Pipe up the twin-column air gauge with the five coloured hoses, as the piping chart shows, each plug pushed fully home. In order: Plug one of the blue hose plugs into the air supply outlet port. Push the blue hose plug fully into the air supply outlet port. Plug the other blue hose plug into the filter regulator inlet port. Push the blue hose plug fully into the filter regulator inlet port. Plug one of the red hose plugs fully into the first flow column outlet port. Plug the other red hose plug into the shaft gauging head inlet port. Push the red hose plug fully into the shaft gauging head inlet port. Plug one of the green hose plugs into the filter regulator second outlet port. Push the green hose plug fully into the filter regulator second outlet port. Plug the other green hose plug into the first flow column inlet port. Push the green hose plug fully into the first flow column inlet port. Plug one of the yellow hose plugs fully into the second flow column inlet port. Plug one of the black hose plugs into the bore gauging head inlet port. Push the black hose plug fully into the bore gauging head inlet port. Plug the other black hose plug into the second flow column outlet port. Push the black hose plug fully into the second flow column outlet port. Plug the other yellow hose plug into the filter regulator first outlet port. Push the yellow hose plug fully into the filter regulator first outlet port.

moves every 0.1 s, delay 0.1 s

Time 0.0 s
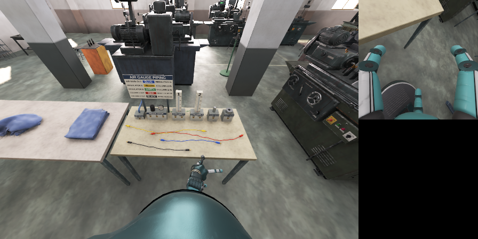C548 R549703318565572524545488412148t500416653i573542653m427542653e498649227 E508547

hold
R499498501499500502500t500506500i495497500m505497500
R498495501498499504500t500512500i490494500m510494500
R494488505497496507500t500511500i490494500m510494500
R488482510497494511500t500509500i491495500m509495500
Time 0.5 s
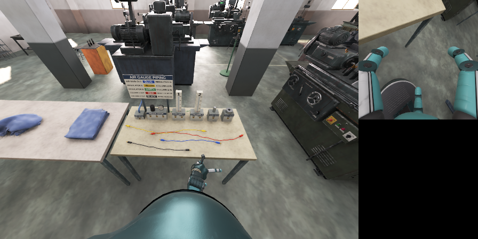C548 R548702318562575523547488412135t500424653i565538653m435538653e498649228 E508547

R484477512499491514500t500506500i491495500m509495500
R480475512500489515500t500505500i491495500m509495500
R478473511502489514500t500505500i491495500m509495500
R478474508503489514500t500507500i491495500m509495500
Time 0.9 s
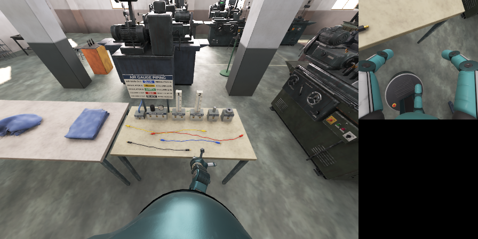C548 R540692324542586530561498420113t500433653i555532653m445532653e499650232 E508547

R478475504503488515500t500508500i491495500m510495500
R477475502502488515500t500508500i490494500m510494500
R477476500502488515500t500508500i490494500m510494500
R478477500502488515500t500508500i490494500m510494500
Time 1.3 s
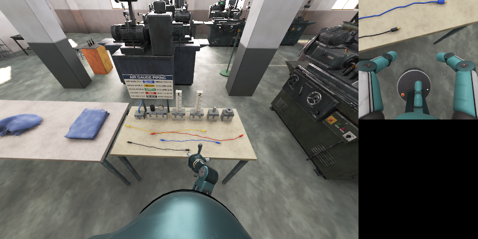C548 R529681326516591538572516433090t500442653i544526653m456525653e500650236 E508547

R478477500502488514500t500508500i490494500m510494500
R478476500501488514500t500508500i489494500m511494500
R479476500501488515500t500511500i489494500m511494500
R481476500501488515500t500512500i489493500m511493500
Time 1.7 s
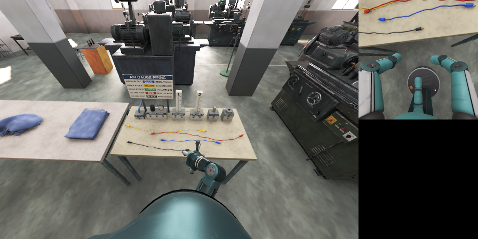C548 R518670325489590541578534447065t500452653i532519653m468519653e503650242 E508547

R481476500500487514500t500512500i495497500m505497500
R481475501499487514500t500513499i495497499m506497499
R481474500499487514500t500513499i496498499
R482474499499487514500t500504499i493496498m507496498
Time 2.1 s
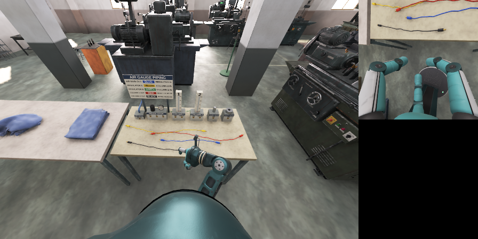C548 R509659325462585536578550462042t500467653i524514653m476514653e509650249 E508547

R482475497499487514500t500510496i483490493m517490493
R483476496499487514500t500503500i500500501m500500501
R485479496499487512500t500507498i494497497m506497497
R488483497499487511500t500513496i489494494m511494494
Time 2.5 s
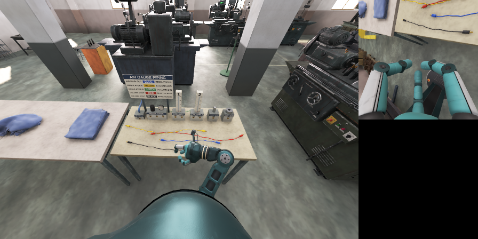C548 R501648323440576525572565477023t500476651i515509650m485509650e514648257 E508547

R492488499499489508500t500499502i505503502m494503502
R495493500500492505500
R497497500500495503500
R498498500t500497501
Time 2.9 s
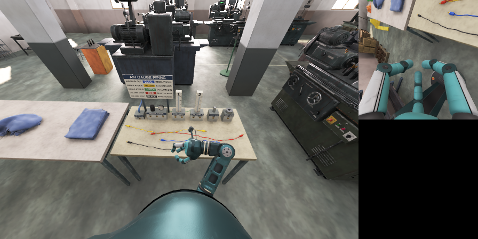C548 R497643322429569515568572486027t500477652i518510651m482510651e517647262 E508547

R499499500500499501500
hold
hold
hold
B501500502
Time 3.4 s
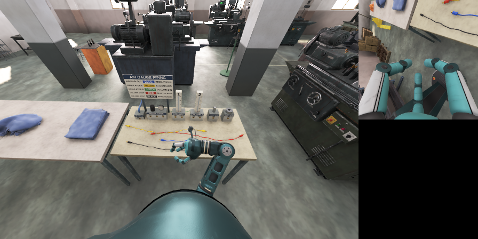C548 R497643322428568514567573487032t500476653i521512652m479512652e518646263 E508547

B502500508
B504500516
B506500524
B508500532
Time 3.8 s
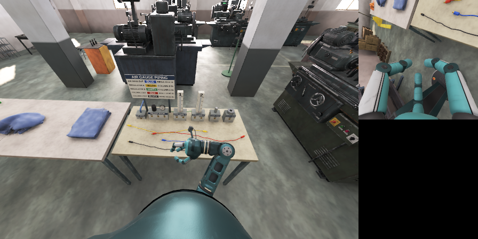C548 R497643322428568514567573487032t500476653i521512652m479512652e517646264 E508547

B509500539
R499500501 B511501546
B513501552
B514501557
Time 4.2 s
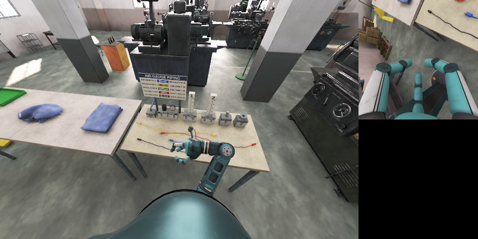C548 R496643322428568514567573487032t500476653i521512652m479512652e517646263 E508547

B516501562
B517501568
R499500501 B518501572
B519501576
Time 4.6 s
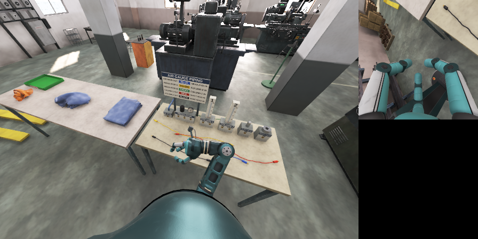C548 R496643322428568514567573487032t500476653i521512652m479512652e517646263 E508547

R499500500 B520502579
B520502581
B520502580
B520502580
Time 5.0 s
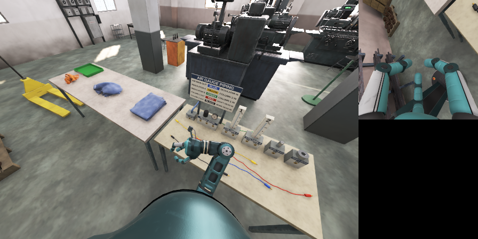C548 R496643322428568514567573487032t500476653i521512652m479512652e517646263 E508547

B520502581
B520502581
B520502579
B519502576
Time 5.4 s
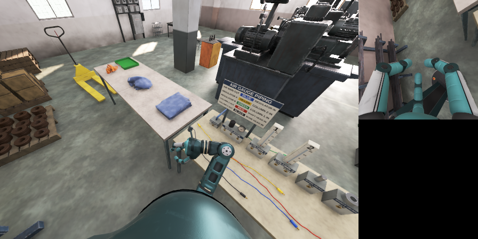C548 R496643322428568514567573487032t500476653i521512652m479512652e517646263 E508547

B518502572
B517502569
B516501565
B515501560
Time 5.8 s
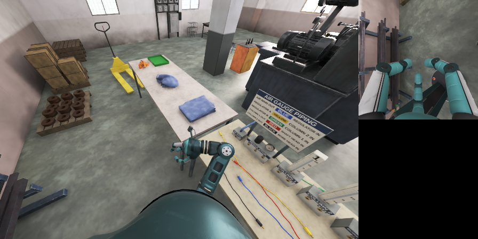C548 R496643322428568514567573487032t500476653i521512652m479512652e517646263 E508547

B514501555
B512501548
B510501541
B508501535
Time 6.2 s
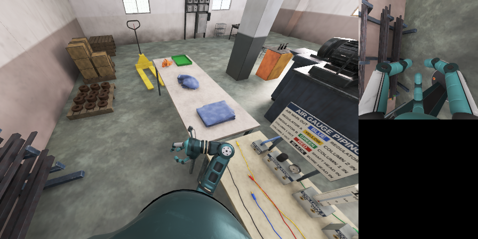C548 R496643322428568514567573487032t500476653i521512652m479512652e517646263 E508547

B507501528
R501500499 B505501520
B503501512
hold
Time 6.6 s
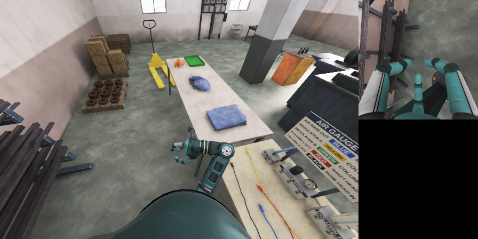C548 R496643322428568514567573487032t500475653i521512652m479512652e518646263 E508547

R501499499 B501501497
B502501489
B504501481
B506501473
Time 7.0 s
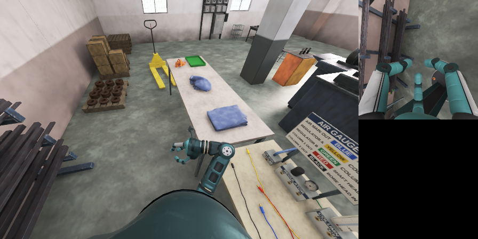C548 R497643322428568514567573487032t500475653i521512652m479512652e518646264 E508547

B507500465
B509500458
R501500500 B511500452
R501500500 B512500445
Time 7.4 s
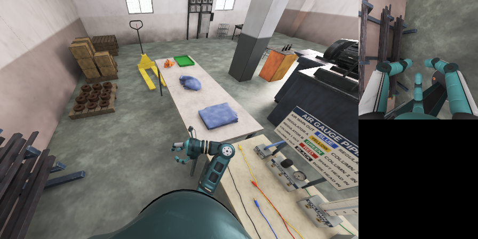C548 R497643322428568514567573487032t500475653i521512652m479512652e518646263 E508547

B513500438
B514500433
R501500500 B515500428
B517499423
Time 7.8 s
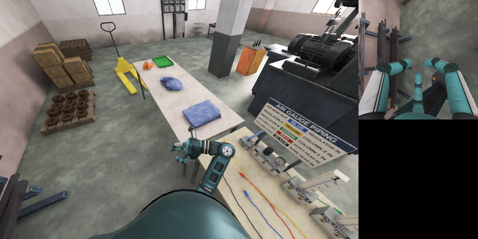C548 R497643322428568514567573487032t500475653i521512652m479512652e518646263 E508547

B518499419
B518499415
R501500501500501500500 B518499412
B519499411
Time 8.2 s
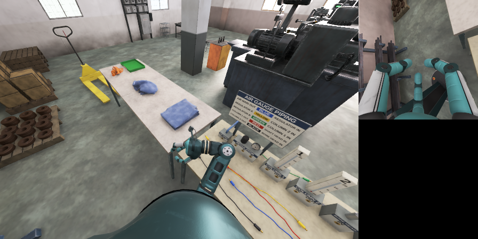C548 R497643322428568514567573487032t500475653i521512652m479512652e518646263 E508547

R500500499 B520498410
B520498409
B519498411
B518498414
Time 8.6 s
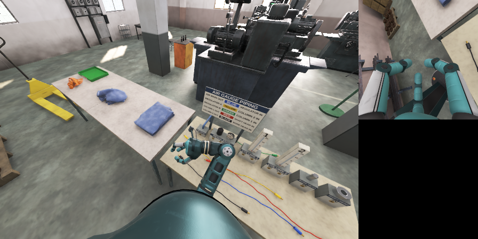C548 R497643322428568514567573487032t500475653i521512652m479512652e518646263 E508547

B519498415
B518498418
B517498422
B516498426
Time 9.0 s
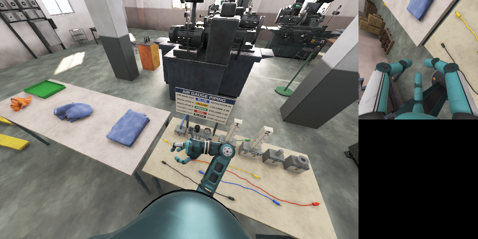C548 R497643322428568514567573487032t500475653i521512652m479512652e518646263 E508547

B516499431
B515499437
B513499443
B511499448
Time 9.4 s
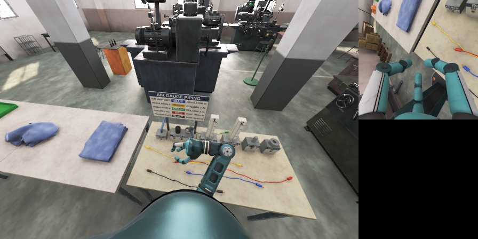C548 R497643322428568514567573487032t500475653i521512652m479512652e518646263 E508547

B510499455
B509499463
R499500499 B507499471
R499500500 B505499478
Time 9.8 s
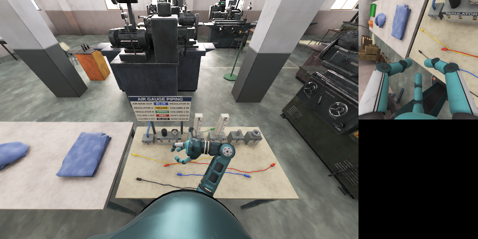C548 R497643322428568514567573487032t500476653i521512652m479512652e518646263 E508547

R499500500500499500500 B503499485
B502499492
R499499499
hold
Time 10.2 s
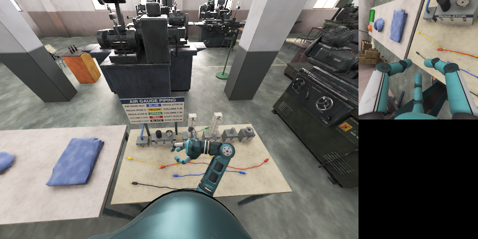C548 R497643322428568514567573487032t500475653i521512652m479512652e518646263 E508547

hold
hold
hold
B500500500
R500503500
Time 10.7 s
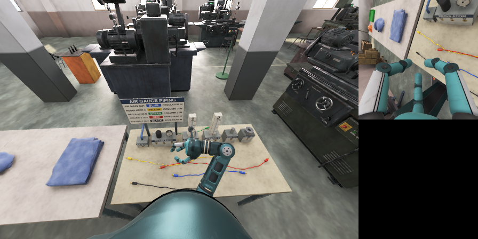C548 R497643322428568514567573487032t500475653i521512652m479512652e518646263 E508547

R500507500e500507500
R500512500e501514501
R500517500e501519501
R500521500e500520500
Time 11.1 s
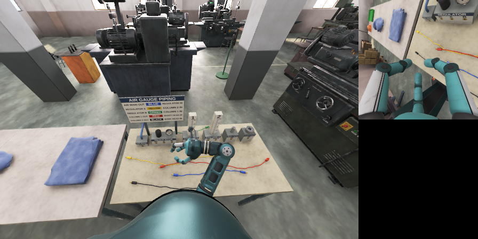C548 R497643322428568514567573487032t500475653i521512652m479512652e518645263 E508547

R500525500e499521498
R500524500e499521499
R500523500e500521499
R500521500e500521500
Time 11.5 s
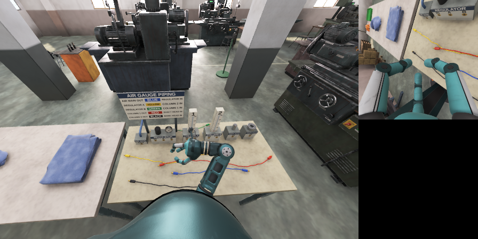C548 R497644322428568514567573487032t500475653i521512652m479512652e517645263 E508547

R500521500e500521500
R500521500e500521500
R500519500e500520500
R500519500e500520500
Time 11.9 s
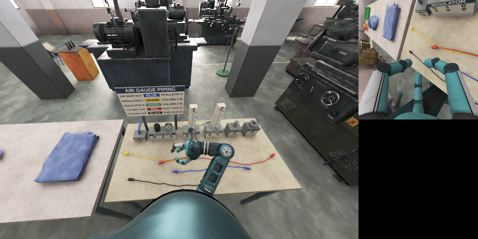C548 R497644322428568514567573487032t500475653i521512652m479512652e517647263 E508547

R500519500e500520500
R500520500e500520500
R500519500e500520500
R500520500e500520500
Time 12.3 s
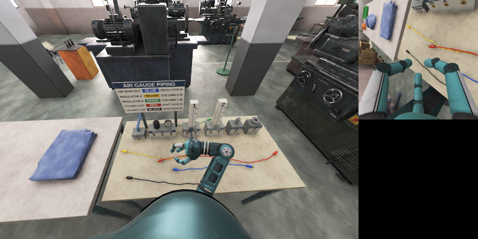C548 R497644322428568514567573487032t500475653i521512652m479512652e517645263 E508547

R500520500e500520500
R500520500e500520500
R500520500e500520500
R500519500e500520500
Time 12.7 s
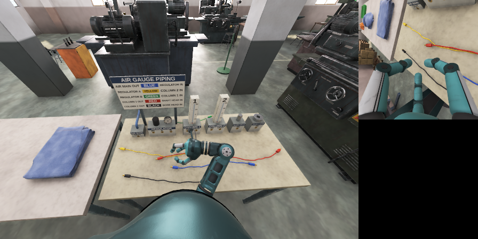C548 R497644322428568514567573487032t500475653i521512652m479512652e517646263 E508547

R500519500e500520500
R500520500e500520500
R500519500e500520500
R500517500e501520501
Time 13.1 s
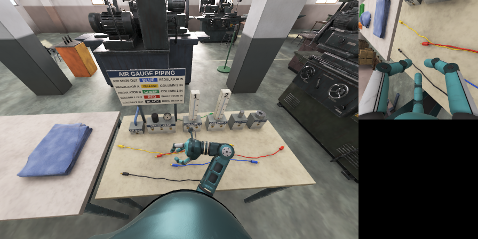C548 R497644322428568514567573487032t500475653i521512652m479512652e517647263 E508547

R500512500e502517503
R500506500e501510502
hold
hold
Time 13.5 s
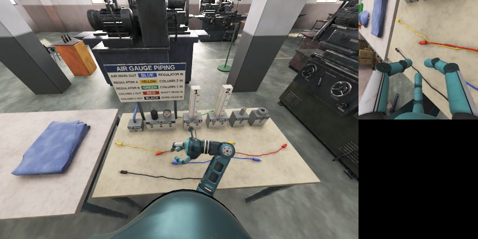C548 R497642322428568514567573487032t500475653i521512652m479512652e518646263 E508547

R499502500500503501500
R499505501500506502500
R501516504500506501500
R503528505500505500500
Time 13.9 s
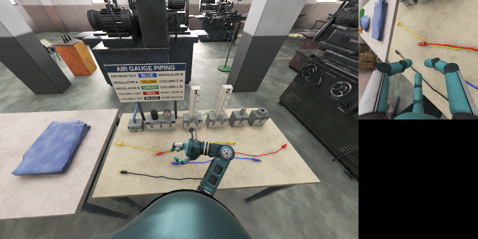C548 R496644323428567518565574484032t500475653i521512652m479512652e517647261 E508547

R506533504
R508531501500499499500
R507521500500496498500
R504511500500495498500
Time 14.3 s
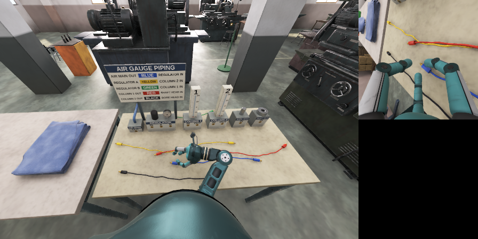C548 R499657324428567519565574483032t500475653i521512652m479512652e515648258 E508547

R502504500500496499500
R500502499
hold
hold
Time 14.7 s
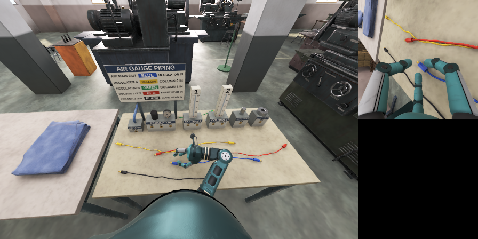C548 R500659324428568515566573486032t500475653i521512652m479512652e516647260 E508547

R500500500
hold
R500501500
R497504498
R494509495500501500500
R492514494500502500500
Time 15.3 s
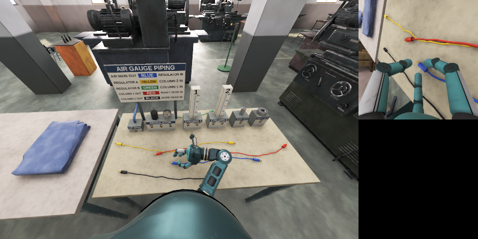C548 R499660323428568516566573486032t500475653i521512652m479512652e516648259 E508547

R491517493500502500500
R493517494500502500500
R497514497
R499511499
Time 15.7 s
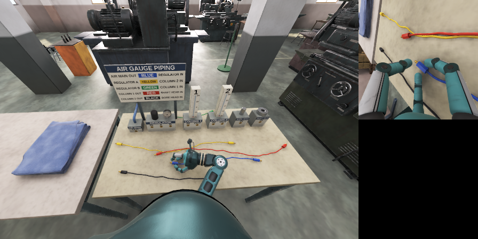C548 R496667321429568518566573484032t500475653i521512652m479512652e512649254 E508547

R500509500t500503500i498499500m502499500
R500506500t500509500i493496500m507496500
R500506500t500512500i491495501m509495501
Rt500511500i492495501m508495501
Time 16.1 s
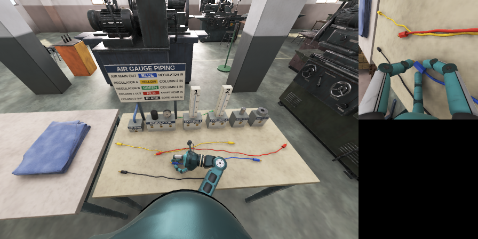C547 R496670321429568518566573484021t500481653i516509652m484509652e511649254 E508547

R499505501t500500499i499499499m501500499
R498506501t500501496i493496494m506496494
Rt500506494i487492490m513493490
Rt500509494i484491490m515491490
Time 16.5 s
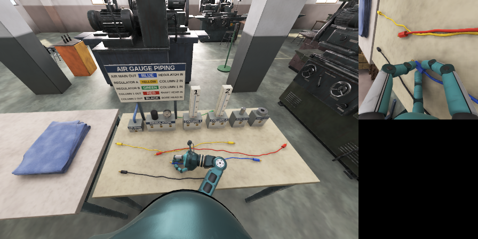C547 R496670321429568518566574484014t500486650i514508651m486508651e511649254 E508547

hold
Rm514492492
Rt500501500
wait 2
R500502500
R500500500
R500496500
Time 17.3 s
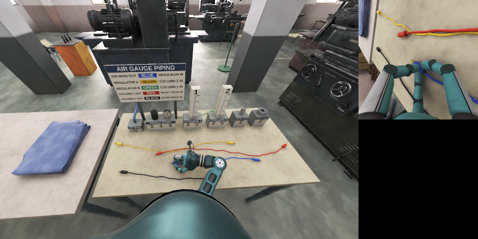C547 R496670321429568518566573484009t500494646i514508651m486508650e511649254 E508547

R498491499500501500500
R492484497502505503500
R484479494503509505500
R471476497503511507500
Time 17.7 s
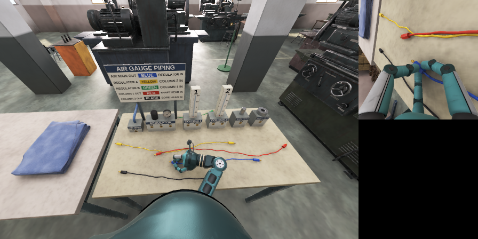C548 R494666320428567521564575482008t500494646i514508651m486508650e510650251 E508547

R459476503503511508500
R453478506503509509500i485492491m515492492
R452481508504509509500
R451485511504510509500
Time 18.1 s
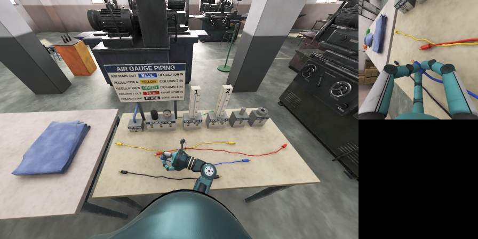C548 R478656321426558534553582476008t500494646i514508651m486508650e502650239 E508547

R450488513503510509500
R451495518502512508500
R453502524501515507500
R458509530501518504500
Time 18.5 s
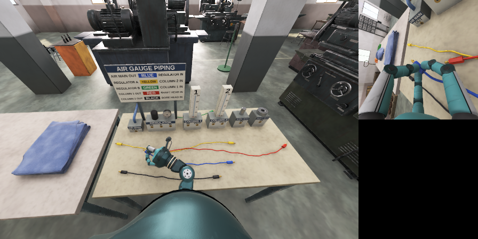C548 R456650327426547548538588472008t500494646i514508651m486508650e503650230 E508547

R462513535500521501500i485492491
R466516536498523499500i485492491
R469518535497524498500i485492491
R472517533496524497500i485492491
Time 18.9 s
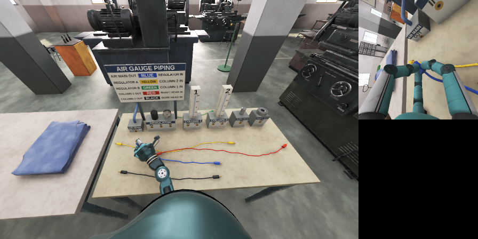C548 R440655342442546567526589462008t500494646i514508651m486508650e506650236 E508547

R474516530494524497500i485492491
R475517527492523496500i485492491m515492491
R477515526492523495500i485492491m515492491
R481512523491521495500m514492492
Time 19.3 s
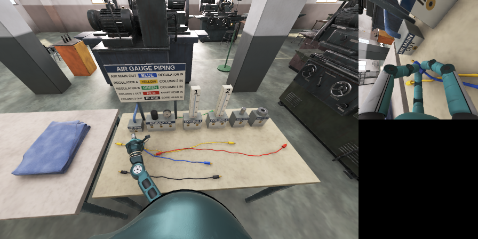C548 R429663355471554579513584447008t500494646i514508651m486508650e493649252 E508547

R486509519490518495500
R492506513491513497500
R497503507494508498500
R500501504496504499500
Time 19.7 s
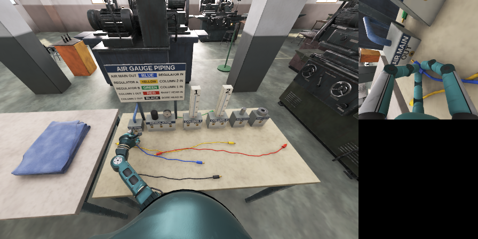C548 R423667363496566575503575434008t500494646i514508651m486508650e477643265 E508547

hold
hold
hold
R502502504499501500500
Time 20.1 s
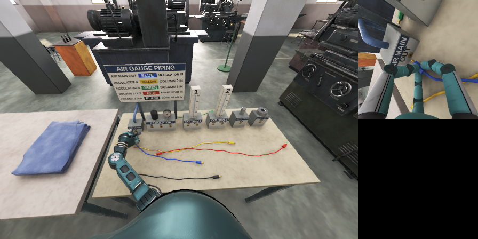C548 R423668364499568573501573432008t500494646i514508651m486508650e474641267 E508547

R503504509
R503504511499501500500
R502503510499501500500
R500501508
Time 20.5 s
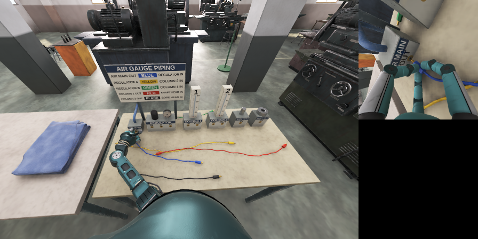C548 R424669367500569572500572431008t500494646i514508651m486508650e473640269 E508547

R500501507
R500500507
R500499508
R500500509
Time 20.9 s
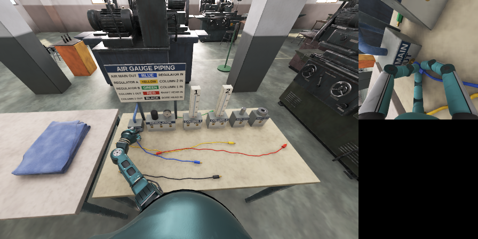C548 R424670370500570572500572430008t500494646i513508650m486508650e472639272 E508547

R500501509
R500500507
R501500507
hold
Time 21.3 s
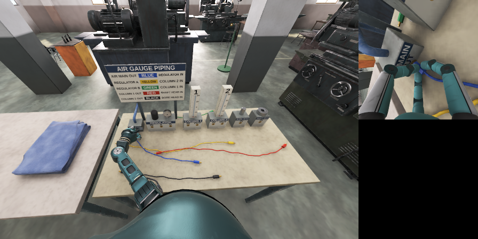C547 R424670373500570572500572430008t500495646i513508650m486508650e471638274 E508547

hold
R501500505i489494494m511494494
R501500503i496498498m504498498
R501500502i501500500m499500500
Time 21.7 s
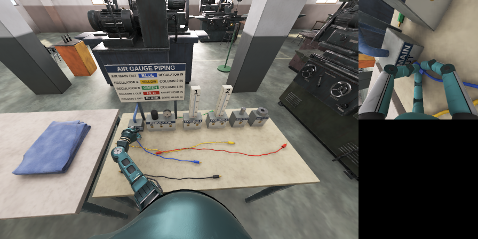C547 R424670373500570572500572430008t500495646i513508650m486508650e471638273 E508547

R501500500t500498500i501501500
Rt500497500i501501500m499501500
R501500499t500497500i502501500
R501500497499498500500
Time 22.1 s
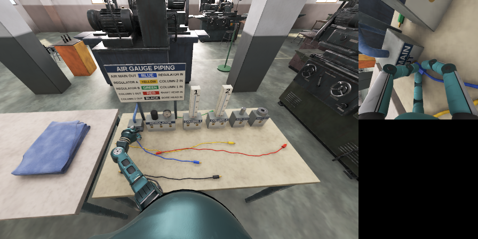C548 R424670372500570572500572430013t500493646i515509651m483510651e471638272 E508547

R501500495497496500500i501500500
R502500494496495500500i499500500
R501499494497494500500t500491507i501501502m496502502
R501500496t500493507i499500502
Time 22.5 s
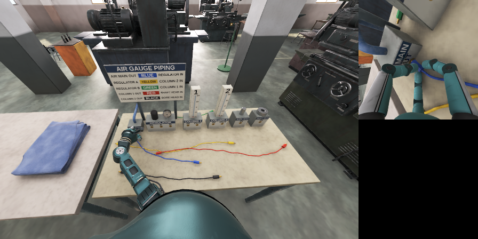C548 R424670369496573569504569428015t500491646i516509651m483510651e474640271 E508547

Rt500495505i499499502
R499502500t500503501i497498500
Rt500505500i496497500m498501501
R499502502t500505500i495497500
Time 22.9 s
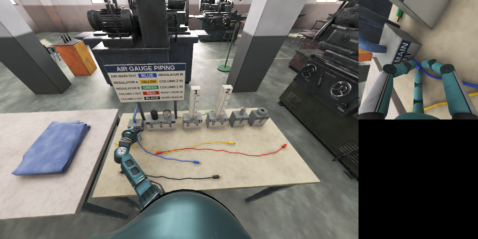C548 R424670369494573568506569427018t500486653i515508652m482510651e475640270 E508547

R500502504t500505500
R499502507501500500500t500501500i498499499m499501501
R498503509t500504497i492496495m506497498
R498503510501500500500t500502498m507496497
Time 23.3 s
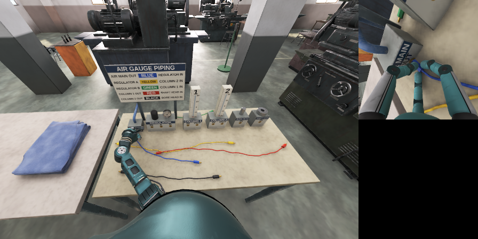C547 R424670371494572569506569428013t500492652i513508653m482510652e474640271 E508547

R498503509t500502499i490495495
R498503507t500500501m505497498
Ri492496497
R499504505
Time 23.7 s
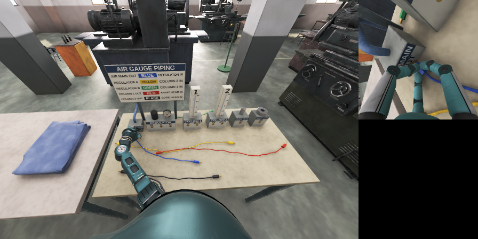C547 R423669373495571570506570429006t500496649i511506651m485509650e473639273 E508547

hold
R499504504500500500500
Rt500498502i492496497m505499499
Ri492496496m505499499
Rt500498501i494497497m504499499
R499503503t500499500i498499499m501500499
R499501502i501500500m499500500
R500501501t500499500i501501500m499501500
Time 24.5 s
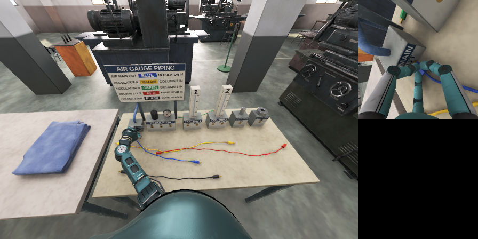C547 R424669373495571570506570429007t500495650i511506652m485509651e473639273 E508547

R500501500t500498500i502501500m498501500
Rt500497500i502501500m498501500
R500501499t500491501i506503500m494504500
R500501496502500500500t500488502i507504501m492505501
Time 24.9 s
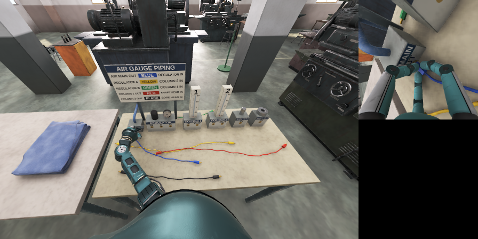C548 R424669372495571570506570429011t500493650i513507651m483510650e474639272 E508547

R500500493504500500500t500489502i507504501m492504502
R501499491505500500500t500492502i503502501m496502502
R501500490506500501500m497502502
R501501490506500501500i499500500
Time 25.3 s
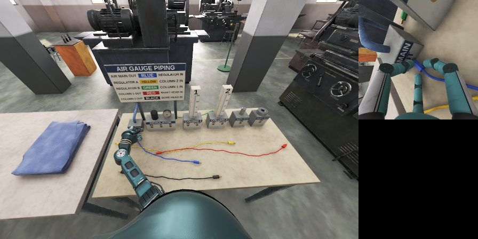C548 R424669369494567574505574433029t500480652i519511652m477513652e475641269 E508547

R500501491504500500500t500502500i498499500m500500501
R500502495502500500500t500505500i493496500m506497501
Ri491495500m509495500
R501503500t500505500i496497500m510494500
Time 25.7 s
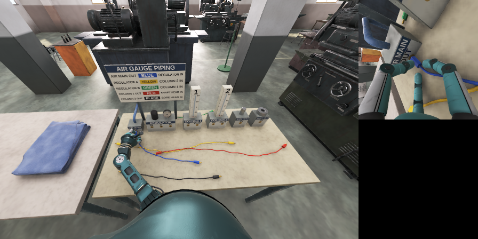C548 R424669366493563577505578437023t500482652i516509653m480512653e477643266 E508547

R501503501t500505500i495497500m506496500
R500502501m504498500
R500502500t500502499i497498499m502499499
R500502500t500507496i490494494m510494495
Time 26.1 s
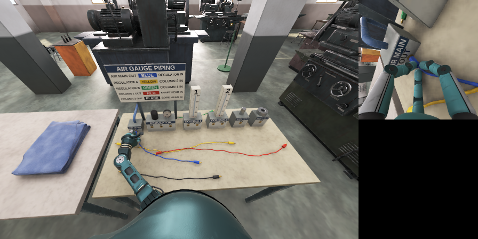C548 R424670366494563577505578437009t500487652i511506653m488507652e477643266 E508547

R500502501t500512494i484491490m515491491
R500501503t500509496i487493493m512493494
R500501505t500503499i494497497m505497498
R500502508i495497497m504498498
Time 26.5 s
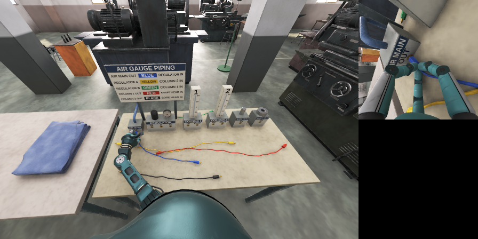C547 R424671367494563577505578437002t500491651i507504651m491505651e477643266 E508547

R499502511501500500500i495497497
R499502512
R499503513
R499503513
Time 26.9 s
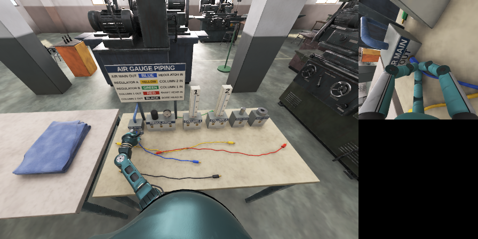C547 R424671369494562578505578438002t500492650i508505651m490506651e476642269 E508547

hold
R500503510
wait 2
R500503511
R500503512
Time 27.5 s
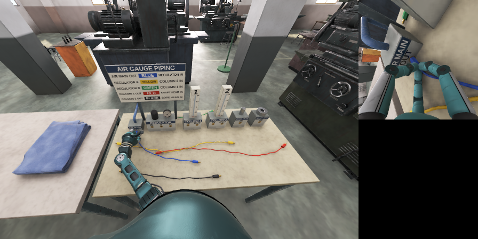C547 R424671370494562578505578438003t500492650i508505651m490506651e475641270 E508547

hold
R500503513
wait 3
R500502510t500500501i496498498m504498498
R500501507t500494502i502501500m499501500
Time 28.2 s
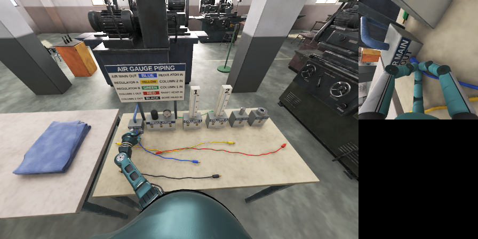C547 R423671370494563578505578438003t500492650i508505651m490506651e475641270 E508547

R500500504t500488502i508505501m493504501
R500498500t500486503i510506502m491505502
R500497497t500490501i511506502m490506502
R500496495t500497501m493504502
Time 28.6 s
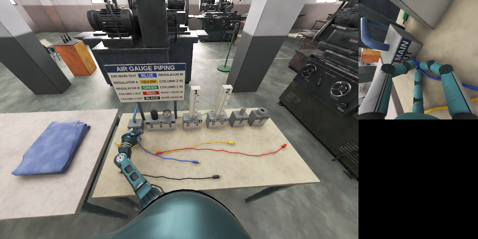C548 R424670368494563578505578438016t500482652i513508651m486508651e476642267 E508547

R500492492t500496500i509505501m491505501
R500486490i505503500m495503500
R501480487i502501500m498501500
R502474483i499499500m501499500
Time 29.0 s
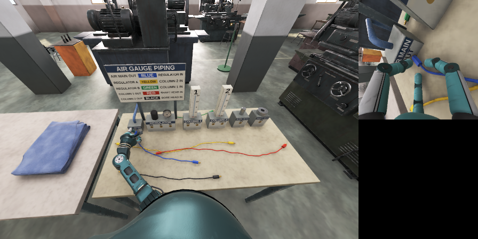C548 R424666365494562578505578438034t500476652i523513653m477513653e477643265 E508547

R502466477
R502460473502500499500t500499500
R501466474508498492500
R501476481515495485500
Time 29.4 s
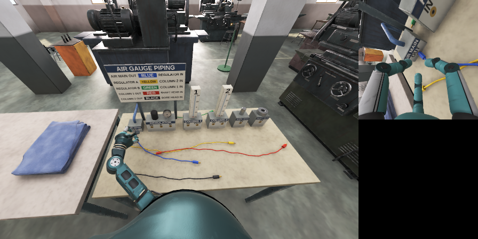C548 R425652356494562579505579439034t500475652i522513653m478513653e480645260 E508547

R504483489520491478500
R508488495521488474500
R514492501520486472500
R520493505518485470500
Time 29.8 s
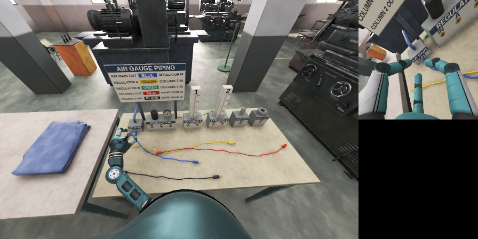C548 R427643350498539592537586464034t500474652i522512653m478513653e487648253 E508547

R525492509516485470500
R530489511516484470500
R532486509517484470500
R531483505518485470500
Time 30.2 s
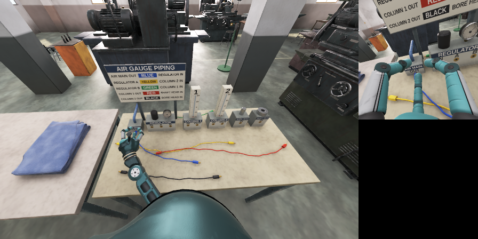C548 R437638354489517598576564498034t500474652i522512653m478513653e499650247 E508547

R529482502519486470500
R528485501519487470500
R526488500518489469500
R524491499518491468500
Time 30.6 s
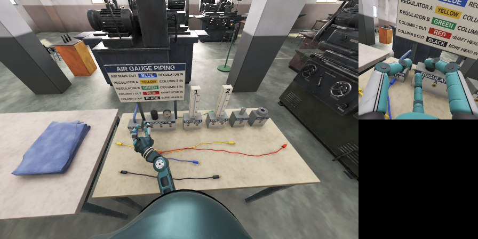C548 R450631356472497596594520528034t500474652i522512653m478513653e502650244 E508547

R523496499516492467500
R523500500515494466500
R523502502514495465500
R523504502513496465500
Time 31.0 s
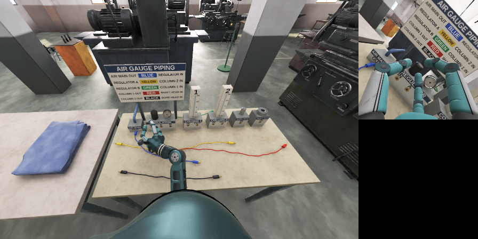C548 R461628355457490590586465537034t500474652i522512653m478513653e503650248 E508547

R523505504512497465500
R523505505511498464500
R524504505510499464500
R525503505510499464500
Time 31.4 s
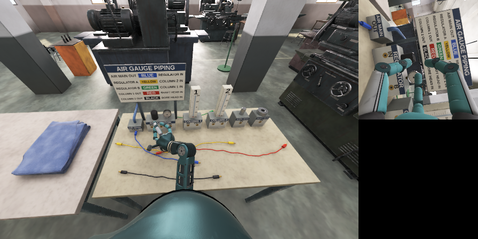C548 R471630357449499586552420530034t500474652i522512653m478513653e504649255 E508547

R525501505510499464500
R524499504509500463500
R523497503508500463500
R522496501507500463500
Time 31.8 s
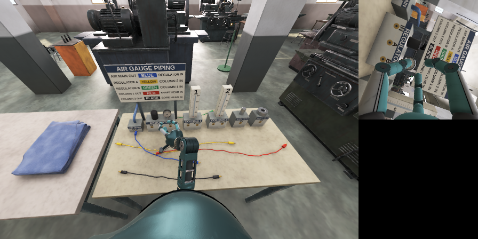C548 R482631359451513586501401515034t500474652i522512653m478513653e505648261 E508547

R522494499506500463500
R522494497504499463500
R522494494502500462500
R521495490500500462500
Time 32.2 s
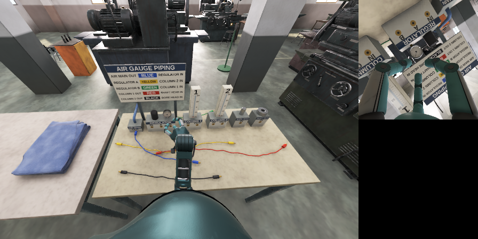C548 R492630359461530587447415506034t500474652i522512653m478513653e504647266 E508547

R521497485496500463500
R521499481493501463500
R521503476490502464500
R520507473486502465500
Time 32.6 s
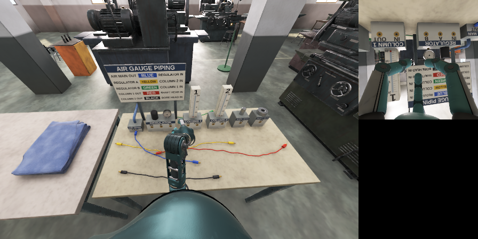C548 R502629352484550585410457508034t500474652i522512653m478513653e500646267 E508547

R520511471482503467500
R520514469479504468500
R518516468476504470500
R515517469474505472500
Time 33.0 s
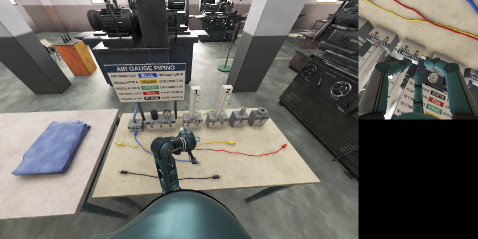C548 R511632341513567573401503515034t500474652i522512653m478513653e497647263 E508547

R512518472472506474500
R510519475472506475500
R507521481471505476500
R504524486471505478500
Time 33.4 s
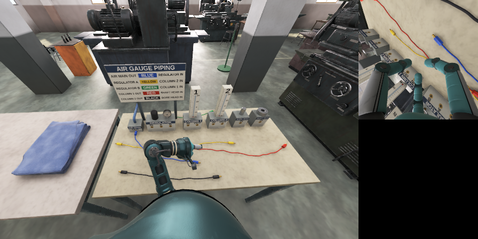C548 R519641325553577536416553510034t500474652i522512653m478513653e495648260 E508547

R501530493479504485500
R500535498488502492500
R500531499494501496500
R500522500
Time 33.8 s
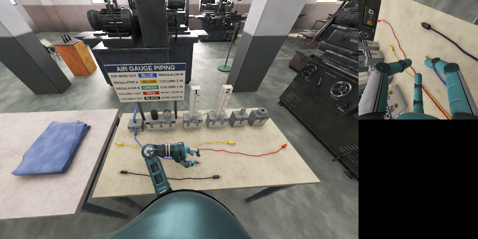C548 R521654321572569509432573494034t500474652i522512653m478513653e495648259 E508547

R500511500
R500504500
hold
hold
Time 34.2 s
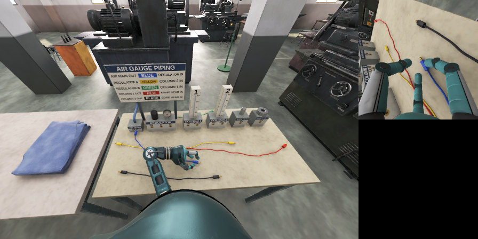C548 R521660321573568507433574493034t500474652i522512653m478513653e495649258 E508547

hold
R503507502
R505514505500501500500
R506518505
R504518504
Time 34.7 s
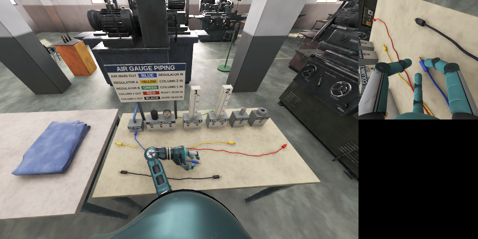C548 R522663322573568507433573493034t500474652i522512653m478513653e496649258 E508547

R502516501
R501512500t500503500i497498500m503498500
R500507500t500508500i493496500m507496500
R500506500t500512500i491495500m509495500
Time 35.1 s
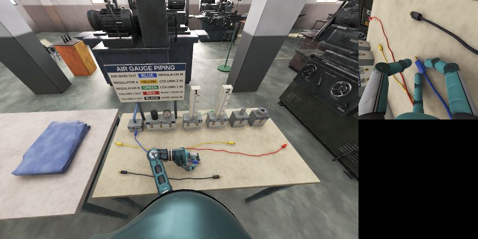C548 R523669323573568507433574494031t500475652i520512652m480512652e496649258 E508547

Rt500512500i492495501m509495501
R501505500t500500499i499499499m501499499
Rt500501497i494496495m506496495
Rt500505494i487493490m513493490
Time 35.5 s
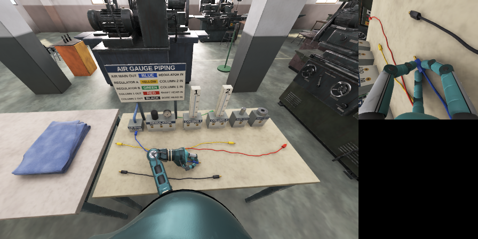C547 R523670323573568507433574494015t500487652i514508653m485508653e496649258 E508547

Rt500509494i484491490m516491490
hold
Rt500502499
hold
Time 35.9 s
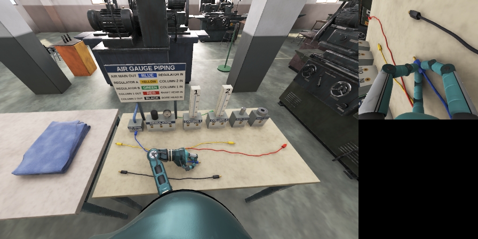C548 R523670323573568507433574494010t500492646i514508650m486508650e496649258 E508547

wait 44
R501502500
R501501500
R501499500
R500498500
hold
hold
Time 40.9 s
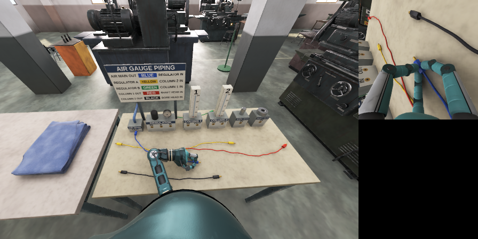C548 R523670323573568507432573493010t500493646i514508650m486508650e496649258 E508547

hold
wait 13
R500495500
R499490501500498500500
R495484503499492500500
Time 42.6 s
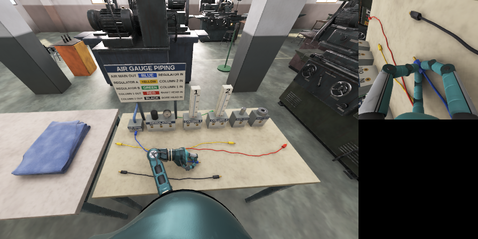C548 R523669323573568507432573493010t500493646i514508650m486508650e496649258 E508547

R490480506498485499500
R482476511498480498500
R475473516498477498500
R471474519498476498500
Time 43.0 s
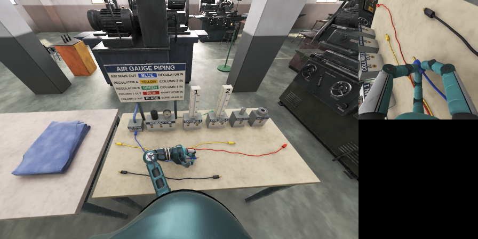C548 R518660326571567520436574478010t500493646i514508650m486508650e496649254 E508547

R469477520498476498500
R467480521498475498500
R467483521498475498500
R466488520498476499500
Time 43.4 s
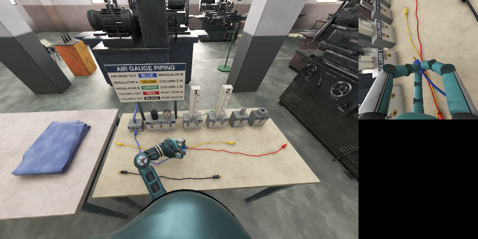C548 R504650335561567542451574454010t500493646i514508650m486508650e495649253 E508547

R465492521498476499500
R463496522498476499500
R462500523498475499500
R460506523498475499500
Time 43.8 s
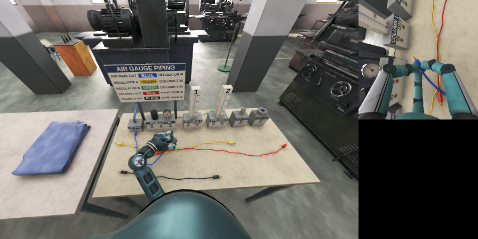C548 R488646345544567559473573438010t500493646i514508650m486508650e494649253 E508547

R459510522498476499500
R458513522498476499500
R459516522498475499500
R463519520499476499500
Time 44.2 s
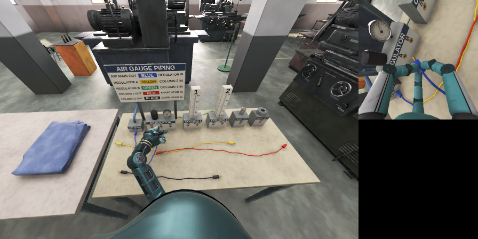C548 R469650355522569569499571430010t500493646i514508650m486508650e493649255 E508547

R470519519500479499500
R482514516500484499500
R492509513501490500500
R497505508501495500500
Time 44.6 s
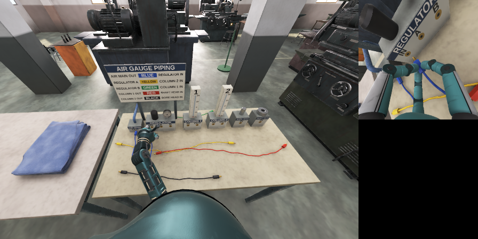C548 R455657363502569572523570433010t500493646i514508650m486508650e493648257 E508547

R499503503500497500500
hold
hold
hold
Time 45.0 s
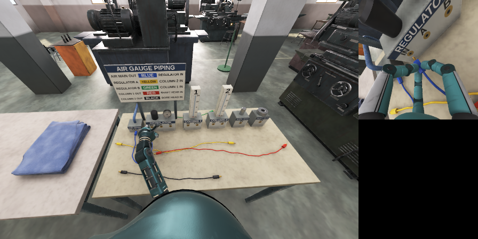C548 R454658365498568573526571434010t500493646i514508651m486508650e493648258 E508547

hold
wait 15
R499501504499499500500
R498502508497498500500
R498502510497498500500
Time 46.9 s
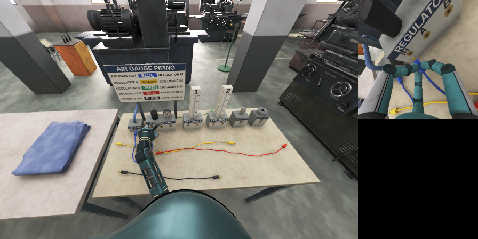C548 R454658366497569572527570434010t500493646i514508651m486508650e493648258 E508547

R499502510497498500500
R499501509
R499500507
R499500506
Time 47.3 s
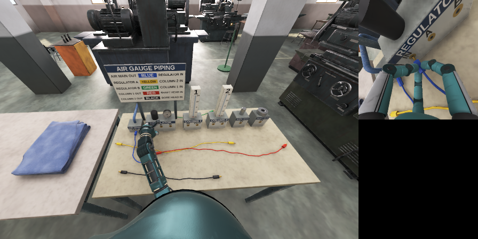C548 R453659370495572569528567432010t500493646i514508651m486508650e492647262 E508547

R500500507
R500500508
R499500509
R499501509501500500500
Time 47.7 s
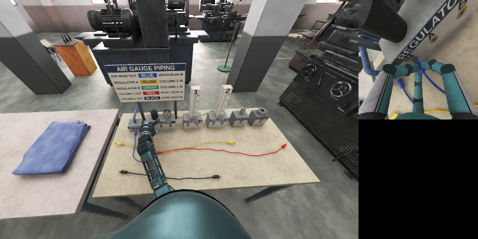C547 R453659373495572569528567432010t500493646i514508650m486508650e491646265 E508547

R499500510
hold
R499500509i486492492
Rm513492493
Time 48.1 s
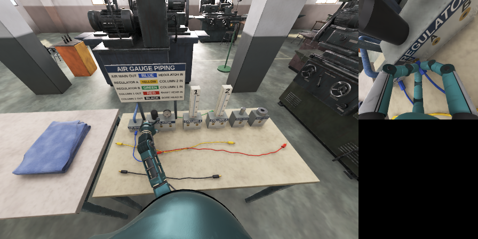C547 R452659375495572570528568432007t500493646i512507649m487507650e490646267 E508547

hold
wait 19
R499501505
R499501503t500497501i491495495m510494495
R500501502t500491504i499499500m502499499
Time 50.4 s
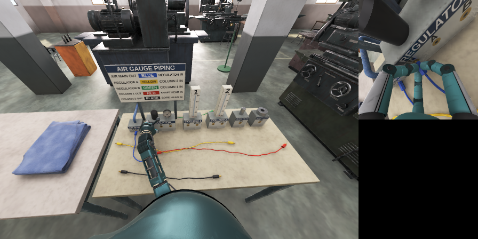C547 R452659375495572569528568432007t500493646i512507649m487507650e490646267 E508547

R500501501t500486506i506504503m494503502
R500501500t500488505i508504503m493504503
Ri508505503m493504503
R500502499501502500500t500494502m494503502
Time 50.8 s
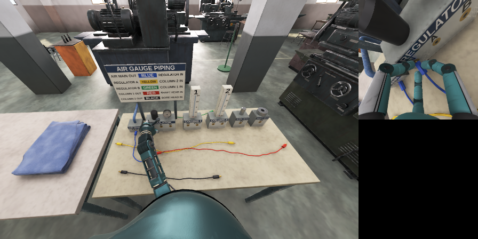C548 R453659374495571570528568432020t500482651i516509651m484509651e491646265 E508547

R500501498503506500500t500494502i502501500m498501500
R500501496503509500500t500494502
R500501495503510500500t500494502i499499500m501499500
R501504496503507500500
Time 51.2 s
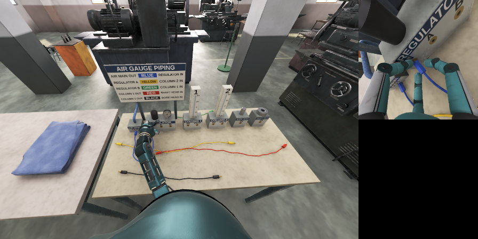C548 R453660372501569572523570432030t500478652i521512652m479512653e490646264 E508547

R501507498502503500500t500501500
hold
Rt500503499
hold
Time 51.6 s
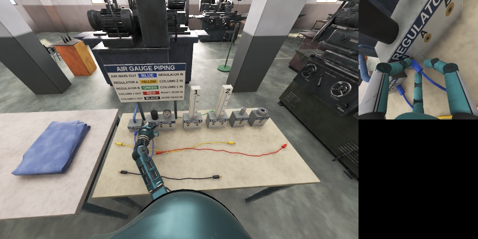C548 R453661371506567574519572433031t500475653i520511653m480512653e489647263 E508547

Ri495497500m505497500
hold
Rm505497500
Ri495497500m505497500
Ri495497500m505497500
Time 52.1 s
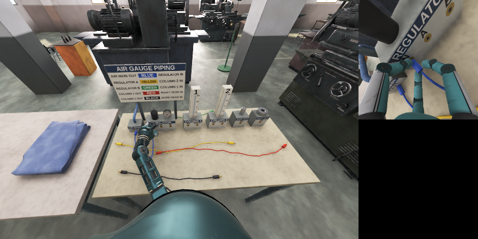C548 R453661371506567574519572433023t500476653i516509653m484509653e489647263 E508547

Ri495497500m505497500
Ri499499499m502499499
Rt500511496i488493492m513493492
Rt500520491i477487483m524486483
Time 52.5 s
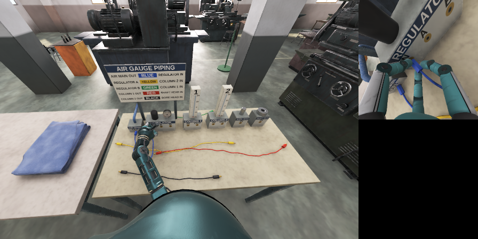C548 R453661371506567574519572433019t500476653i513507653m487507654e489647263 E508547

Rt500526486i470482476m530482475
R501502500501500500500t500524487
R501503502503500500500m529483477
R501504504503500501500t500522488i472484478
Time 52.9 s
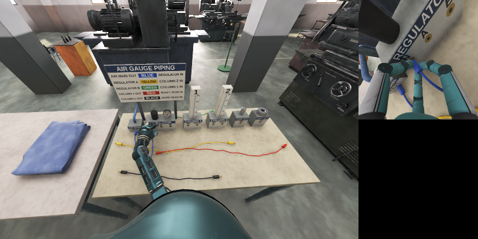C548 R453661372505566575519573434013t500480651i511506651m490506651e489647263 E508547

R500504508503500501500
R500504512502500500500
R500504514502499500500
R500505514
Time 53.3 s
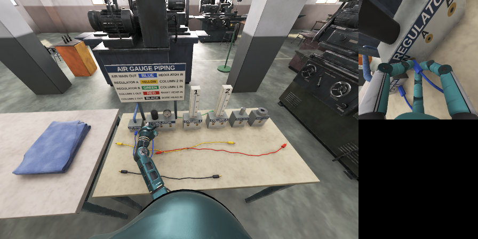C547 R453662373505563578518576438012t500481651i510506651m490506651e489647264 E508547

R500504512500500500500
hold
hold
R500504511500500500500
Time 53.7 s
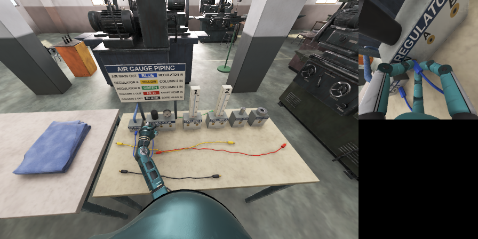C547 R453662375504561579519577439012t500481650i510506650m490506651e489647265 E508547

hold
hold
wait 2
R500503509t500512495i483490490m517490490
R500502506t500501499i498499499m502499499
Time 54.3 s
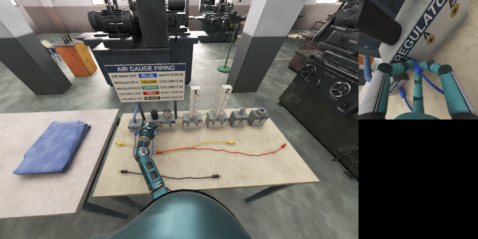C547 R453662375504561579519577440012t500481650i510506650m490506651e489647265 E508547

R500502503t500499500i501500500m499500500
R500501500i499500500m501500500
R500499496i499500500m500500499
R500496494t500499500i500500499
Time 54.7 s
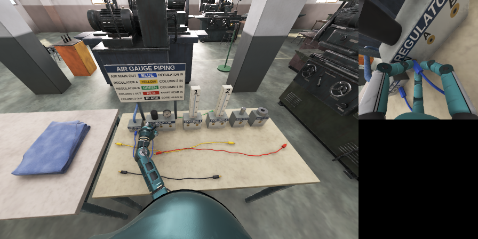C548 R453662373504561579519577439016t500479651i512507651m488507652e490647262 E508547

R499490492t500496500i503502499m497502499
R498483491
R498476488t500498500i502501499
R499473485t500501500i503502500m497502500
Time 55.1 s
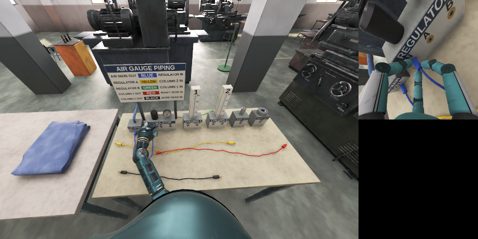C548 R453658370504561579519577439022t500476651i515509651m485509651e490647260 E508547

R501467479t500502501i505503501m494503501
R502463474499501501500t500501501
R503468478496503508500t500499501i504502501m496502501
R503477486493506517500
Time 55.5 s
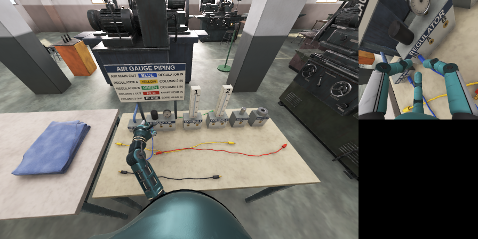C548 R453644361504562579518577439028t500477652i519511651m481511652e491648257 E508547

R504488495490509525500
R505497501488512531500
R505501503487513533500
R505501503487513534500
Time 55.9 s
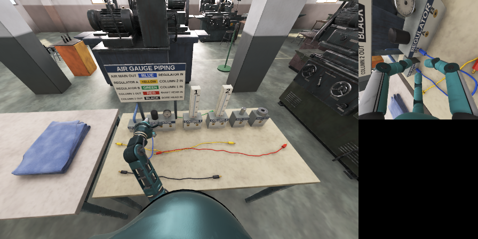C548 R454638357489571569484568428032t500476652i521512652m479512652e489647261 E508547

R504501502487513533500
R504502501487514533500
R503502501487514533500
R503503501486514532500
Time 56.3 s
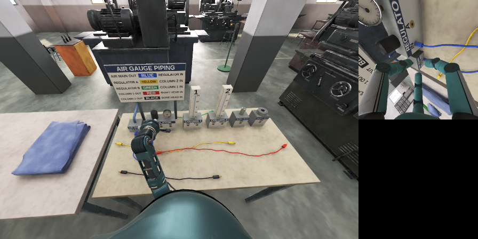C548 R455638358468573560446538425032t500476652i521512652m479512652e489645267 E508547

R502504500486515531500
R501504500486516531500
R501504500485516531500
R501504499485516531500
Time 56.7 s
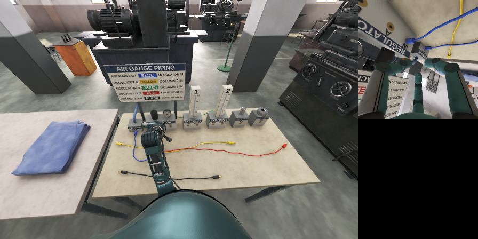C548 R455640358444562555422484440032t500476652i521512652m479512652e492645270 E508547

R500503499484517530500
R499503499483517530500
R499503499483517529500
R499503499482517529500
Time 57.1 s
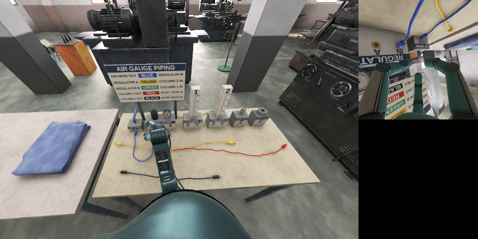C548 R455641358433547557429436469032t500476652i521512652m479512652e495645271 E508547

R498501499482517528500
R498501499481518528500
R499500498480518528500
R499498498480517527500
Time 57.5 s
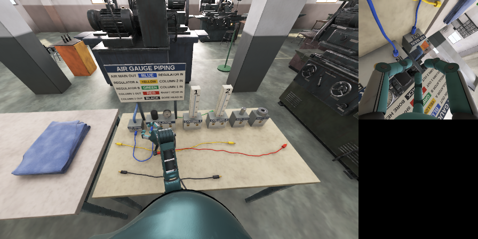C548 R454641357432535564460408507032t500476652i521512652m479512652e497645270 E508547

R499496499479517526500
R500495499478517526500
R501495498477516526500
R502496497476516525500
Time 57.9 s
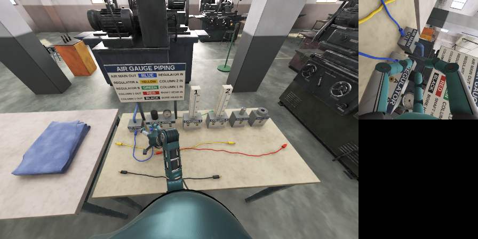C548 R454640357437530572505410542032t500476652i521512652m479512652e499645270 E508547

R504495496474515524500
R505495495473514523500
R507496494472514522500
R508498492471514521500
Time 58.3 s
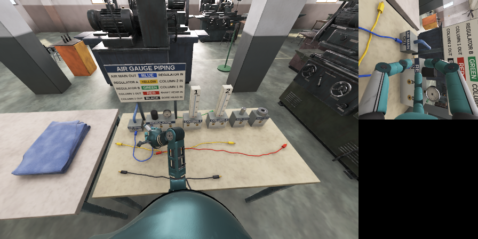C548 R456638355442537573546441566032t500476652i521512652m479512652e501645272 E508547

R509499491470512519500
R511500490469511518500
R513502489467510516500
R513505487466509515500
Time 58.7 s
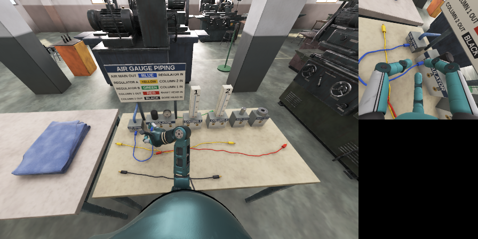C548 R459638351443550565568484572032t500476652i521512652m479512652e504644273 E508547

R514507487465508513500
R516508487464506512500
R516510489463505511500
R516512491463503509500
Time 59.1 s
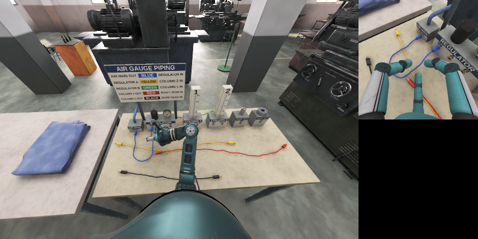C548 R466641344437568538574540554032t500476652i521512652m479512652e508643276 E508547

R514514494463501507500
R511517497465499506500
R506525499474499504500
R502532500484499502500
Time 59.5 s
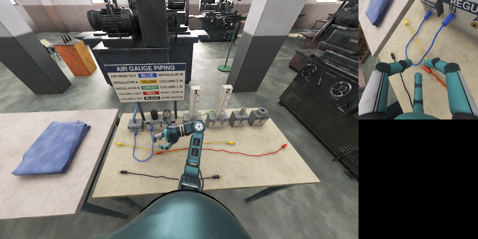C548 R472647340429570500569570521032t500476652i521512652m479512652e512639283 E508547

R500529500493499500500
R500521500
R500512500
R500505500
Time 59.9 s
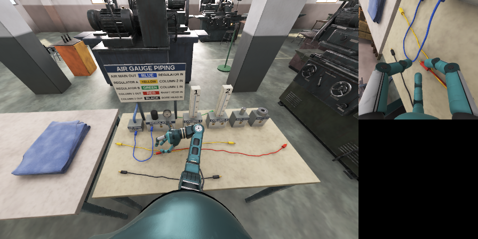C548 R472659340428568488567573511032t500476652i521512652m479512652e512638285 E508547

R500501500500500500500
hold
hold
R497506497500501500500
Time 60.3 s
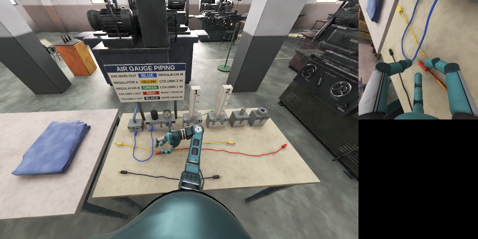C548 R472660340428568488567573511032t500476652i521512652m479512652e512638285 E508547

R494513494500502500500
R494518493
R495519494500501500500
R497516497
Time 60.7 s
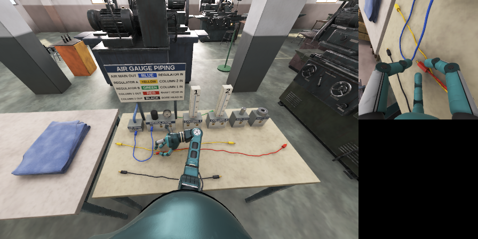C548 R471665338428568489568573510032t500476652i521512652m479512652e511640281 E508547

R499512499t500502500i499499500m502499500
R500507500t500507500i494497500m507496500
R501505499t500511501i491495501m509495501
R500505500t500511500i492495501m509495501
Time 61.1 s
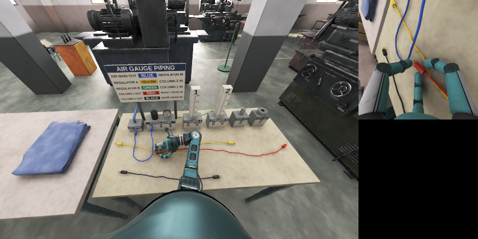C548 R470670338427568490567573510026t500478652i519511651m482510652e511641281 E508547

R499505500t500501499i499499499m502499499
Rt500506497i491495496m510494495
Rt500510495i484491492m517490491
Rt500516493i479488488m522487487
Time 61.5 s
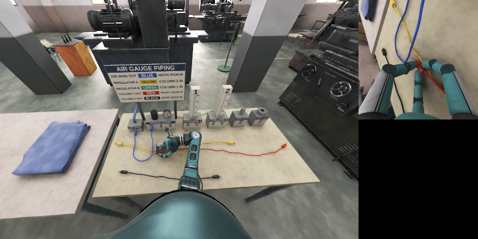C547 R470670338427568490567573510015t500486651i515509652m486508653e511641281 E508547

Ri479488488
Rt500508496
hold
hold
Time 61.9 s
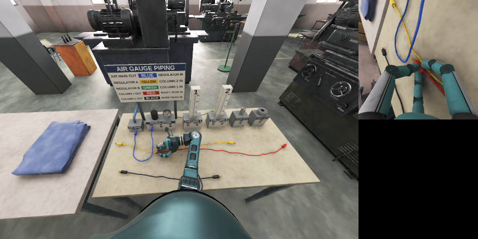C547 R470670338427568490567573510008t500494649i514508652m487507653e511641281 E508547

hold
R499503499
R499501500
R500498500
R500494500500501500500
R503488501500506500500
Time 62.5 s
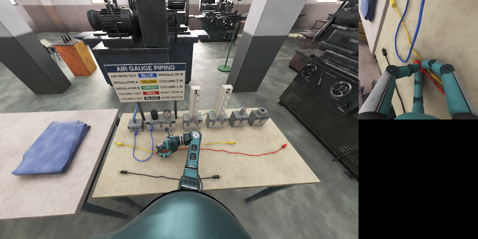C548 R470669337427568490567573509007t500495648i514508652m487507653e511641280 E508547

R508482504499512501500
R515477508498517501500
R522474512498522501500t500501499i485491492m515491492
R527474515499524501500
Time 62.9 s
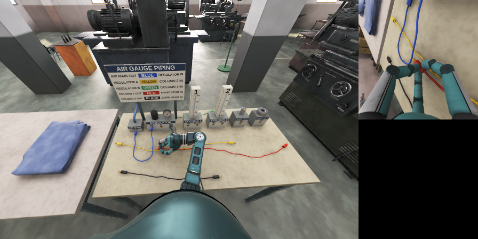C548 R475661341426568504567574494007t500495648i514508652m487507653e512643275 E508547

R530476517499524501500t500502499i484491492m516490491
R532478517499525501500m516491491
R532481517500525501500
R532485517499524501500i483490491
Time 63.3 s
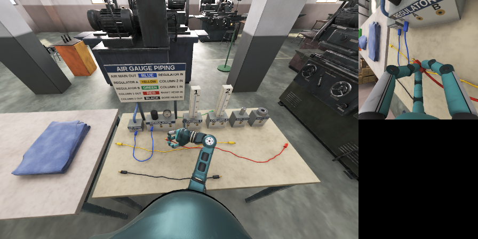C548 R488650349432567530559574469008t500495649i515508653m487507653e514645269 E508547

R533489518499524501500t500504498i482490490m517490490
R535495519499525501500
R536501519499525501500i482489489m518489489
R538507519498525500500t500505497i481489488m519489488
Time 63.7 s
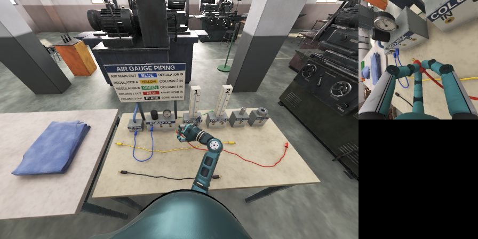C548 R503647358446567551542574448008t500495649i514508653m487507653e515646265 E508547

R540511518498525499500t500506496i479488487m521488487
R541515517499525499500
R540518517499525500500
R535518516499523500500
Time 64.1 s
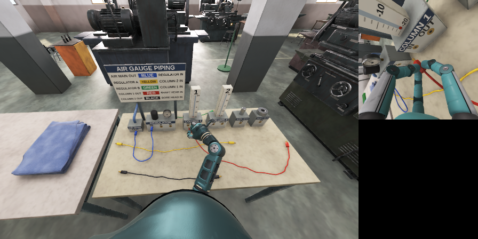C548 R522652366468568566520573434007t500496648i514508653m488507653e514647262 E508547

R527517515499521500500t500504498
R515513513500516500500
R505507509501510500500
R501504505501506500500t500502499i481489489m518489489
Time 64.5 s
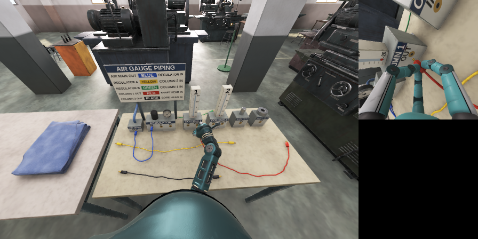C548 R532658373486568572501572431007t500496648i514508653m488507653e513648261 E508547

Rt500499500i484491491m516491491
hold
hold
R501501504t500501500
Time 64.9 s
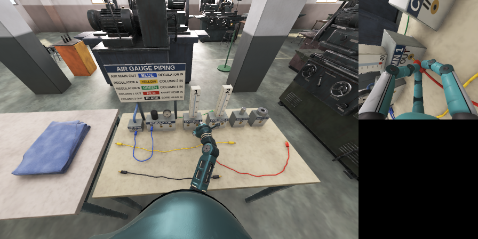C548 R533659373489568573498573432008t500495648i514508653m487507653e512648261 E508547

R501502508501501500500
R500501508
R500500507
R500500508i483490490m517490490
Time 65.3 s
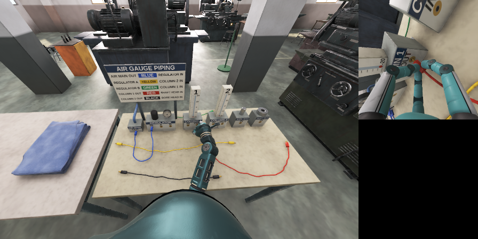C548 R533659376490567573497574432007t500495648i514508653m487507653e512647263 E508547

R500501509t500502499i481489489m519489489
R500501510t500504498i479488487m521488487
R500502510m522488486
Ri478488486
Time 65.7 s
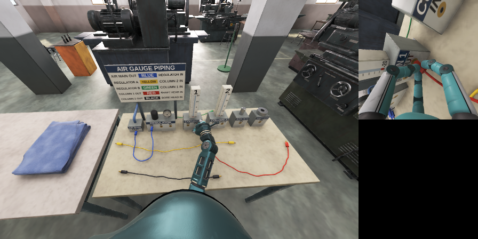C547 R533659379489567573497573432007t500496648i514508653m487507653e513647265 E508547

hold
hold
R500501505t500501499i489494494m511494494
R500501503t500499500i500500501m501500500
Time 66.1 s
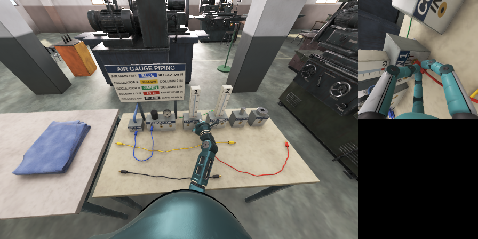C547 R533659379489567573497573432006t500496647i514508652m488507653e513647266 E508547

R500501502i501500500m499500500
R500501500t500498501i501501500m499501500
Rt500497500i501501499m499501499
R500501499t500496500i502501499m498501499
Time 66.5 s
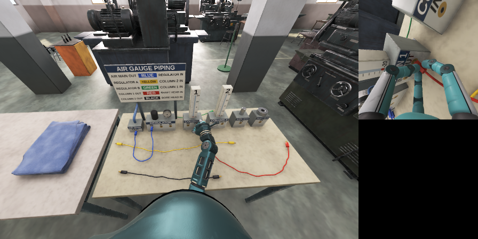C548 R533659378490567573497574432010t500495648i516509653m485508653e513647265 E508547

R500501498502499500500t500488502i506504499m494504499
R500502496504498500500t500487504i507504500m493504500
R500506497t500488504i505503500m496502500
R500508499t500493503i500500501
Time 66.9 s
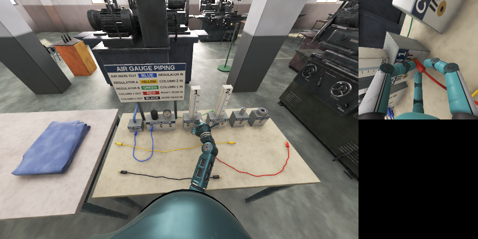C548 R533660377489565575498576435027t500483650i521512652m480512652e513647263 E508547

R499506500501500500500i498499500
Rt500498501
Rt500498501
Rt500499500i498499500m502499500
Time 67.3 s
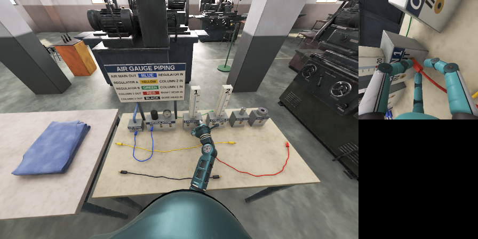C548 R532661377489564576498577436029t500478652i520512652m479512652e512647262 E508547

Ri496498500m504498500
Ri496498500
Ri496498500m504498500
Ri496498500m504498500
Ri496498500m504498500
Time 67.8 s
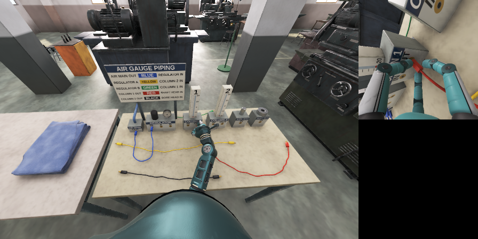C548 R532661377488564576498577436024t500478652i517510652m483510652e512647262 E508547

Ri496497500m504498500
Ri496497500m504497500
R500500500i499500500m504497500
Rm502499500
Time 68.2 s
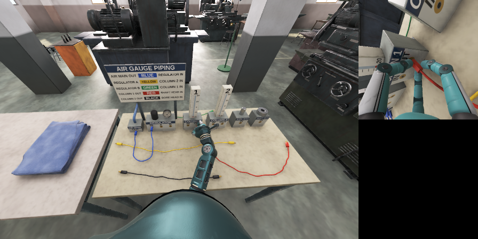C548 R532661377488564576498576436018t500478652i513508653m487507653e512647262 E508547

Rt500509497i487493493m511493493
Rt500516493i478487485m520489486
Rt500517492i476486484m521488485
R499502502501500500500i478487485
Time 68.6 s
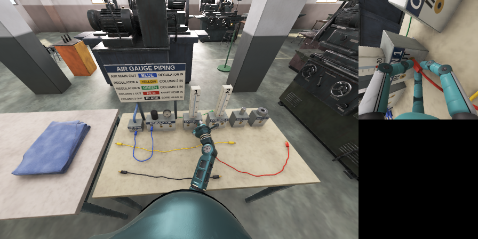C548 R532661377488564576498577436013t500480651i511506652m490506652e512647262 E508547

R499503504503500500500i479488486
R499503507503500500500t500516493i478487485m521488485
R499503511502500500500t500518491i475485482m524486482
R499504514502500500500t500520490i472484479m527485480
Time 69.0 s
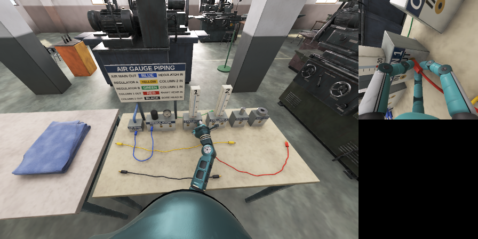C547 R532662379488561579498579439012t500481651i511506651m490506651e512648263 E508547

R499504515t500521488i471483477m528484478
R499504515501500500500
Rt500520489
R499504512
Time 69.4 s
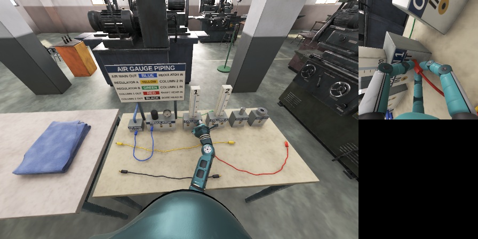C547 R532662381488558580498581441011t500482650i510506651m490506651e513647265 E508547

hold
hold
R499503509t500510495i485491491m515491491
R500502506t500501500i499500500m501500500
R500502504499500500500t500499500i501500500m499500500
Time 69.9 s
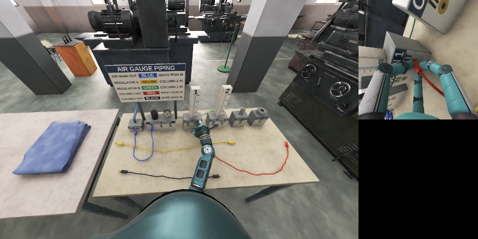C547 R532662380488558580498581441012t500482650i511506651m490506651e512647264 E508547

R500501501
R500500497t500499500
R500498494t500498500i500500499m500500499
R501492492t500496500i502501499m497502499
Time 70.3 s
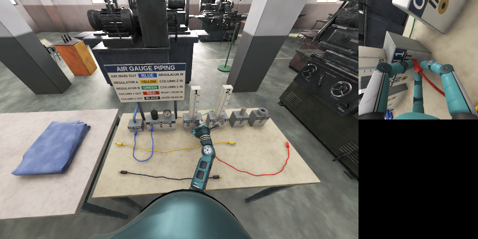C548 R532661378488559580498580440016t500480650i513507651m488507652e512648262 E508547

R503485491i503501499
R505480488501500499500t500499500
R509479484501500498500t500502500m499501500
R517477478501501496500t500501501i505503501m494503501
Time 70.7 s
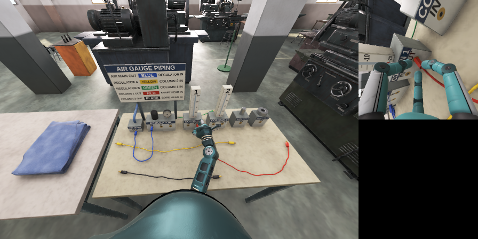C548 R534655374489559580499581441022t500477650i515509651m485509651e512648259 E508547

R525476473501501495500t500499502
R528483469501502495500i505503502
R526491469500502495500t500498501m497502501
R520497475499502496500
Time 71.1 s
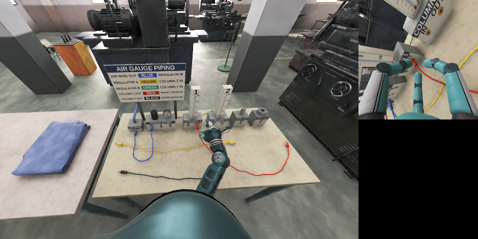C548 R545647361495558581503581442030t500476652i520512652m480512652e512649254 E508547

R513500484
R506501492499501499500
R503500497
hold
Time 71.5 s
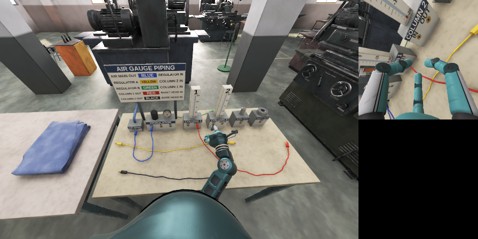C548 R550646355498559581504581441032t500476652i521512653m479512652e511649251 E508547

hold
hold
B500500498
B500500492
B500500482
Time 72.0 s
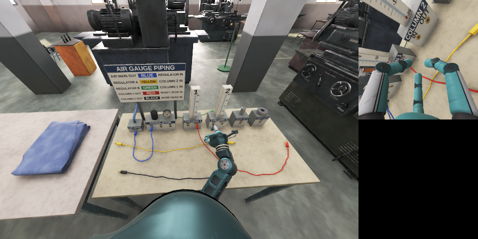C548 R550646355498559581504581441032t500476652i521512653m479512652e511649251 E508547

B500500472
R501500500 B500500463
B500500455
B500500448
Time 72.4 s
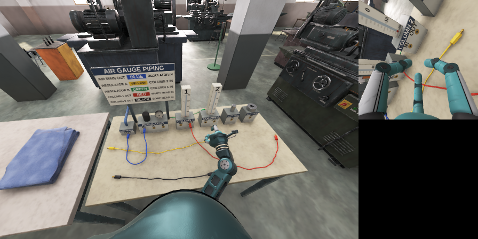C548 R550646355498559581504581441032t500476652i521512653m479512652e511649251 E508547

B500500441
R501500499 B500500435
B500500430
B500500426
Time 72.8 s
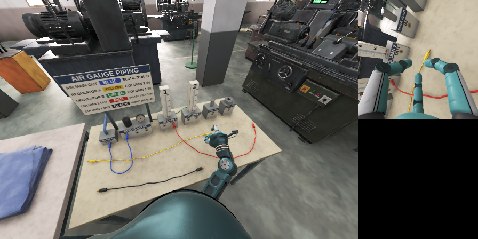C548 R550646355498559581504581441032t500476652i521512653m479512652e511649252 E508547

B500500423
B500500420
B500500419
B500500419
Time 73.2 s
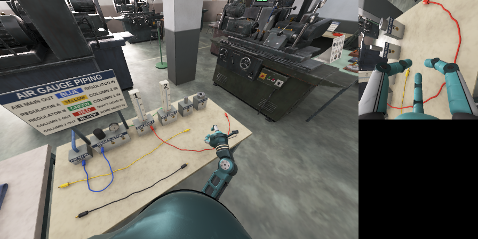C548 R550646355498559581504581441032t500476652i521512653m479512652e511649252 E508547

B500500421
B500500423
B500500426
B500500430
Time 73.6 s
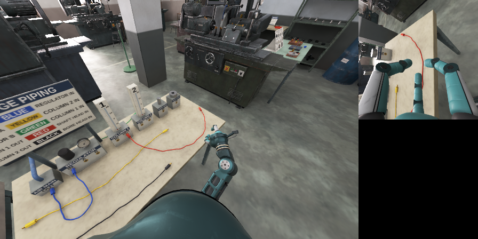C548 R550646355498559581504581441032t500476652i521512653m479512652e511649252 E508547

B500500435
B500500442
B500500449
B500500458
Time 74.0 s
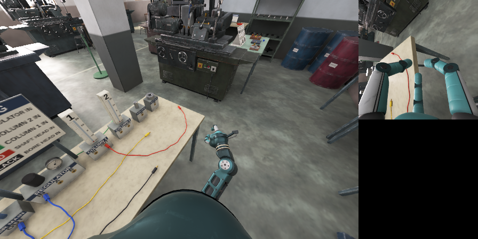C548 R550646355498559581504581441032t500476652i521512653m479512652e511649252 E508547

R499500501 B500500466
B500500474
B500500483
R499500500 B500500492
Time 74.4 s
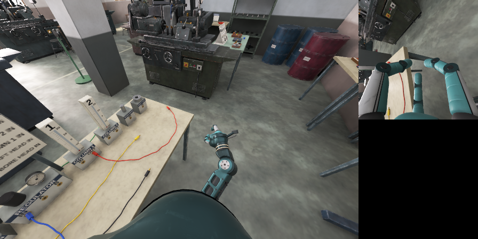C548 R550646355498559581504581441032t500476652i521512653m479512652e511649251 E508547

B504500499
B511500501
B520500501
B529500500
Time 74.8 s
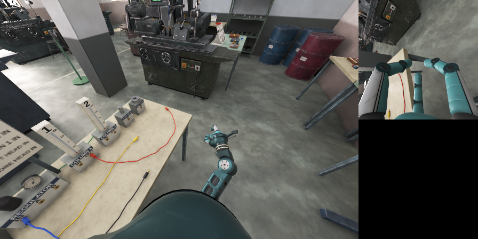C547 R550646356498559581504581441032t500476652i521512653m479512652e512650251 E508547

B538500500
B546500500
B552500500
B557500500
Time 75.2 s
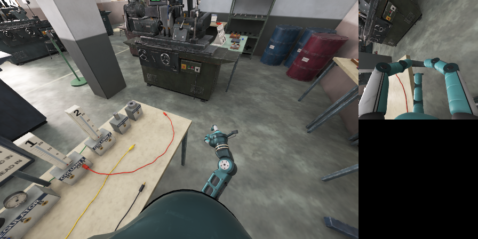C547 R550646355498559581504581441032t500476652i521512653m479512652e511649249 E508547

B562500500
R500500501 B566500500
B568500500
B569500500
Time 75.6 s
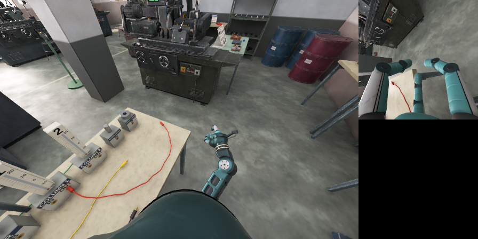C548 R550646355498559581504581441032t500476652i521512653m479512652e511649248 E508547

B568500500
B567500499
B565500499
B560500500
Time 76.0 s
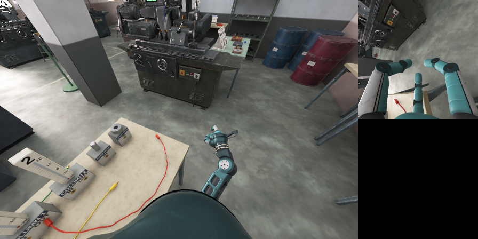C548 R550646355498559581504581441032t500476652i521512653m479512652e511649248 E508547

B554500500
B548500500
B542500500
B534500500
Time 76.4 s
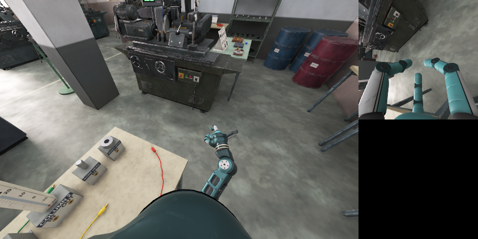C548 R550646355498559580504580441032t500476652i521512653m479512652e511649248 E508547

B526500500
B517500500
hold
B501500504
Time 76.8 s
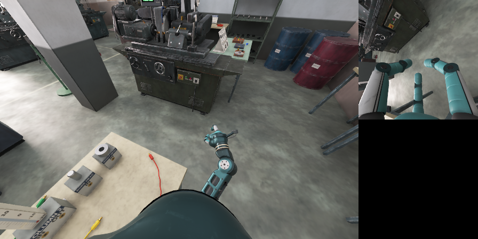C548 R550646355498559580504580441032t500476652i521512653m479512652e511649250 E508547

B499500513
B500500524
R499501502 B500500535
B500500544
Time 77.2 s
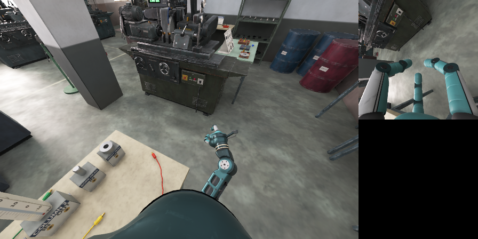C547 R550646356498559581504581441032t500476652i521512653m479512652e512650252 E508547

B500500552
R499499499 B500500559
B500500566
R499500500 B500500571
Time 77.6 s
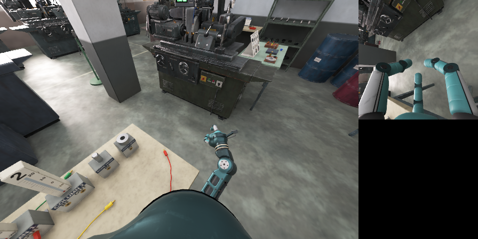C548 R550646355498559581504581441032t500476652i521512653m479512652e512649251 E508547

B500500575
B500500578
B500500579
B500500578
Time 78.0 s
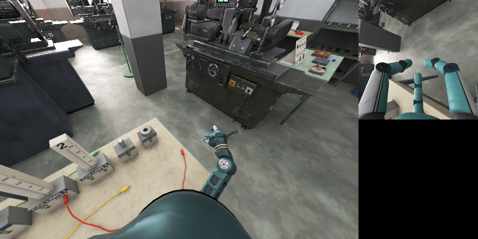C548 R549646355498559581504581441032t500476652i521512653m479512652e512649251 E508547

B500500576
B500500574
B500500569
B500500563
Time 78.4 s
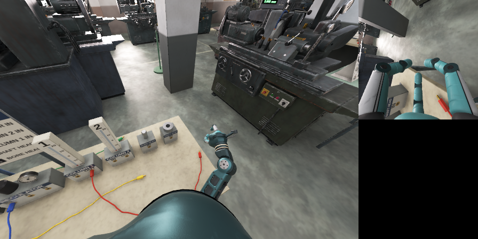C548 R549646355498559581504581441032t500476652i521512653m479512652e512649251 E508547

B500500555
B500500547
R501500500 B500500538
B500500528
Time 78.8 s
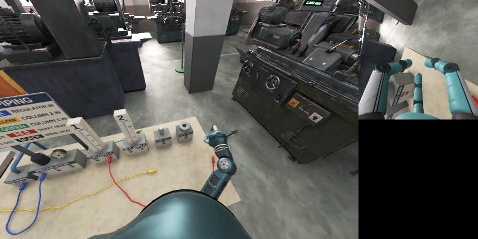C548 R549646355499559581504581441032t500476652i521512653m479512652e511649251 E508547

B500500518
B500500508
R501500499
hold
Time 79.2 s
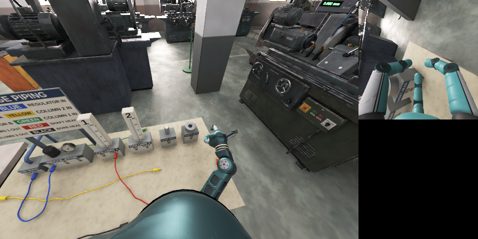C548 R550646355498559581504581441032t500476652i521512653m479512652e511649251 E508547

hold
hold
E501500
E515500
E542501
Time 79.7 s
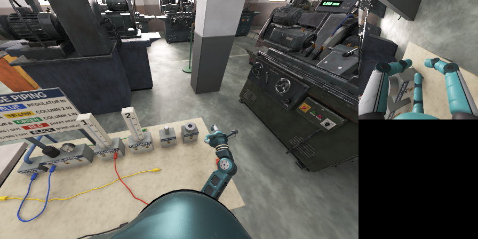C548 R550646355498559581504581441032t500476652i521512653m479512652e511649251 E508547

E577501
E607501
E626501
E631502
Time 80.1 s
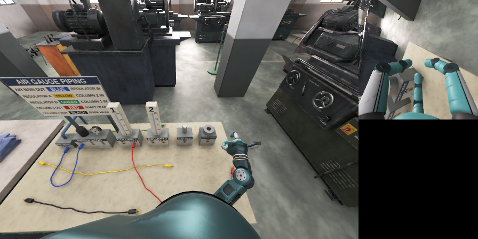C548 R582646338520559578488581442032t500476652i521512653m479512652e517649248 E524548

E620502
E595501
E559501
hold
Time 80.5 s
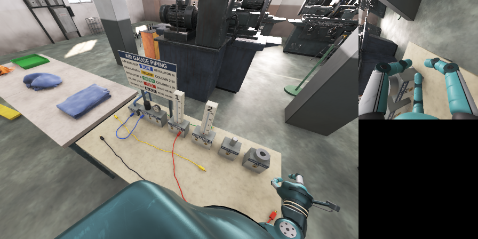C548 R623646289554559560463581454032t500476652i521512653m479512652e524649239 E551548

hold
hold
hold
hold
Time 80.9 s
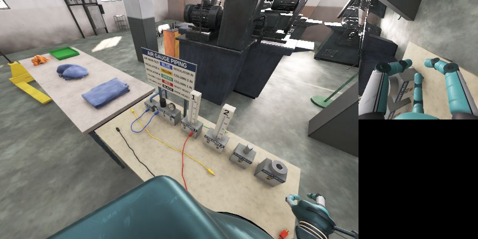C548 R630646270562559551457581460032t500476652i521512653m479512652e525649235 E560548

hold
R496499495500501500500
R491498488
R486496480500502501500
R481494474500504501500
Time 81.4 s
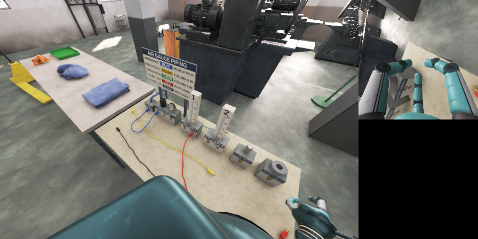C548 R628645266563559551456581460032t500476652i521512653m479512652e523649235 E560548

R477499469499505502500
R474507466498505503500
R475517467498506504500
R477523471498506504500
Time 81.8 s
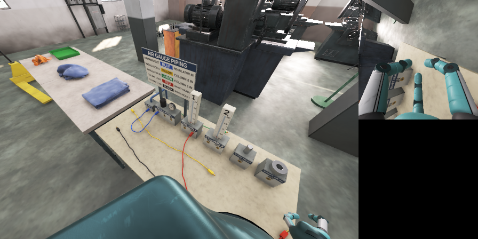C548 R618646252564562545450578463032t500476652i521512653m479512652e514650235 E560548

R479525475498505504500
R482523479498504504500
R488518485499504504500
R493513491499503503500
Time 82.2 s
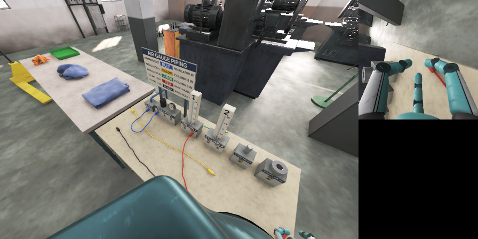C548 R609657242564567539443575465032t500476652i521512653m479512652e505650239 E560548

R497507495
R499503498
R500501500
hold
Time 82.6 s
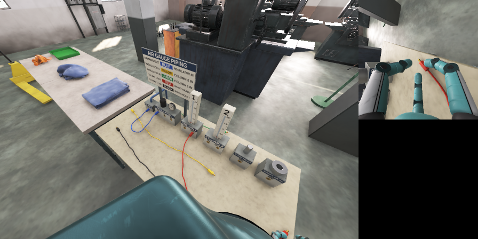C548 R608659240563568537441573465032t500476652i521512653m479512652e503650240 E560548

hold
R501507504500502500500
R502514508500504500500
R502517509500504500500
R502518507500503500500
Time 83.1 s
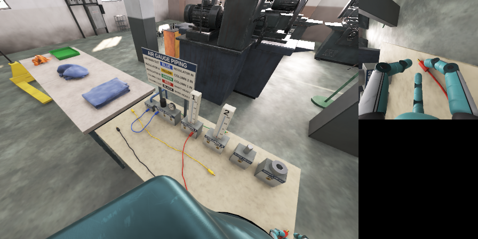C548 R608663241564568535440573467032t500476652i521512653m479512652e501649241 E560548

R501516504
R501512501t500502500i497498500m502499500
R501507500t500508500i493496500m507496500
R500505500t500511500i490494500m509495500
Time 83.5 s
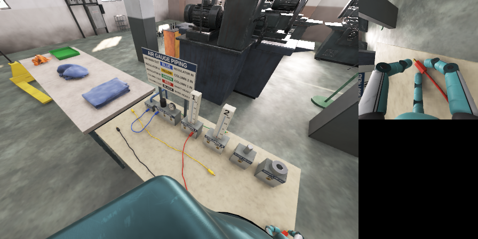C548 R609669243565568533440573469031t500476652i520511652m480512652e499649241 E560548

Rt500511500i492495500m509495501
R501504500t500499500i499499499m500500499
Rt500501498i494496495m505497496
Rt500504496i489493492m510494493
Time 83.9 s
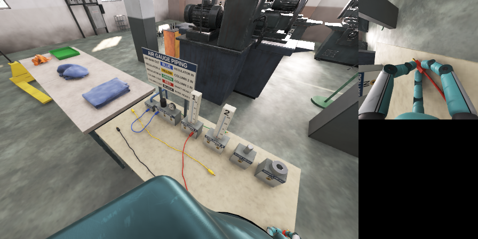C548 R609669243565568533440573469014t500487652i514508654m485508653e499649241 E560548

Rt500511493i483490489m516491490
Rt500509495m516491491
Ri483490490m516491491
Rt500501500
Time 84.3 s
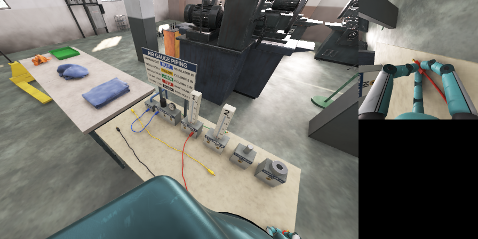C548 R609670243565568534440573469009t500494646i513508651m486508651e499649241 E560548

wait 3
R500501500
R500499500
R500496500
R500492501
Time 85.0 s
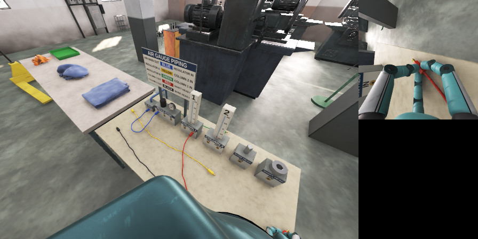C548 R609669243565568533439573469008t500494646i513507651m486508651e499649241 E560548

R499485507501497500500
R499479515501494499500
R499475524502491499500
R498473532503489499500
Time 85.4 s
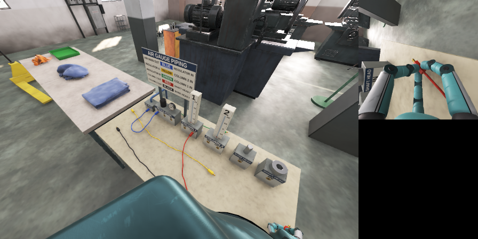C548 R609662248563567538442574466008t500494646i513507651m486508651e500649240 E560548

R497473537503487499500
R496476541503487500500
R496488543502487501500
R495501545502486502500
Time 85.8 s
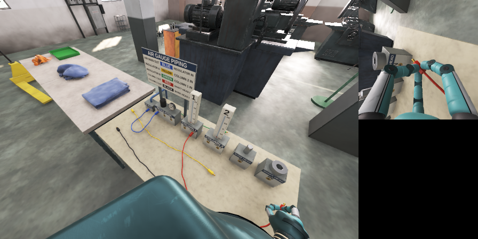C548 R607652265555565552449576459008t500494646i513507651m486508651e504650237 E560548

R495511541501488504500
R497515535500490504500
R500513526500492503500
R502508516501495501500
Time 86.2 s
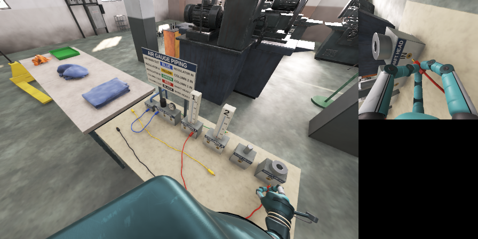C548 R604657282542568560453573451008t500494646i513507651m486508651e509650236 E560548

R503504508501497500500
hold
hold
hold
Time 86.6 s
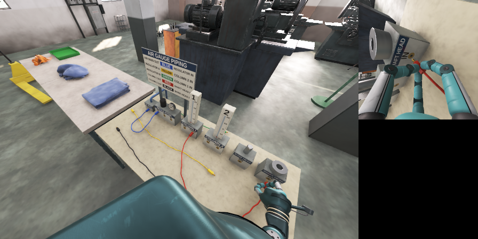C548 R605658286539568562454573449008t500494646i513507651m486508651e511650236 E560548

R504501503499500501500
R507502507498500502500
R507501508498500502500
R506501506
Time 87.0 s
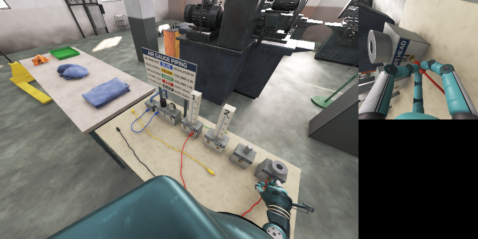C548 R607659287538569561453571448008t500494646i513507651m486508651e514650236 E560548

R505500505
R504500507
R505500508
R506501508
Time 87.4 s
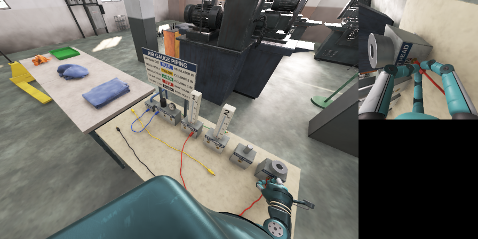C548 R609659290538570561453571447008t500495646i513507651m486508651e517650237 E560548

R505500507
hold
hold
R502500504i485491491
R502500503t500496502i490494495m510494495
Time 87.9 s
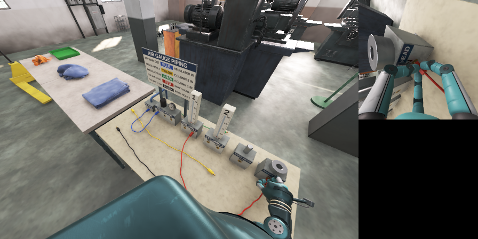C548 R610659291537570560452571447007t500495646i512507650m486508650e518650237 E560548

R501500501t500488504i500500499m501499499
R500500500t500484506i507504502m495503502
Rt500487505i508504502m494504502
R500501500i507504502m494504502
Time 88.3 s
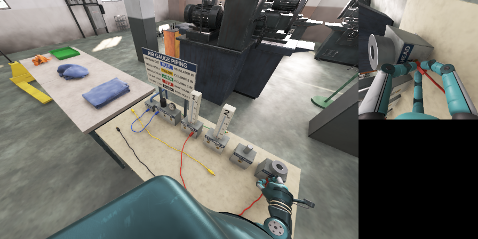C548 R609659290538570561453571448016t500485650i514508651m485509651e517650237 E560548

R499501498502500499500t500495502m496502501
R499501498503501498500t500494501i501501500m499501500
R498501498503501497500t500495501
R497502498504501496500
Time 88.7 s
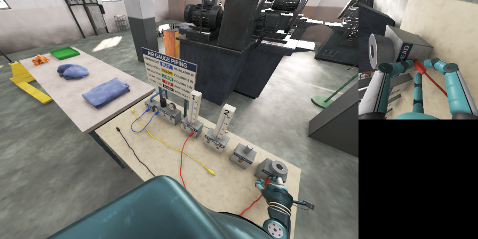C548 R609659289539568562454573450029t500479652i521512653m480512653e515650236 E560548

R498505498
R499507499t500501500
R500505500
hold
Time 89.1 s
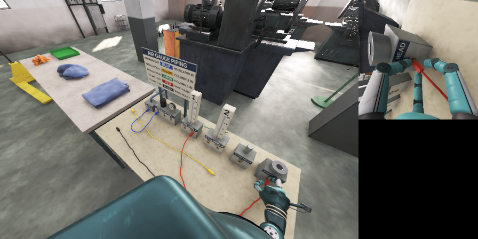C548 R608661289542564564456576453031t500475653i520512652m480512652e512650236 E560548

Rt500501500
Rt500503500i498499500m502499500
Rt500505500i496498500m504498500
Rt500505500
Rt500500499i496498500m504498500
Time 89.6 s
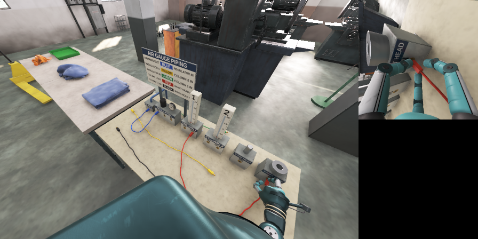C548 R608661289542564564456576453028t500478653i520511652m481511652e512650236 E560548

Rt500499499i496497500m504498500
Ri496498500m504498500
Ri496497500m504498500
Ri495497500m504497500
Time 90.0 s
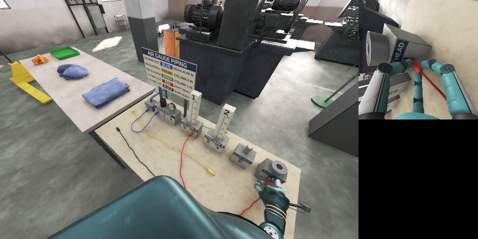C548 R608661289542564564456576453021t500478652i515509653m485509652e512650236 E560548

Rm500500499
Rt500505498i494497496m506496496
Rt500514494i483490488m518490489
Rt500522489i474485480m528484481
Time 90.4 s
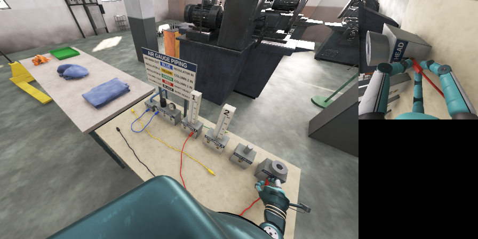C548 R608661289542564564456576453018t500478652i512507653m486508652e512650236 E560548

Rt500517492i479488486m522487486
R500501501502500499500
R502503503503500498500t500517492i477487484m523487484
R504503505502500498500t500518490i476486482m525486482
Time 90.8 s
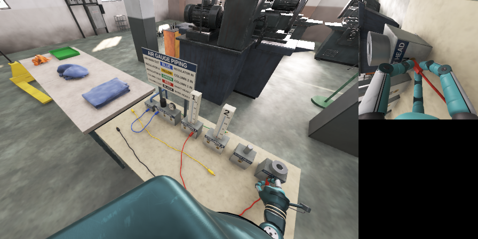C548 R608661289542563565456577454013t500481651i510506651m489507651e512650236 E560548

R506503508502500499500t500520489i473485479m528484479
R508503511501500499500t500521488i472484478m529484478
R509503513501500499500m529484478
R508503511
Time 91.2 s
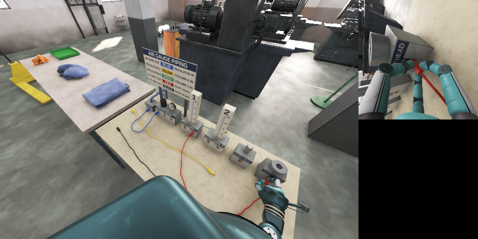C548 R610661291544560567458580457011t500482650i510506651m489506651e513650237 E560548

R507504510
hold
hold
R505503507500500500500t500510495i485491491m515491491
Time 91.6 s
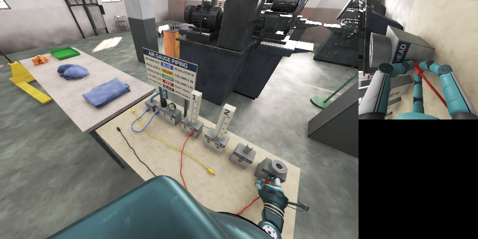C548 R611661292545559567459580457011t500483650i510506650m489506650e514650237 E560548

R503502505t500499500i499500500m501500500
R502501503i501500500m499500500
R500500500
R498498497t500499500
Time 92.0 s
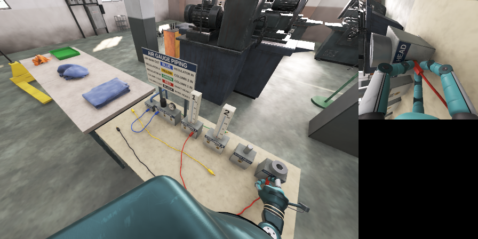C548 R610661291545559567459580457015t500482650i512507651m487507651e512650236 E560548

R496495495t500498500i500500499m500500499
R495489492t500496500i503502499m497502499
R495483490t500497500
R492476488t500500501
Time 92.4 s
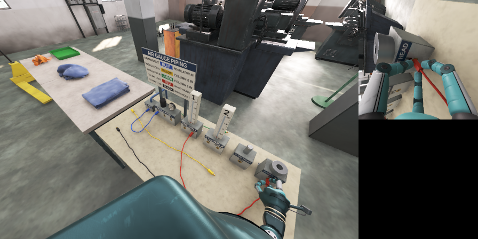C548 R608658288545559567459580457022t500478650i515509651m484509652e510650235 E560548

R489471485i503502500m497502500
R485465481t500500501i505503501m496502501
R483461479498499499500t500496501i507504501m494503501
R487469486491496491500t500495501i506503501m495503501
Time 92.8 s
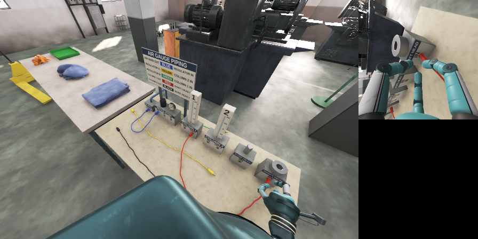C548 R603644280545559567459580457026t500479651i518510651m481511651e509650236 E560548

R493480495484492483500i504502501
R498487505480489477500m498501501
R502490512478486473500
R504491516479485472500
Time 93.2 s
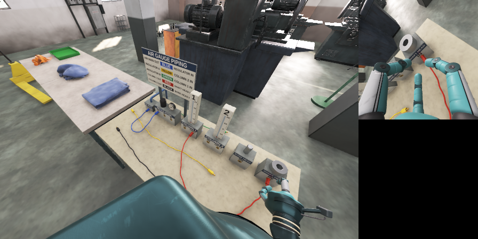C548 R600636279554561558488574434036t500474652i522513652m477513652e512650236 E560548

R506490517480485472500
R508490519480484471500
R508491521481484471500
R509491523482484470500
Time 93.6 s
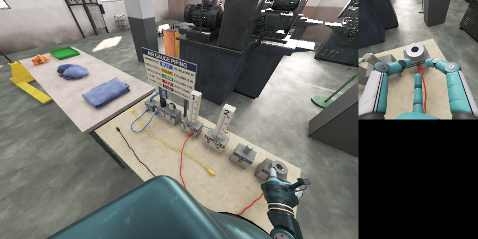C548 R603632286565553555528550418036t500474652i523513652m477513652e518650236 E560548

R509491524483483470500
R509491524483483470500
R509492524484483469500
R508493524484483469500
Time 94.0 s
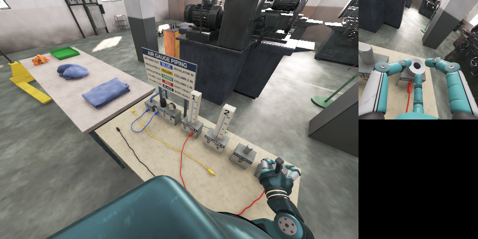C548 R607627298571534561565501424036t500474652i523513652m477513652e526649238 E560548

R507494525484482470500
R507496525485482470500
R506497525485482470500
R505498525485481470500
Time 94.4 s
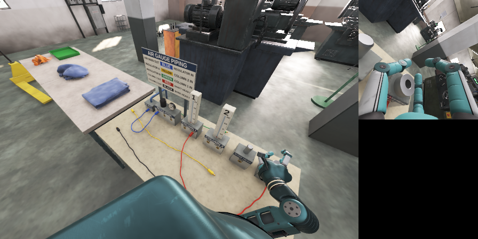C548 R610624309565517574571453448036t500474652i523513652m477513652e534647242 E560548

R504498525485480470500
R502499524486479470500
R501499524486479471500
R500499523487478471500
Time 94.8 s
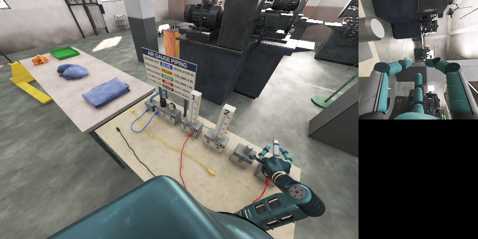C548 R611624320545509589551416482036t500474652i523513652m477513652e543644247 E560548

R499500523487477472500
R498500523487477472500
R497500523488476472500
R496500522488475473500
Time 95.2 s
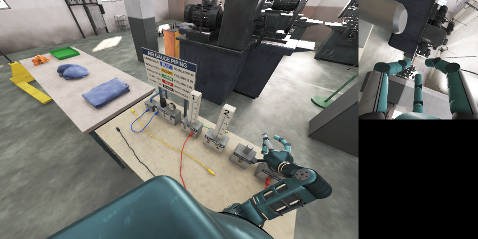C548 R610624331517513598512401511036t500474652i523513652m477513652e552638253 E560548

R495500521488475473500
R494500521488475473500
R493500521489474474500
R492500520489473475500
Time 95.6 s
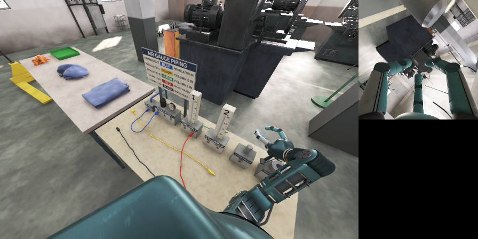C548 R606624340487529595465409523036t500474652i523513652m477513652e560631262 E560548

R492501520488473475500
R491502519488473475500
R490503519489473475500
R491505519489473475500
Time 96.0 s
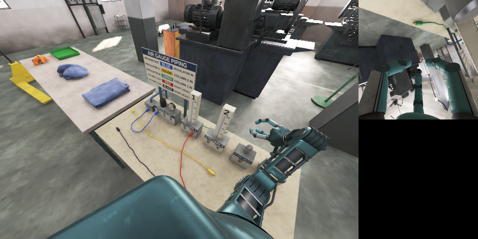C548 R602626348466553578427433513036t500474652i523513652m477513652e565621273 E560548

R490506519489473475500
R489508518490474477500
R488512519491475479500
R486519521494480486500
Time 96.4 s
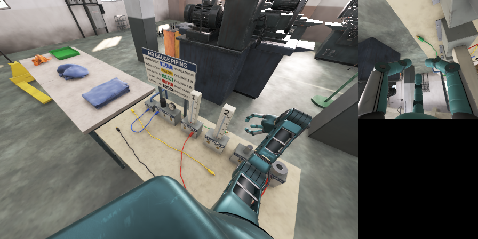C548 R597630356462576552408464487036t500474652i523513652m477513652e563615283 E560548

R482525523497486494500
R481528524499490498500
R482528523499491499500
R485527520499492499500
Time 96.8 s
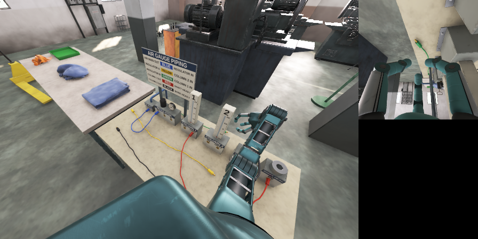C548 R590641366460582540410472468036t500474652i523513652m477513652e558613289 E560548

R487526517500494500500
R489526513501496500500
R490524510
R493521507500499500500
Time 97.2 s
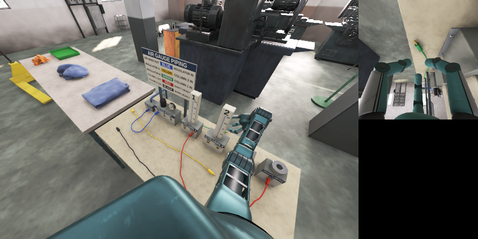C548 R584652373457583536413472460036t500474652i523513652m477513652e555612293 E560548

R495517506500499500500
R497509504
R499504501
hold
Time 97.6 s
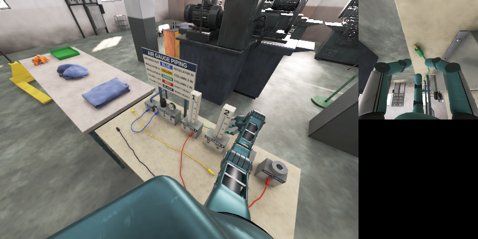C548 R582658375456583536413472459036t500474652i523513652m477513652e554612293 E560548

hold
hold
R499503501499497499500i499499500m502499499
R497507501499494499500t500505498i493496497m508495497
R496510502499492499500t500501500i499499500m502499500
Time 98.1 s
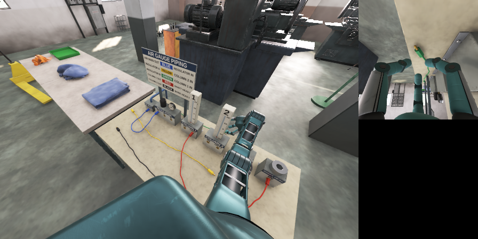C548 R582659375456583534414472458036t500474652i523513652m477513652e554612294 E560548

R496513502499491498500t500506498i493496497m508496497
R497514503499493498500t500499502i502501502m498501502
R498514502500495499500t500501500i497498499m503498499
R499512501t500497502i504502502m496502502
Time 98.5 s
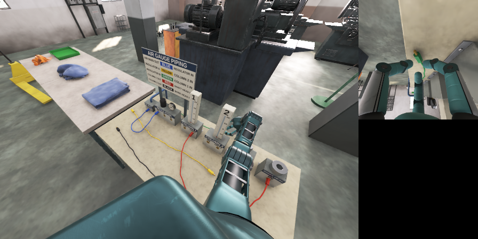C548 R580665375454585528419473449024t500478651i517510650m483510650e554608296 E560548

R500510499t500501500i500500501m500500501
R500507499t500507500i496497501m505497501
R500505500t500512500i491495500m509495500
R500504500t500511500i491495500m509495500
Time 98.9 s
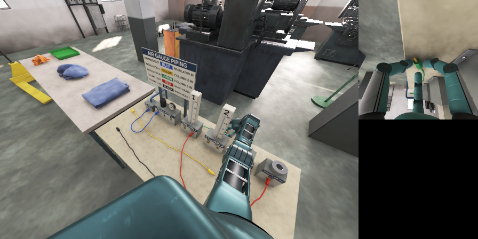C548 R580669376454585527420474446026t500479652i518511652m482510652e555607297 E560548

R499504500499500500500t500502499i495497498m504497498
R499505500t500502497i494496496m505497496
R499506500
Rt500502498
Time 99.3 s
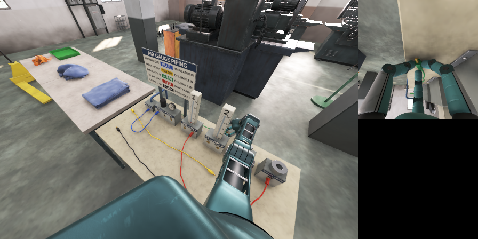C548 R580669376454585527420474447016t500484652i515509653m486508653e555606298 E560548

Ri495497497
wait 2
R500502500
R500500500
R500498500
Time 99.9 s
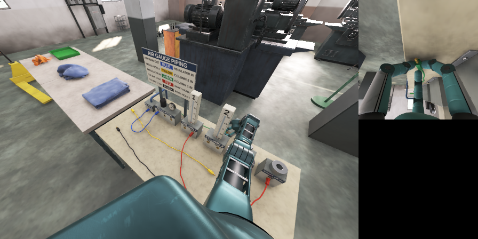C548 R580669376454585527420473447017t500483651i515509652m486508652e555606298 E560548

R501495499
R504488497500502500500t500503499i494497498m503498499
R506482495500503500500
R508479493500504500500t500504499m501499500
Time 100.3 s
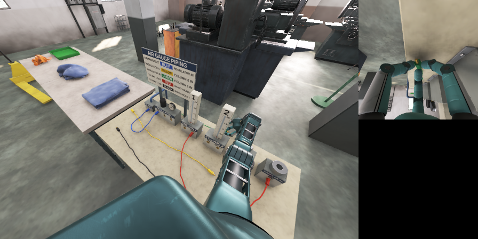C548 R581666375455585528419473448013t500483651i514508652m490505650e555608296 E560548

R510477492500505500500m502499499
R514476488500506500500t500505498
R518477485501506501500t500506498i493496497m503498499
R521477482501507501500i492495496
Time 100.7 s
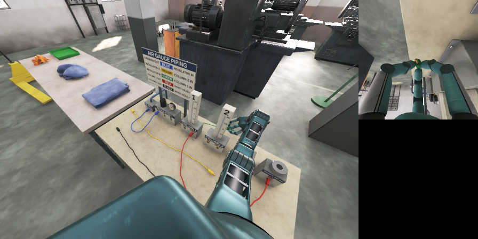C548 R586656371457585531415474455012t500483652i514508652m492505649e556611293 E560548

R523477480501507501500
R524479480500507501500t500507497i491494495m503498498
R524479480500508502500
R524479480501508501500t500508497
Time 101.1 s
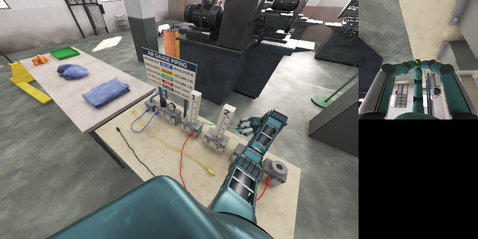C548 R597646363460584537411473464009t500484652i513508652m494503648e560612289 E560548

R525481479501509501500i491494496m501499500
R526483478500510501500m500500501
R527483477500511500500
R526485477500512500500i491494495
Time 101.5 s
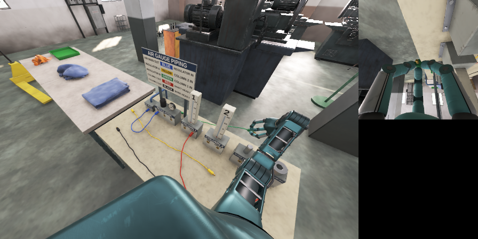C548 R608638353465583544407472478007t500485652i513508652m495503648e566611284 E560548

R526487477500513500500i491494495m502499499
R526488476500513500500t500509496i489492494m504498498
R524489476500513500500t500510495i488492493
R513489478502515499500i488492493
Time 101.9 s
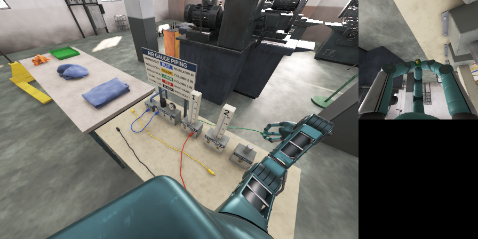C548 R620632343474583550404472496006t500485652i513508652m496502648e570610280 E560548

R500489480504516498500i488492493
R483491485505515497500i488491493
R470493490507513497500t500511495i486491492m503498498
R464495493508512497500i485490491
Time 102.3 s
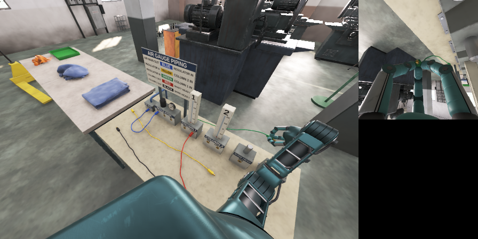C548 R618628336490580560405475517005t500485652i513507652m497502648e567617275 E560548

R463496495507512497500t500512494i485489490m504497497
R463496495507511497500t500513494i484489490m505497497
R462496495507511497500t500514493i483488489m505497497
R463496495507511497500i482487488m505497496
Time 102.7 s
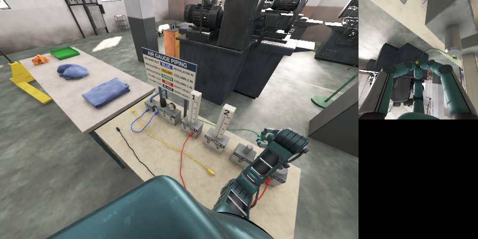C548 R603625333506572569408477532003t500486652i512507652m498501647e554630272 E560548

R463497496508510497500t500514493i482487488m505497497
R464497498509505499500i483487488m504497497
R466497500509499502500i483487488
R467501499509494506500i483487488
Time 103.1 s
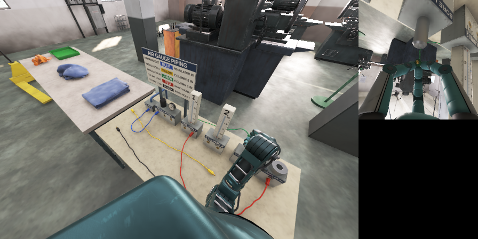C548 R587623331516562577411475539002t500486652i512507652m499501646e541638268 E560548

R469505497508492508500t500514492i483487488m503498498
R476506496506493508500i483487488m503498498
R485505497504495506500i483486488
R492503498502497503500t500513493i483487488m506496495
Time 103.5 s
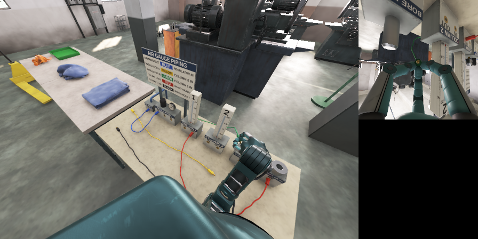C548 R575625330503555584412462528001t500487651i512507652m499500646e535643262 E560548

R497502500t500509496i489490492m501499499
R500501500500499501500i489490492
Ri489490492
Rt500507497i491492494m498501501
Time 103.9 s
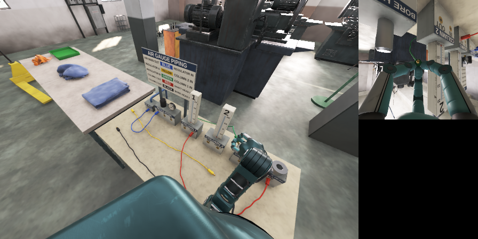C548 R574626330500554584412460525002t500487651i512507652m499500646e535644260 E560548

Rt500506497i493493495m497502502
R499500500i493493495
R498503498498502499500i493493495
R497507494496505498500i493493495
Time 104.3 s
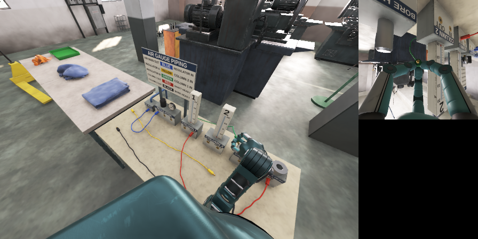C548 R573626330500554584412460526004t500487651i512507652m497502647e535643260 E560548

R495512490495509496500i493493495
R493516486493511496500i493493495
R492520483491511497500i493493495
R492523483491510498500i493493495
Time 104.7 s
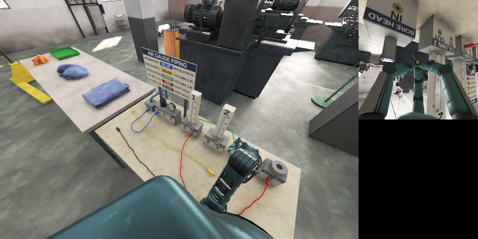C548 R572632324514561578415468541004t500487651i512507652m497502648e529646258 E560548

R493526484491508500500i493493495
R492527485492505503500i493493495
R489527487493502505500i493493495
R484525491494500505500i493493495
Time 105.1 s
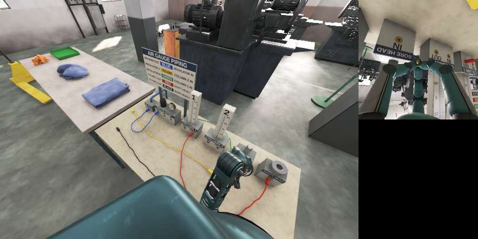C548 R568644317520571568420472553004t500487651i512507652m497502648e522648252 E560548

R477520497496498504500i493493495
R470514504499497503500i493493495
R466508508502496503500i493493495
R465505510504496504500i493493495
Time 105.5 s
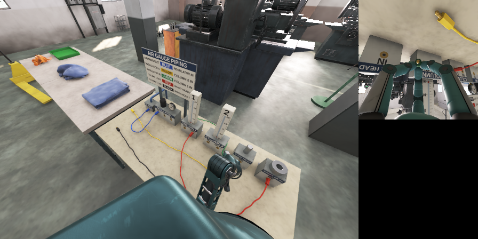C548 R557651317515574565420470552004t500487651i512507652m497502648e517649246 E560548

R468503510506496508500i493493495
R472501509508496512500i493493495
R477500508509496515500i493493495
R481500507509496517500i493493495
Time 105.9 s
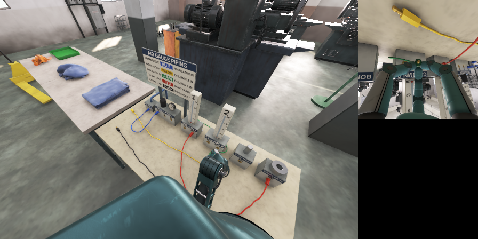C548 R543652321501569573422455544004t500487651i512507652m496502648e514650241 E560548

R484499506508497517500i493493495
R485499506508497517500i493493495
R486499506508497517500i493493495
R486499505508498517500i493493495
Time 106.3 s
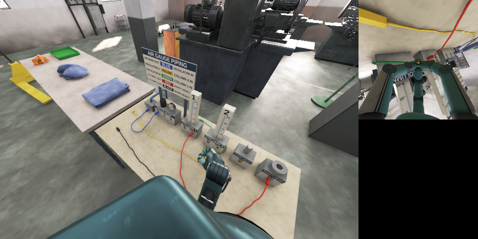C548 R535652324481557580436431534004t500487651i512507652m496502648e514650239 E560548

R483499506507499517500i493493495
R478499507506500516500i493493495
R470499508503502514500i493493495
R463499509499505511500i493493495
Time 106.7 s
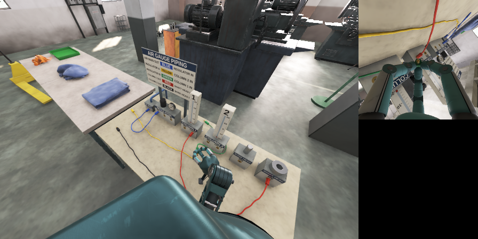C548 R526651327469543585455415527004t500487651i512507652m496502648e512650236 E560548

R460499512497508509500i493493495
R460500514497509508500i493493496
R461499517498511508500i492492495m501500500
R462499519499512507500i493493496m500500501
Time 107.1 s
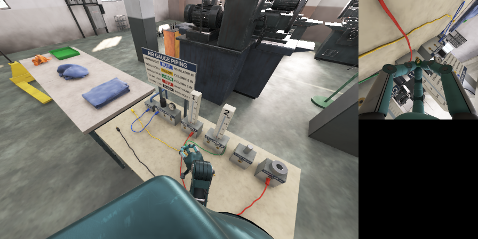C548 R509651332474542587470411535004t500487651i512507652m496502648e512650235 E560548

R463499519499513507500i493493495
R463499519499514507500i492492495m501500499
R462501519499514508500i492492495
R462502518499514508500i492492495
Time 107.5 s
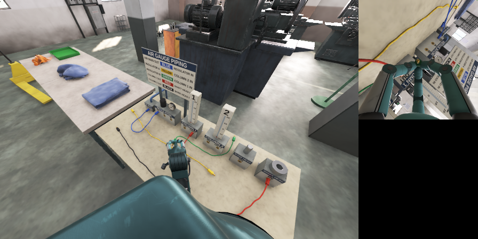C548 R493651341488542590487409540004t500487651i512507652m497502648e511650243 E560548

R462504517498515507500t500507496i491491494m501499499
R461505515497515507500t500507497i492491495
R460506514497515506500i492491495
R460508512496514506500t500508496i491491494m502499499
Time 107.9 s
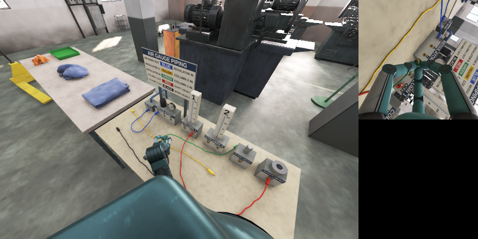C548 R476653348505544589507410544003t500487651i512507652m497502647e503648254 E560548

R460509510494515505500t500509496i490490493m503498499
R462510508492515504500t500510495i488489491m504498497
R465511506491515503500t500511494i486488490m506497496
R468511504490515502500t500513494i485487489m507496495
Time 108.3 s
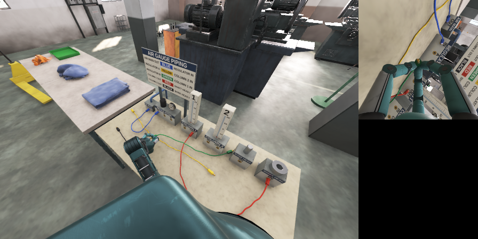C548 R459657351522553582523416549002t500487651i511507652m498501647e489642265 E560548

R472511502488514501500t500513493i484486488m507496495
R476510500487513500500i484486488
R482509498487513499500i484486488
R488508496486512499500i484486488
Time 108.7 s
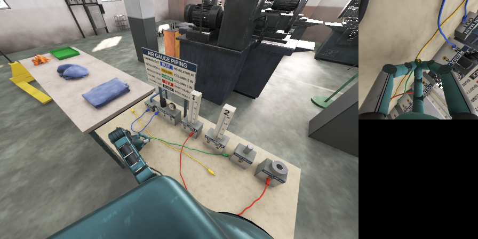C548 R448662351539566564534425556001t500487651i511507652m499501646e476631276 E560548

R493508495485511500500i484486488
R496508494484510500500i484486488
R499507493483508501500i484486488
R501506493483506502500t500510494i486488490m504498497
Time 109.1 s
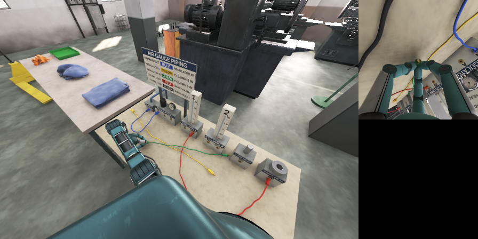C548 R445666348549577540543438566001t500487651i511507652m499501646e468618286 E560548

R503505495484505504500t500509496i488489492m502499499
R503504496486504506500t500508496i489489492m501499499
R502503498490502506500i489489492
R501503499494500505500t500509496i488489492m503499499
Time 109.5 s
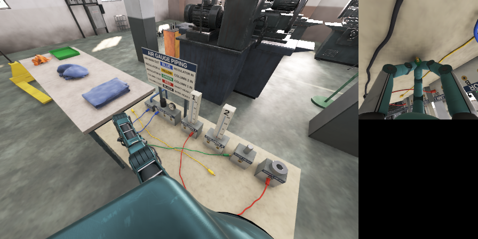C548 R446668345546587519551457574002t500487651i512507652m499501646e468609294 E560548

R501502500t500508497i488493493m502499500
R501502500499500501500t500509495i486492491m503498498
Rt500510495i484491490m505497497
Rt500512493i482490488m507496495
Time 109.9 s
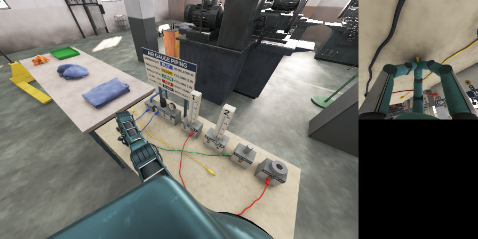C548 R446668346543589515553462576001t500488651i512507652m499501646e469607296 E560548

Rm507496496
Rt500512494i481489488
hold
hold
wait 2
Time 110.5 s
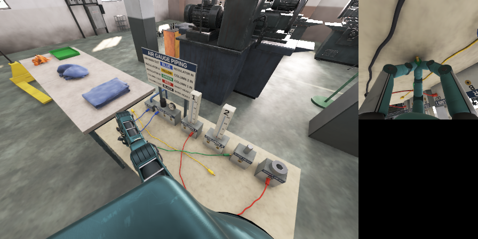C548 R446668346542589515553462576001t500488651i511507652m499500646e469607297 E560548

hold
hold
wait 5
Rt500507496i488493493m504498498
R500503500t500501500i498499499m501500500
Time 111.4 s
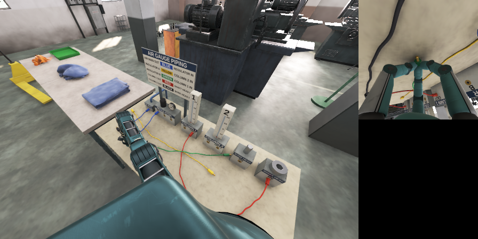C548 R446668346542589515553462576000t500488651i511506652m500500645e469607297 E560548

Rt500499500i501500500m499500500
Rt500499500i502501500m498501500
R501502500t500498500i502501500m498501500
R500500501t500497500i502501500m497502501
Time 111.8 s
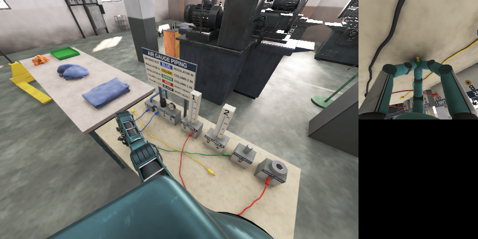C548 R446669346542589515553462576003t500487651i513507652m499501645e469607297 E560548

R497495504501500501500t500491501i507504500m488507504
R495489507502500502500t500485501i511506500m483510506
R494484509503500502500t500489501i509505500m484509505
R493483510503500502500t500499500i502501500m492505503
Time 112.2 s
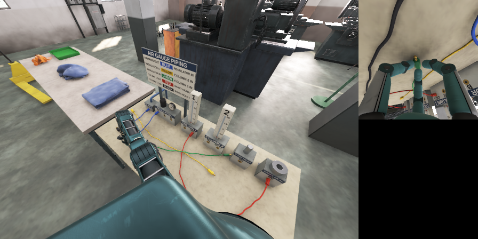C548 R445666347541590516553462575020t500478652i518511652m489506649e469606297 E560548

R494486509503503503500t500502500i499500500m495503502
R495490508502506504500
R496494508502509507500
R496496509502511510500
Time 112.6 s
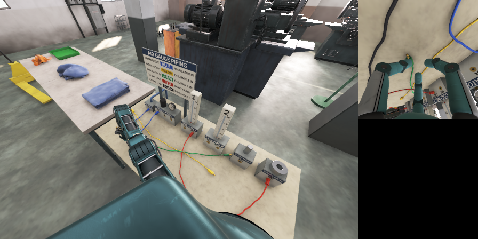C548 R442660351538591518559462571032t500475652i521512652m480512652e468602299 E560548

R498498509502511513500
R500499509502510516500
R502500507501508517500
R503500504500508517500
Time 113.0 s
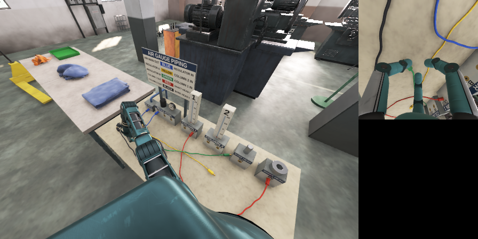C548 R441659355522596515576473560032t500475652i521512652m479512652e474606300 E560548

R504499502499508517500
R506498500498507516500
R506498499497507516500
R506499498497507517500
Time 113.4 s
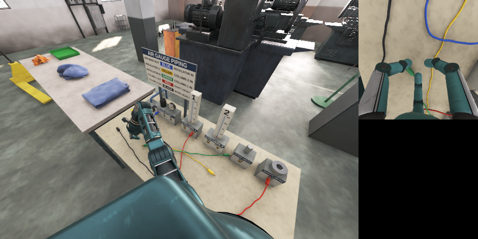C548 R442659356499599513586494550032t500475652i521512652m479512652e484615299 E560548

R507498496496507517500
R508498495496508516500
R508499495495508516500
R507499495495508516500
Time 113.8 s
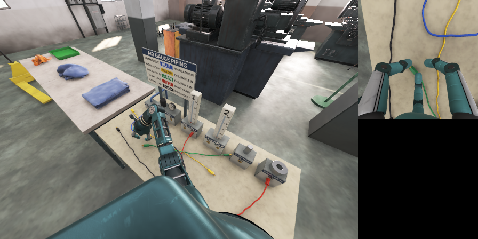C548 R444658354476597508590519540032t500475652i521512652m479512652e493623296 E560548

R507499495494509515500
R508501494494509515500
R508502494494509515500
R508502494494510514500
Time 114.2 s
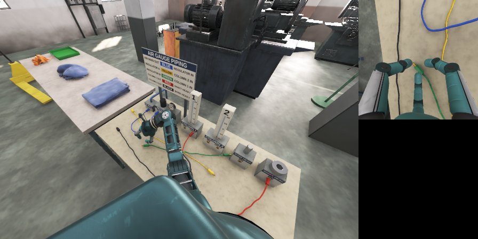C548 R446657352454589505587543525032t500475652i521512652m479512652e501629291 E560548

R508503494493510514500
R508504494493510514500
R507504495494509513500
R505504496494508511500
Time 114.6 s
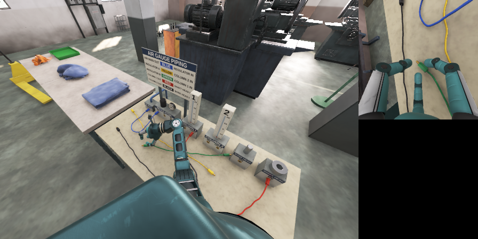C548 R449658349437578505578563507032t500475652i521512652m479512652e507635283 E560548

R503503498496507508500
R502503499497505505500
R501502500499502503500
hold
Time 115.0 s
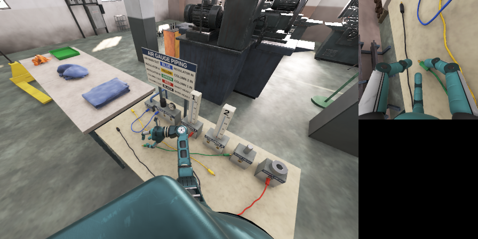C548 R451659348428569507569572495032t500475652i521512652m479512652e509639278 E560548

R500500500500500501500
hold
hold
R498503499500498499500
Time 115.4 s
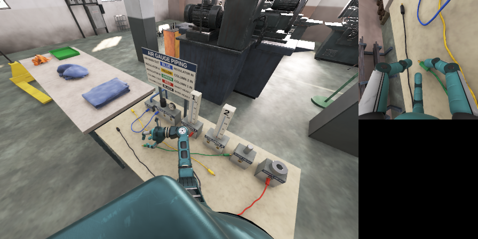C548 R451660348427568507568573494032t500475652i521512652m479512652e509639278 E560548

R497507498500496500500
R495511497500494500500
R495514498500493500500
R496515498500494500500
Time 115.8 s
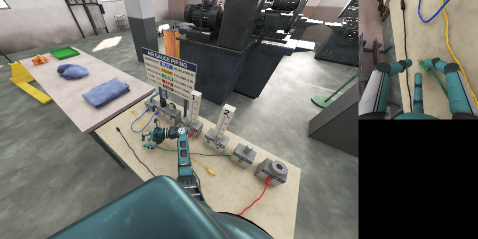C548 R450662348427568503568573498032t500475652i521512652m479512652e509638280 E560548

R498514499500496500500
R499512499
R500509499t500502500i498499500m502499500
R500505500t500508500i493496500m507496500
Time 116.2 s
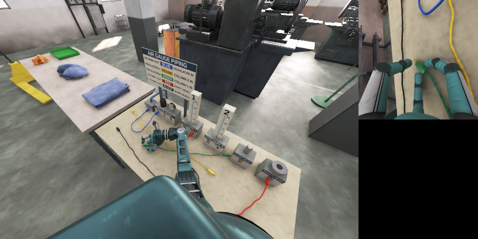C548 R448669347427568498568573502032t500475652i521512652m479512652e508636283 E560548

R500505500t500512500i491495500m509495500
R500505500t500512500i491495501m509495501
Rt500500499i499499499m501499499
Rt500500498i495497496m506497496
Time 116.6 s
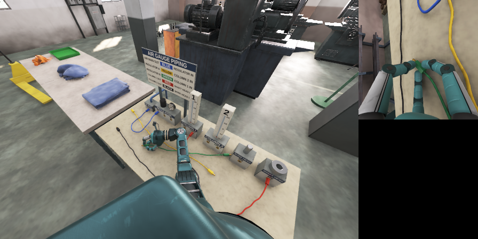C548 R448669347426568498568574502015t500486652i515508653m486508653e508636284 E560548

R499505500t500504496i489494492m511494492
Rt500510494i484491490m516491490
hold
Rt500504497
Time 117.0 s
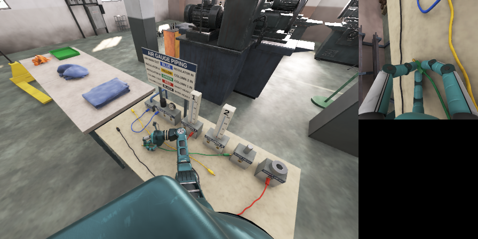C548 R448670347427568498568573502011t500490649i514508651m487508651e508636283 E560548

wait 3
R500501500
R500499500
R500496500
R501492500500501500500
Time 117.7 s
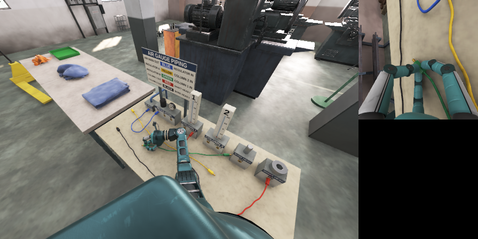C548 R448670347427568498568573502008t500494646i514508651m487508651e508636283 E560548

R502490501500505500500
R505488502500509500500
R512485503499513500500
R518482505499516500500
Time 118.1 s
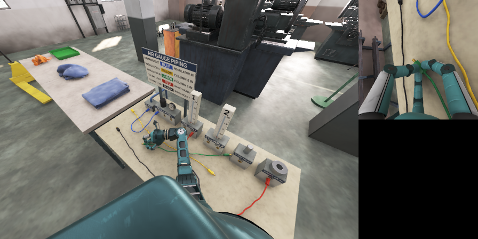C548 R449666347427568503568573497008t500494646i514508651m487508651e509638279 E560548

R521481507500518500500
R523481508500518500500
R523481507500518499500
R522481507500518499500
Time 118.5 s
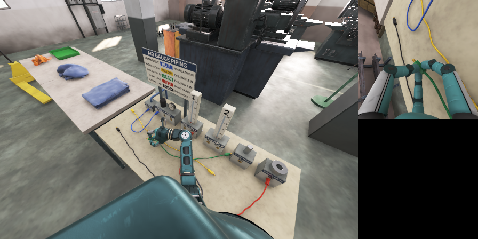C548 R458658351430569521565573479008t500494646i514508651m487508651e512643270 E560548

R522481506500518500500
R522482506500518500500
R523482506501518500500
R524484506501517500500
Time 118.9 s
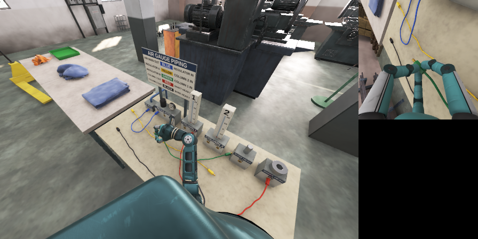C548 R468649355439569539558572462008t500494646i514508651m487508651e513645264 E560548

R525487506500517500500
R526490506500518500500
R527495506501518500500
R527499506501518500500
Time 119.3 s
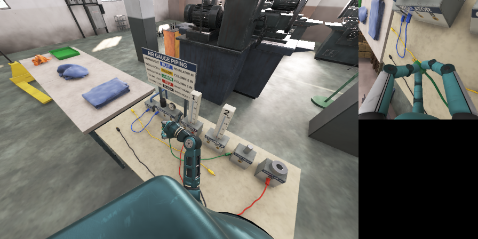C548 R480643358452569554545572448008t500494646i514508651m487508651e513647259 E560548

R526501505500517500500
R522501504500515500500
R515500503500511499500
R508499502501507499500
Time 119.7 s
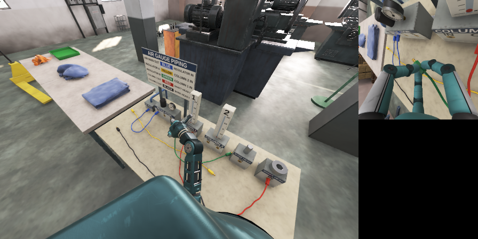C548 R491643361466568565531573439008t500494646i514508651m487508651e513648255 E560548

R504500501501504500500
R501500500500502500500
R500500500
hold
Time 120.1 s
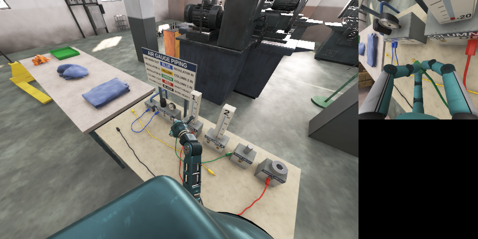C548 R494643361472568567527573437008t500494646i514508651m487508651e513648253 E560548

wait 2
R499500500
R498500500 B500500498
B500500496
R499500500 B500500495
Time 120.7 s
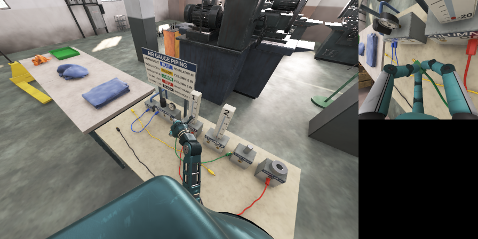C548 R494643361472568567527573437008t500494646i514508651m487508651e513648253 E560548

R498500500500499500500 B500500494
R496500500 B500500493
R494499500500499500500 B500500492
R494499500500498500500 B500500491
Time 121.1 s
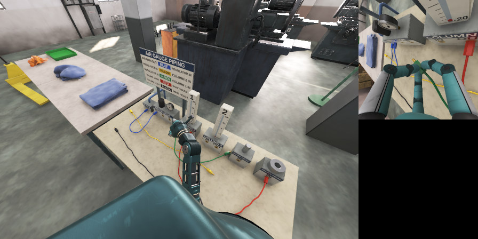C548 R492643361471568567527573437008t500494646i514508651m487508651e513648254 E560548

R493500500 B500500490
R492500499500498500500 B500500489
R490500499 B500500488
R490500500500498501500 B500500487
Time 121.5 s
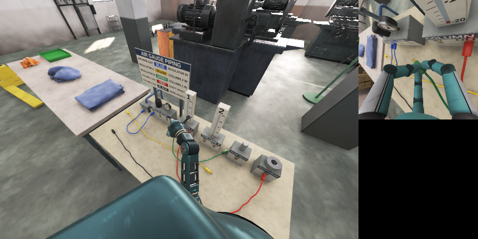C548 R489643361470568566529573438008t500494646i514508651m487508651e512648254 E560548

R489500500500497501500 B500500486
R488500499500497500500 B500500485
R487500499500497500500 B500500484
R486500499500497500500 B500500484
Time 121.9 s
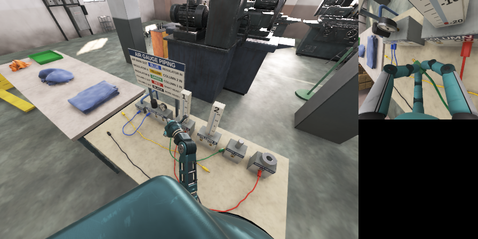C548 R484643361467568565531573439008t500494646i514508651m487508651e511648255 E560548

R485500498500497500500 B500500483
R484500498500497500500 B500500482
R484499498500496500500 B500500481
R483499498500496500500 B500500480
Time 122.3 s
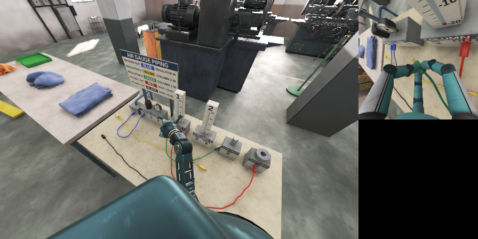C548 R478643360464568564534573441008t500494646i514508651m487508651e510648255 E560548

R483500497500496500500 B500500480
R482500497500496500500 B500500479
R481500496500496500500 B500500478
R480500496500495500500 B500500478
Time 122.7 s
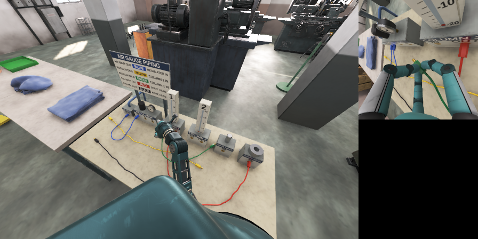C548 R470643359460568561537573443008t500494646i514508651m487508651e509648256 E560548

R480500496500495500500 B500500478
R480500495500495501500 B500500477
R479500494500495501500 B500500476
R479500494500496500500 B500500476
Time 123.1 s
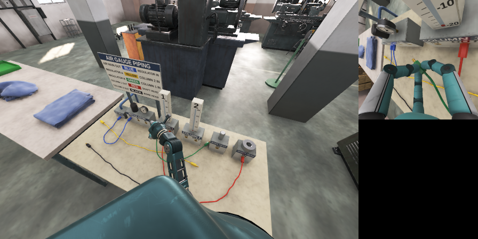C548 R461643357456568558541573446008t500494646i514508651m487508651e507647257 E560548

R479500494500496500500 B500500476
R479499494500495500500 B500500476
R478499493500494500500 B500500475
R478500492500495500500 B500500475
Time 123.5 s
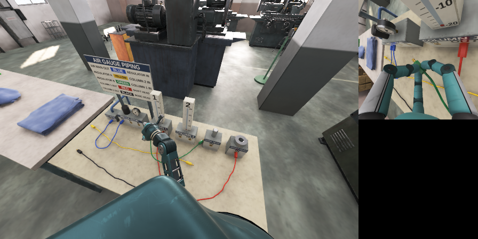C548 R451643354452568555545573449008t500494646i514508651m487508651e505647257 E560548

R478500492500495500500 B500500475
R478499491500495500500 B500500476
R478500491500495500500 B500500476
R479500490500495500500 B500500475
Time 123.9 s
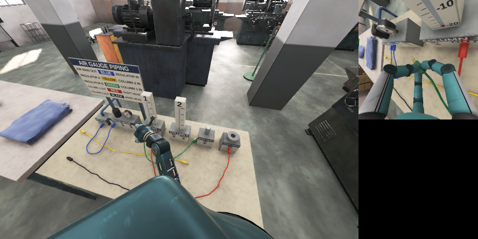C548 R441643350448568551549573452008t500494646i514508651m487508651e503647258 E560548

R479500490500494501500 B500500475
R480500490500494501500 B500500475
R480499489500495500500 B500500476
R479499489500495500500 B500500476
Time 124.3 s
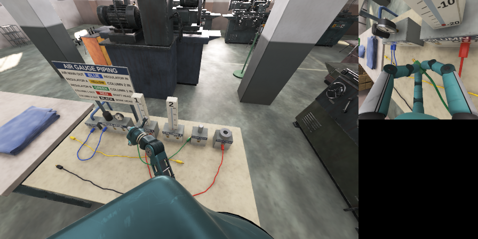C548 R432643346444568547552573457008t500494646i514508651m487508651e501646258 E560548

R479500489500495500500 B500500476
R480500488500495500500 B500500477
R481500488500495500500 B500500477
R482500488499495500500 B500500477
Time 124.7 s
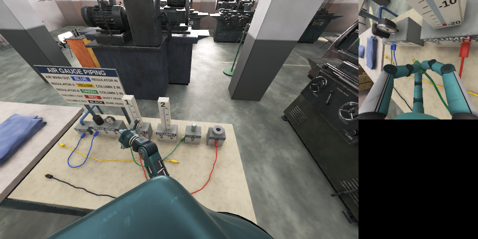C548 R423643340441568543556573461008t500494646i514508651m487508651e498646258 E560548

R482500488499495500500 B500500478
R482500487500495500500 B500500479
R483500487500495500500 B500500479
R484499488500496500500 B500500480
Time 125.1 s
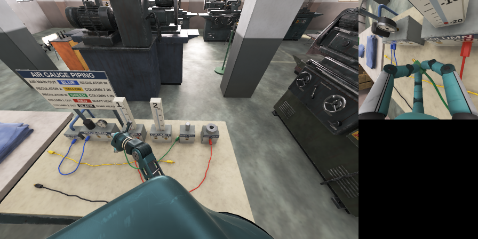C548 R415643335438568538558573464008t500494646i514508651m487508651e496645259 E560548

R485499488500496500500 B500500481
R485500488500496500500 B500500481
R486500488500496501500 B500500481
R486500489500496501500 B500500483
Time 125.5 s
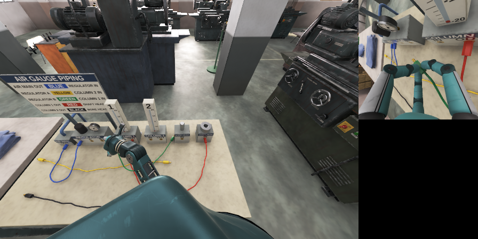C548 R408643329436569534561573468008t500494646i514508651m487508651e494645258 E560548

R487500489500496500500 B500500484
R488500489500496500500 B500500485
R489500489500496500500 B500500485
R489499490500497500500 B500500486
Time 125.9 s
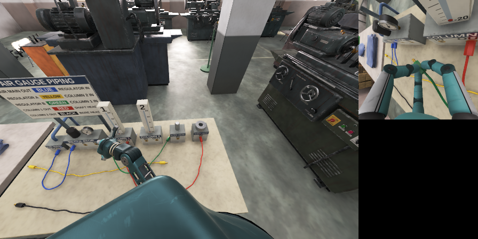C548 R402643324433568530562573472008t500494646i514508651m487508651e492645258 E560548

R490499490500497500500 B500500487
R491500490500497500500 B500500488
R491500491500497500500 B500500489
R492500492500498500500 B500500491
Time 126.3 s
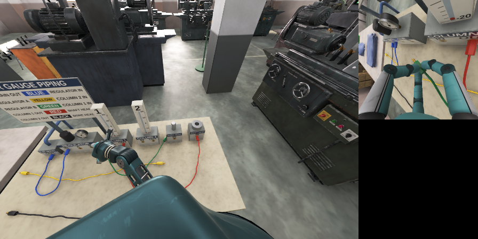C548 R398643320432568527564573475008t500494646i514508651m487508651e490644257 E560548

R493500493500498500500 B500500492
R494500493500498500500 B500500492
R495499494500498500500 B500500493
R495499495 B500500495
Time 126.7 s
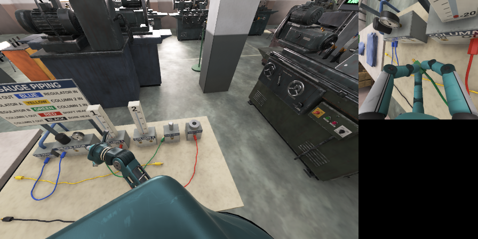C548 R394643316431568525564573477008t500494646i514508651m487508651e489644257 E560548

R496500495500498500500 B500500496
R497500496 B500500497
R497500497 B500500498
R499500499
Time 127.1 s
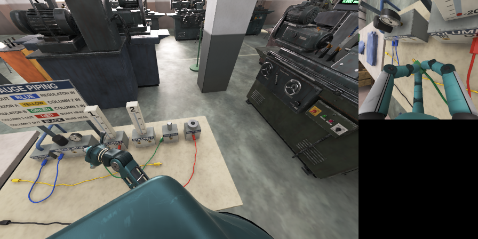C548 R392643314431568523565573479008t500494646i514508651m487508651e489644257 E560548

R506500506500502500500
R509500508 B499500502
R506500505 B498500503
R504500503 B497500505
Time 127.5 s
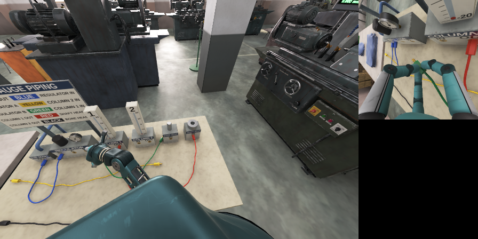C548 R394643316431568524565573477008t500494646i514508651m487508651e489644257 E560548

R504500503500501500500 B496500507
R506500505 B496500509
R508500506500501500500 B495500509
R510500508500502500500 B494500510
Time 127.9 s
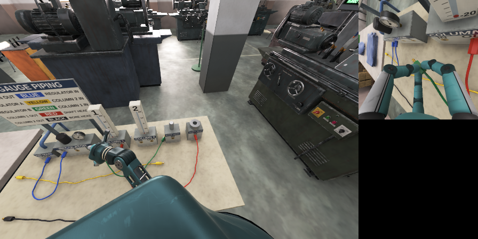C548 R396643318431568525564573477008t500494646i514508651m487508651e490644257 E560548

R512500509500502500500 B493500512
R513500510500502500500 B493500513
R514500512500502500500 B492500514
R516499513500502500500 B491500515
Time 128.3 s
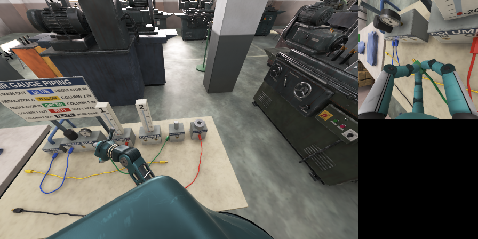C548 R401643322432568527563573475008t500494646i514508651m487508651e492645258 E560548

R518499513500503500500 B490500516
R519500513500503500500 B490500517
R520501514500503499500 B490500519
R521500516500504499500 B489500520
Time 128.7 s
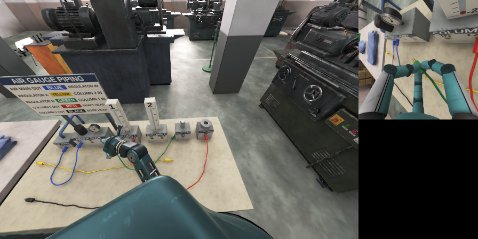C548 R409643327433568529562573473008t500494646i514508651m487508651e495645259 E560548

R523500516500504500500 B488500520
R524500516500504500500 B488500521
R526499517500504500500 B488500522
R527499517500504500500 B487500522
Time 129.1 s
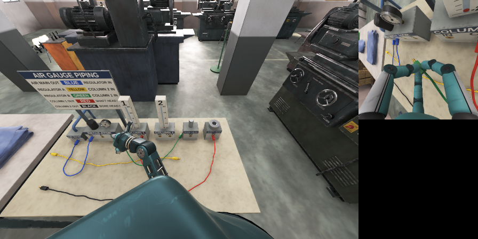C548 R419643335435568533561573469008t500494646i514508651m487508651e498645259 E560548

R528500517500504500500 B487500523
R529501517500505500500 B486500524
R530501517500505500500 B486500524
R531500516500505499500 B486500524
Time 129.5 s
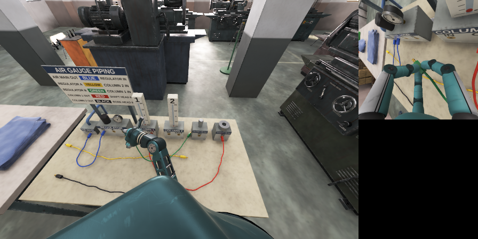C548 R431643343437568537558573465008t500494646i514508651m487508651e501646261 E560548

R531500516500505499500 B486500525
R532500516500505500500 B486500525
R532500516500505500500 B486500525
R533500515500505500500 B486500525
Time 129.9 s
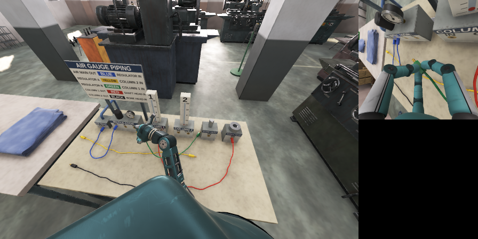C548 R445643350440568542556573461008t500494646i514508651m487508651e505646262 E560548

R533500514500505500500 B486500524
R534500514500505499500 B486500524
R534499513500505499500 B486499524
R533499512500505500500 B486499524
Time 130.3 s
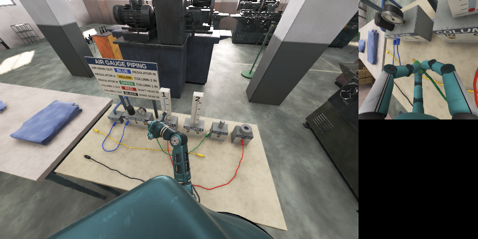C548 R460643357443568546553573457008t500494646i514508651m487508651e509645264 E560548

R533500511500505500500 B486500523
R534500510500505500500 B487500522
R534500509500505500500 B487500522
R532500509500504500500 B488500521
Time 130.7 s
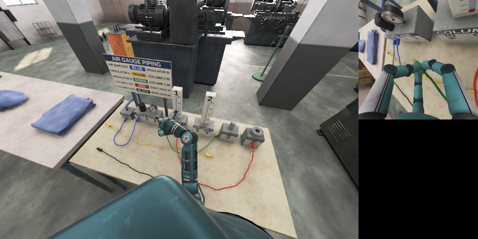C548 R475643362447568550550573453008t500494646i514508651m487508651e513645265 E560548

R530500508500504500500 B488500521
R530500507500504499500 B489500520
R529500506500504499500 B489500519
R528500506500504500500 B489500518
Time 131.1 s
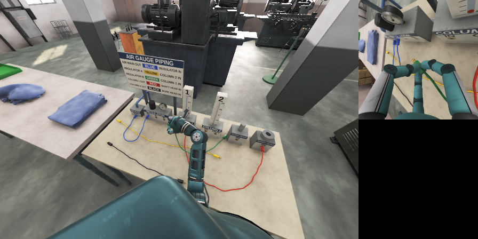C548 R488643366450568553547573450008t500494646i514508651m487508651e517644267 E560548

R527500505500504500500 B490500517
R525500504500504500500 B491500516
R524500503500504500500 B491500515
R523500503500504500500 B492500514
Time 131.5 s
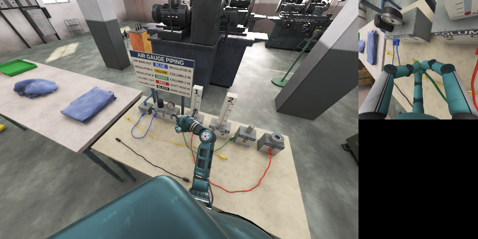C548 R500643368453568556544573447008t500494646i514508651m487508651e520643268 E560548

R520499502500503500500 B493500512
R519499502500503500500 B494500511
R518500502 B494500509
R516501501500502500500 B495500508
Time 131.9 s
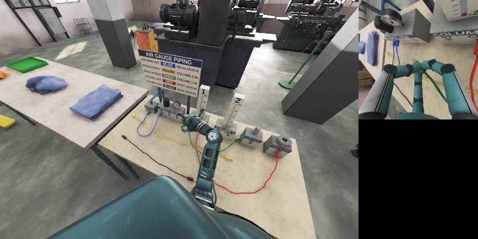C548 R510643369456568559541573445008t500494646i514508651m487508651e523643269 E560548

R514500500500502500500 B496500507
R510500500500502500500 B497500506
R509500500 B498500504
R508500500500501500500 B498500502
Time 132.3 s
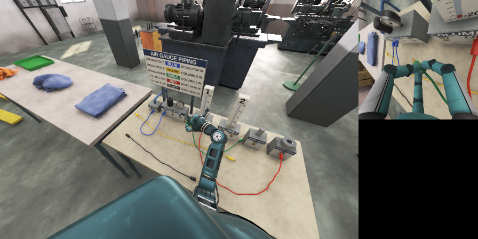C548 R515643370458568560539573444008t500494646i514508651m487508651e525642269 E560548

R506500500500501500500
R504500499
R503500499500501500500
R501500500
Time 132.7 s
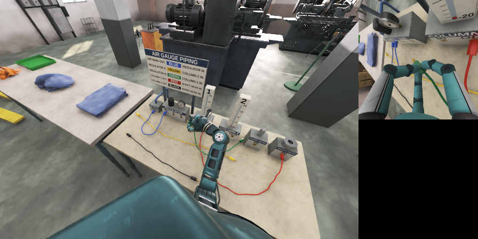C548 R518643370459568560539573444008t500494646i514508651m487508651e526642269 E560548

hold
hold
R500497500
R499494499
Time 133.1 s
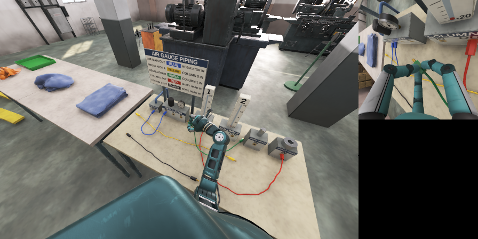C548 R518643370459568561538573443008t500494646i514508651m487508651e526642269 E560548

R494493496500498500500
R487494492500496500500
R477500487500494500500
R469505483500492500500
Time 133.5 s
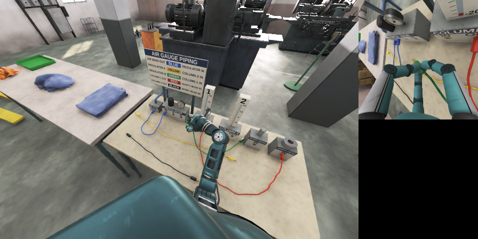C548 R514640367457568559540573445008t500494646i514508651m487508651e525643268 E560548

R466508480500490500500
R465509480500490500500
R466509481500491500500
R465509480500490500500
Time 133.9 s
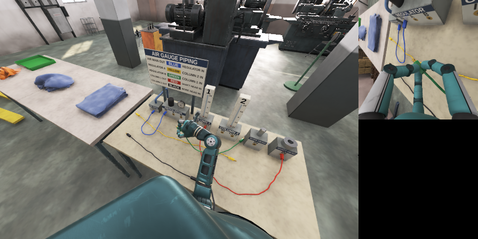C548 R499644358449568552548573451008t500494646i514508651m487508651e521645263 E560548

R465508480500490501500
R466508481500490501500
R466509480500490500500
R466509480500490500500
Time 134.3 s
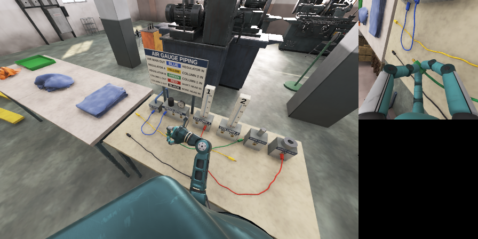C548 R484648350442568545554573459008t500494646i514508651m487508651e517647257 E560548

R466508481500491500500
R465508481499491500500
R465509481500490500500
R466509481500490501500
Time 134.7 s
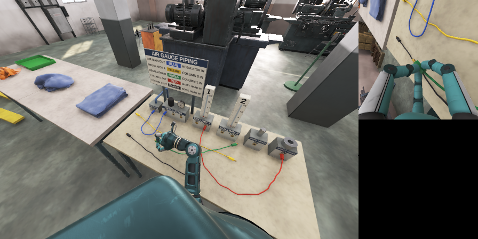C548 R468652340436569536560573467008t500494646i514508651m487508651e513648253 E560548

R466508480500491501500
R466508481500491500500
R470507483500491500500
R474505485500493500500
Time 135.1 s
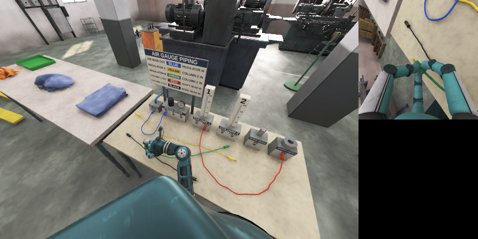C548 R453655332432568526564573476008t500494646i514508651m487508651e511649250 E560548

R479501489500495501500
R486497494501499503500
R500492505503506506500
R513488516505513509500
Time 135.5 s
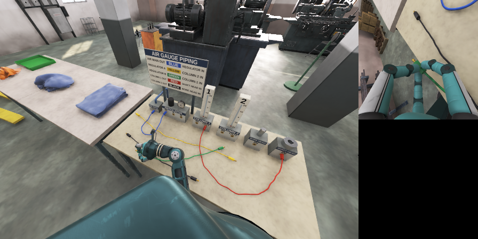C548 R446655328429566525563575479008t500494646i514508651m487508651e510649248 E560548

R520486523506518512500
R522487526506520512500
R523490527505521511500
R525492529505522510500
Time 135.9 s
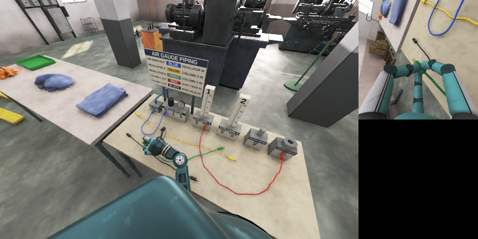C548 R454649339429551549542586472008t500494646i514508651m487508651e511650243 E560548

R527494530504523509500
R527496530502523507500
R527499531500523506500
R526500531499524505500
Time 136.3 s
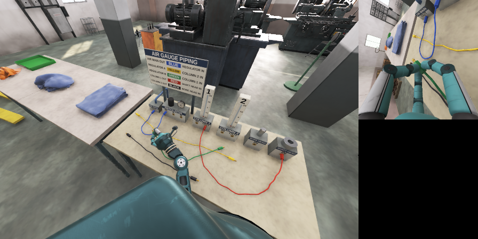C548 R466647353444541572520591464008t500494646i514508651m487508651e512650240 E560548

R524502530498524503500
R523504528497524503500
R522504527497524503500
R522506525496524502500
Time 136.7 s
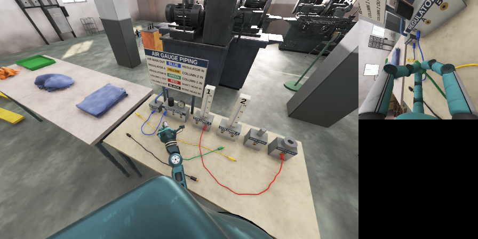C548 R478648366471541586500590457008t500494646i514508651m487508651e510650245 E560548

R522508523494524502500
R523509522493524503500
R523511522492523503500
R522513522490521503500
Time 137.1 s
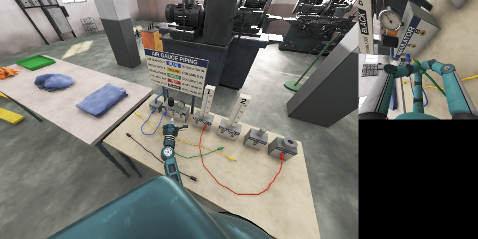C548 R488652377500548588481586453008t500494646i514508651m487508651e506648254 E560548

R520513520488519504500
R517511518487516504500
R511507513490511503500
R506503508494507503500
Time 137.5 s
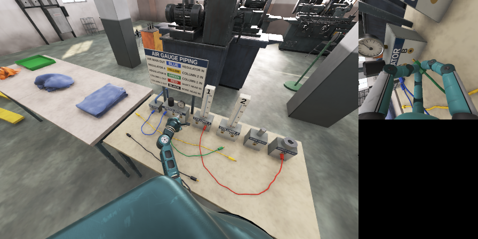C548 R497658385519563575463575446008t500494646i514508651m487508651e501643268 E560548

R503501503496504502500
R501500501
hold
hold
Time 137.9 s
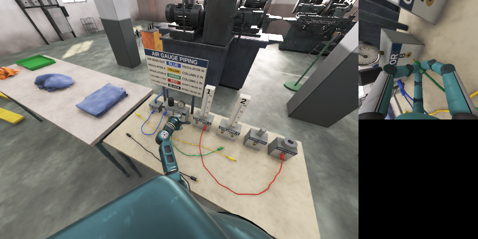C548 R498659386521567571459572444008t500494646i514508651m487508651e500640274 E560548

hold
R502500504499500500500
R505500508498499501500
R506500510498499501500
R505500509498499501500
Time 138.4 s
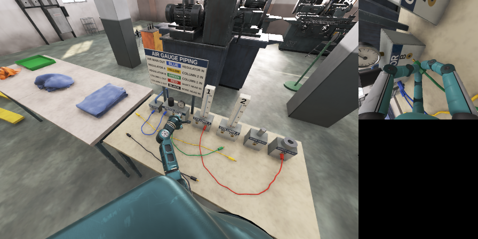C548 R499659388520568570459571443008t500494646i514508651m487508651e500639275 E560548

R504500507
R503499506
R502499506
R503500506
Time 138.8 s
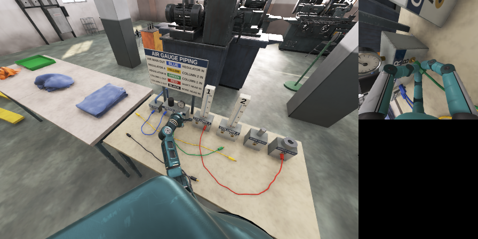C548 R500659392519570569459569441008t500494646i514508651m487508651e500638278 E560548

R504500507
R505500508
R504501506
hold
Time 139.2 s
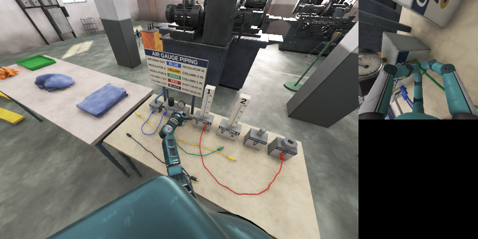C548 R501659394519570569459569441008t500494646i514508651m487508651e500637281 E560548

hold
R502500503t500498501i487492492m513492492
R501500502t500492504i494497497m506497497
R501500501t500485506i503502501m497502501
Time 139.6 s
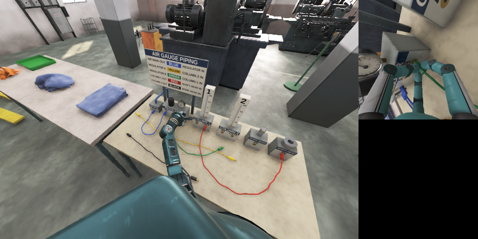C548 R501659394519570569459569441009t500494646i514508651m487508651e500637281 E560548

R500500500t500485506i506503502m494504502
Ri506503502m494504502
Rm494503501
R500500498502501499500t500496501m498501500
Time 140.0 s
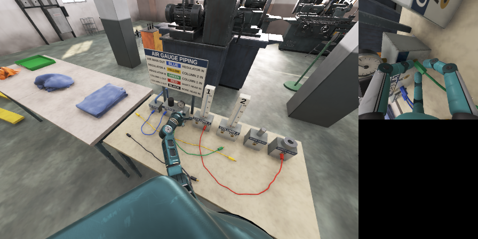C548 R501659393519570569459569441026t500480651i519511652m481511652e500637280 E560548

R498500498504501498500t500496501i501500500
R497501497505501498500
R497503496505502498500t500498501i499500500
R498505497503501498500t500500501
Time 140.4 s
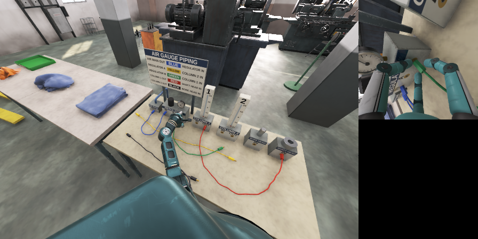C548 R500659392522565573460574446030t500476652i520512653m480512652e500638278 E560548

R499507500t500501500
R500505500501500500500
hold
hold
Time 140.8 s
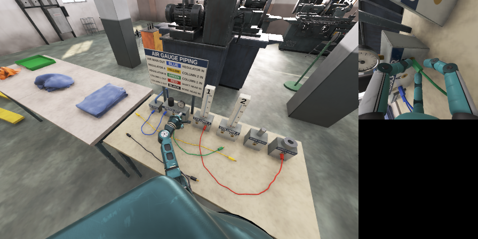C548 R500661392523563574460576448030t500477653i520511653m480512652e499638277 E560548

R500500500i497498500m502499500
Ri495497500m504498500
hold
Ri495497500m504498500
Ri495497500m504498500
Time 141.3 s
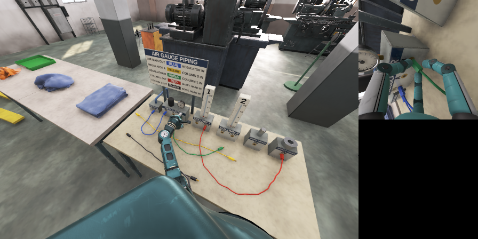C548 R500661392523563574460576448025t500477653i516509653m482510652e499638277 E560548

Ri495497500m504498500
Ri495497500m504498500
Ri499500499m504497500
Rm504497500
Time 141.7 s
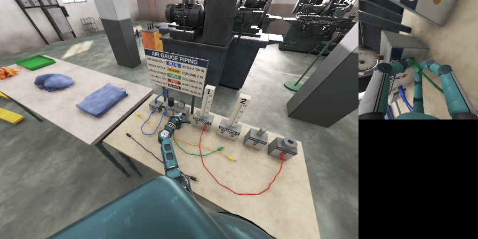C548 R500661392523563574460576448019t500477653i512507654m486508653e499638277 E560548

Rt500506498i491495496m506497497
Rt500515494i480488488m516491489
Rt500519491i474485483m521488484
hold
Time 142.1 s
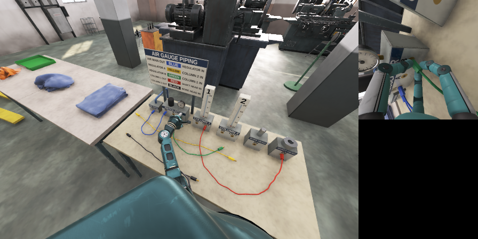C548 R500661392523563574460576448015t500479652i511506653m489507652e499638277 E560548

R500502502501501499500i477486484m520489486
R501503503503501498500
R502503506t500517492i476486483m521488486
R504503510502500499500t500519490i473484479m524487482
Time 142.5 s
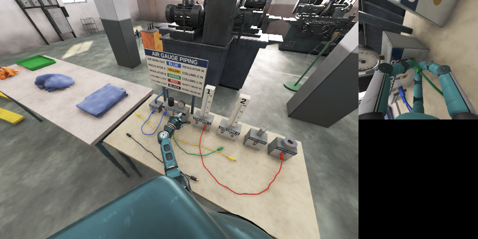C548 R500662393525560576461578451012t500480651i510506652m489506651e499638278 E560548

R506503512t500521489i470483477m527485480
R506503514501500500500t500522488i469482475m528484478
R506503513501500500500
R505503511
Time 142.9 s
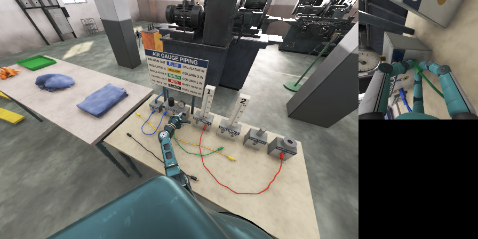C548 R501662396526558577462579453011t500481650i510506652m490506651e499637281 E560548

hold
hold
R504502508t500516492i476486483m522488485
R502502505t500506498i491495496m508495496
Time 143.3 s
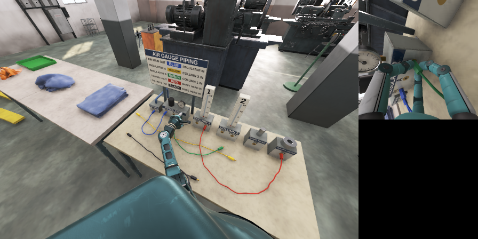C548 R501662396526558577462580453011t500481650i509505652m490506651e499637281 E560548

R501501503t500499500i500500501m500500501
R500500500i499500500m501500500
R500498497i500500499m500500499
R499496494t500499500i501500499m500500499
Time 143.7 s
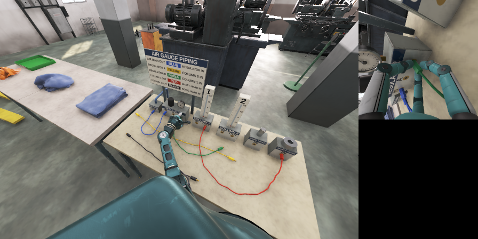C548 R500661394526558577462579453015t500479651i511506653m488507652e499638278 E560548

R498490492t500495500i504502499m496502499
R497482490t500494501i511506499m492505499
R496475487i511506499m492505499
R494473483t500499501m494504500
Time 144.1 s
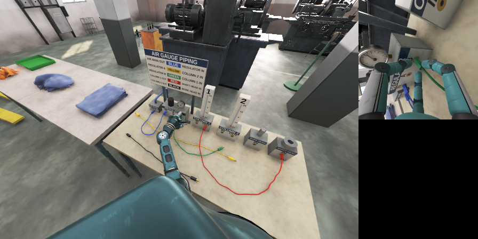C548 R499656390526558577462579453027t500475651i517510652m482510651e499639275 E560548

R491467479t500501501i503502501m498501501
R488462476500500498500i499500501
R490468480501501489500
R493478486503502478500
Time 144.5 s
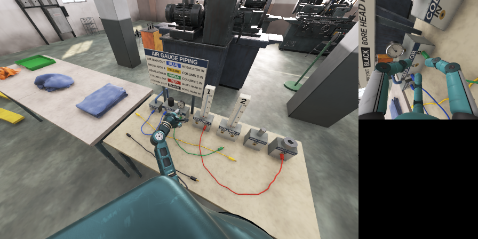C548 R495641381527557578464581453034t500475652i523513653m478513652e498642270 E560548

R497485491504503469500
R500488493503503464500
R504488493502502462500
R506488491500502462500
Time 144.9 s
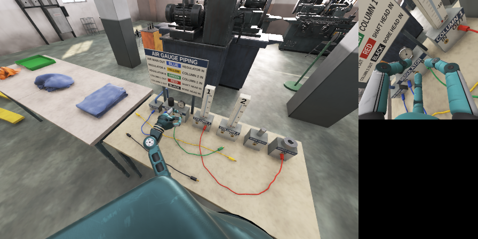C548 R495633377553533578505591458033t500475652i522512653m479512652e496642267 E560548

R508488491498504462500
R510489491497505462500
R512492492495505462500
R514494493493506463500
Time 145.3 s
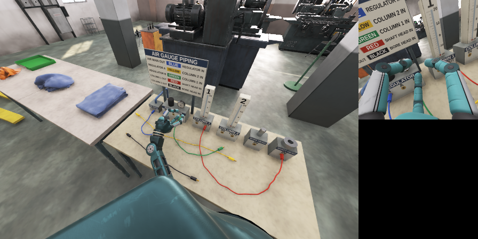C548 R500628373567500574551572454033t500475652i522512653m479512652e498644263 E560548

R516495494492507463500
R518496494491507464500
R520498495490508464500
R521499496489508464500
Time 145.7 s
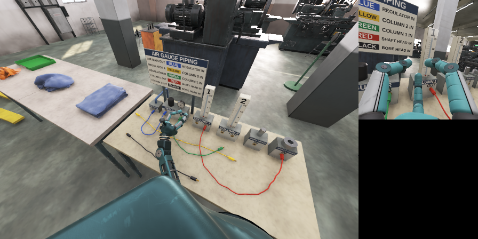C548 R507625370566470569575529440033t500475652i522512653m479512652e504647258 E560548

R523501497488508465500
R525502498488508465500
R527501498488507465500
R527500498487507465500
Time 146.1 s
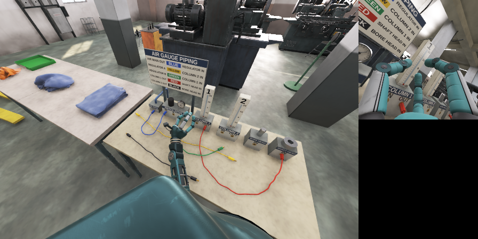C548 R517624369552449568568477431033t500475652i522512653m479512652e509648253 E560548

R527500497487506465500
R526499496487505464500
R525498494488504464500
R522497492489502463500
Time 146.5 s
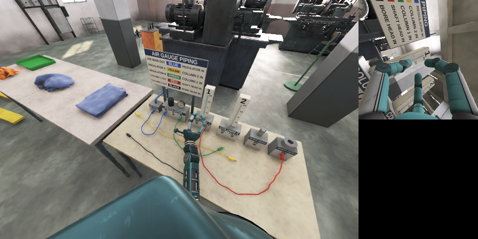C548 R527624368527440576537434435033t500475652i522512653m479512652e513649247 E560548

R518495490490501463500
R514494489491500463500
R511496488490500463500
R509497487490499462500
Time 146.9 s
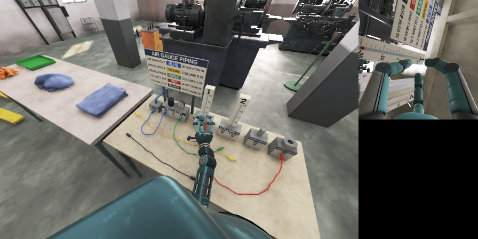C548 R534622363494446584493416446033t500475652i521512653m479512652e515650244 E560548

R508499487490499462500
R508502487490499463500
R508505487489500464500
R509507488488500464500
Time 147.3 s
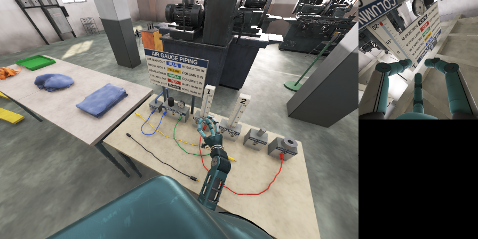C548 R537623358468471590447426458033t500475652i521512653m479512652e516650244 E560548

R511510488487501464500
R513512488486502465500
R515513488485503465500
R517513488484503465500
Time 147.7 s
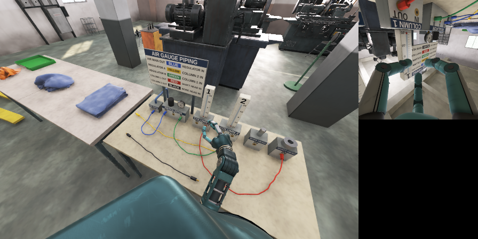C548 R541628353463504593417453469033t500475652i521512653m479512652e518649245 E560548

R519514487482504466500
R521514487481506467500
R522512487481507468500
R521511487480507468500
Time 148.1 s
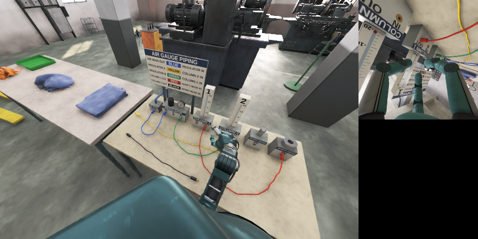C548 R552636346486548587401501483033t500475652i521512653m479512652e518649247 E560548

R519511487479508469500
R517511487478508469500
R514511489477507469500
R510512491477507470500
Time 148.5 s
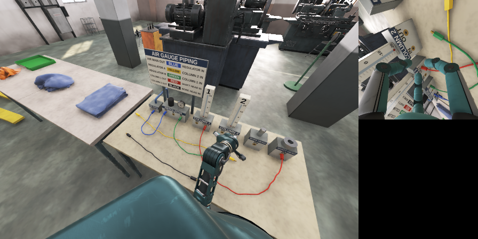C548 R561641340524571567410542487033t500475652i521512653m479512652e517649249 E560548

R505513494477505470500
R502516497477504471500
R500524499482502479500
R499530500489501487500
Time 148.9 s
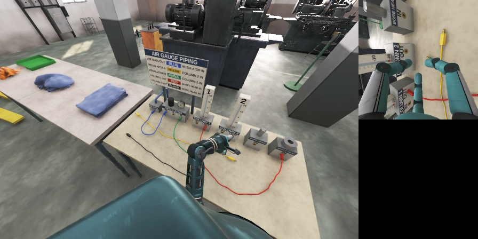C548 R564648337559571539434570473033t500475652i521512653m479512652e514649251 E560548

R500529500495500494500
R500522500
R500511499
R500503500
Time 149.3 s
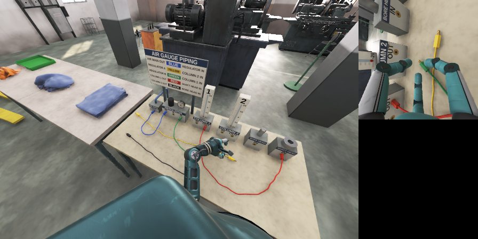C548 R564659337565568534440573467033t500475652i521512653m479512652e513649248 E560548

R500500500
hold
hold
hold
R500501500
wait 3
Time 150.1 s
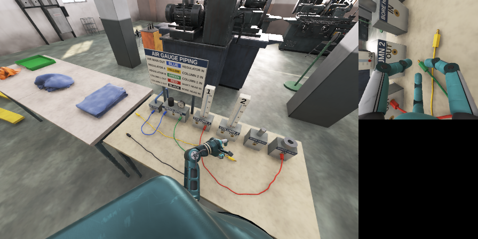C548 R564660337565568535440573468033t500475652i521512653m479512652e513649248 E560548

R502506505500501500500
R502513509500502500500
R502518510
R501519508500501500500
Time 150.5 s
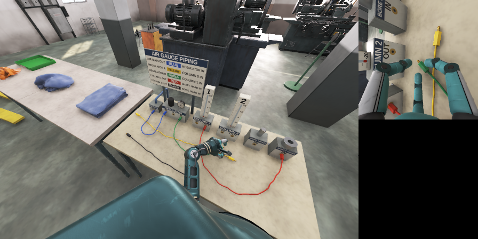C548 R564663340565568533439573469033t500475652i521512653m479512652e513649250 E560548

R501516504
R500512501t500503500i497498500m502499500
R500507500t500508500i492496500m507496500
R500505500t500512500i490494500m510494500
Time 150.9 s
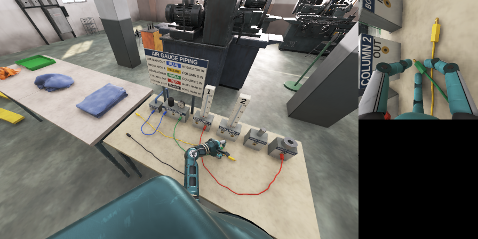C548 R565669341566568533440574469029t500477652i519511652m480512652e513649251 E560548

R501505501t500511500i491495500m509495500
R501505501t500503499i497498499m503498499
Rt500506497i490494495m509495495
Rt500510495i483490491m516491492
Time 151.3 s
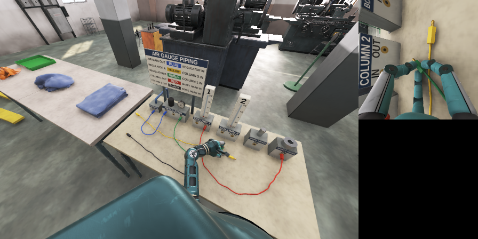C548 R565669341566568533440574469014t500487652i514508653m485509653e513649252 E560548

Rt500514493i478488487m521488488
Rm521488488
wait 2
R500502500
R500501500
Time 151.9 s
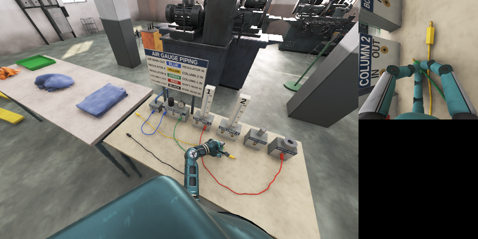C548 R565670341566568533440574469006t500496648i513507652m486508652e513649252 E560548

R500499500
R500496500
R498489501500498500500t500504498
R494481505500495499500
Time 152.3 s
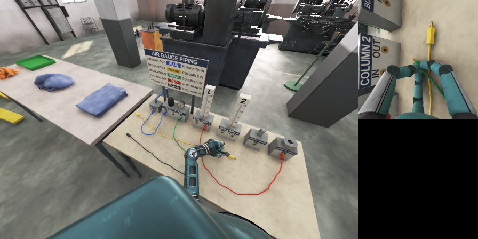C548 R565669341565568533439573469005t500497647i513507652m486508652e513649251 E560548

R486476512500492498500
R478472520500489498500
R472470524500487497500t500501500i483490491m517490491
R469472526500486497500
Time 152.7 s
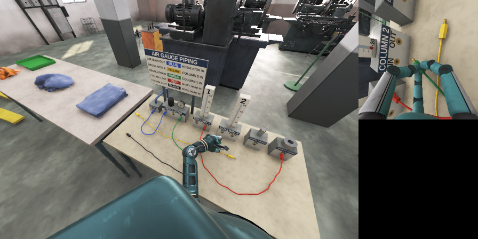C548 R559659346563567540445574462005t500497647i513507652m486508652e512649252 E560548

R466478528500485498500t500501499i483490490
R464486530499484498500t500502498i482490489m518490490
R463500530498483499500t500503498i481489488m519489489
R464512529497483500500t500504498i480488487m520489488
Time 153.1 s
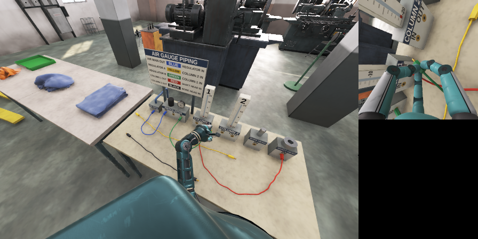C548 R544649359555565553458576451006t500497647i513507653m486508653e510647258 E560548

R467518526497485501500t500504498i479488487m521488487
R471519523497486501500
R481515518498489500500i479488486
R491509513499492499500
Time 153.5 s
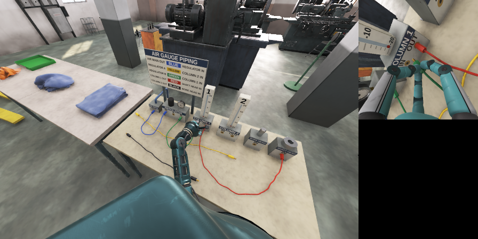C548 R529656371542568561471573439005t500498647i512507653m486508653e509646261 E560548

R497504507500495500500
hold
R500501500
hold
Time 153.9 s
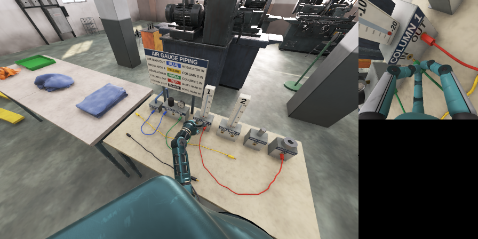C548 R526658374537568563476573436005t500498647i512507653m486508653e509646262 E560548

R500500500
hold
hold
R501499503499500500500t500503498
R502498507
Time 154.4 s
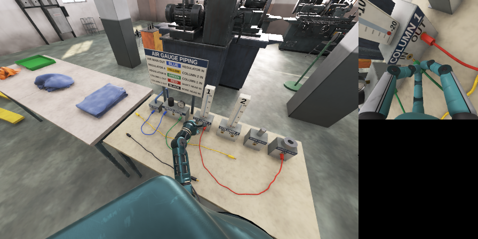C548 R526658374537568563476573436005t500498647i512507653m486508653e509646263 E560548

R503498508
R503499507
R503500506
R503500506
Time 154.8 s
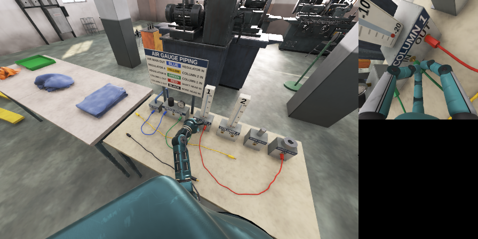C548 R527658377537568563476572435005t500498647i512507653m486508653e509645266 E560548

R504500507
R504500508t500502499
R503501506
hold
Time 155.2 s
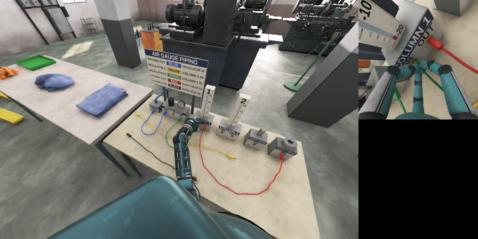C548 R528658380537569563476572435004t500498647i512507653m486508653e509644268 E560548

hold
R502500503t500501499i489494494m511494494
R501500502t500500499i499500500m501500500
R501500501t500499500i501500500m499500500
R500500500t500498501i501501500m499501500
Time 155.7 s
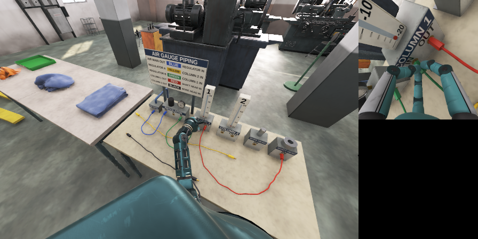C548 R528658380537569563476572435006t500498646i513508653m485508653e509644268 E560548

Rt500497501i501501500m499501500
R500500499t500496500i502501499m498501499
R499501498502500499500t500487503i507504499m494504499
R499501497503500499500t500485504i506503499
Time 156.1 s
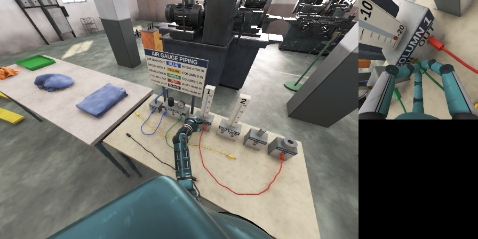C548 R528658379537568563476573436011t500495647i515509653m484510653e509644268 E560548

R499503497503500499500t500487504m497502500
R499504498503500498500t500492502
R500507499t500496502i500500501m501499500
R500508499501499500500t500497501
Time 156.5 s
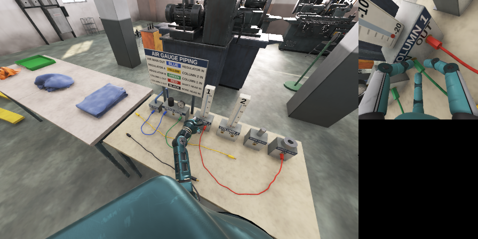C548 R527659378539564566478576439029t500479651i520512652m479512652e509645265 E560548

hold
hold
hold
Rt500504500i495497499m504498500
hold
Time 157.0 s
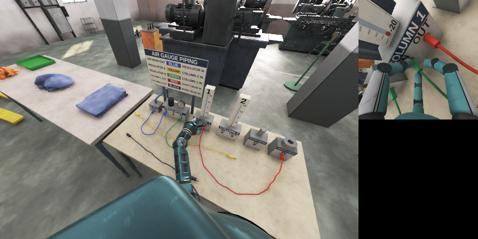C548 R527661378538564567478576439029t500477652i520511653m480511652e509645264 E560548

Rt500504500i495497500m504498500
Rt500499500i496498500m504498500
Ri496498500m504498500
R500501500i496497500m504498500
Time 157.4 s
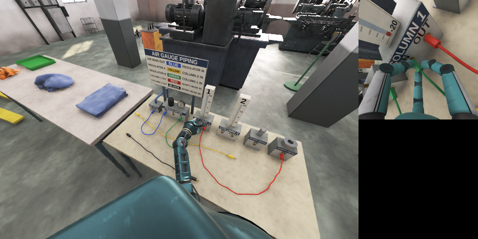C548 R527661378538564567478576439020t500479652i514508653m485509652e509645264 E560548

Ri499500500m504497500
Rt500501500i498499499m501499499
Rt500510496i487493492m513493492
Rt500519491i477487484m523487484
Rm522488485
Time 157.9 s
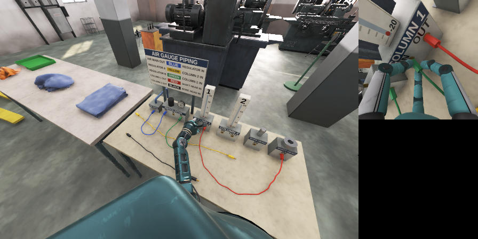C548 R527661378538564567478576439016t500480652i512507652m487507652e509645264 E560548

Rt500516492i479488486m520488486
R501501500501500499500t500517491i477487484m523487484
R502502502502500499500t500520489i474485481m525485481
R502503504503500499500t500522488i472484478m528484479
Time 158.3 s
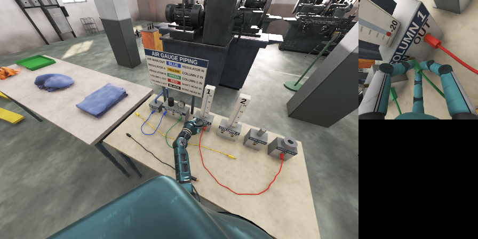C548 R528661379538563567479577440013t500482651i511506651m489506651e509645264 E560548

R504503508502500499500
R506503511502500499500i472484478
R507503513
R507504513501500499500
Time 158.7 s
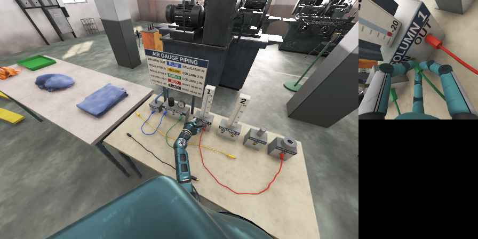C548 R528661381539560570480580443011t500483650i511506651m489506651e510645266 E560548

R506504510
hold
hold
R504503508t500511495i485491491m515491491
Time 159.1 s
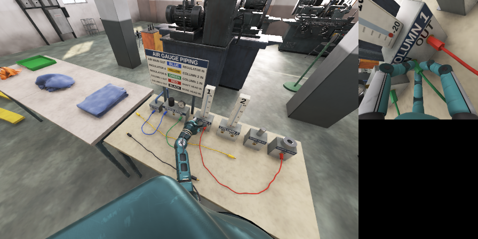C548 R529661382540558571481581444011t500483650i511506650m489506650e510645267 E560548

R503502505t500499500i499500500m501500500
R502501503i501500500m499500500
R500500500i499500500
R499498496t500499500i500500499
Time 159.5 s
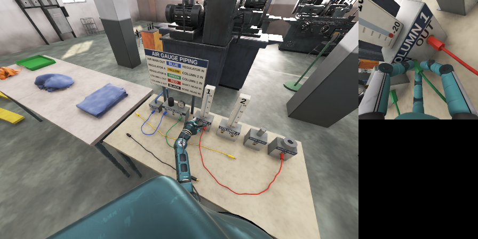C548 R528661381540559571481581444015t500482650i512507651m487507651e509645265 E560548

R497496494t500499500i500500499m500500499
R495490493t500496500i503502499m497502499
R494483492
R493477490t500499500i502501499
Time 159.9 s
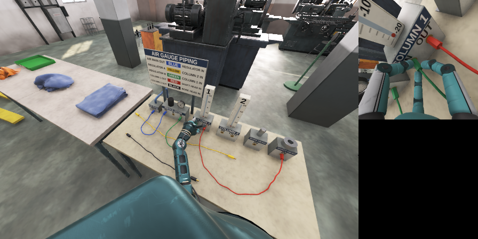C548 R527658378540559570481580444021t500479650i515509651m484509651e509646263 E560548

R493475487500501501500i505503501m496502501
R498474483500508501500t500500501m496503501
R505474481500515502500t500498502i505503502m496502502
R516477479501521502500m497502501
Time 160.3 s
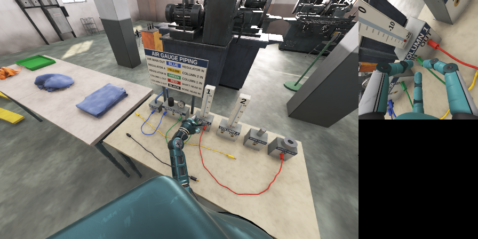C548 R525647371545559567475580446027t500478651i519511651m481511651e508646261 E560548

R527482477501524502500t500498501
R533487475501525502500
R535490474501525502500t500499500
R534495474501525501500
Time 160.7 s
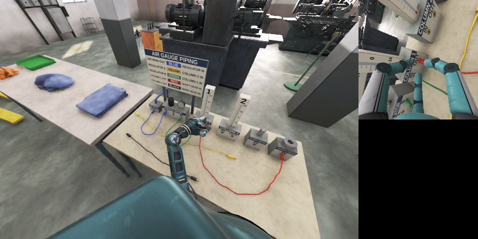C548 R538640361563560549456580459032t500476652i521512652m479512652e506645265 E560548

R533499473500525501500
R532503473500525502500
R531507474501525502500
R530512474501524502500
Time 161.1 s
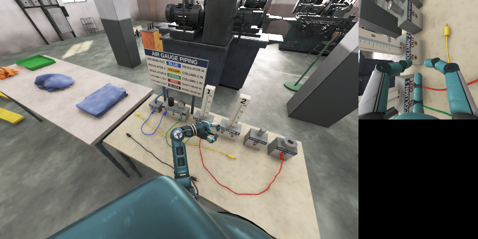C548 R553640348575562523442579480032t500476652i521512652m479512652e507643270 E560548

R530516473500524503500
R529520474500525503500
R528524475500525503500
R525526477500523503500
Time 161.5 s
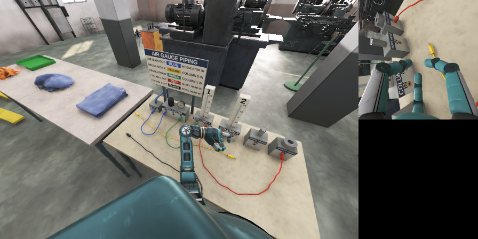C548 R566648336576565496435576504032t500476652i521512652m479512652e511641274 E560548

R521526480501521503500
R514521487501516502500
R507514493500510501500
R503507497500505501500
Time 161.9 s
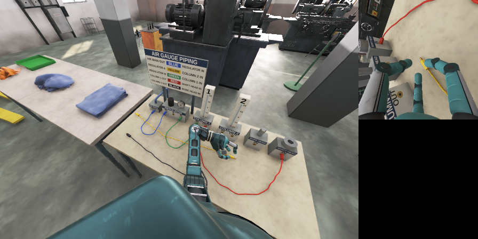C548 R573658328570568476436574522032t500476652i521512652m479512652e516638280 E560548

R501503499
hold
hold
hold
R504506502500501500500
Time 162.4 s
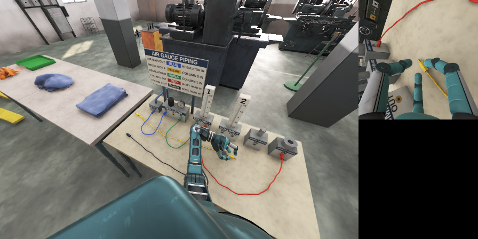C548 R574660327568568474436573524032t500476652i521512652m479512652e517637281 E560548

R508513504
R509517505500501500500
R507519504500501500500
R504516502
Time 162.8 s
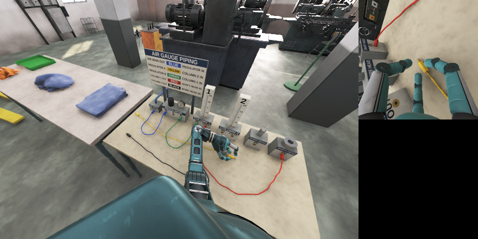C548 R576664329568568473437573525032t500476652i521512652m479512652e518635283 E560548

R501512500t500502500i498499500m502499500
R500507500t500508500i493496500m507496500
R500505500t500512500i491495500m509495500
R501505500t500511500i491495501m509495501
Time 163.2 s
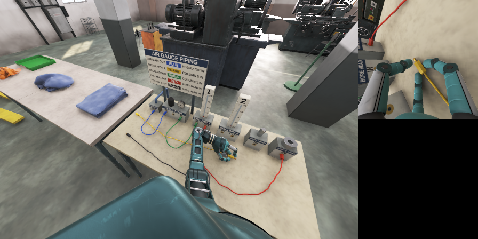C548 R578669329568568472437574526026t500478652i518510652m482511652e519634285 E560548

Rt500500499i499499499m501499499
R501505500t500500497i495497496m505497496
R501505500500500501500t500504495i489494492m511494492
Rt500510494i484491490m516491490
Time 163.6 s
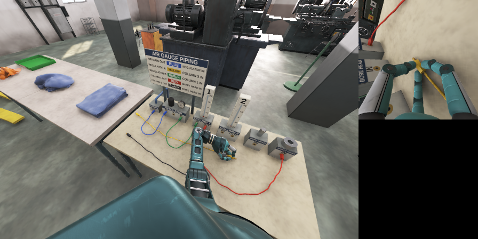C548 R578670330568568473437574526016t500485651i514508652m485508652e519634285 E560548

hold
hold
Rt500501500
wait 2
R500501500
R500499500
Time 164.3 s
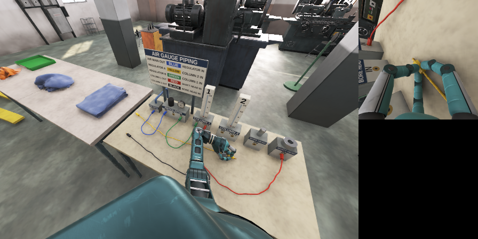C548 R578670330568568473437573526008t500494646i513508651m486508651e519634285 E560548

R500495500
R500492500501498499500
R500491500503493497500
R500492501504488495500
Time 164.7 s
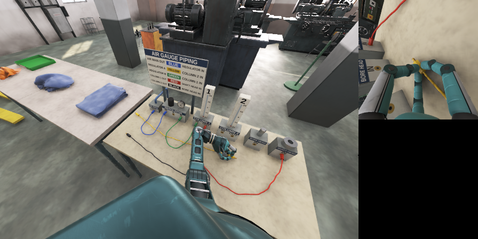C548 R577669329568568473437573526008t500494646i513508651m486508651e518635284 E560548

R501493505506483494500
R503493508507480493500
R503492510508479492500
R503491510508478492500
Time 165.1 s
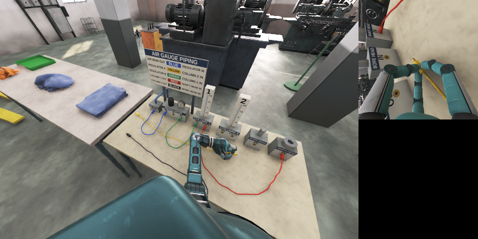C548 R578665332577563497438576517008t500494646i513508651m486508651e516642271 E560548

R502490510508479491500
R501489509509479490500
R500488508509479490500
R499487507508479490500
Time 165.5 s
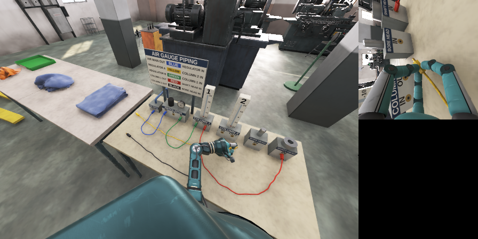C548 R579660338580551530444583508008t500494646i513508651m486508651e515648256 E560548

R497487507508478491500
R496488507507477493500
R496492507505477496500
R496496507503476499500
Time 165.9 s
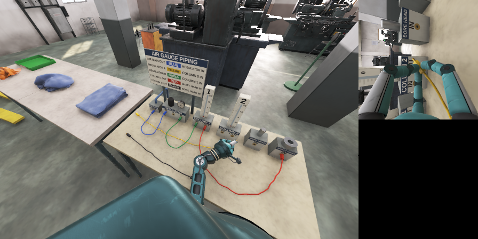C548 R578654342571536561454589501008t500494646i513508651m486508651e514650243 E560548

R496500507501476503500
R496504507499477507500
R495506506498478510500
R494504506498478512500
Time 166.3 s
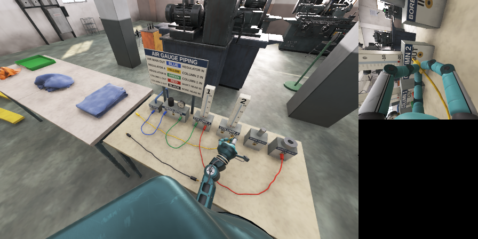C548 R576654346544537582452587486008t500494646i513508651m486508651e513650237 E560548

R493502507498479513500
R491502508496481514500
R489505511494484515500
R488507514493488514500
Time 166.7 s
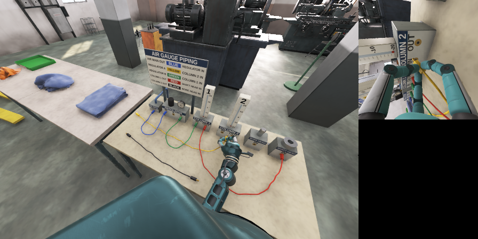C548 R572655348513545588445577469008t500494646i513508651m486508651e516650240 E560548

R492507512494496511500
R497505509496502506500
R499502505498503503500
R500500502
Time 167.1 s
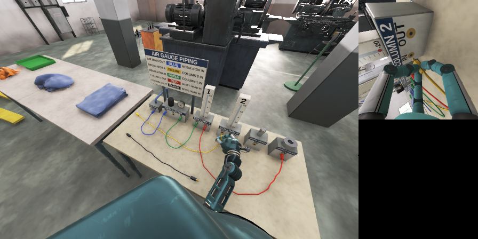C548 R568659353494554584436563456008t500494646i513508651m486508651e520649245 E560548

hold
hold
hold
R501501504499499500500
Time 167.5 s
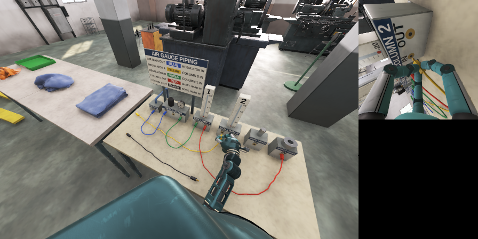C548 R568659354494554584435562456008t500494646i513508651m486508651e520649246 E560548

R502501508498498501500
R503500509
R503500507
R503501506
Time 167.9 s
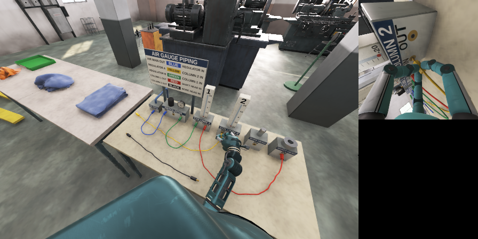C548 R569659357492555583435560454008t500494646i513508651m486508651e522649249 E560548

R503501506
R504499508
R505499509
hold
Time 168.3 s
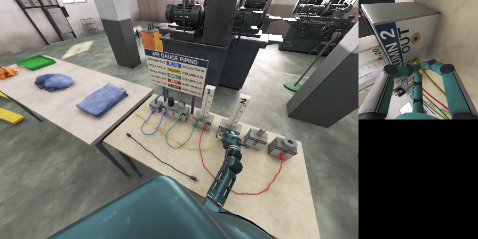C548 R570659360492556583435560453008t500494646i513508651m486508650e524648252 E560548

hold
R502500504i489493494m511493494
R501500502i496498498m504498498
R501500501i501500500m499500500
R500500501t500498500
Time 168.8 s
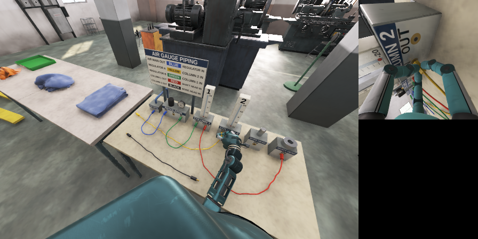C548 R570659360492556583435560453008t500495646i514508651m486508650e524648252 E560548

R500500500t500497500i501501500m499501500
Ri502501500m498501500
R500501498501502499500t500497501
R499501497502503499500
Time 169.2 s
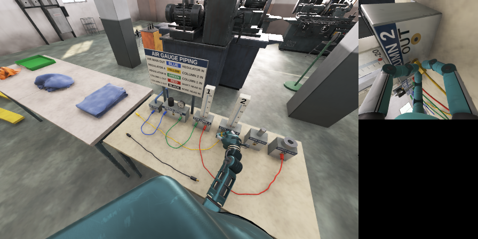C548 R570659359492555583435560454013t500492646i516509651m484509651e524648251 E560548

R497501497502505499500t500499500
R497501498502506499500i499500500
R496503499
R496505501501501500500t500496502i501500500
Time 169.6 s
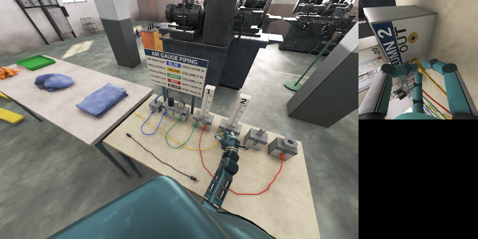C548 R569660358499553585433562460016t500490646i517510651m483510651e521649248 E560548

Rt500494503
R499502500t500494503
Rt500494503
Rt500492504i498499501m501499501
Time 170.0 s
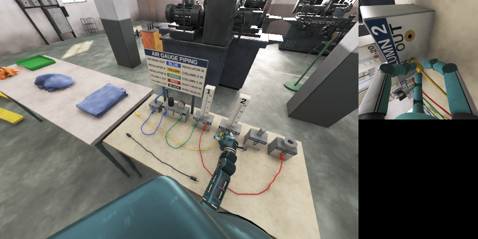C548 R568661358500552585433563461019t500486648i517510651m483510651e520649248 E560548

hold
Ri498499501m502499501
Ri497498501m503498501
Ri496498500
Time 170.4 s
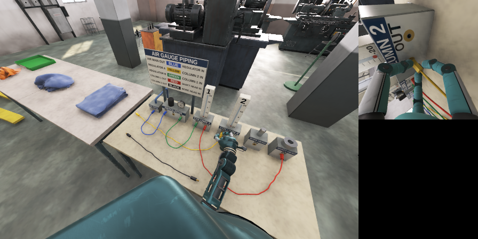C548 R568661358500553585433563461023t500479652i516509652m483510652e520649247 E560548

Ri496498500m504498500
Ri495497500m505497500
Rt500501500i498499499m502499499
Rt500507498i491495495m509495495
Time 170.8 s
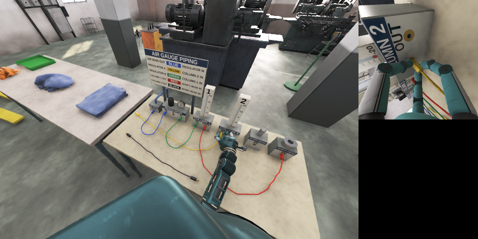C548 R568661358500553585433563461019t500478652i513507653m486508653e520649248 E560548

Rt500516493i481489487m519489487
Rt500523488i472484478m529483478
Rt500522487i471483477m529483477
R500501501500501500500t500520488
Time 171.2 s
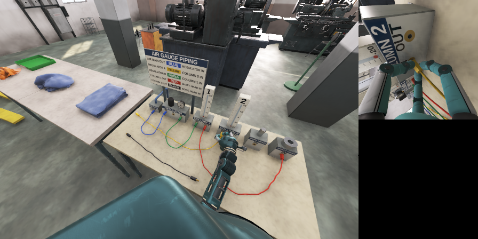C548 R568661358500552585433563461012t500483651i511506651m488507651e520649248 E560548

R499502503502502499500
R500503505503502499500t500519489
R502503509502501499500i472484478
R504502512501501499500
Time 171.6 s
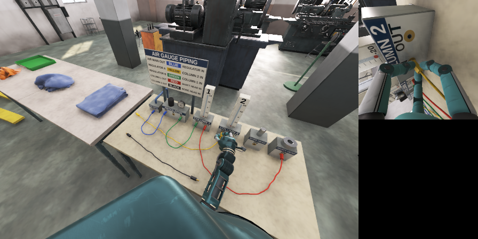C548 R568661360503550587432565465011t500484650i511506651m489507651e520649248 E560548

R505503514501501499500
R505503515
R504503512
R504503513500500500500
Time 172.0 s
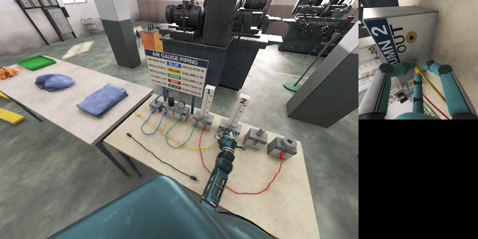C548 R570661362504549587433566467011t500484650i510506650m489507650e521649250 E560548

R504503512
hold
hold
R503502509t500510495i485491491m515491491
R502502506t500499500i499500500m501500500
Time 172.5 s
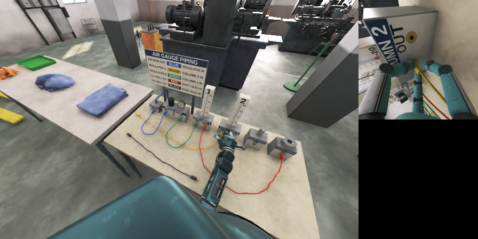C548 R570661362504548587433566467011t500484649i510506650m488507650e521649251 E560548

R501501504i501500500m499500500
R500500501t500499500m499500500
R499500498t500498500i501501499m499500499
R499498495t500499500i499500499m501499499
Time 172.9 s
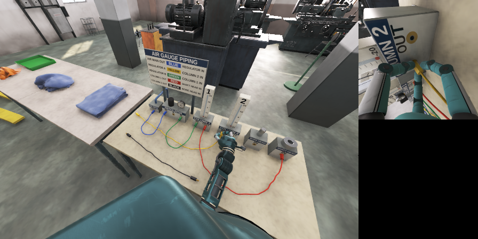C548 R569661360504548587433566467015t500483649i512507651m486508651e520649248 E560548

R500494492t500496500i502501499m498501499
R502490490t500497500i503501500m498501500
R504486488t500499500m498501499
R503483488501500499500t500502500i502501500m499501500
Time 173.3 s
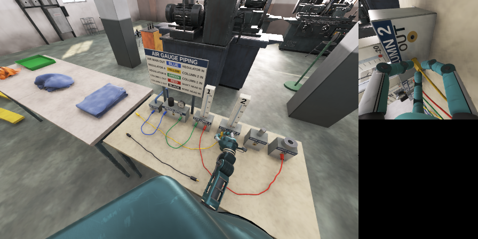C548 R569660358504549587433566467020t500480650i514508651m484509651e519649246 E560548

R499476487502500497500t500500502i505503501m496502501
R494468487503499495500t500497502m496502501
R492464488506499495500t500496502i504503501m496502501
R492466489508500495500t500497501
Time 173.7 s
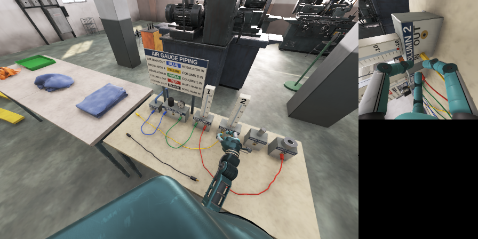C548 R569648352506546589436570468026t500479651i518511651m481511651e517650242 E560548

R493474492508501497500t500498501i502501501
R495483495506501498500m499501501
R497491498
hold
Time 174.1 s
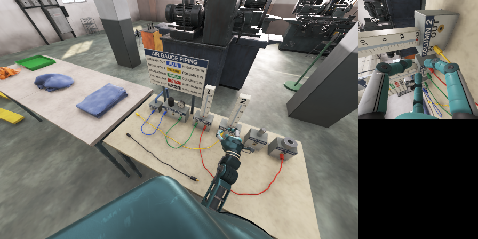C548 R566636348509536593439576476032t500476652i521512652m479512652e515650239 E560548

R500500501501500500500
hold
hold
hold
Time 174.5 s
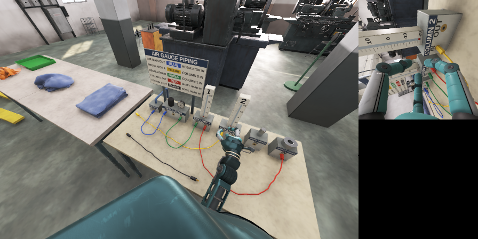C548 R566636348509535593440576478033t500476652i521512652m478513653e514650239 E560548

B500500497
B500500489
B500500476
B500500463
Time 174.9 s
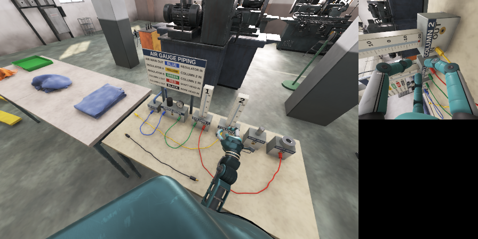C548 R566636348509535593440576478033t500476652i521512652m478513653e514650239 E560548

R501500499 B500500452
B500500443
R501500499 B500500435
B500500430
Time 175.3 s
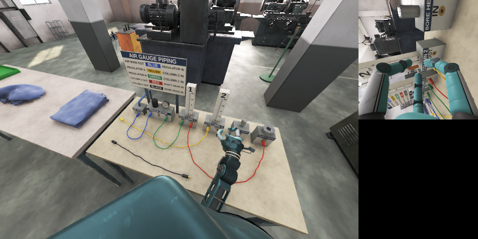C548 R566636348509535593440576478033t500476652i521512652m478513653e514650239 E560548

B500500427
B500500425
B500500425
B500500427
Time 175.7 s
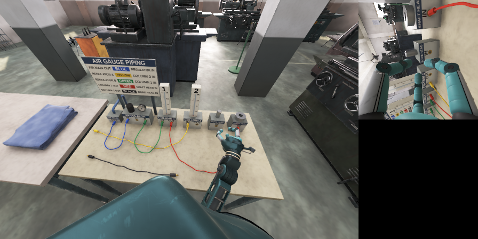C548 R566636348509535593440576478033t500476652i521512652m478513653e514650239 E560548

B500500432
B500500438
B500500447
B500500458
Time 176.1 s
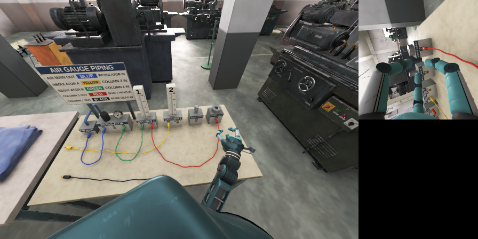C548 R566636348509535593440576478033t500476652i521512652m478513653e514650239 E560548

B500500469
R499500501 B500500481
B499500493
R499500501 B489500500
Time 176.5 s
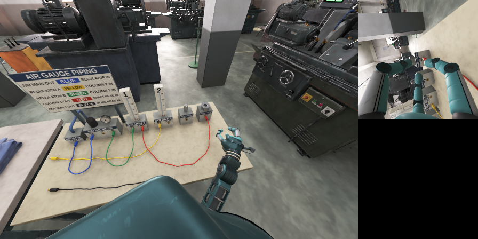C548 R566636348509535593439576478033t500476652i521512652m478513653e514650239 E560548

R499500500 B474500501
B460500501
B453500500
B453500500
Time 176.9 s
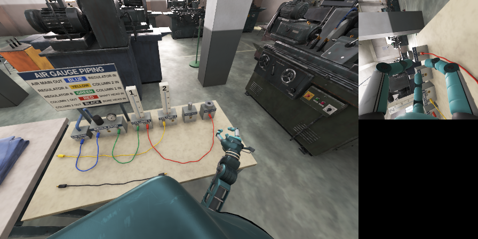C548 R565636348509535593439576477033t500476652i521512652m478512653e516650240 E560548

B462500500
B478500500
B493500502
B501500506
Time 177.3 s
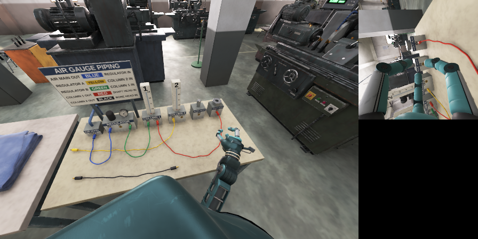C548 R566635348510534593440577478033t500476652i521512652m478512653e516650240 E560548

B502500514
B501500523
R497499499 B500500531
B499500538
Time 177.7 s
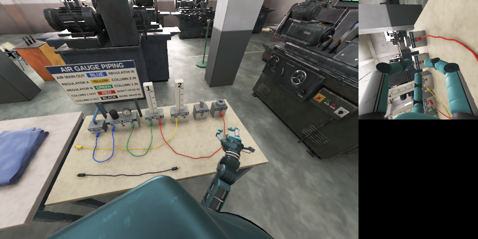C548 R566636348509535593439576478033t500476652i521512652m478512653e514650238 E560548

R500500501500499500500 B499500545
B500500551
R500500500 B500500557
R499500500 B500500563
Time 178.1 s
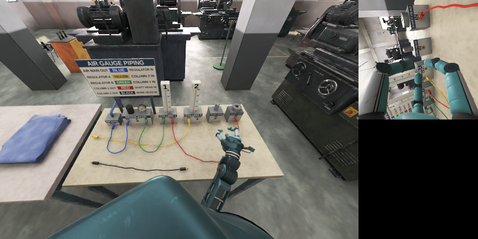C548 R565636348508535593440576477033t500476652i521512652m478512653e515650238 E560548

B500500568
B500500572
B500500575
B500500578
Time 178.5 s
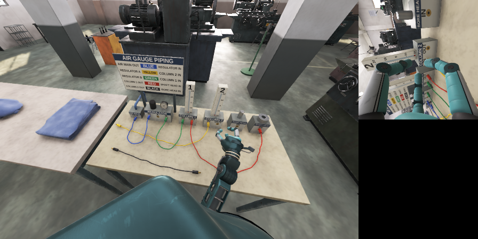C548 R565636348508535593440576477033t500476652i521512652m478512653e515650238 E560548

B500500581
B500500582
B500500582
B500500582
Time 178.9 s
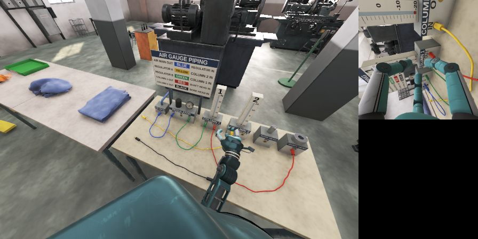C548 R565636348508535593440576477033t500476652i521512652m478512653e515650238 E560548

B500500581
B500500580
B500500577
B500500573
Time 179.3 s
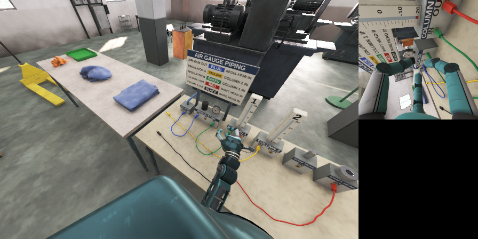C548 R565636348508535593440576477033t500476652i521512652m478512653e515650238 E560548

B500500568
B500500564
B500500559
B500500553
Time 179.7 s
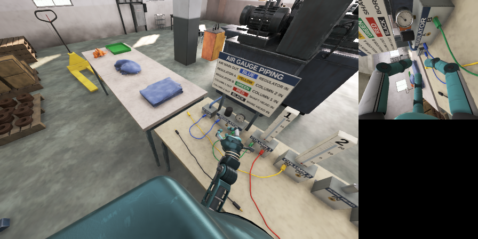C548 R565636348508535593440576477033t500476652i521512652m478512653e515650238 E560548

B500500546
B500500539
B500500532
B500500525
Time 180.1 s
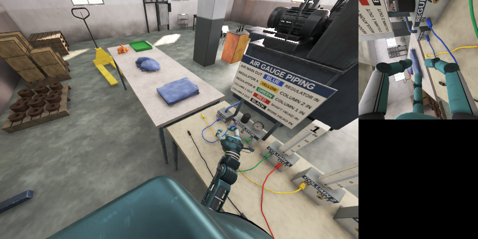C548 R565636348508535593440576477033t500476652i521512652m478512653e515650238 E560548

R501500500 B500500517
R502500499 B500500509
hold
hold
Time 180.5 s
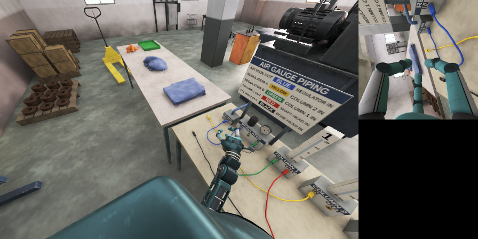C548 R566636348508535593440576477033t500476652i521512652m478512653e515650239 E560548

hold
E493500
E472500
E440500
E407500
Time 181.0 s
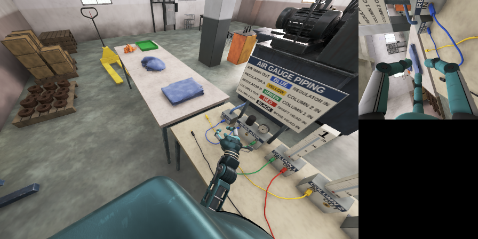C548 R562636350505535594441576475033t500476652i521512652m478512653e514650239 E558548

E380500
E364500
R499500500 E360500
E370500
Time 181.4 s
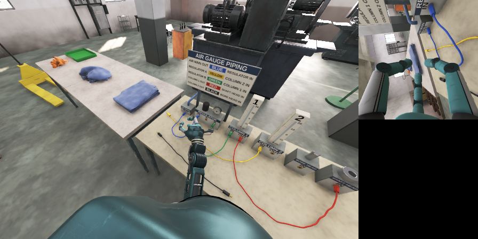C548 R501636364463535586458576451033t500476652i521512652m478512653e508650244 E531548

E393500
E425500
hold
hold
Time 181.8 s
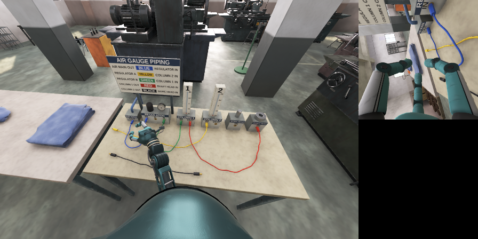C548 R441636350428535560484576438033t500476652i521512652m478512653e501650245 E505548

hold
hold
hold
hold
hold
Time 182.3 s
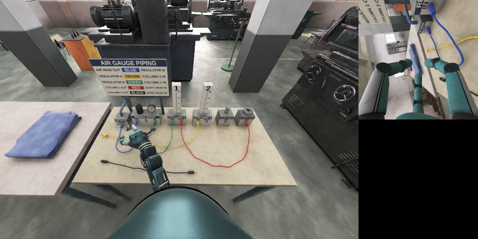C548 R429636343423535553491576436033t500476652i521512652m478512653e500650245 E499548

R503502499503502500500t500499500
R508505497506505500500
R515508495510509500500
R520508495513513500500
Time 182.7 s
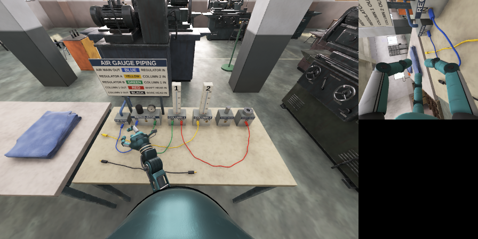C548 R432637342425531559487580442033t500475652i521512652m478512653e501650242 E499548

R524508498515516498500
R527507500514518497500
R530505502512520497500
R532502502509522498500
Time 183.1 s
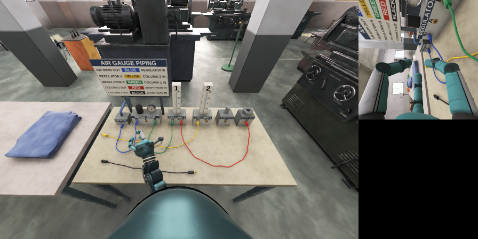C548 R443640342444518581478591464033t500475652i521512652m478512653e506650234 E499548

R534500501504523499500
R535499500500524499500
R534499497496524499500
R533499494493523499500
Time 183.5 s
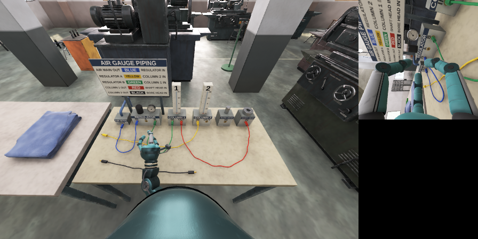C548 R459640343475515596470593478033t500475652i521512652m478512653e509649232 E499548

R531499490491522499500
R530499485489522499500
R530498480488522500500
R530498477488521500500
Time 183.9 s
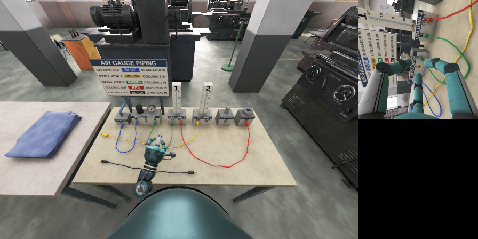C548 R474640338507529595463590475033t500475652i521512652m478512653e510649233 E499548

R531499474488521500500
R533500472488521501500
R534501470488522502500
R534504469489522502500
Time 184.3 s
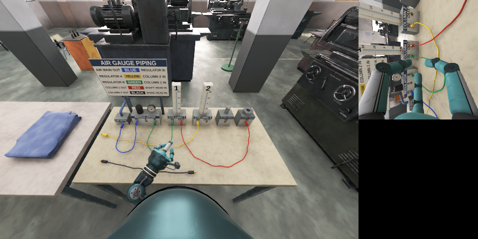C548 R489641325535546582454584472033t500475652i521512652m478512653e510649235 E499548

R533509469490522501500
R533513469489522500500
R531517471488522500500
R529522474488521500500
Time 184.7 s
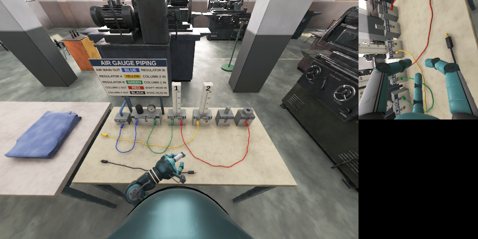C548 R504646311556559558444579475033t500475652i521512652m478512653e510649235 E499548

R524525479488520500500
R519525484488518500500
R513520491491513500500
R508513495495508500500
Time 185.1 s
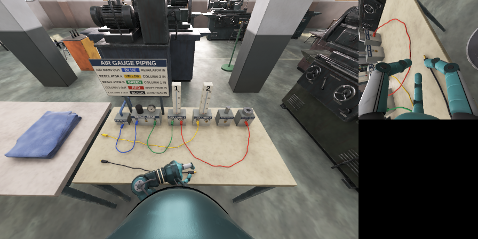C548 R514657302568567529437574478033t500475652i521512652m478512653e508650235 E499548

R504507498497504501500
R501503500499502501500
R500500500500501500500
hold
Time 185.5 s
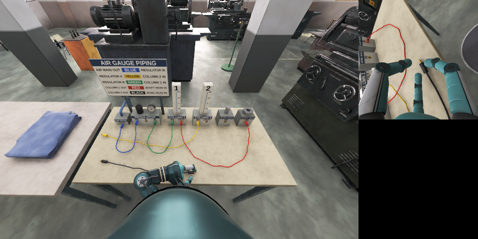C548 R515660301569568523435573479033t500475652i521512652m478512653e506650236 E499548

hold
hold
R501507505500497500500
R502514509500495500500
R502517510500495500500
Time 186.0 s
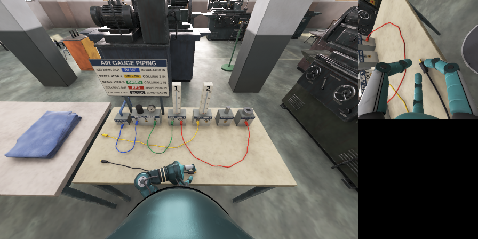C548 R516662302569568524436573477033t500475652i521512652m478512653e506650236 E499548

R501518508500495500500
R500516505
R500512502t500503500i498499500m503498500
R500507500t500508500i493496500m508496500
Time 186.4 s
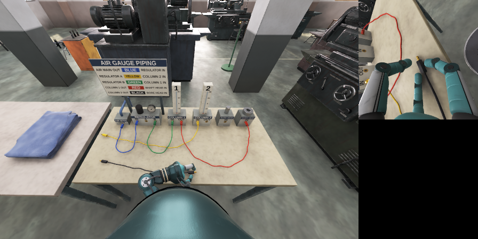C548 R516668305568568528437573474033t500475652i521512652m478512653e508650234 E499548

R500505499t500512500i490494500m510494500
R500505500t500512500i491495501m509495501
Rt500500498i499499498m502499498
Rt500501496i494496494m507496494
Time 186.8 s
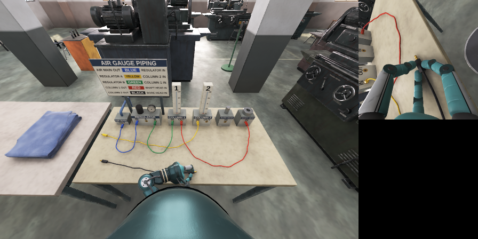C548 R516669306568568528437574474015t500487653i515509654m485508654e508650235 E499548

R502506501t500504494i487493490m513492489
Rt500509495i485491491m516491490
Rt500506497
hold
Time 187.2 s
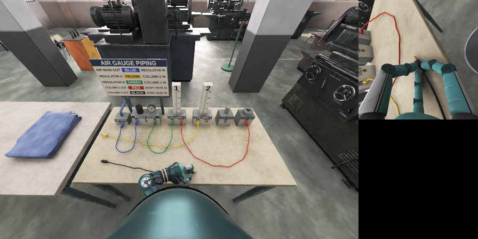C548 R516670306568568528437573474011t500492647i514508650m486508650e508650235 E499548

Ri486492492
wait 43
R500503500
R500502500
R500500500
R500499500
R501498500
hold
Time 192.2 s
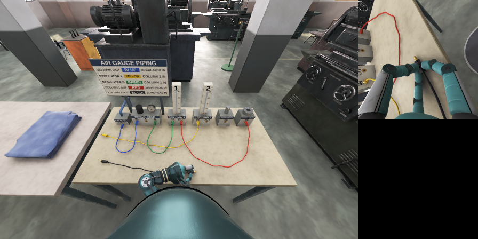C548 R516670305568568528437573474010t500493646i514508650m486508650e508650234 E499548

R500498499
hold
R500500500
hold
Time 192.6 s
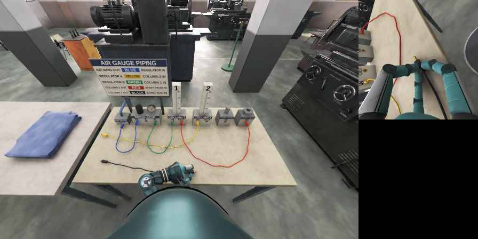C548 R516669305568568528437573474010t500493646i514508650m486508650e508650234 E499548

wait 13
R500498500
R500494499
R503488498498499497500
R508482499496499494500
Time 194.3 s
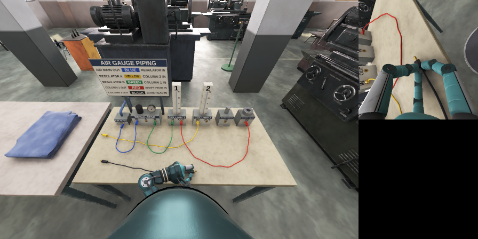C548 R516667305568568528438573473010t500493646i514508650m486508650e508650234 E499548

R520478505496498490500
R532476512496497488500
R539478517496497486500
R541480521497496486500
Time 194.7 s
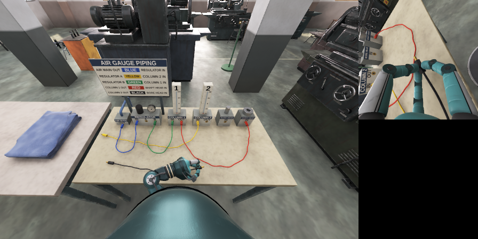C548 R527657308577559526450580466010t500493646i514508650m486508650e508649232 E499548

R541483525497493486500
R540487530498490486500
R538493534497487487500
R536497538496484488500
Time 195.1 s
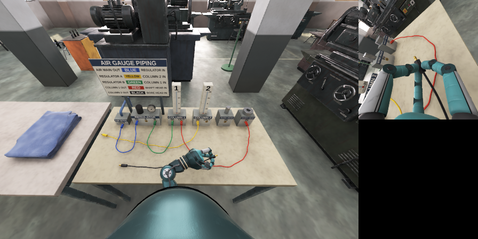C548 R545650320584543532471586458010t500493646i514508650m486508650e504649230 E499548

R532501542496481491500
R529504543495479493500
R527505542494478495500
R525503541493477496500
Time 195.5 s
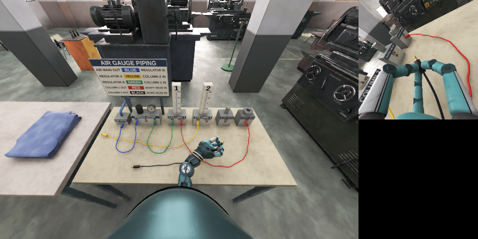C548 R559651339578536552496585447010t500493646i514508650m486508650e500650234 E499548

R525502539492476496500
R526501536492477496500
R527502534491478497500
R527504533489478497500
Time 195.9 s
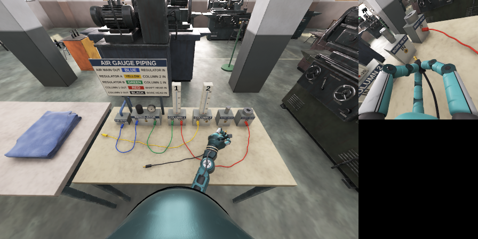C548 R569651356559539570521577440010t500493646i514508650m486508650e504650246 E499548

R526507532487479497500
R523510531486480498500
R516511528485483500500
R510510524486485500500
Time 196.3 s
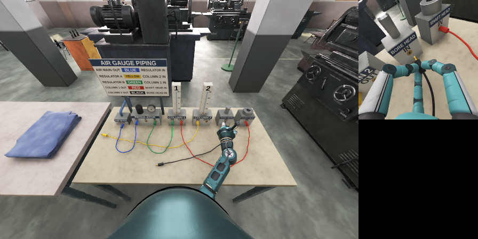C548 R579655370539551577542564436010t500493646i514508650m486508650e519645263 E499548

R505507516489489500500
R501503509493494500500
R499501505496497499500
hold
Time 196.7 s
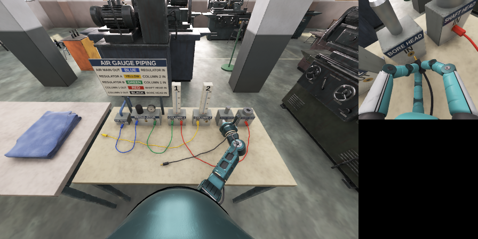C548 R581658376528562573552554434010t500493646i514508650m486508650e529639273 E499548

R500500501499499500500
hold
hold
hold
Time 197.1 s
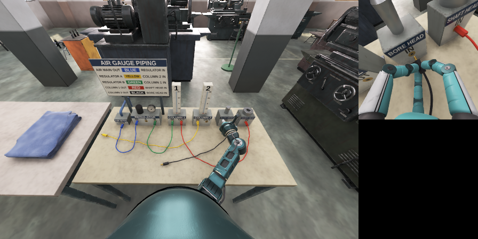C548 R581659377528563572553553434010t500493646i514508650m486508650e530638274 E499548

hold
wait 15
R499500503499500498500
R499501505498500497500
R499501507497500497500
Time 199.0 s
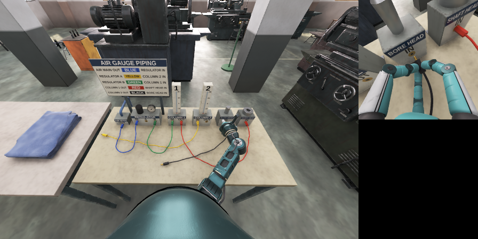C548 R580659377528563572553552433010t500493646i514508650m486508650e530638275 E499548

R499501507497500497500
R499500507
R500500507
R501499506
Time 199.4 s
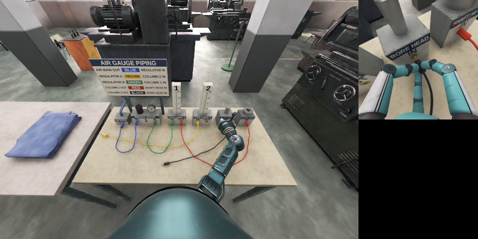C548 R580659380531565570555548432010t500493646i514508650m486508650e530637277 E499548

R501499506
R501499508
R501499509
R500500507
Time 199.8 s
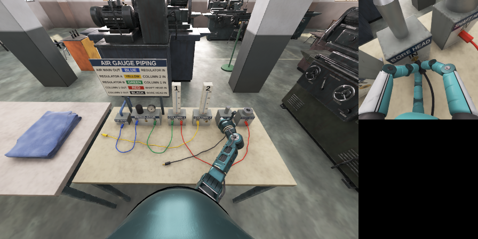C548 R580659383531565570555548431009t500493646i514508650m486508650e531636280 E499548

hold
hold
hold
R499500504
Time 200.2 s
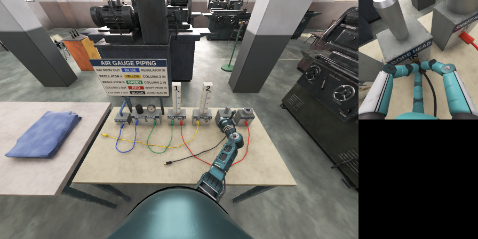C548 R581659384531565570555547431009t500493646i514508650m486508650e531635280 E499548

hold
hold
hold
hold
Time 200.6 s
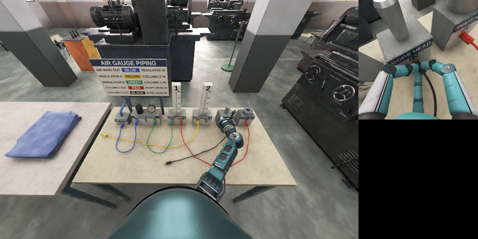C548 R581659384531565570555547431009t500493646i514508650m486508650e531635280 E499548

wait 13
R500500503t500498501i489493494m512493493
R500500502t500492504i496498499m505497498
R500500501t500486506i504502502m497502501
R500501500t500487505i506503502m494503502
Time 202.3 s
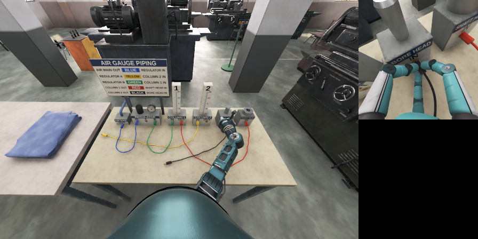C548 R581659383531565570555547431011t500490647i514508650m486508650e531635280 E499548

Ri506504502m494503502
R501500499501501500500i505503502m495503502
R501500498502502501500t500496502i502501501m498501501
R501500498504503502500
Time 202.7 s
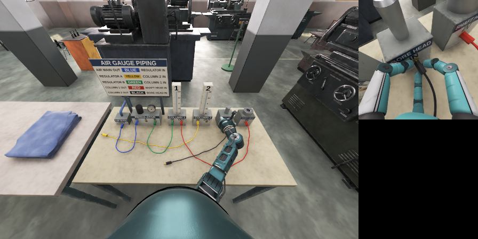C548 R581659383531564570555548432028t500479651i520511652m480511652e531636279 E499548

R500500498507504503500t500497501
R500500497509505504500
R500501496509506504500m501500500
R501502496508505504500t500501500
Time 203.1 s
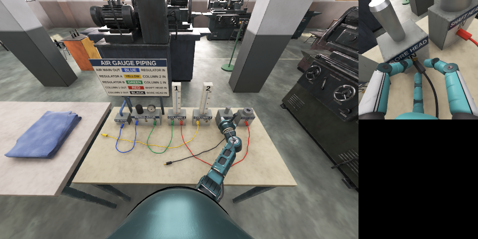C548 R581659382532559574549557433031t500476653i520512653m480512653e529638276 E499548

R502504498505503503500
R503506499503502501500
R502504500
R501502500
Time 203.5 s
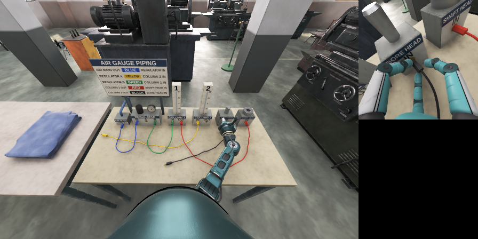C548 R582660381534554577542564436030t500477653i520512653m480511653e528639274 E499548

hold
Rt500503500i497498500m503498500
Rt500506500i495497500m505497500
Rt500501500
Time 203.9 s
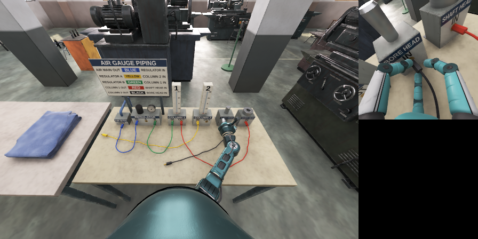C548 R582661381534554577542564436027t500478653i519511653m481511653e528639274 E499548

Ri495497500m505497500
Rt500499499i495497500m505497500
Ri495497500m501499500
Ri495497500m500500499
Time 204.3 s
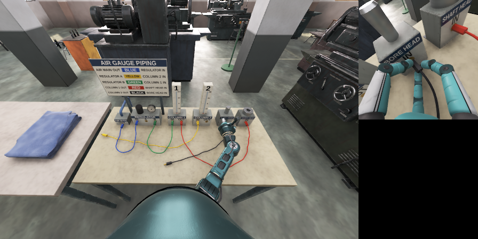C548 R582661381534554577542564436019t500478653i513508653m486508654e528639274 E499548

Ri499499500m503498499
Rt500510496i488493493m515491492
Rt500520490i478487483m526485483
Rt500522489i474485480m528484480
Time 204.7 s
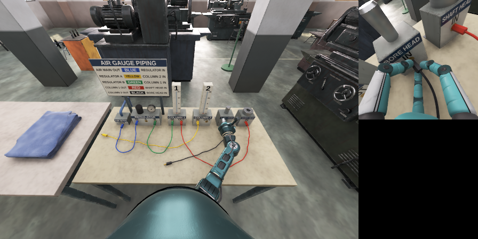C548 R582661381534554577542564436015t500480652i511506653m488507653e528639274 E499548

R500501501501499500500t500516492i479488485m522487485
R501502503503498500500
R502503507503498500500t500516492i478487484m523486484
R502502511t500519490i475486481m526485481
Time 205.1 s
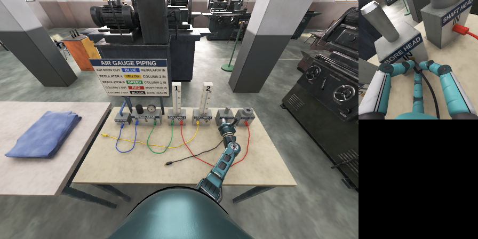C548 R582661381533552579543566438012t500482651i510506652m488507652e529639275 E499548

R501502513501499500500t500521489i473484478m529483478
R501503515501499500500t500521488i471484477m530483477
R501503515501499500500t500521488
R501503512
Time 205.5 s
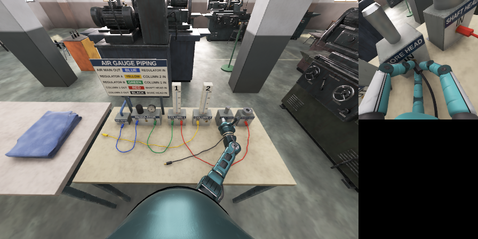C548 R583661385532550581544568441011t500483650i510506651m489506651e530637278 E499548

hold
hold
R501502509t500511495i485491491m516491491
R501501506t500499500i499500500m501500500
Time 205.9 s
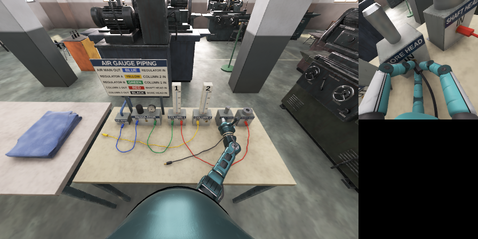C548 R583661385531549581544568442011t500483650i510506651m489506651e531637278 E499548

R500501503i501500500m499500500
R500500500m501500500
R499499496t500499500m501500499
R498496493t500499500i500500499m500500499
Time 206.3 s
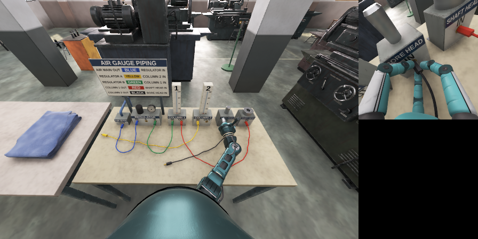C548 R582661383531549581544568441015t500481650i512507652m487508652e530638275 E499548

R495491492t500494501i507504500m493504500
R492485491t500492501i510506500m491505500
R490479491501500499500t500494501i511506500m492505499
R490475491502500497500t500499501i505503501m496502500
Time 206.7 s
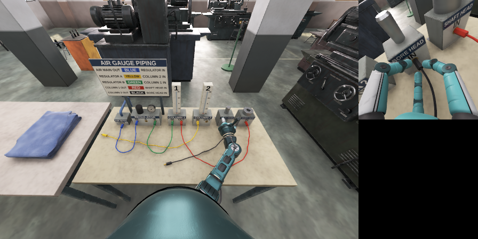C548 R580656379532549581544568441030t500475651i519511652m480511652e527640272 E499548

R490468490505500495500m499500501
R491463490508500493500
R492470492508500494500
R494481495506500496500
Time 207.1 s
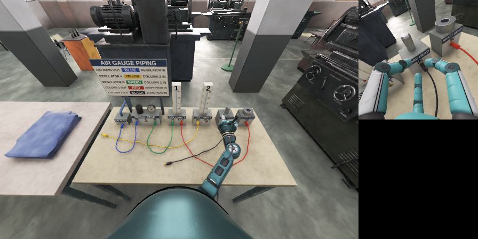C548 R576642375535540585550569447034t500475652i522513652m478513653e523643268 E499548

R497491498
R499497500502500499500
hold
hold
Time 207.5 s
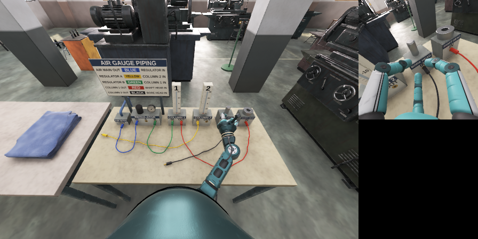C548 R575638374536534587552570450034t500475652i522513652m478513653e522644266 E499548

hold
R501500499 B500500498
B500500491
B500500480
R501500500 B500500469
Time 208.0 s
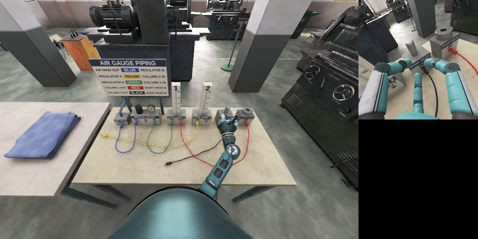C548 R575638374536534587552570451034t500475652i522513652m478513653e522644266 E499548

B500500459
B500500450
R501500499 B500500442
B500500435
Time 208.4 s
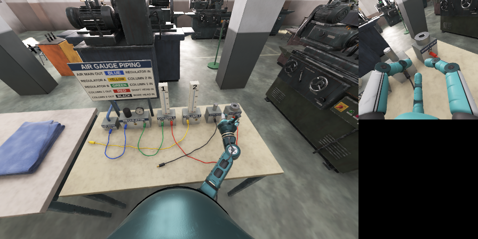C548 R575638374536534587552570451034t500475652i522513652m478513653e522644266 E499548

B500500430
B500500425
R501500500 B500500423
B500500421
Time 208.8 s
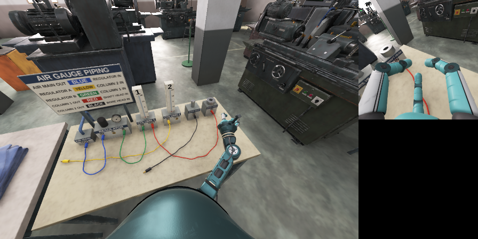C548 R575638374536534587552570451034t500475652i522513652m478513653e522644266 E499548

B500500422
B500500423
B500500427
B500500431
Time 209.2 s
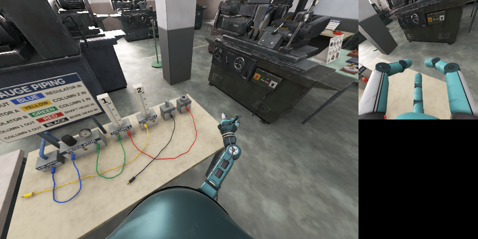C548 R576638374536534587552570451034t500475652i522513652m478513653e522644266 E499548

B500500436
R499500500 B500500443
B500500452
B500500461
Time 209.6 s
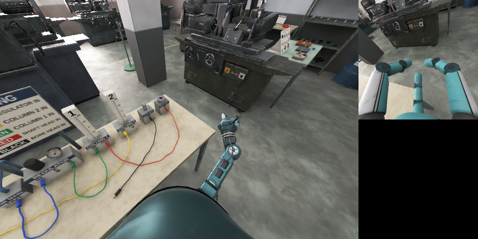C548 R576638374536534587552570451034t500475652i522513652m478513653e522644266 E499548

R499499500 B500500470
B500500481
R499500501 B500500491
R498500501
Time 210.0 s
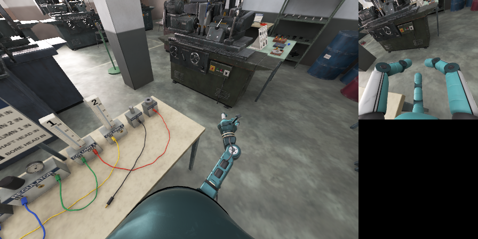C548 R575638374536534587552570451034t500475652i522513652m478513653e522644266 E499548

hold
hold
R500500500
hold
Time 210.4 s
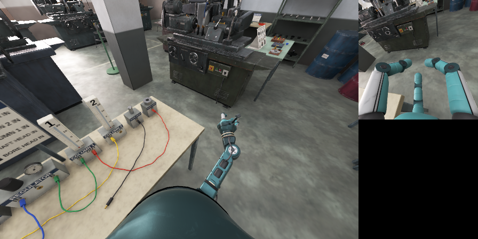C548 R575638374536534587552570451034t500475652i522513652m478513653e522644266 E499548

hold
E505500
E525500
E556500
E589500
E615500
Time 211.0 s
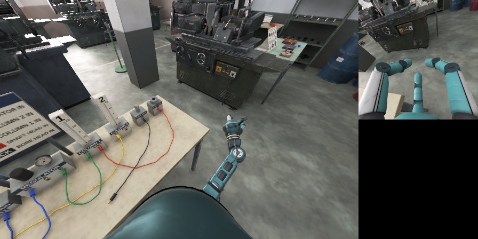C548 R588638367544534583547570446034t500475652i522513652m478513653e525644264 E504548

E629500
E626500
E608500
E577500
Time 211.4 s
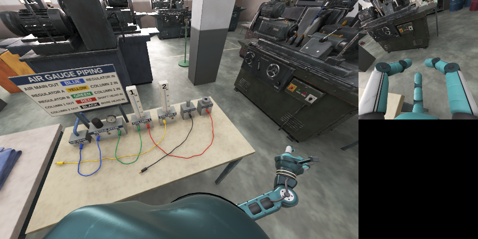C548 R645638306580534550514570430034t500475652i522513652m478513653e539644248 E534548

hold
hold
hold
hold
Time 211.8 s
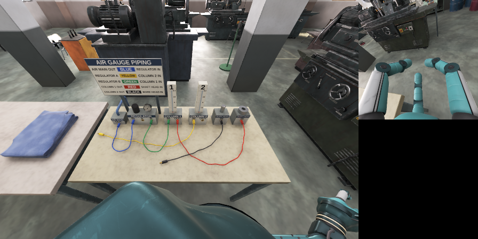C548 R660638266590534528495570429034t500475652i522513652m478513653e543644237 E549548

hold
hold
hold
R495495502506501501500
R489490505513502501500
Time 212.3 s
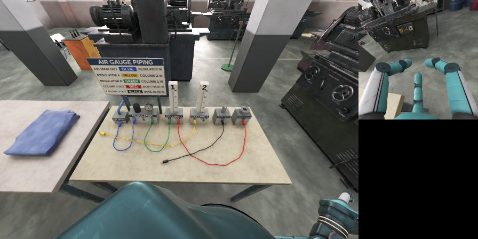C548 R660638265590534527495570429034t500475652i522513652m478513653e543644237 E549548

R482485511521504502500
R477482517529506504500
R473481524534508506500
R471484530535509508500
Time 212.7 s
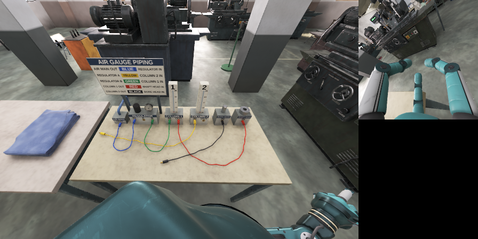C548 R651631271590528532486590460034t500475652i522513652m478513653e535647239 E549548

R468487533536509510500
R466489533535509510500
R463490532535508510500
R462491530536506511500
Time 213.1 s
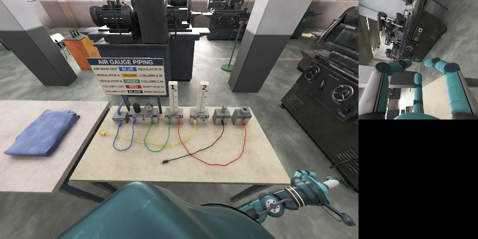C548 R637625285591524535469594514034t500475652i522513652m478513653e523649242 E549548

R461494527536505512500
R461497526536503512500
R462500524535501513500
R464502523535500515500
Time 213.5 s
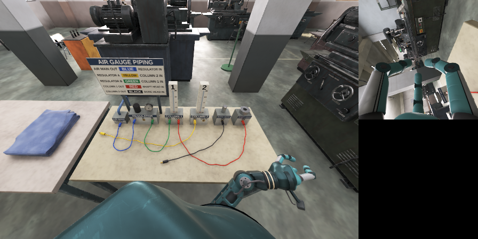C548 R619623297589520542456566561034t500475652i522513652m478513653e517650243 E549548

R465504523535499517500
R467506523534498518500
R468507523532498519500
R468508524531497520500
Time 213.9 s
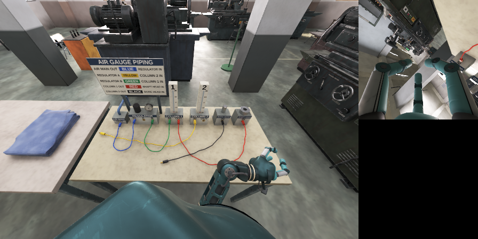C548 R603625308583517553444514582034t500475652i522513652m478513653e515650243 E549548

R468508525531496521500
R469508526530496523500
R469507526529496525500
R469506526528496525500
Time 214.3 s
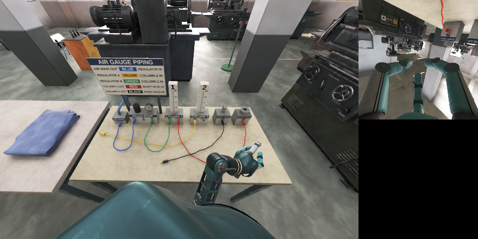C548 R589628319574516565446458573034t500475652i522513652m478513653e514650245 E549548

R468505526527496526500
R468504526525496528500
R468502526524496529500
R467501525523496530500
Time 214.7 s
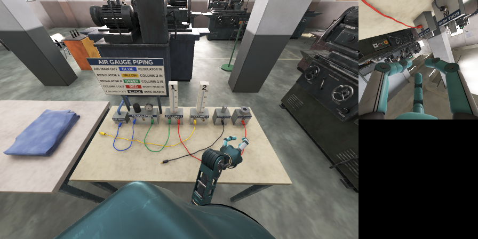C548 R574630331564516575470416544034t500475652i522513652m478513653e515649248 E549548

R467500523521497532500
R466498522519497533500
R465496519517497534500
R465495517515497535500
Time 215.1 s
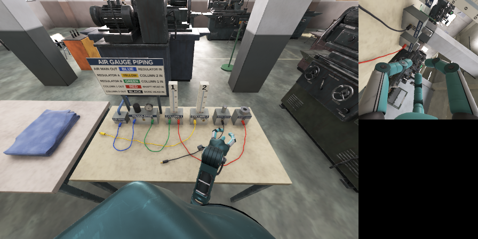C548 R558630341552521583514402516034t500475652i522513652m478513653e516649252 E549548

R464495514512497536500
R463495511509497537500
R461495507506497538500
R459496503503496538500
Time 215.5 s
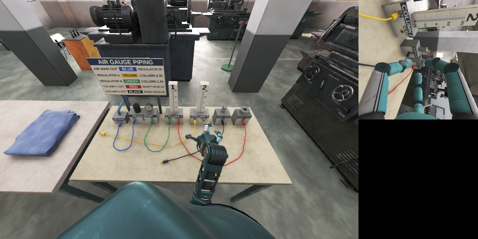C548 R541629346535532588564423503034t500475652i522513652m478513653e518648257 E549548

R457497499498496538500
R456499495494495537500
R456501490490494536500
R456503485485493535500
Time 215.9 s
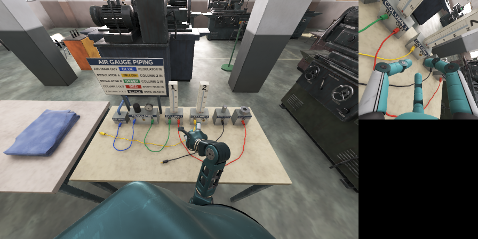C548 R521628345506550587595469511034t500475652i522513652m478513653e519647259 E549548

R457506481481492532500
R459509479477491530500
R463512477474491527500
R467514477472491524500
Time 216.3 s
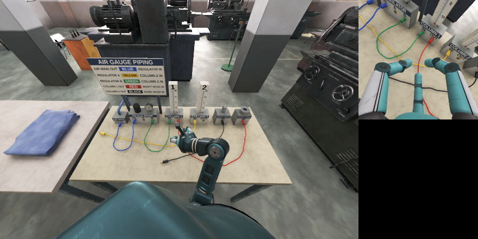C548 R501632335469569566595520524034t500475652i522513652m478513653e520646261 E549548

R472517479470490522500
R476520482469490520500
R483523486468490518500
R488528490469491516500
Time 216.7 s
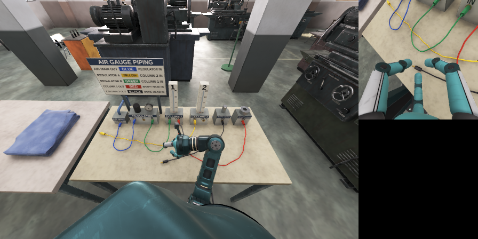C548 R488640325439575525579558518034t500475652i522513652m478513653e520646263 E549548

R493534494477493512500
R497537498486496507500
R500532499
R500522500499500500500
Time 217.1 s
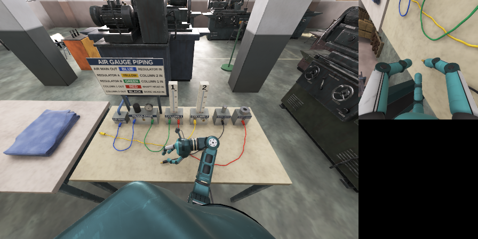C548 R485655322427568496568573504034t500475652i522513652m478513653e520645264 E549548

R500512500
hold
R501501500
hold
hold
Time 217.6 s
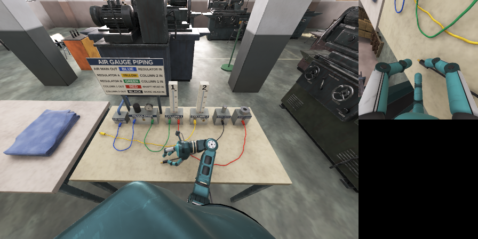C548 R485659322427568496568573504034t500475652i522513652m478513653e519646263 E549548

hold
R496507499
R492514498500501500500
R492517499
R495518499
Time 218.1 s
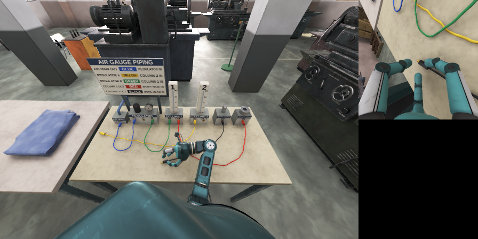C548 R484662321427568496568573503034t500475652i522513652m478513653e518646262 E549548

R497516499
R499512500t500502501i498499500m503498500
R500507500t500507501i493496500m508495500
R500504500t500511500i490494500m510494500
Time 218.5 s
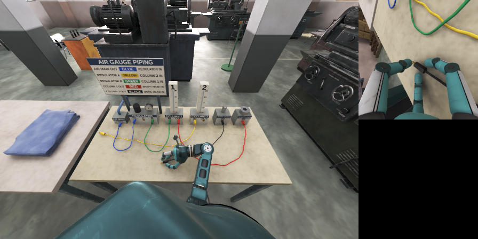C548 R482669321427568497568573503032t500475652i521512652m479512652e518647260 E549548

R500504500t500512499i490494500m509495500
Rt500502498i499499498m502499498
R499504500t500502497i495497495m506496495
R499504500t500504496i489494492m512493492
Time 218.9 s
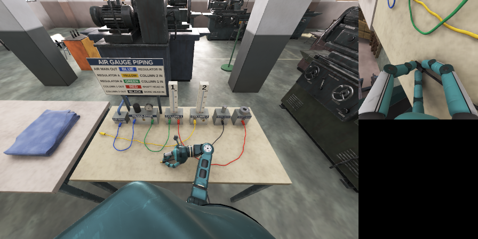C548 R482669321427568497568573504015t500487652i515509653m486508654e518647261 E549548

Rt500510495i484491491m517490490
Rt500508496i484491491m516491490
hold
Rt500501499
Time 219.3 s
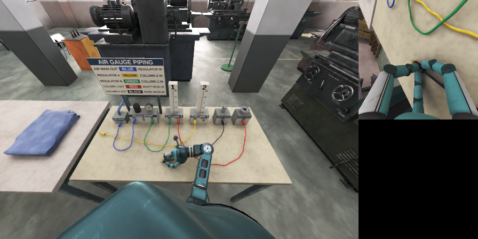C548 R482670321427568497568573503009t500494647i515508650m487508651e518647261 E549548

hold
R500500500
R500499500
R500498500
R500497500
R500497500
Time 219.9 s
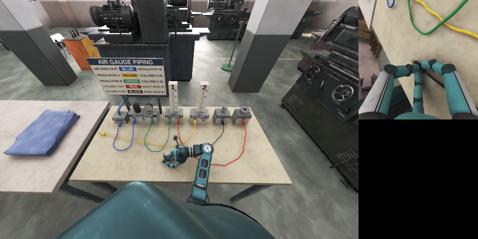C548 R482669321427568497568573503009t500494646i515508650m487508651e518647260 E549548

hold
hold
hold
R500497500
R500493500500501500500
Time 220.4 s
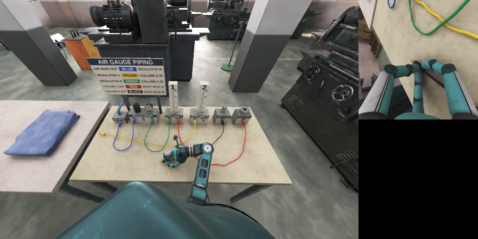C548 R482669321427568497568573503009t500494646i515508650m487508651e518647260 E549548

R502488502499505501500
R505483504498510501500
R512477510498515501500
R518473517498519501500
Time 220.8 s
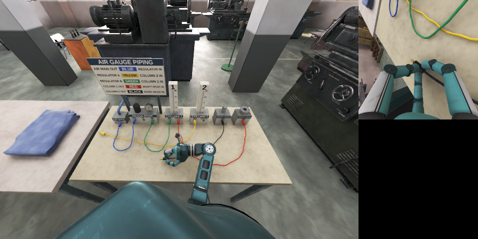C548 R484662323427568503568574495009t500494646i515508650m487508651e518647259 E549548

R523473522498522502500
R527475525498523502500
R529479526498523501500
R530481526498524501500
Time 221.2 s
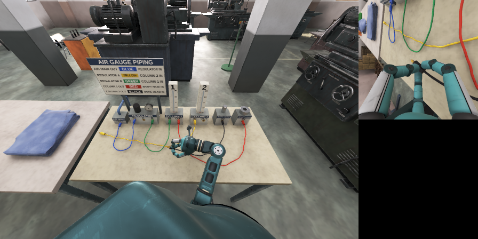C548 R494651334430567525560574471008t500494646i515508650m487508651e520647257 E549548

R530486526498523501500
R531489526498523501500
R532493527498523501500
R532497528498523501500
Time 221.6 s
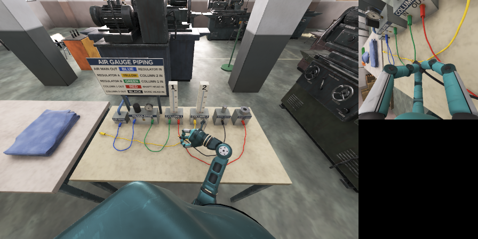C548 R508645346441567545545574449008t500494646i515508650m487508651e522647258 E549548

R532501528498524501500
R533505528498524501500
R534508527498523501500
R534511527498523501500
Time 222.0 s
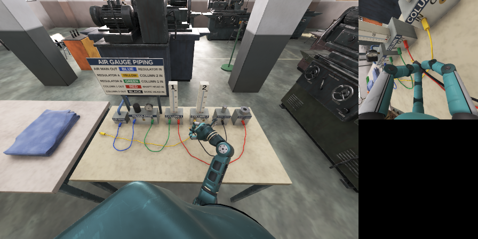C548 R523646359459568561522572435008t500494646i515508650m487508651e523647259 E549548

R534515526498524500500
R533517525498523500500
R529517523499522501500
R523517521500520501500
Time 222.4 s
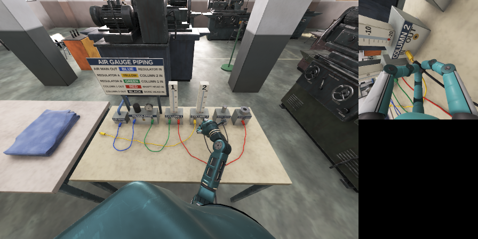C548 R539652371480569569497570429008t500494646i515508650m487508651e523646261 E549548

R513514517501515500500
R505509513501509500500
R501505507501505500500
hold
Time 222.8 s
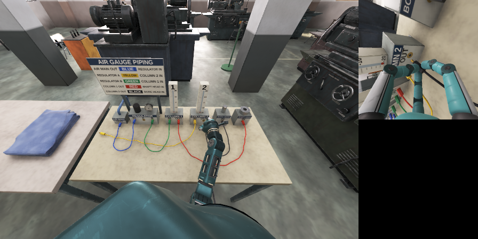C548 R544657378493568573483571432008t500494646i515508650m487508651e522645264 E549548

R500501500
hold
hold
hold
R500501504498501500500
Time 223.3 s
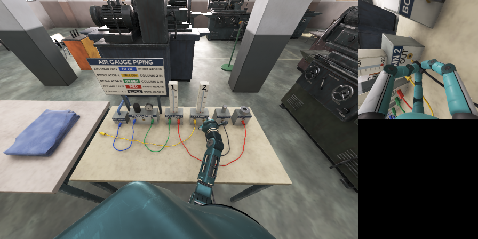C548 R544657378494568573482571432008t500494646i515508650m487508651e521645264 E549548

R500502507496502500500
R500502509496501500500
R500502509497501500500
R500500507
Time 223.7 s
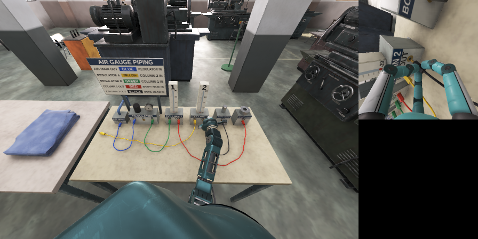C548 R545658381495571570481568429008t500494646i515508650m487508651e522644267 E549548

R500500506
R500500506
R500500506
R501500508
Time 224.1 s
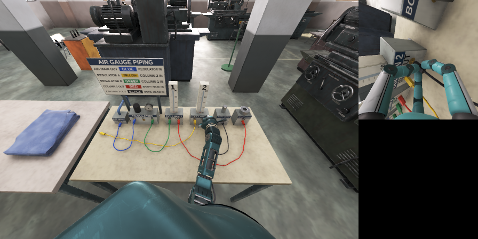C548 R544659384496572569481567429008t500494646i515508650m487507651e522643270 E549548

R500500509
hold
R500499505
hold
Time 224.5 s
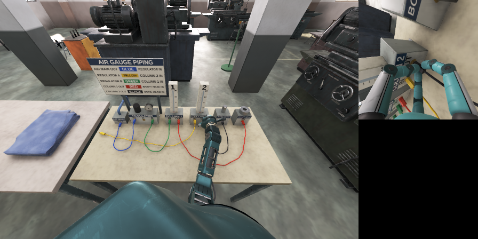C548 R544659385496572569481567428008t500495646i515508650m487507650e523642272 E549548

hold
R500500503i492495496m508495496
R500500502i499500500m501500500
R500500502t500499500i501500500m499500500
R500500501t500498500i501501500m499501500
R500500500t500497500i501501499m499501499
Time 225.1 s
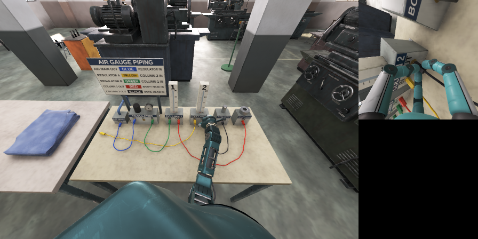C548 R545659385496572569481567429010t500494646i516509651m486508651e523642272 E549548

R500500499500499500500t500497501i502501500m499501500
R500501498501497500500m499501500
R500501497503496500500t500499500
R500502497504494500500
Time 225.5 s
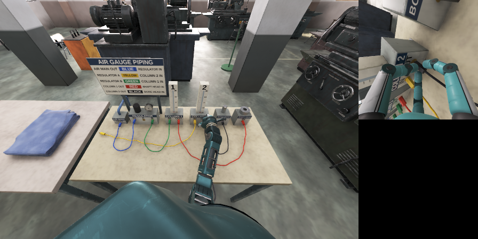C548 R544659385494572570482568429015t500491646i518510651m484509651e523642271 E549548

R500502497504493500500t500496501m499501500
R500504498503495500500t500492504i500500501m498501501
R499507499t500490505i501501501m497502501
R499505499t500491504
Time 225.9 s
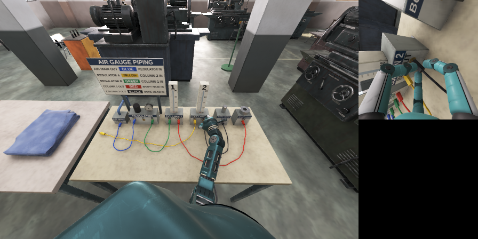C548 R544660384489568573488572431019t500487648i518511651m483510651e524643269 E549548

Rt500493503
hold
Rt500496502i499499501m501499501
R500501501t500498501i497498501m503498501
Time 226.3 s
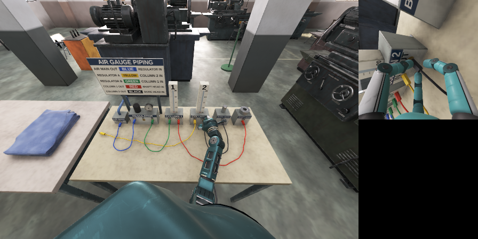C548 R544661383488568573488572431027t500479652i519511652m481511652e524643269 E549548

hold
Ri495497500m505497500
Ri495497500m505497500
Ri495497500m505497500
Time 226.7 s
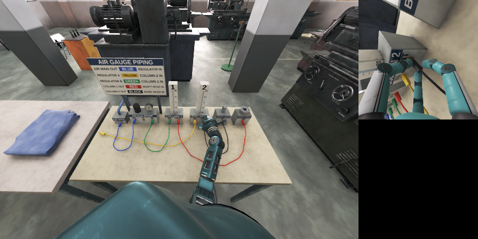C548 R544661383488567573488572431023t500477652i516509653m484509653e524643269 E549548

Ri495497500m505497500
Rt500501500i498499499m502499499
Rt500511496i487492492m513492492
Rt500520490i476486482m524486482
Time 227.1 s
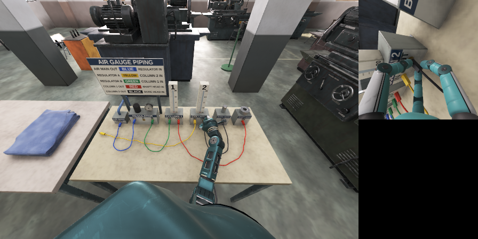C548 R544661383488568573488572431018t500477653i513507653m487507653e524643269 E549548

R499500501501500500500t500525486i470482475m530482475
R499502502502500500500i471483477
R499503503503500501500t500522488m528483478
R499504507503500500500
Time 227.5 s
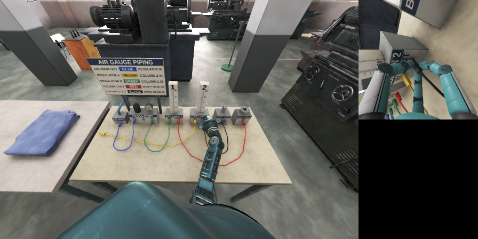C548 R544661384488566575488574433012t500481651i510506651m489506651e524643269 E549548

R499504511503501500500
R499504514502501500500
R499504515502500500500
R499504514
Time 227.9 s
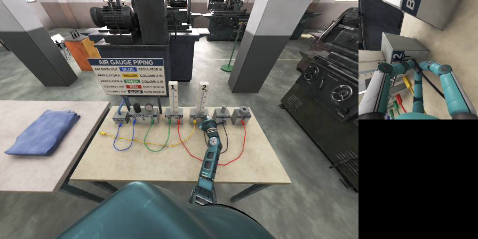C548 R544661387489562578487577437012t500482650i510506651m489506651e524643271 E549548

hold
hold
R500503509t500516492i478487485m522487485
R500502506t500506498i492495496m508495496
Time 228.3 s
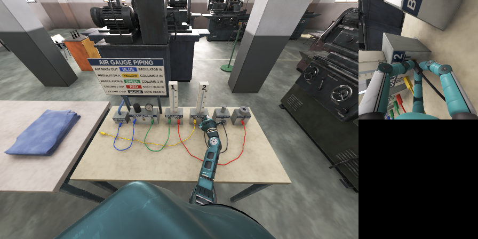C548 R544661388489561578487577438012t500482650i510506650m489506651e524643271 E549548

R500501503t500499500i500500501m500500501
R500500500i499500500m501500500
R500499497i500500499m500500499
R500496495t500499500i500500499m499500499
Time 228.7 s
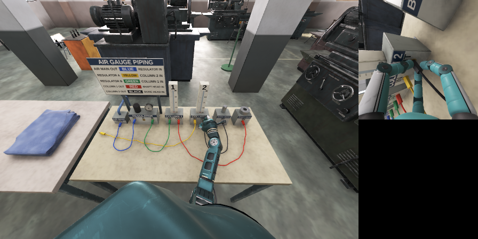C548 R544661385489561578487577437016t500479651i512507652m488507652e523644268 E549548

R502489492t500497500i503502499m497502499
R503482491501501500500
R502476490503501499500t500499500
R500474488504500498500i503502500m497502500
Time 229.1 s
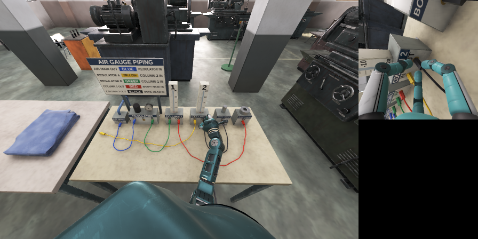C548 R545656382489561579487578438022t500477651i515509651m485509651e523644266 E549548

R497468487507500497500t500501501i505503501m495503501
R493464487509499496500t500499501i505503501m495503501
R493469489508499496500t500498501i504502501m496502501
R496479492506500498500t500498501
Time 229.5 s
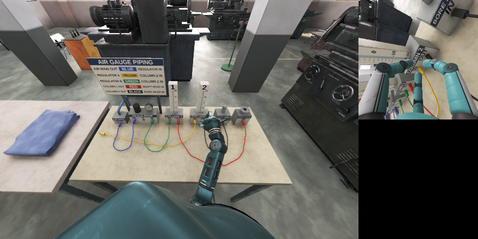C548 R543641377492552585491584447029t500477651i519511652m480511652e521646261 E549548

R498489496504500499500i502501501
R499496499
hold
hold
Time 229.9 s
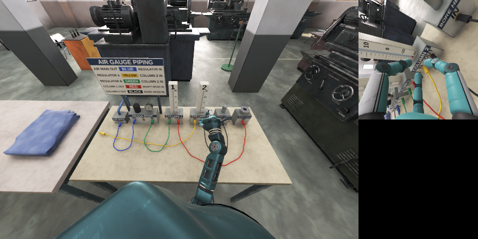C548 R542637375493549587493587451032t500475652i521512653m479512652e520647259 E549548

hold
B500500502
B500500508
B500500516
B500500526
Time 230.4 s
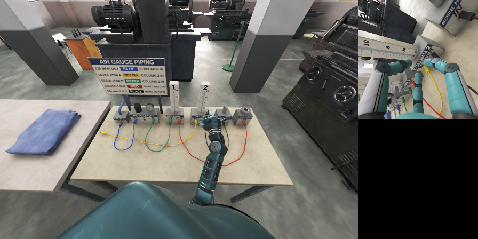C548 R542637375492549587493587451032t500475652i521512653m479512652e521647259 E549548

R499500501 B500500534
B500500542
R499500500 B500500549
B500500556
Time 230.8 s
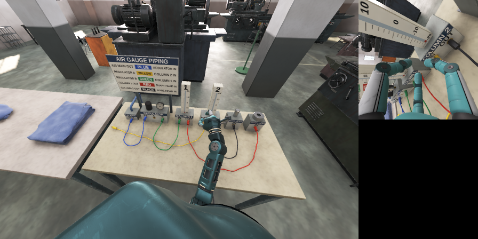C548 R542637375492549587493587451032t500475652i521512653m479512652e521647259 E549548

B500500561
B500500567
R499500500 B500500571
B500500576
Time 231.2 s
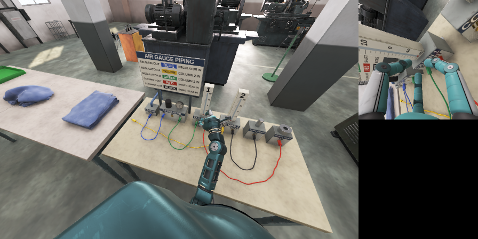C548 R542637375492549587493587451032t500475652i521512653m479512652e521647259 E549548

B500500578
B500500580
B500500581
B500500582
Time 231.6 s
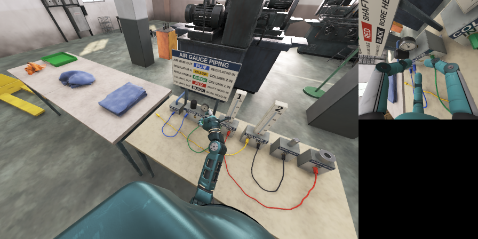C548 R542637375492549587493587451032t500475652i521512653m479512652e521647258 E549548

B500500581
B500500579
B500500577
B500500572
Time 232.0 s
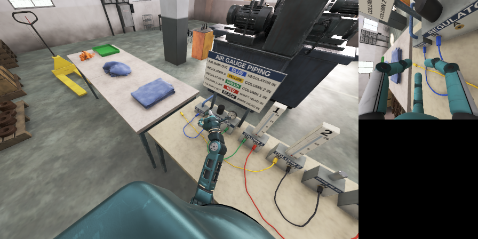C548 R542637375493549587493587451032t500475652i521512653m479512652e521647259 E549548

B500500568
B500500563
B500500557
B500500550
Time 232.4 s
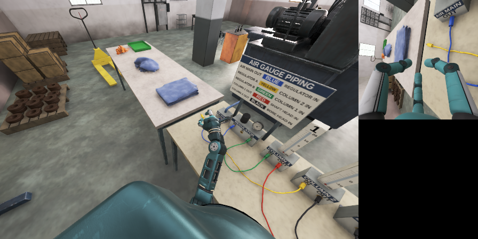C548 R542637375493549587493587451032t500475652i521512653m479512652e521647259 E549548

R501500500 B500500543
B500500536
B500500528
B500500519
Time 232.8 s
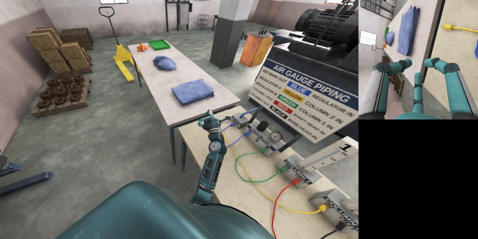C548 R542637375493549587493587451032t500475652i521512653m479512652e521647259 E549548

R501499499 B500500510
hold
R501500500
hold
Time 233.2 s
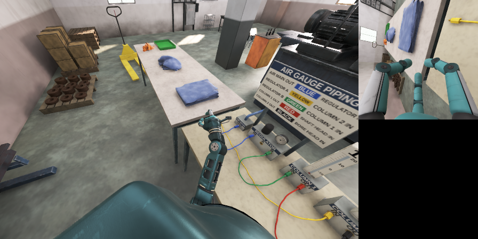C548 R542637375493549587493587451032t500475652i521512653m479512652e520647259 E549548

R500500500
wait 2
E494500
E475500
E445500
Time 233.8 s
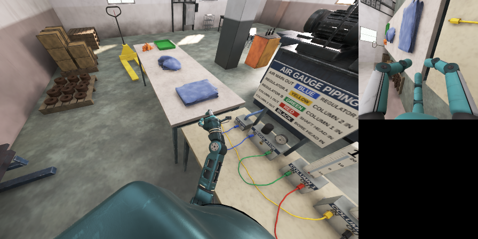C548 R542637375492549587493587451032t500475652i521512653m479512652e521647259 E549548

E411500
E382500
E362500
E355500
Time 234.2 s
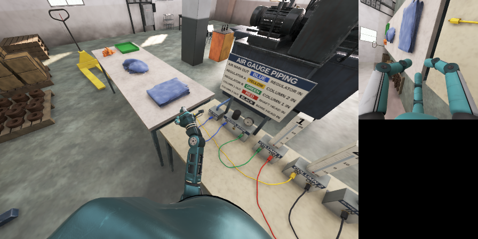C548 R493637380465549580509587451032t500475652i521512653m479512652e510647264 E531548

E359500
E374500
E401500
E436500
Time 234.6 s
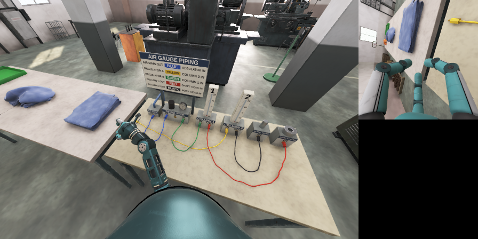C548 R416637354428549550533587463032t500475652i521512653m479512652e491647263 E499548

hold
hold
hold
hold
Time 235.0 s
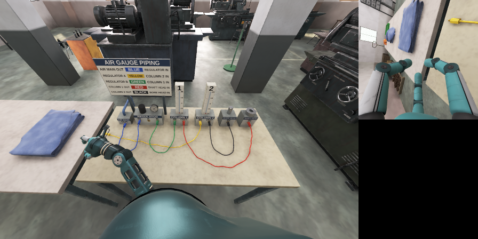C548 R384637325417549528542587474032t500475652i521512653m479512652e482647259 E483548

hold
hold
R499503507500500499500
R498506516500500498500
R497507528501500496500
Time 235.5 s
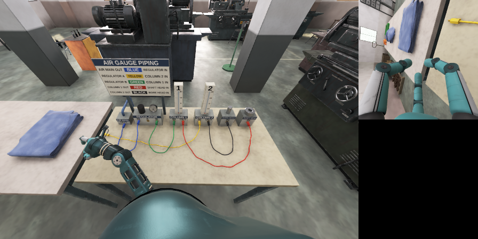C548 R384637325417549528543587474032t500475652i521512653m479512652e481647259 E483548

R496507538501500495500
R496511543501500494500
R496516546500501493500
R497521545500501492500
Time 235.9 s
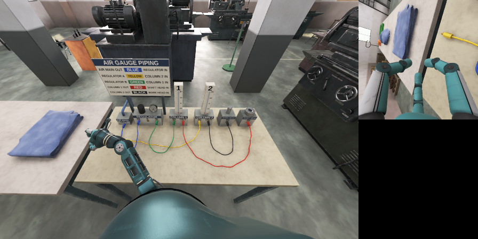C548 R382640338420553528547584475032t500475652i521512653m479512652e475642270 E483548

R497525541500501492500
R498527538500502492500
R499525533499502493500
R500520523499501494500
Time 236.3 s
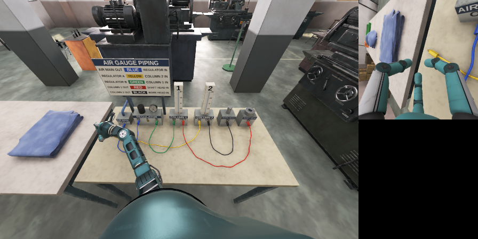C548 R380652359428563529558577474032t500475652i521512653m479512652e469633283 E483548

R500514513500501495500
R500508506
hold
R500501500
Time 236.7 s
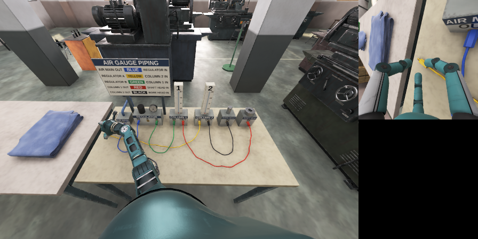C548 R380659366433568530562573473032t500475652i521512653m479512652e466628289 E483548

hold
hold
hold
R495507500
R491514501500499500500
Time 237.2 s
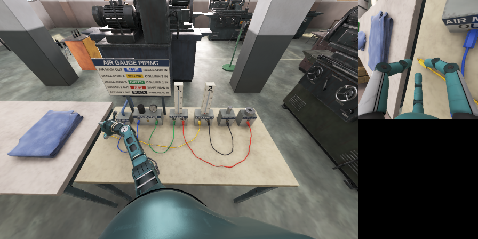C548 R380659366433568530562573473032t500475652i521512653m479512652e466628289 E483548

R490517502
R492518502500499500500
R495516501
R499512501t500502500i497498500m502499500
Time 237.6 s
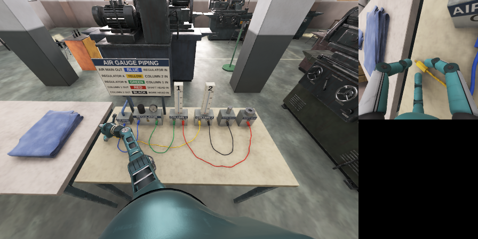C548 R376667367432568528563573473032t500475652i521512653m479512652e463623293 E483548

R501507500t500508500i492496500m507496500
R501503500t500512500i489494500m510494500
R500503500t500512500i490495500m510494500
Rt500502499i496498498m504498498
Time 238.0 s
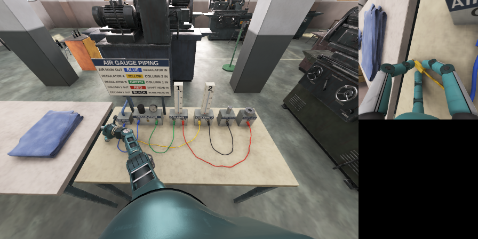C548 R376669367432568529563573474017t500484653i515509653m485509653e461621294 E483548

R500503500t500503496i490494493m509495493
Rt500502496i489494492m510494492
Rt500507495i484491490m515491490
Rt500506496i483490489m516491490
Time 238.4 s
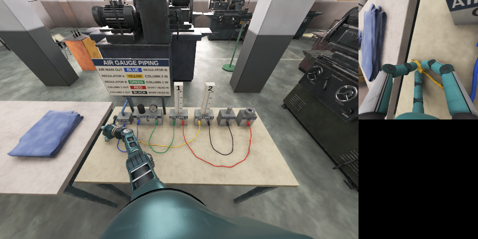C548 R376670367432568529563573474012t500489649i514508652m486508651e461620295 E483548

Rm517490490
Rt500502499
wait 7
R500499500
R500496499
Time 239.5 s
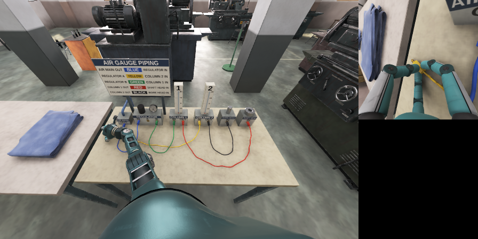C548 R376670367432568529563573474008t500494646i513508651m486508651e461620295 E483548

R501492495500499500500
R501489489500498500500
R502490476500495500500
R503492463500493500500
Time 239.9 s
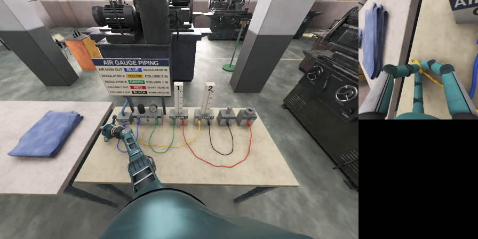C548 R377667364432568528563573474008t500494646i513508651m486508651e463625291 E483548

R504495457500492500500
R504495456500492500500
R505495456500494501500
R507496457499496501500
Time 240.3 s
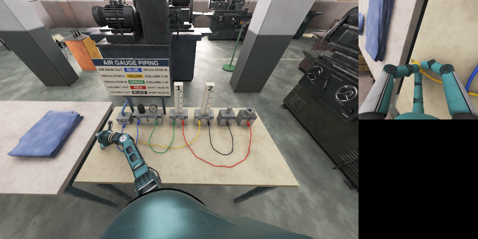C548 R378664347430569520566573482008t500494646i513508651m486508651e470636279 E483548

R508497457
R508497457500500500500
R509497458500502500500
R512498459500503500500
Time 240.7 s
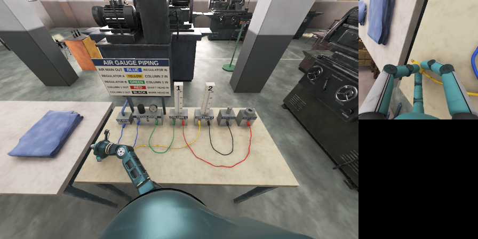C548 R382663328429568518566573483008t500494646i513508651m486508651e477644265 E483548

R518498464500503500500
R526498470500504501500
R534496484502506505500
R539494499504508510500
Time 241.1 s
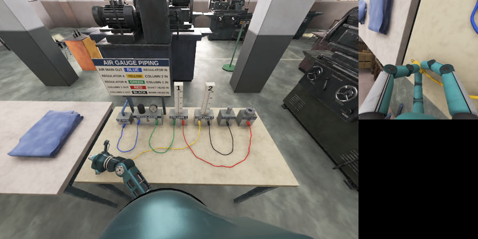C548 R390662312430568522565573480008t500494646i513508651m486508651e488649251 E483548

R539489515506510511500
R536485527507513510500
R531483534507517509500
R528485535507521507500
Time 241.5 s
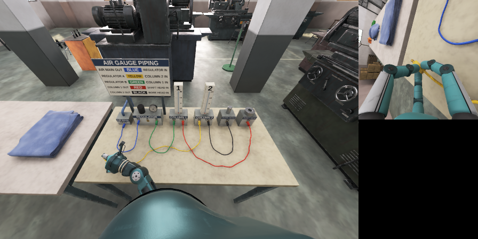C548 R406657317425555538550584478008t500494646i513508651m486508651e498650240 E483548

R524488533506523505500
R521491532505523504500
R519493531504524503500
R518495531503524501500
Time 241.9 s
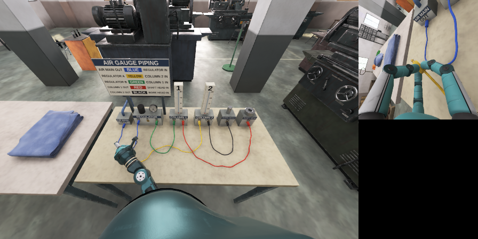C548 R418651333438544565534590472008t500494646i513508651m486508651e500650239 E483548

R518497532502524500500
R519498534501524500500
R521501536498524499500
R523504539495524498500
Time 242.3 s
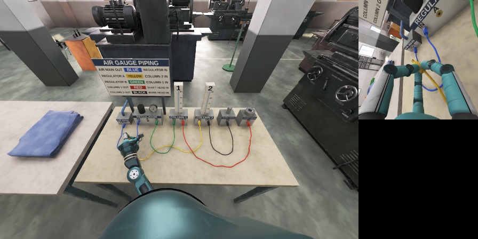C548 R427649348465541584521591464008t500494646i513508651m486508651e495650245 E483548

R525509541492522497500
R527512541488520497500
R523513536486517497500
R517512530485513498500
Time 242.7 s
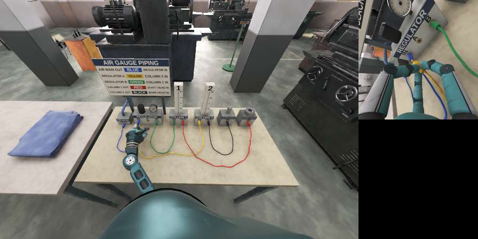C548 R439653366495552585510585448008t500494646i513507651m486508651e485648257 E483548

R509508521488509498500
R503504513492506499500
R501502506496503500500
R500501503498501500500
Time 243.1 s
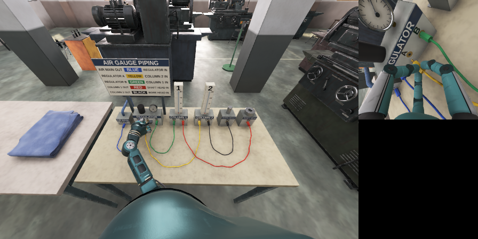C548 R443658375509566574503574433008t500494646i513507651m486508651e478643268 E483548

hold
R500499500
hold
hold
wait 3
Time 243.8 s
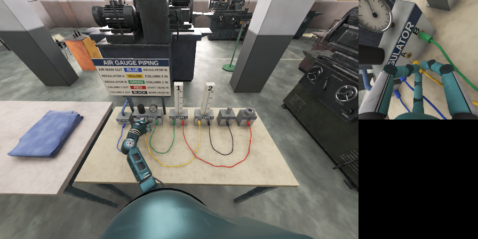C548 R443658376510568573503573432008t500494646i513507651m486508651e477643270 E483548

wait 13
R501500504499501500500
R502501508497502500500
R502501510
R501501509498501500500
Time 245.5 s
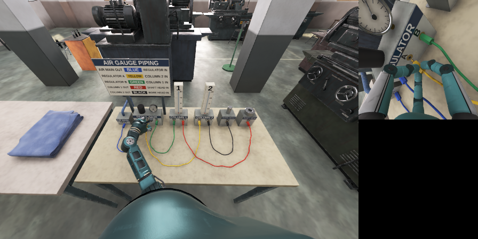C548 R444658379511569571501572430008t500494646i513507651m486508651e476642272 E483548

R500500508
R500500506
R500500506
R500499507
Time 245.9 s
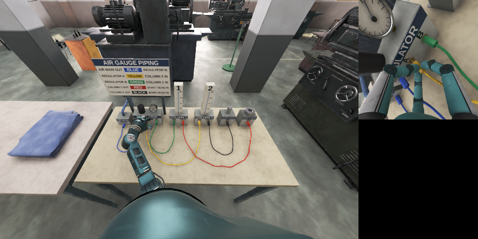C548 R444659382511570570501571429008t500494646i513507651m486508651e475640275 E483548

R500499508
R501500509
hold
hold
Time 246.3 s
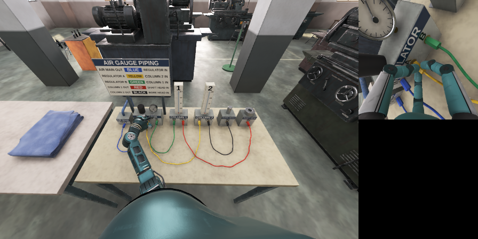C548 R444659384511571570501570429008t500494646i513507651m486508651e474639277 E483548

R500500505
Rm516491491
R500500503t500496502i489494494m511494494
R500500502t500489505i499499499m502499499
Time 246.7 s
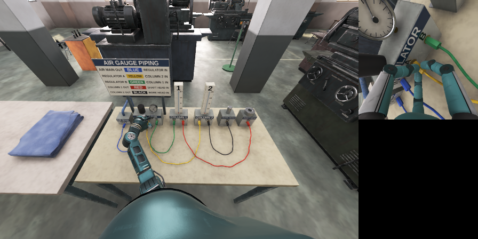C548 R444659384511571570501570429008t500494646i513507651m486508651e474639277 E483548

R500500501t500484506i506503501m495503501
Ri507504501m494503501
R501500500t500492502i507504501m494503501
R500500499t500497501i504502501m497502501
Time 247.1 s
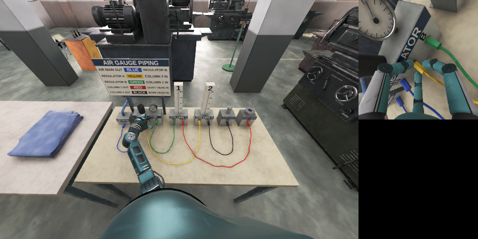C548 R444659383511570570501571429025t500479652i518511652m481511652e474639276 E483548

R500500498502498500500i501500500m499500500
R500501497504496500500t500498501
R501501497505495500500
R501502497505495500500
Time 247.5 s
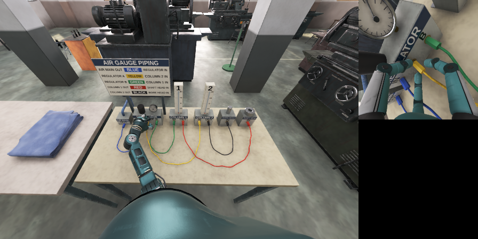C548 R444659383509568573503573431030t500477652i521512652m480512652e476640274 E483548

R501506498504496500500
R500508499
R500506499
hold
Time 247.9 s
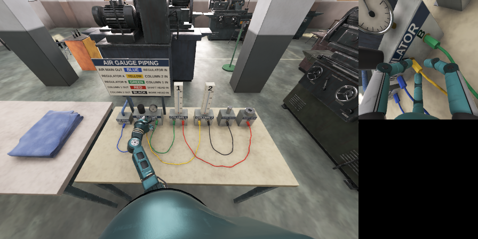C548 R444661382505564577507576436030t500477653i520512652m480512652e478642271 E483548

R500500500t500501500
Rt500501500i498499500m502499500
Ri496498500m504498500
hold
Ri496498500m504498500
Ri496498500m504498500
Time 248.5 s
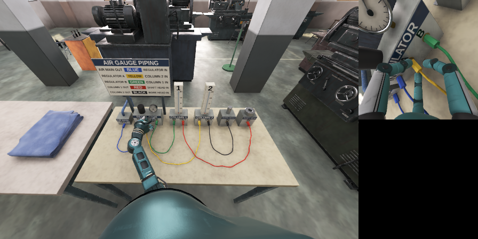C548 R444661382505564577507576436026t500477653i518510652m482510652e478642271 E483548

Ri496498500m504498500
Ri496498500m504498500
Ri496498500m504498500
Ri496498500m502499500
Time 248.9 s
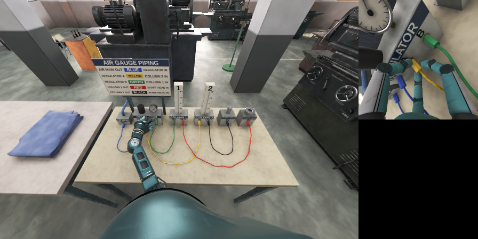C548 R444661382505564577507576436020t500477653i514508652m486508652e478642271 E483548

Ri496497500m499500500
Rt500510496i489494494m512493494
Rt500519491i479488485m523487485
Rt500519491i479488484m524486484
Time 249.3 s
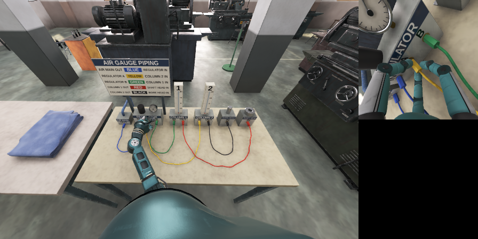C548 R444661382505564577507576436015t500479652i511506653m488507652e478642271 E483548

R500501502502500500500m522487485
R501503504504500500500
R501503507t500517492i479488485m523487484
R501503511502500499500t500519490i476487482m525485481
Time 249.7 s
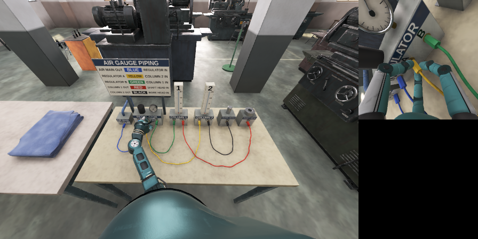C548 R444661383505561579507579439012t500481651i510506651m489506652e478643272 E483548

R501503514t500521489i474485479m528484478
R501504515501500500500t500522488i472484478m529483478
R501504514501500500500i473484478
R501504512m528484478
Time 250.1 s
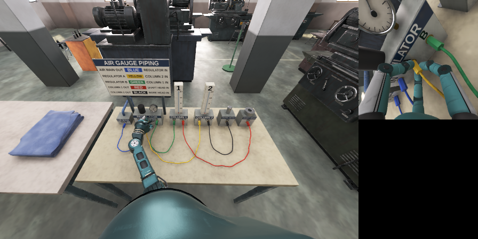C548 R444661386505559581507580441011t500482650i509505650m489506651e478642274 E483548

hold
hold
R501503509t500511495i485491491m516491491
R501502506t500500501i499500500m501500500
R500501503t500499500i501500500m500500501
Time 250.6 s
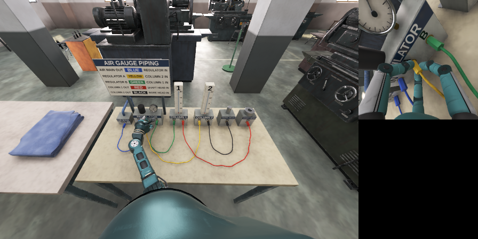C548 R444661386505559581508581441011t500482650i510506650m489506651e478642274 E483548

R500501501t500499500i501501500m499500500
R500500498t500498499i501500499m499500499
R500498495t500500499i499499500m502499499
R499492492t500496500i502501500m498501499
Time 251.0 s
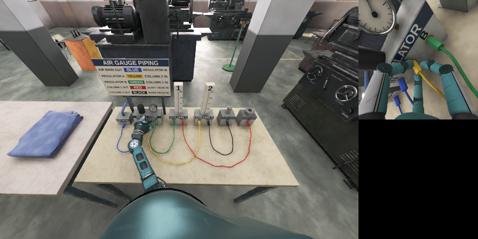C548 R444661384505559581507580441016t500480651i512507651m487507652e478642271 E483548

R498486491t500497500
R498481490500499501500t500490502i513507500m489507499
R499479486500498501500t500485502i519511500m483510500
R499478477498496501500t500484502m483510501
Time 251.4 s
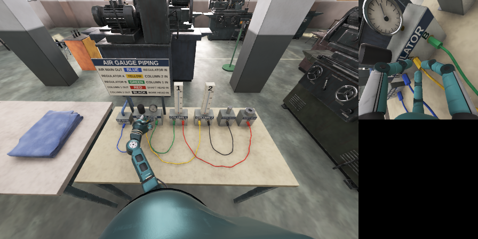C548 R443656380504559581507580441025t500475651i515509651m484510651e479643269 E483548

R500477469497495502500t500490501
R500474462497493503500t500497500
R500474458496492503500t500501500i501501501
R502481458495491503500
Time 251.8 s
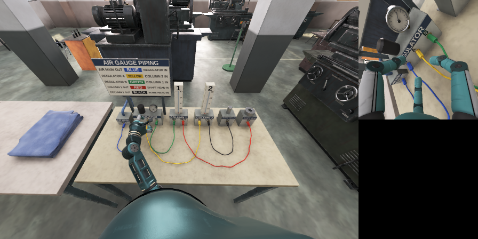C548 R443646367496562579510578439060t500461653i533519652m467519652e483647261 E483548

R502489460494491502500
R502494470495493501500
R501496481497496501500
R500497490498498501500
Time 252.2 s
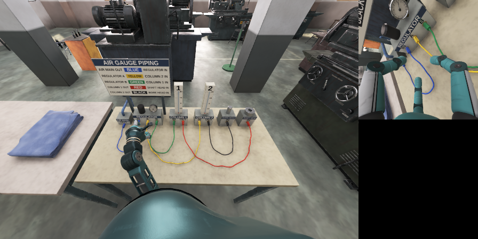C548 R443640350485567573515574435060t500462652i533519653m467519652e489649253 E483548

hold
hold
hold
hold
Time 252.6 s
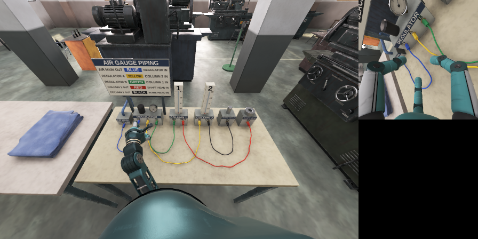C548 R443639347483568571516573434060t500462652i533519653m467519652e490649251 E483548

hold
hold
hold
hold
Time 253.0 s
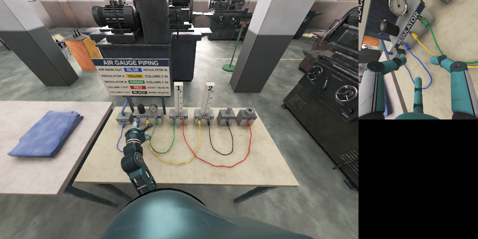C548 R443639348483568571516573434060t500462652i533519653m467519652e490649252 E483548

hold
hold
hold
hold
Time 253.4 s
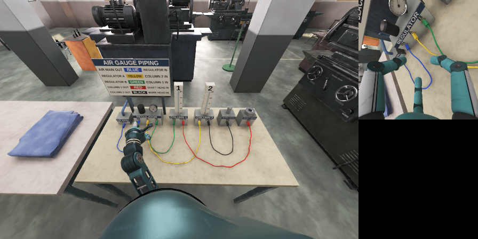C548 R443639348483568571516573434060t500462652i533519653m467519652e490649252 E483548

done
